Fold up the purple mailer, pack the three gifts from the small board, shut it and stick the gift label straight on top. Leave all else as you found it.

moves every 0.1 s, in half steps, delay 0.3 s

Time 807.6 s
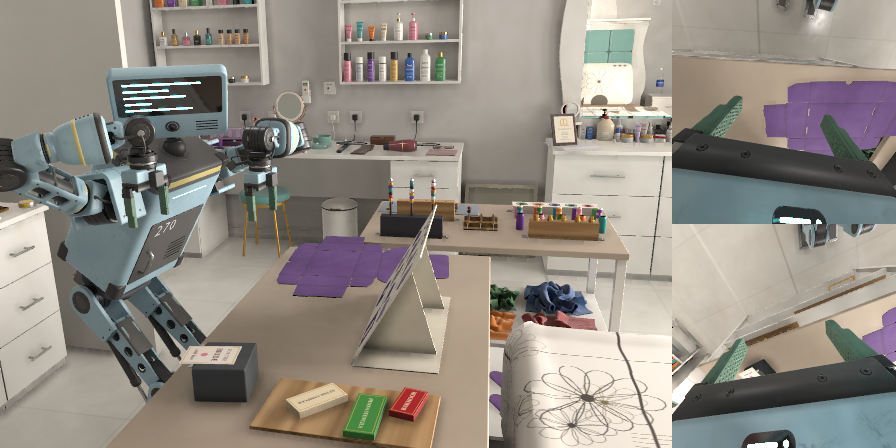C517 R385613630500600501539500592110e312571609 L447628695500600500539500592110e466587768

hold
R500494500 L500494500e503512495
R498478499e494472509 L500478500e507522489
R498462501e490452514 L498460499e504520485
R499452502499500498500e492444514 L498450499499500498500e501510482
R500452500e495444511 L500452500e498504483
R501460498500500500500e498446508 L500462500500500500500e495502486
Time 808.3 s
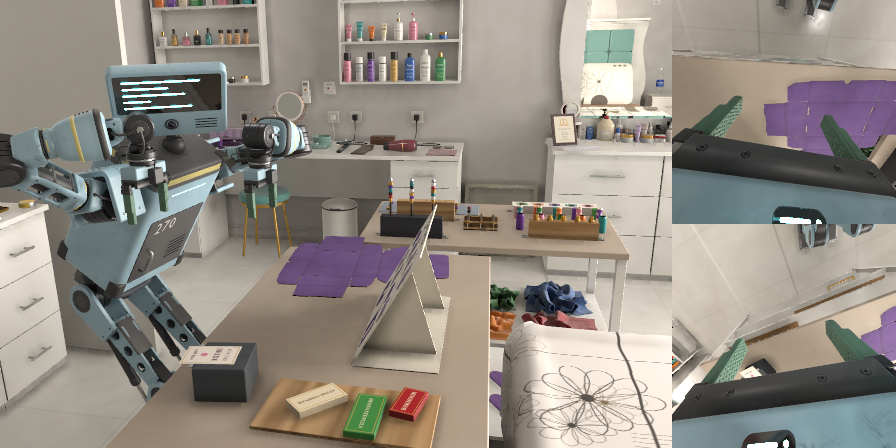C517 R385609630500600501539500592110e312569610 L447625695500600500539500592110e466589767

R502476499501500502500e501456504 L502478501501500502500e495510486
R502494499 L502496501e497524487
hold
hold
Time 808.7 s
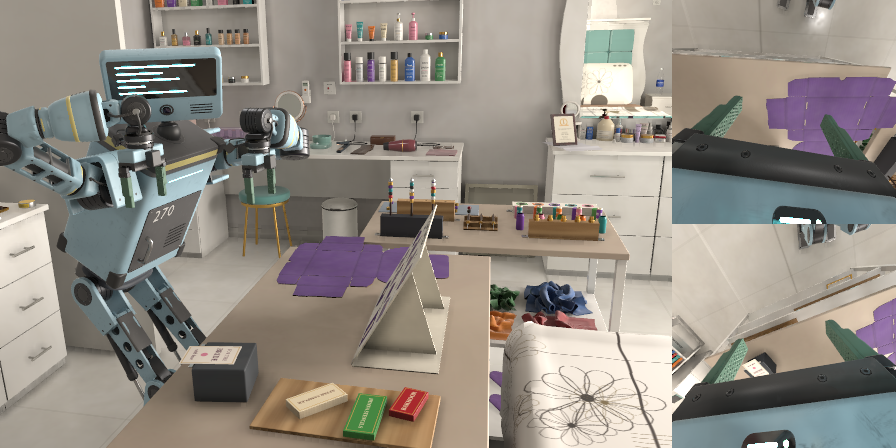C517 R385600630500600500539500592110e310557612 L446615695501600500539500592110e466590764

hold
hold
L500500500 B501501502
B506506509
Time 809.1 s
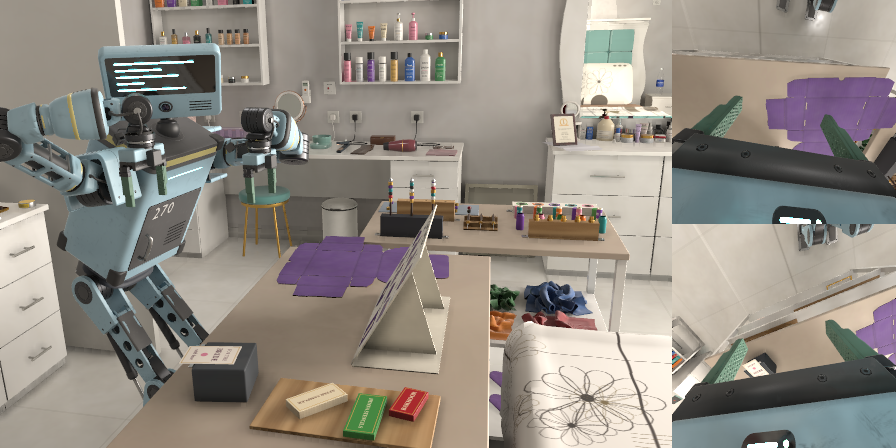C517 R385600630500600501539500592110e311555612 L447616695500600500539500592110e466593762

B513514521
B520523532
R509500505 B526529541
B529532546
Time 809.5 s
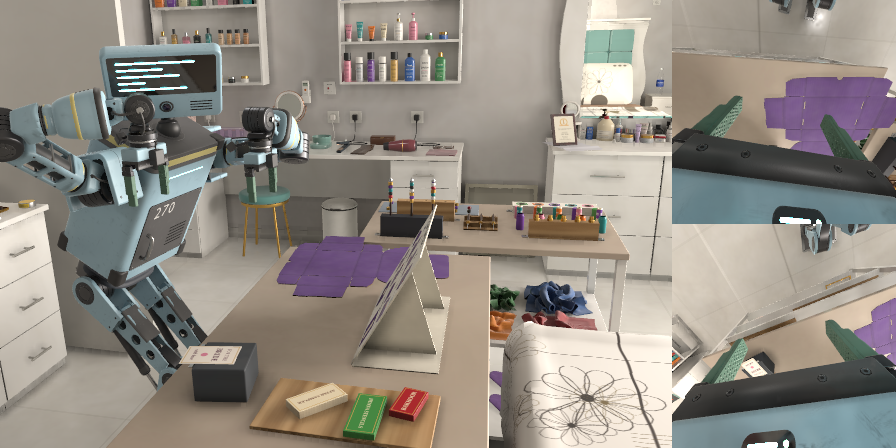C517 R388600631500600501537499593110e313555612 L448615697501600500537499593110e467593764

B529533547
B526530543
B522525536
B516518527
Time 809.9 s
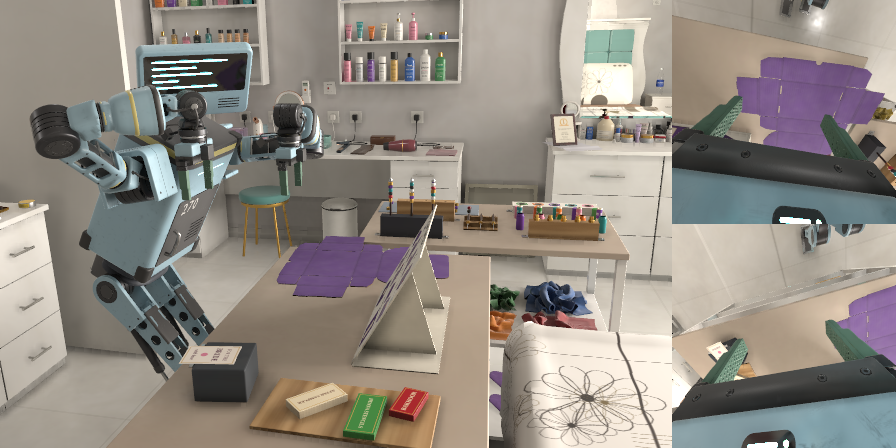C517 R417600645500600501525500597110e341555616 L469616718500600500525500597110e477593784

B509510515
hold
hold
hold
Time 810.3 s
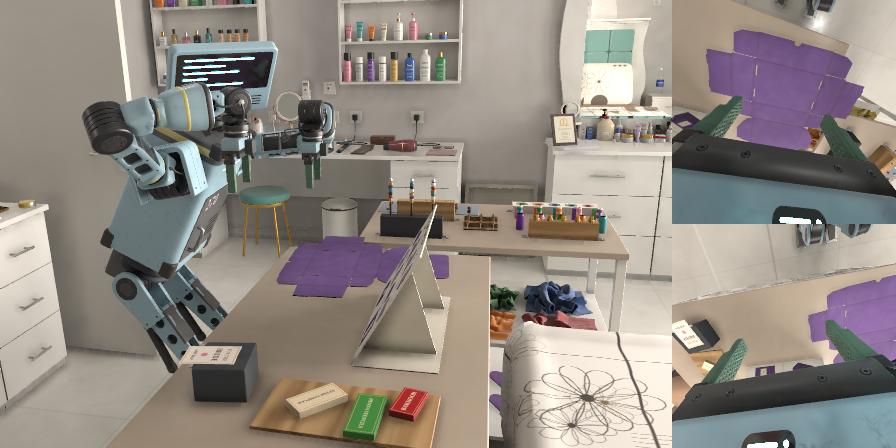C517 R437600658499600500516500599110e368554623 L482616735500600500516500599110e484593805

hold
hold
hold
hold
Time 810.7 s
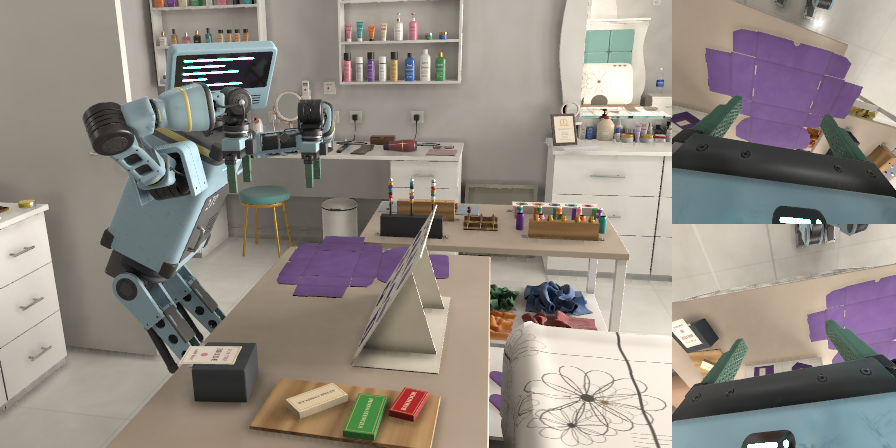C517 R437600658500600501516499599110e370555623 L482615736500600500516500599110e485593806

hold
E508502
E530507
E562515
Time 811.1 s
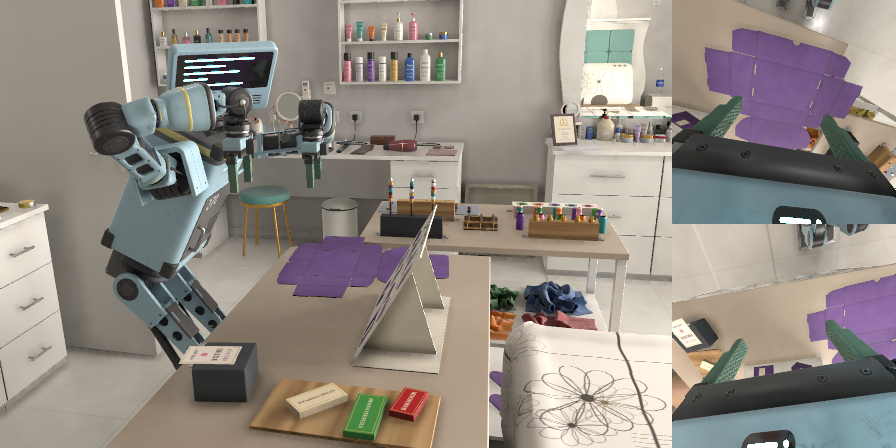C517 R438600658500600501515500599110e370555623 L482615736500600500516500599110e485593806

E596523
E621529
E634532
E631531
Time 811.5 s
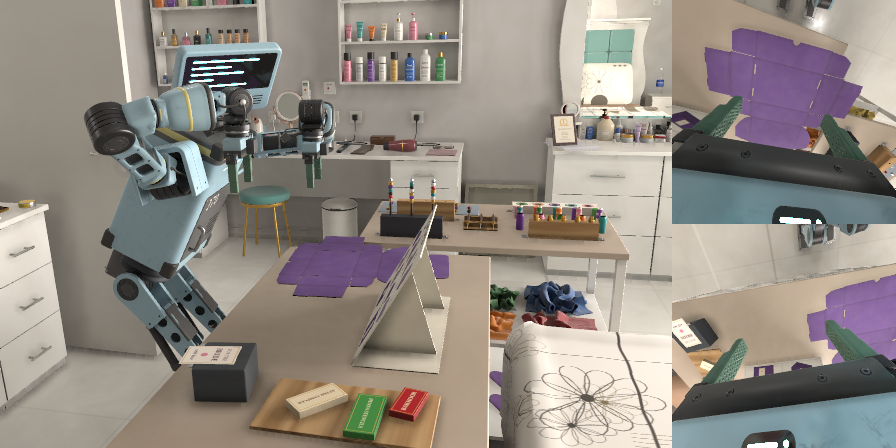C517 R438600658500600501515500599110e370555623 L482615736500600500516500599110e485593806

E613527
E582520
hold
hold
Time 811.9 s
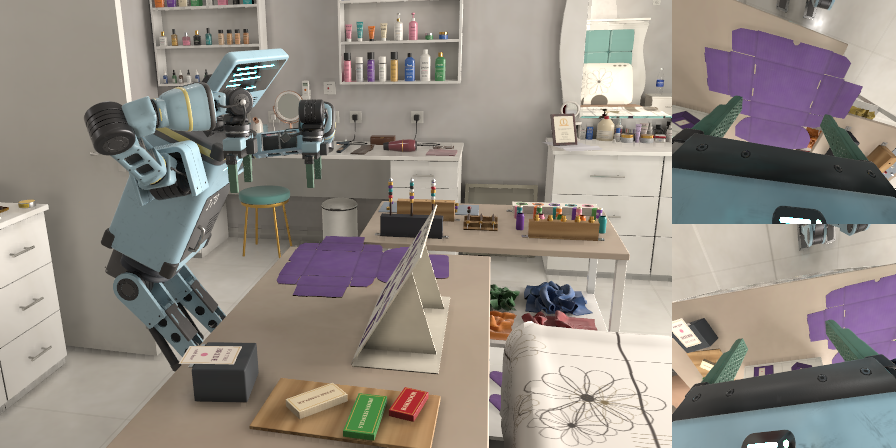C517 R438600658500600500515500599110e370555623 L482615736500600500516500599110e485593806

hold
hold
hold
hold
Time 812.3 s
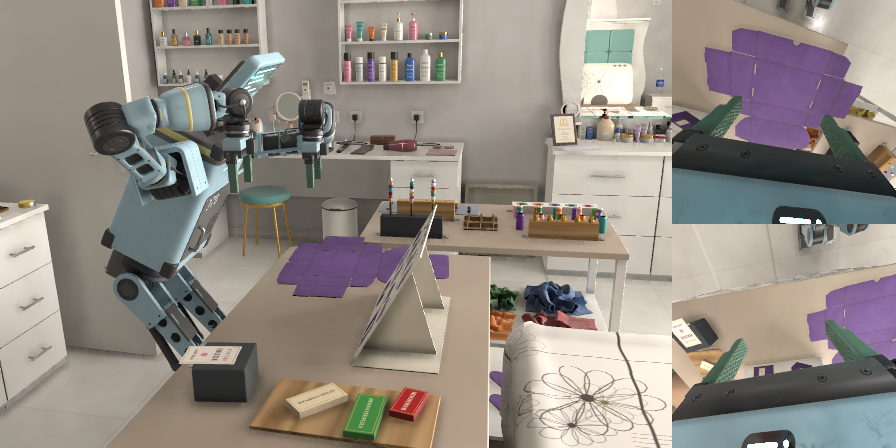C517 R438600658500600500515500599110e370555623 L482615736500600500516500599110e485593806

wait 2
R502502498
R503502495502500498500
R507504493501500496500
R513506490503500493500
R516510488503502492500e493512493
R520512483505502489500e491514493
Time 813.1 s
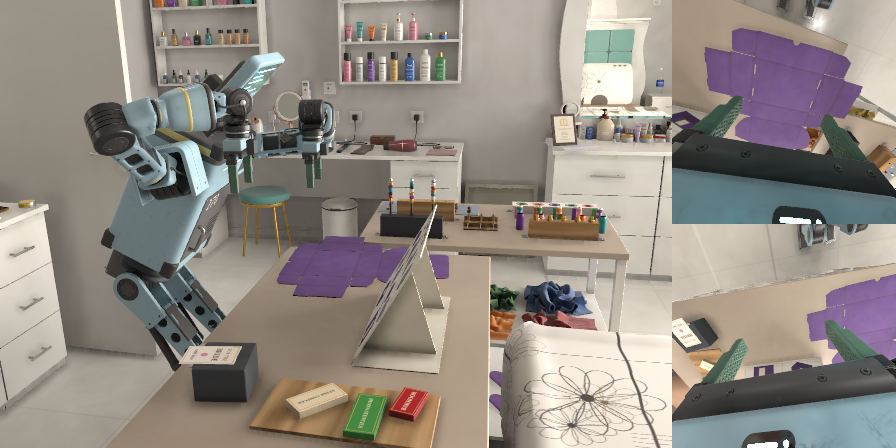C517 R438600658500600501515499599110e370555623 L482615736500600500516500599110e485593806

R523514480504500487500e490520489
R527516478504500485500e494528485
R531518475506500483500e493534483
R532520473506500483500e493534483
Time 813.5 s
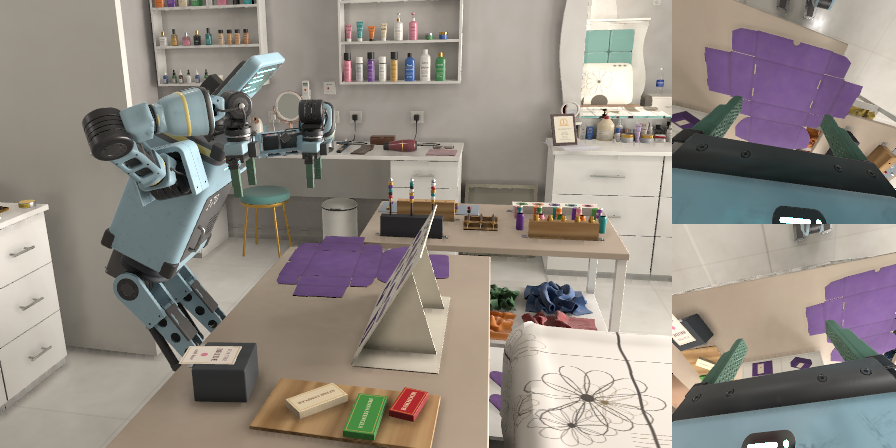C517 R441602656505600503516496599110e369558621 L482615736500600500516500599110e485593806

R536524473505500481500e493538483
R540526472505498479500e495542482
R544530471505498479500e499546482
R548532471503496477500e501548482
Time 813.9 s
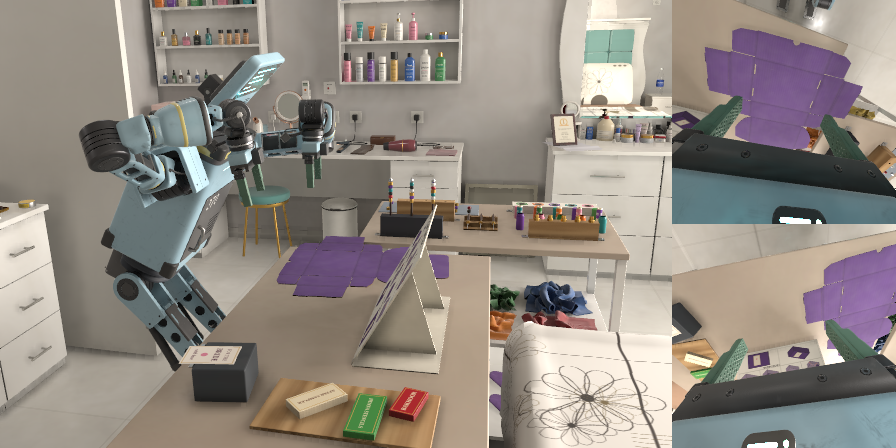C517 R448606650518598507515490598110e368565618 L482615736500600500516500599110e485593806

R551536474503496475500e503554481
R555536478503494475500e507558481
R558538482502492473500e512558484
R561542487500490474500e516560486
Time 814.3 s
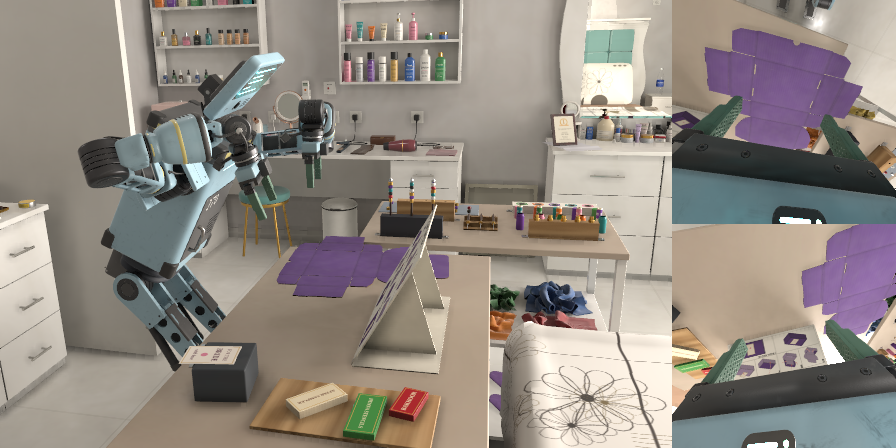C517 R458612644533594512511484598110e367574614 L482615736500600500516500599110e485593806

R564542495498488472500e520560487
R569542504496486472500e529562488
R573540514496484470500e535556491
R572544526494482471500e537562493
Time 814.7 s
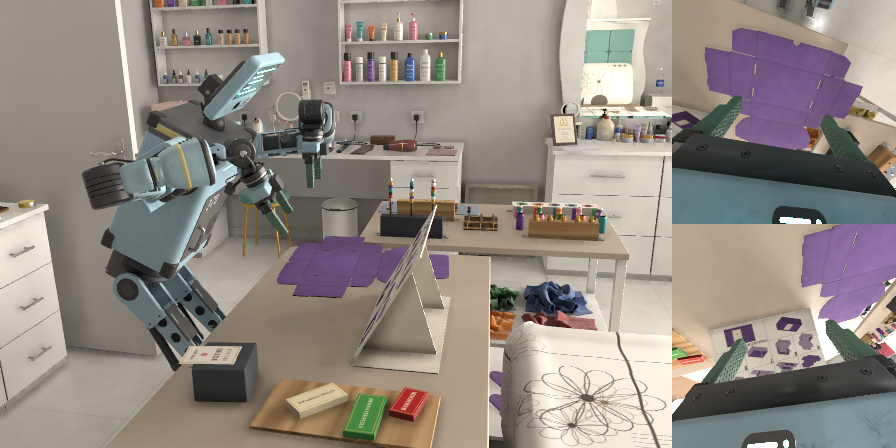C517 R470621640549586516502481598110e370587610 L482615736500600500516500599110e485593806

R574538538491478469500e544558496
R578532553491474465500e551554501
R584514567490472457500e555550504
R586496578489470449500e562546509
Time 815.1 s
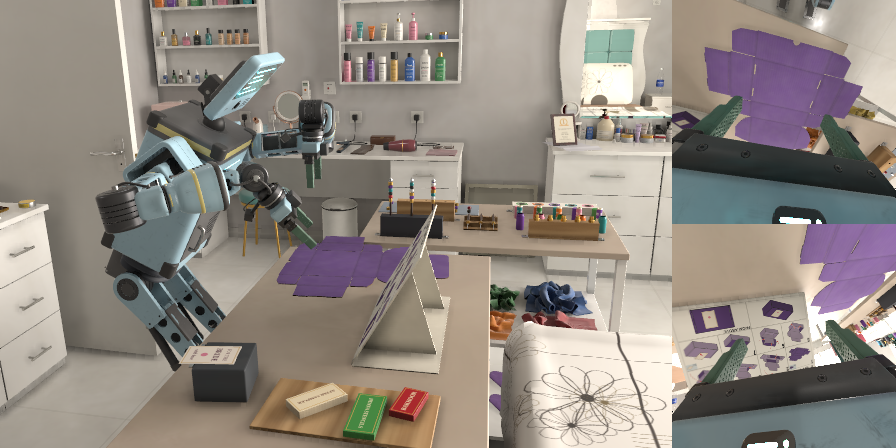C517 R483629642562576520489484598110e377601608 L482616736500600500516500599110e485593806

R580470581490470443500e556536510
R568448579489470439500e548524509
R555432575484468434500e544522510
R543420571473468425500e542522512
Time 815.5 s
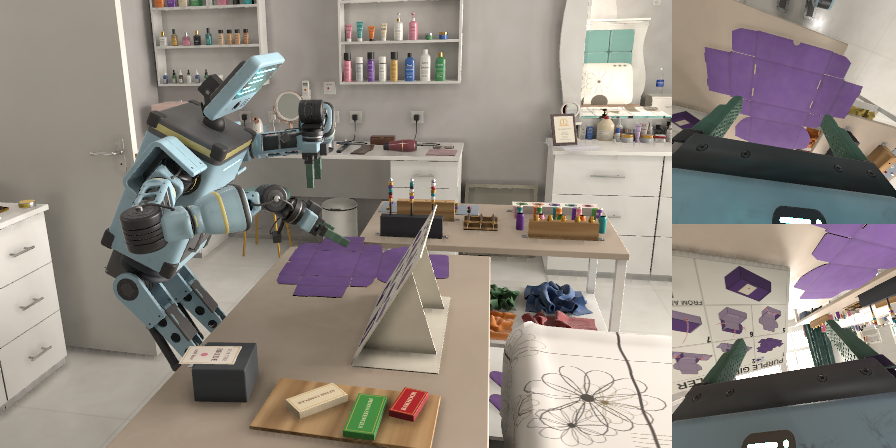C517 R503633657579554530464500593110e390612609 L482616736500600500516500599110e485593806

R530414564457470415500
R515418559440476410500
R505426550430484407500
R496438543426490408500
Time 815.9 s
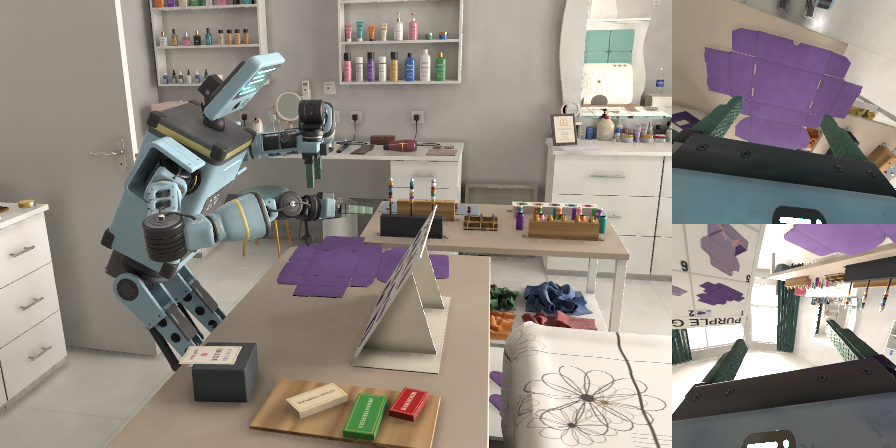C517 R516620674587517546451534580110e400617611 L482616736500600500516500599110e485593806

R488450542426494410500
R482460545426496410500
R477470548426498410500
R473482548428500407500e522518515
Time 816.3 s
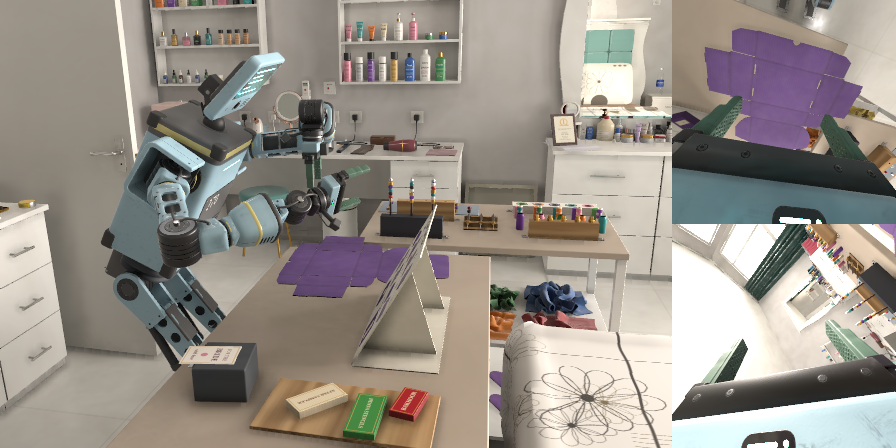C517 R517604685579484559486589543110e407622614 L482615736500600500516500599110e485593806

R471494551432500409500
R471504553433498411500
R468514557433494415500
R466524559435488416500
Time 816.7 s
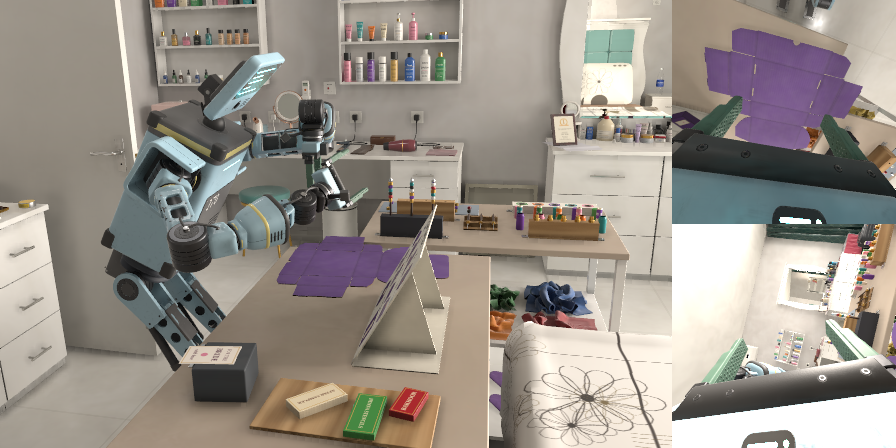C517 R512597695562471573549587492110e412626617 L482615736500600500516500599110e485593806

R466534561434482423500
R466546559433474429500e540468508
R468554547434470437500e539456506
R474560532435470443500e535454507
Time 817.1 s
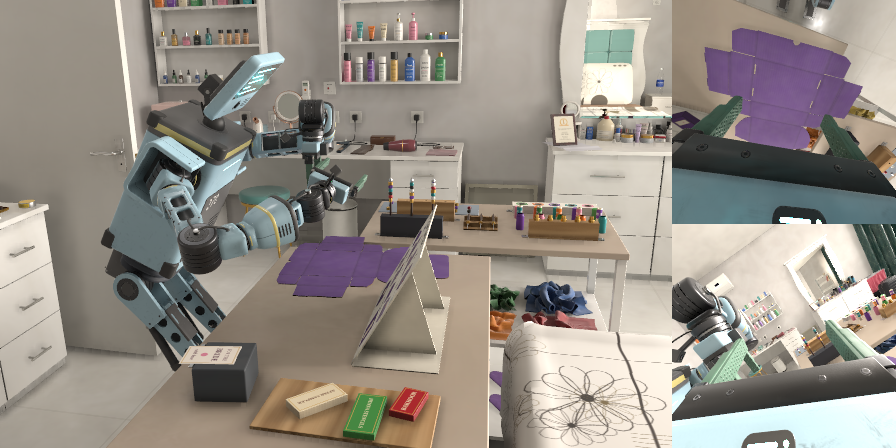C517 R505600707540477589590528466110e417628621 L482615736500600500516500599110e485593806

R480562515436470451500e531452508
R486566500437470457500e529450508
R494564485438470460500e527450508
R500560474440472464500e523452509
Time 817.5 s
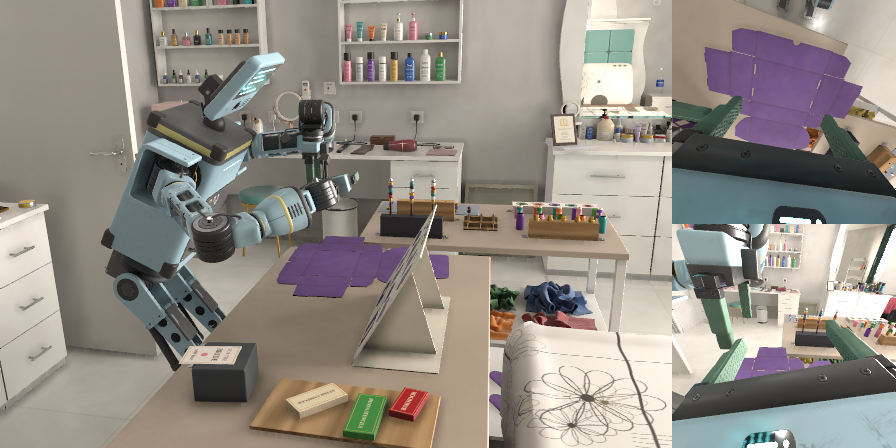C517 R499611717516509598594468487110e425620622 L482615736500600500516500599110e485593806

R503554463441472468500e522452509
R506552455441472470500e520458511
R507550449442470474500e520460513
R508544446444468478500e520458515
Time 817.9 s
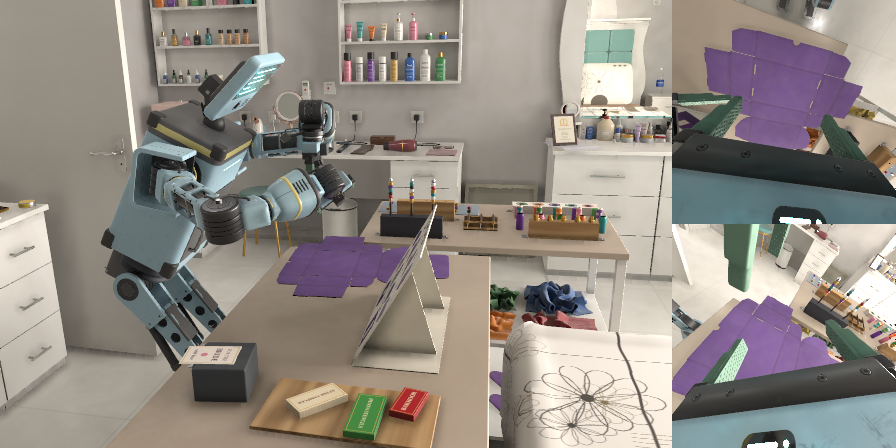C517 R497625715504549587578444528110e431610624 L482615736500600500516500599110e485593806

R508540446449470481500e518464516
R511530448451470485500e519466518
R509526452454472488500
R508522454458474492500
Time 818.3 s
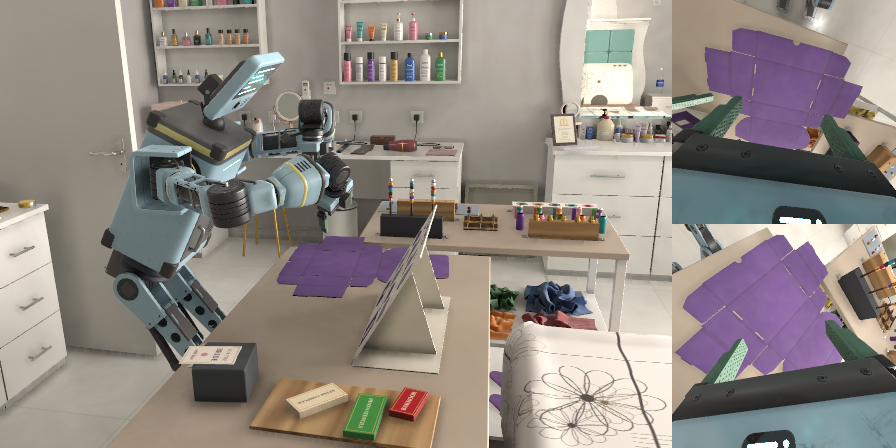C517 R498636704500580560555450567110e435601627 L482616736500600500516500599110e485593806

R508514458463476493500
R506508461467478495500
R505506467471482496500
R506502473475486497500
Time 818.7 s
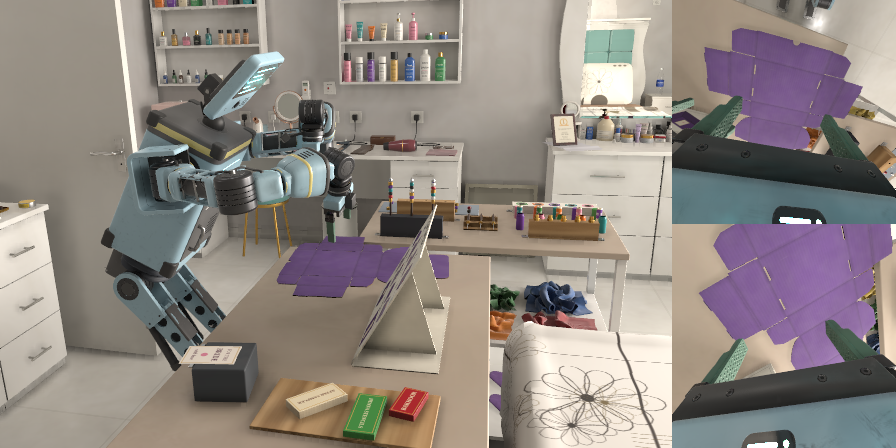C517 R500641695499594533537469588110e439596630 L482616736500600500516500599110e485593806

R505500477480488499500
R505500481486492500500
R504500487490494499500e503484506
Re500490502
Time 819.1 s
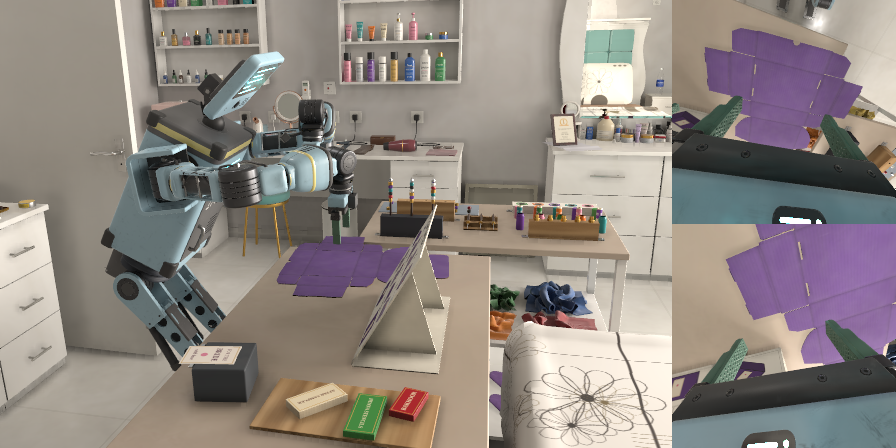C517 R502643686500600508521492598110e442592633 L482615736500600500516500599110e485593806

R500498500
hold
hold
hold
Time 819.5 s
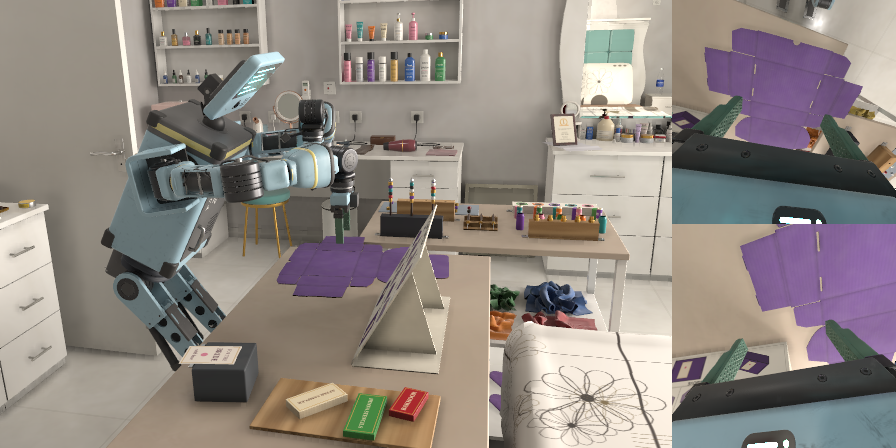C517 R503643683500600500516500599110e442590634 L482615736500600500516500599110e485593806

R508524497500500500460 L529534532500500500460e503492550
R516546496500500500460 L559566562500500500460e502478597
R522556497498500500460 L574580580500500500460e497474604
R522554497498500500460 L572578580500500500460e493496592
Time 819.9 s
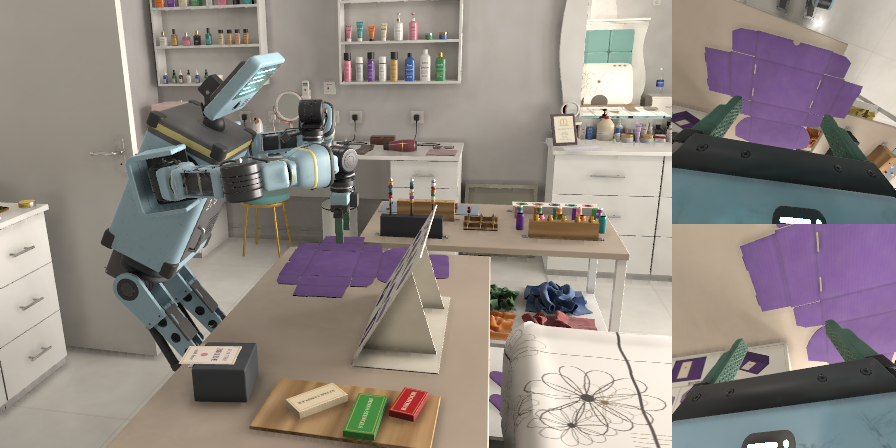C517 R503643683500600500516500599110e442590634 L482615736500600500516500599110e485593806

R520554495500500500460 L572578579500500500460e493528580
R519554493500500498460 L571578575500500500460e493542566
R520556495500500500460 L572580577500500500460e492542556
R520552495500500500470 L572576577500500500467
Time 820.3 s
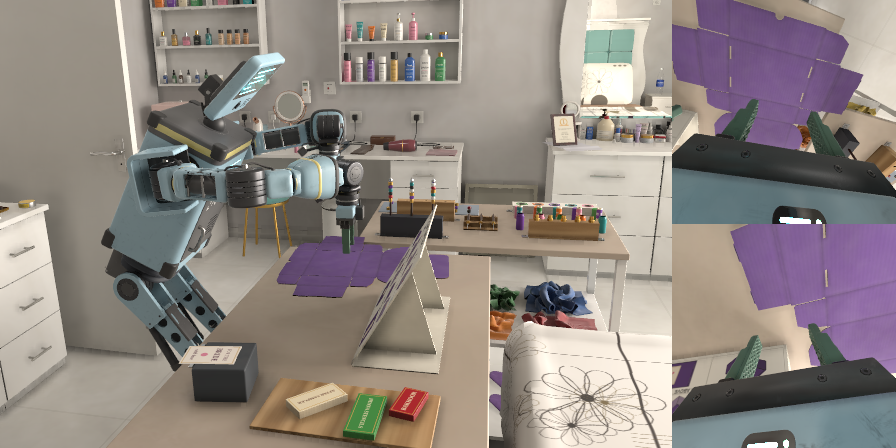C517 R506653682500600500516500599059e445595636 L496631751500600500516500599062e484590826

R514552498 L570578577
R510550499 L570578577
R506546501 L571578575
R502546502 L567580569
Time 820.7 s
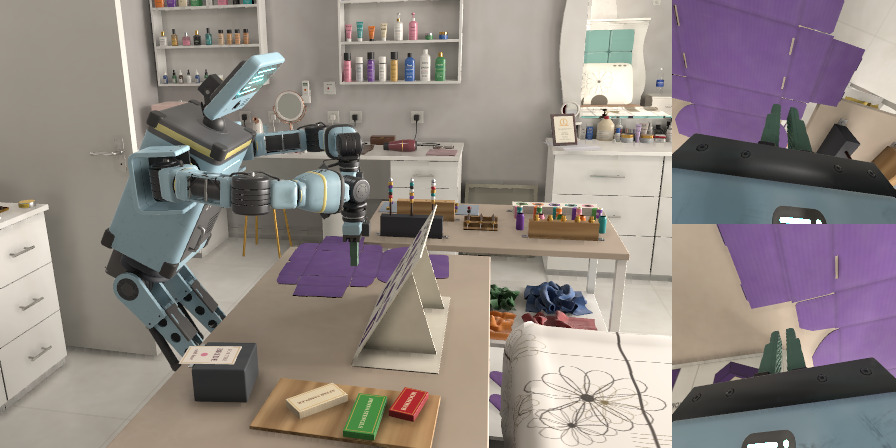C517 R510663681500600500516500599008e447600638 L509645765500600500516500599011e483599838

R501546504 L547586548
R501544504 L523588521
R500532502 L507578503
R500522502 L501558496
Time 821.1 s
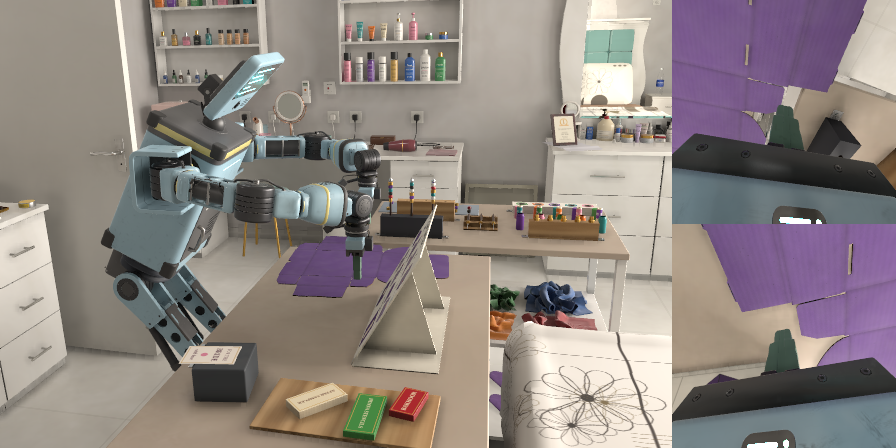C517 R512675681500600500516500599000e448606640 L526665783499600500516500599000e480608845

R500514502 L499534494
R500512502 L499520496
R500510502 L500508498
hold
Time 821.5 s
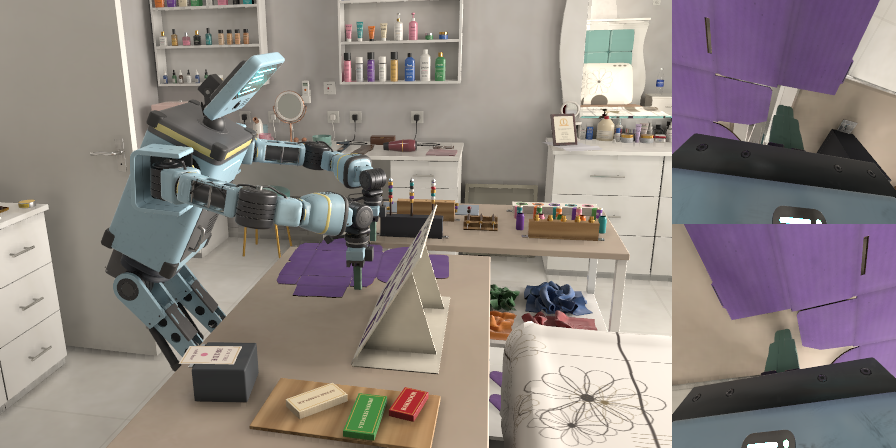C517 R512682682500600500516500599000e449609642 L529681786500600500516500599000e480616844

hold
hold
R502506514 L500498488
R505504523 L501494480
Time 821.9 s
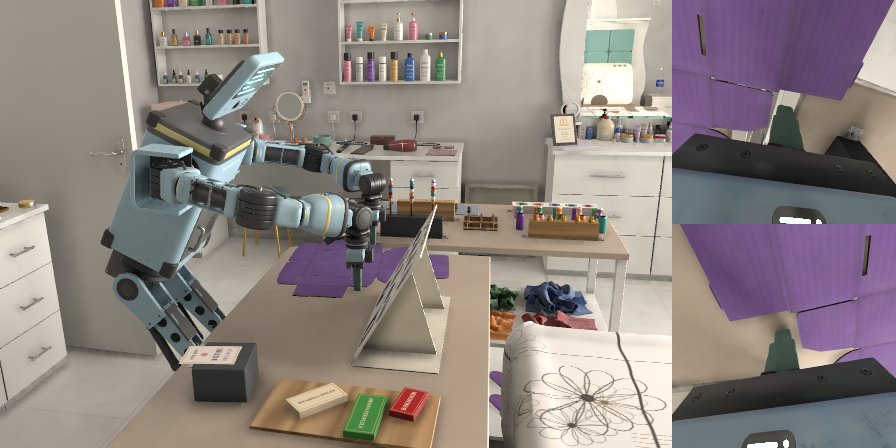C517 R512683682500600500516500599000e449610642 L529683785500600500516500599000e480617843

R505504523 L502496484
hold
L500500500
hold
R501502506 L500498498
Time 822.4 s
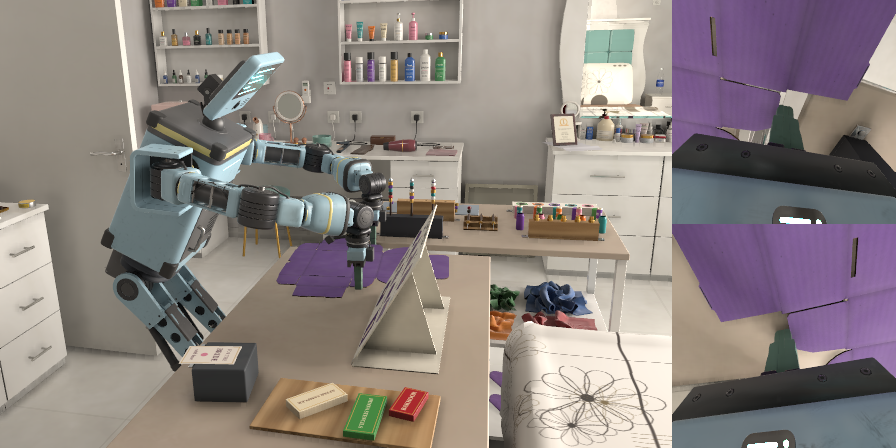C517 R513683685499600499516501599000e450610644 L529683783500600500516500599000e480617841

R499496506 L501492496500502500500
R499486508502502498500 L501484492
R501474508 L500474488
R502466512502500500500 L498468486
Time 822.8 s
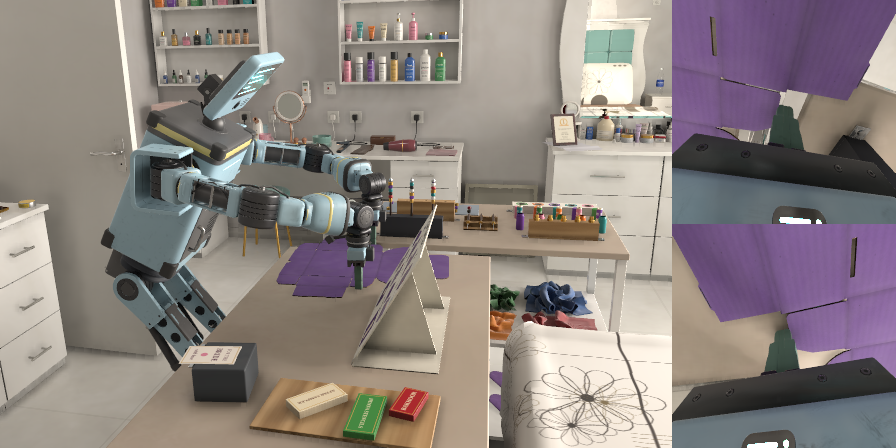C517 R513683685500600499516501599000e450610644 L529683783500600500516500599000e480617841

R503460518 L497462482
R503460520 L497462482
R500482498 L500482502
R496512474 L504514528e493502521
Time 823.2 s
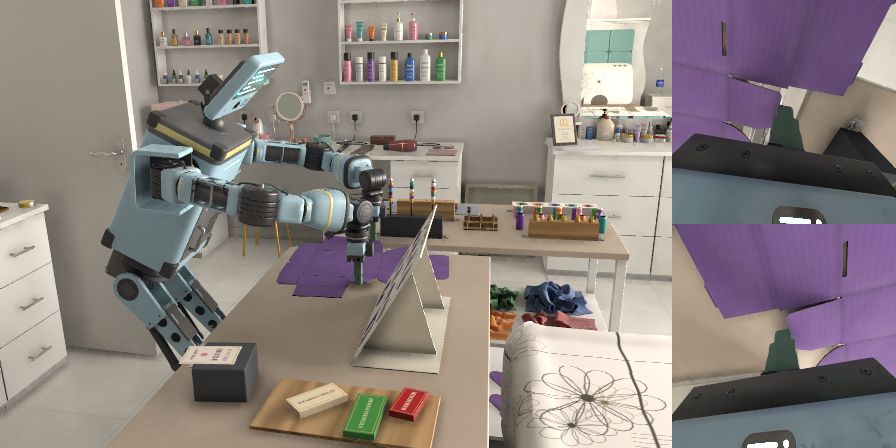C517 R513679685500600499517501599000e450608643 L529678782500600501516499599000e481615841

R496540472 L504542528e492512517
R499550490 L501550510e496520503
R501536508 L499536492e501516490
R503512518 L497512482
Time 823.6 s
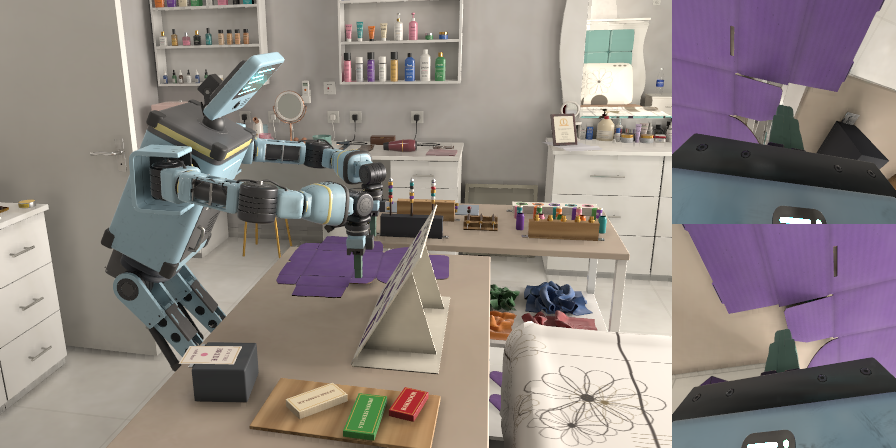C517 R513675684500600500517500599000e450606642 L529675783500600500516500599000e481613842

R503486520 L497486480
R501472518 L497472482498500500500
R504458528508500499500 L496458472490500501500
R505456538518500497500e499482496 L493458465484500502500
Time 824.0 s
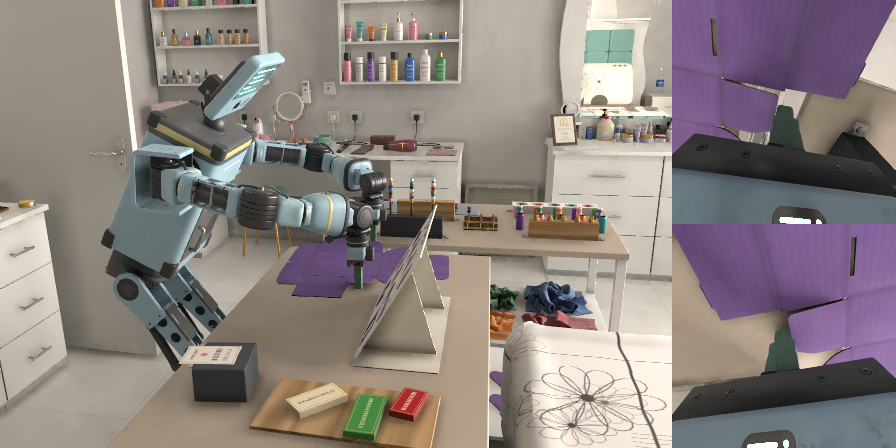C517 R513682685500600500517500599000e450610643 L529681782500600500516500599000e481616841

R507466548523500495500 L491468455478500503500
R508480553523500495500 L490480447477500505500
R510496557522498497500 L490496445479502505500
R512500553516500498500 L493500449484500502500
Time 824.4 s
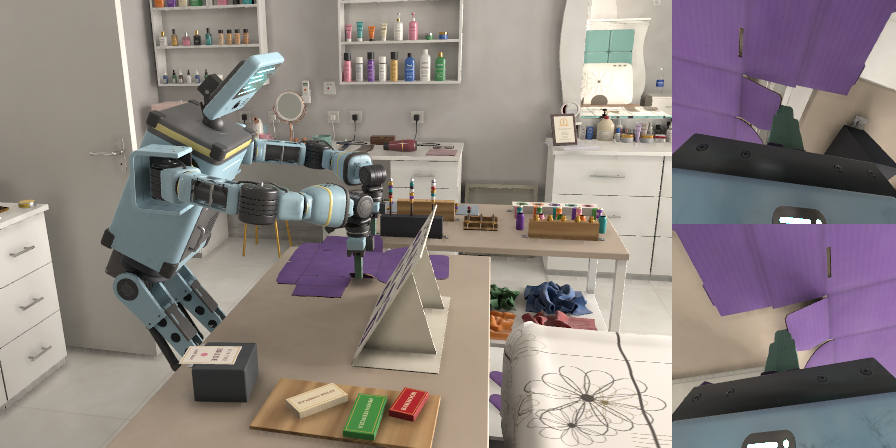C517 R513675689501600504517496598000e450606643 L529674779499600495516505599000e481614841

R510500555508500499500 L490500445e506502473
R509498559 L489498441e510496460
R511510559502500500500 L491510441498500500500e510502456
R510526555 L492526445
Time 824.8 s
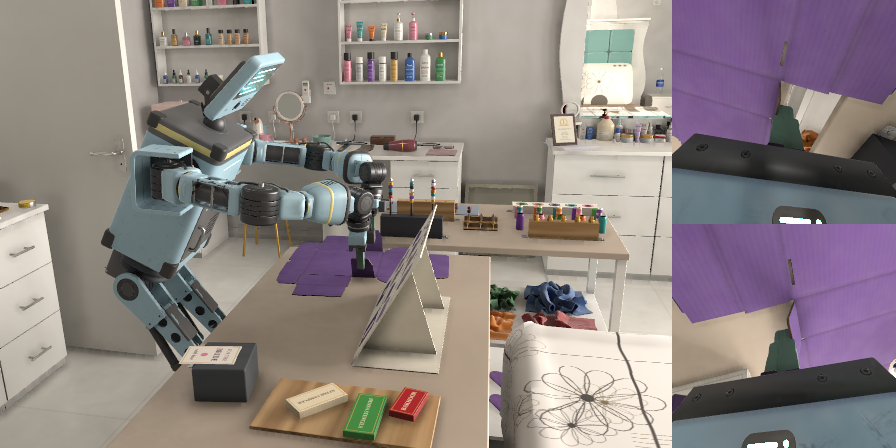C517 R515672698503598518516482597000e451608644 L527671769497598482516518597000e481616839

R506538544 L492538457
R504538530 L493538469
R502526514 L496526484
R503504504 L499504496
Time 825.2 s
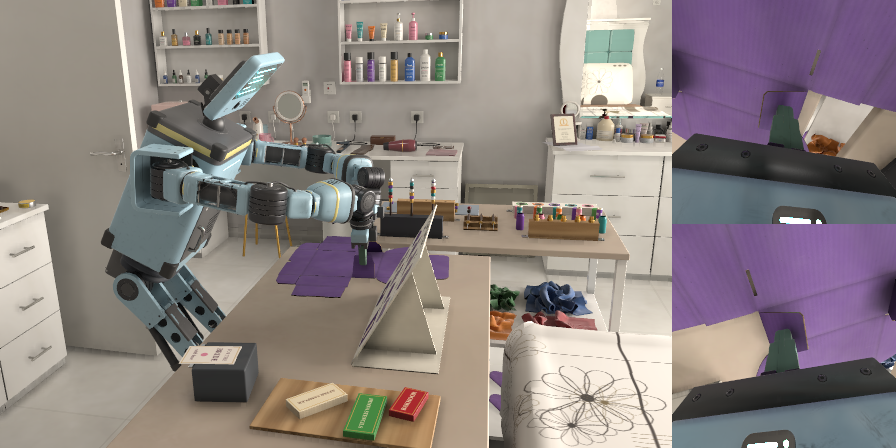C517 R517675712503598520516479596000e456610653 L525674755496598480516521597000e483617830

R499466496498500500500 L503464506502500498500
R499430492496500501500 L503430510504500497500
R499412490496500501500 L502412512504500499500
R497418490496500501500 L501418510504500501500e507452503
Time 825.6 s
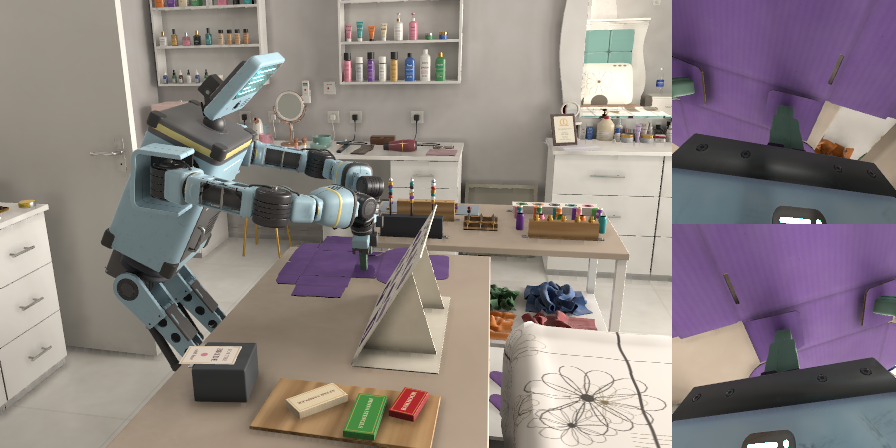C517 R518680716503598520516479596000e457613656 L524679751496598479516521597000e483619826

R499448492 L501448506
R499482496498500500500 L500484502502500500500
hold
hold
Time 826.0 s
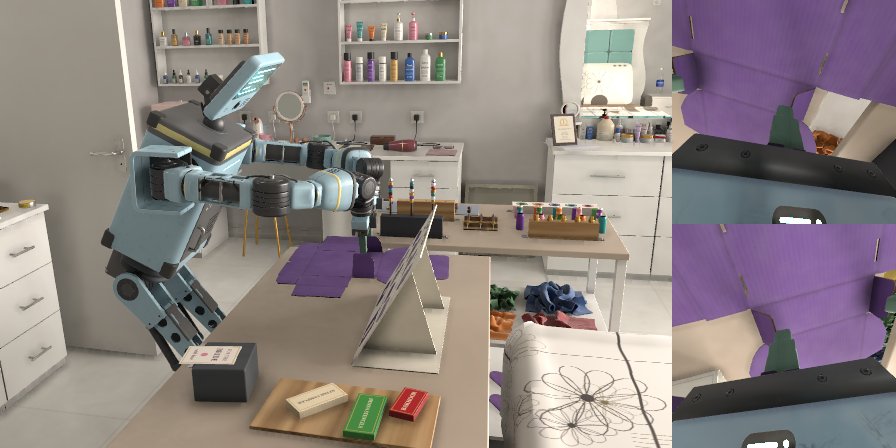C517 R517663714503598518516482597000e457604654 L525662753497598482516518597000e484611828

hold
hold
hold
R492502499 L493500505
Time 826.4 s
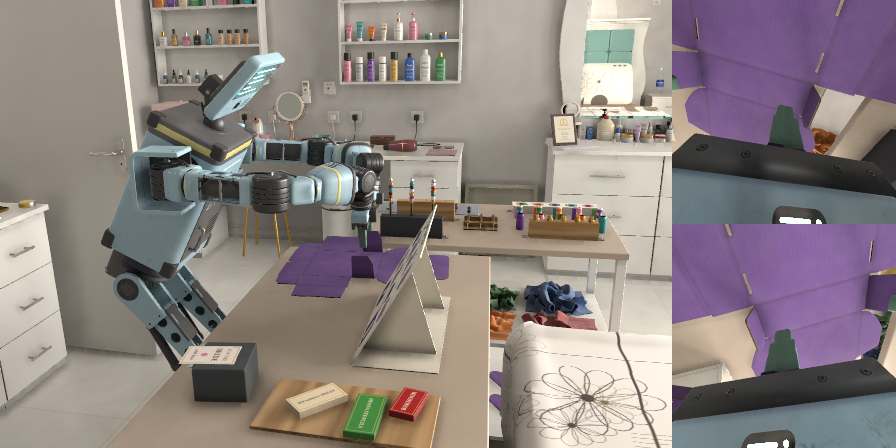C517 R517661714503599517516483597000e457603654 L525660754497598483516517597000e485609828

R448500489496500501500 L454500529504502499500
R400500478492502501500e462482435 L413500557508502499500
R377504471490502501500 L393504572510502499500
R372512466490502503500 L392512580510500499500
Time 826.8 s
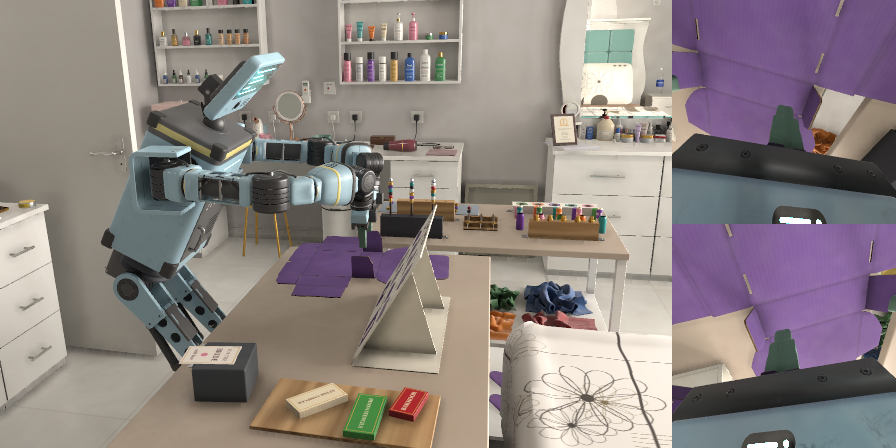C517 R517661714503599517516483597000e457603654 L524660754497598483516517597000e484609828

R381524457490500503500 L403526585510500501500e464502588
R386536450490500503500 L412536588510500501500
R387544446490500503500 L414544591510500501500
R391548445490500503500 L416548591510500501500
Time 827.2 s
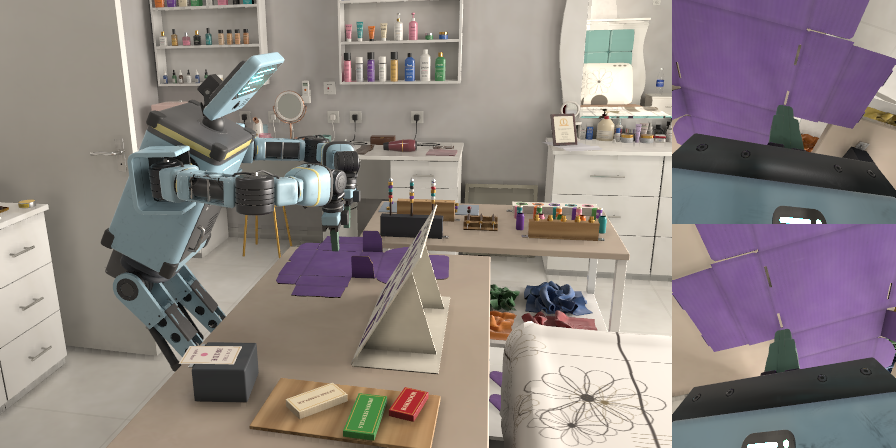C517 R493662708503599510517489598000e448600639 L504661768499599489517511598000e479610846

R402552450490500503500e443518454 L427554579510500501500
R419558459492500503500e455518468 L440560561508500499500
R455556480 L464556531
R486548500 L487544506
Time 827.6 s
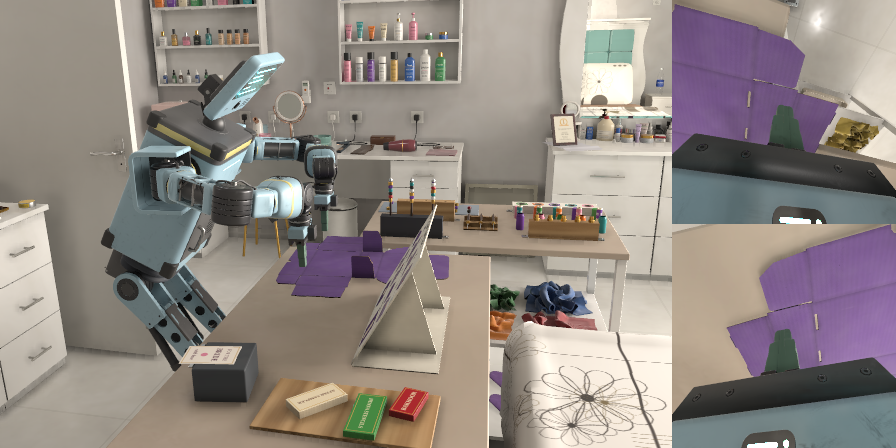C517 R472670698502600504517496598000e435603626 L488669784500600495517505598000e470612864

R501528510 L499524490
R504510512 L500508486
R504504516 L498500486
R505504520 L498500488
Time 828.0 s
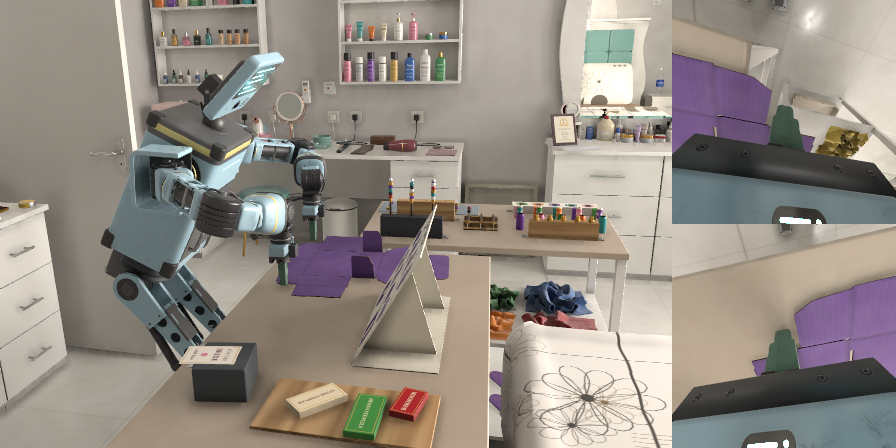C517 R458681691500600500518500598000e429608623 L477681795501600500517500599000e464617870

hold
hold
hold
R503496508 L502492498
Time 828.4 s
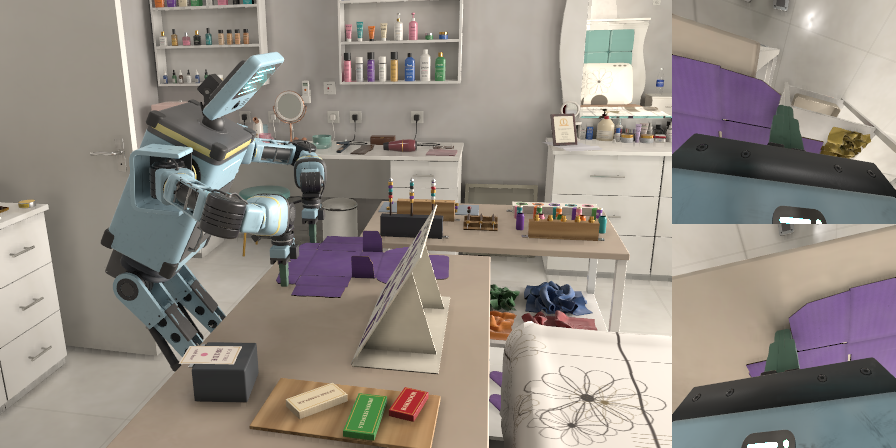C517 R459683694500600499517501598000e432608624 L477683792500600500517500598000e466618867

R503488508 L501484496
R503476508 L499474494
R503466510 L497468490
R505458518 L496460484e513478490
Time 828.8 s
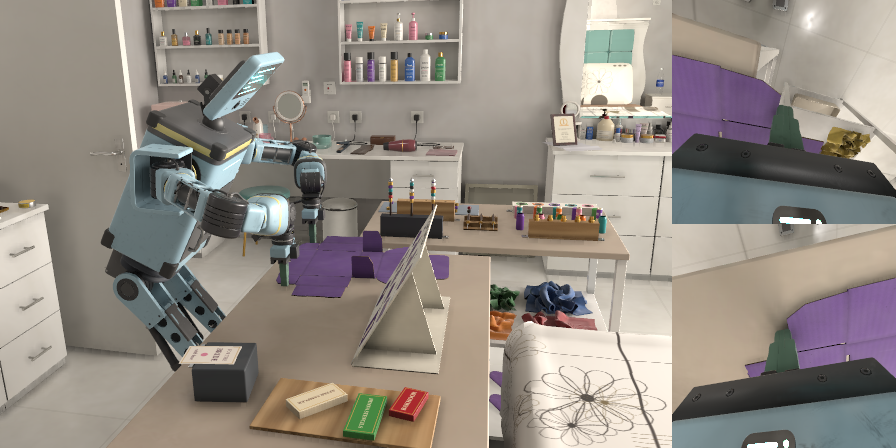C517 R459683694500600499517501598000e432608625 L477682792500600500517500599000e466618867

R505458518 L497460482
R502482498 L501484504
R496512474e475498481 L506512525
R494538475 L504538526
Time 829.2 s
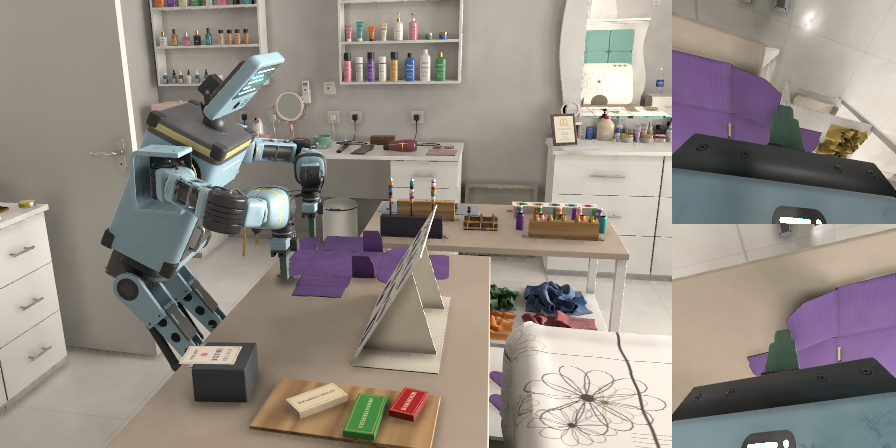C517 R459677695500600499518501598000e433606625 L477676791501600501517499599000e467615866

R499548492 L501550508
R501538508 L499538492
R505512518 L497514482
R505486518 L497486480
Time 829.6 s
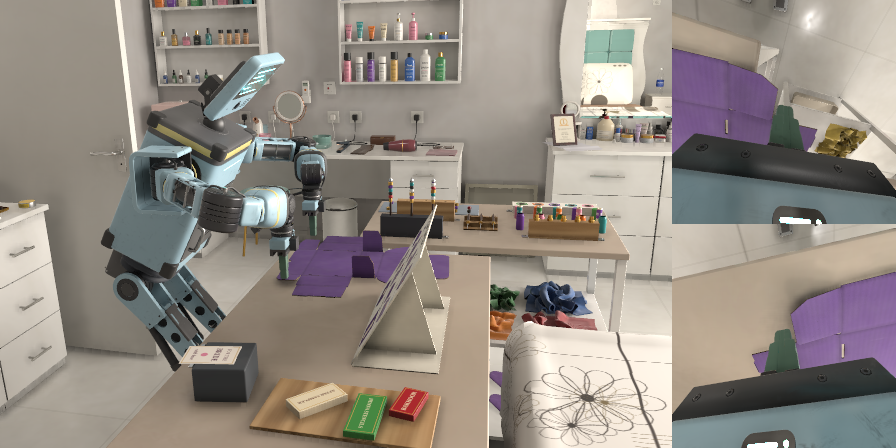C517 R459678693500600500517500598000e430606623 L477677793500600500517500599000e465615869

R505468518 L495470482
R506458527508500497500 L494458475492502501500
R507458535518500495500 L493458465484502504500
R509466545524500497500 L491468455479502505500e504490497
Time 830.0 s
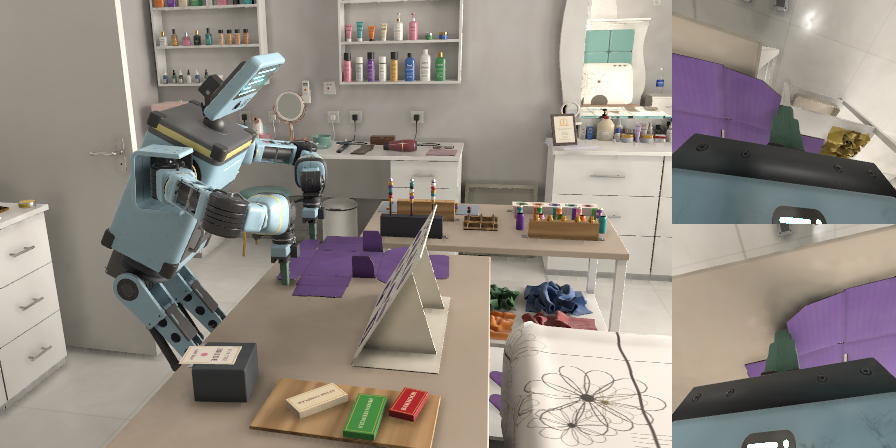C517 R459681695500600499518501598000e432608625 L477681791500600500517500599000e467617867

R509480551524500497500 L491480449475500506500
R510496555520500497500 L490496447479500505500
R512500553516500496500 L490500447484500502500
R510500555510500497500e532504528 L490498443490500501500
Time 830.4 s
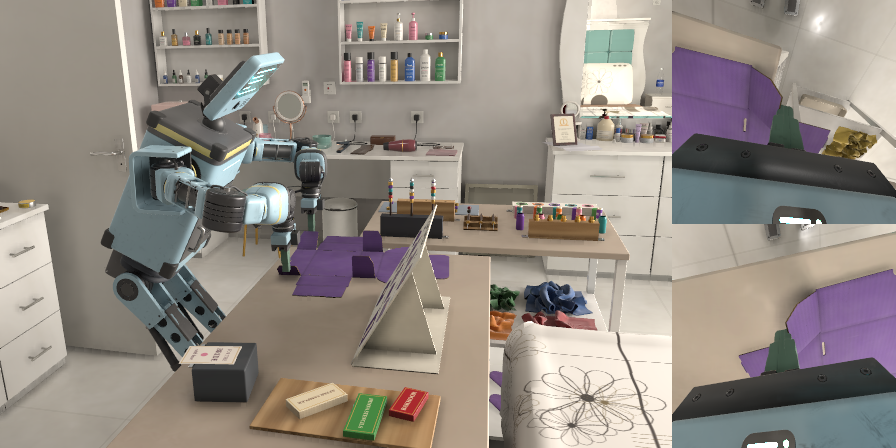C517 R460672700502600509517491598000e432605624 L476672785499600492517508598000e468614866

R510498557e544500540 L489498441
R513508559e547508544 L490510443
R510524557e543518546 L490526445
R506536544 L492536457
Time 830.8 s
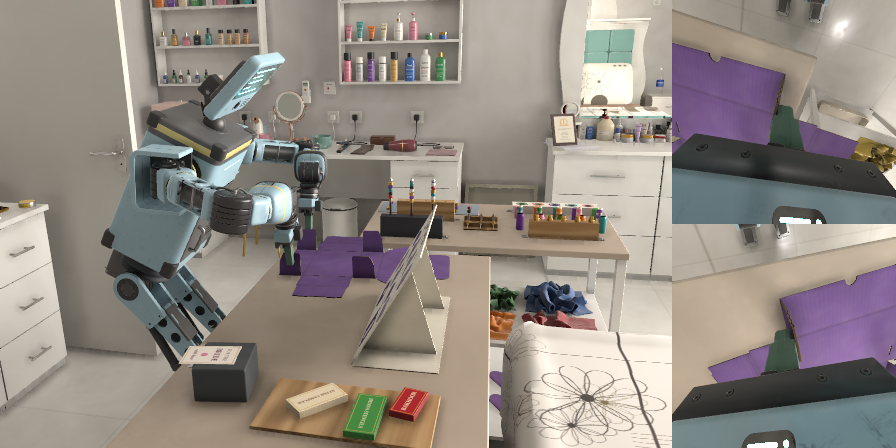C517 R462672712504598520517480596000e437607628 L474671774497598480517520596000e470617862

R504540528 L494538471
R502528514 L496526486
R501504504 L499504496
R499464496498500500500 L501464504502500500500
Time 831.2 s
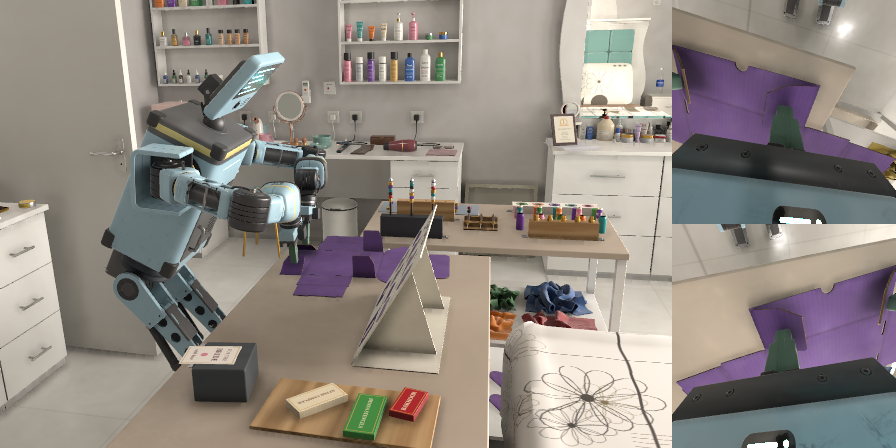C517 R464676723504598520517480596000e446610638 L472676762496598480517521596000e475621851

R499430492496500501500 L501430508504502499500
R499412490496500501500 L504414512504500499500e512446502
R497418490496500501500e499446494 L502420512504500499500e510446501
R497448494 L501448508504500499500
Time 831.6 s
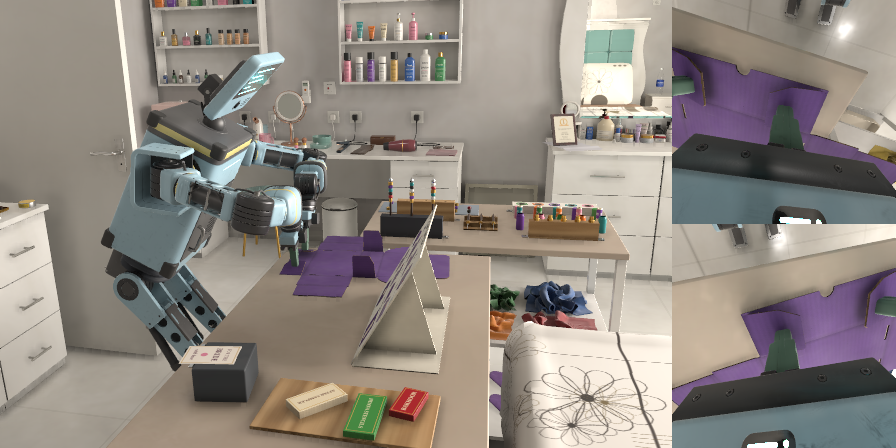C517 R464679725504598520517480596000e447611639 L472678761496598480517521596000e476622849

R500482498
hold
hold
hold
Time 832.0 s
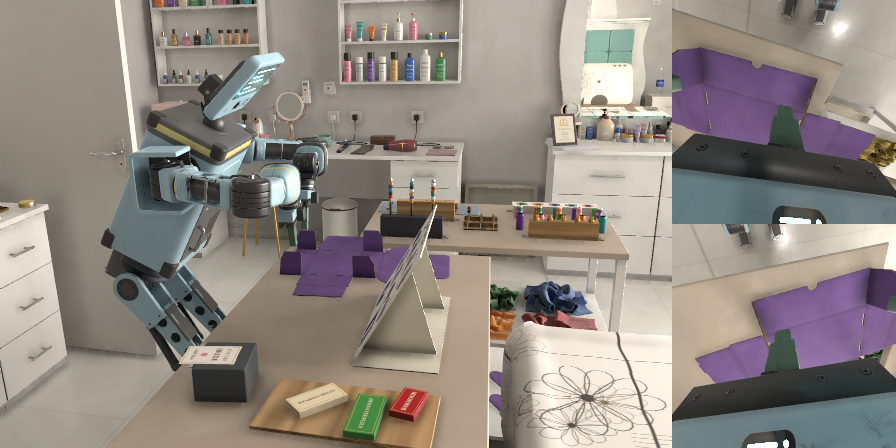C517 R464661723504598517517483597000e447601638 L472661763497598482517518597000e478612849

hold
hold
R544522522492500503540 L467504523502500500500
R587542544482500505540 L436510544504500499500
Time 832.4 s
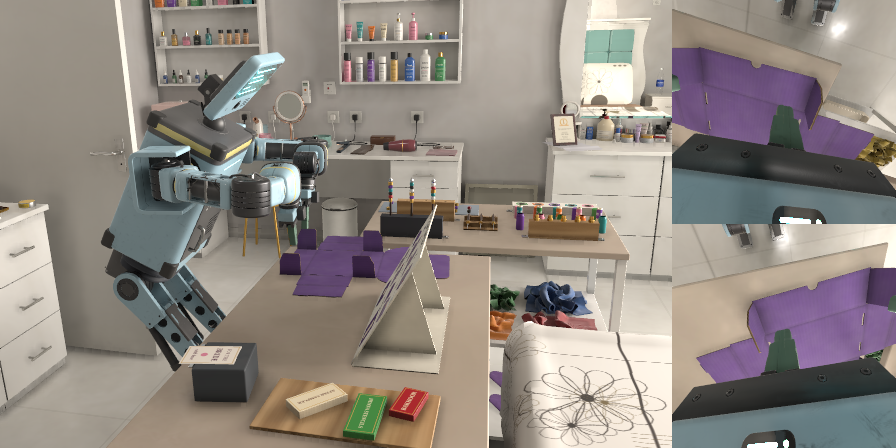C517 R464661723504599517517483597000e447601638 L472660763497599483517517597000e478612849

R605550556478500503540 L438518549504498499500
R601550552478500503540 L457524541504498499500
R570562534484500502527 L482534527
R535570515 L498540516
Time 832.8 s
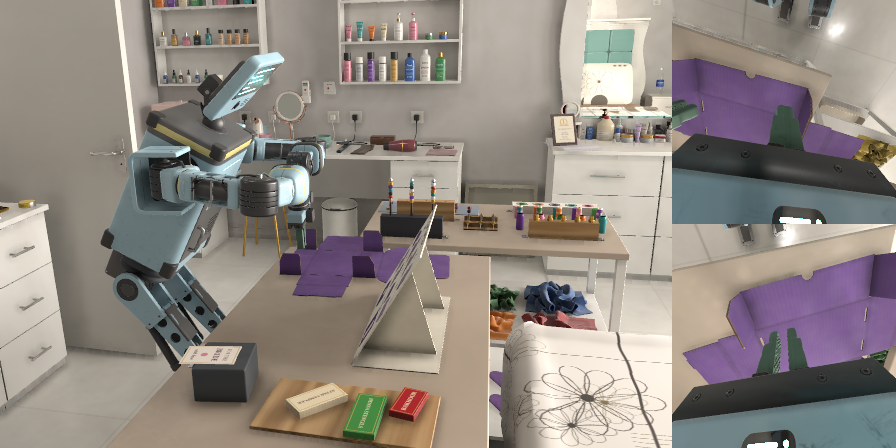C517 R473665727502599511517489598019e453602647 L465661767497599485517516597000e477613852

R513556504 L506544513
R504534501500500498500 L508540511
R502526500 L513526508
R500530500 L522506501
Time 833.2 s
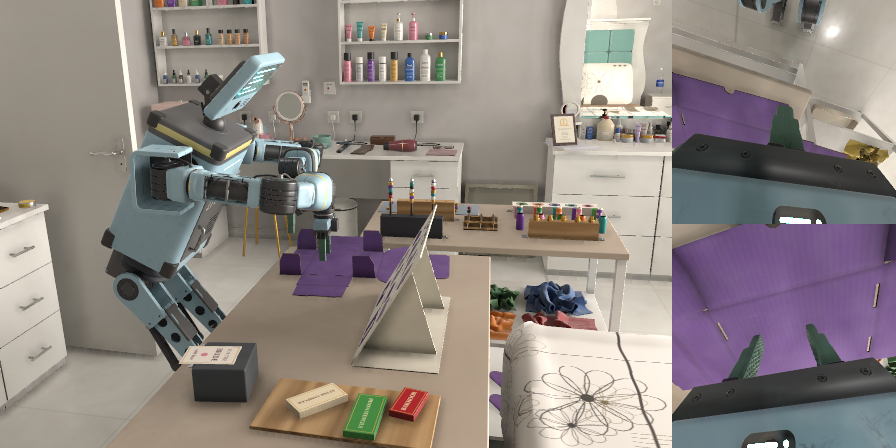C517 R488678735499600500517500598060e461608664 L460668774498599486516514598000e473616857

R500528500 L530480496500502502500
R500530500 L537460493501502506500e511468494
L549456491501500506500
R498530498 L557464490501500506500
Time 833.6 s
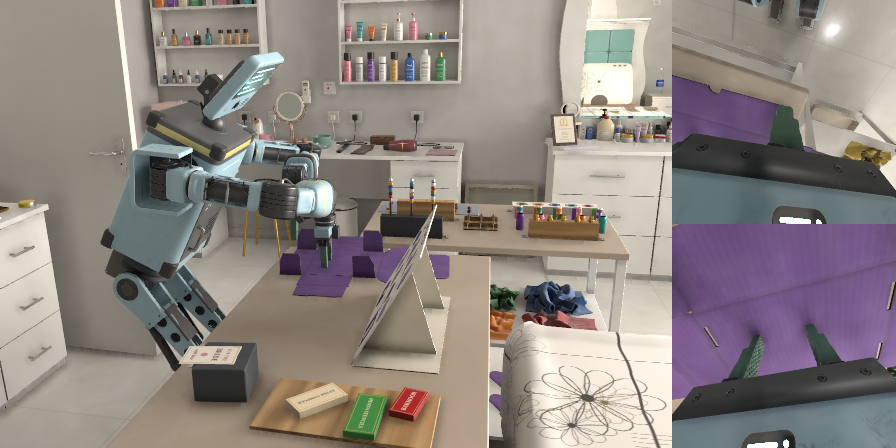C517 R489682736501600500517500599060e461611665 L462674776498599486516514598000e471619860

L565472491501500506500
L569482490501500504500
L569496490501500504500
L569506490503500504500
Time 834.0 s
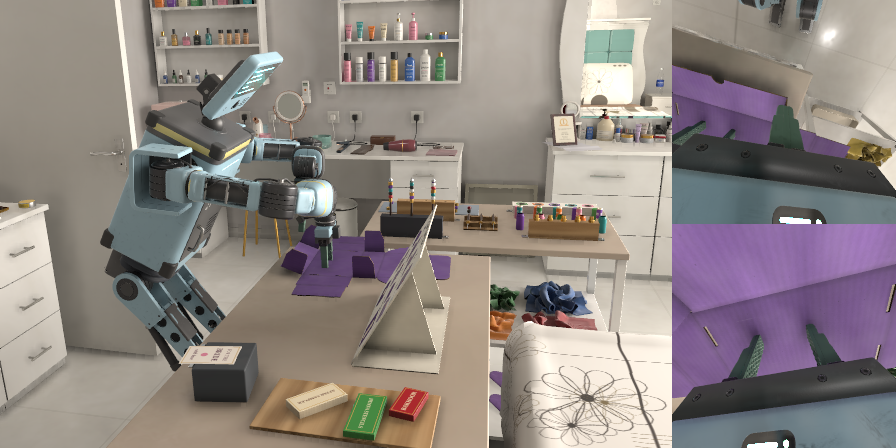C517 R489682736501600500518500598060e461611665 L470665774492599487517514598000e473613858

L567520490503500504500
L559528489
L538526495
L520512497500500498500
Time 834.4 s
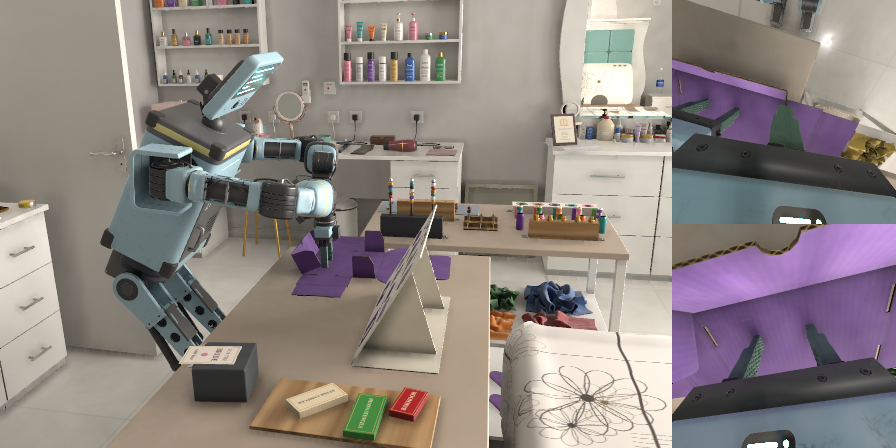C517 R489682736501600500518500598060e461611665 L481662772488599487517514598000e476612854

L542478494498498488500e505480495
L577450487497496478500e510464488
L606458481497498482500e516470471
L620490479e523490446
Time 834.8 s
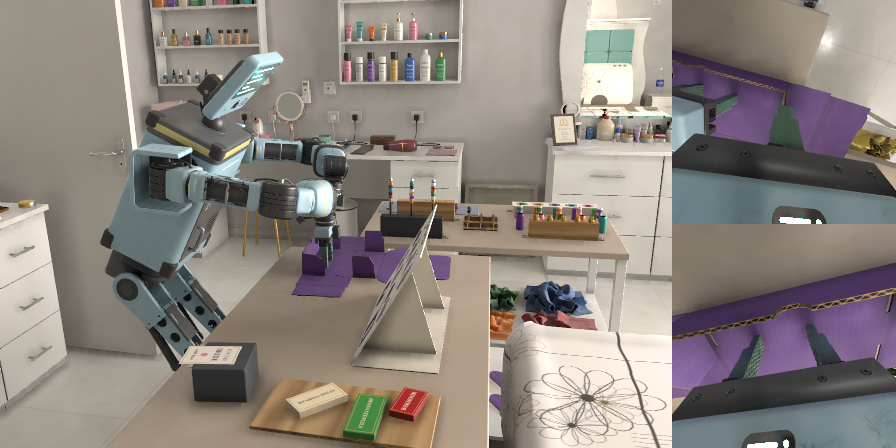C517 R489682736501600500518500598060e461611665 L490665771487598488517514598000e477613851

L632508479e524498432
L630512479e523500422
L618518481e520504416
L604526481e516504415
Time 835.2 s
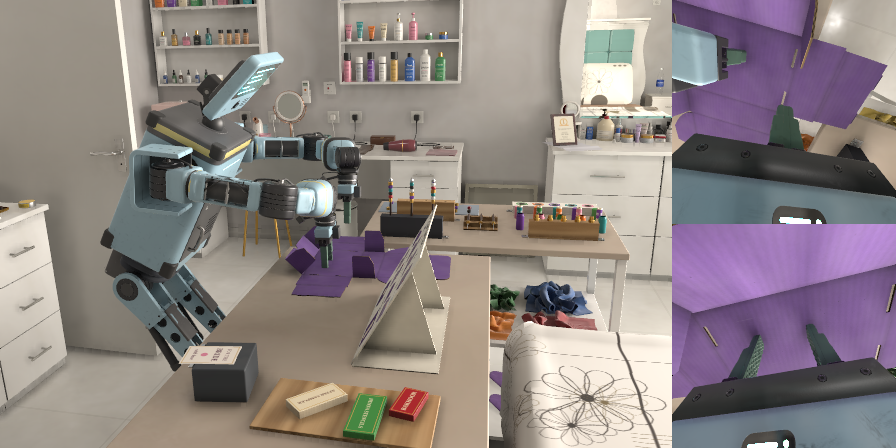C517 R489682736501600500518500598060e461611665 L511658767498599486517514598000e480608845

Re500508502 L570556484
L537584489
L505574495
L486534502
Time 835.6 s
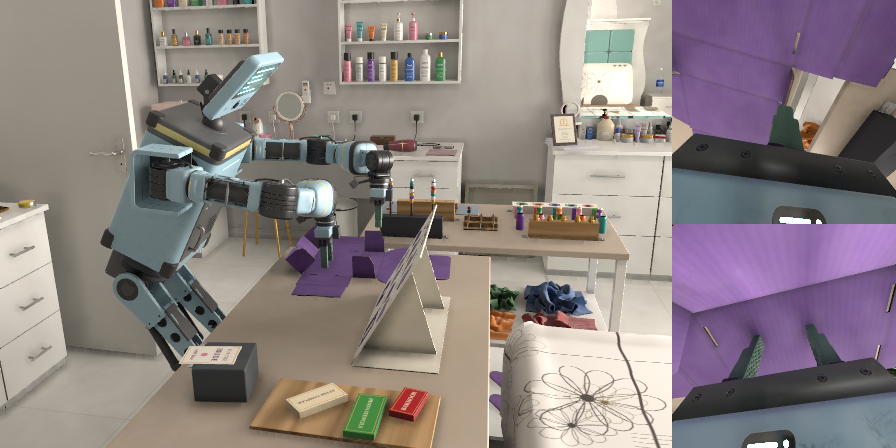C517 R489682736501600500518500598060e461611665 L533661764497599486517514598000e485609827

L470498504501500494500
L460468506502498486500
L452462507501498482500
L449468507501498482500
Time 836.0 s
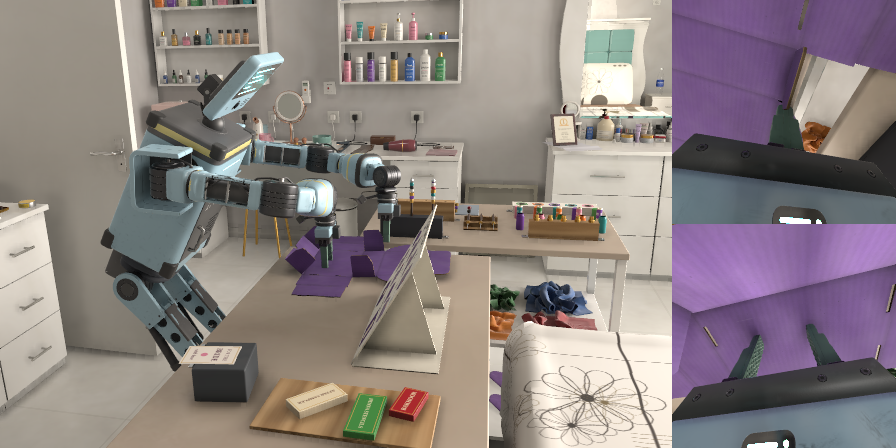C517 R489682736501600500518500598060e461610665 L539673762498599486517514598000e484614823

L443478508504498483500
L439486509504500483500e487484550
L437498509504500483500
L437510511504500483500
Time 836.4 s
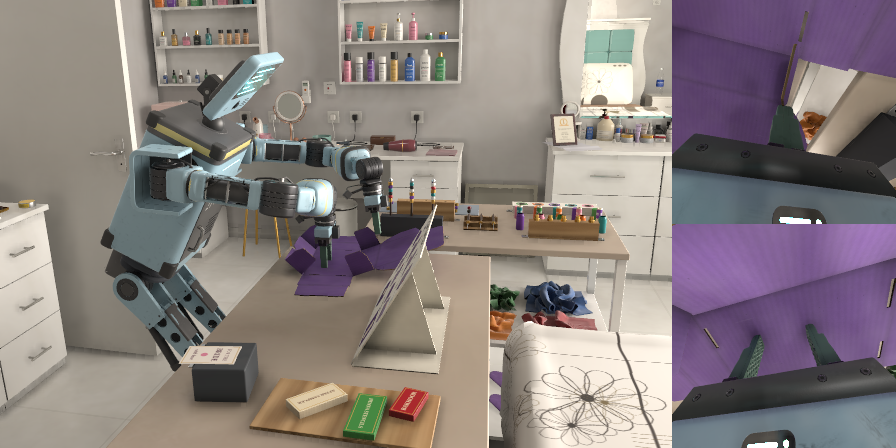C517 R488682736500600500517500599059e461610666 L533666764512598487517511598000e483611836

L437522511505500491500
L441532511506500499500
L463538507
L488538504
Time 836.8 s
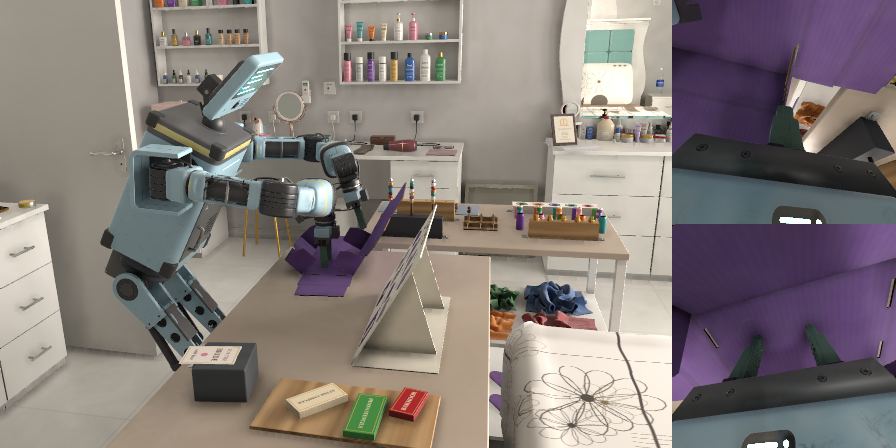C517 R488682736500600500517500599059e461610666 L519662765529595489517506598000e480608845

L503532504
L507530503
hold
hold
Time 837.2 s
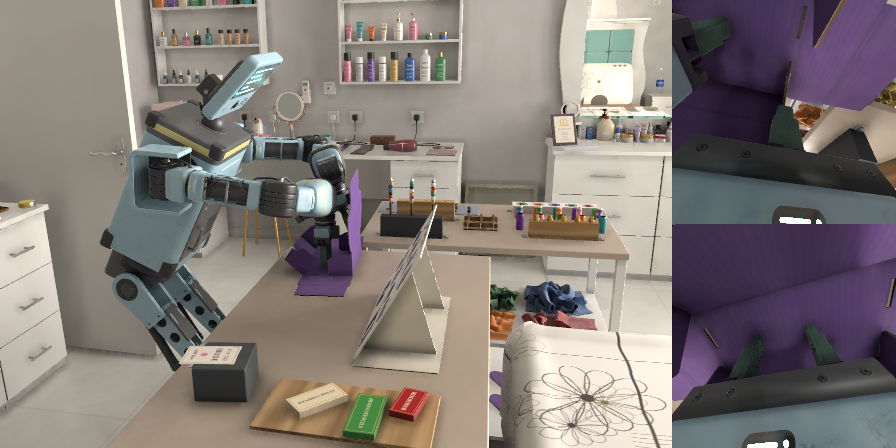C517 R488682736501600500517500599059e461610666 L510664767531595491517504598000e479610847

L503530504
R501520494500504502526 L501530504
R500476486500520502500
R498428474498538502540
R498402470500552500528
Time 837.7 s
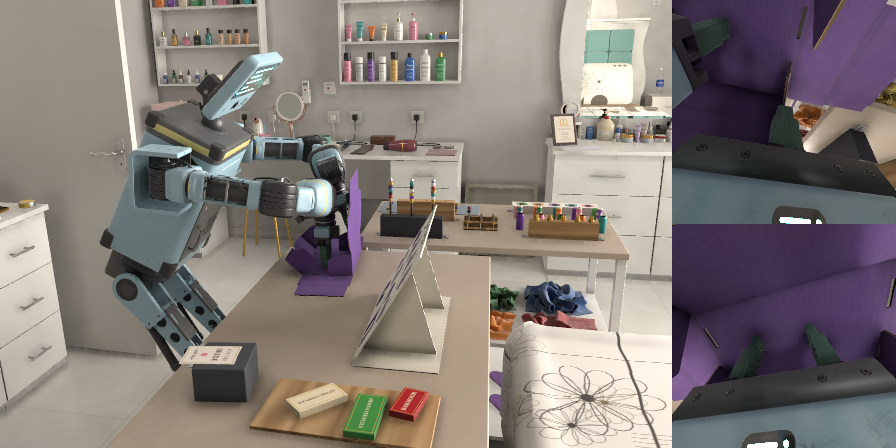C517 R488682736501600500517500599059e461610666 L510664767531595490517504598000e479610847

R489422467498562502500
R486452462499570504500 L501530504
R484474458497574507500
R481482454497578508500e480484460
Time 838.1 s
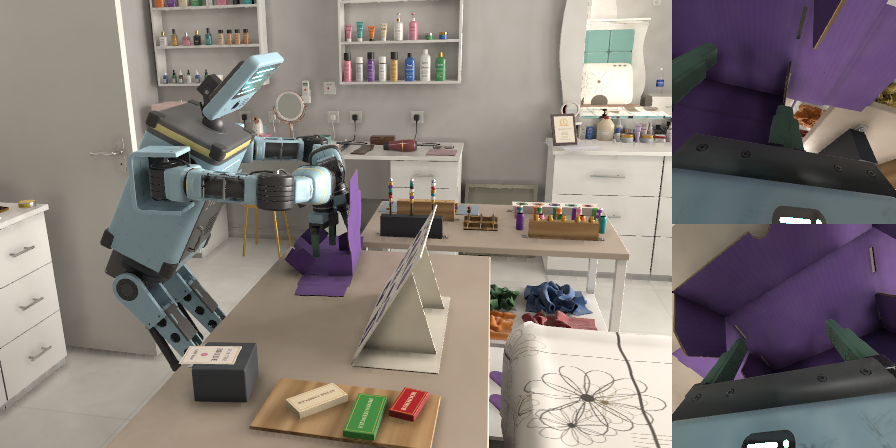C517 R487668731500600499546501589110e460604661 L510664767531595490517504598000e479610847

R482484456497580508500e478484459
R482484456497580508500e476484459
R482484458497578508500
R484490460497574508500
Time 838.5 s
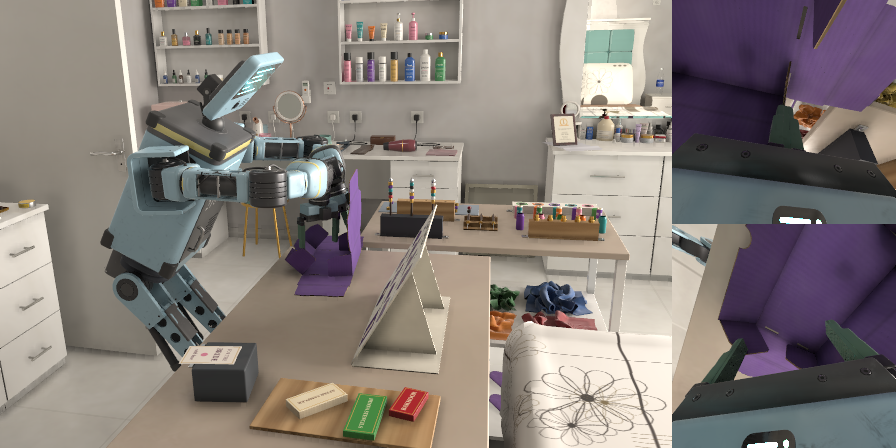C517 R483661721495600499586505551110e456599653 L510664767531595490517505598000e479610847

R487502466497566507500
R493524479497540505500
R499544492
R506538497500500502500
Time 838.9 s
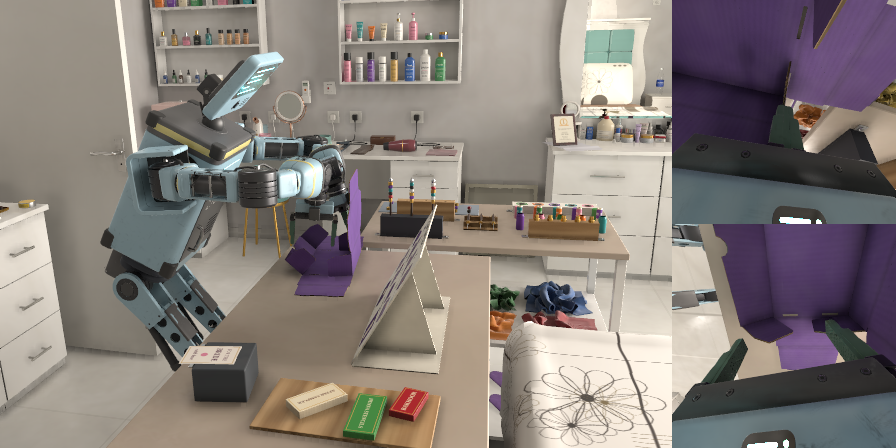C517 R479658714490599501599510503110e451597644 L510664767531595490517505598000e479610847

R512520498500498502488
R520508497501500504500
R524502499501500504479
R526502498501500504500
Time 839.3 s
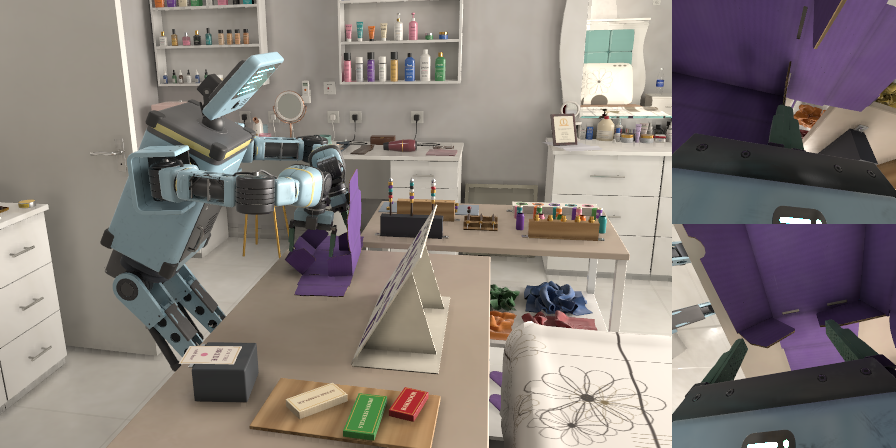C517 R478665710488599502598512486110e449600642 L510664767531595490517505598000e479610847

R526506496500500502488
R526508496499500496500
R528508496499500492489
R526510496498500486500
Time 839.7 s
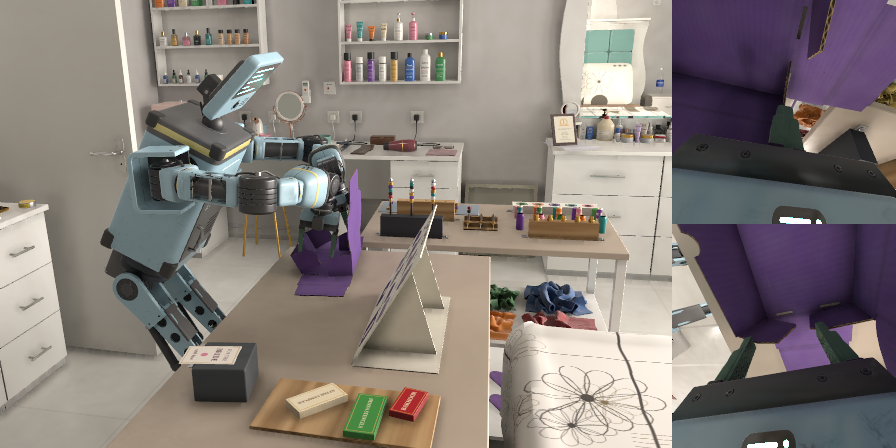C517 R482664710484599502598516486078e451601643 L510664767531595490517505598000e479610847

R526510496497500480500
R522514499497500480500
R516514500498500486500
R510514501499500492500
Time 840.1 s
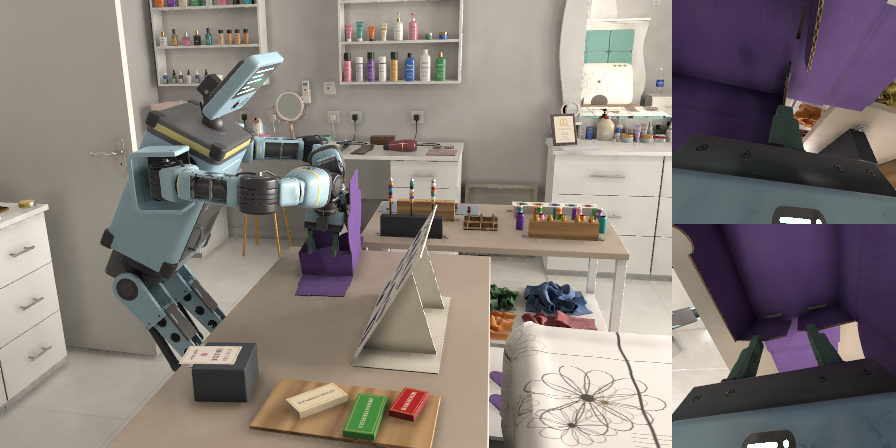C517 R487665709491600501599509485062e451601644 L510664767531595490517505598000e479610847

R506512499
hold
hold
R502520500 L486500528503498508500
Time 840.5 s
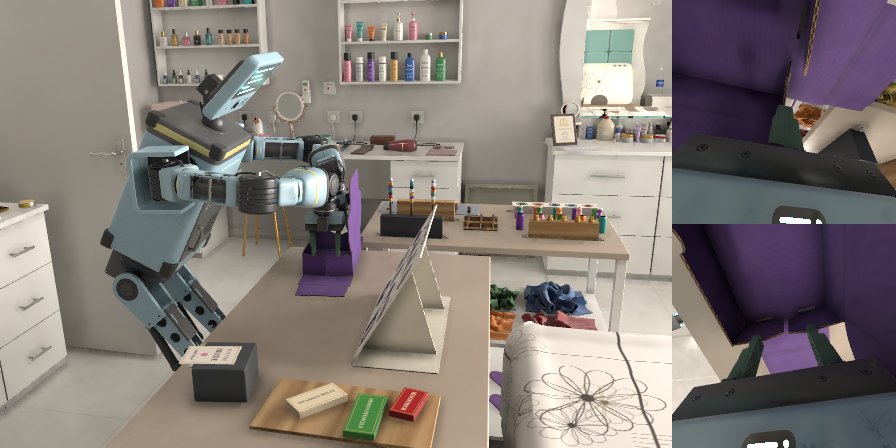C517 R489666709499600500599501485061e451601643 L510664767531595490517504598000e479610847

R502526500 L472474557502498514500e481476547
R500528500498500500497e502504502 L471472591501498518500e461474578
L474494615501498524500e447488593
L484524624504498526500e442504585
L495544618508498525500e447508568
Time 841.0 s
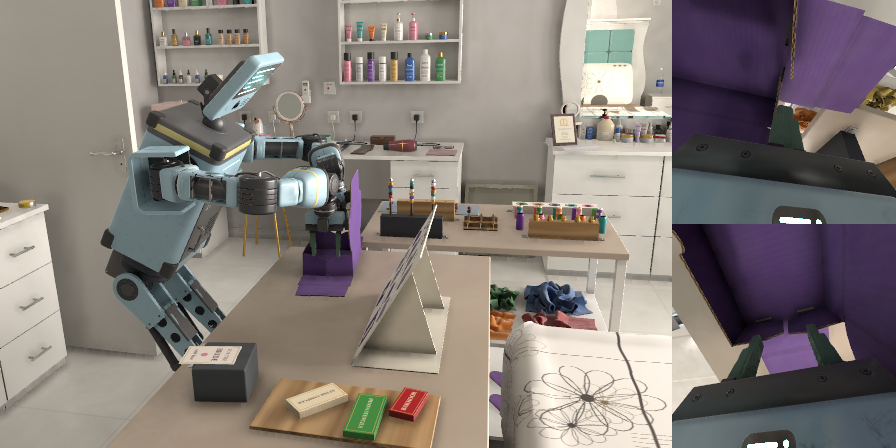C517 R489666709500600501599501485062e451601643 L508664770528596491516504599000e477608852

L504558613511498523500e457508551
L509570604511500521500
L509572563508500513500
L505566523505500505500
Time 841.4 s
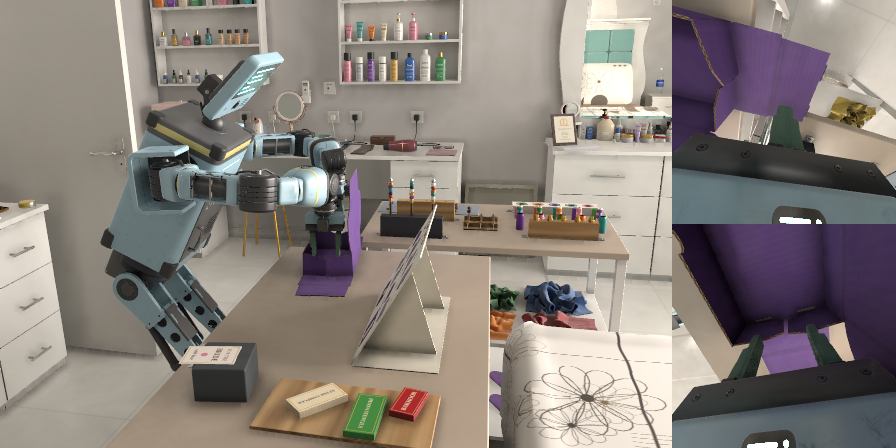C517 R489666709499600500599501486061e451600643 L503665797510599494514505599000e466607870

L502546502
L501526496
L503510492
L502504488
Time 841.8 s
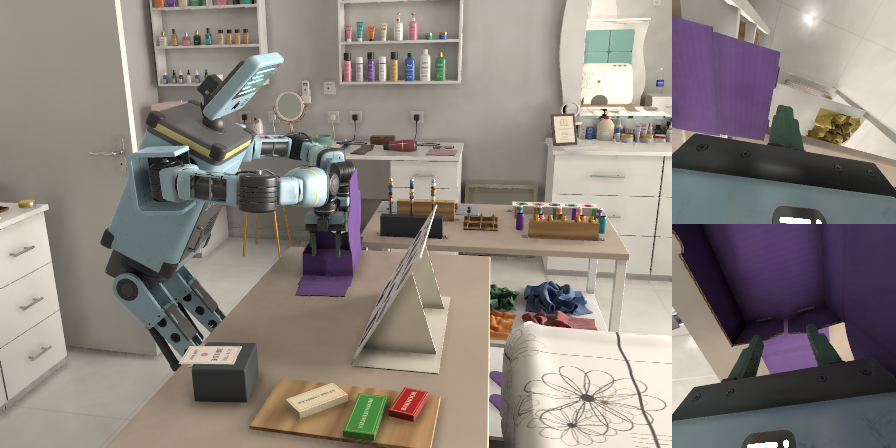C517 R489666709499600500599501486061e451600643 L504679812500600499514501599000e461612874

L502502486
L500500486
hold
L501502496
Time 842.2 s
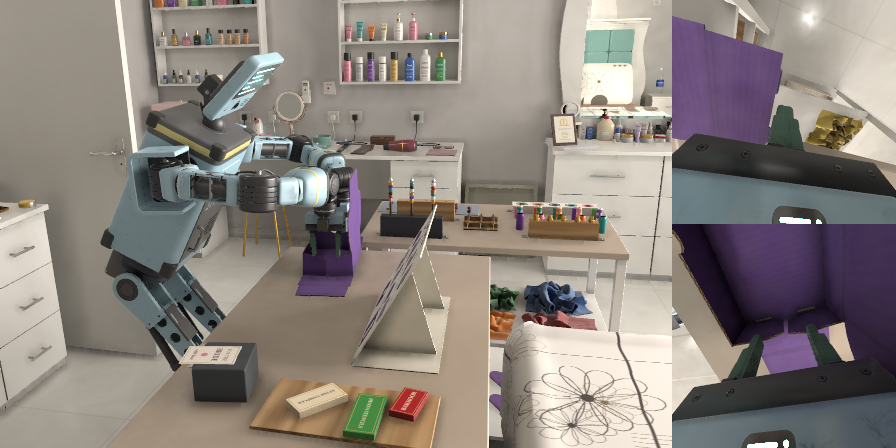C517 R489666709499600500599501486061e451600643 L504683810500600500514500599000e462613873

hold
hold
L499494496
L499488494
L499484494
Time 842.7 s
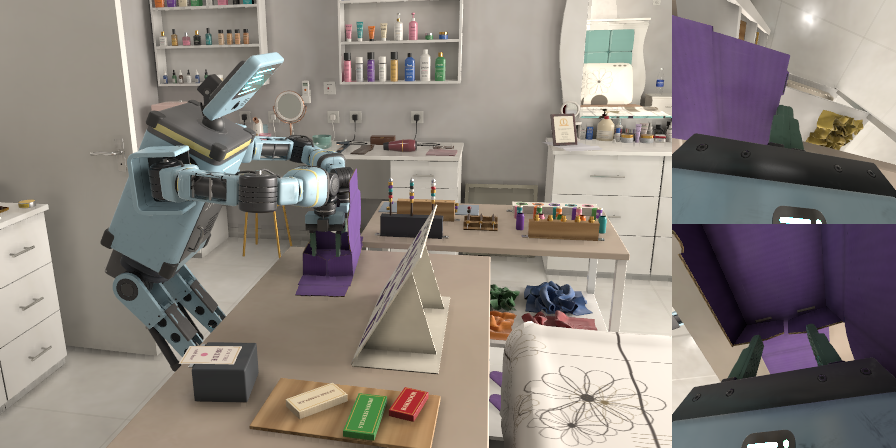C517 R489666709499600500599501486061e451600643 L504682809500600500513500599000e463613872

L499482492
L499480490
L498478488
L500476486492500501500
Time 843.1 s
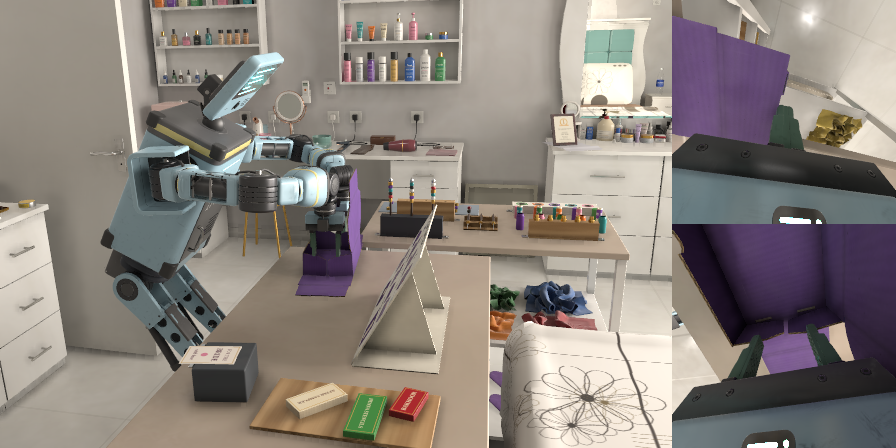C517 R489666709499600500599501486061e451600643 L504681809500600500513499599000e463613872

L499474480480500503500
L497470466464502505500e481490521
L495468452451502507500
L493472434441500509500
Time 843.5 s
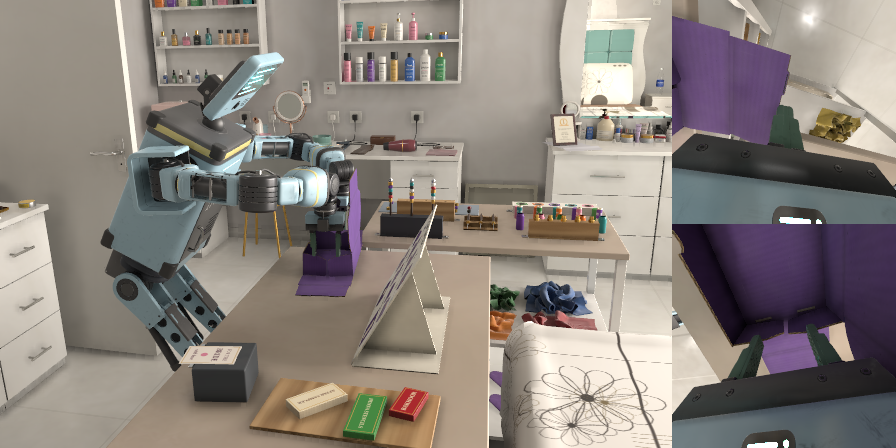C517 R489666709499600500599501486061e451600643 L503675808500600499513501599000e463611872

R502524500502500498505 L492488428439500511500
R502512500 L498520456449500507500
R502500500 L503552490462500505500
R500502500 L503558506476500503500
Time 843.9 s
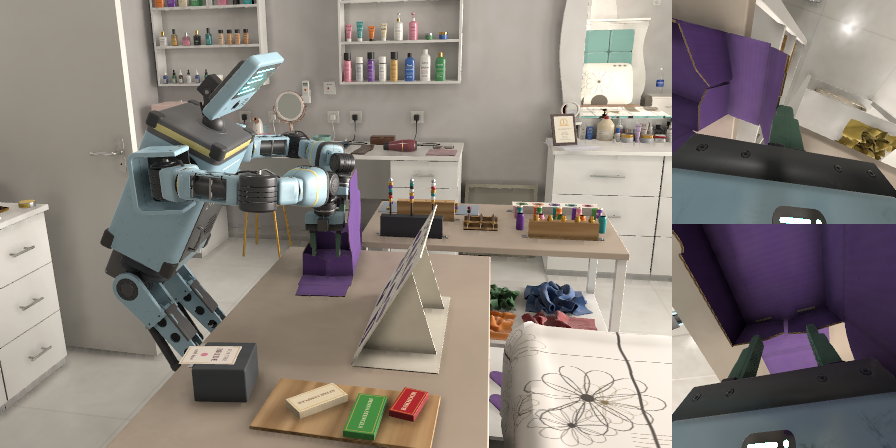C517 R489666709499600500599501486061e451600644 L502669799496595468513533594000e458611877

R500502500 L501538504488500500500
L498490488495498497500
L496446470497496494500
L496432456497494492500e506474501
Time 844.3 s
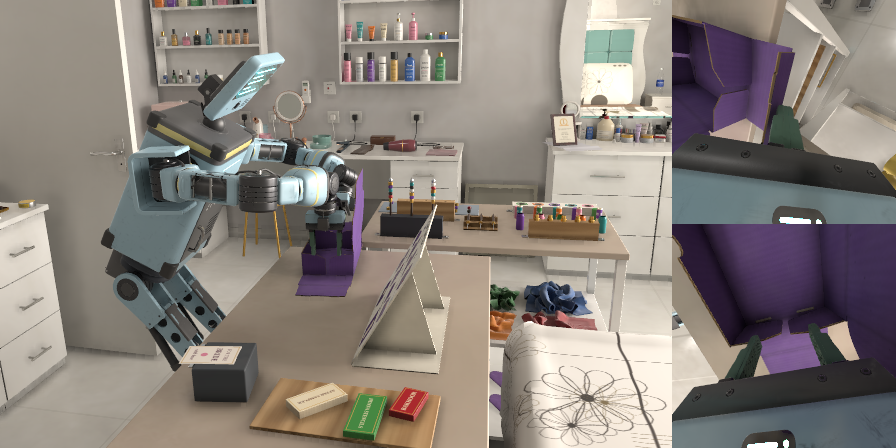C517 R490665709500600500599500486066e451600643 L502676794492581442511559580000e453618880

R498506500500500500493 L493444449495492491513
R500512500 L492460445496490488500
R500516500 L492476445499492490520
R500518498 L494486442501494492500
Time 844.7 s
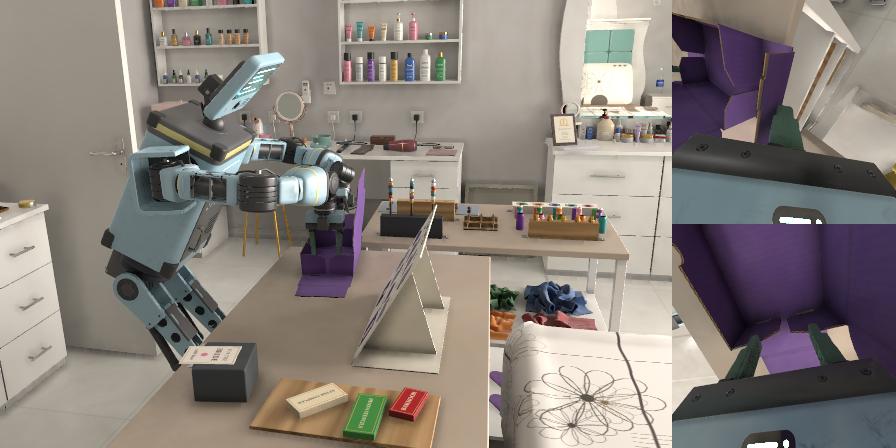C517 R490665709500600500599500486066e451599643 L501670791496580440511561579000e453615880

L493492438507494491514
L493494440513494490500
L494496446519496491519
L494506460527498492500e551488444
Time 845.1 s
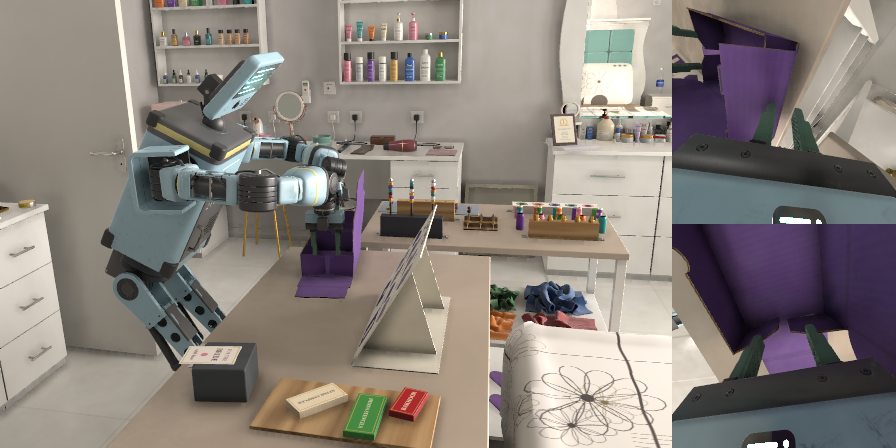C517 R490665710501600500599499486058e451600643 L499662778506579439511561579024e457614877

L498512472529500494500e547486445
L500512484518500497500e527492466
hold
L500506502502500502500
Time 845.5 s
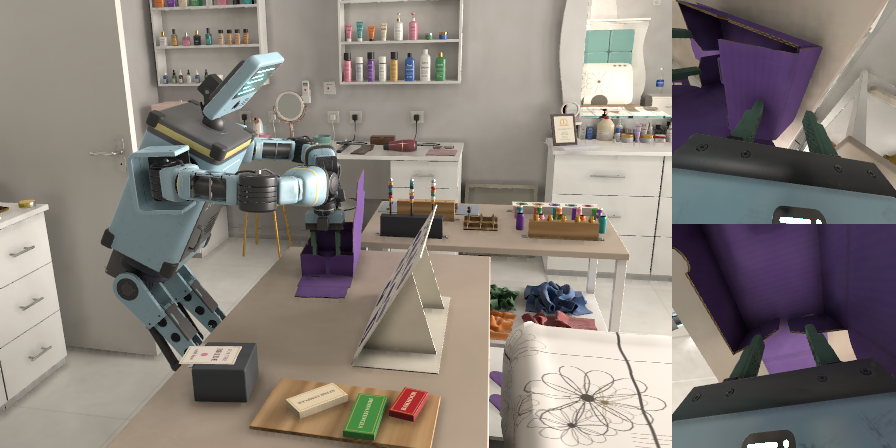C517 R490665710501600500599499486058e451600643 L498661767513584448512551585056e467613867

hold
hold
R497518496498500502491 L498518484514500500500
R499520496 L496532470528500498495
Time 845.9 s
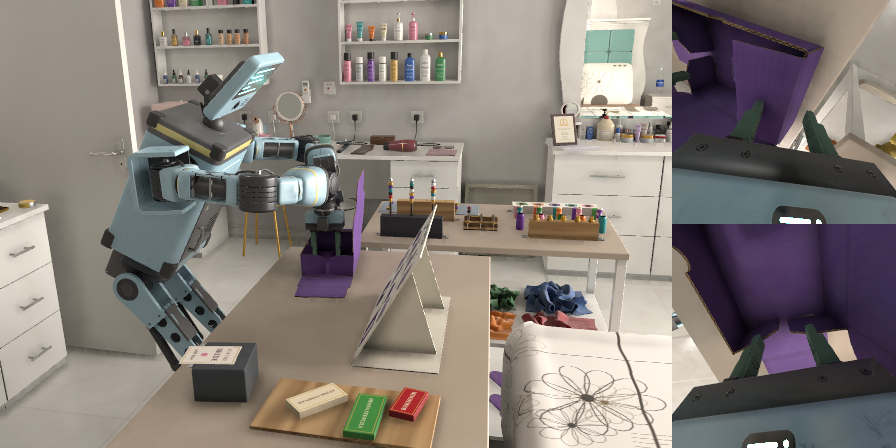C517 R490665710501600500599499486058e451600643 L498662765516589457512541590056e471612863

R499518496 L498534474536500497500
L501534492538500499487
R500518498 L503536506535500501500
L501540506529502502490
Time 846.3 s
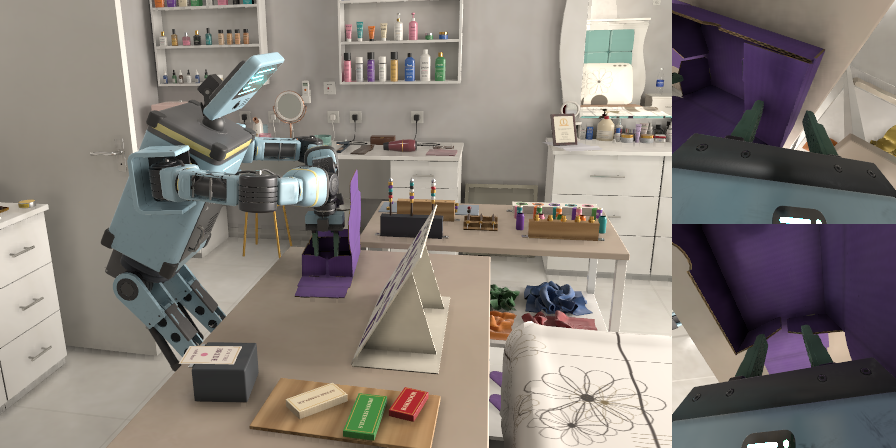C517 R489666710500600500599500486048e451600643 L497665762516593466513532594055e475612856

L501542510523502503490
L501540510517500504490
L504534512509500505490
L504530512503500506483
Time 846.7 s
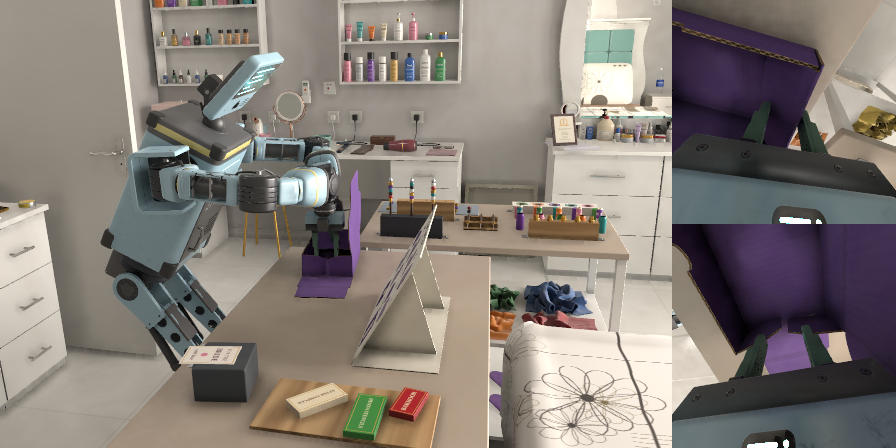C517 R489666709500600500599500486049e451600643 L497671762517598490513507599035e480611843

L506528513e497504508
L507522509500502498500
L511518506497502476500
L513512504493500451500
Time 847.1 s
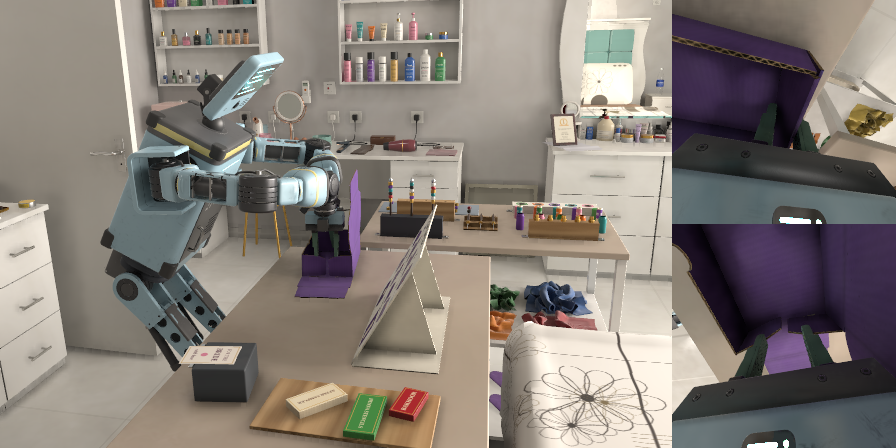C517 R489666709500600500599500486049e451600643 L498676764515599498513500599022e481613841

L513506504491500439500
L512504502493500440496
L511506505499500462500
L507514505504500483500
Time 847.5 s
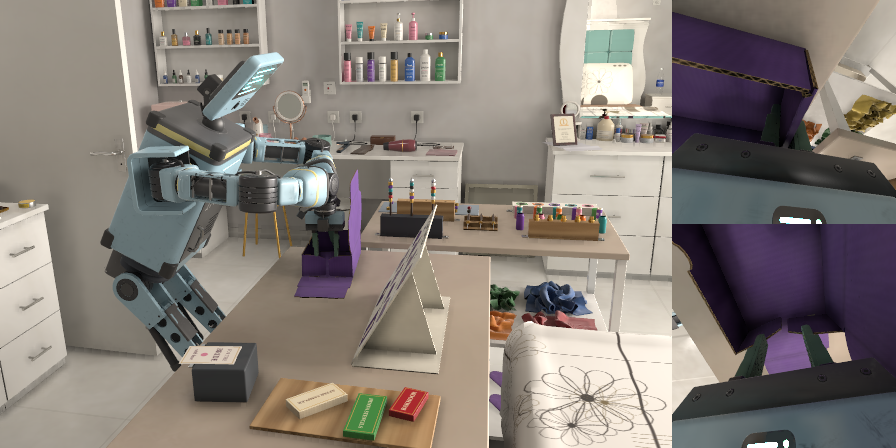C517 R490666709500600500599500486049e451600643 L499678765533594496513500599011e480613843

L505528507508500489497e503508481
L503540508511500490503e503514479
L503544508511498492500e501522482
L503542510509498495500
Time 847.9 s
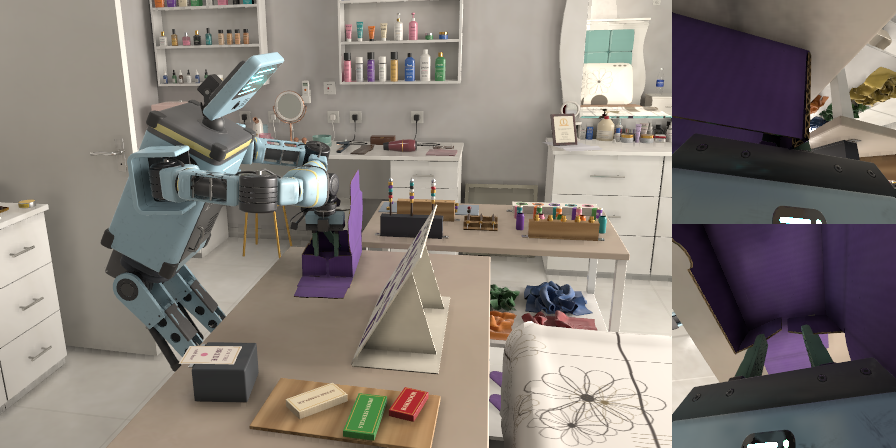C517 R490666709500600500599500486049e451600643 L500677765556583493514499599010e480616843

L503540508
L503542508505498491500
L505542507505498491500
hold
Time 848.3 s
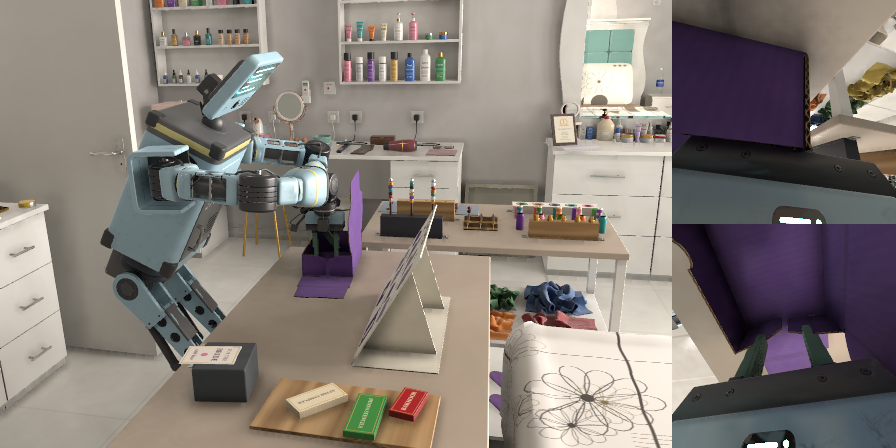C517 R490666710500600500599500486049e451600644 L500678765556583497514494599013e480615841

hold
R497492480500484500460 L507538505501498490500
R494472460500464500460 L508534503499500490500
R495474448502442498460 L510530501497500490500
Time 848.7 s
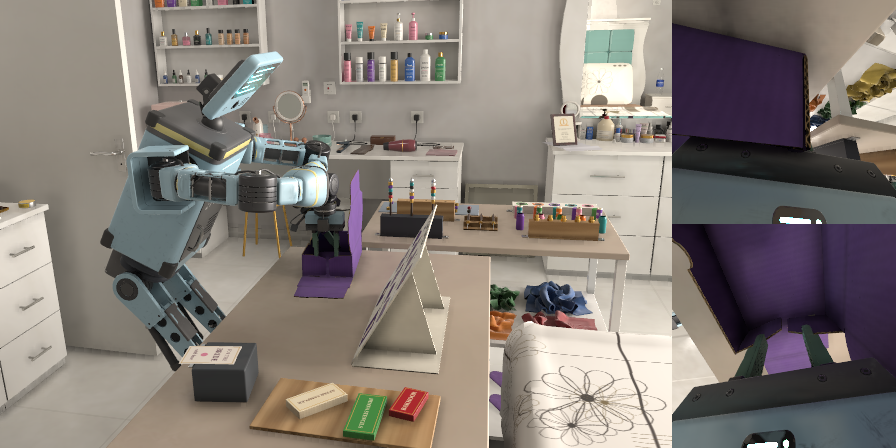C517 R490666710500600500599500486049e451600644 L500678766555583497514494599013e481615841

R496490446502428498471 L512528500495500491500
R496502444502420498500 L512524500493500491500
R496504444502420498500e462498461 L514522500495500491496
R496504444500420498500e460496461 L514522502497500492500
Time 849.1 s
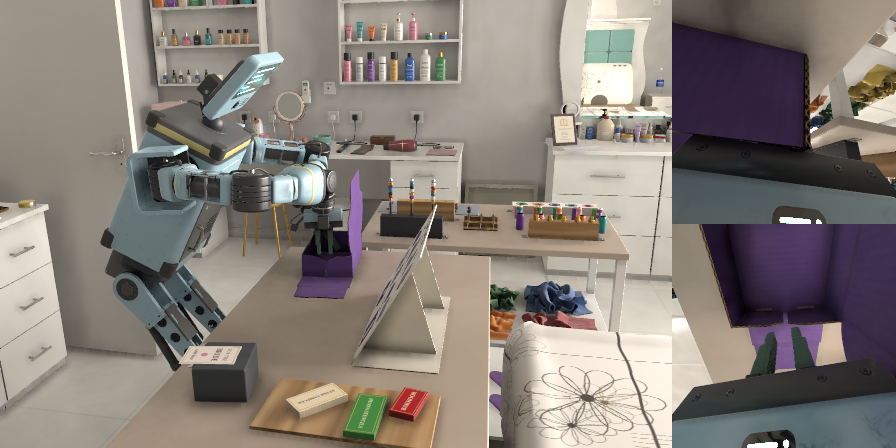C517 R488662704500600500600500503022e447598638 L500678765555583496515495599013e480615842

R496504444500420498500e461500465
R496504444502420498500e459502466
R496508444500422500500e461504469
R493518440498428500500e461508471
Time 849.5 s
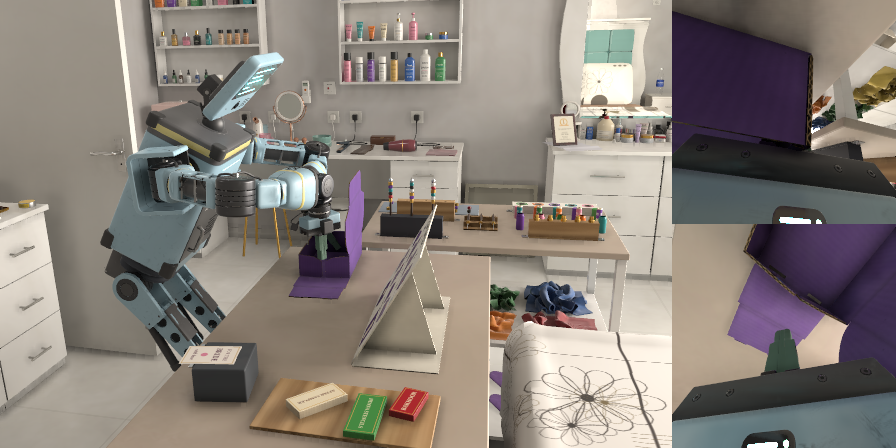C517 R487662691502600502577497563000e438598629 L500678764555583491515500599010e480616844

R492530432498438498500e460510473
R487556423494464501500
R489574421492488501500
R493578449494498503500
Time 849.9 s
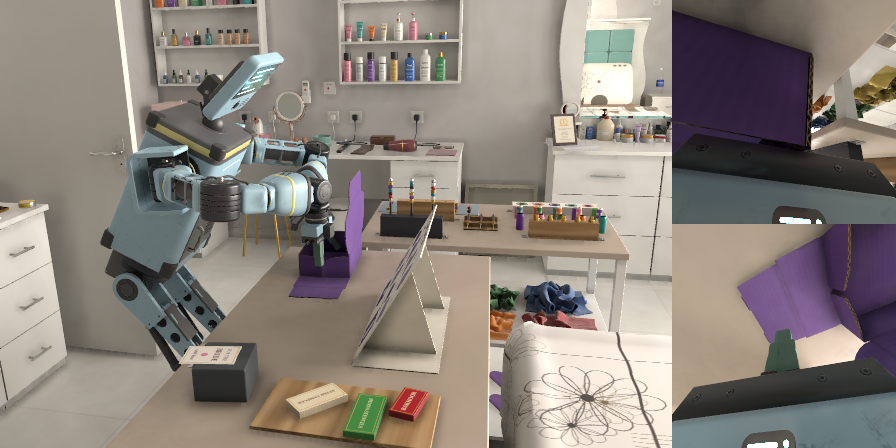C517 R485663679501600504531496595000e430599623 L500678764556582491515500599010e480616844

R499566482
R502544502498500500500
R505526505
R505510507
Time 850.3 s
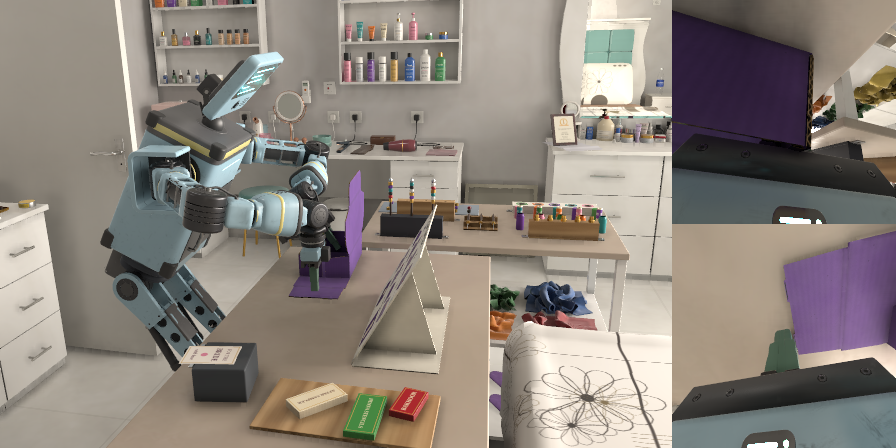C517 R482677664500600501515499599000e422604618 L501678764556582491515500599010e480616844

R506504511
R504502514
R504502514
R505502509
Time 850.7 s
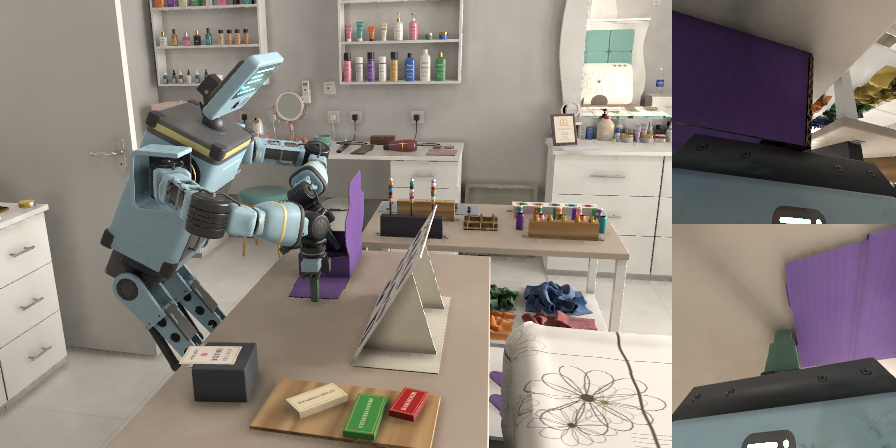C517 R482683665500600500515500599000e424607619 L501678764556582491515500599010e480616844

hold
hold
R491496507502504500500
R481488509502508500500
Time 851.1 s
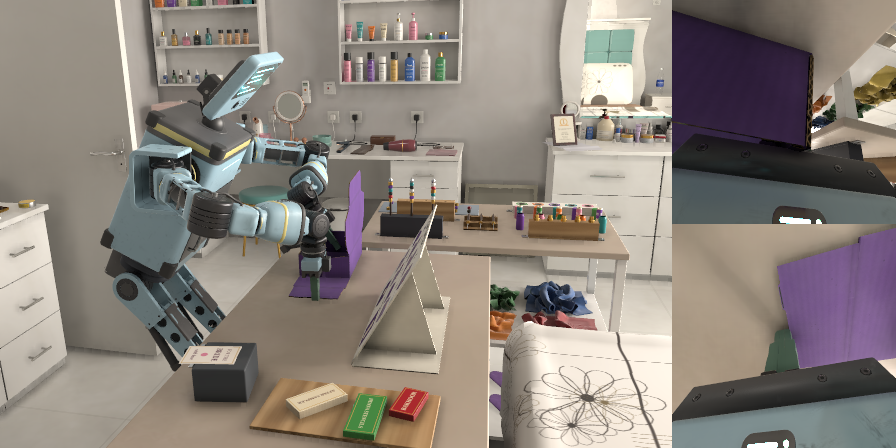C517 R482683666500600499515501599000e425607620 L501678764556582491515500599010e480616844

R483484509
R493482509
R500480512
R502478514504500501500
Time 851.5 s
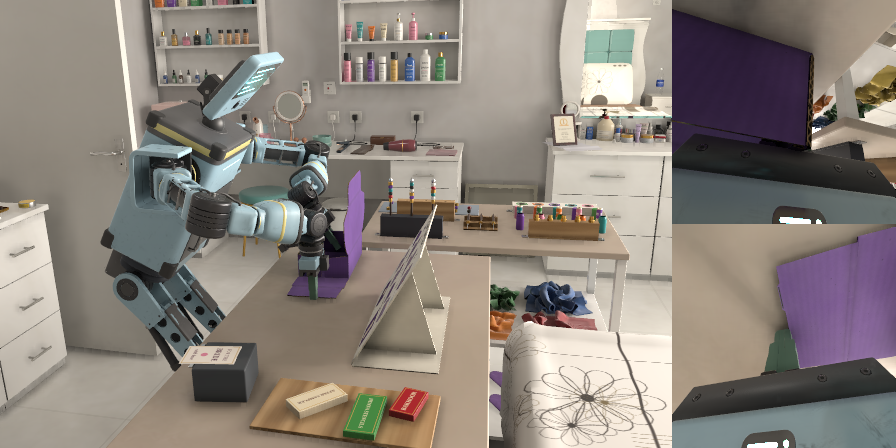C517 R481682667500600499518501598000e424607619 L501678764556582490516501599010e479616844

R502476516510500501500
R503474522520498497500
R507472535536498495500e474492486
R509470551549498491500
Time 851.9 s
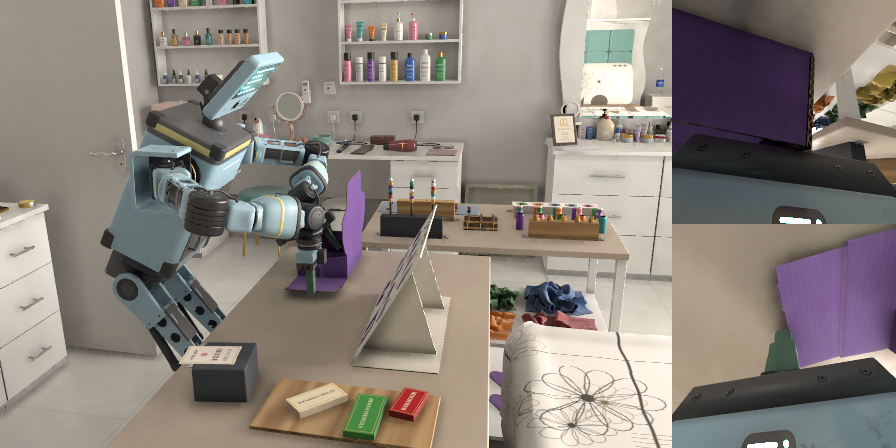C517 R479678667501600499520501598000e423605618 L501678764556582489517501598010e479616844

R512472569559498489500
R513488577561498489500
R513524545551500491500
R505554509537500493500 L509526507
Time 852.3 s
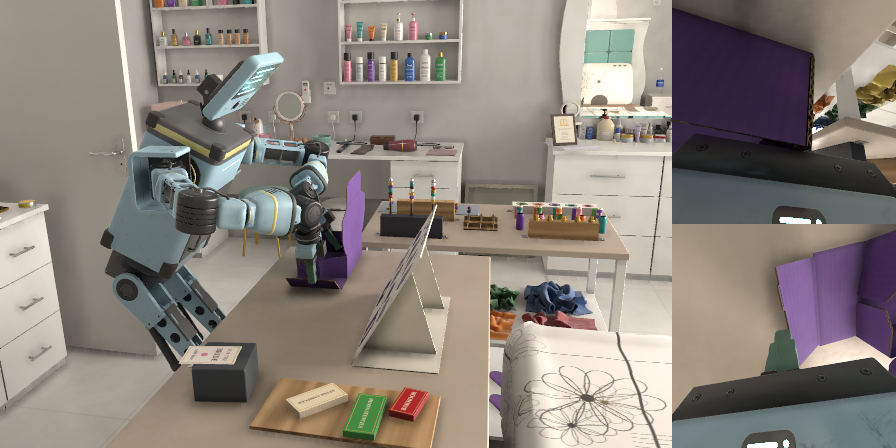C517 R480672671504599516520483597000e417604615 L501678764556582489517501598010e479616844

R501558492523500495500
R501538496
R506490511503502495500
R508448529501504494500
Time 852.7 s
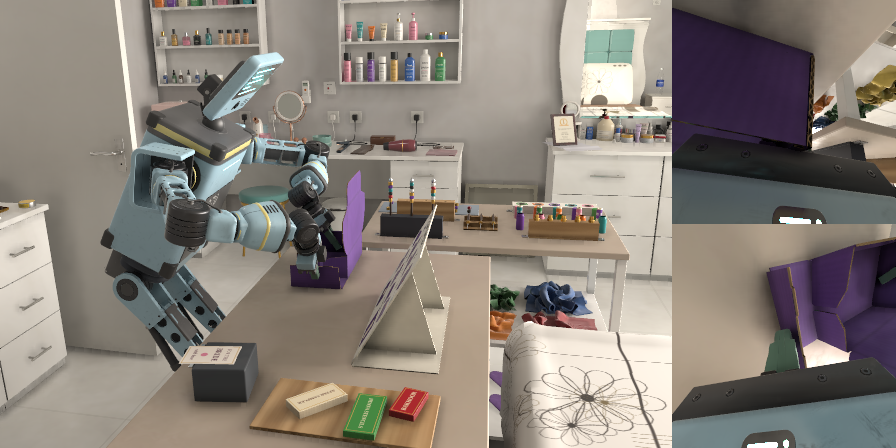C517 R482674682511583555516444582000e412611614 L501678764556582490517501599010e479616844

R512434543501506492500
R514444553501508490513e512478502
R514460557501508490500e517482504
R512476557499508490520e523492509
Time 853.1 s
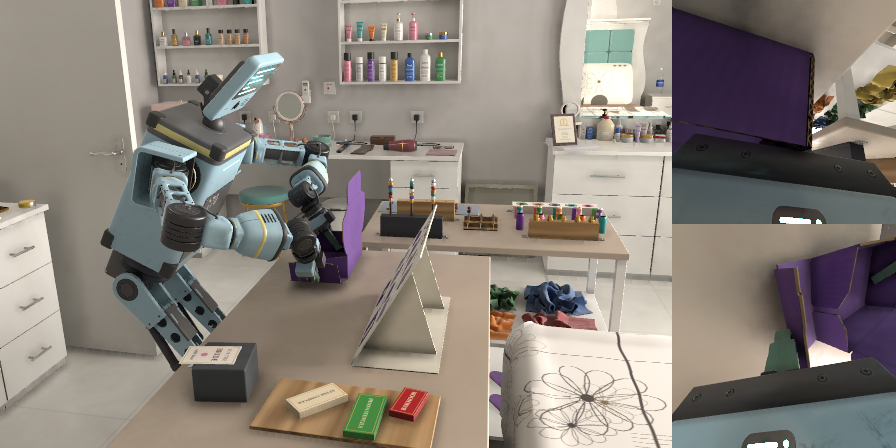C517 R482673684515580558515440578000e410611613 L501678764556582490517501599010e479616844

R512488557495506493500e534496513
R513494561491506493514e548496521
R515498559485506496500e559490528
R514496553480504499519
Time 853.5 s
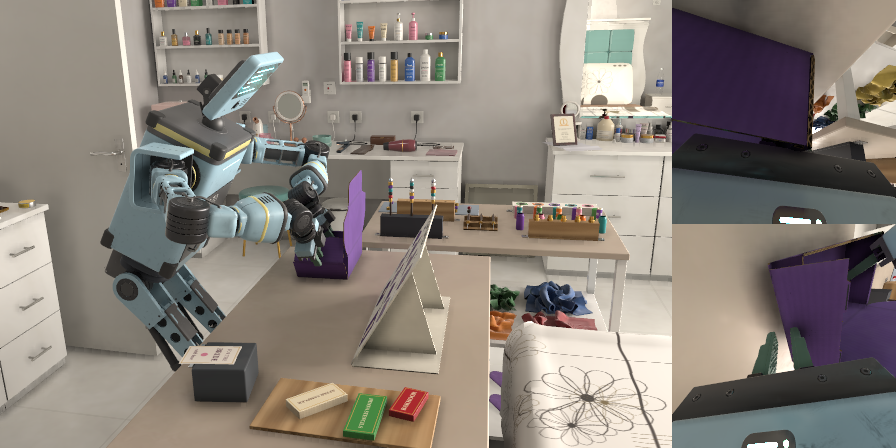C517 R484664694523579557515439578019e413608614 L501678764556582490517501599010e479616844

R510504541472502502500
R508514529470500504500
R506514513480500503500
hold
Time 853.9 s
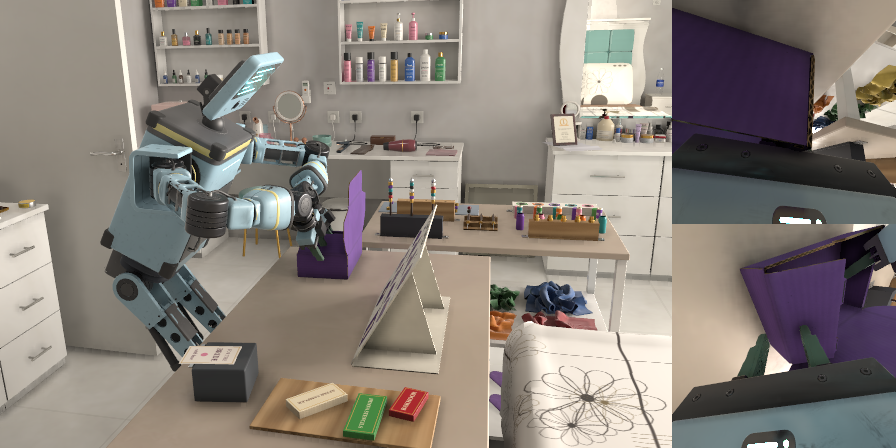C517 R487662706530582549516445582044e425606620 L501678764556582490517501599010e479616844

R504504497
hold
R502506500498500502497
R501518504486504504497
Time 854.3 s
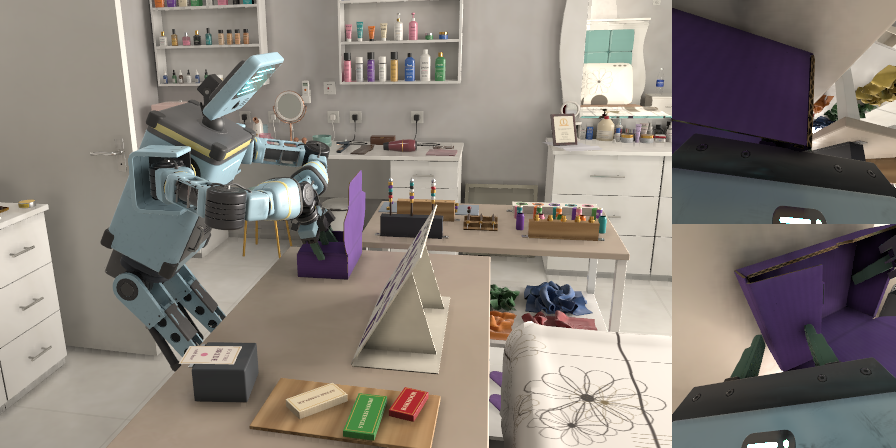C517 R487663711529589535517459590056e433604625 L501678764556582490517501599010e480616844

R497530508473506508497
R497534507467502511500
R500532502465500511491
R501536496467500513500
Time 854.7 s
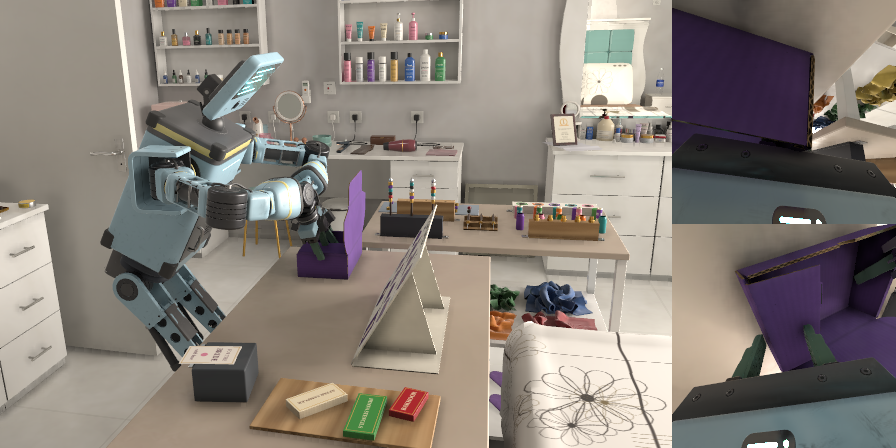C517 R487664711528590534518460590054e435604627 L501678764556582490517501599010e479616844

R502540498473500512490
R501540494481500511488
R499538494489498508484
R499536492495498507500
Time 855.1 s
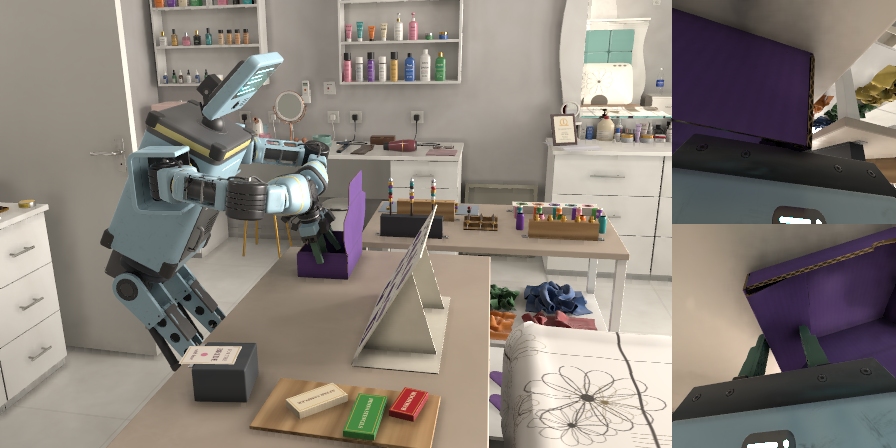C517 R486670711521597507522488597042e446602637 L501678764556582490517501599010e479616844

R501534494501500506490
R503532492503500504490
R505524491500500498491e497504496
R509516491494500475500
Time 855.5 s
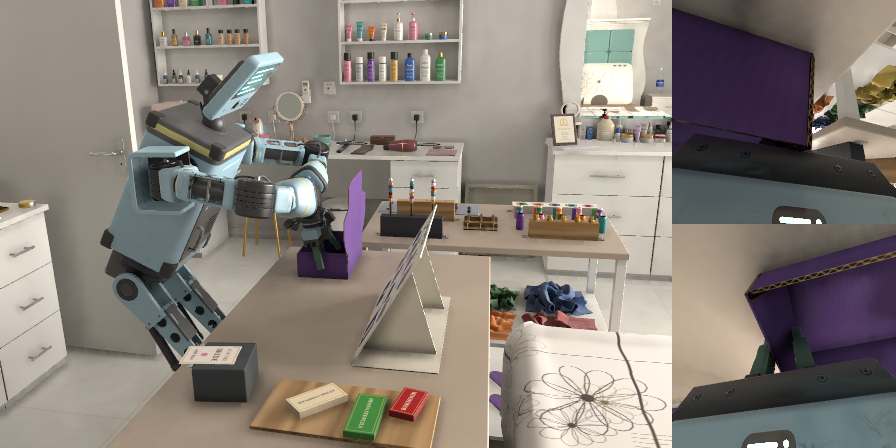C517 R486676708516599496521501598022e449603641 L501678764556582490517501599010e479616844

R511510494489500451500
R513504494487500437500
R513502494487500439496
R509506495489500463500
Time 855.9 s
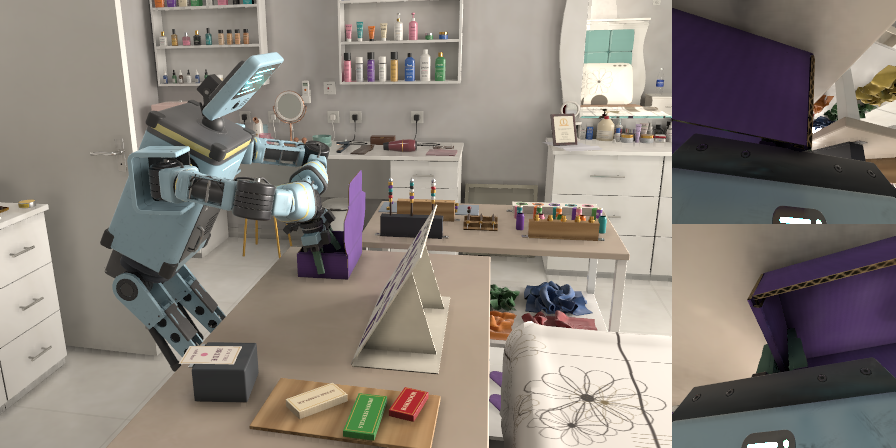C517 R486679707521598495521501598011e448604640 L501678764556582490517501599010e480616844

R507514495490502485500
R503528493487502494500
R503538492487502496500
R501542492488504498500
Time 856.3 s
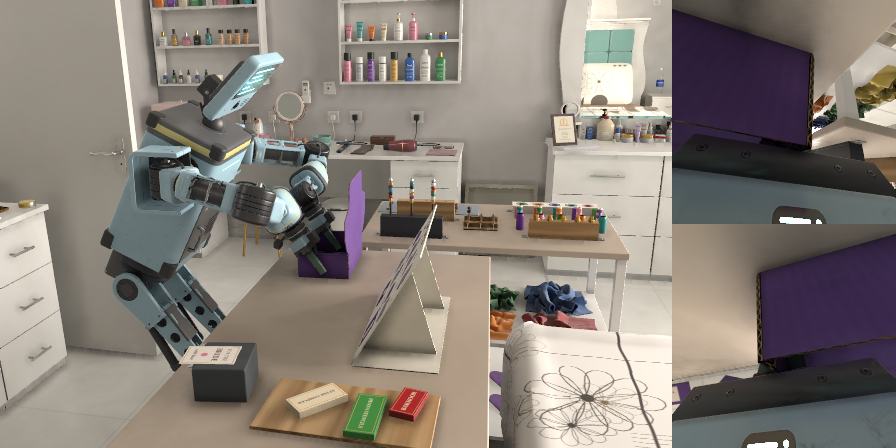C517 R488678707555583488520501598009e448607641 L501678764556582490516501599010e480616844

R501540492490504497510
R501542492490504497500
R501542492488504498500
R503540493489502495492
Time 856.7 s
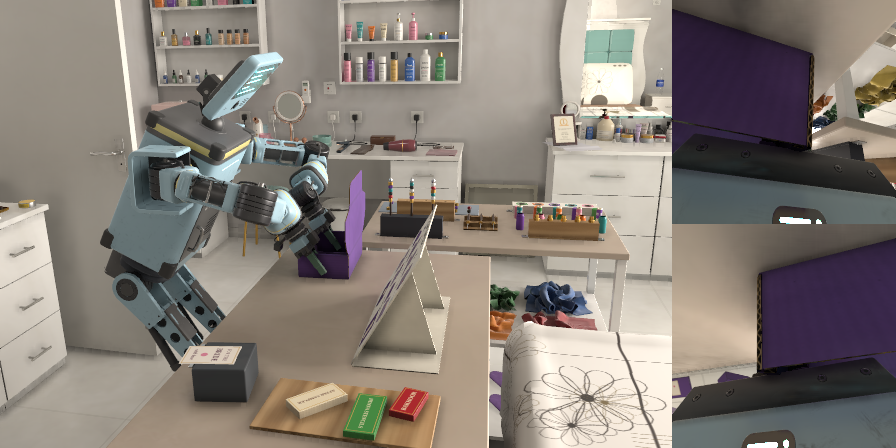C517 R488678706556582485520504598010e449607642 L501678764556582490516501599010e480616844

hold
hold
hold
hold
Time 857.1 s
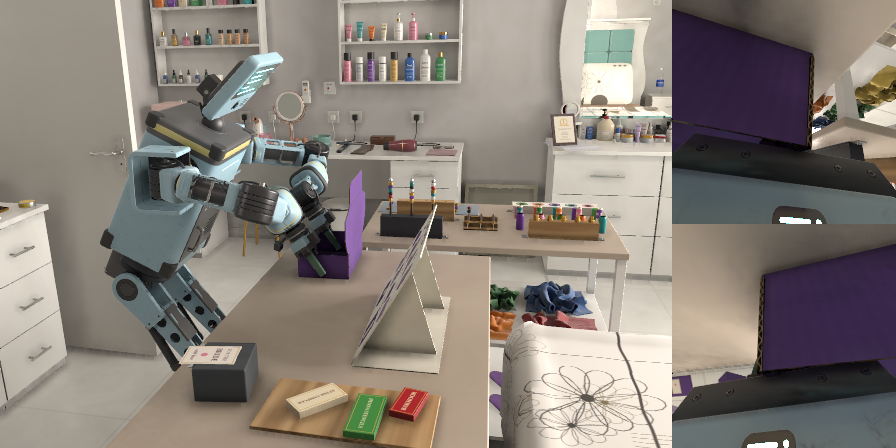C517 R488679706553583483520507598015e450607643 L501678764556582490516501599010e480616844

hold
R508510497503504490511 L510506501501504494514
R508476501511502490517 L510480499501508496520e501480506
R502428502510502501500 L504434499503506508500e503448510
R488392500509502519511 L489398508503504524510e500426516
R471400478510500527500 L483402533501502532500
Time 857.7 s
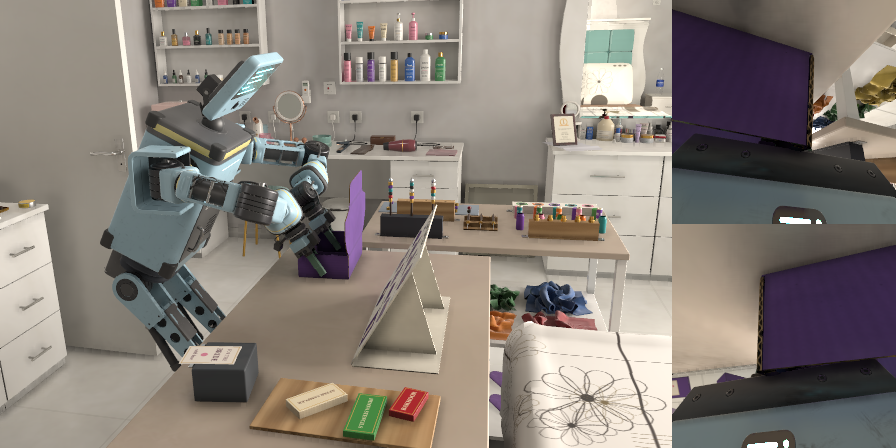C517 R488679706553583485519506598013e449607642 L501678764556582490516501599011e480616844

R463424451516498526500 L485426561497500533500
R458444431520498525500 L489446580494500531500
R457456427519500521500 L492456584492502527500
R473476453512500512500 L494476555492502517500
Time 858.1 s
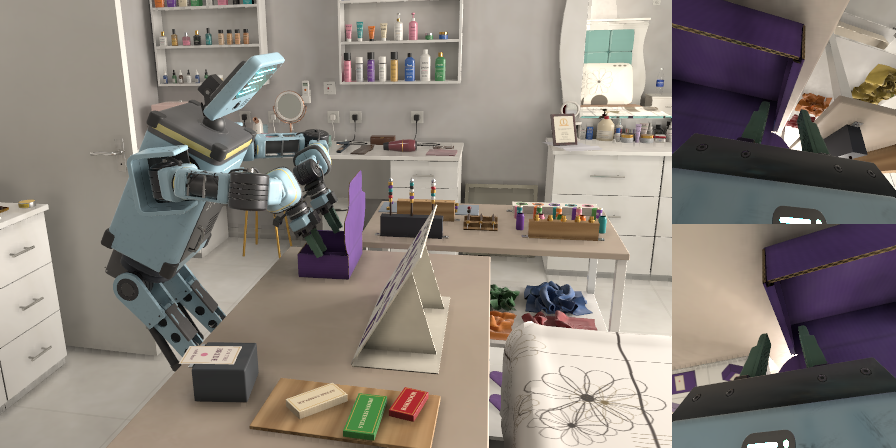C517 R485661705543590492520499598040e444596635 L500661767543590489521502598040e479603849

R492492485505500505500 L497494521
L500502502500500502500
R502504500
hold
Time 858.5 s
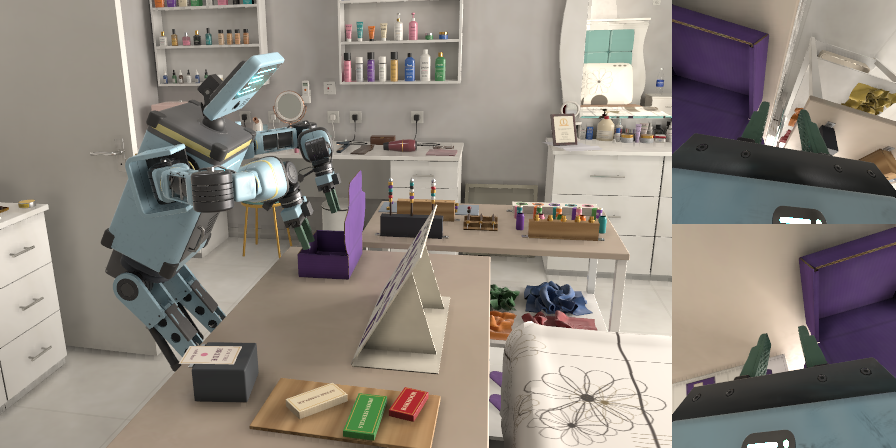C517 R477651692530595504520490597040e426593621 L497651782526595484520511597040e469599866

L500502500
R498502500
R498504498 L502504500
R500504498 L500504500
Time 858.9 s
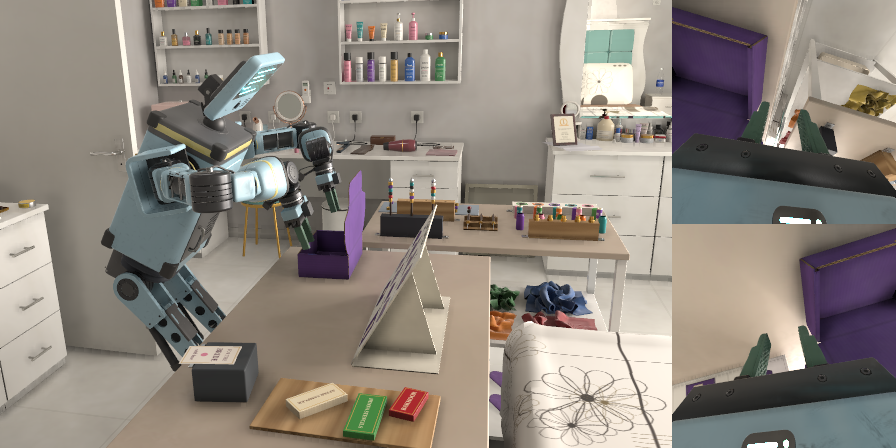C517 R478651691529596504521489597040e426593621 L498651782525595484520511597040e469599866

hold
hold
hold
B499499501
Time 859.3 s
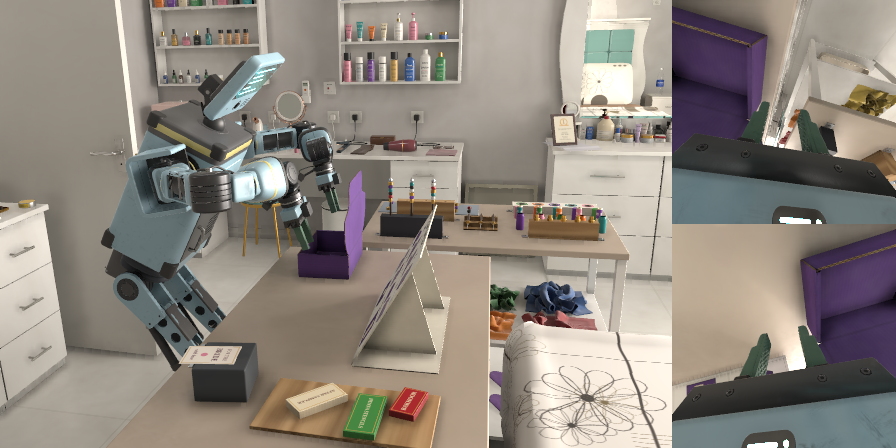C517 R477652691529596504521489597040e426593620 L498651782525595484520511597040e469599866

B498497504
B497493508
B495489513
B493485517
B491482521
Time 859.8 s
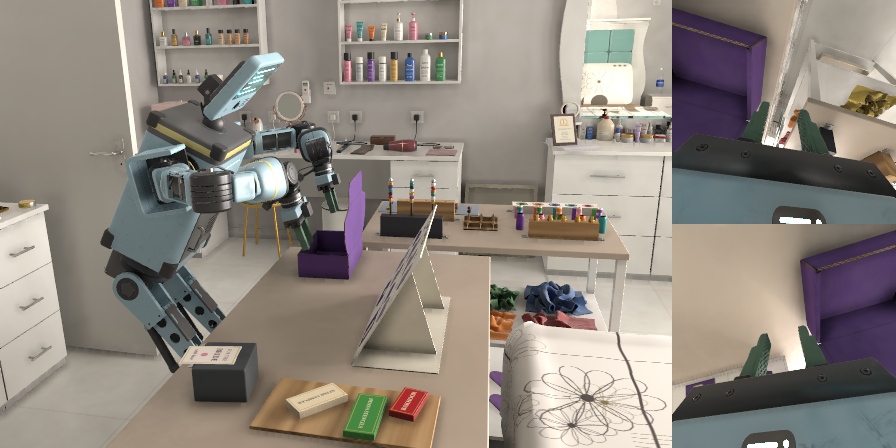C517 R477652691529596504520490597040e426593620 L497652782525595484520511597040e468599866

B490479525
B489476530
B488473533
B486470536
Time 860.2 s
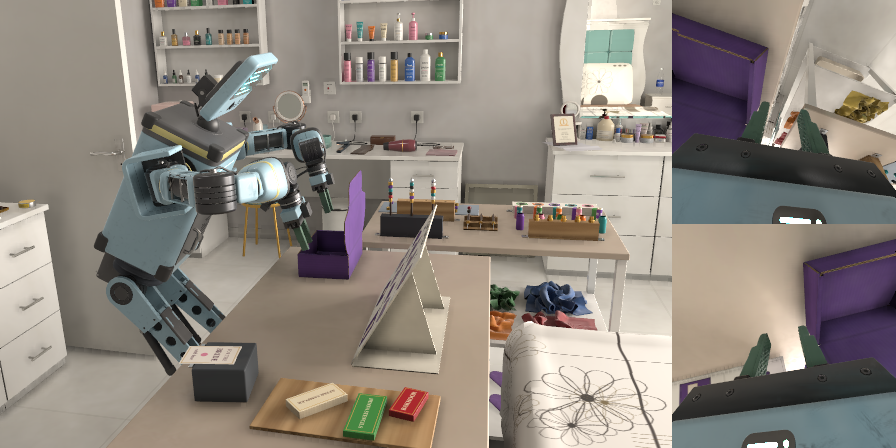C517 R477652691529596506515490598040e429593617 L491651783526595486514511598040e459599865

B485468538
B484465541
B484464543
B483463544
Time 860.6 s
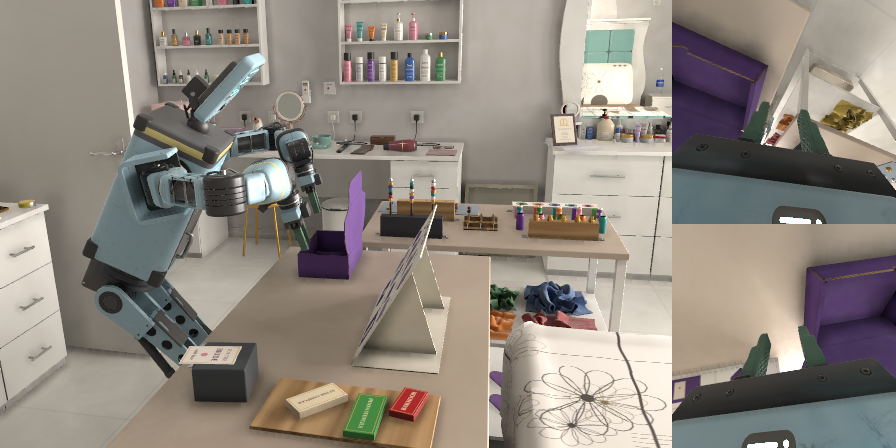C517 R476652690528596509505490599040e435593613 L481652783527595488504511599040e441599862

B483461546
B482460547
B482460548
B482460548
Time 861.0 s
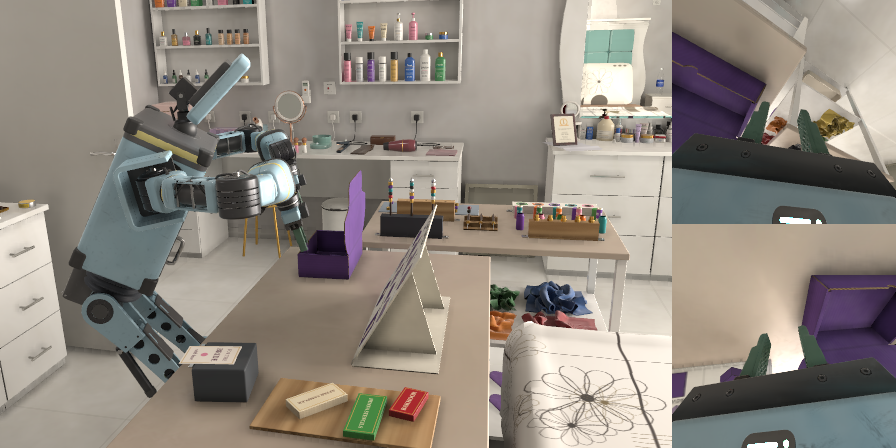C517 R474652689527596512492490599040e444593607 L467652782529595492491511599040e418599855

B483460548
B483460547
B483462545
B483464543
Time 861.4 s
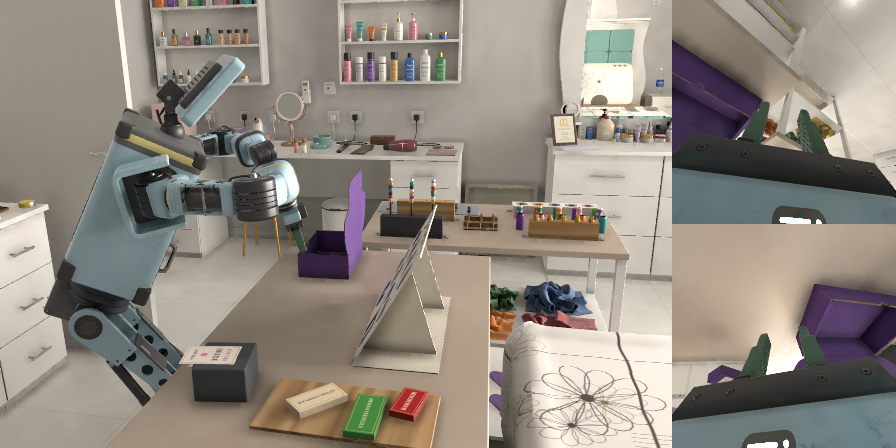C517 R473652688525596516478490597040e455593602 L453651778530595496477511597040e394599844

R499500502 B484465542
B485467539
B486469537
B487472533
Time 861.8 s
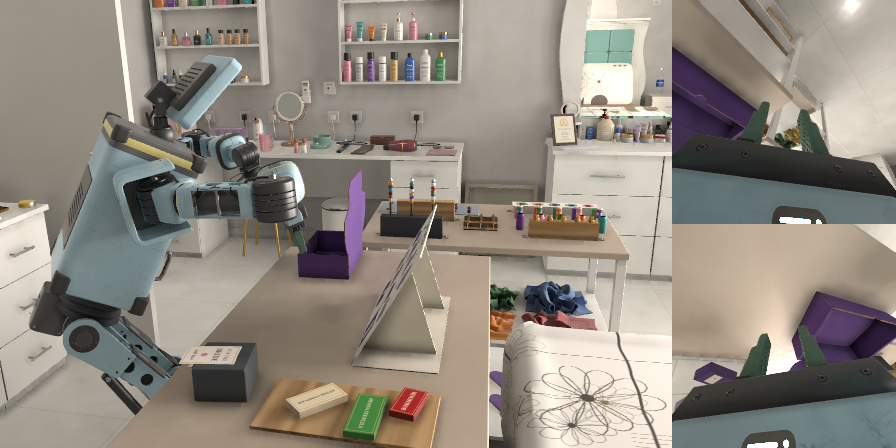C517 R472652686522596519465490593040e466593599 L440651773530595500464511593040e372599830

B488475530
B490478527
B491481523
B493485518
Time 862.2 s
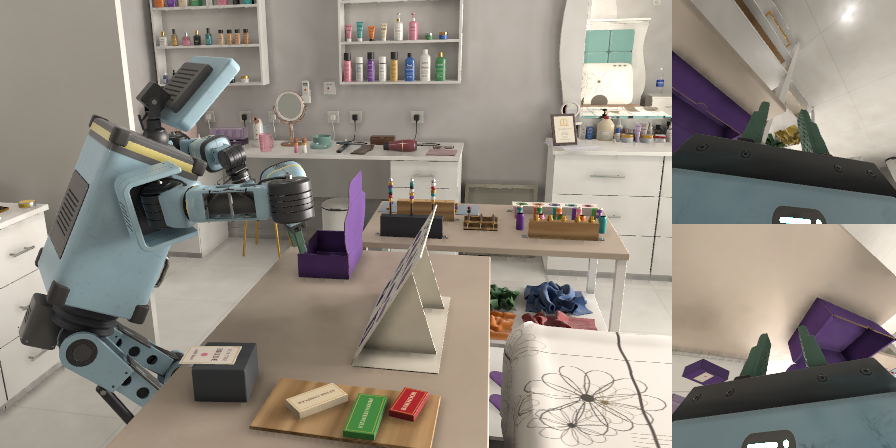C517 R471652684520596522455489589040e475593597 L430651768530595504455511589040e356599817

B494488514
B496492510
B498496506
hold
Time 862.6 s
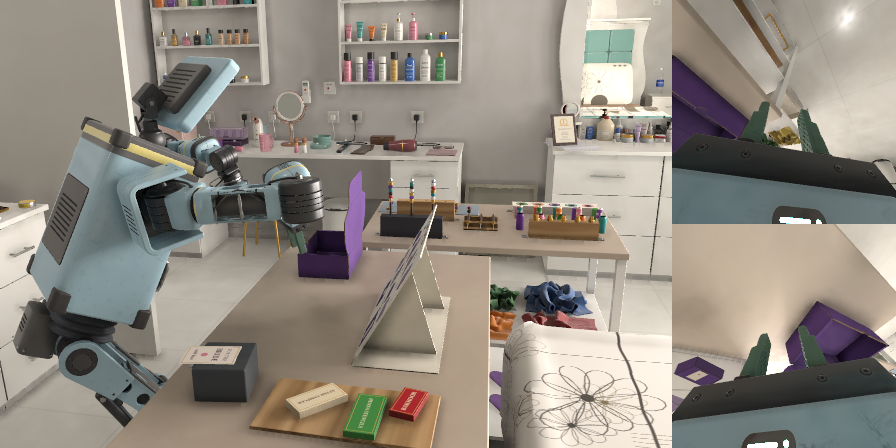C517 R471652684519596523449489586040e481593597 L425651764529595506449511585040e347599808

hold
hold
hold
R524504448499530502532
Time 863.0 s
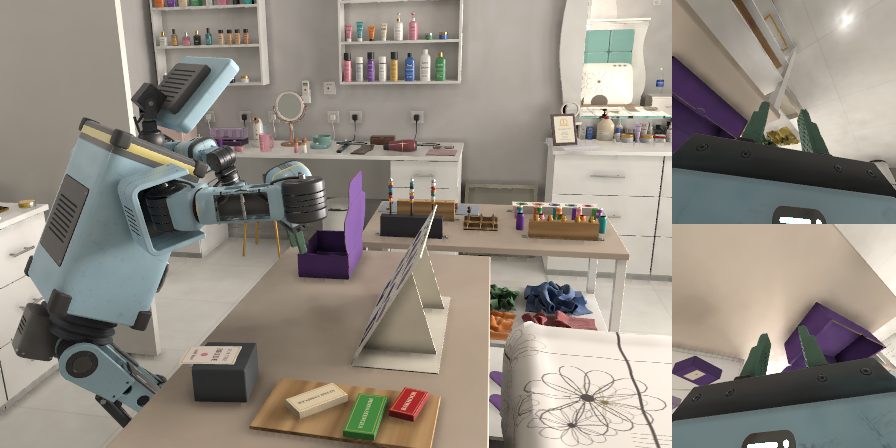C517 R471652684518596523448489585040e482593597 L423652764529595506448511585040e344599805

R547508399499560504500
R556510373499572504500
R554510372499572504500
R553510376497572505500
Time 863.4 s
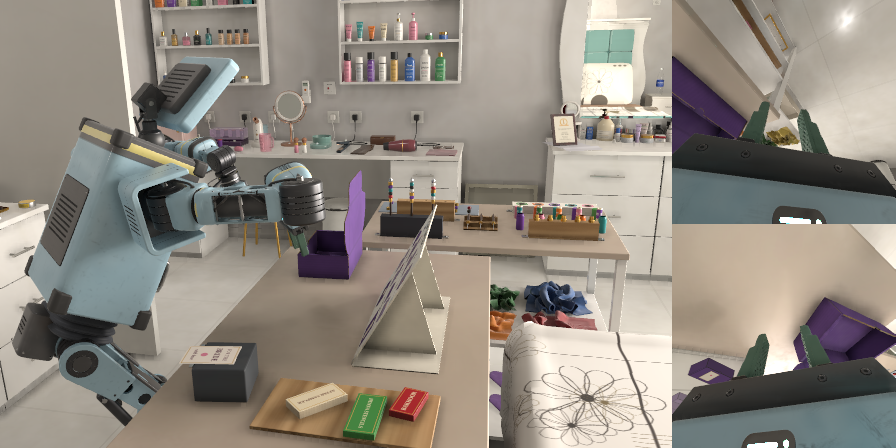C517 R474652677521596520461490592052e481593594 L423652764529596506448511585040e345599805

R552510375497572505500
R542508375497570505500
R531508373499568504500
R515506371498558503500
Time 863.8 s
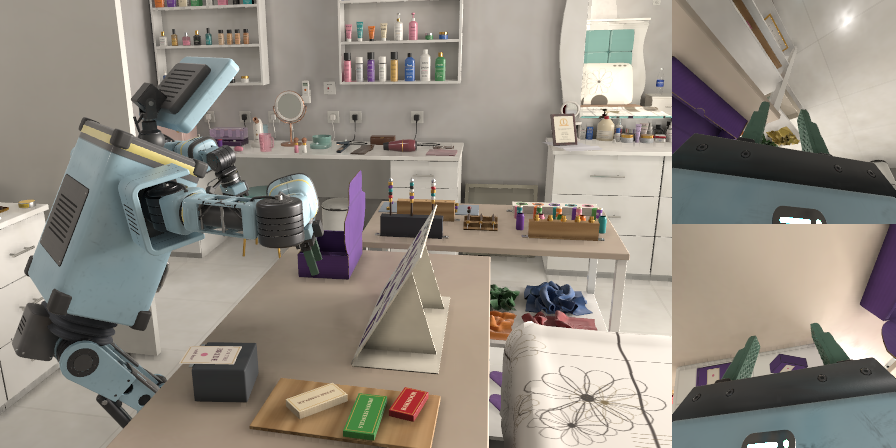C517 R486655650524597506514490599072e471598572 L423652764529595506448511585040e345599805

R502504372498546503500
R488500371499540502500e402524431 Le501500498
R479500370499540502500
R474502371498538503500
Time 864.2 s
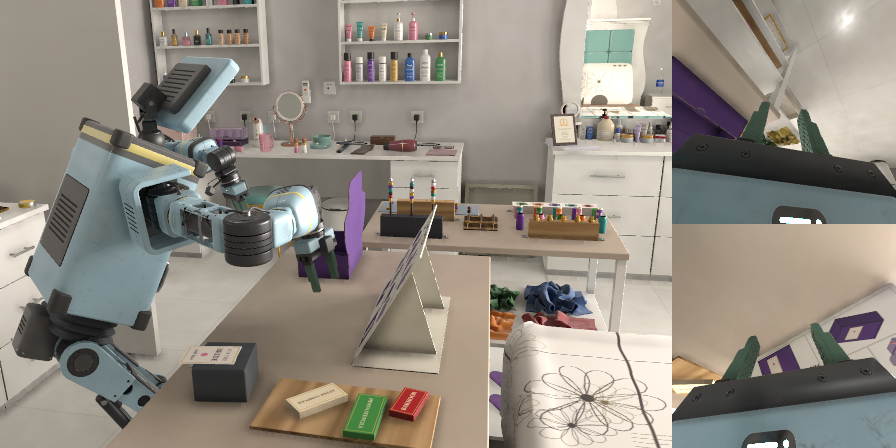C517 R491656623521598495557492582072e456601555 L423652764529595506448511585040e344599805

R473502368498538503500
R475500372498538503500e398518467
R478500372498540503500e409520480
R491502374498540503500e429512486
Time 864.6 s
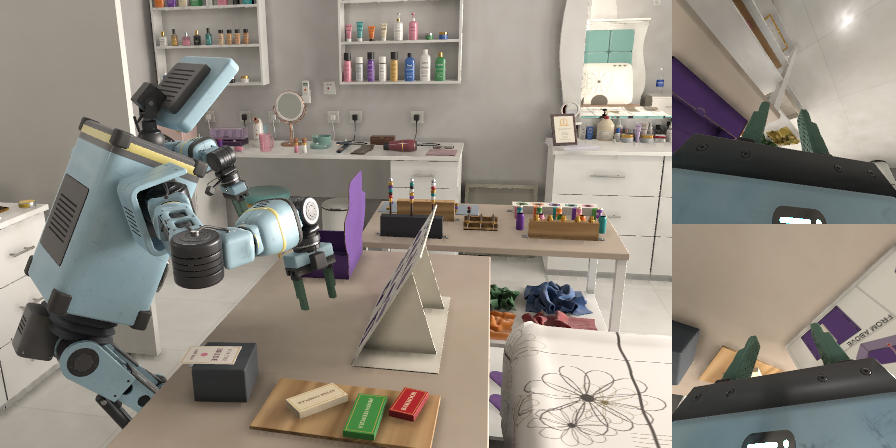C517 R487656595517598488578494562072e433606541 L423652764529595506448511585040e344599805

R507504380499538502500e453504494
R526506384499538502500e484502498
R541508387498538503500e512498501
R557510391498536503500e540494506
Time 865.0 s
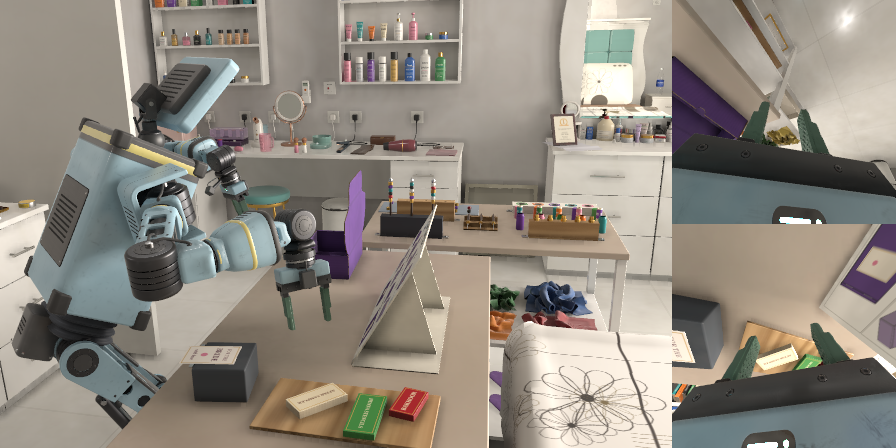C517 R484656571512598484592496540072e414609537 L423651764529595506448511585040e344600805

R565510394497536500500e553492508
R569510395497538500500e567488513
R569512399498536503500e572488519
R565510409497532500500e577488523
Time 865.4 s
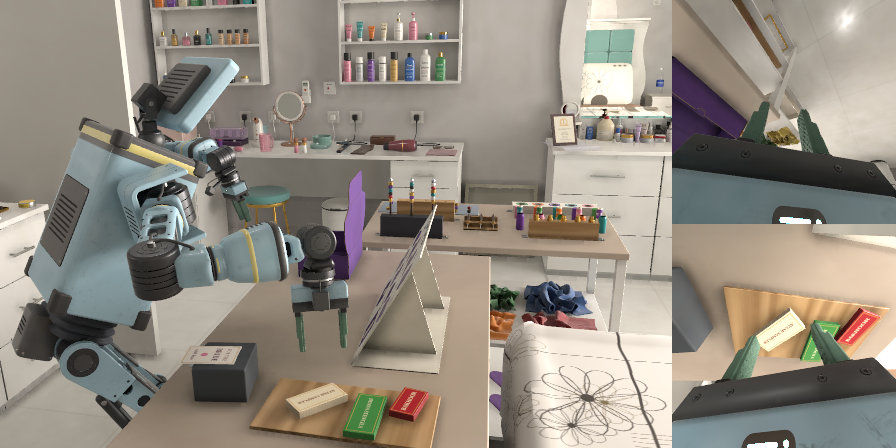C517 R493658544503598481600498510072e415609537 L423651764529595506448511585040e345600805

R558508418497528500500e576488527
R546506435497522500500
R526502467497512500500
R510498493
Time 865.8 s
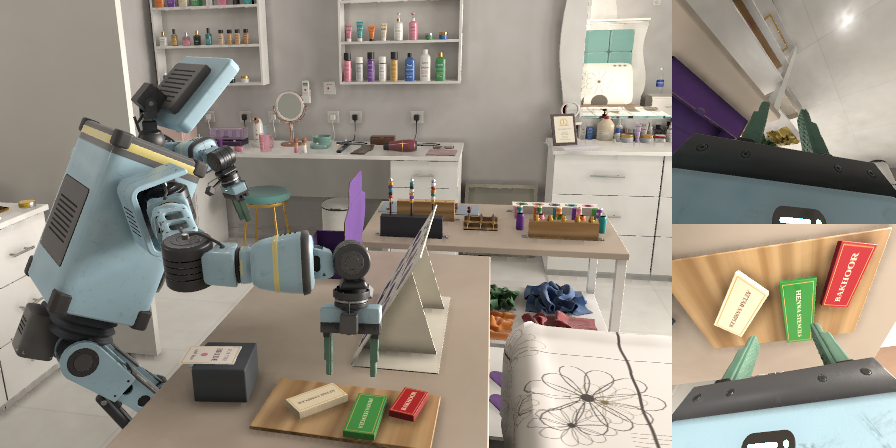C517 R507661523497598480599500484072e429607540 L423651764529595506448511585040e344599805

hold
R503500502
R504522505
R505570511
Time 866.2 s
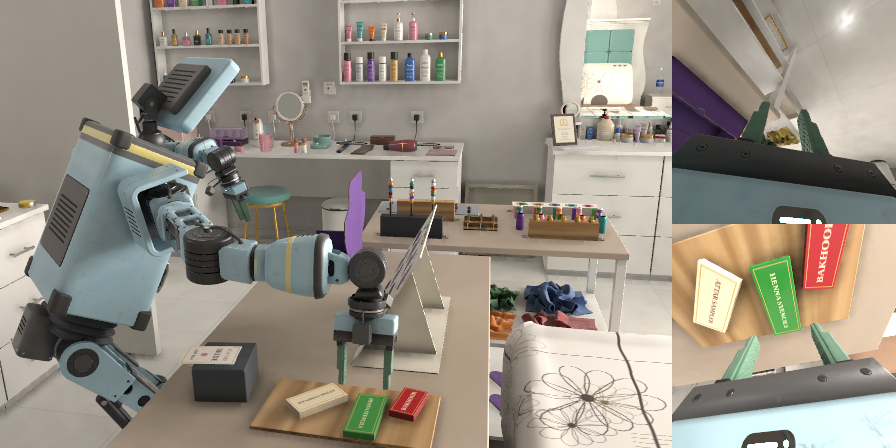C517 R511661516494598480597501476072e439605544 L423651764529595506448511585040e345600805

R504598512
R501580506
R500544503
R500520500
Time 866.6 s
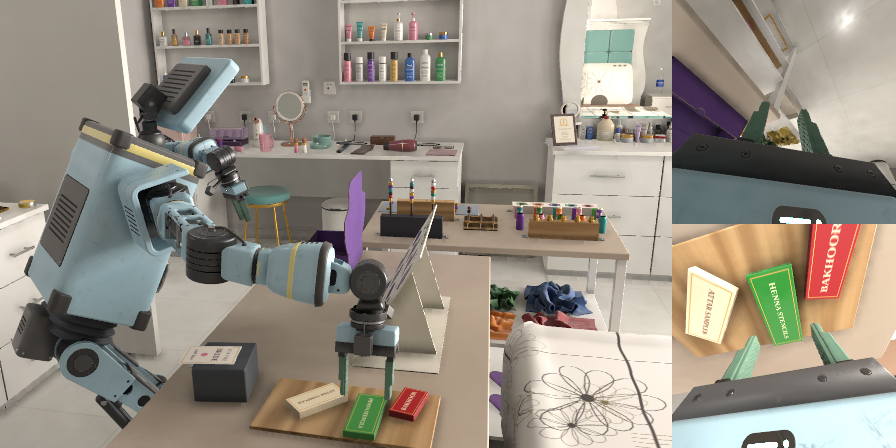C517 R512671517494598480597500476072e439605544 L423652764529595506448511585040e345600805

R500508500501500498496
hold
hold
R502500501500500500496
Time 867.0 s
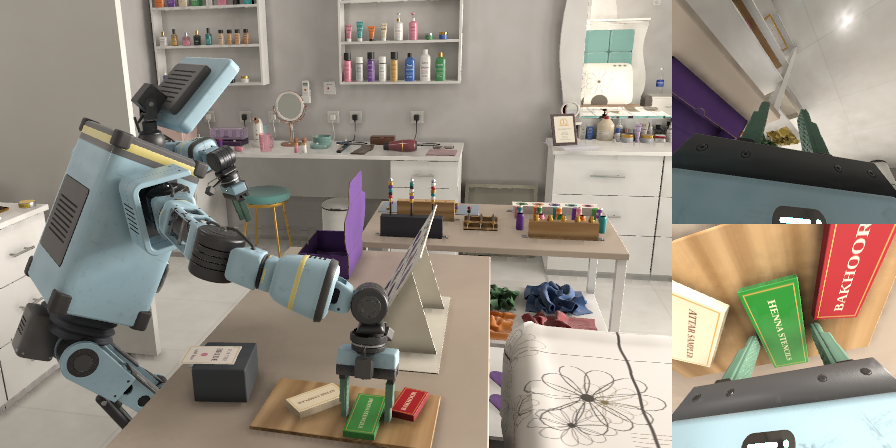C517 R512680518495598480597500476072e442605546 L423652764529596506448511585040e345600805

hold
R500500500500500500496
hold
R499500502500500500496
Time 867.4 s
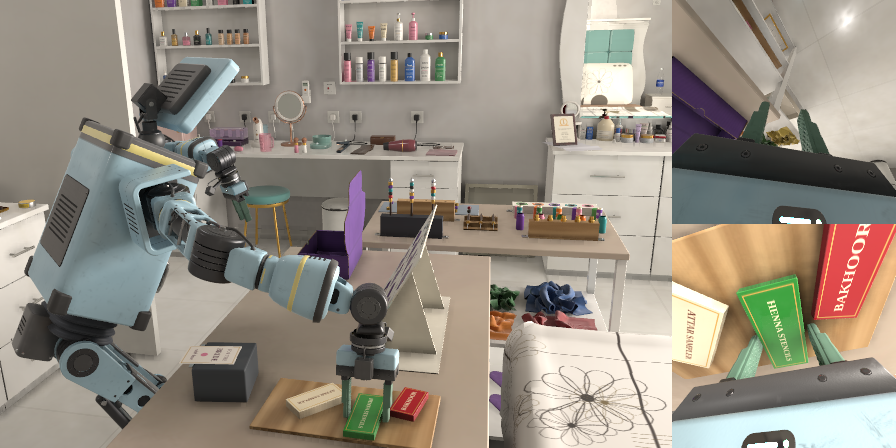C517 R512680518495598480597500476064e442606546 L423652764529595506448511585040e345600805

hold
R500500500500500500496
hold
hold
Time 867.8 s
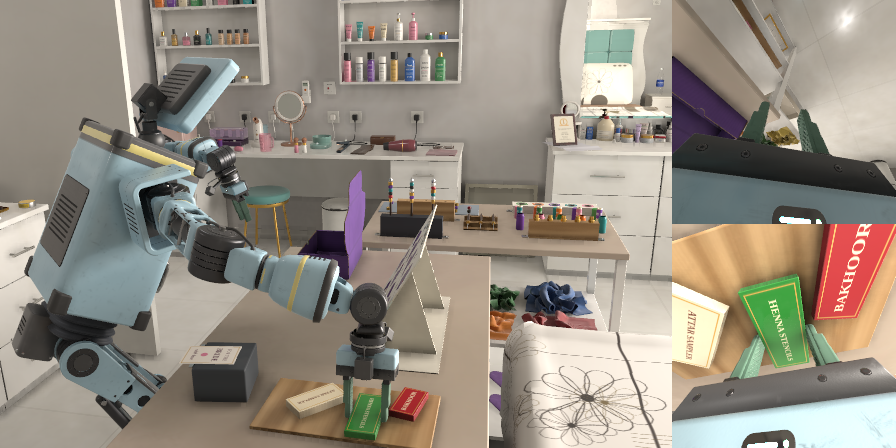C517 R512680518495598480597500476057e442606545 L423652764529596506448511585040e345600805

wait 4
R502498501
hold
R500498503
hold
hold
R498448499e486504492
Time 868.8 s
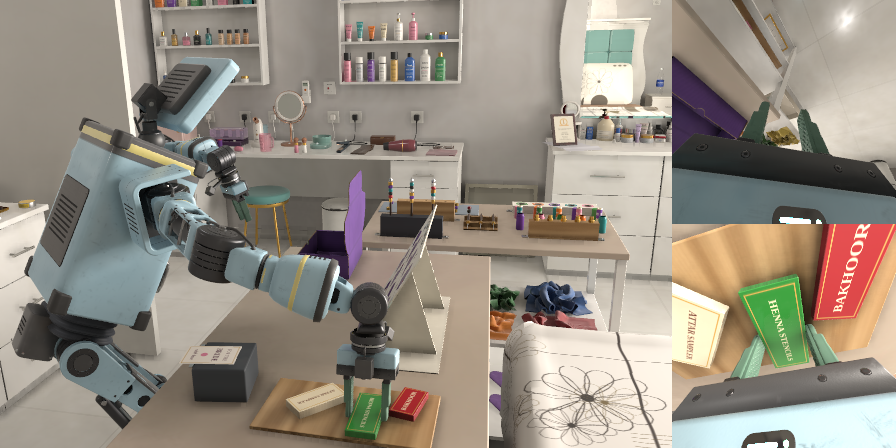C517 R512680518495598480597500476057e442605546 L423652764529596506448511585040e345600805

R495400507500498500500e472502485
R477404533500492500500e455504478
R457434560499486502500e440508475
R444462583499480502500e428508474
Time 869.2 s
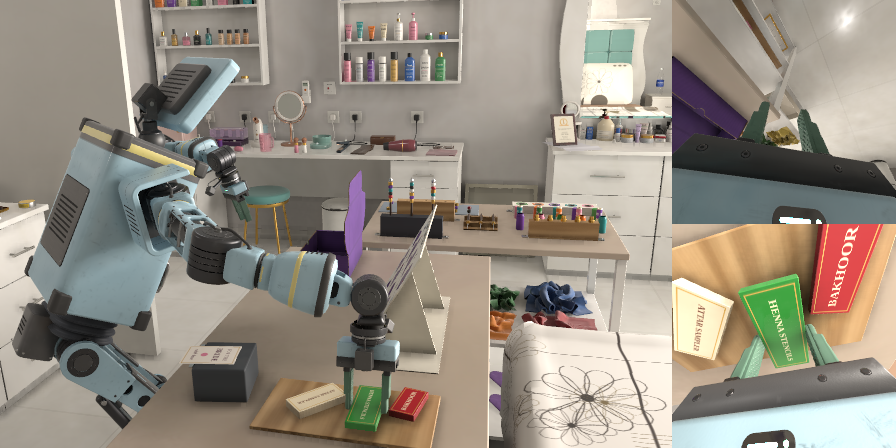C517 R512672518495598480597500476057e440606545 L423651764529596506448511585040e345600805

R436478597502476501500e430508478
R429486604502474501500e437508482
R428488608502474501500e445510488
R434488610502474501500e461508492
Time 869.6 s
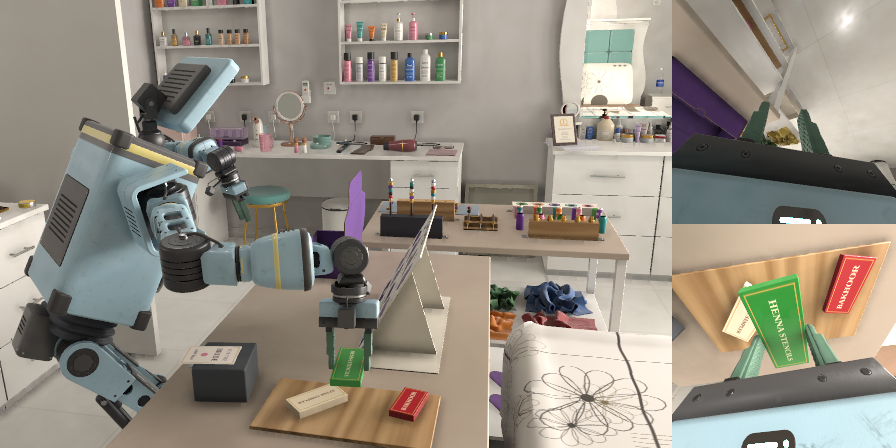C517 R504660530498598479599499486057e428607540 L423652764529596506448511585040e345600805

R442490613502474501500e478486497
R459492618502474501500
R475494622502472501500
R496498627502472501500
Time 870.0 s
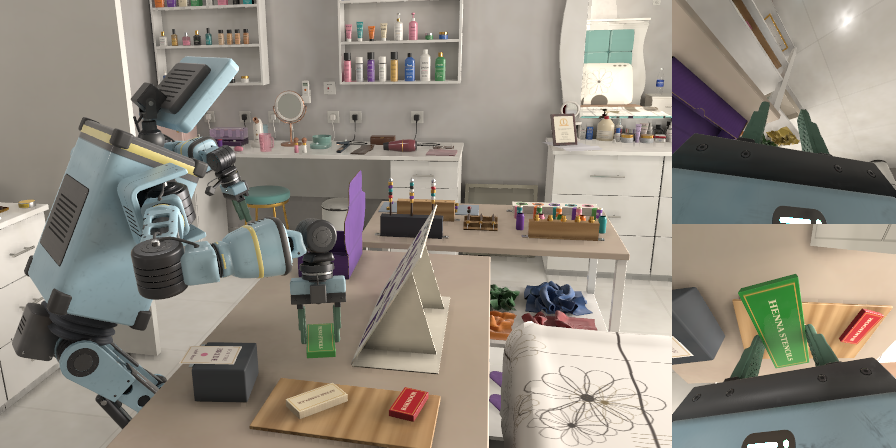C517 R488657555502598479600499507057e417609537 L423652764529596506448511585040e345599805

R513500631500474503500e593490524
R521500633502474501500e607494536
R525498631500472500500
R524500629500472500500
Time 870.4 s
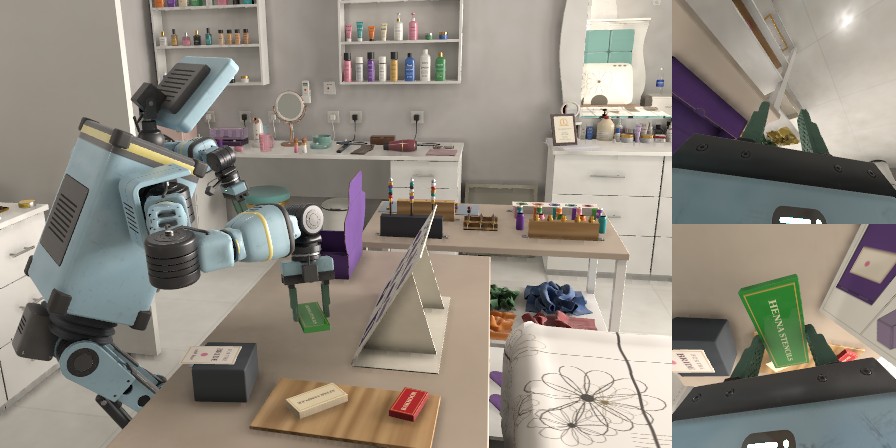C517 R484656581506598480596500527057e422605538 L423652764529596506448511585040e345599805

R524500629502474501500
R519500629502474501500
R512500629501472498500
R499500626501472498500e585480592
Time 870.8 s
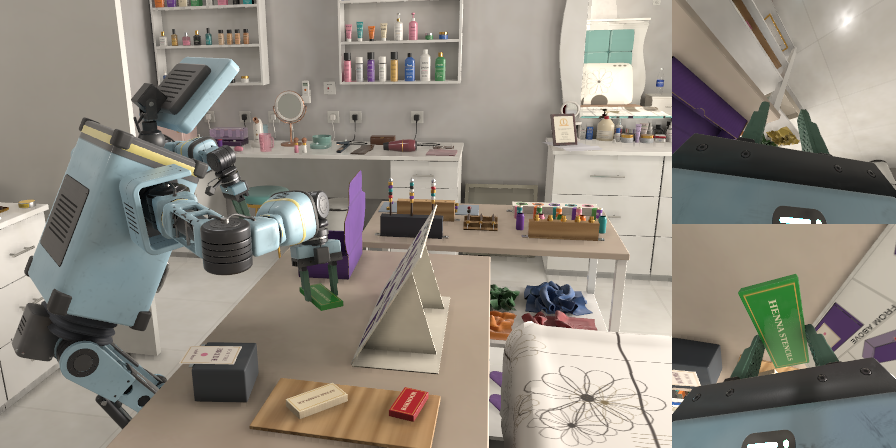C517 R489656609509598481589500545057e446602548 L423651764529596506448511585040e345600805

R486498624502474501500e574476596
R473498625502474501500e566480601
R462502623500474500500e559486608
R460500623501474498500
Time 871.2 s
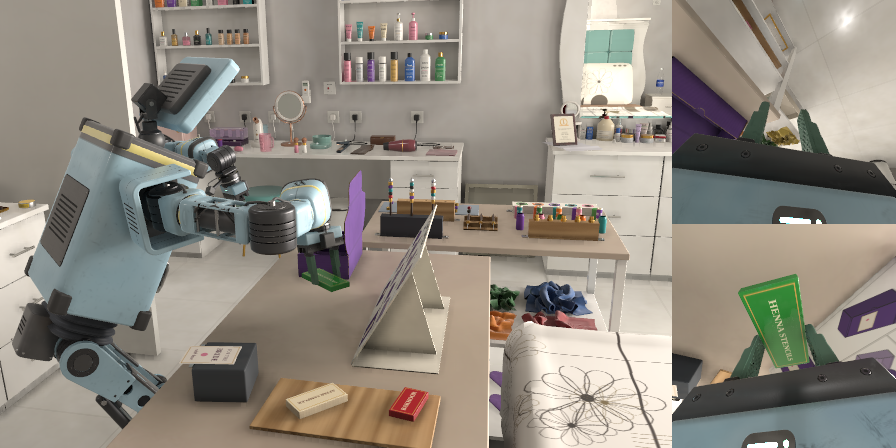C517 R491656633513598483580500560057e467600567 L423651764529596506448511585040e345600805

R464500624502474501500
R476500620502472501500
R491500621500470500500
R507502622501470498500e512496614
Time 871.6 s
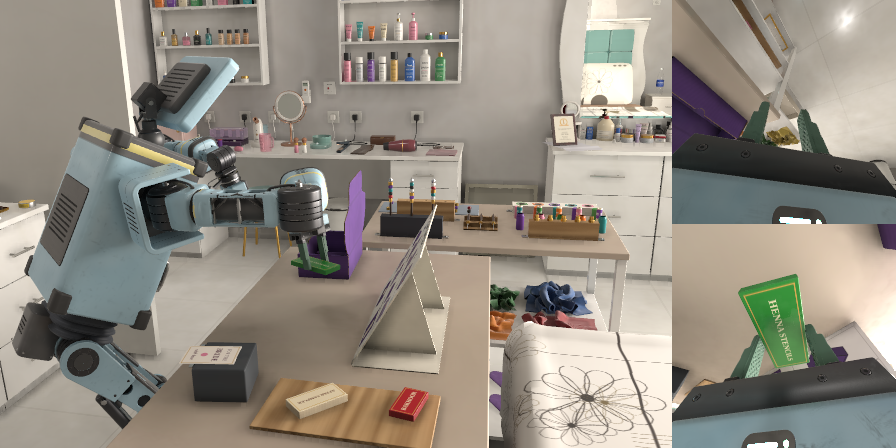C517 R483656662516598486565500576057e480596590 L423652764529596506448511585040e345599805

R518504623501470498500e504496608
R527502622501470498500e495496607
R530500624503470500500
R531502622502468501500
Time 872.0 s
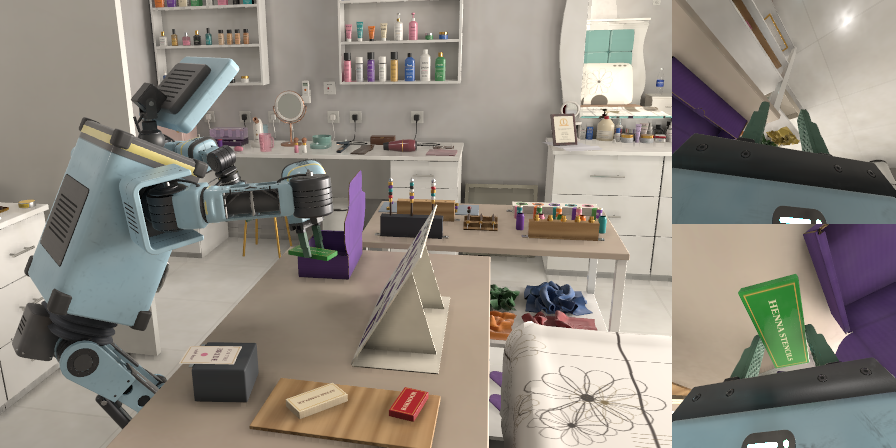C517 R482656688518598490547501588057e485595615 L423652764529596506448511585040e345600805

R530504617500470500500
R520502575501480498500
R509500529
hold
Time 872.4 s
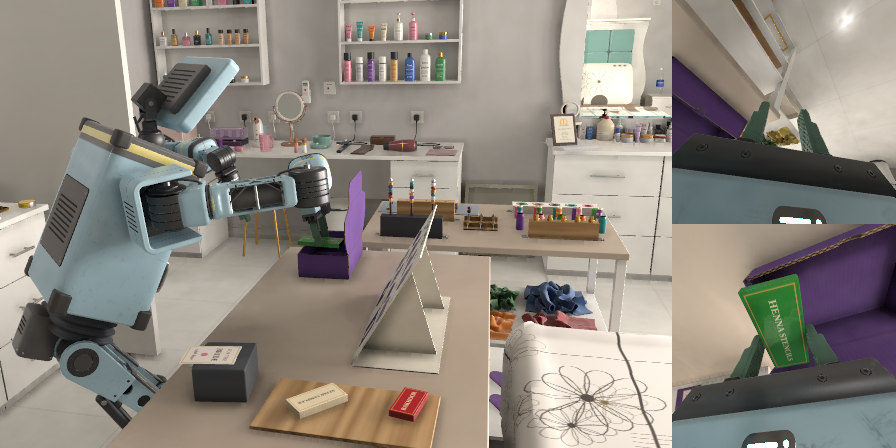C517 R488657715519598494526501597057e483596638 L423652764529596506448511585040e345600805

hold
hold
hold
R510542497
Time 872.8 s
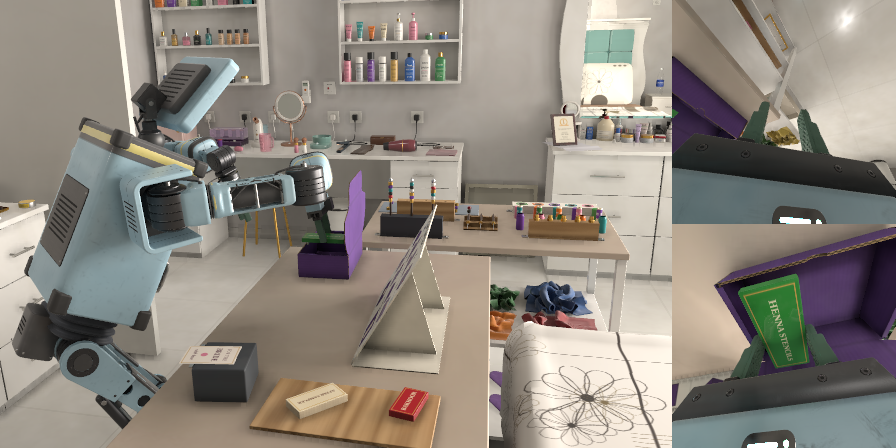C517 R489657722520598496520500598057e480597647 L423651764529596506448511585040e345600805

R519584494
R516602494
R508586499
R501560498
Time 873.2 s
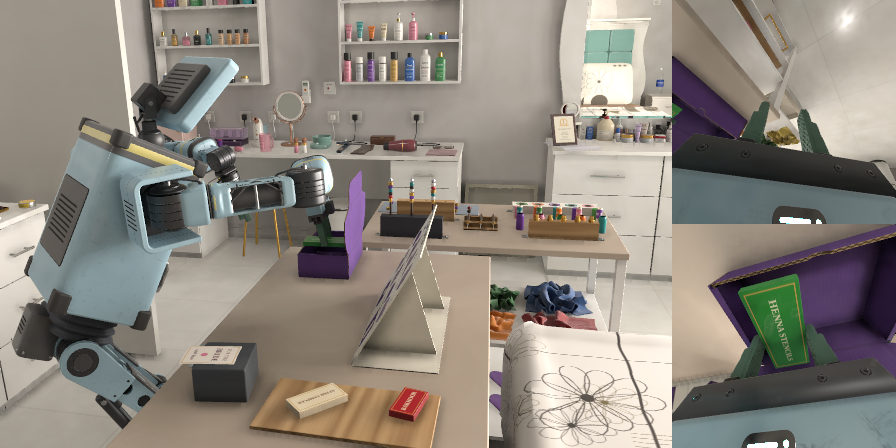C517 R490663721520598496520500598057e481598647 L423651764529595506448511585040e345599805

R500536500
R500516500
R501510498
hold
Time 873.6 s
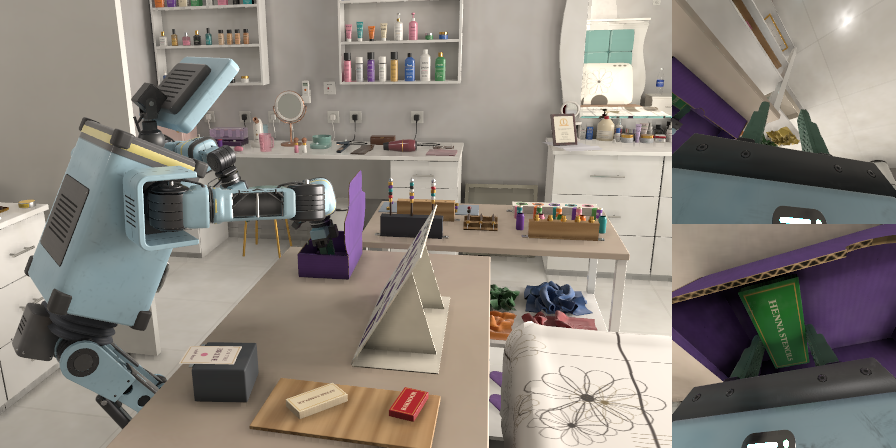C517 R492679721520598496520500598057e480608647 L423652764529596506448511585040e345600805

R500500500
hold
hold
R500500500500500500510
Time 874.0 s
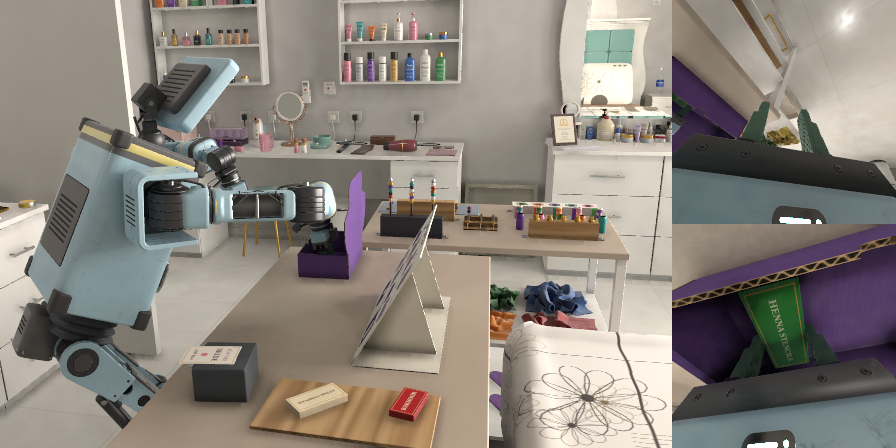C517 R492681721520598496520500598057e480609648 L423652764529596506448511585040e345600805

R500500500500500500509
hold
hold
R500492500
R493446503
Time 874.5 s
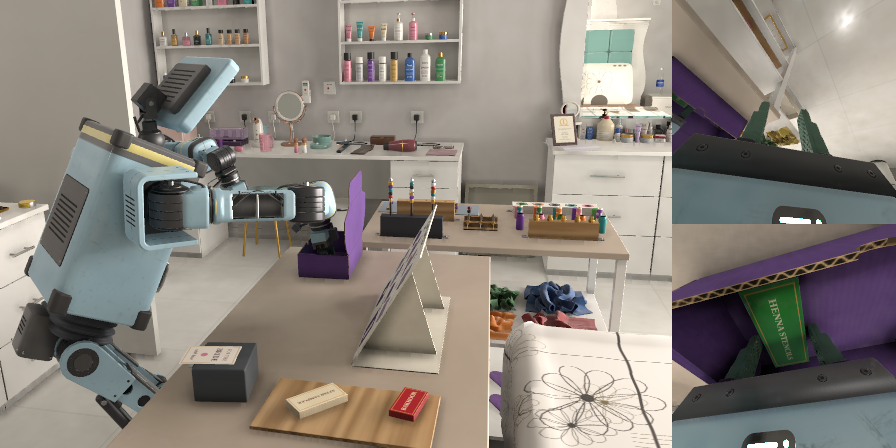C517 R492681721520598496520500598066e480609648 L423652764529596506448511585040e345600805

R486398500500502500504
R480386486500506500500
R478408465500514500500
R477446425500532500500e515462440
R472478390499546502500
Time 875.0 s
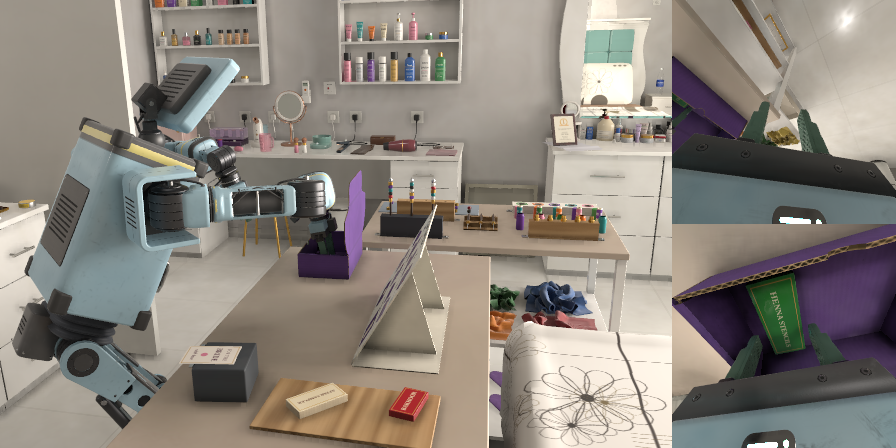C517 R491673721520598496520500598066e481603647 L423652764529596506448511585040e345600805

R470494369499552502500
R470498369499552502500
R476498371499554502500
R485500372499554502500
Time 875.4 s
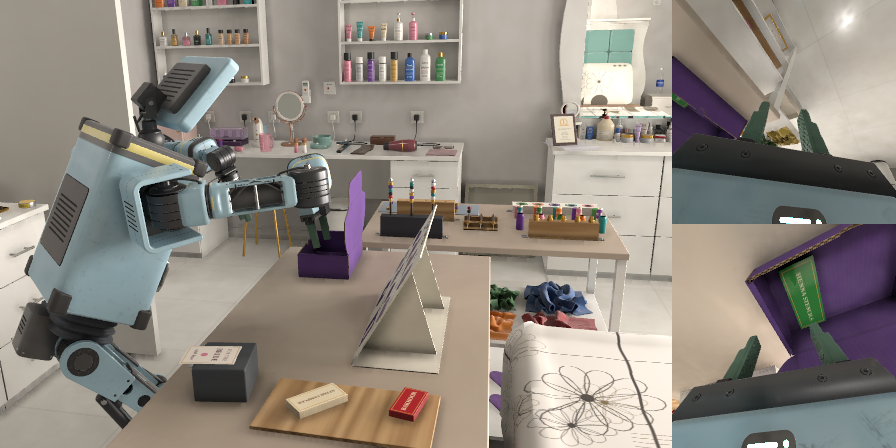C517 R487657710520598493536499593070e484595634 L423651764529595506448511585040e344599805

R500500372499550502500
R514500373499548502500
R528500373500546500500e467502384
R537502374500544500500e458500387
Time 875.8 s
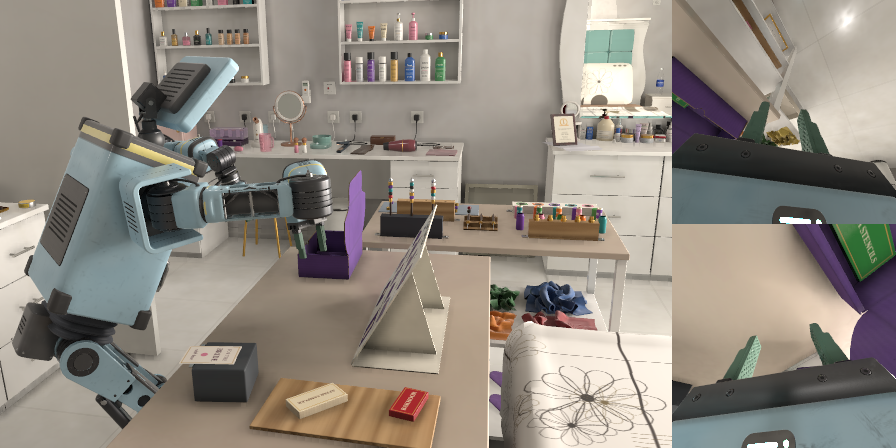C517 R481655679515598485572500569070e485596610 L423652764529595506448511585040e344599805

R539500376499544502500
R536500376499544502500
R523502374497544500500
R510500375498542499500
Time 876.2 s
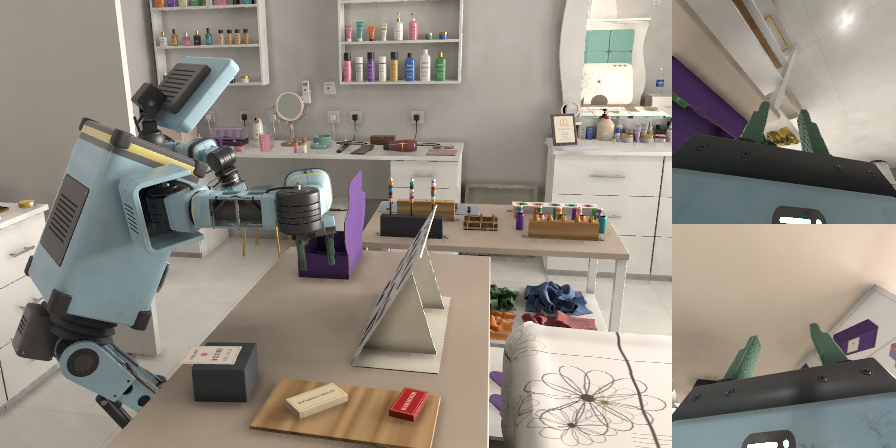C517 R486655652509598482591499541070e478597585 L423652764529595506448511585040e344599805

R494500373498542499500
R484500374500544500500
R478500372500544500500
R476500371500544500500e400520430
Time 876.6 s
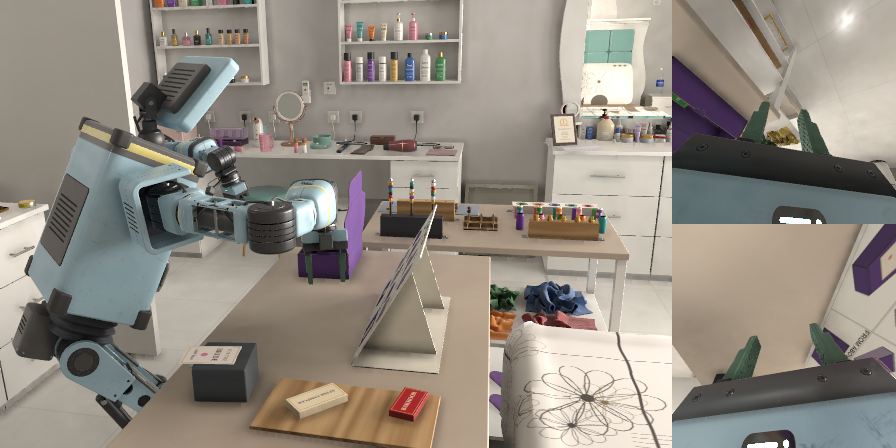C517 R492655625502598479600500510070e464599563 L423652764529596506448511585040e344599805

R475500372499542502500e398524443 Le503504500
R475500372499542502500
R477502376498542499500e409492465
R482504377498544499500e421474473
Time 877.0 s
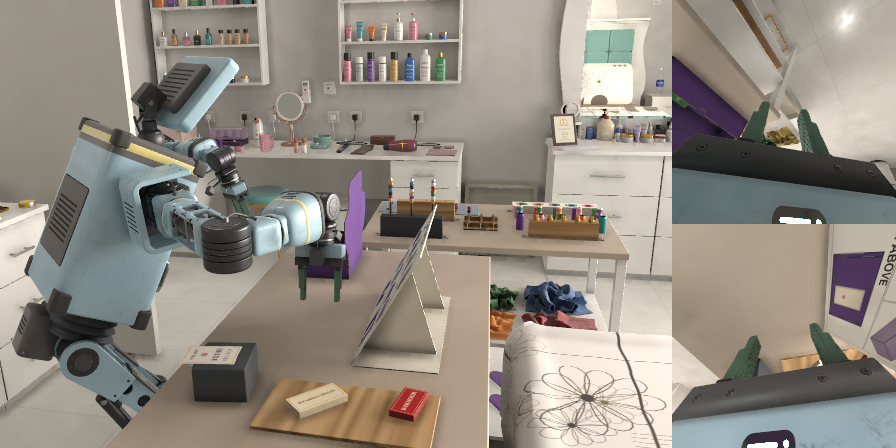C517 R488655601496598480598500481070e444603546 L423652764529595506448511585040e345600805

R492504379498542499500e437478482
R501508381499540502500e458494490
R509514386499536502500e476502495
R518514391500536500500e491500499
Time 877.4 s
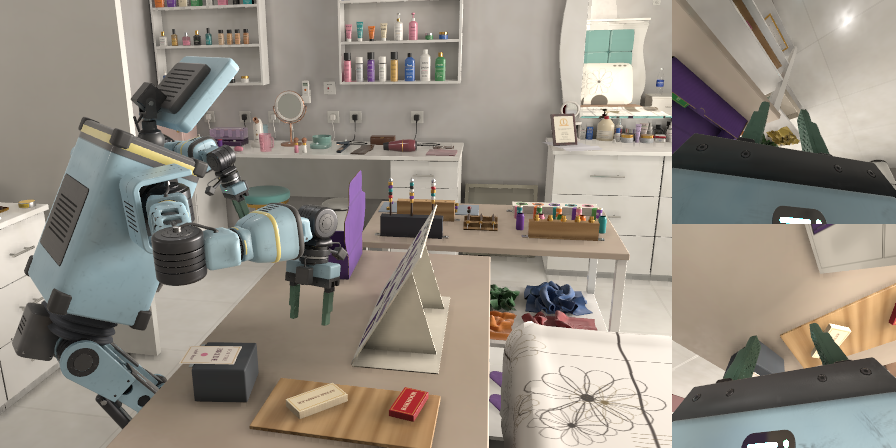C517 R483656571489598483585500448070e424602538 L423651764529595506448511585040e344599805

R522516393498536499500e509500501
R522514400498534499500e515502503
R514510439498520499500
hold
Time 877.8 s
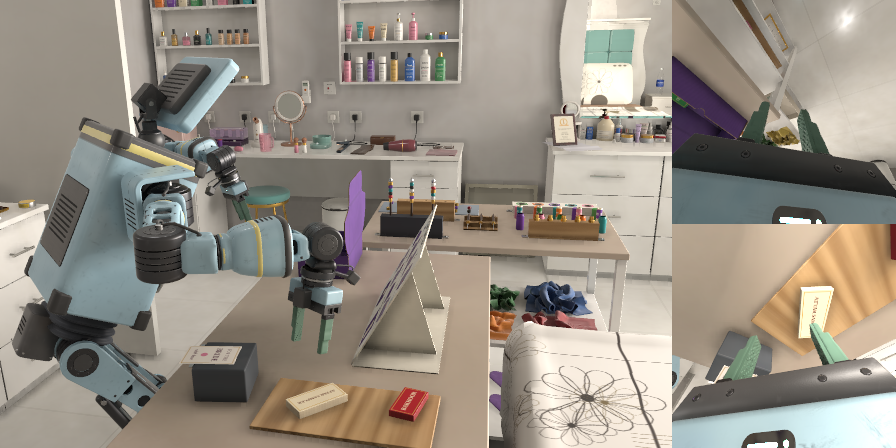C517 R484658549484598486569501428070e418602537 L423652764529595506448511585040e345600805

R503498502
hold
R502500501500500500500
hold
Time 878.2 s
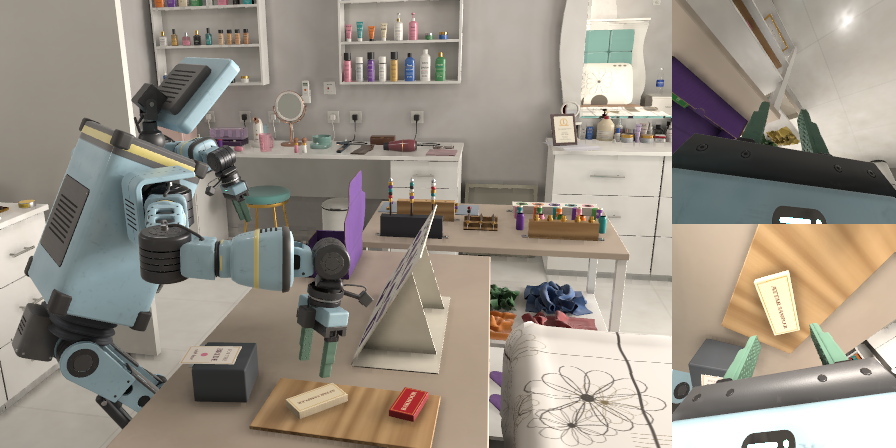C517 R487660532482598489553500415070e420602537 L423651764529595506448511585040e345600805

R502530501
R502582504
R503600502e519514504
R502574501e515514503
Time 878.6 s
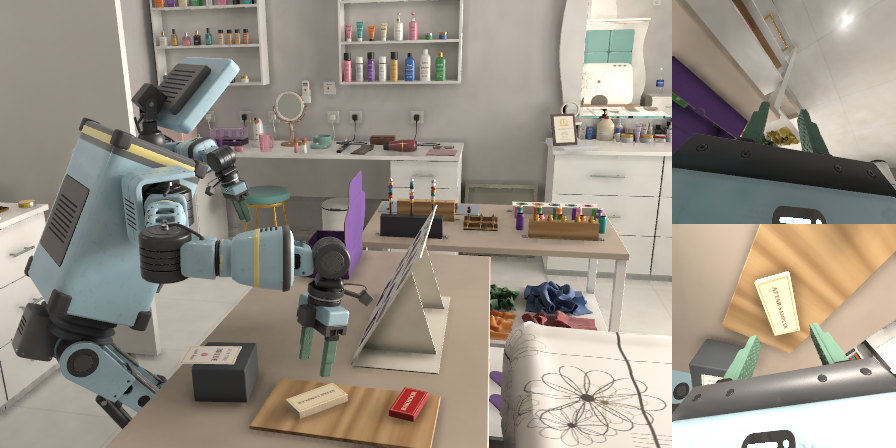C517 R487660532482598489554500416070e420602537 L423651764529595506448511585040e345600805

R500540500e506506502
R499518502e504502501
R500506500500500500496e497502500
hold
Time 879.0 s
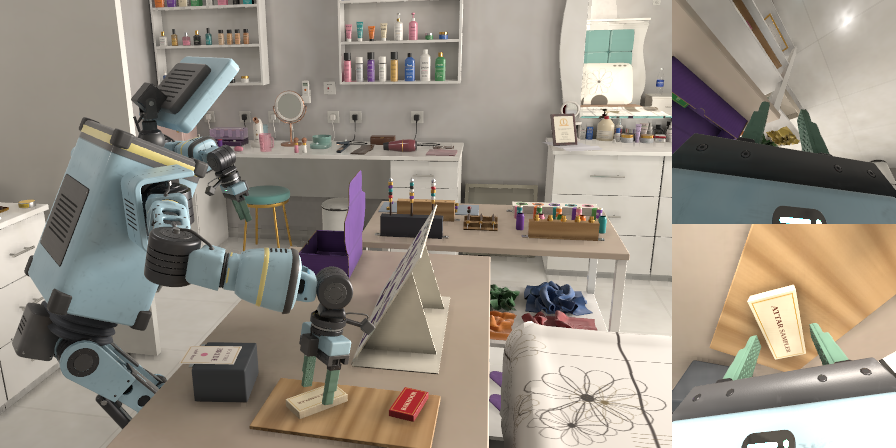C517 R488675532482598489553500416070e423604538 L423651764529595506448511585040e344599805

R500500500500500500496
hold
R500500500500500500496
hold
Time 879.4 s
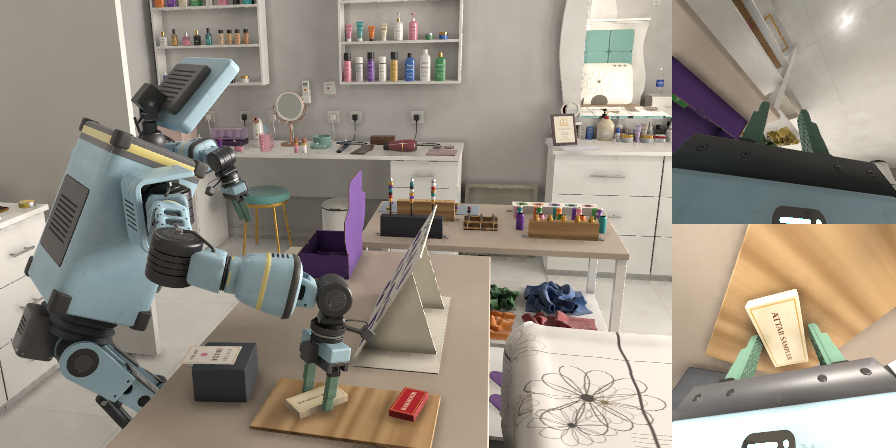C517 R488679533482598489553500416066e423604538 L423652764529596506448511585040e345600805

R500500500500500500496
hold
R500500500500500500496
hold
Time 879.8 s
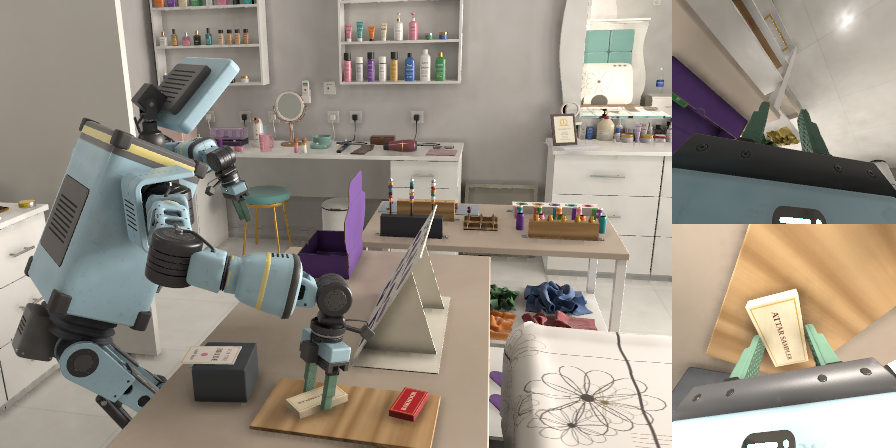C517 R488679533482598489553500415058e423604538 L423651764529595506448511585040e345600805

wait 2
R499448502
R499400509500498500500e479488495
R491400537500486500500e475490494
R485428570500474500500e479494495
R481454599499466502500e490494497
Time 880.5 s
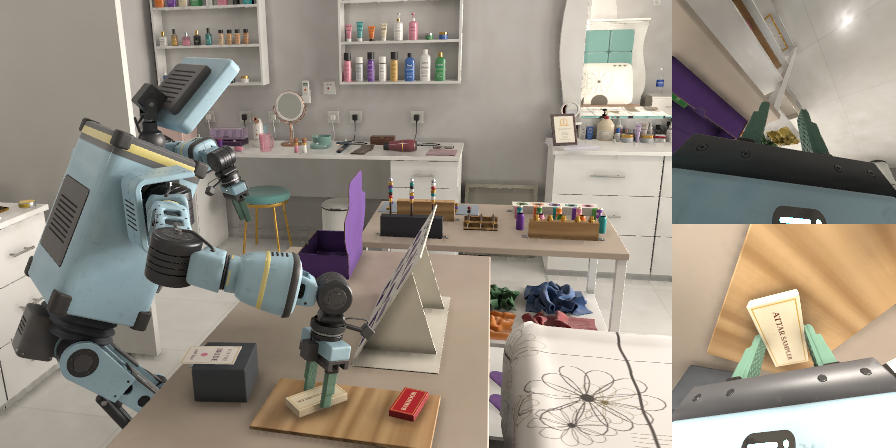C517 R488675533482598489554500416054e422603538 L423652764529596506448511585040e345600805

R479472617500462503500e500496500
R484484626502458501500e515500503
R493486627502456501500e536500508
R505492628502458501500e558500514
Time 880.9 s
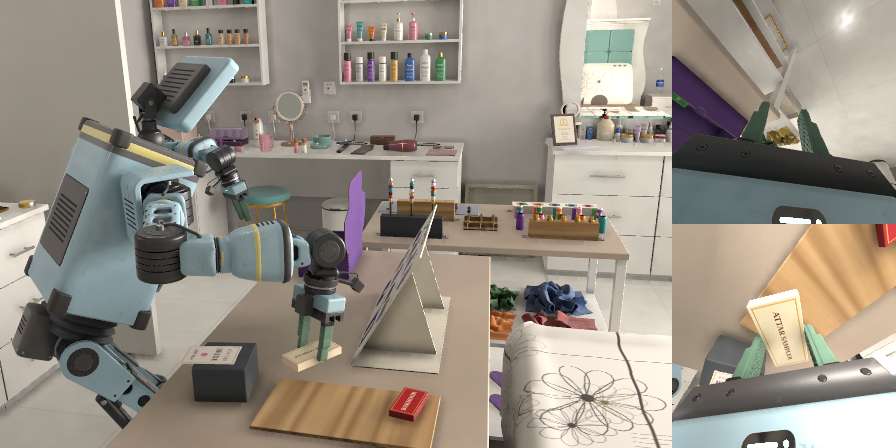C517 R485658546485598486567499426054e418601537 L423651764529595506448511585040e345599805

R514496630502458501500e579500524
R521498630500456500500e592498533
R524500629500456500500e601500544
R526500629500458500500
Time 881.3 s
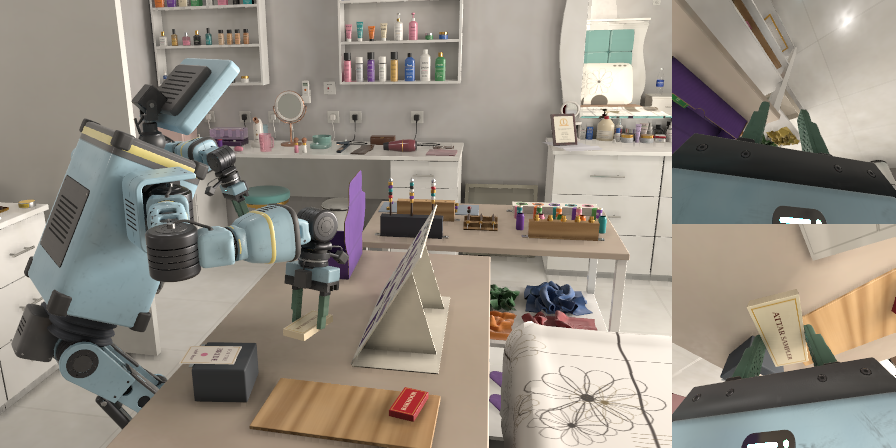C517 R483656569489598482585500447054e425601539 L423652764529596506448511585040e345600805

R526500629502456501500
R524500629502456501500
R519498629501456498500
R508498628501456498500
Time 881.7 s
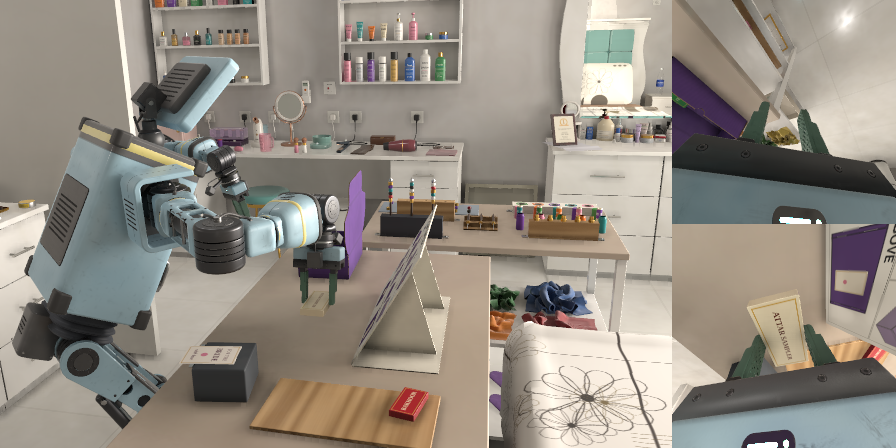C517 R488655600496598479598500480054e446601548 L423652764529596506448511585040e345599805

R496500627500456500500
R481500624500458500500
R469500623502458501500e557496599
R461500622502458501500e550494599
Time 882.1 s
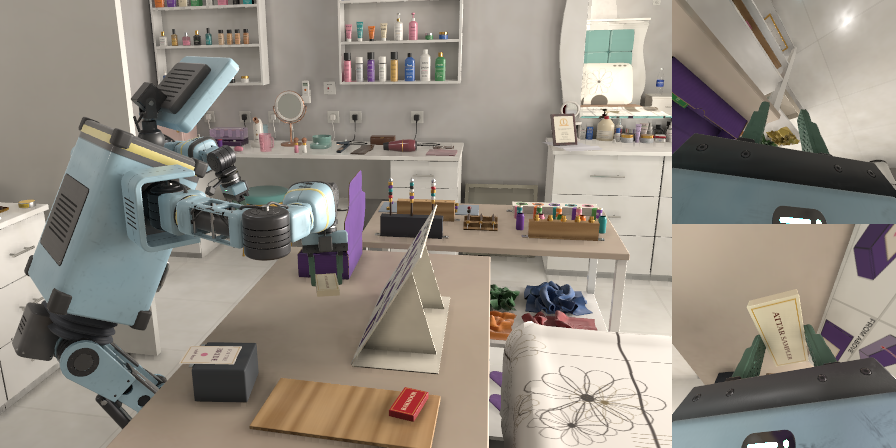C517 R491655628503598479599500513054e466601566 L423652764529596506448511585040e345599805

R459498620501456498500e543496609
R466500621500456500500e535500613
R481498621502460501500e525498613
R495502619502462501500e516500612
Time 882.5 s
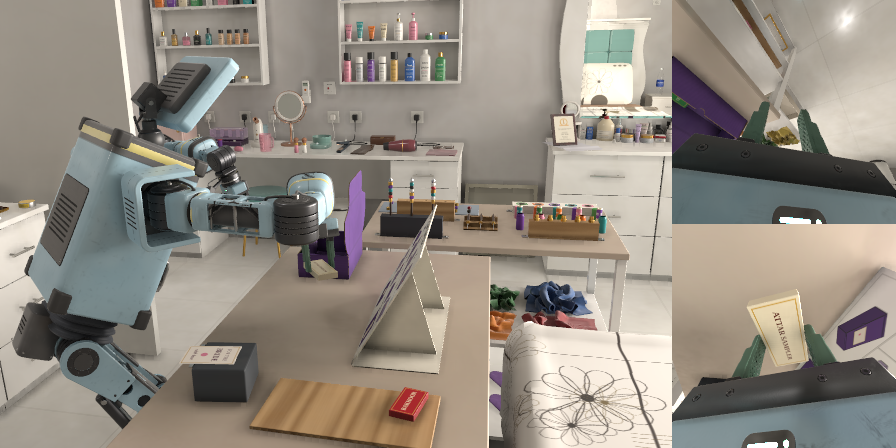C517 R486655654509598481590500543054e479601587 L423652764529595506448511585040e345600805

R507502618501464498500e508500606
R517502618501466498500e500498608
R525500618501466498500
R529502616500466500500
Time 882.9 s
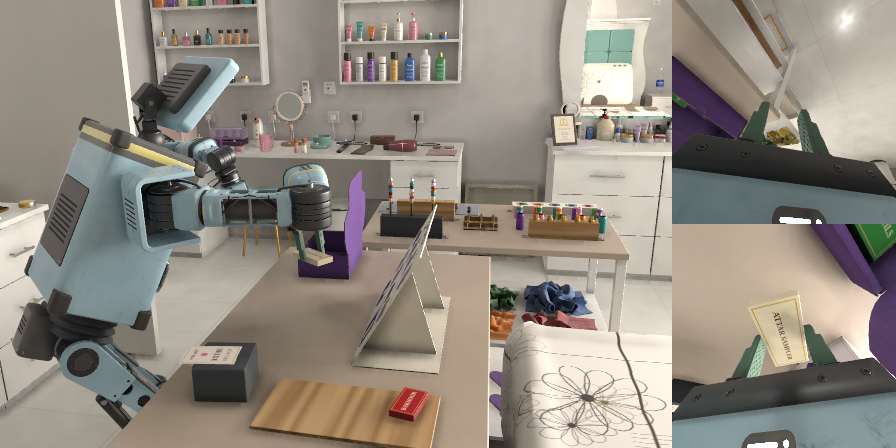C517 R481655677513598484575501566054e485601612 L423652764529596506448511585040e345600805

R530502617500464500500
R529502618501464498500
R529502618503466500500
R530500614503466500500
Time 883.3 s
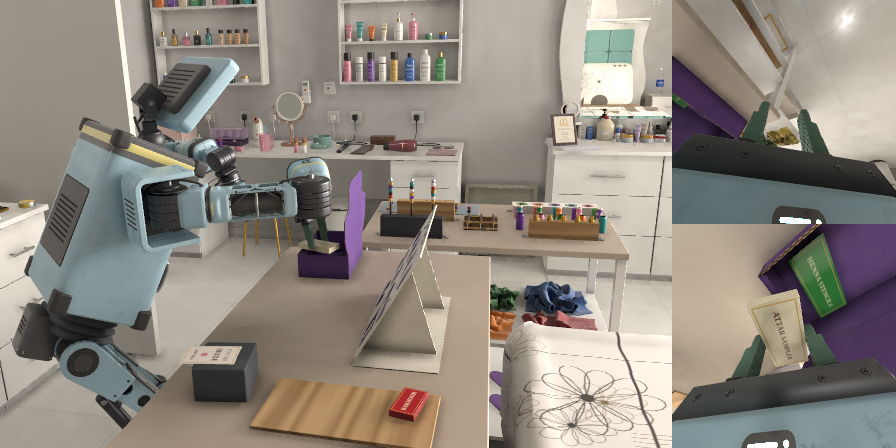C517 R485656705517598488553501585054e484600635 L423652764529596506448511585040e345600805

R527500607501468498500
R518500569501480498500
R509500526501492498500
hold
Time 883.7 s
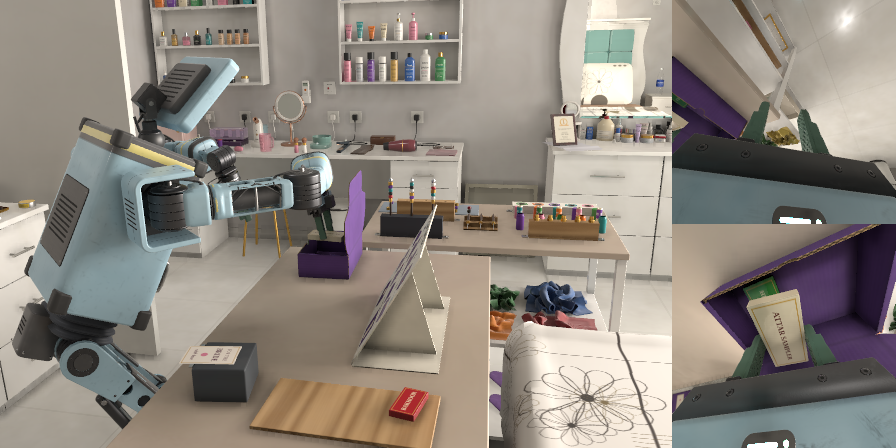C517 R491657731519598493529501596054e476601657 L423652764529596506448511585040e345600805

hold
R501500498
hold
R503520500
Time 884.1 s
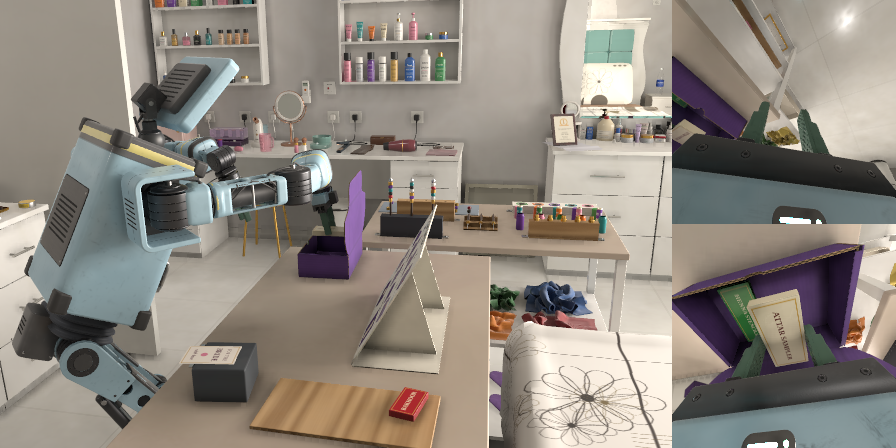C517 R493657740520598496520500598054e471601665 L423652764529596506448511585040e345600805

R510562500
R513594499
R508598499
R503578500
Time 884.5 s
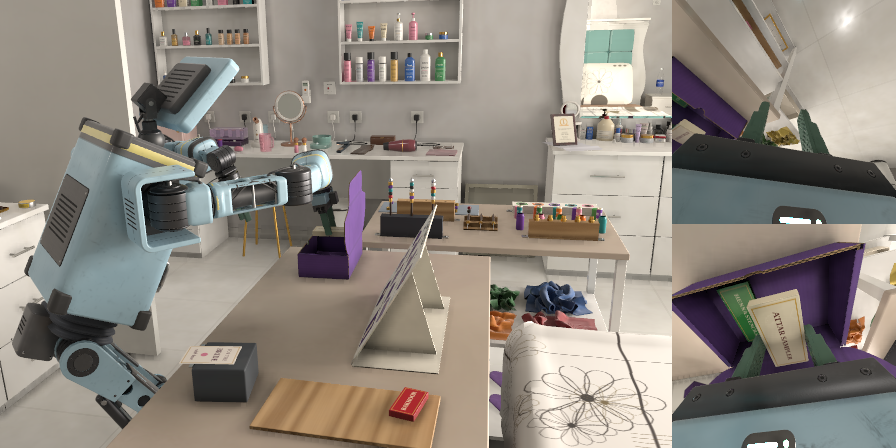C517 R493657740520598496520500598054e471602665 L423652764529595506448511585040e345600805

R501550498
R500526500
R500512500
R500506500
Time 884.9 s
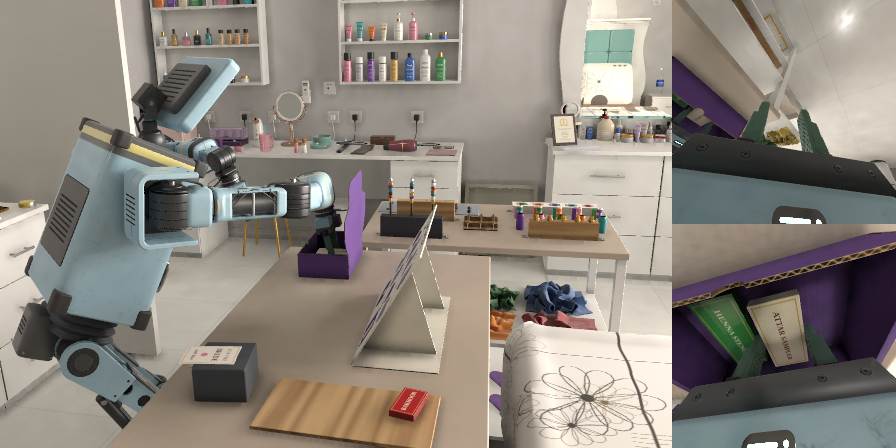C517 R495677739520598495520500598054e470612667 L423652764529596506448511585040e345600805

hold
hold
R500500500
hold
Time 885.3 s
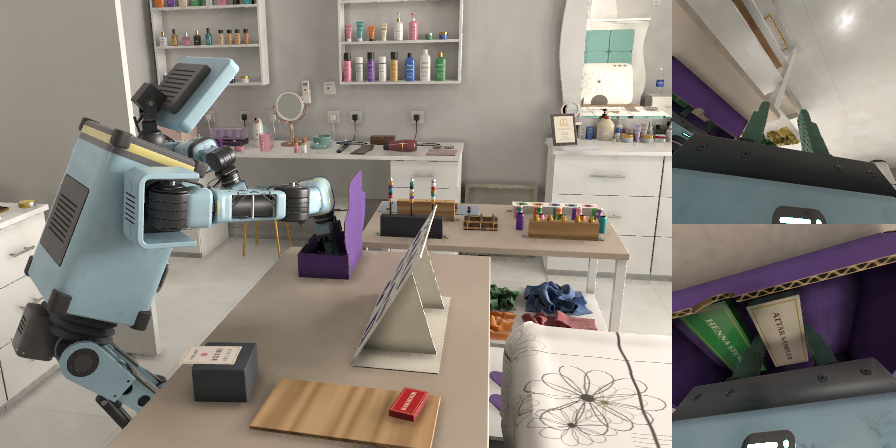C517 R495681739520598496520500598054e469613667 L423652764529595506448511585040e345600805

hold
hold
R500500500500500500510
R500500500500500500508
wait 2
R499484502
R493438503
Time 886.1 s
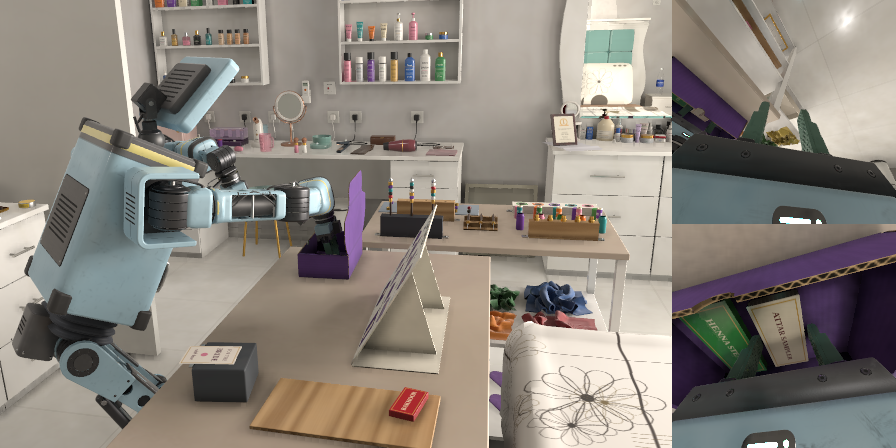C517 R495681739520598496520500598063e469613667 L423652764529596506448511585040e345600805

R487396498500500500540
R482390485500500500540
R479414463500502500540
R479452429
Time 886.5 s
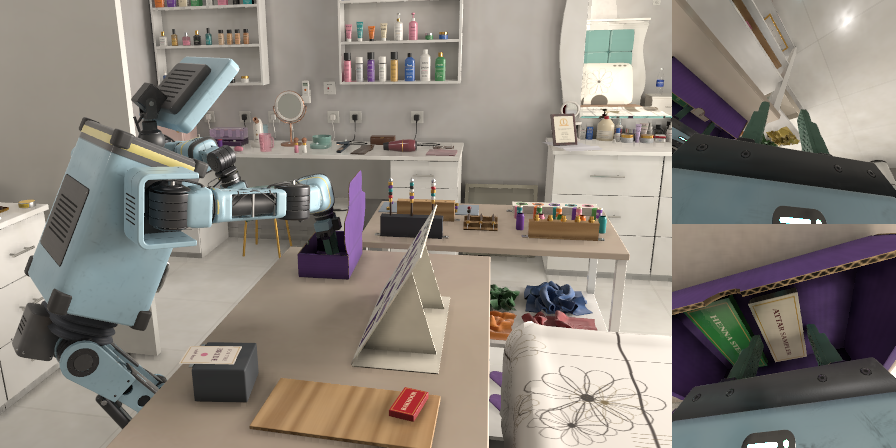C517 R495678739520598496520500598062e470611666 L423652764529596506448511585040e345600805

R478484399
R477498381499504502500
R474498374
R472498373499504502500
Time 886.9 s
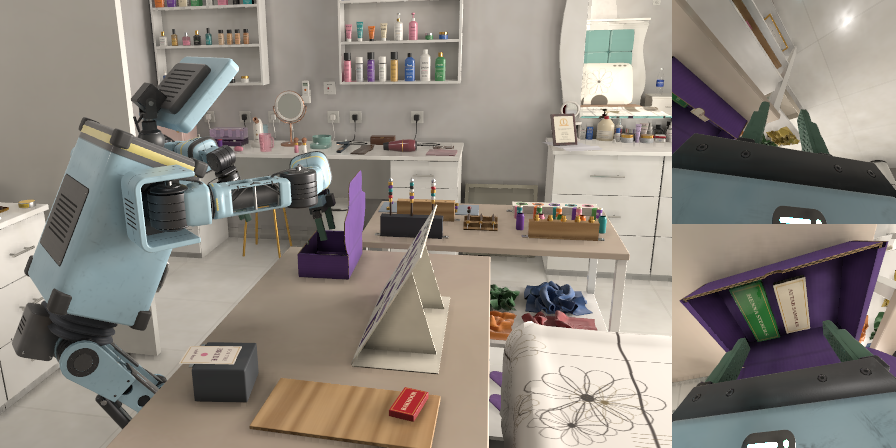C517 R490657732521598496521500598107e477601656 L423652764529595506448511585040e344600805

R472498373
R475498372499504502500
R479498370
R488500371499504502500
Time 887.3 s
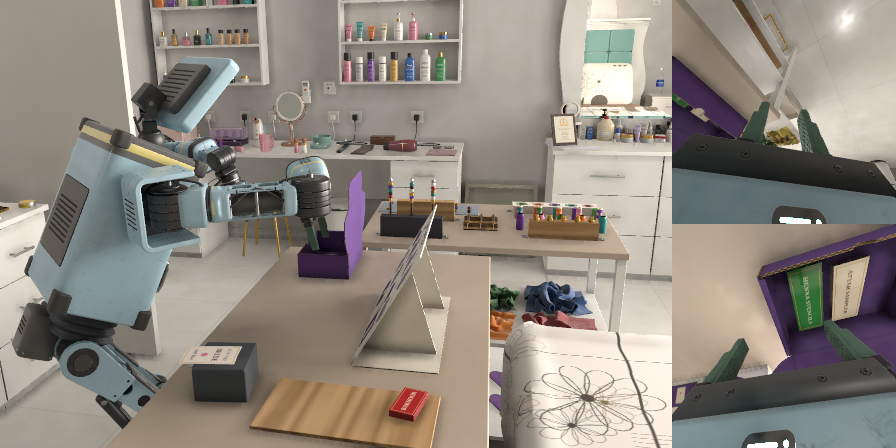C517 R485656705521598496523499597107e485600631 L423652764529595506448511585040e344600805

R501502371499504502500
R518502373499504502500e464496371
R532502375497504500500e453494369
R539500376498504499500
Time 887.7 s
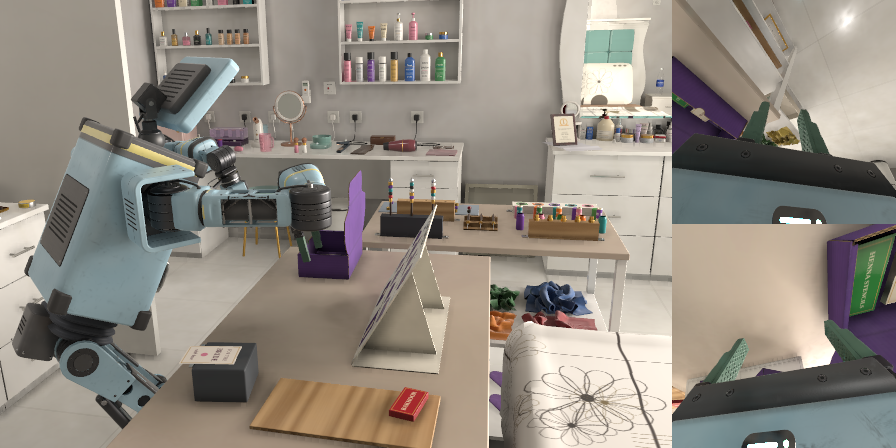C517 R481655682521598495525499597107e484601605 L423652764529595506448511585040e344600805

R540500377499504502500
R534500375499504502500
R522502376500504500500
R507500373498504499500
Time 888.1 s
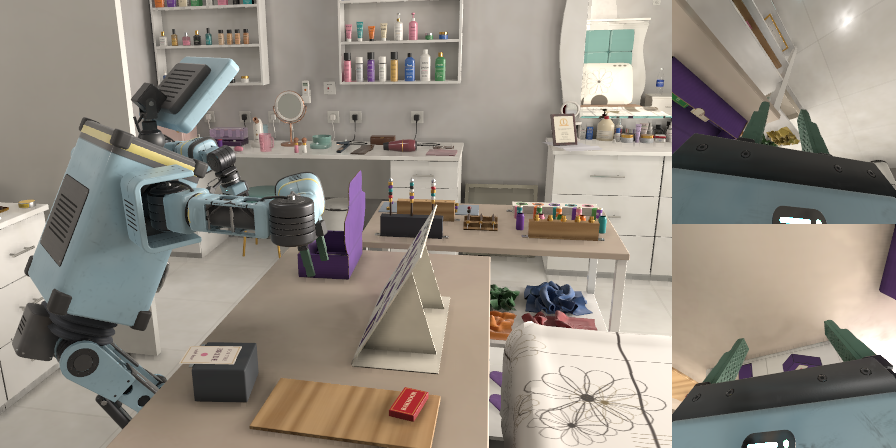C517 R486655652520598495528500596107e474600577 L423652764529596506448511585040e344600805

R494500373498504499500
R484500374
R478500372500504500500e375508431
R475500369
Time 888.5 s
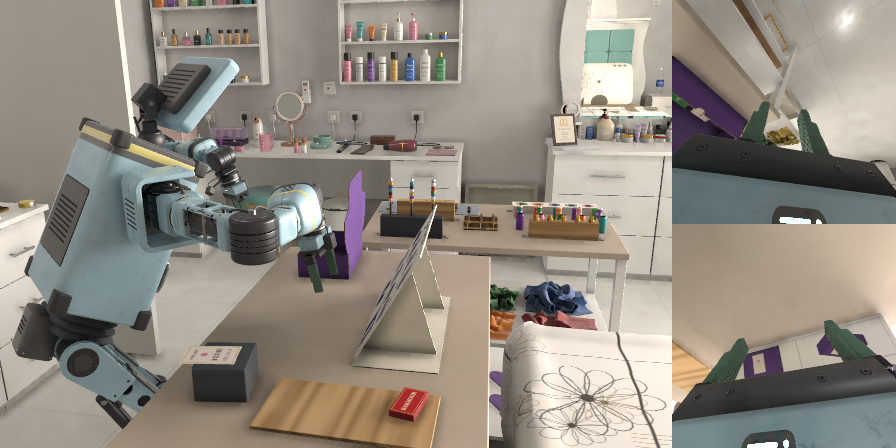C517 R491655625520598494531500595107e456601555 L423652764529595506448511585040e344600805

R474500371499504502500
R477500373497504500500e385504472
R483500375498504499500e397504483
R498502378500504500500e424504493
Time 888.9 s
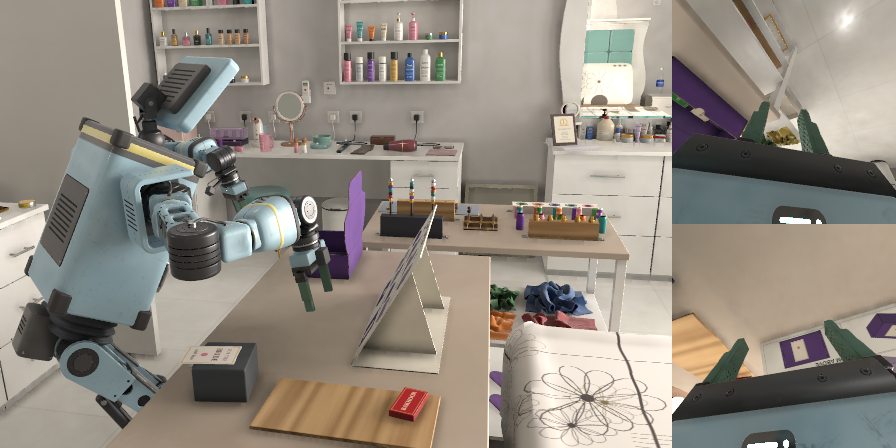C517 R488655601520598494532499595107e429602540 L423651764529595506448511585040e344600805

R514504380500504500500e452502498
R538506387497504500500e488502499
R558502394498504499500e523502502
R574506403500504500500e545498502
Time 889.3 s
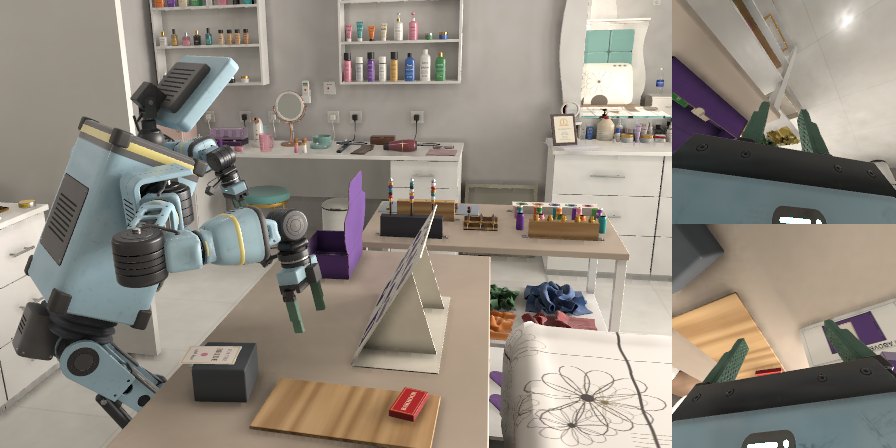C517 R484655571520598493535499594107e407603535 L423651764529595506448511585040e344599805

R584508412500504500500e569500507
R591508427497504500500e582500512
R593510441e588502518
R598508454498502499500e595496525
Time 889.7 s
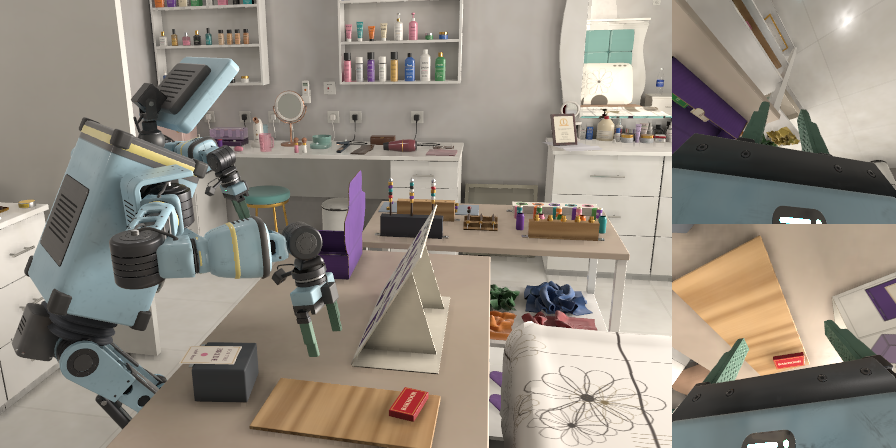C517 R495657548519598493538499593107e409603536 L423652764529596506448511585040e344600805

R601510464498504499500e599498533
R597508473
R595506476498502499500
R566506486498502499500
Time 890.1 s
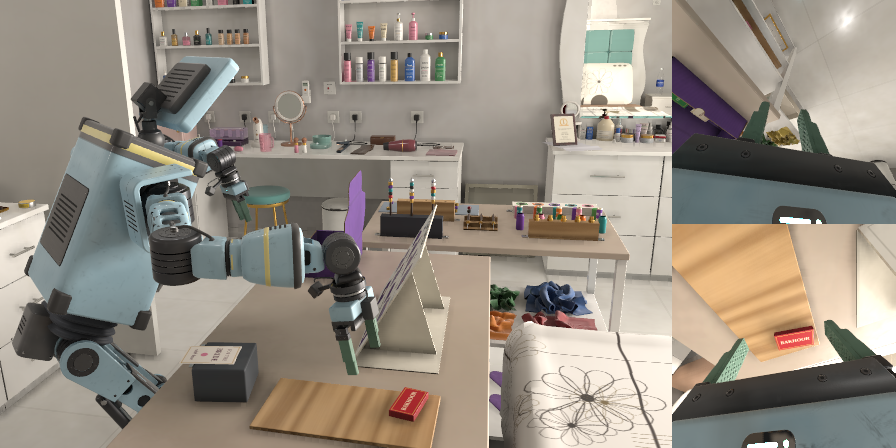C517 R515658533518598492540500592107e427603539 L423652764529596506448511585040e345600805

R531502498
hold
hold
hold
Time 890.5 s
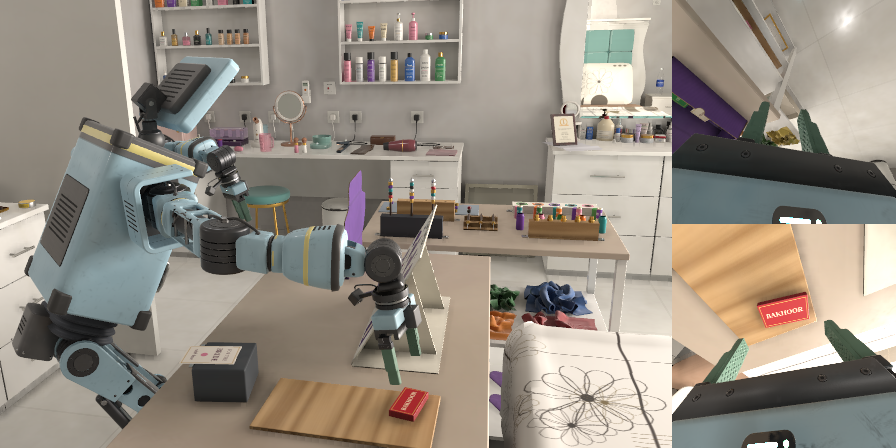C517 R532660528518598492542500591107e447602548 L423652764529595506448511585040e344600805

hold
hold
R502502501
hold
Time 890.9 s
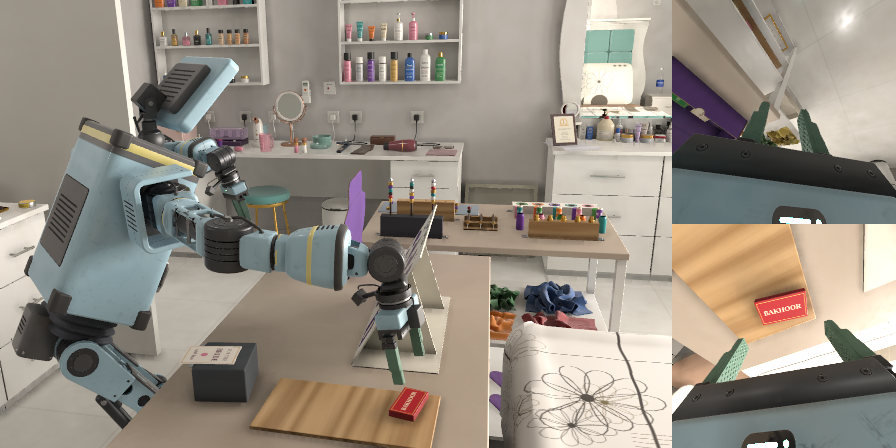C517 R533660528519598491542500591107e448602549 L423651764529595506448511585040e345600805

hold
hold
R500556500500502500500
R502606501
R503598500500502500500
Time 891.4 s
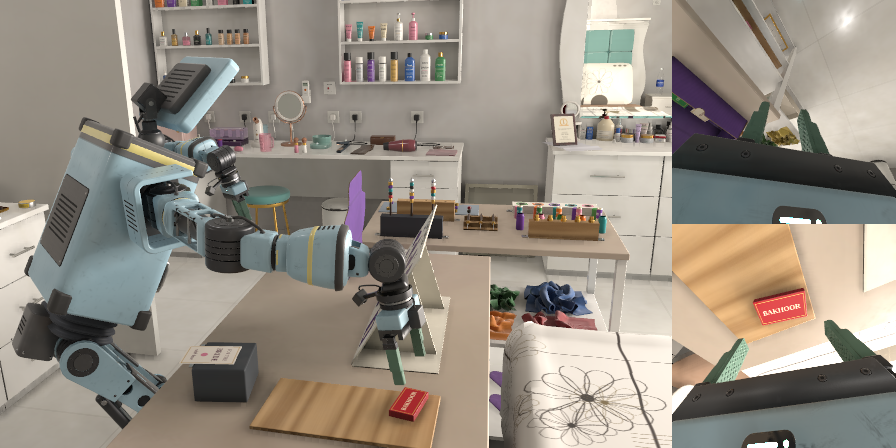C517 R534660528519598491542500591107e448602549 L423652764529596506448511585040e345600805

R503556500
R500526500
R497510500500500500496
R499504502
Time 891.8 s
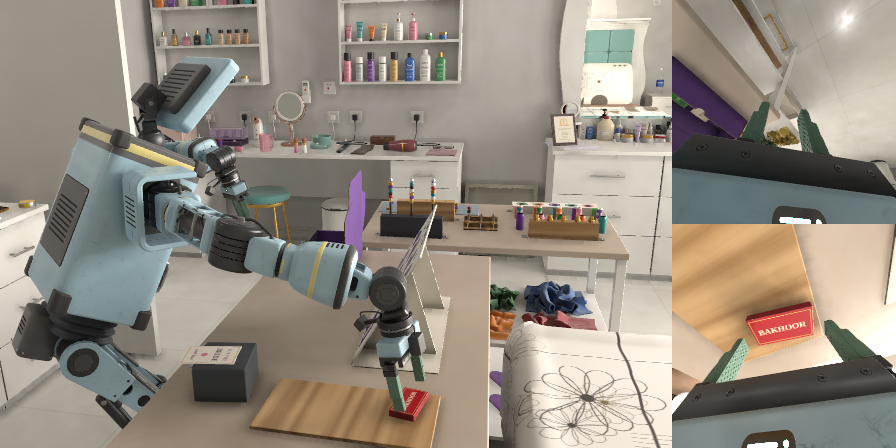C517 R534674528518598491543500590107e451603551 L423652764529596506448511585040e344600805

R500502500500500500496
hold
R500500500500500500496
hold
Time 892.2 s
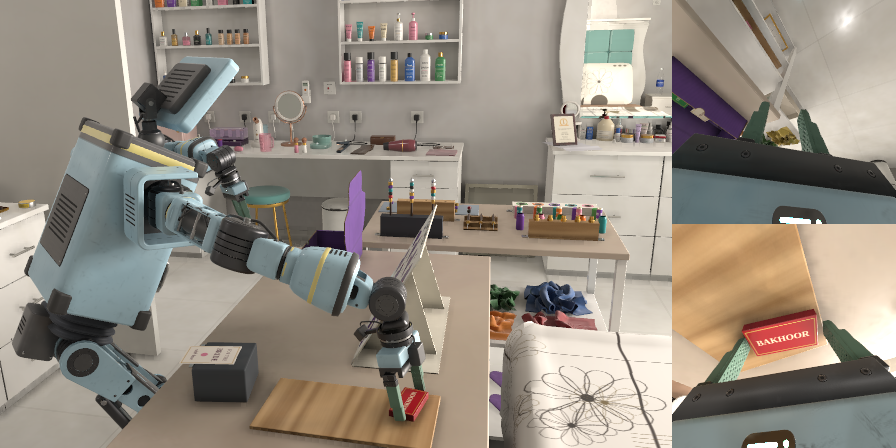C517 R534680528519598491543500590103e452604552 L423651764529595506448511585040e345600805

R500500500500500500496
hold
R500500500500500500496
hold
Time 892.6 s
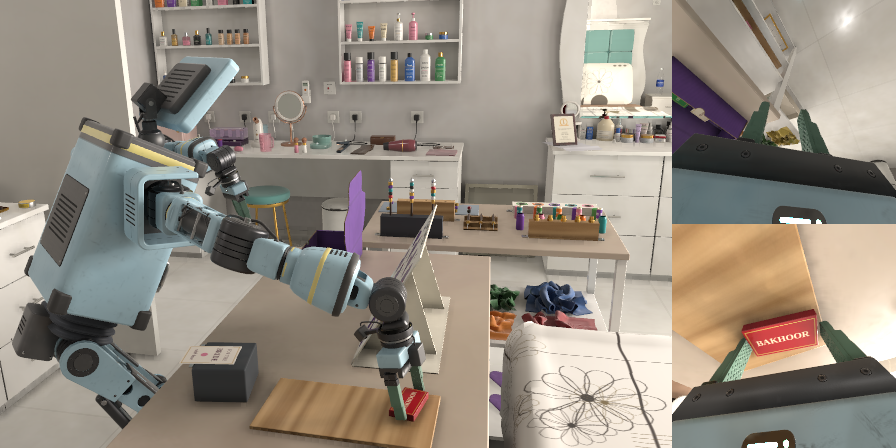C517 R534680528519598491543500590095e452604552 L423652764529595506448511585040e345600805

hold
R500500500500500500496
hold
hold
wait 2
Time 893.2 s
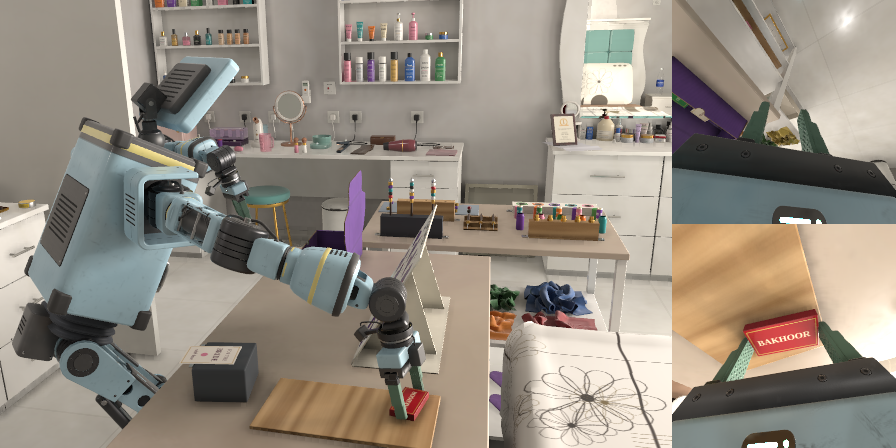C517 R534680528519598491543500590089e452604552 L423652764529596506448511585040e345600805

R498498499
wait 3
R499448502
R490400503
R459402510500498500500e437494458
R429432521e411506449
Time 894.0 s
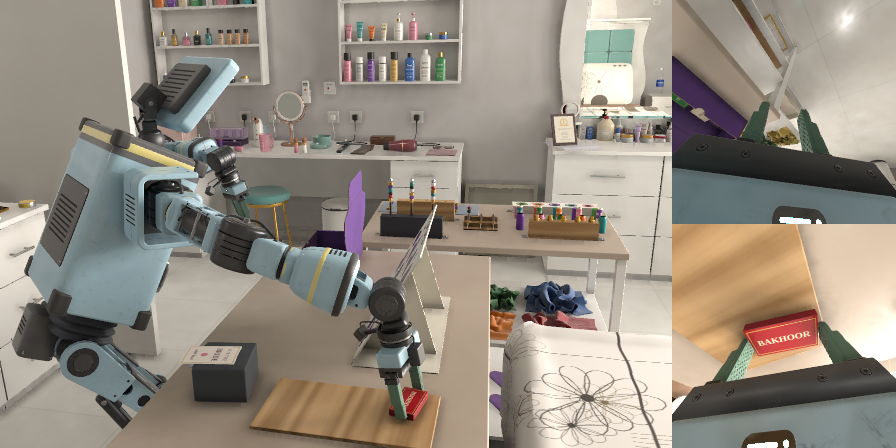C517 R534680528519598491543500590089e452604552 L423652764529596506448511585040e345600805

R404460528500498500500
R390478538502496501500
R388488551
R391488565502496501500e399502477
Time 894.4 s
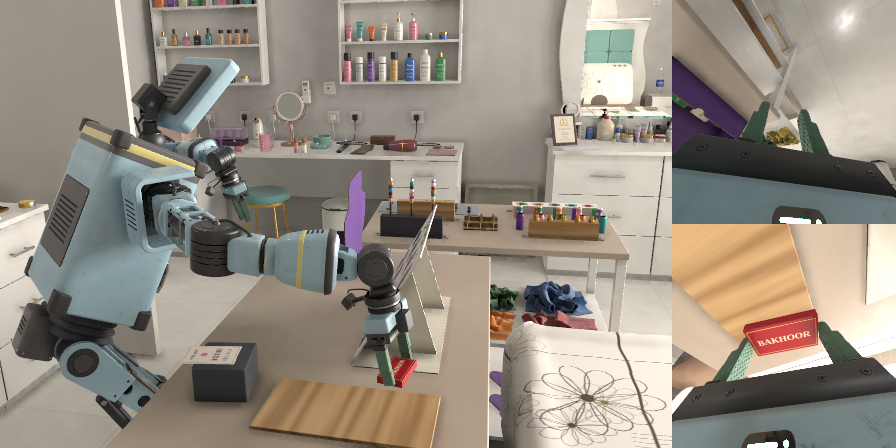C517 R526661531519598491542500591089e439603544 L423652764529596506448511585040e345600805

R400490579502496501500e410504485
R408492592502496501500e431504493
R426494602502496501500e453498497
R438498608500496503500e477496498
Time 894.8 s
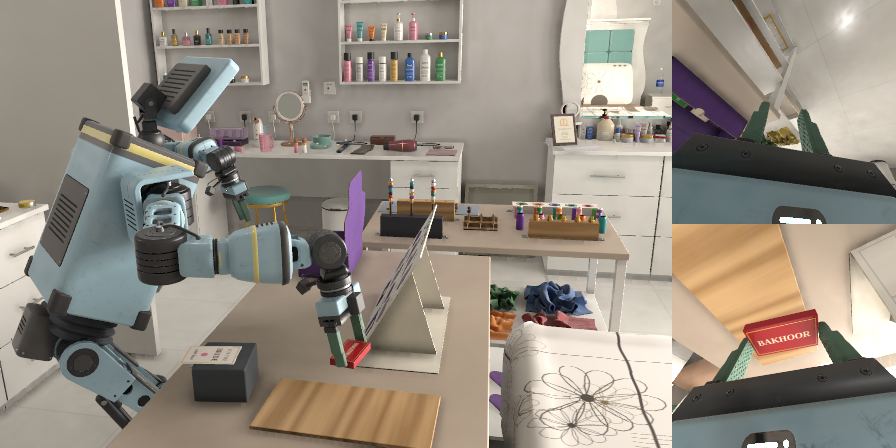C517 R503657541520598491540500592089e415603536 L423652764529596506448511585040e345600805

R458498615502496504500e510496500
R478500621503496502500e542498503
R500500628502496501500e576498507
R514502630502494501500e607498519
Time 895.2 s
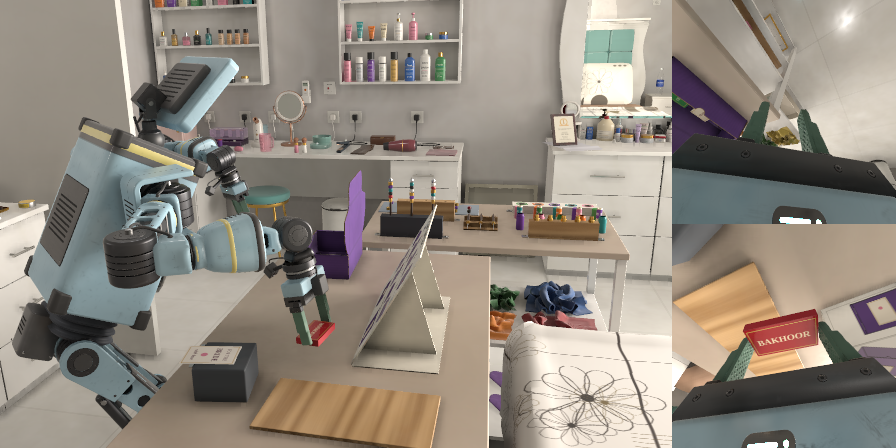C517 R487655561520597491538501593089e404603535 L423651764529595506448511585040e345600805

R524502629e621498529
R526500629502496501500
R523502631500496500500
R524498629501496498500
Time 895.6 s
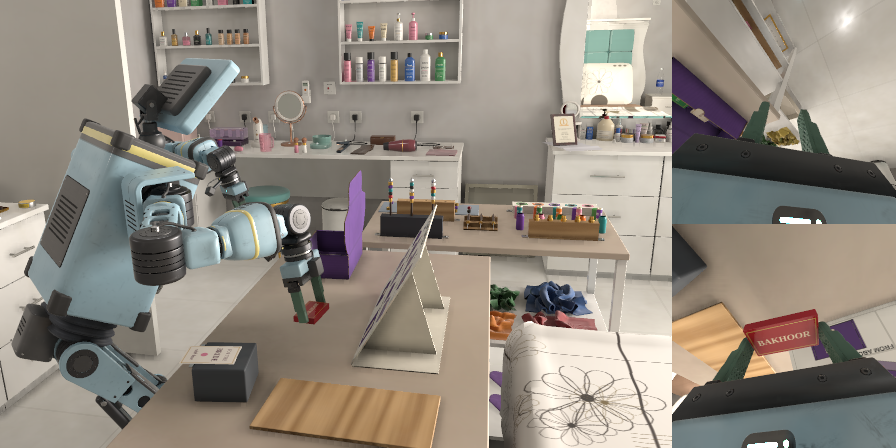C517 R485655587520598492535500594089e419602537 L423652764529596506448511585040e345600805

R516500629502496501500
R508500628502496501500e609496585
R493500627501496498500e597492591
R481498624501496498500e586494600
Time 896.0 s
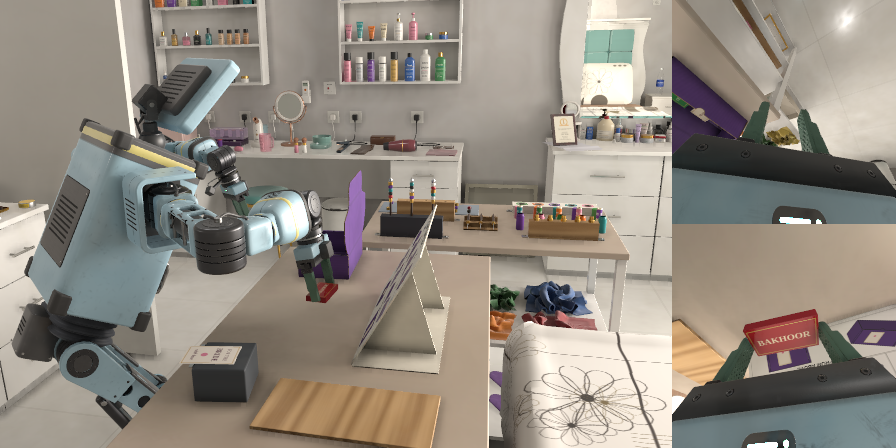C517 R490655615520598493532500595089e447602548 L423651764529596506448511585040e345600805

R468500622500496500500e579498607
R460500623502496501500e569496617
R459500623500494500500
R467500623
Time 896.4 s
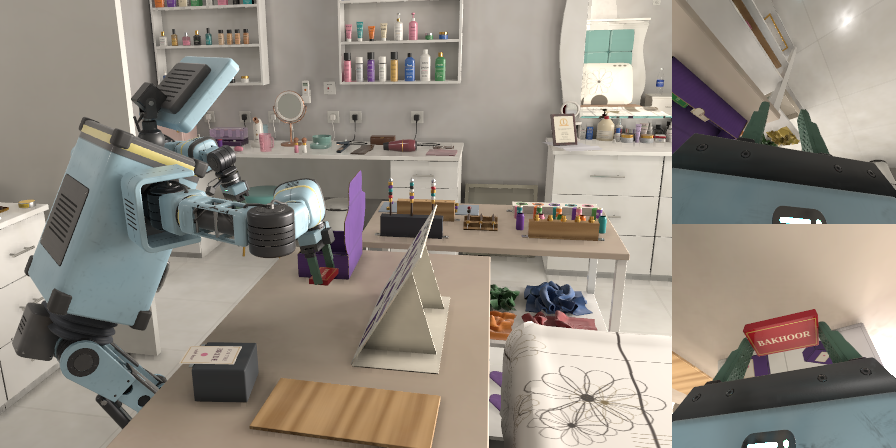C517 R489655642520598494530500595089e469601569 L423652764529596506448511585040e345600805

R481502624502496501500
R496500627502496501500
R509502626e515496621
R522502625501496498500e505494618
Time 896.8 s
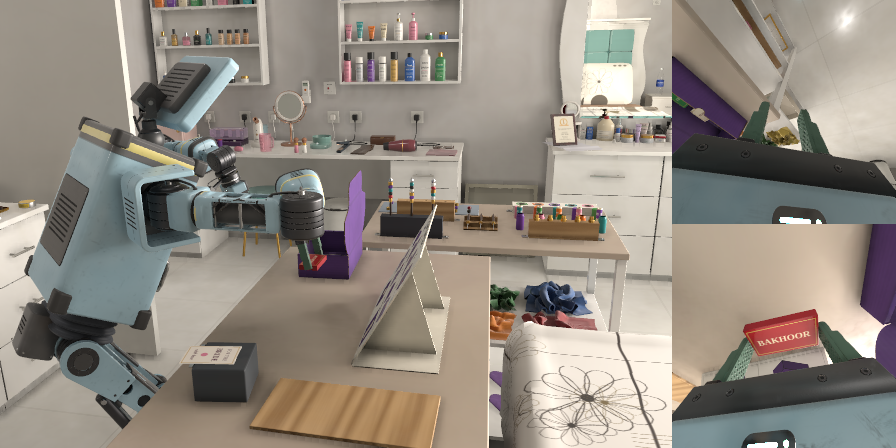C517 R482655668520598494527501596089e482601595 L423652764529596506448511585040e345599805

R529502626501494498500e494498616
R532500628
R532502628503496500500
R530502627
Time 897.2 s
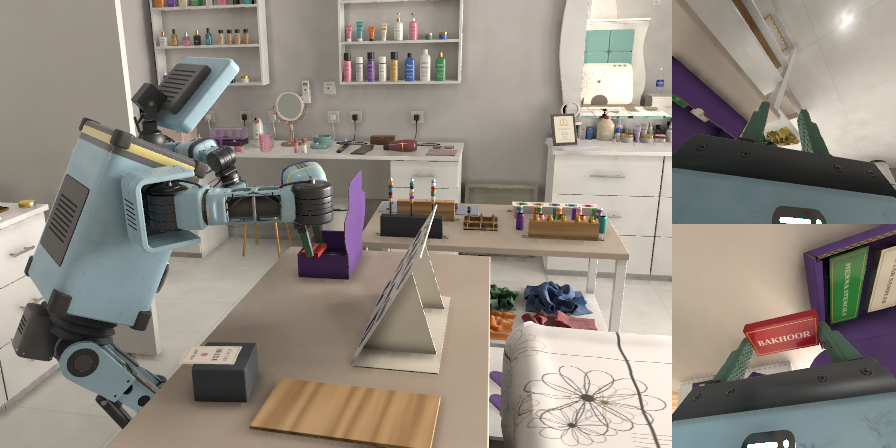C517 R483656695520598494525501597089e485600622 L423652764529596506448511585040e345600805

R529500618501496498500
R529502608
R523502582501496498500
R513500541
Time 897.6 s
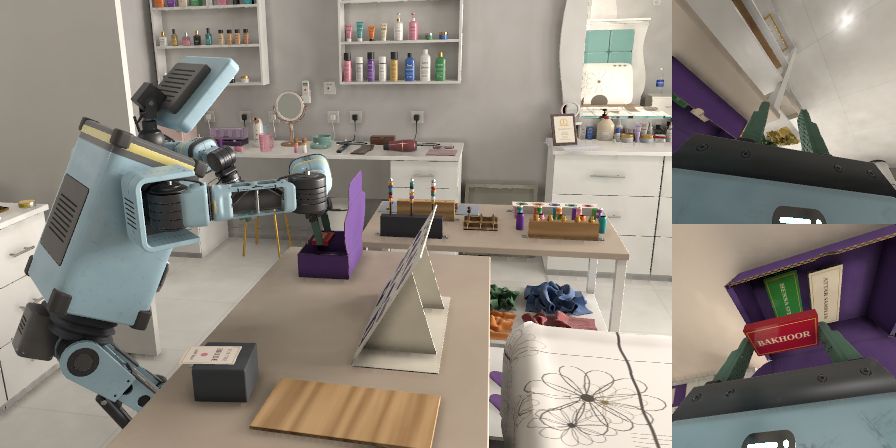C517 R488656719520598495523500597089e480601648 L423652764529596506448511585040e345599805

hold
hold
hold
hold
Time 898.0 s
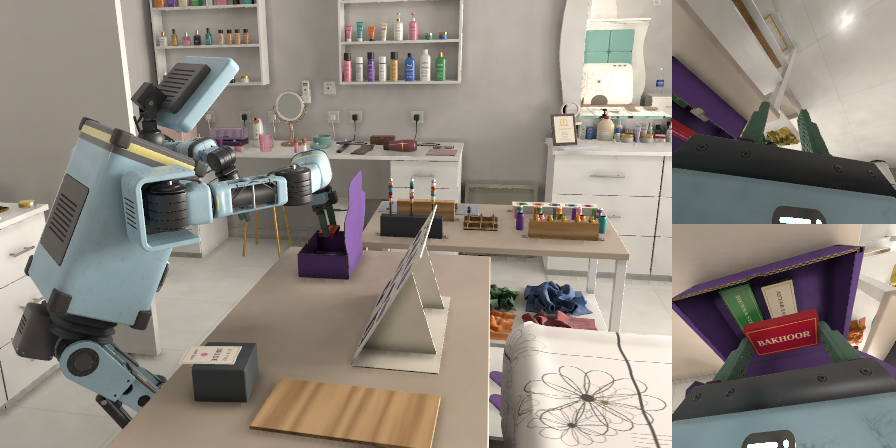C517 R492657740520598495520500598089e471601666 L423652764529596506448511585040e345599805

hold
R503500500
hold
R502500501
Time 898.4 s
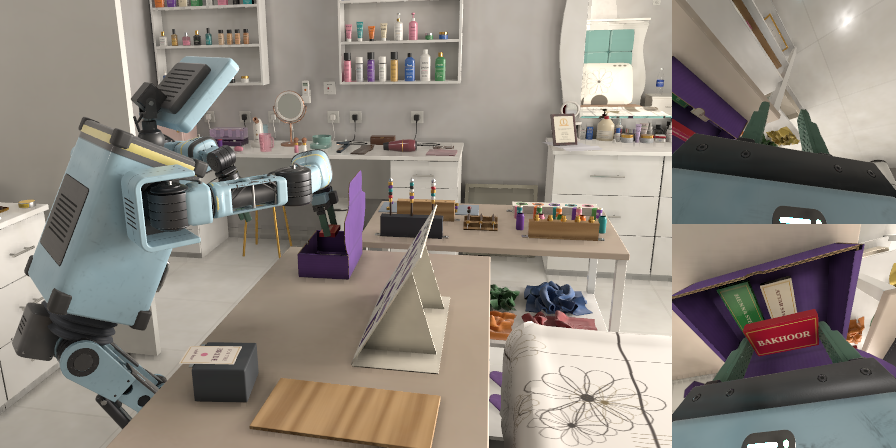C517 R493657740520598496520500598089e471601665 L423652764529596506448511585040e345599805

hold
hold
R508538499
R514576498
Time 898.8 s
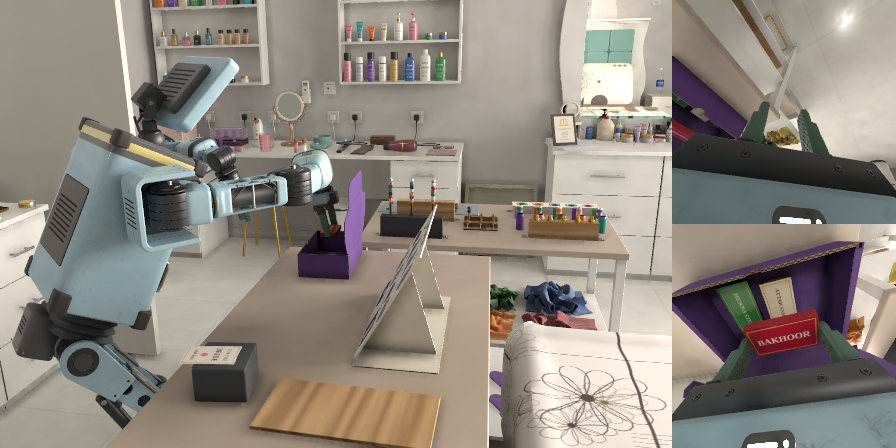C517 R493657740520598496520500598089e471601665 L423652764529596506448511585040e345599805

R512586496
R507566500
R503546500
R500528500
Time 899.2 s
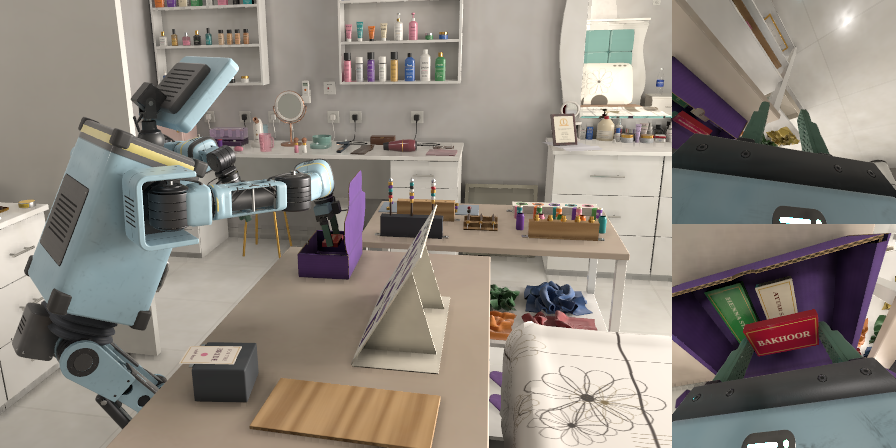C517 R495667739520598496520500598089e471605666 L423652764529596506448511585040e345600805

R501516498
R500508500
R500504500
hold
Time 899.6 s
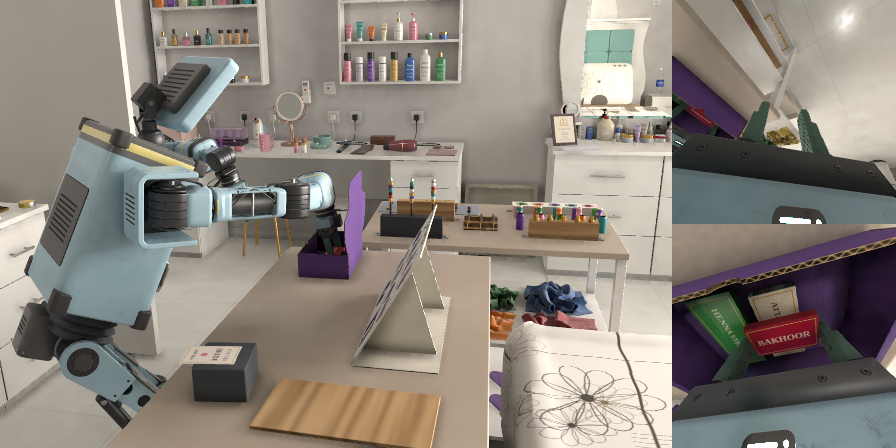C517 R496676740520598496520500598089e470611667 L423651764529595506448511585040e345599805

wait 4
R498498499
hold
hold
hold
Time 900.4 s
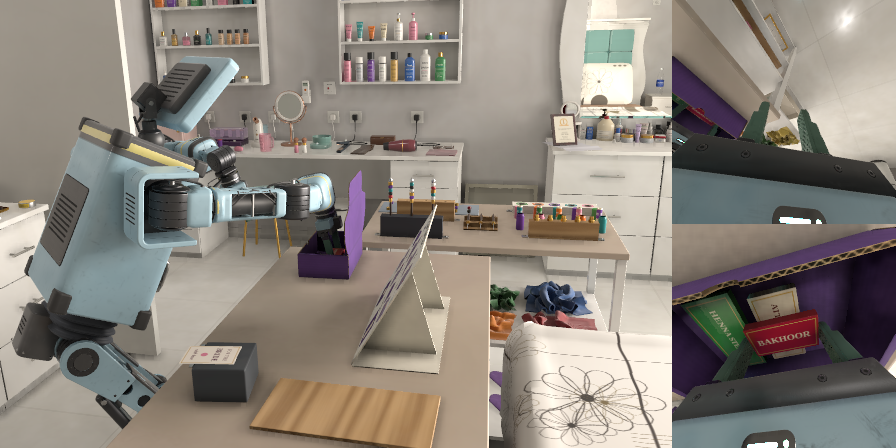C517 R496677739520598496520500598089e469612667 L423652764529596506448511585040e345599805

R500502500
R500502500500500500510
R500502500
hold
hold
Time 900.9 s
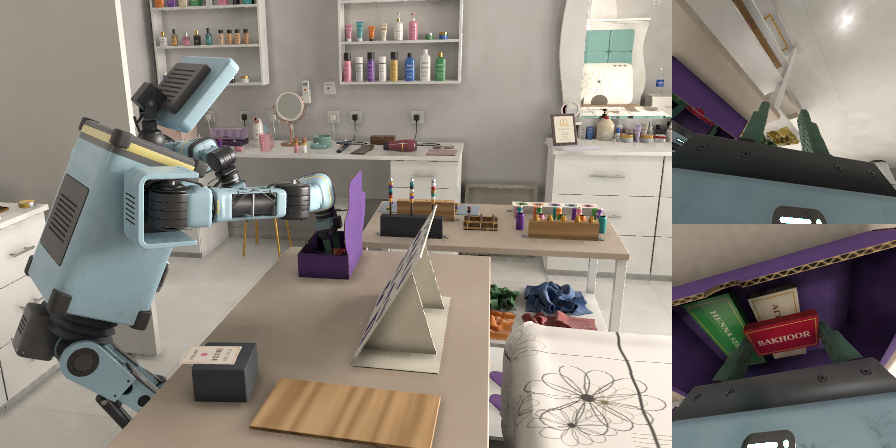C517 R495677739520598496520500598090e470612666 L423652764529596506448511585040e345599805

R500492500
R492448501
R483400500500498500496
R466398486503488500500
R453426467504474498496
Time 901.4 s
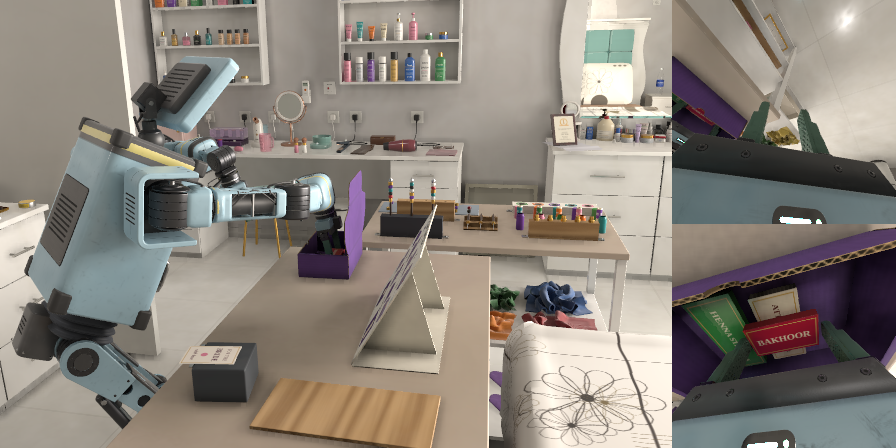C517 R495677739520598496520500598099e470612666 L423652764529596506448511585040e345600805

R444456448504464498500
R437476441506458499496
R430488433507452497500
R424488427508446496496
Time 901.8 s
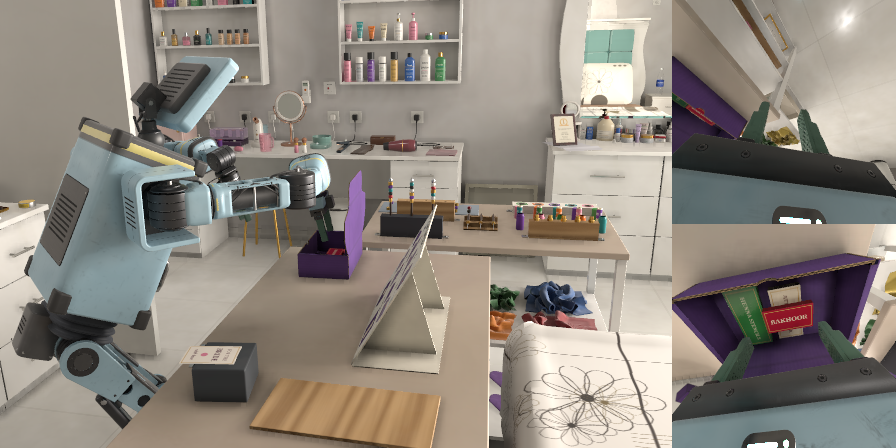C517 R490659737521598499514498599091e475602659 L423652764529595506448511585040e344600805

R418486422507444497500
R416486421508442499496
R433490438506454499500
R467496467503476500496
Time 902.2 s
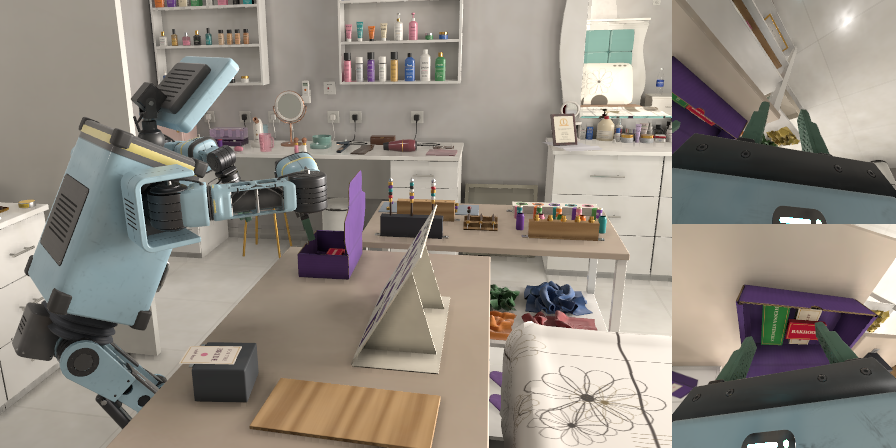C517 R474653722523597513476493597083e483600640 L423652764529595506448511585040e344600805

R492500494
R499502502499500502496
hold
R500500500500500500496
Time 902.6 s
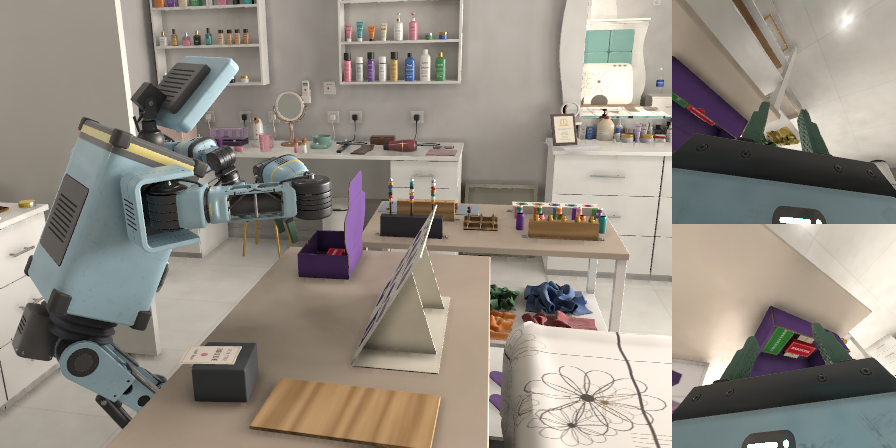C517 R462651709519595524447489584075e485599627 L423651764529595506448511585040e344600805

hold
R500502500500500500496
hold
R500500500500500500496 B500501499
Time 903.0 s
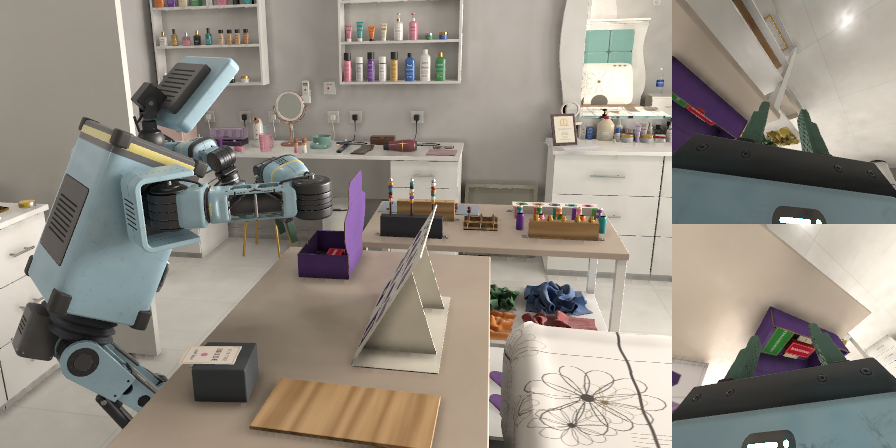C517 R461651710518596523447489584067e485599627 L423652764529596506448511585040e345599805

B502504494
R500500500500500500496 B504508487
B506513479
R501500503500500500496 B507517472
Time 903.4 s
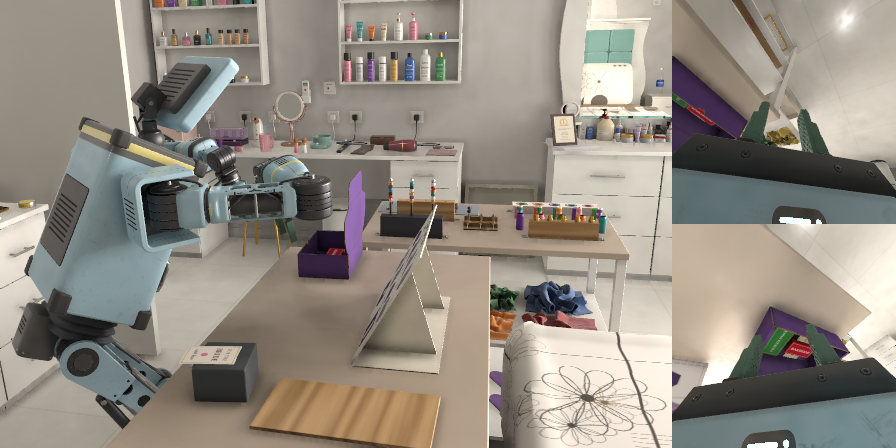C517 R461651710518595523447489584059e485600627 L423652764529596506448511585040e345599805

R499500502 B509521466
R500500500500500500496 B511524460
B513528454
R501500503499500502496 B515531449
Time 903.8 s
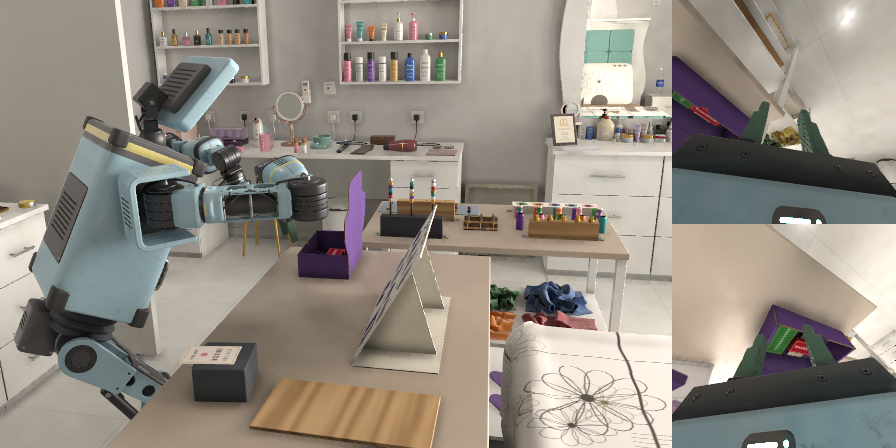C517 R463651709519595522452489587051e482600625 L428652765529596504453511588040e352599811

R499500502 B516533445
R499500502498500499497 B517535442
B517536441
B518537438
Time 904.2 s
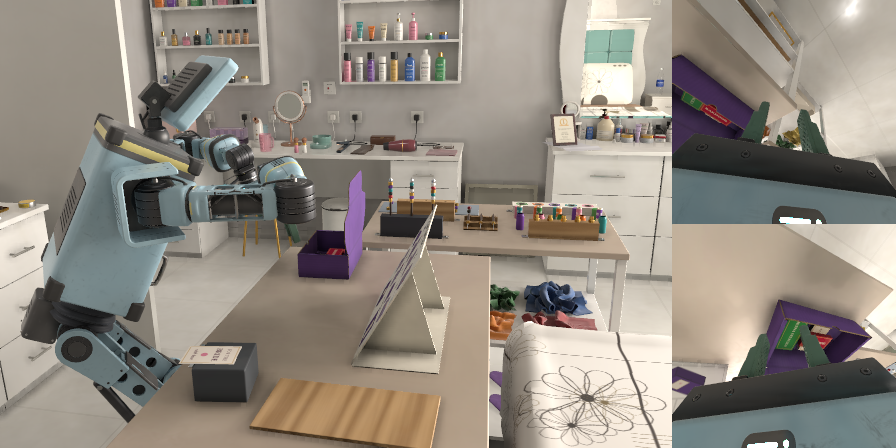C517 R467651706522596520464489593043e474600620 L439651766530596500465511593040e370599822

B518537438
B518536439
B517536440
B516534442
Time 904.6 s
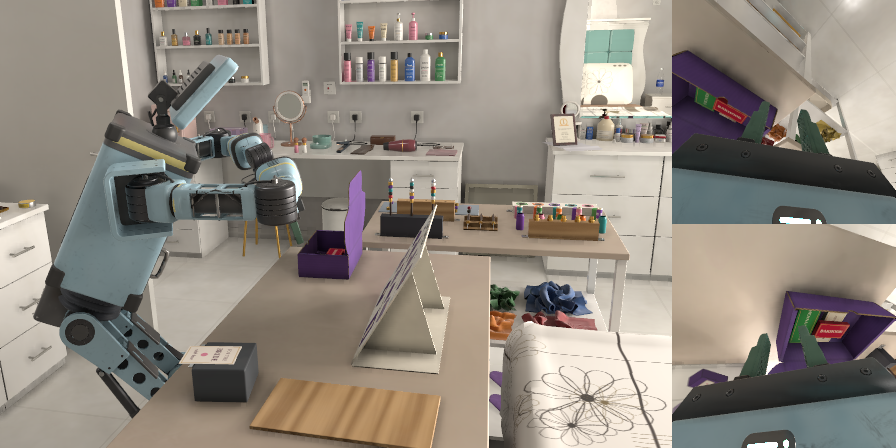C517 R470651702525596515481490598040e463599617 L455651766529596495482511598040e396599834

B516533446
B515531449
B513527454
B511524459
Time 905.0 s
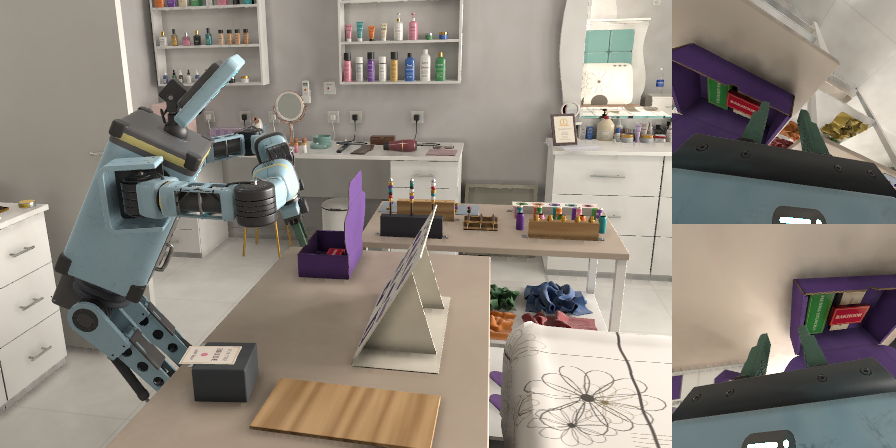C517 R474651698528596510499490599040e451599615 L470652764528596490500511599040e424599840

B509521466
B507517472
B506513479
B504508487
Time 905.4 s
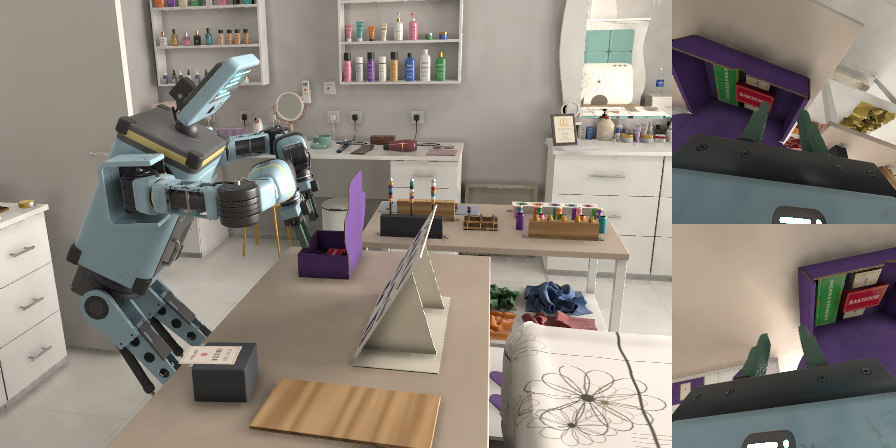C517 R476651693529596506513490599040e442599615 L481652759526596486514511598040e447599841

B502504494
hold
hold
hold
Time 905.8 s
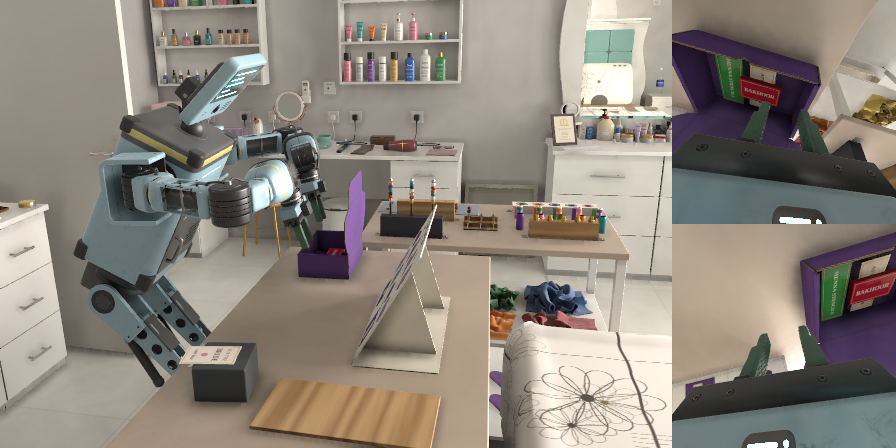C517 R477651692529596504520490598040e437599615 L487652757525596484520511597040e458599841

hold
R506488501514528512515 L515478520496474511510
R510474503530556524500 L528456542493448519500
R511466504534566527500 L534446552491438524500
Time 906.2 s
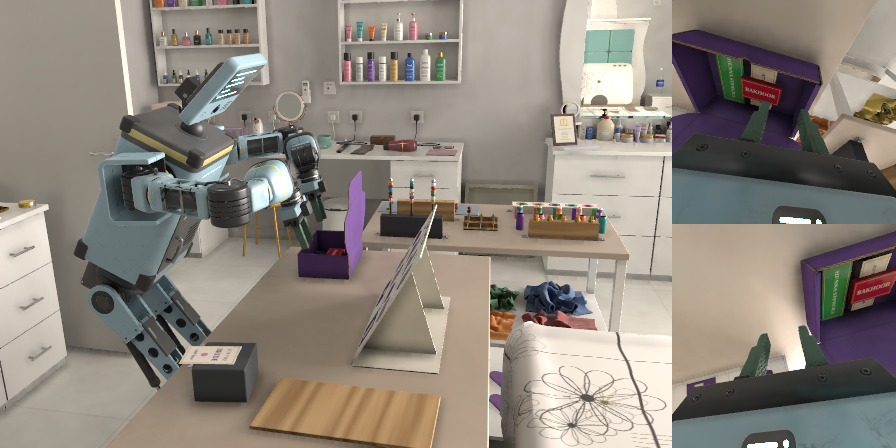C517 R477651691529596504520490597040e437599615 L487651757525596484521511597040e458599841

R507466507535566529500 L534448550492436525500
R507464507535566529500 L533448548492436525500
R511464504534566527500 L533448546491438524500e491474507
R524462500532564526500 L535448543491438524500
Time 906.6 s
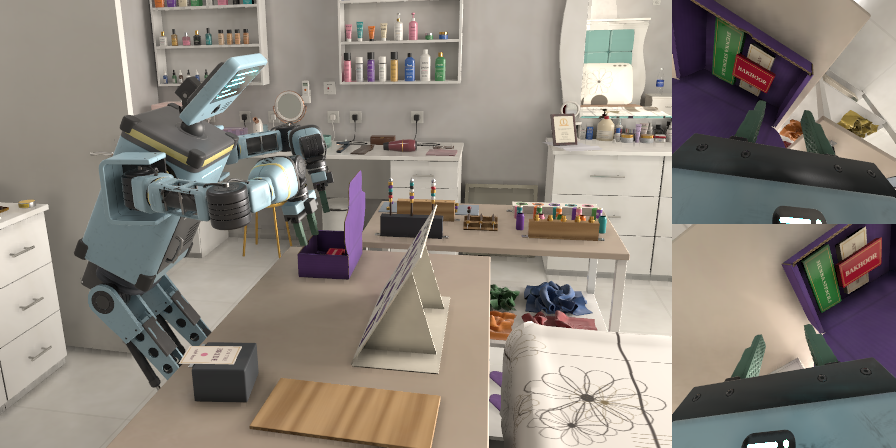C517 R479646692518598512552480583055e437600615 L491644764518597486489516598050e456597844

R540464494530560526500 L538450539491438524500
R558466485528550522500e502496502 L544456522493440521500
R576466479523544519500 L551460503493444521500
R589466473521542517500 L558468479493448519500
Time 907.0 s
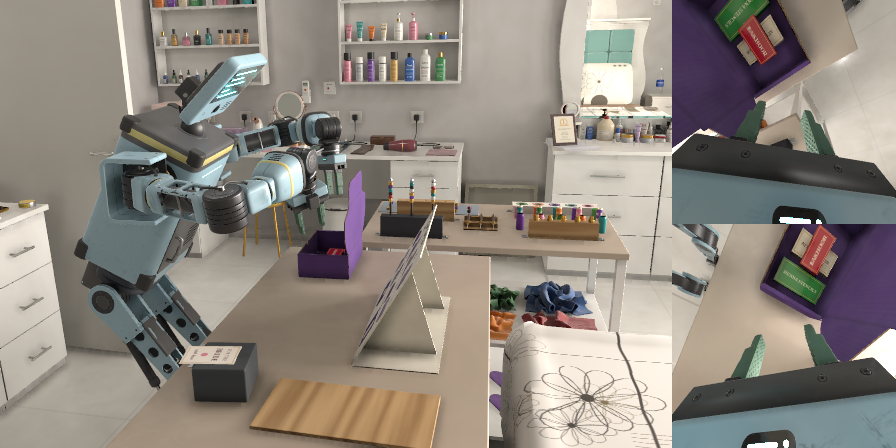C517 R482638693509595530588479542055e435601613 L498633774507599485443516581050e454593846

R595466470521540517500 L565472462494452517500
R596468468521540517500 L568478454494454517500
R590470469518538515500 L564480454494456517500e538480428
R558480481511524508500 L540488470496472511500
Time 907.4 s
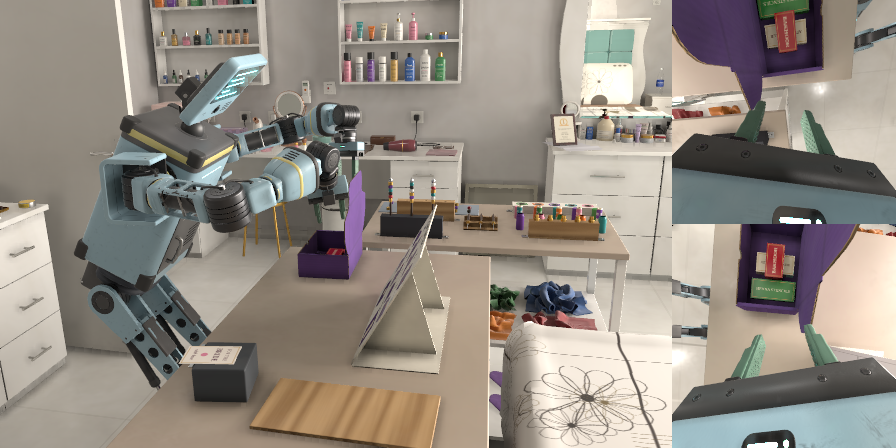C517 R497631689507589544599490505055e437601615 L509624775498598480413508548050e458590839

R521492495
L500500502500498498500
R498500500500500498500
L500500500
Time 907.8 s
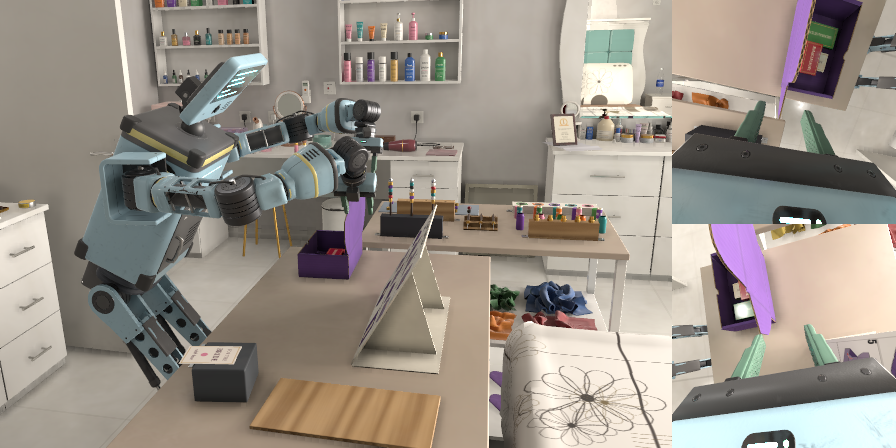C517 R515625683509584554598502480055e442599622 L521620766493597475402498521050e466586825

R502508502 L499504490500500500485
R504534516502500500500 L488510449
R506562527504500499500 L478516406500500500478
R508568527504500499500 L477518400
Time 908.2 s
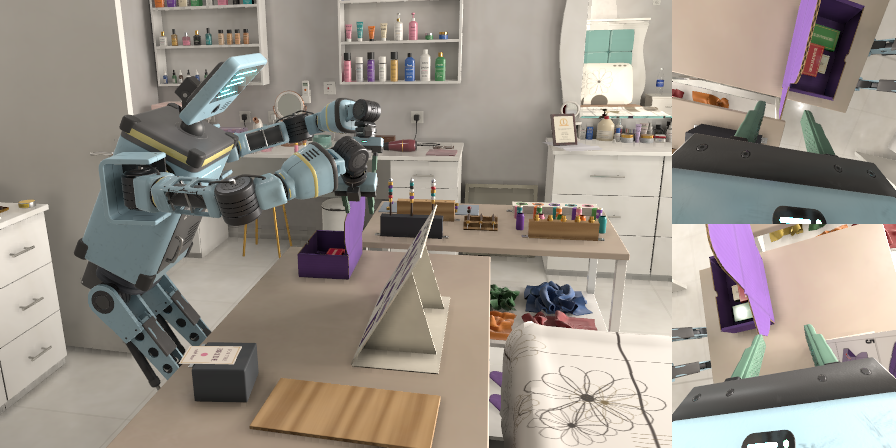C517 R515625683510584554598501479055e442599622 L521619766494597475402499520050e466586826

R505556523504500499500 L483512424500500500478
R501540522 L490504461
R495526521
R478514517
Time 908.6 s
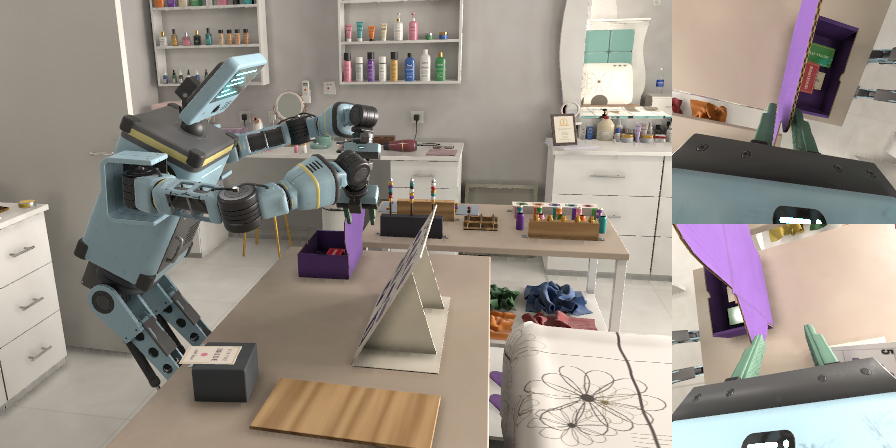C517 R516635688510583555598502480055e442605623 L518622751493597475402499520022e469588818

R462504516
R455500523502500500500
R458500532504500499500
R466500541508498499500
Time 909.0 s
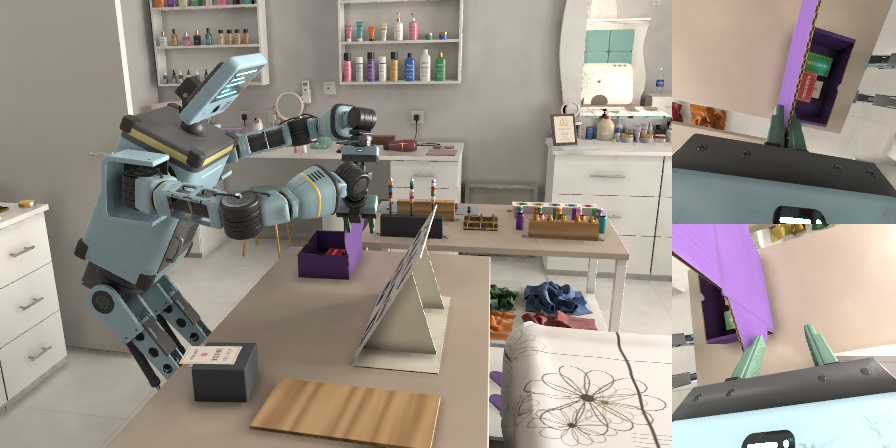C517 R515641692511582556598501480055e442608623 L517623746494597475402499520002e470588815

R477500548510498499500
R491500548512500498500e505506507
R501500550514500498500 Le498492502
R515500546514500496500 L502500498
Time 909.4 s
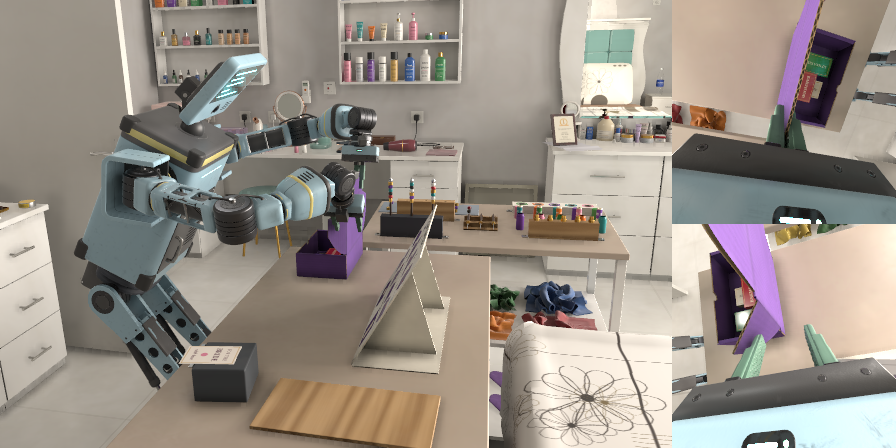C517 R506641698511580558598501480055e439610619 L516623746493597475402498522002e470588815

R522498541514500496474
R519500532512500498500
R510500525508502499460
R502498514504502499461
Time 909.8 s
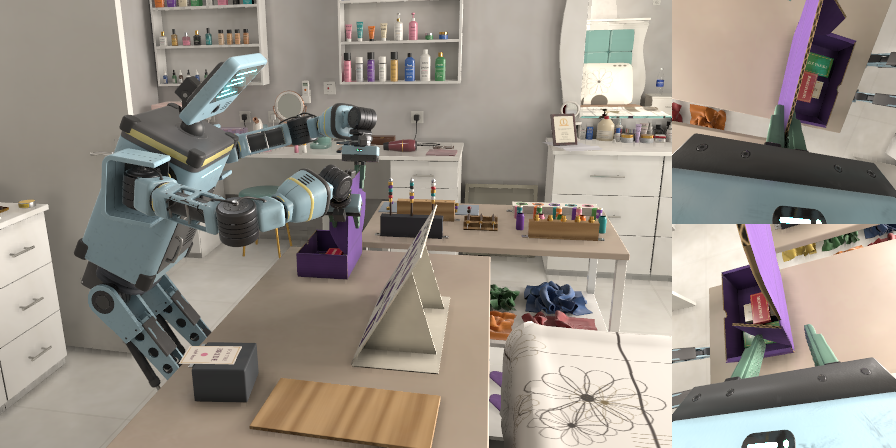C517 R506642707512575565598501480056e441612622 L517623746493597475402499520002e470587816

R501498506
hold
hold
R502500502
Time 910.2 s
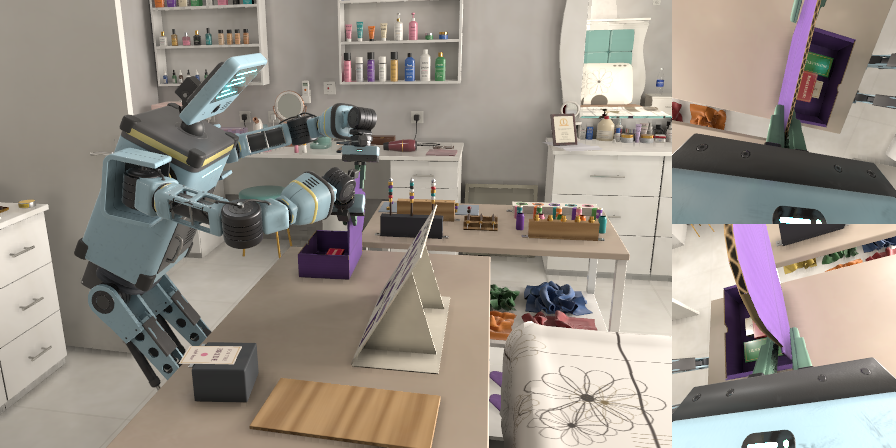C517 R508642713513571569598502480011e442614625 L517623746494597475402499520002e470587816

hold
hold
L502500498500500500528
L505500503498500498540
L517500544484500502540
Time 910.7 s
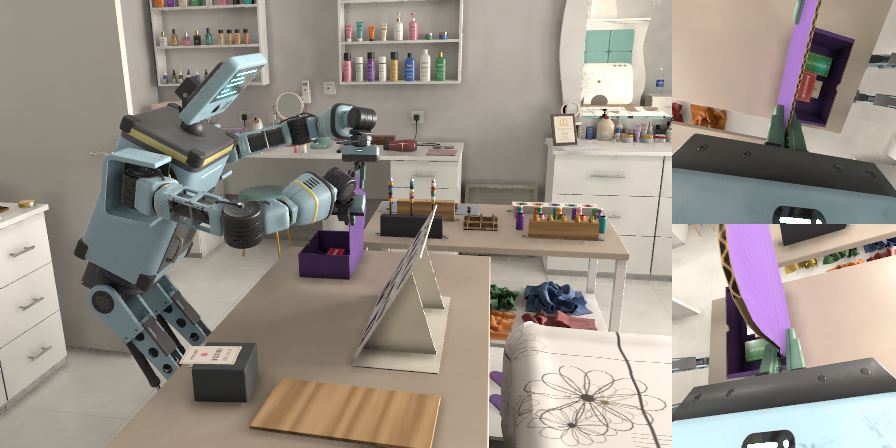C517 R508641713513571570598502480007e442614625 L517623746494597475402499520002e470587816

L531498588471500506536
R500500502 L557508601465498507500
L572520578467498507500
L563542545475500506500
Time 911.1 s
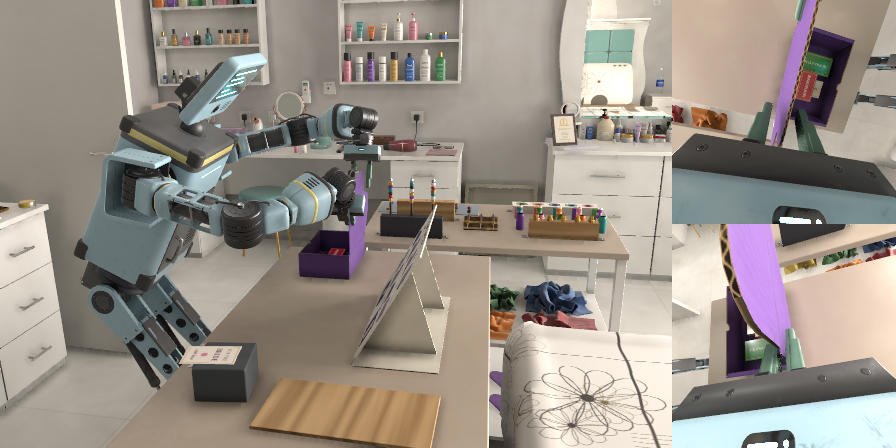C517 R508642713513570570598502480007e442614625 L519623752493594468402500521041e469588819

L544558522482500505500
L519572505488500502500
L500574502e496534513
L478568503500500500500
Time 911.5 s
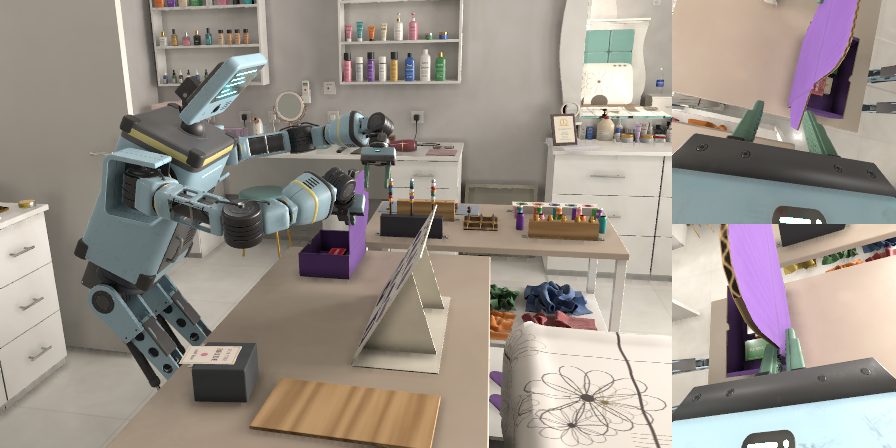C517 R508642713513571570598502479007e442614625 L532629766489584448402499520055e468596824

L460518502
L447510496498500500500
L443510486496502503500
L447510471494502503500
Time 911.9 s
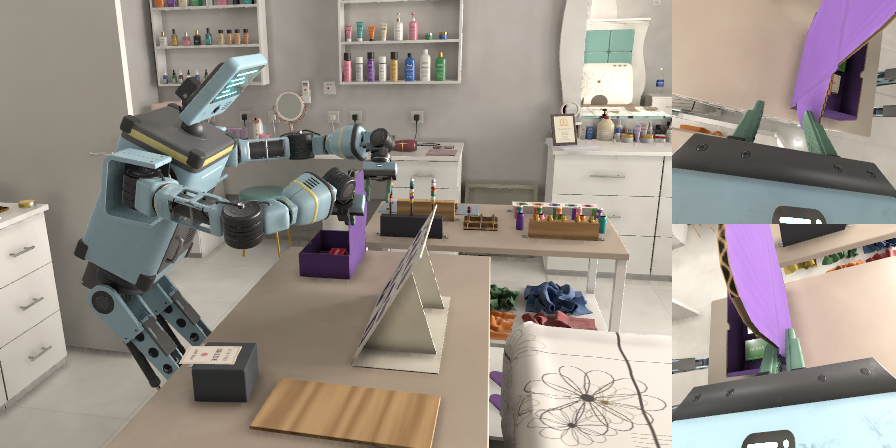C517 R508642713513571570598501480007e442614625 L531639767488582443402500520054e467603826

L458506464492502501500
L470502458488502502500
L481502454486500502500
L493500451486500502500e508508487
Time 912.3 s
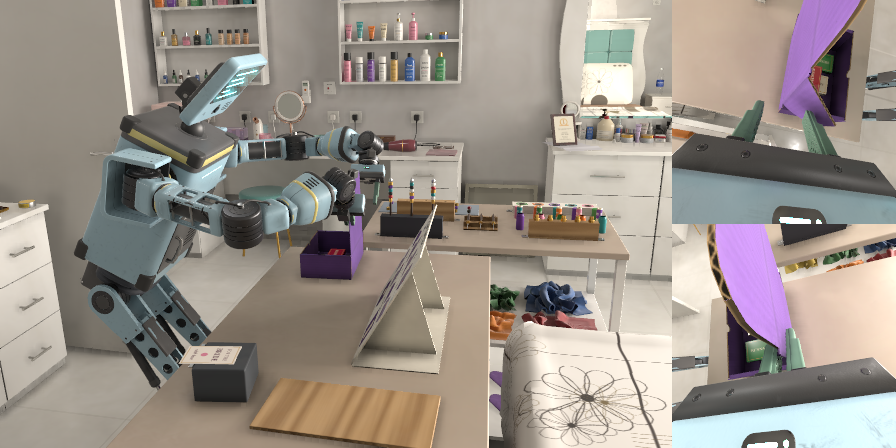C517 R508642712513571570598501481007e442614625 L521640764488580441402500520054e462605835

L501498451486500504475
L502498461490500501500
L496498474494500501460
L496498486496500501464
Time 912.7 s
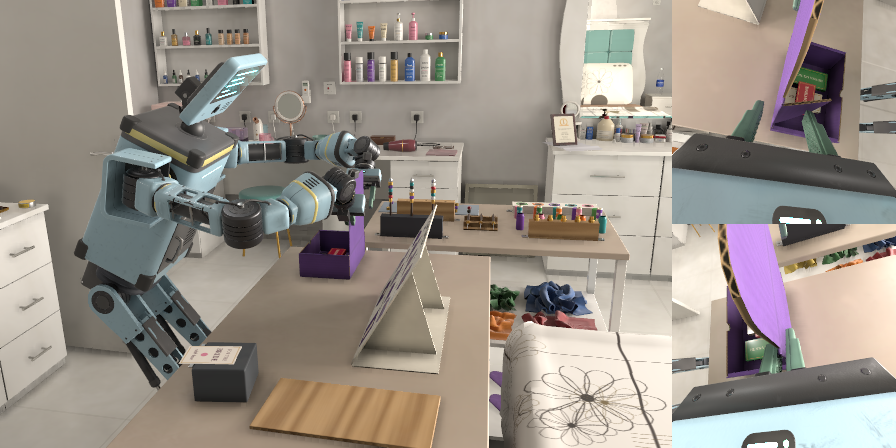C517 R508641713513571569598502480007e442614625 L518641755486574434402500520055e462608835

hold
hold
R500500502500502500500
hold
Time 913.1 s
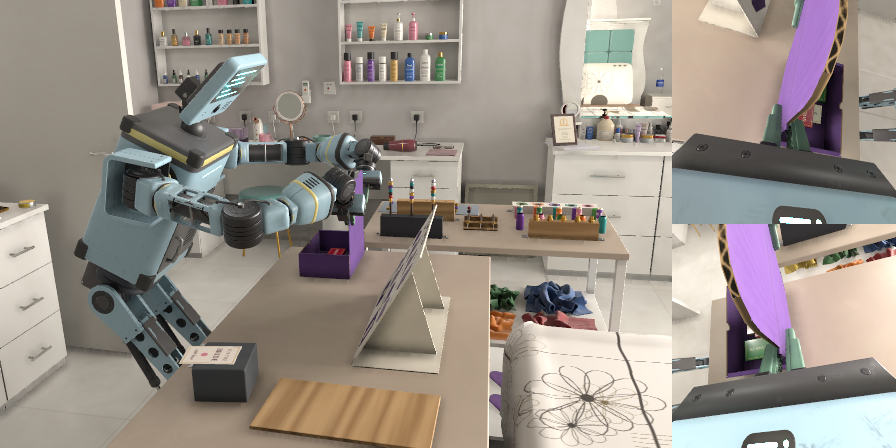C517 R508642713513571569598501480007e442614625 L517641750485570431402500521008e463609833

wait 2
R500500500500504498523
R502498498499504496540
R503500490500502498540
R498496476498502500500
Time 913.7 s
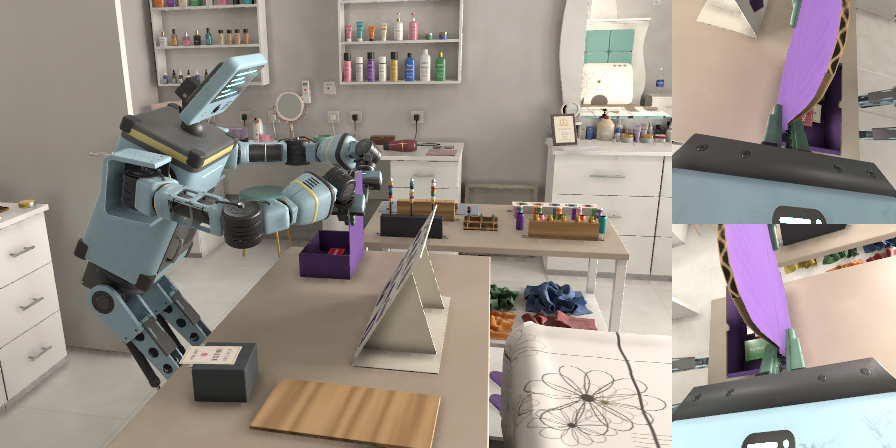C517 R508642713513571569598501480007e442614625 L517641750484570431402500522007e463610832

R484476444490502503500
R472450417482500505500
R499430423473500506500
R535424448467500507500
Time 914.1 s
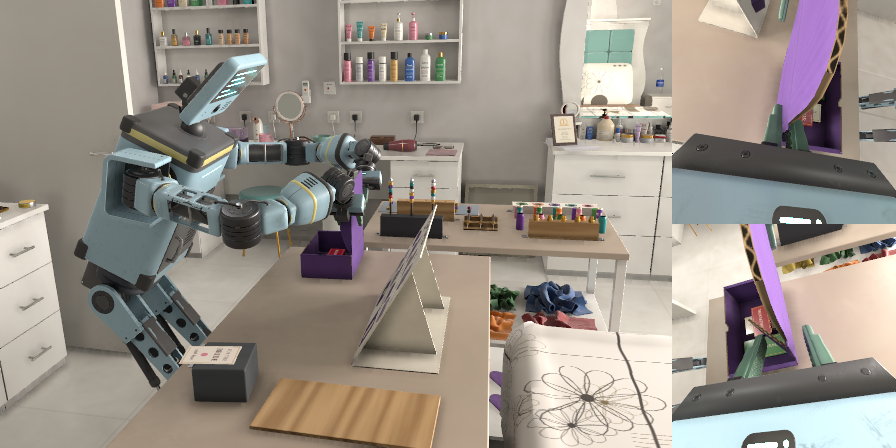C517 R508641711515571569598500479051e441614623 L517641750485570431402500521007e463610833

R557426473467500507500
R564432484471500506500
R558444510471500508500
R536466564471500508500
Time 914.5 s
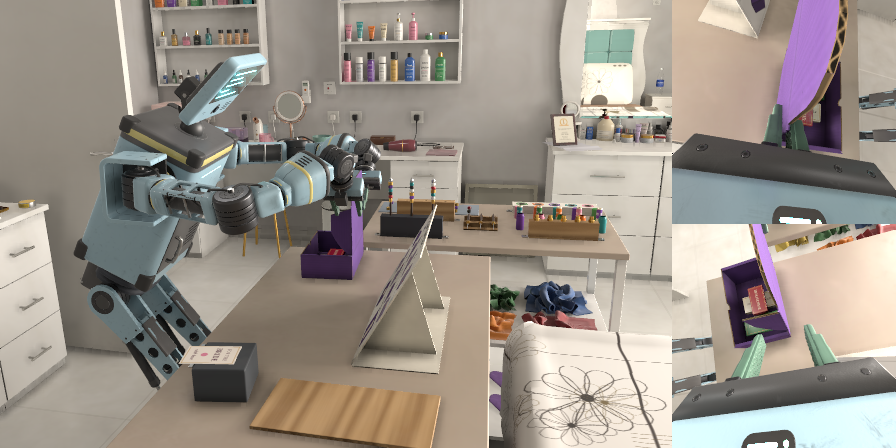C517 R508628696513583555598499478055e441601621 L517640750485570431402500521007e463610833

R515486603473500506500 L500500500
R499496603478500503500
R484498581486500502500
R473500561
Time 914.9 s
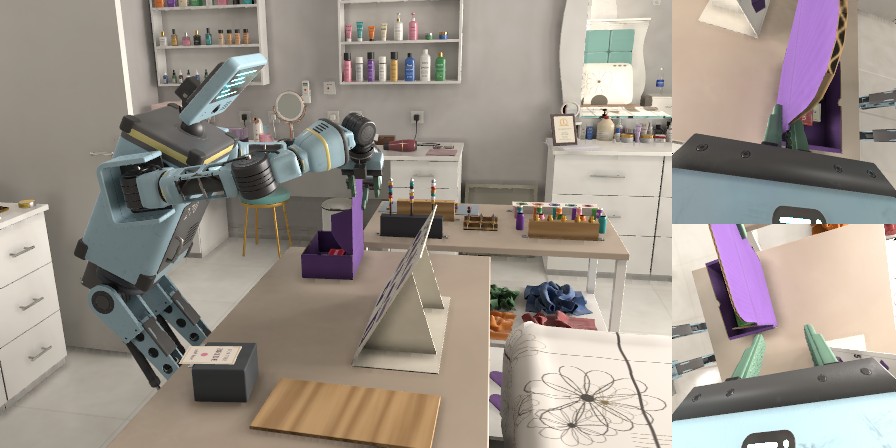C517 R519617696508592538598501479055e450587644 L517641750485570431402500521007e463610833

R465508552
R463524548500500500503
R465540550502500500503
R471554549
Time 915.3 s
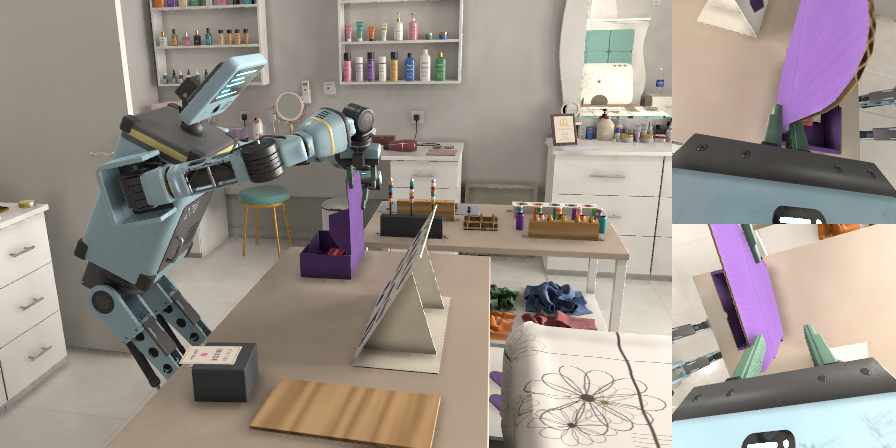C517 R517616716506597525598500479054e453583660 L517641751484571431402500522007e463610833

R474560542502500502495
R475562536
R482554529
R488532518
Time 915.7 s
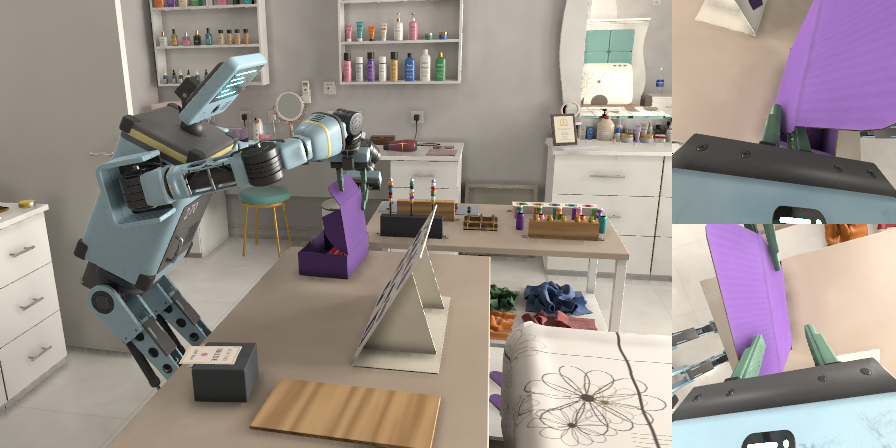C517 R511620724506597525598499479056e453585659 L517641751485571431403501523010e463610833

hold
R500508502
hold
L502498498500498498523
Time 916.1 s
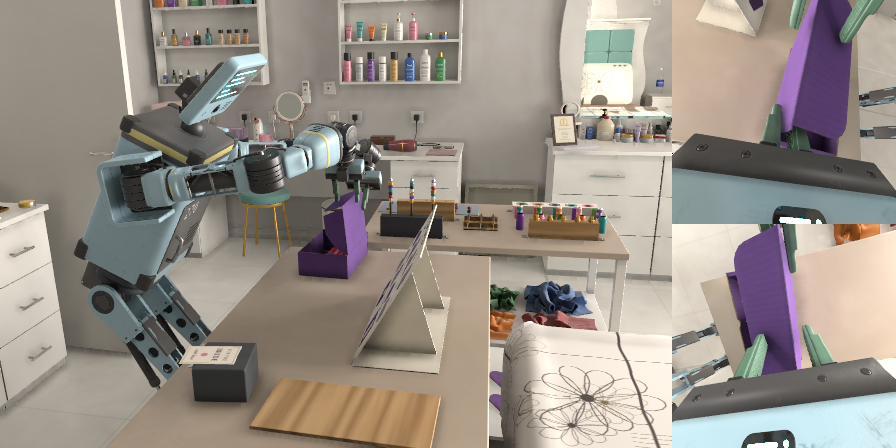C517 R506630730505597525598500479051e454590659 L517641751484571431403500522009e463610833

L498498500499500492500
L499500504499502490540
L504500514497502494528
L507498523500502498500
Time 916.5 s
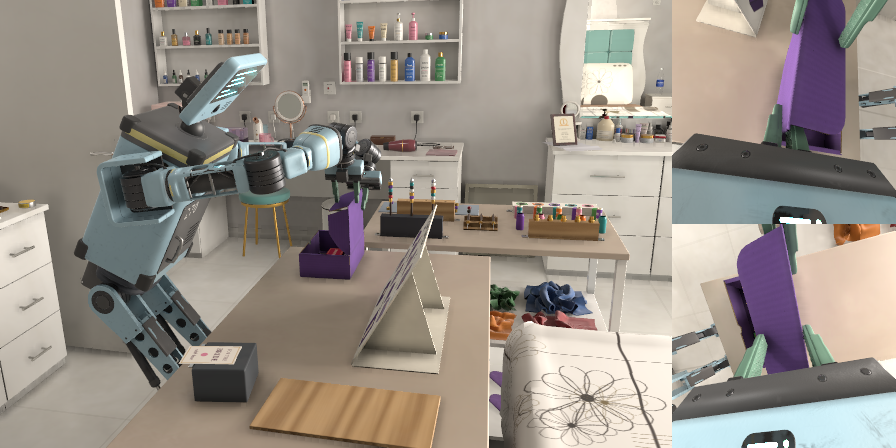C517 R506630731505597525598500479051e454590659 L517641750485571431403501522012e463610833

L502494538502500500500
R498506500 L502482554508500499500
R490510501500502498500 L518460566518498497500
R484512504499504496500 L540452553524498497500
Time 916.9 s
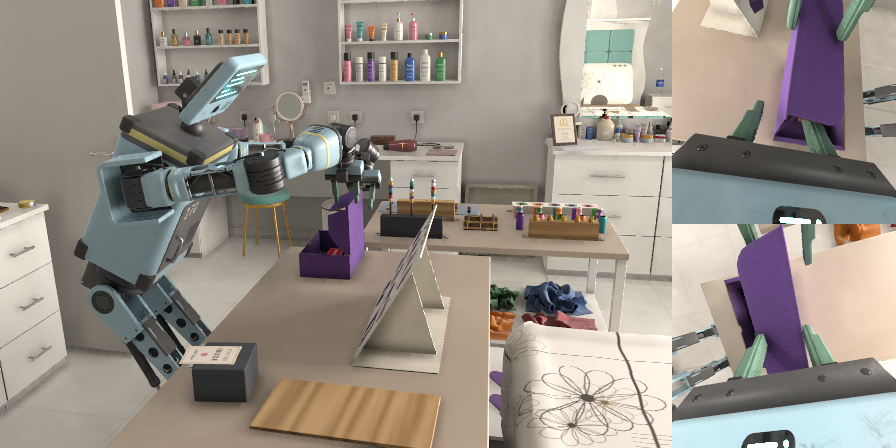C517 R506630731505597525598500479051e454590659 L517640753487571431403505524055e462610835

R486512504 L561472515520500499500e538458442
R488512504500502498500 L574498481515500504500
R488516504 L568526456511500504535
R486516504502502498500 L544556431505500503500
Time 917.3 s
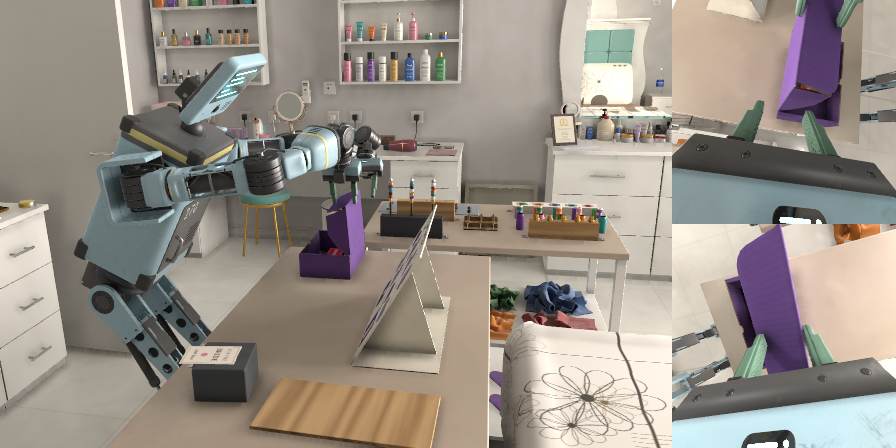C517 R504631731507597525597499477051e454591657 L521633765489578438403505523055e461604836

R484518504e498502484 L522580416498500502500
R484516504499500496500 L507592412494500501500
R484516504 L497600413490500501500
R484518504499500496500 L488604419486500502500
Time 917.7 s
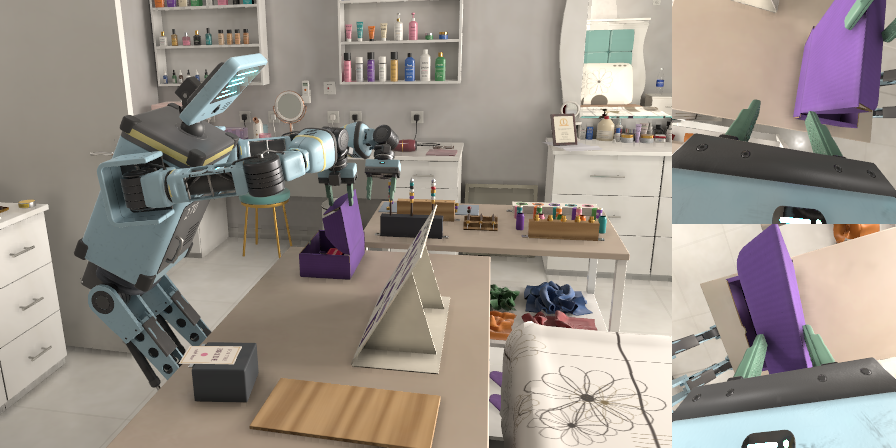C517 R502633732508597524597498476051e453591655 L534635759487582444403500524064e471602816

R486516504 L477596427486498502500
L470578434490498501500e494546487
L470550450494500501500e495526495
L480520475
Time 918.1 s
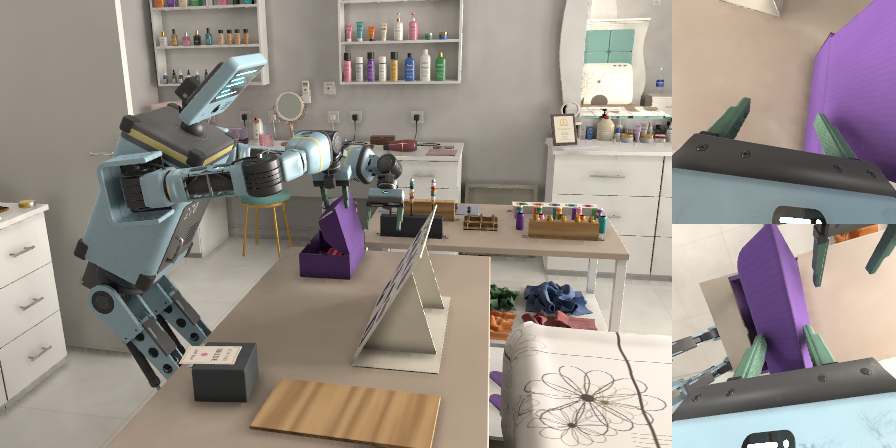C517 R498635733511596524597495476052e453591653 L534658739485578439403500524090e473614805

R488518504499500496505 L491504493
R469540509497500490500 L496500501
R459558510496500484506
R461566510495500482500
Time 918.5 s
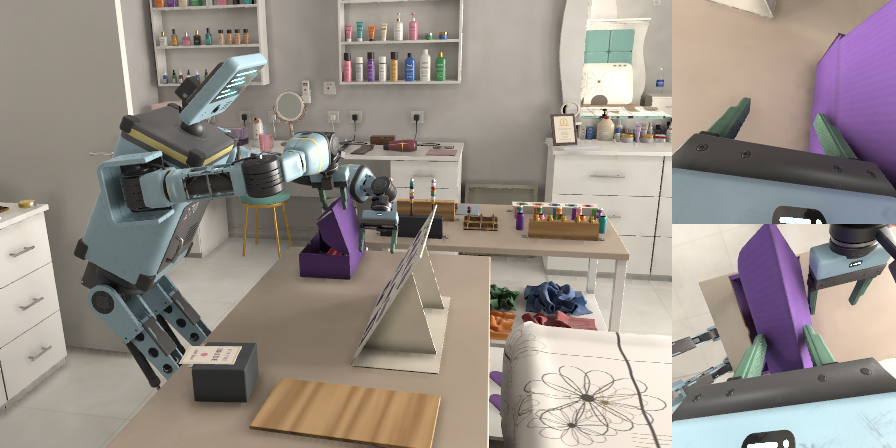C517 R497636733511596524597494476052e453591653 L529670728484574435403500524089e471621803

R469562507495498482500
R477558505495498482500
R488552502498500486509
R498550500
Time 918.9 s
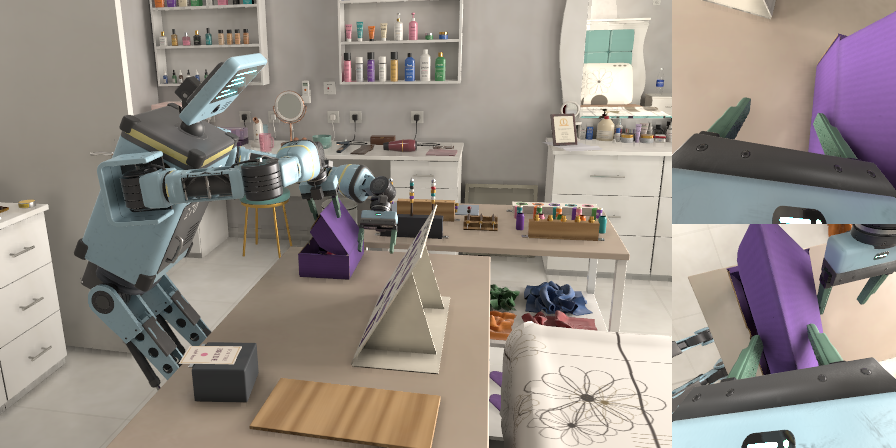C517 R490645735522595521596483476063e453594650 L528669728484574435403500524089e471621804

R502542498
R502534498
R500524498
R502518498
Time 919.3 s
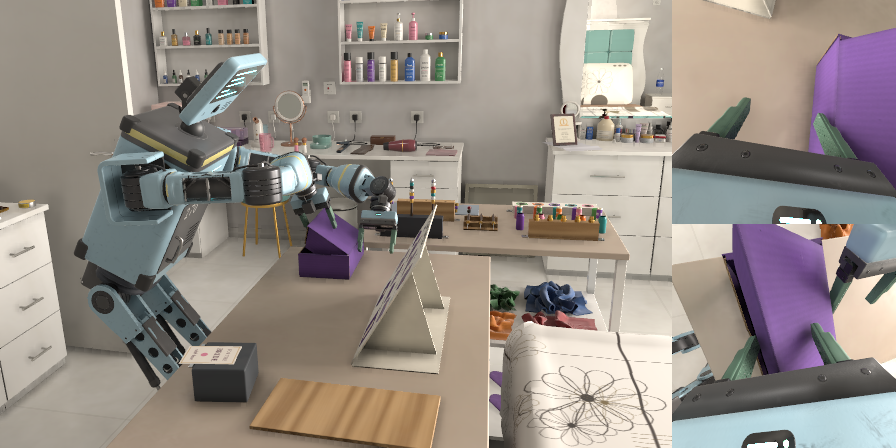C517 R487655736531593519594473477073e453597650 L528670728484574435403500524089e471621804

R496514499502500512527
R484510502506500527500
R480512503509500535527
R486516502509500531500
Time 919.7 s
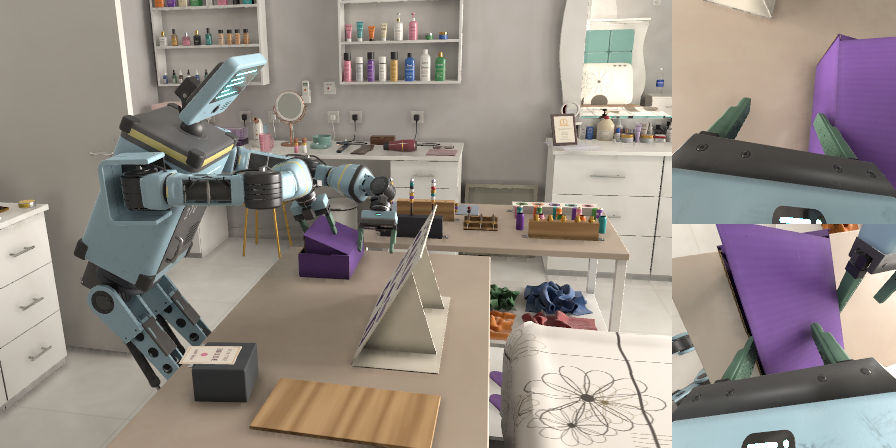C517 R486659736532593519594473477073e453600650 L528669728484575435403500524089e471621804

R492520501506500525500
R496518501505500521500
R498514500504500514500
hold
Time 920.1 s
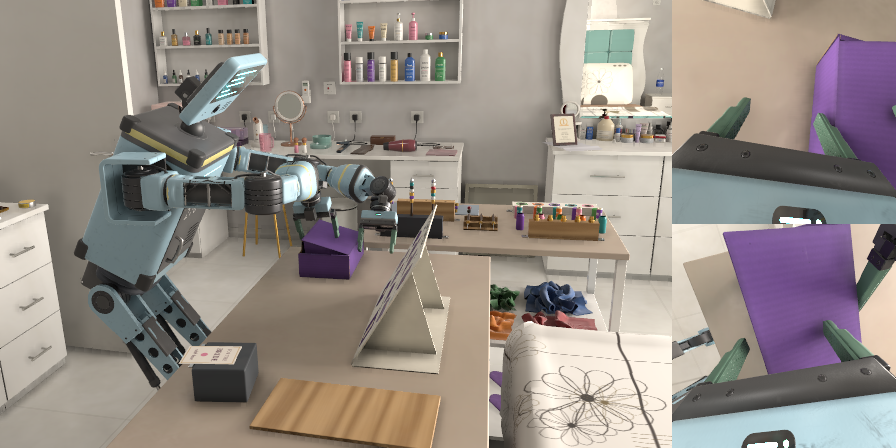C517 R483661736513596524597493476104e453603650 L528669728484575435403500524089e471621804

R500504500501500504500
hold
hold
hold
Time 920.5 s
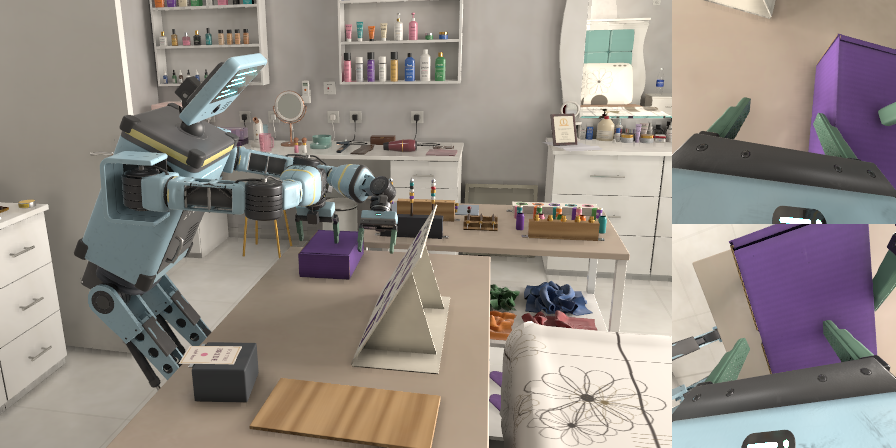C517 R483663737504597526597502476104e453606650 L528670728484575435403500524089e471621804

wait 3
R499452496 L516460526510500499460
R498406488500500500460 L528422552521500495460
R495414450501498492460e489448451 L522406568527504492460
R489456411500498486460e472466407 L502426568529514490460
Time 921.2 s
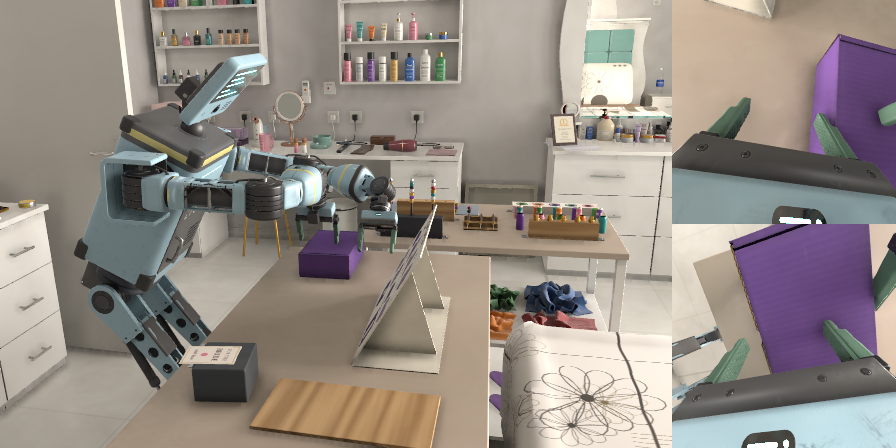C517 R483663737503597526597503476104e453606650 L528669728484575435403500524089e471621804

R490482380499498482460 L482450555522534483460
R489490372497496482460 L461476536513554478460
R489494370497496482474 L450490532509562476469
R489492372497496482500 L450490530509564476500e488482540
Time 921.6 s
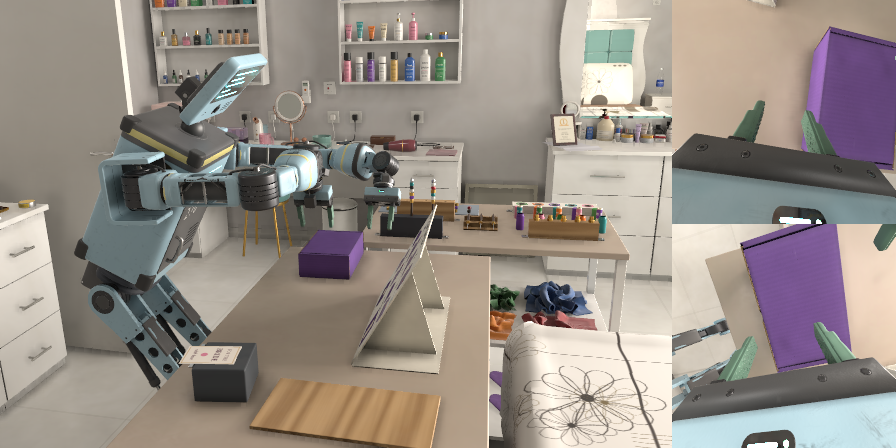C517 R482648726509596526597498477073e450597640 L532653742487586450404501528046e473608808

R487492369497496480500 L450490530509566476500
R487492371497496480500 L449492528509564478500
R489494370497496482500e396504412 L451492527509564478500
R489492372497496482500e387502422 L453490527509564476500
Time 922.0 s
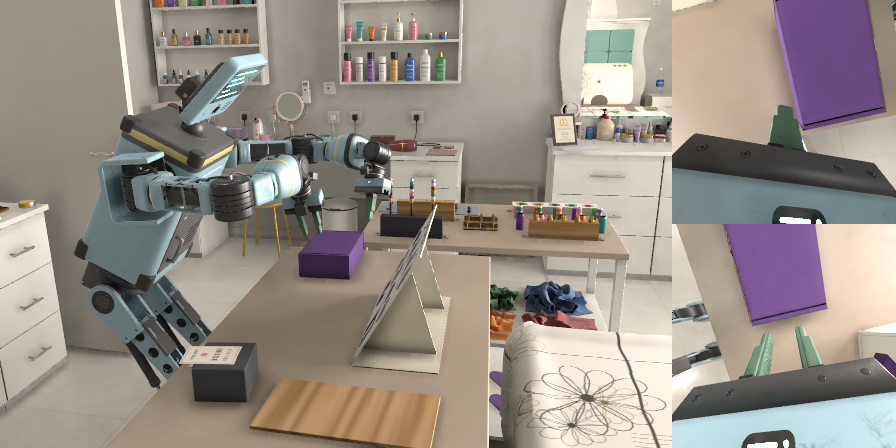C517 R480646699521594525596484479032e436596614 L522649749484592464426513566000e471604816

R487492372497498480500e381508433 L454490529509564476500
R483492373497498480500e374512442 L454490529509562476500
R478498376497498482500e372510454 L453492527509562478500
R472498381497496480500 L457492524509558480500
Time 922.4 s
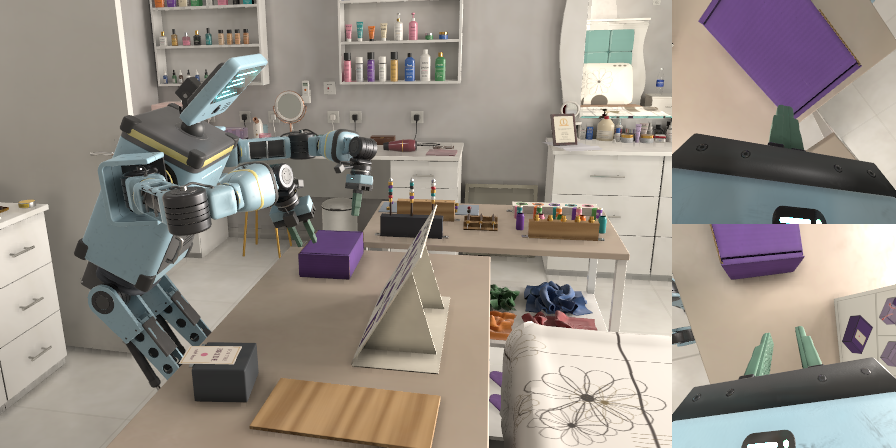C517 R478644671534591525594469483032e414598595 L512647755487597478468517593000e468601824

R465498386497496480500 L474492516506538487500
R457502387497498482500
R450504392498498484500
R442508395498496484500
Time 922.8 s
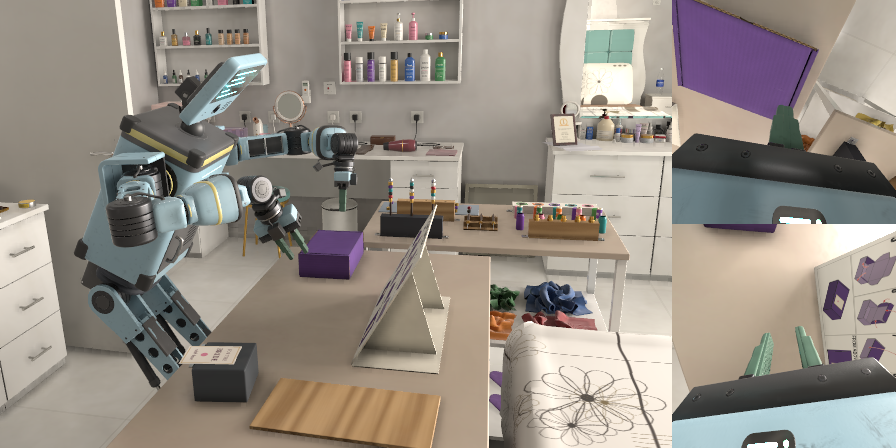C517 R474643648545586524589457485032e386600584 L503645760495599488510513599000e464599832

R435510400498496484500e376504520
R429510403498498484500
R428510406499498482500
R426512408497496482500e401512543
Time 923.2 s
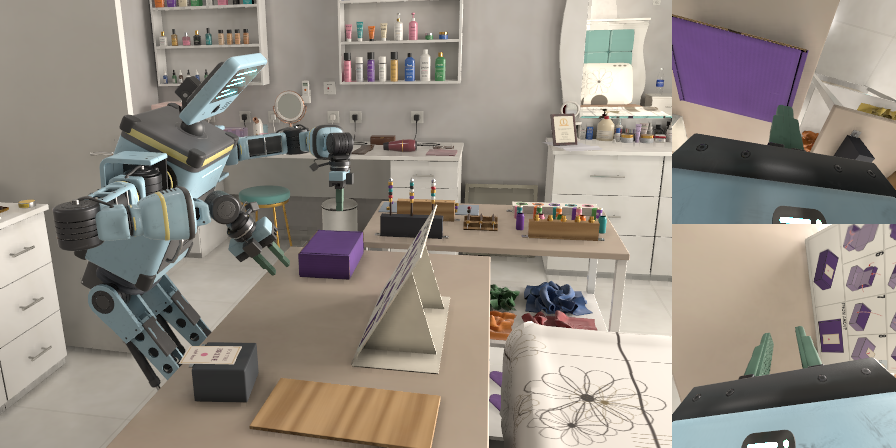C517 R463644621557578525582444488032e358600584 L501645761498599490521510597000e463599833

R424514406498496484500e415522543 L500500500e498494502
R424512408498496484500e433528540
R424512406498496484500e441530539
R424516408498496484500e457542537
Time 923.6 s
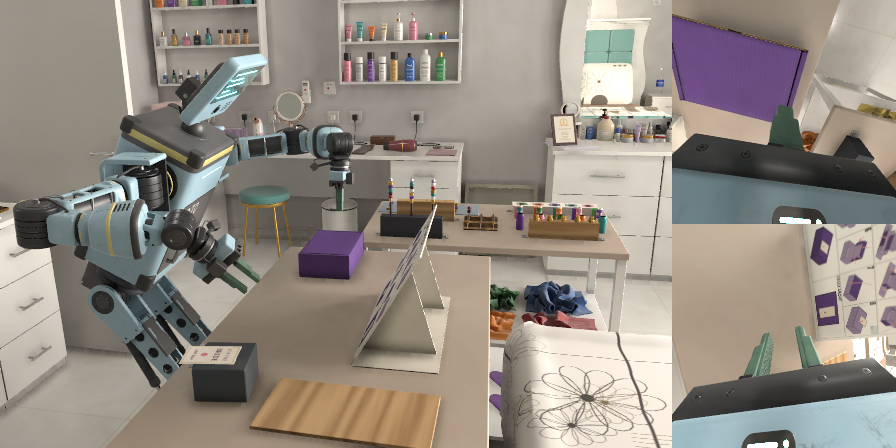C517 R449646603565572525575435489032e334602592 L501645762497599490521510597000e464599833

R426512410498496484500e470544529
R424512410498496484500e481546523
R424512408498498484500
R424512408498498484500
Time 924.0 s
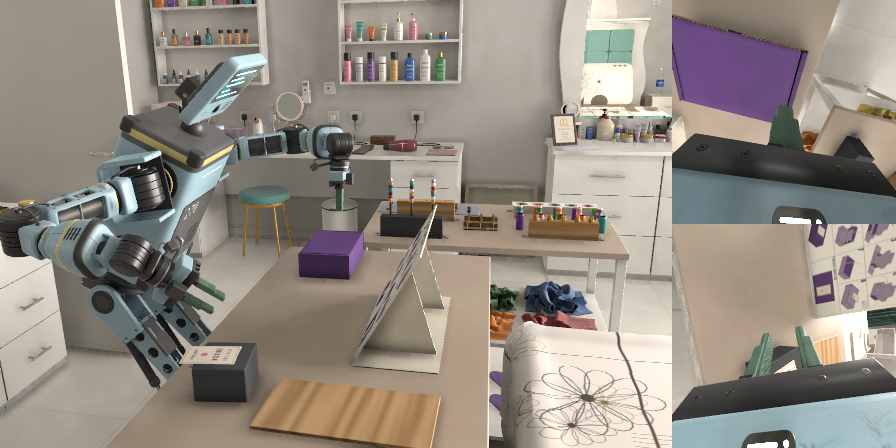C517 R431648581574562526566425492032e321609600 L501645761497599490521510597000e463598833

R424512408498496484500
R431512415498496484500
R458508446499498490500
R485502480
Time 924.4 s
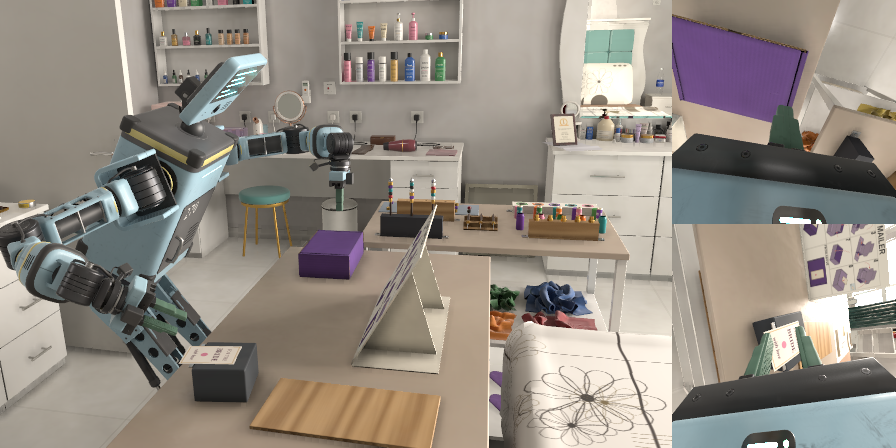C517 R417650563580554527557418494032e319618604 L501645761497599490521510597000e463598833

hold
hold
R539536504500500500497
R574568509e534524485
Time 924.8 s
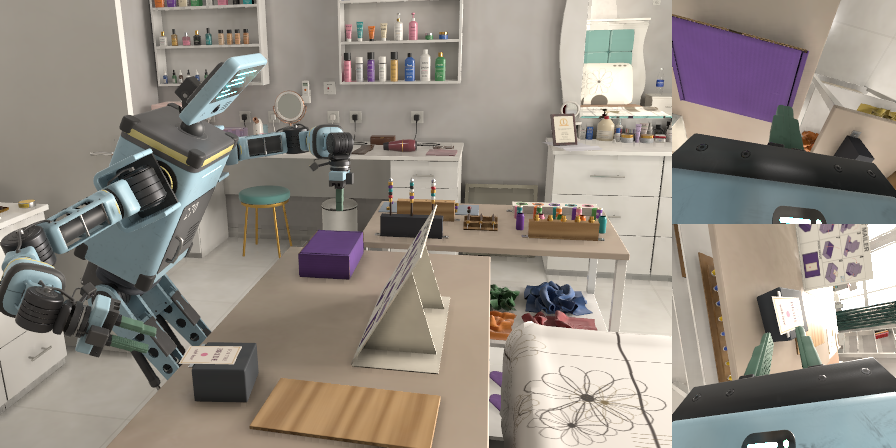C517 R405652549584546528549413496032e322620602 L501645761497599490521510597000e463598833

R579558515e534524485
R561526513
R538506511
R523500507498500500471
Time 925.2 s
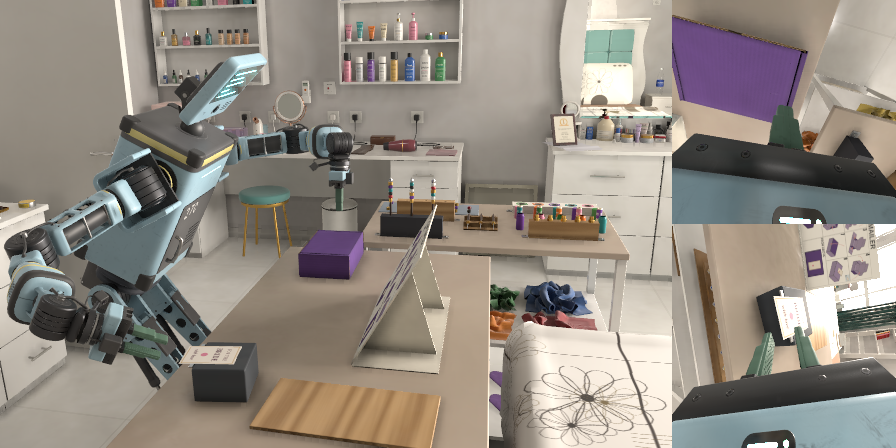C517 R413659550584546528549413496029e326623600 L501645762497599490521510597000e463598833

R510500503
R504498501
R500498500
R496508501
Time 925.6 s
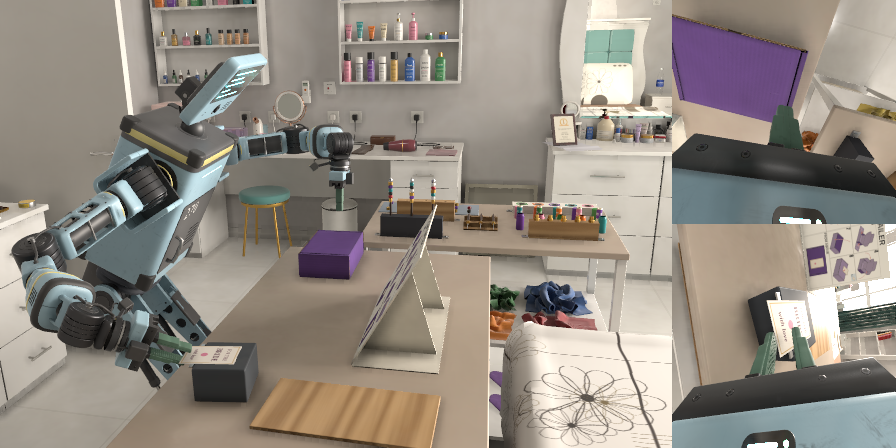C517 R422662553584547528549413496016e330624598 L501645762497599490521510597000e463598833

R496508501501500504500
hold
hold
R500498500
R504488501
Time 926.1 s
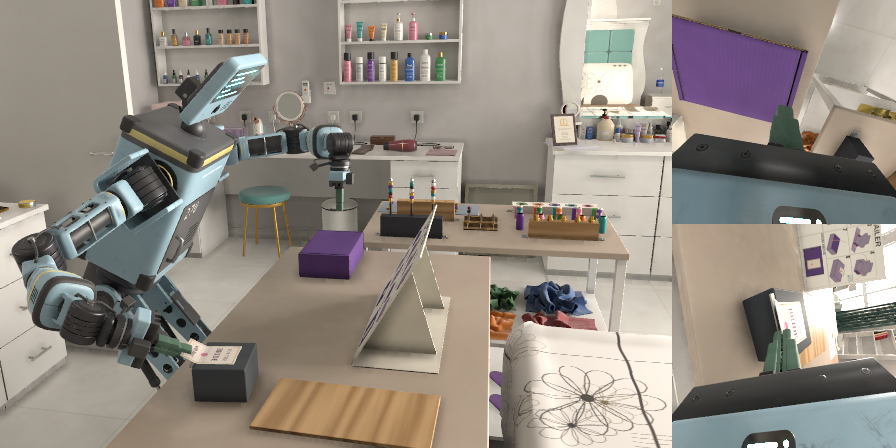C517 R423661553585546528548413496000e330624598 L501645762497599490521510597000e463598833

R510470501
R516456500
R522450499
R524444498
R525428508500502500500e501486496
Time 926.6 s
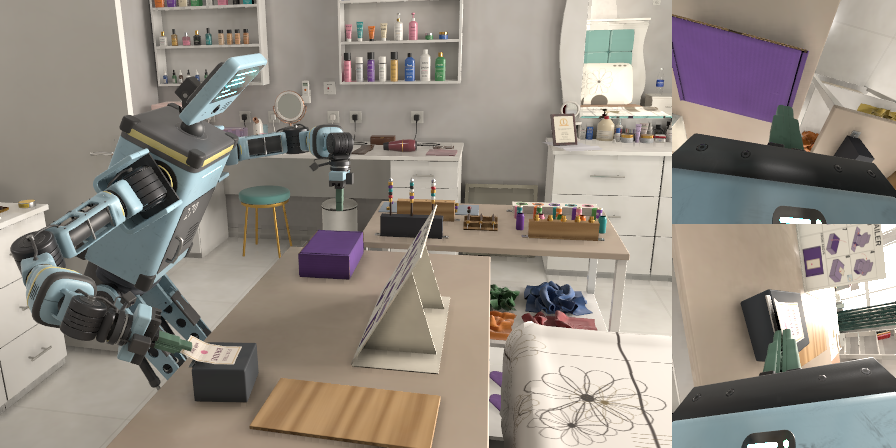C517 R423659553584547528550413496000e330622597 L501645761497599490521510597000e464598833

R532418526500504500500
R551444557500508500500
R573476584500510500500
R581494597500512498500
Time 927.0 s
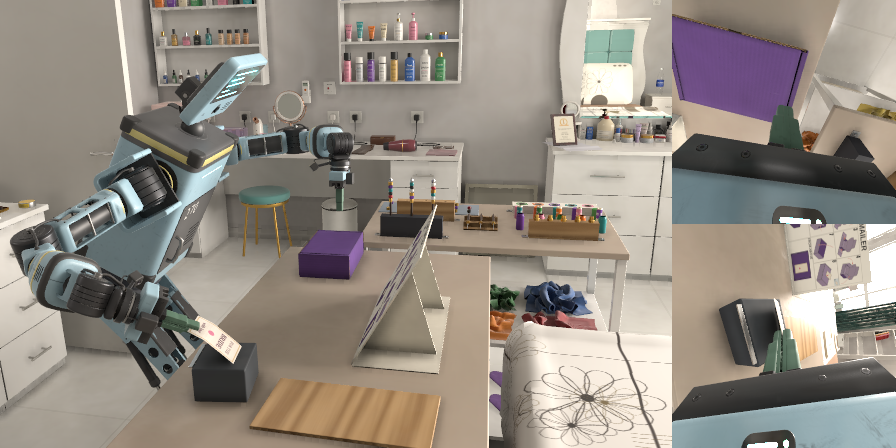C517 R428648553584547528550413496000e331618596 L501645761497599490521510597000e463598833

R583496599500512498500e505480493
R583496599500512498500e518472485
R581496595500512500500e533456475
R567498583502510500500
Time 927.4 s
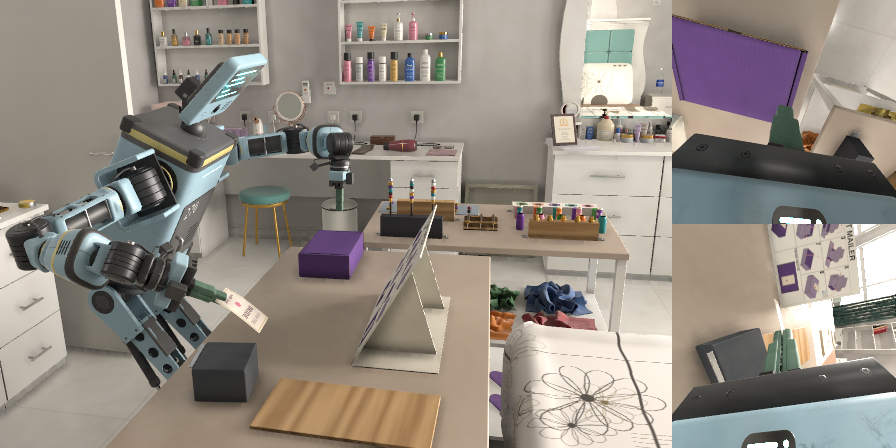C517 R443638569585547521550414493001e328614596 L501645762497599490521510597000e463598833

R553500569502508500500
R547494562500508498500
R544498562500508500500
R542500563502506500500e544510483 Le500502500
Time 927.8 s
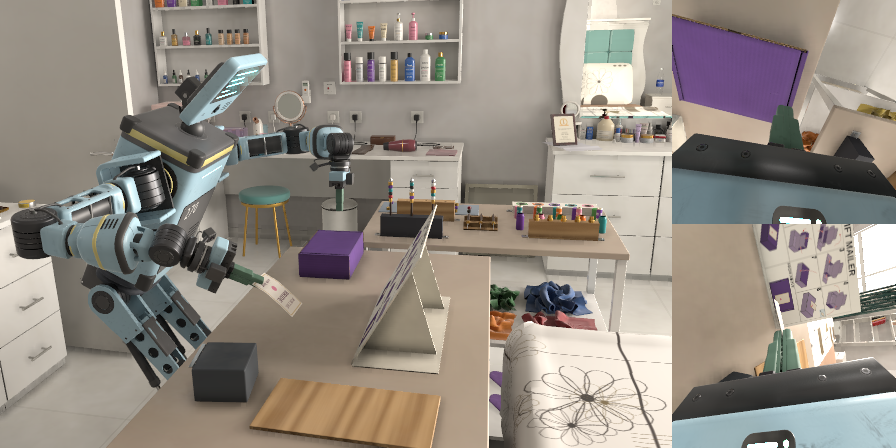C517 R457638587587548515549414489000e334606592 L501645761497599490521510597000e464599833

R540500563502508500500e546518485 Le500504500
R541498571500508500500e560508485
R546498590500508500500e580496482
R546498606500508500500
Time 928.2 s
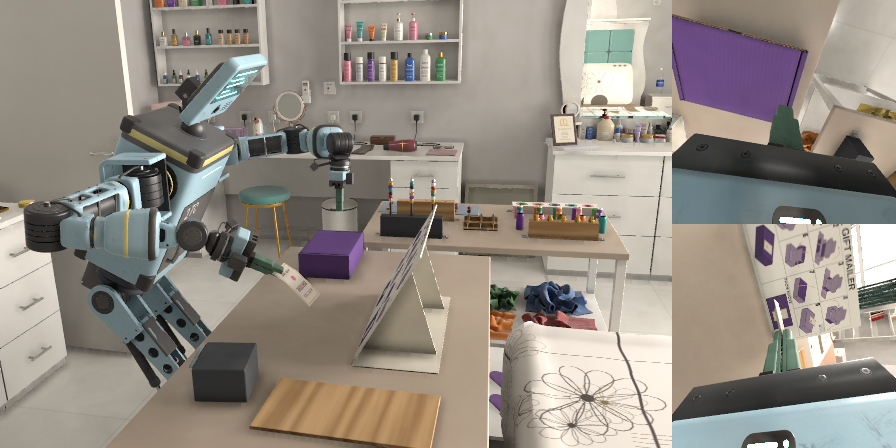C517 R468638603588547510548414486000e344603588 L501645762497599490521510597000e464599833

R543498613500502498500
R535498616
R528500619502496500500e620482505
R520500624502494500500e626480516
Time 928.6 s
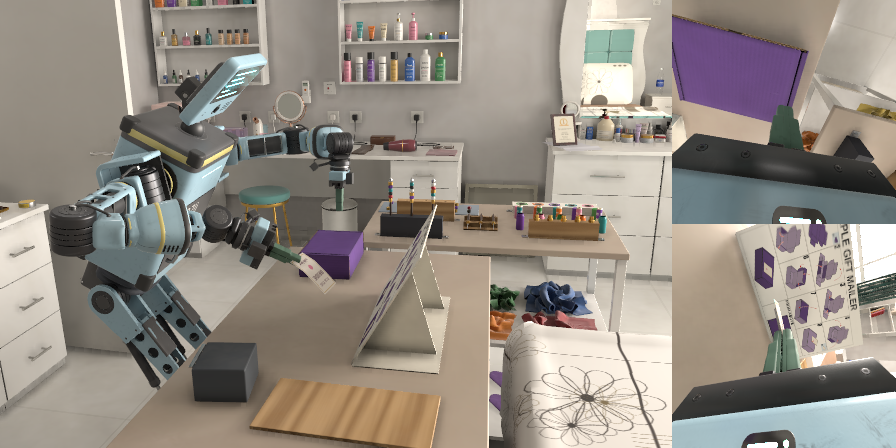C517 R477637622588548505548414483000e361603584 L501645761497599490521510597000e464599833

R516500625e631486527
R511504628500496500500e637490540
R509504628500494500500e638490557
R508502626
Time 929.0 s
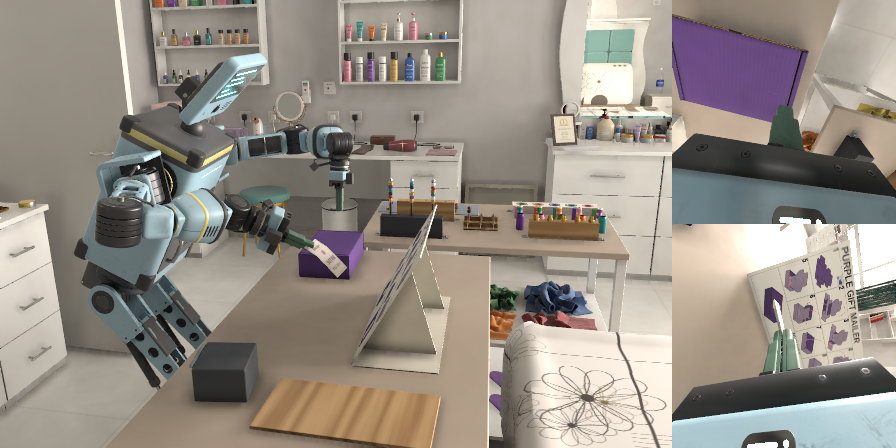C517 R483637647588547507547413484000e386599584 L501645761497599490521510597000e464599833

R508500626500496500500
R509502630500494500500e621496597
R509504628500494500500e609488607
R509502628500496500500e598488615
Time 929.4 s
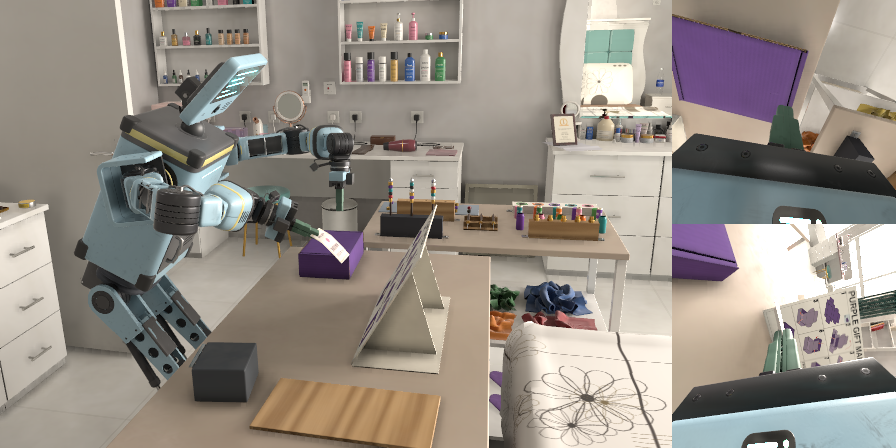C517 R485638674588547510548413486000e416597596 L501645761497599490521510597000e464599833

R509504628500496502500e582504619
R509502628500494500500e566508622
R506500626500494500500e554508617
R505502602e537506598
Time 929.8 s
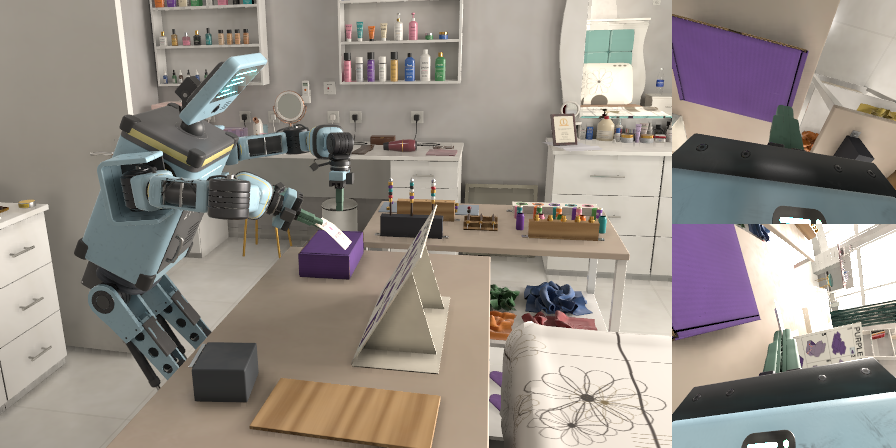C517 R487638701587547513548413488000e440596619 L501645761497599490521510597000e464599833

R502502554
R500496512502498500500
hold
R500500498
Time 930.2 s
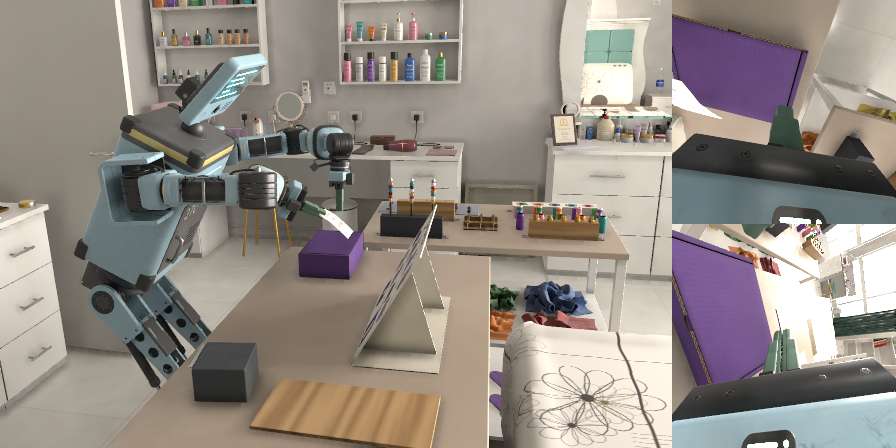C517 R489639725587547515549413489000e451598643 L501645761497599490521510597000e464599833

hold
hold
R502502500
hold
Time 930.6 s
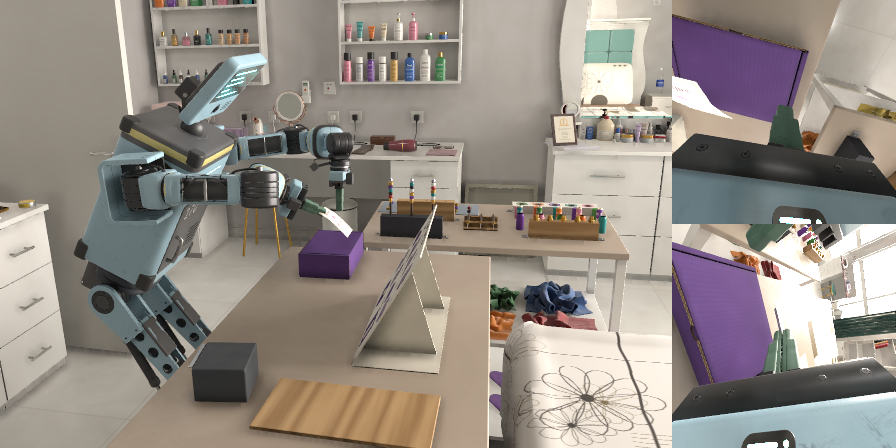C517 R489638729587547516549414489000e452598645 L501645761497599490521510597000e464599833

hold
hold
R504516499
R506532499
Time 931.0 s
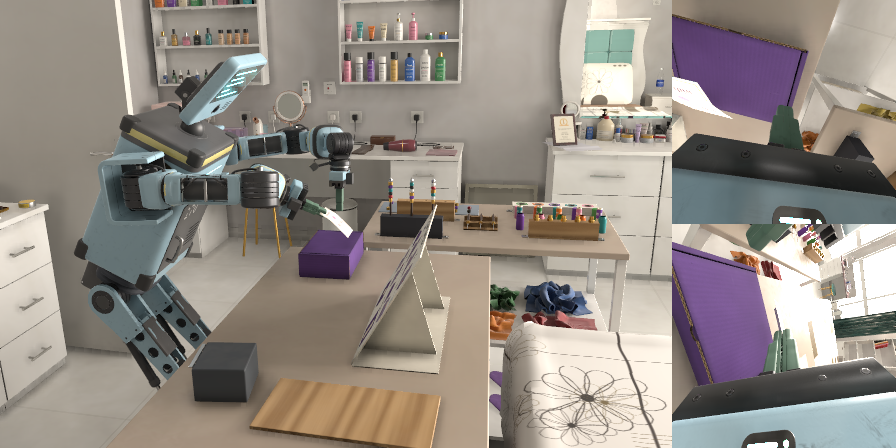C517 R489639729587547516549414489000e452598645 L501645761497599490521510597000e463599833

R498538500
R490532501 L501502494
R484528502 L504506461504500497500
R482526505 L509514424505500495500
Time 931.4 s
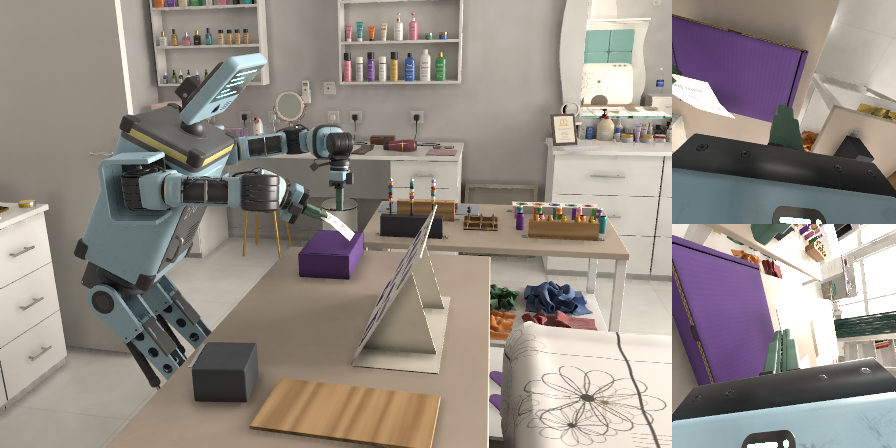C517 R490643729587547516549414489000e452600645 L501645761497599490521510597000e463599833

R482528503 L510518405507500495500e540496411
R482528503e502512512 L512518405507500495500e535494408
R482530505e505502518 L512514405507500495500e526496405
R484530504e505488523 L511520411507500495500e521502408
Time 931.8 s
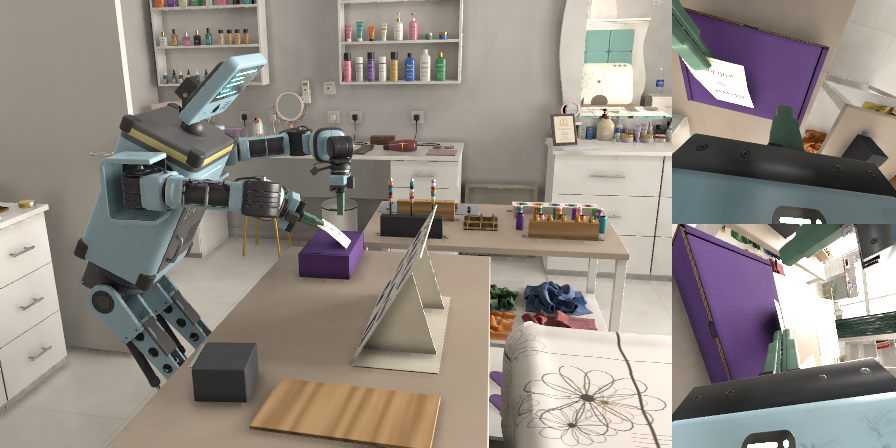C517 R486649730587547516549414489000e452605646 L502647751499600493521507597000e467599826

R486538502e507476531 L507540436
R490538501e507470533 L503556465502500498500
R494526503e504482526 L502558488
L502546498
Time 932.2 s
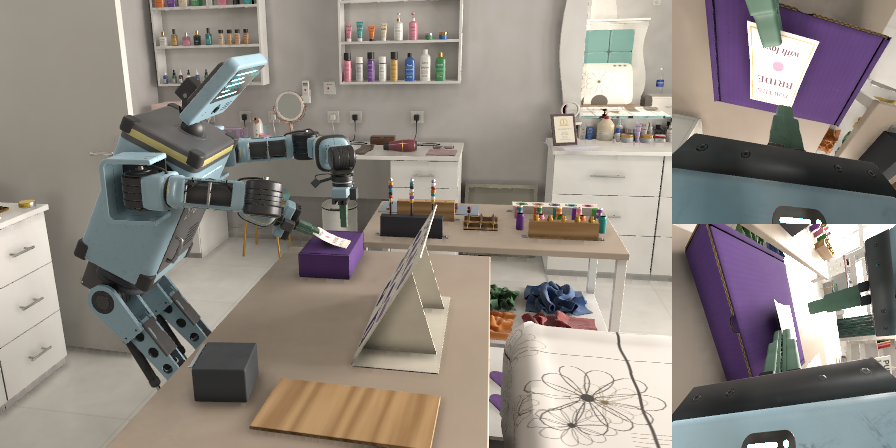C517 R483656730587547516549413489000e453605650 L505651732502600499521501598000e474598805

L500532500
R498500500 L498524500
L500512500
L498508500
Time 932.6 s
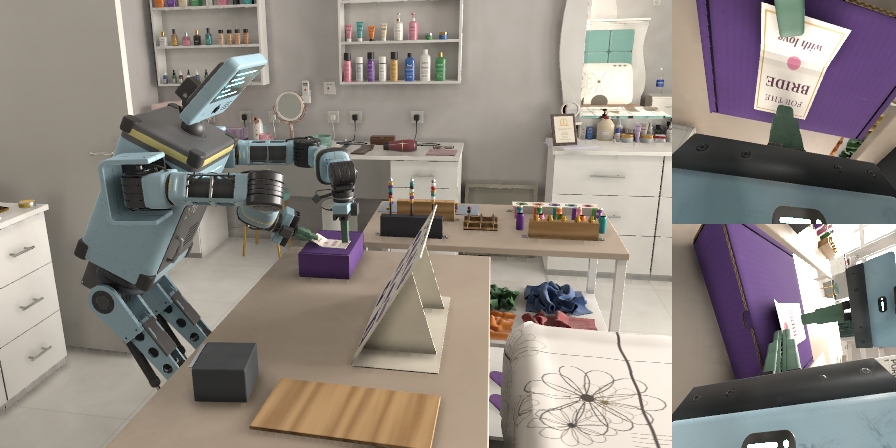C517 R482660730587547516549413489000e454601654 L505662729503600499521500598000e474604800

L494500501
L486492504
L471492506
L459498510
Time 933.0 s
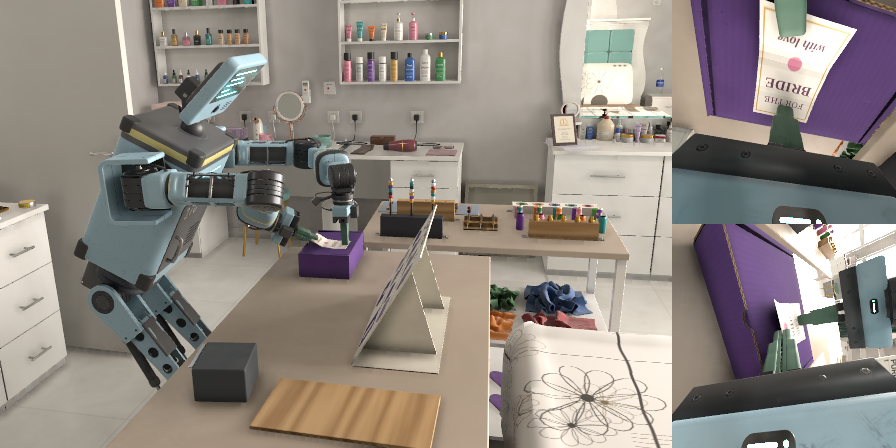C517 R482660730587547516549413489000e454601654 L505663729503600499521500598000e474605800

L471510506
L490514503
L498512500
hold
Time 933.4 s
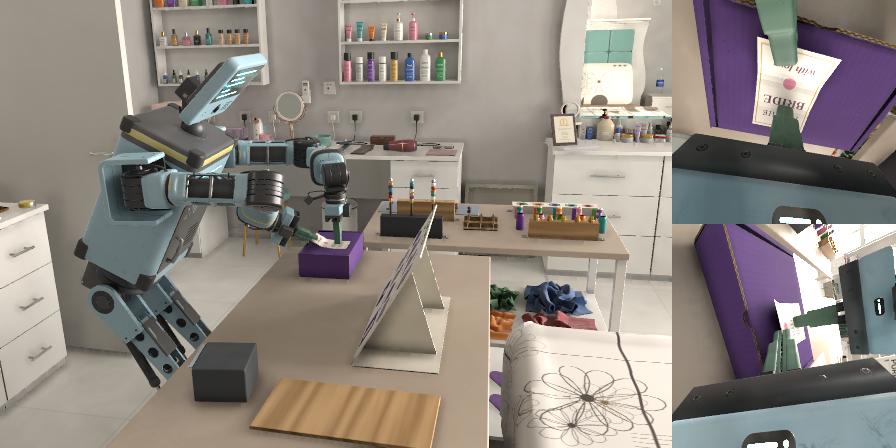C517 R482660730587547516549414489000e454601654 L498663730503600499521500598000e474605804

hold
R502498500500500498512
hold
hold
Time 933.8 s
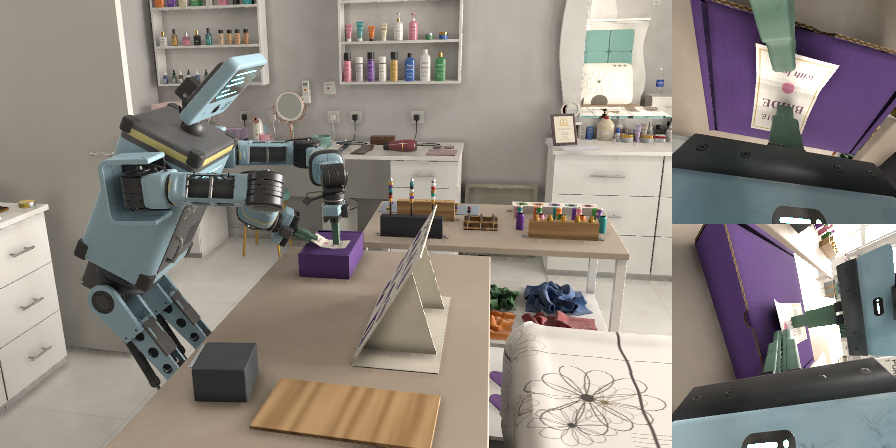C517 R482661730587547516549414489000e454601654 L498663730503600499521500598000e474605804

R498500500 L500510500
hold
hold
hold
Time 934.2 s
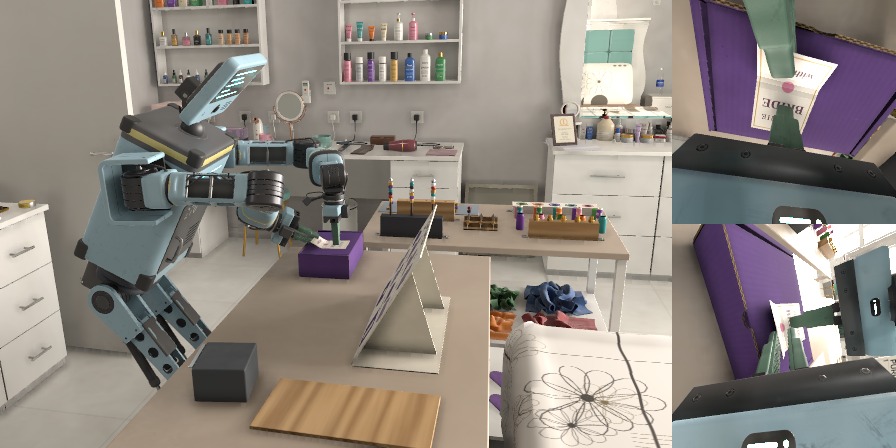C517 R482660730587547516549413489012e454601654 L498663730503600499521500598000e474605804

R492498473500500500504e498476484
R486494445500500500528e494450471
R492486430500500502500e488434457
R505482426e481428454
R537474420501500506500e469430426
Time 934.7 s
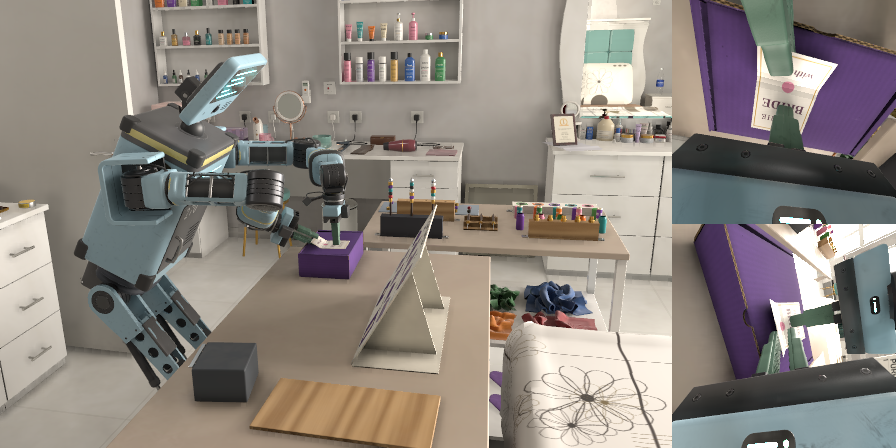C517 R481660728587547516549413489014e454600653 L498663730503600499521501598000e474605804

R567456417501500508500e452430408
R580448413501500508500e443438403 Le502498498
R575450422501500508500e444472405
R551466450e462492437
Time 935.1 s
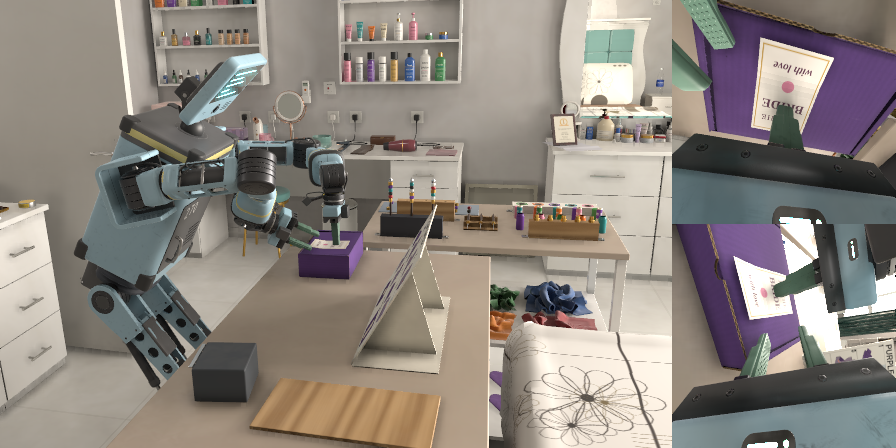C517 R481657715586548517550414489040e449585642 L498663730503600499521500598000e474605804

R515496482e489508477
hold
hold
hold
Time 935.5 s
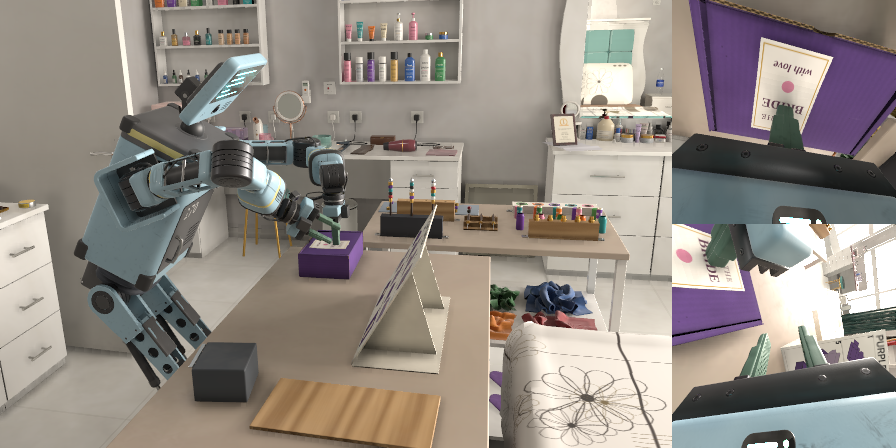C517 R497647698583552517555417488040e439578623 L498663730503600499521500598000e474605804

hold
L494500501
L484492502
L469492507
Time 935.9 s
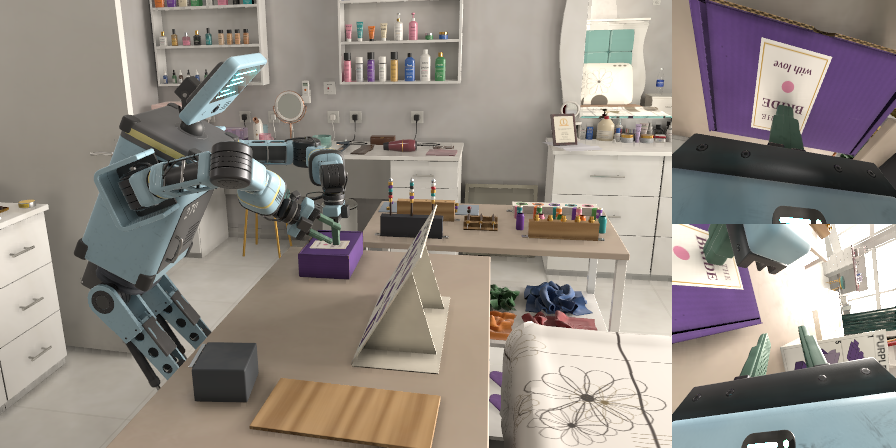C517 R497646698583552517554417488040e439578623 L498663730503600499521500598000e474604804

L459498510
R500500500 L469512507
L488516502
L500512500
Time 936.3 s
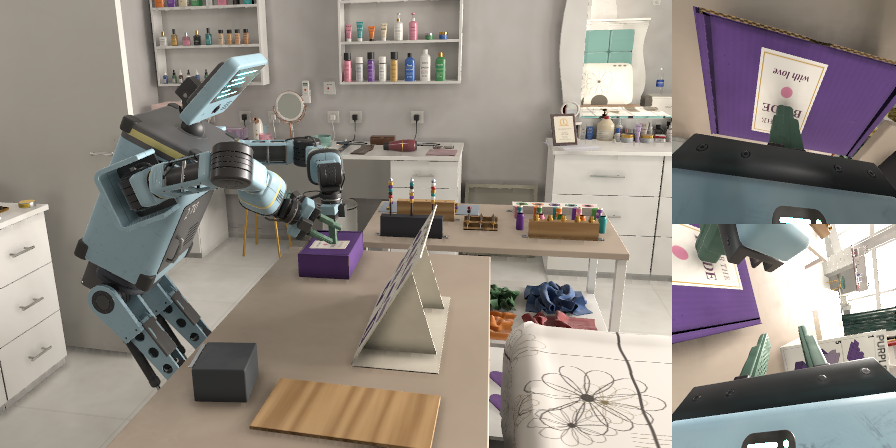C517 R497646698583552517554417488040e439578623 L495662731503600499521500598000e473604806

L500508500
L496500501
L488492502
L471492506
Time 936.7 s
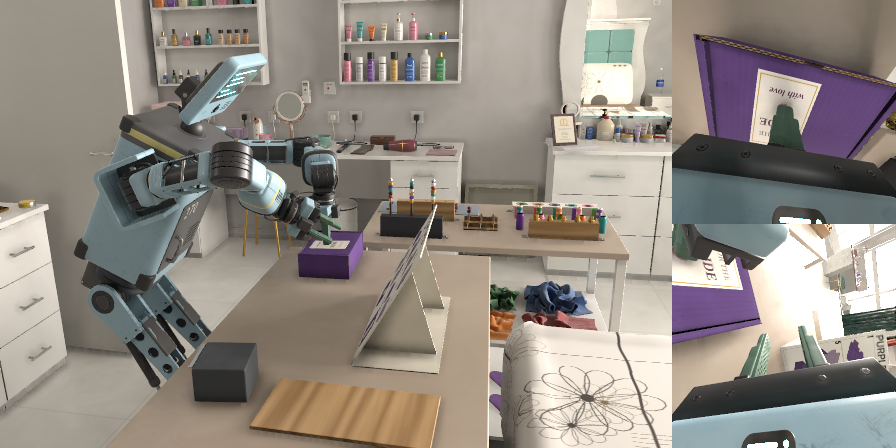C517 R497646698584552517554417488040e439578623 L491664732503600499521500598000e473605808

L459498510
L471510508
L490516501
L500514498
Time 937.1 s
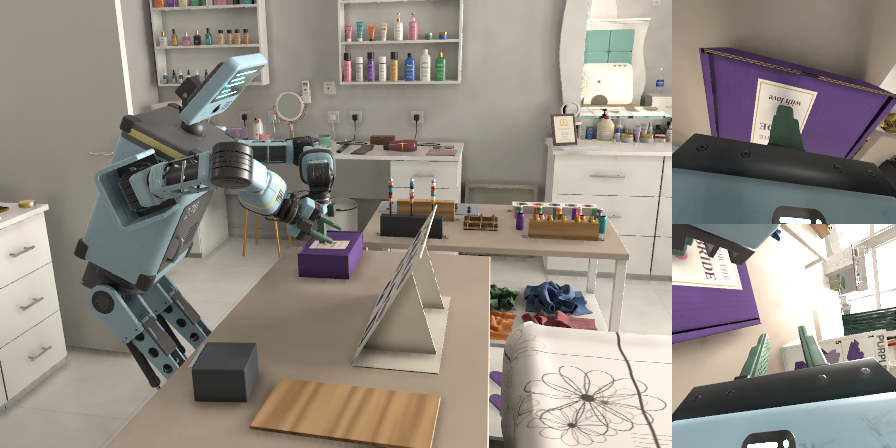C517 R497646697583552517554417488040e439578623 L486663733503600499521500598000e473605809

hold
hold
L512476525498500502540
L524446553496500503540
L536434582494500503540e475464580
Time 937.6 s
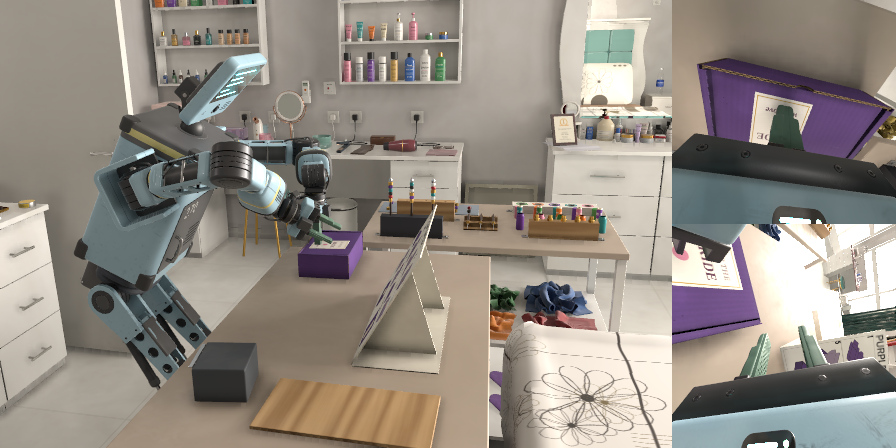C517 R497646698584552517554417488040e439578623 L484664733503600499521500598000e472606810

L540446595494500503540e468472586
L545452602493500505533e460482587
L545454602493500505500e459484577
L543456603495500505500
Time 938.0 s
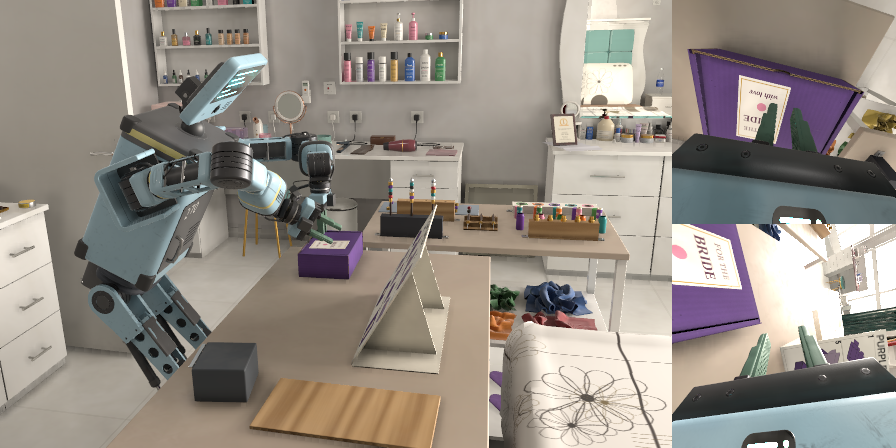C517 R498647697583552517554417488040e439578623 L487657741502600497521502598020e470601820

L540458595494500503500
L527472559
L509490521
L500500500
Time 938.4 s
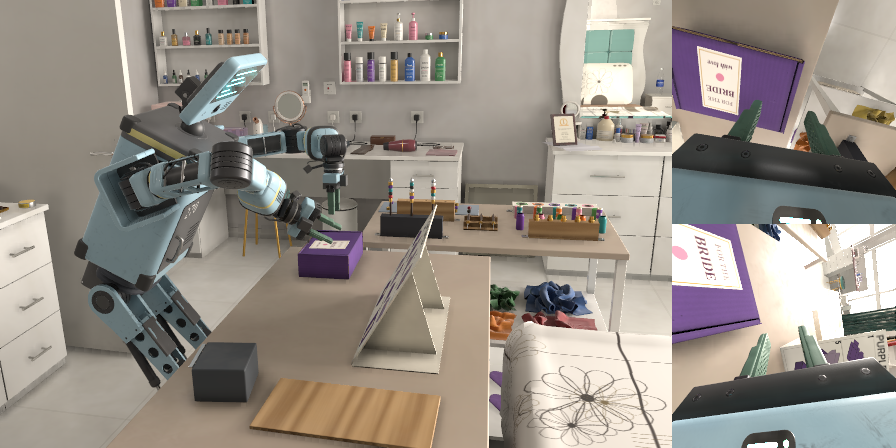C517 R497647698583552517555417488040e439578623 L497645765498600492521509597060e461598837

hold
hold
hold
hold
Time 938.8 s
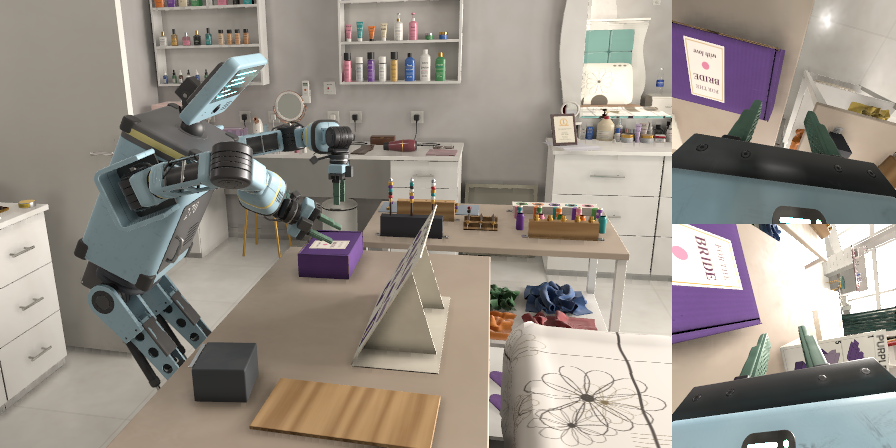C517 R497646698583552517554417488040e439578623 L501642773498599490521511597060e458597841

hold
hold
hold
hold
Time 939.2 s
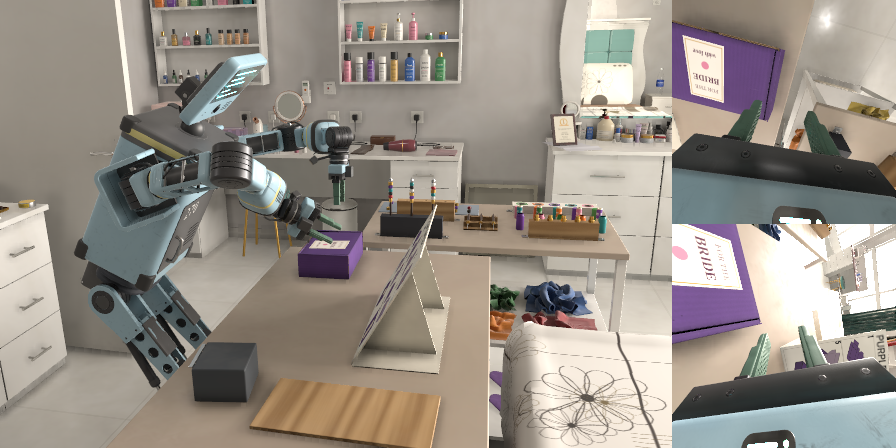C517 R497646698584552517554417488040e439578623 L501642773498599490521510597060e458597841

hold
hold
hold
hold
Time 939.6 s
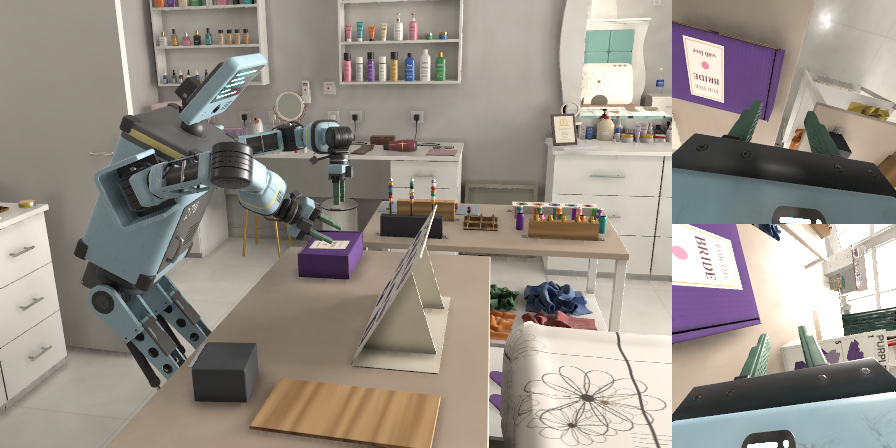C517 R497646698584552517554417488040e439578623 L501642773498599490521510597060e458597841

done
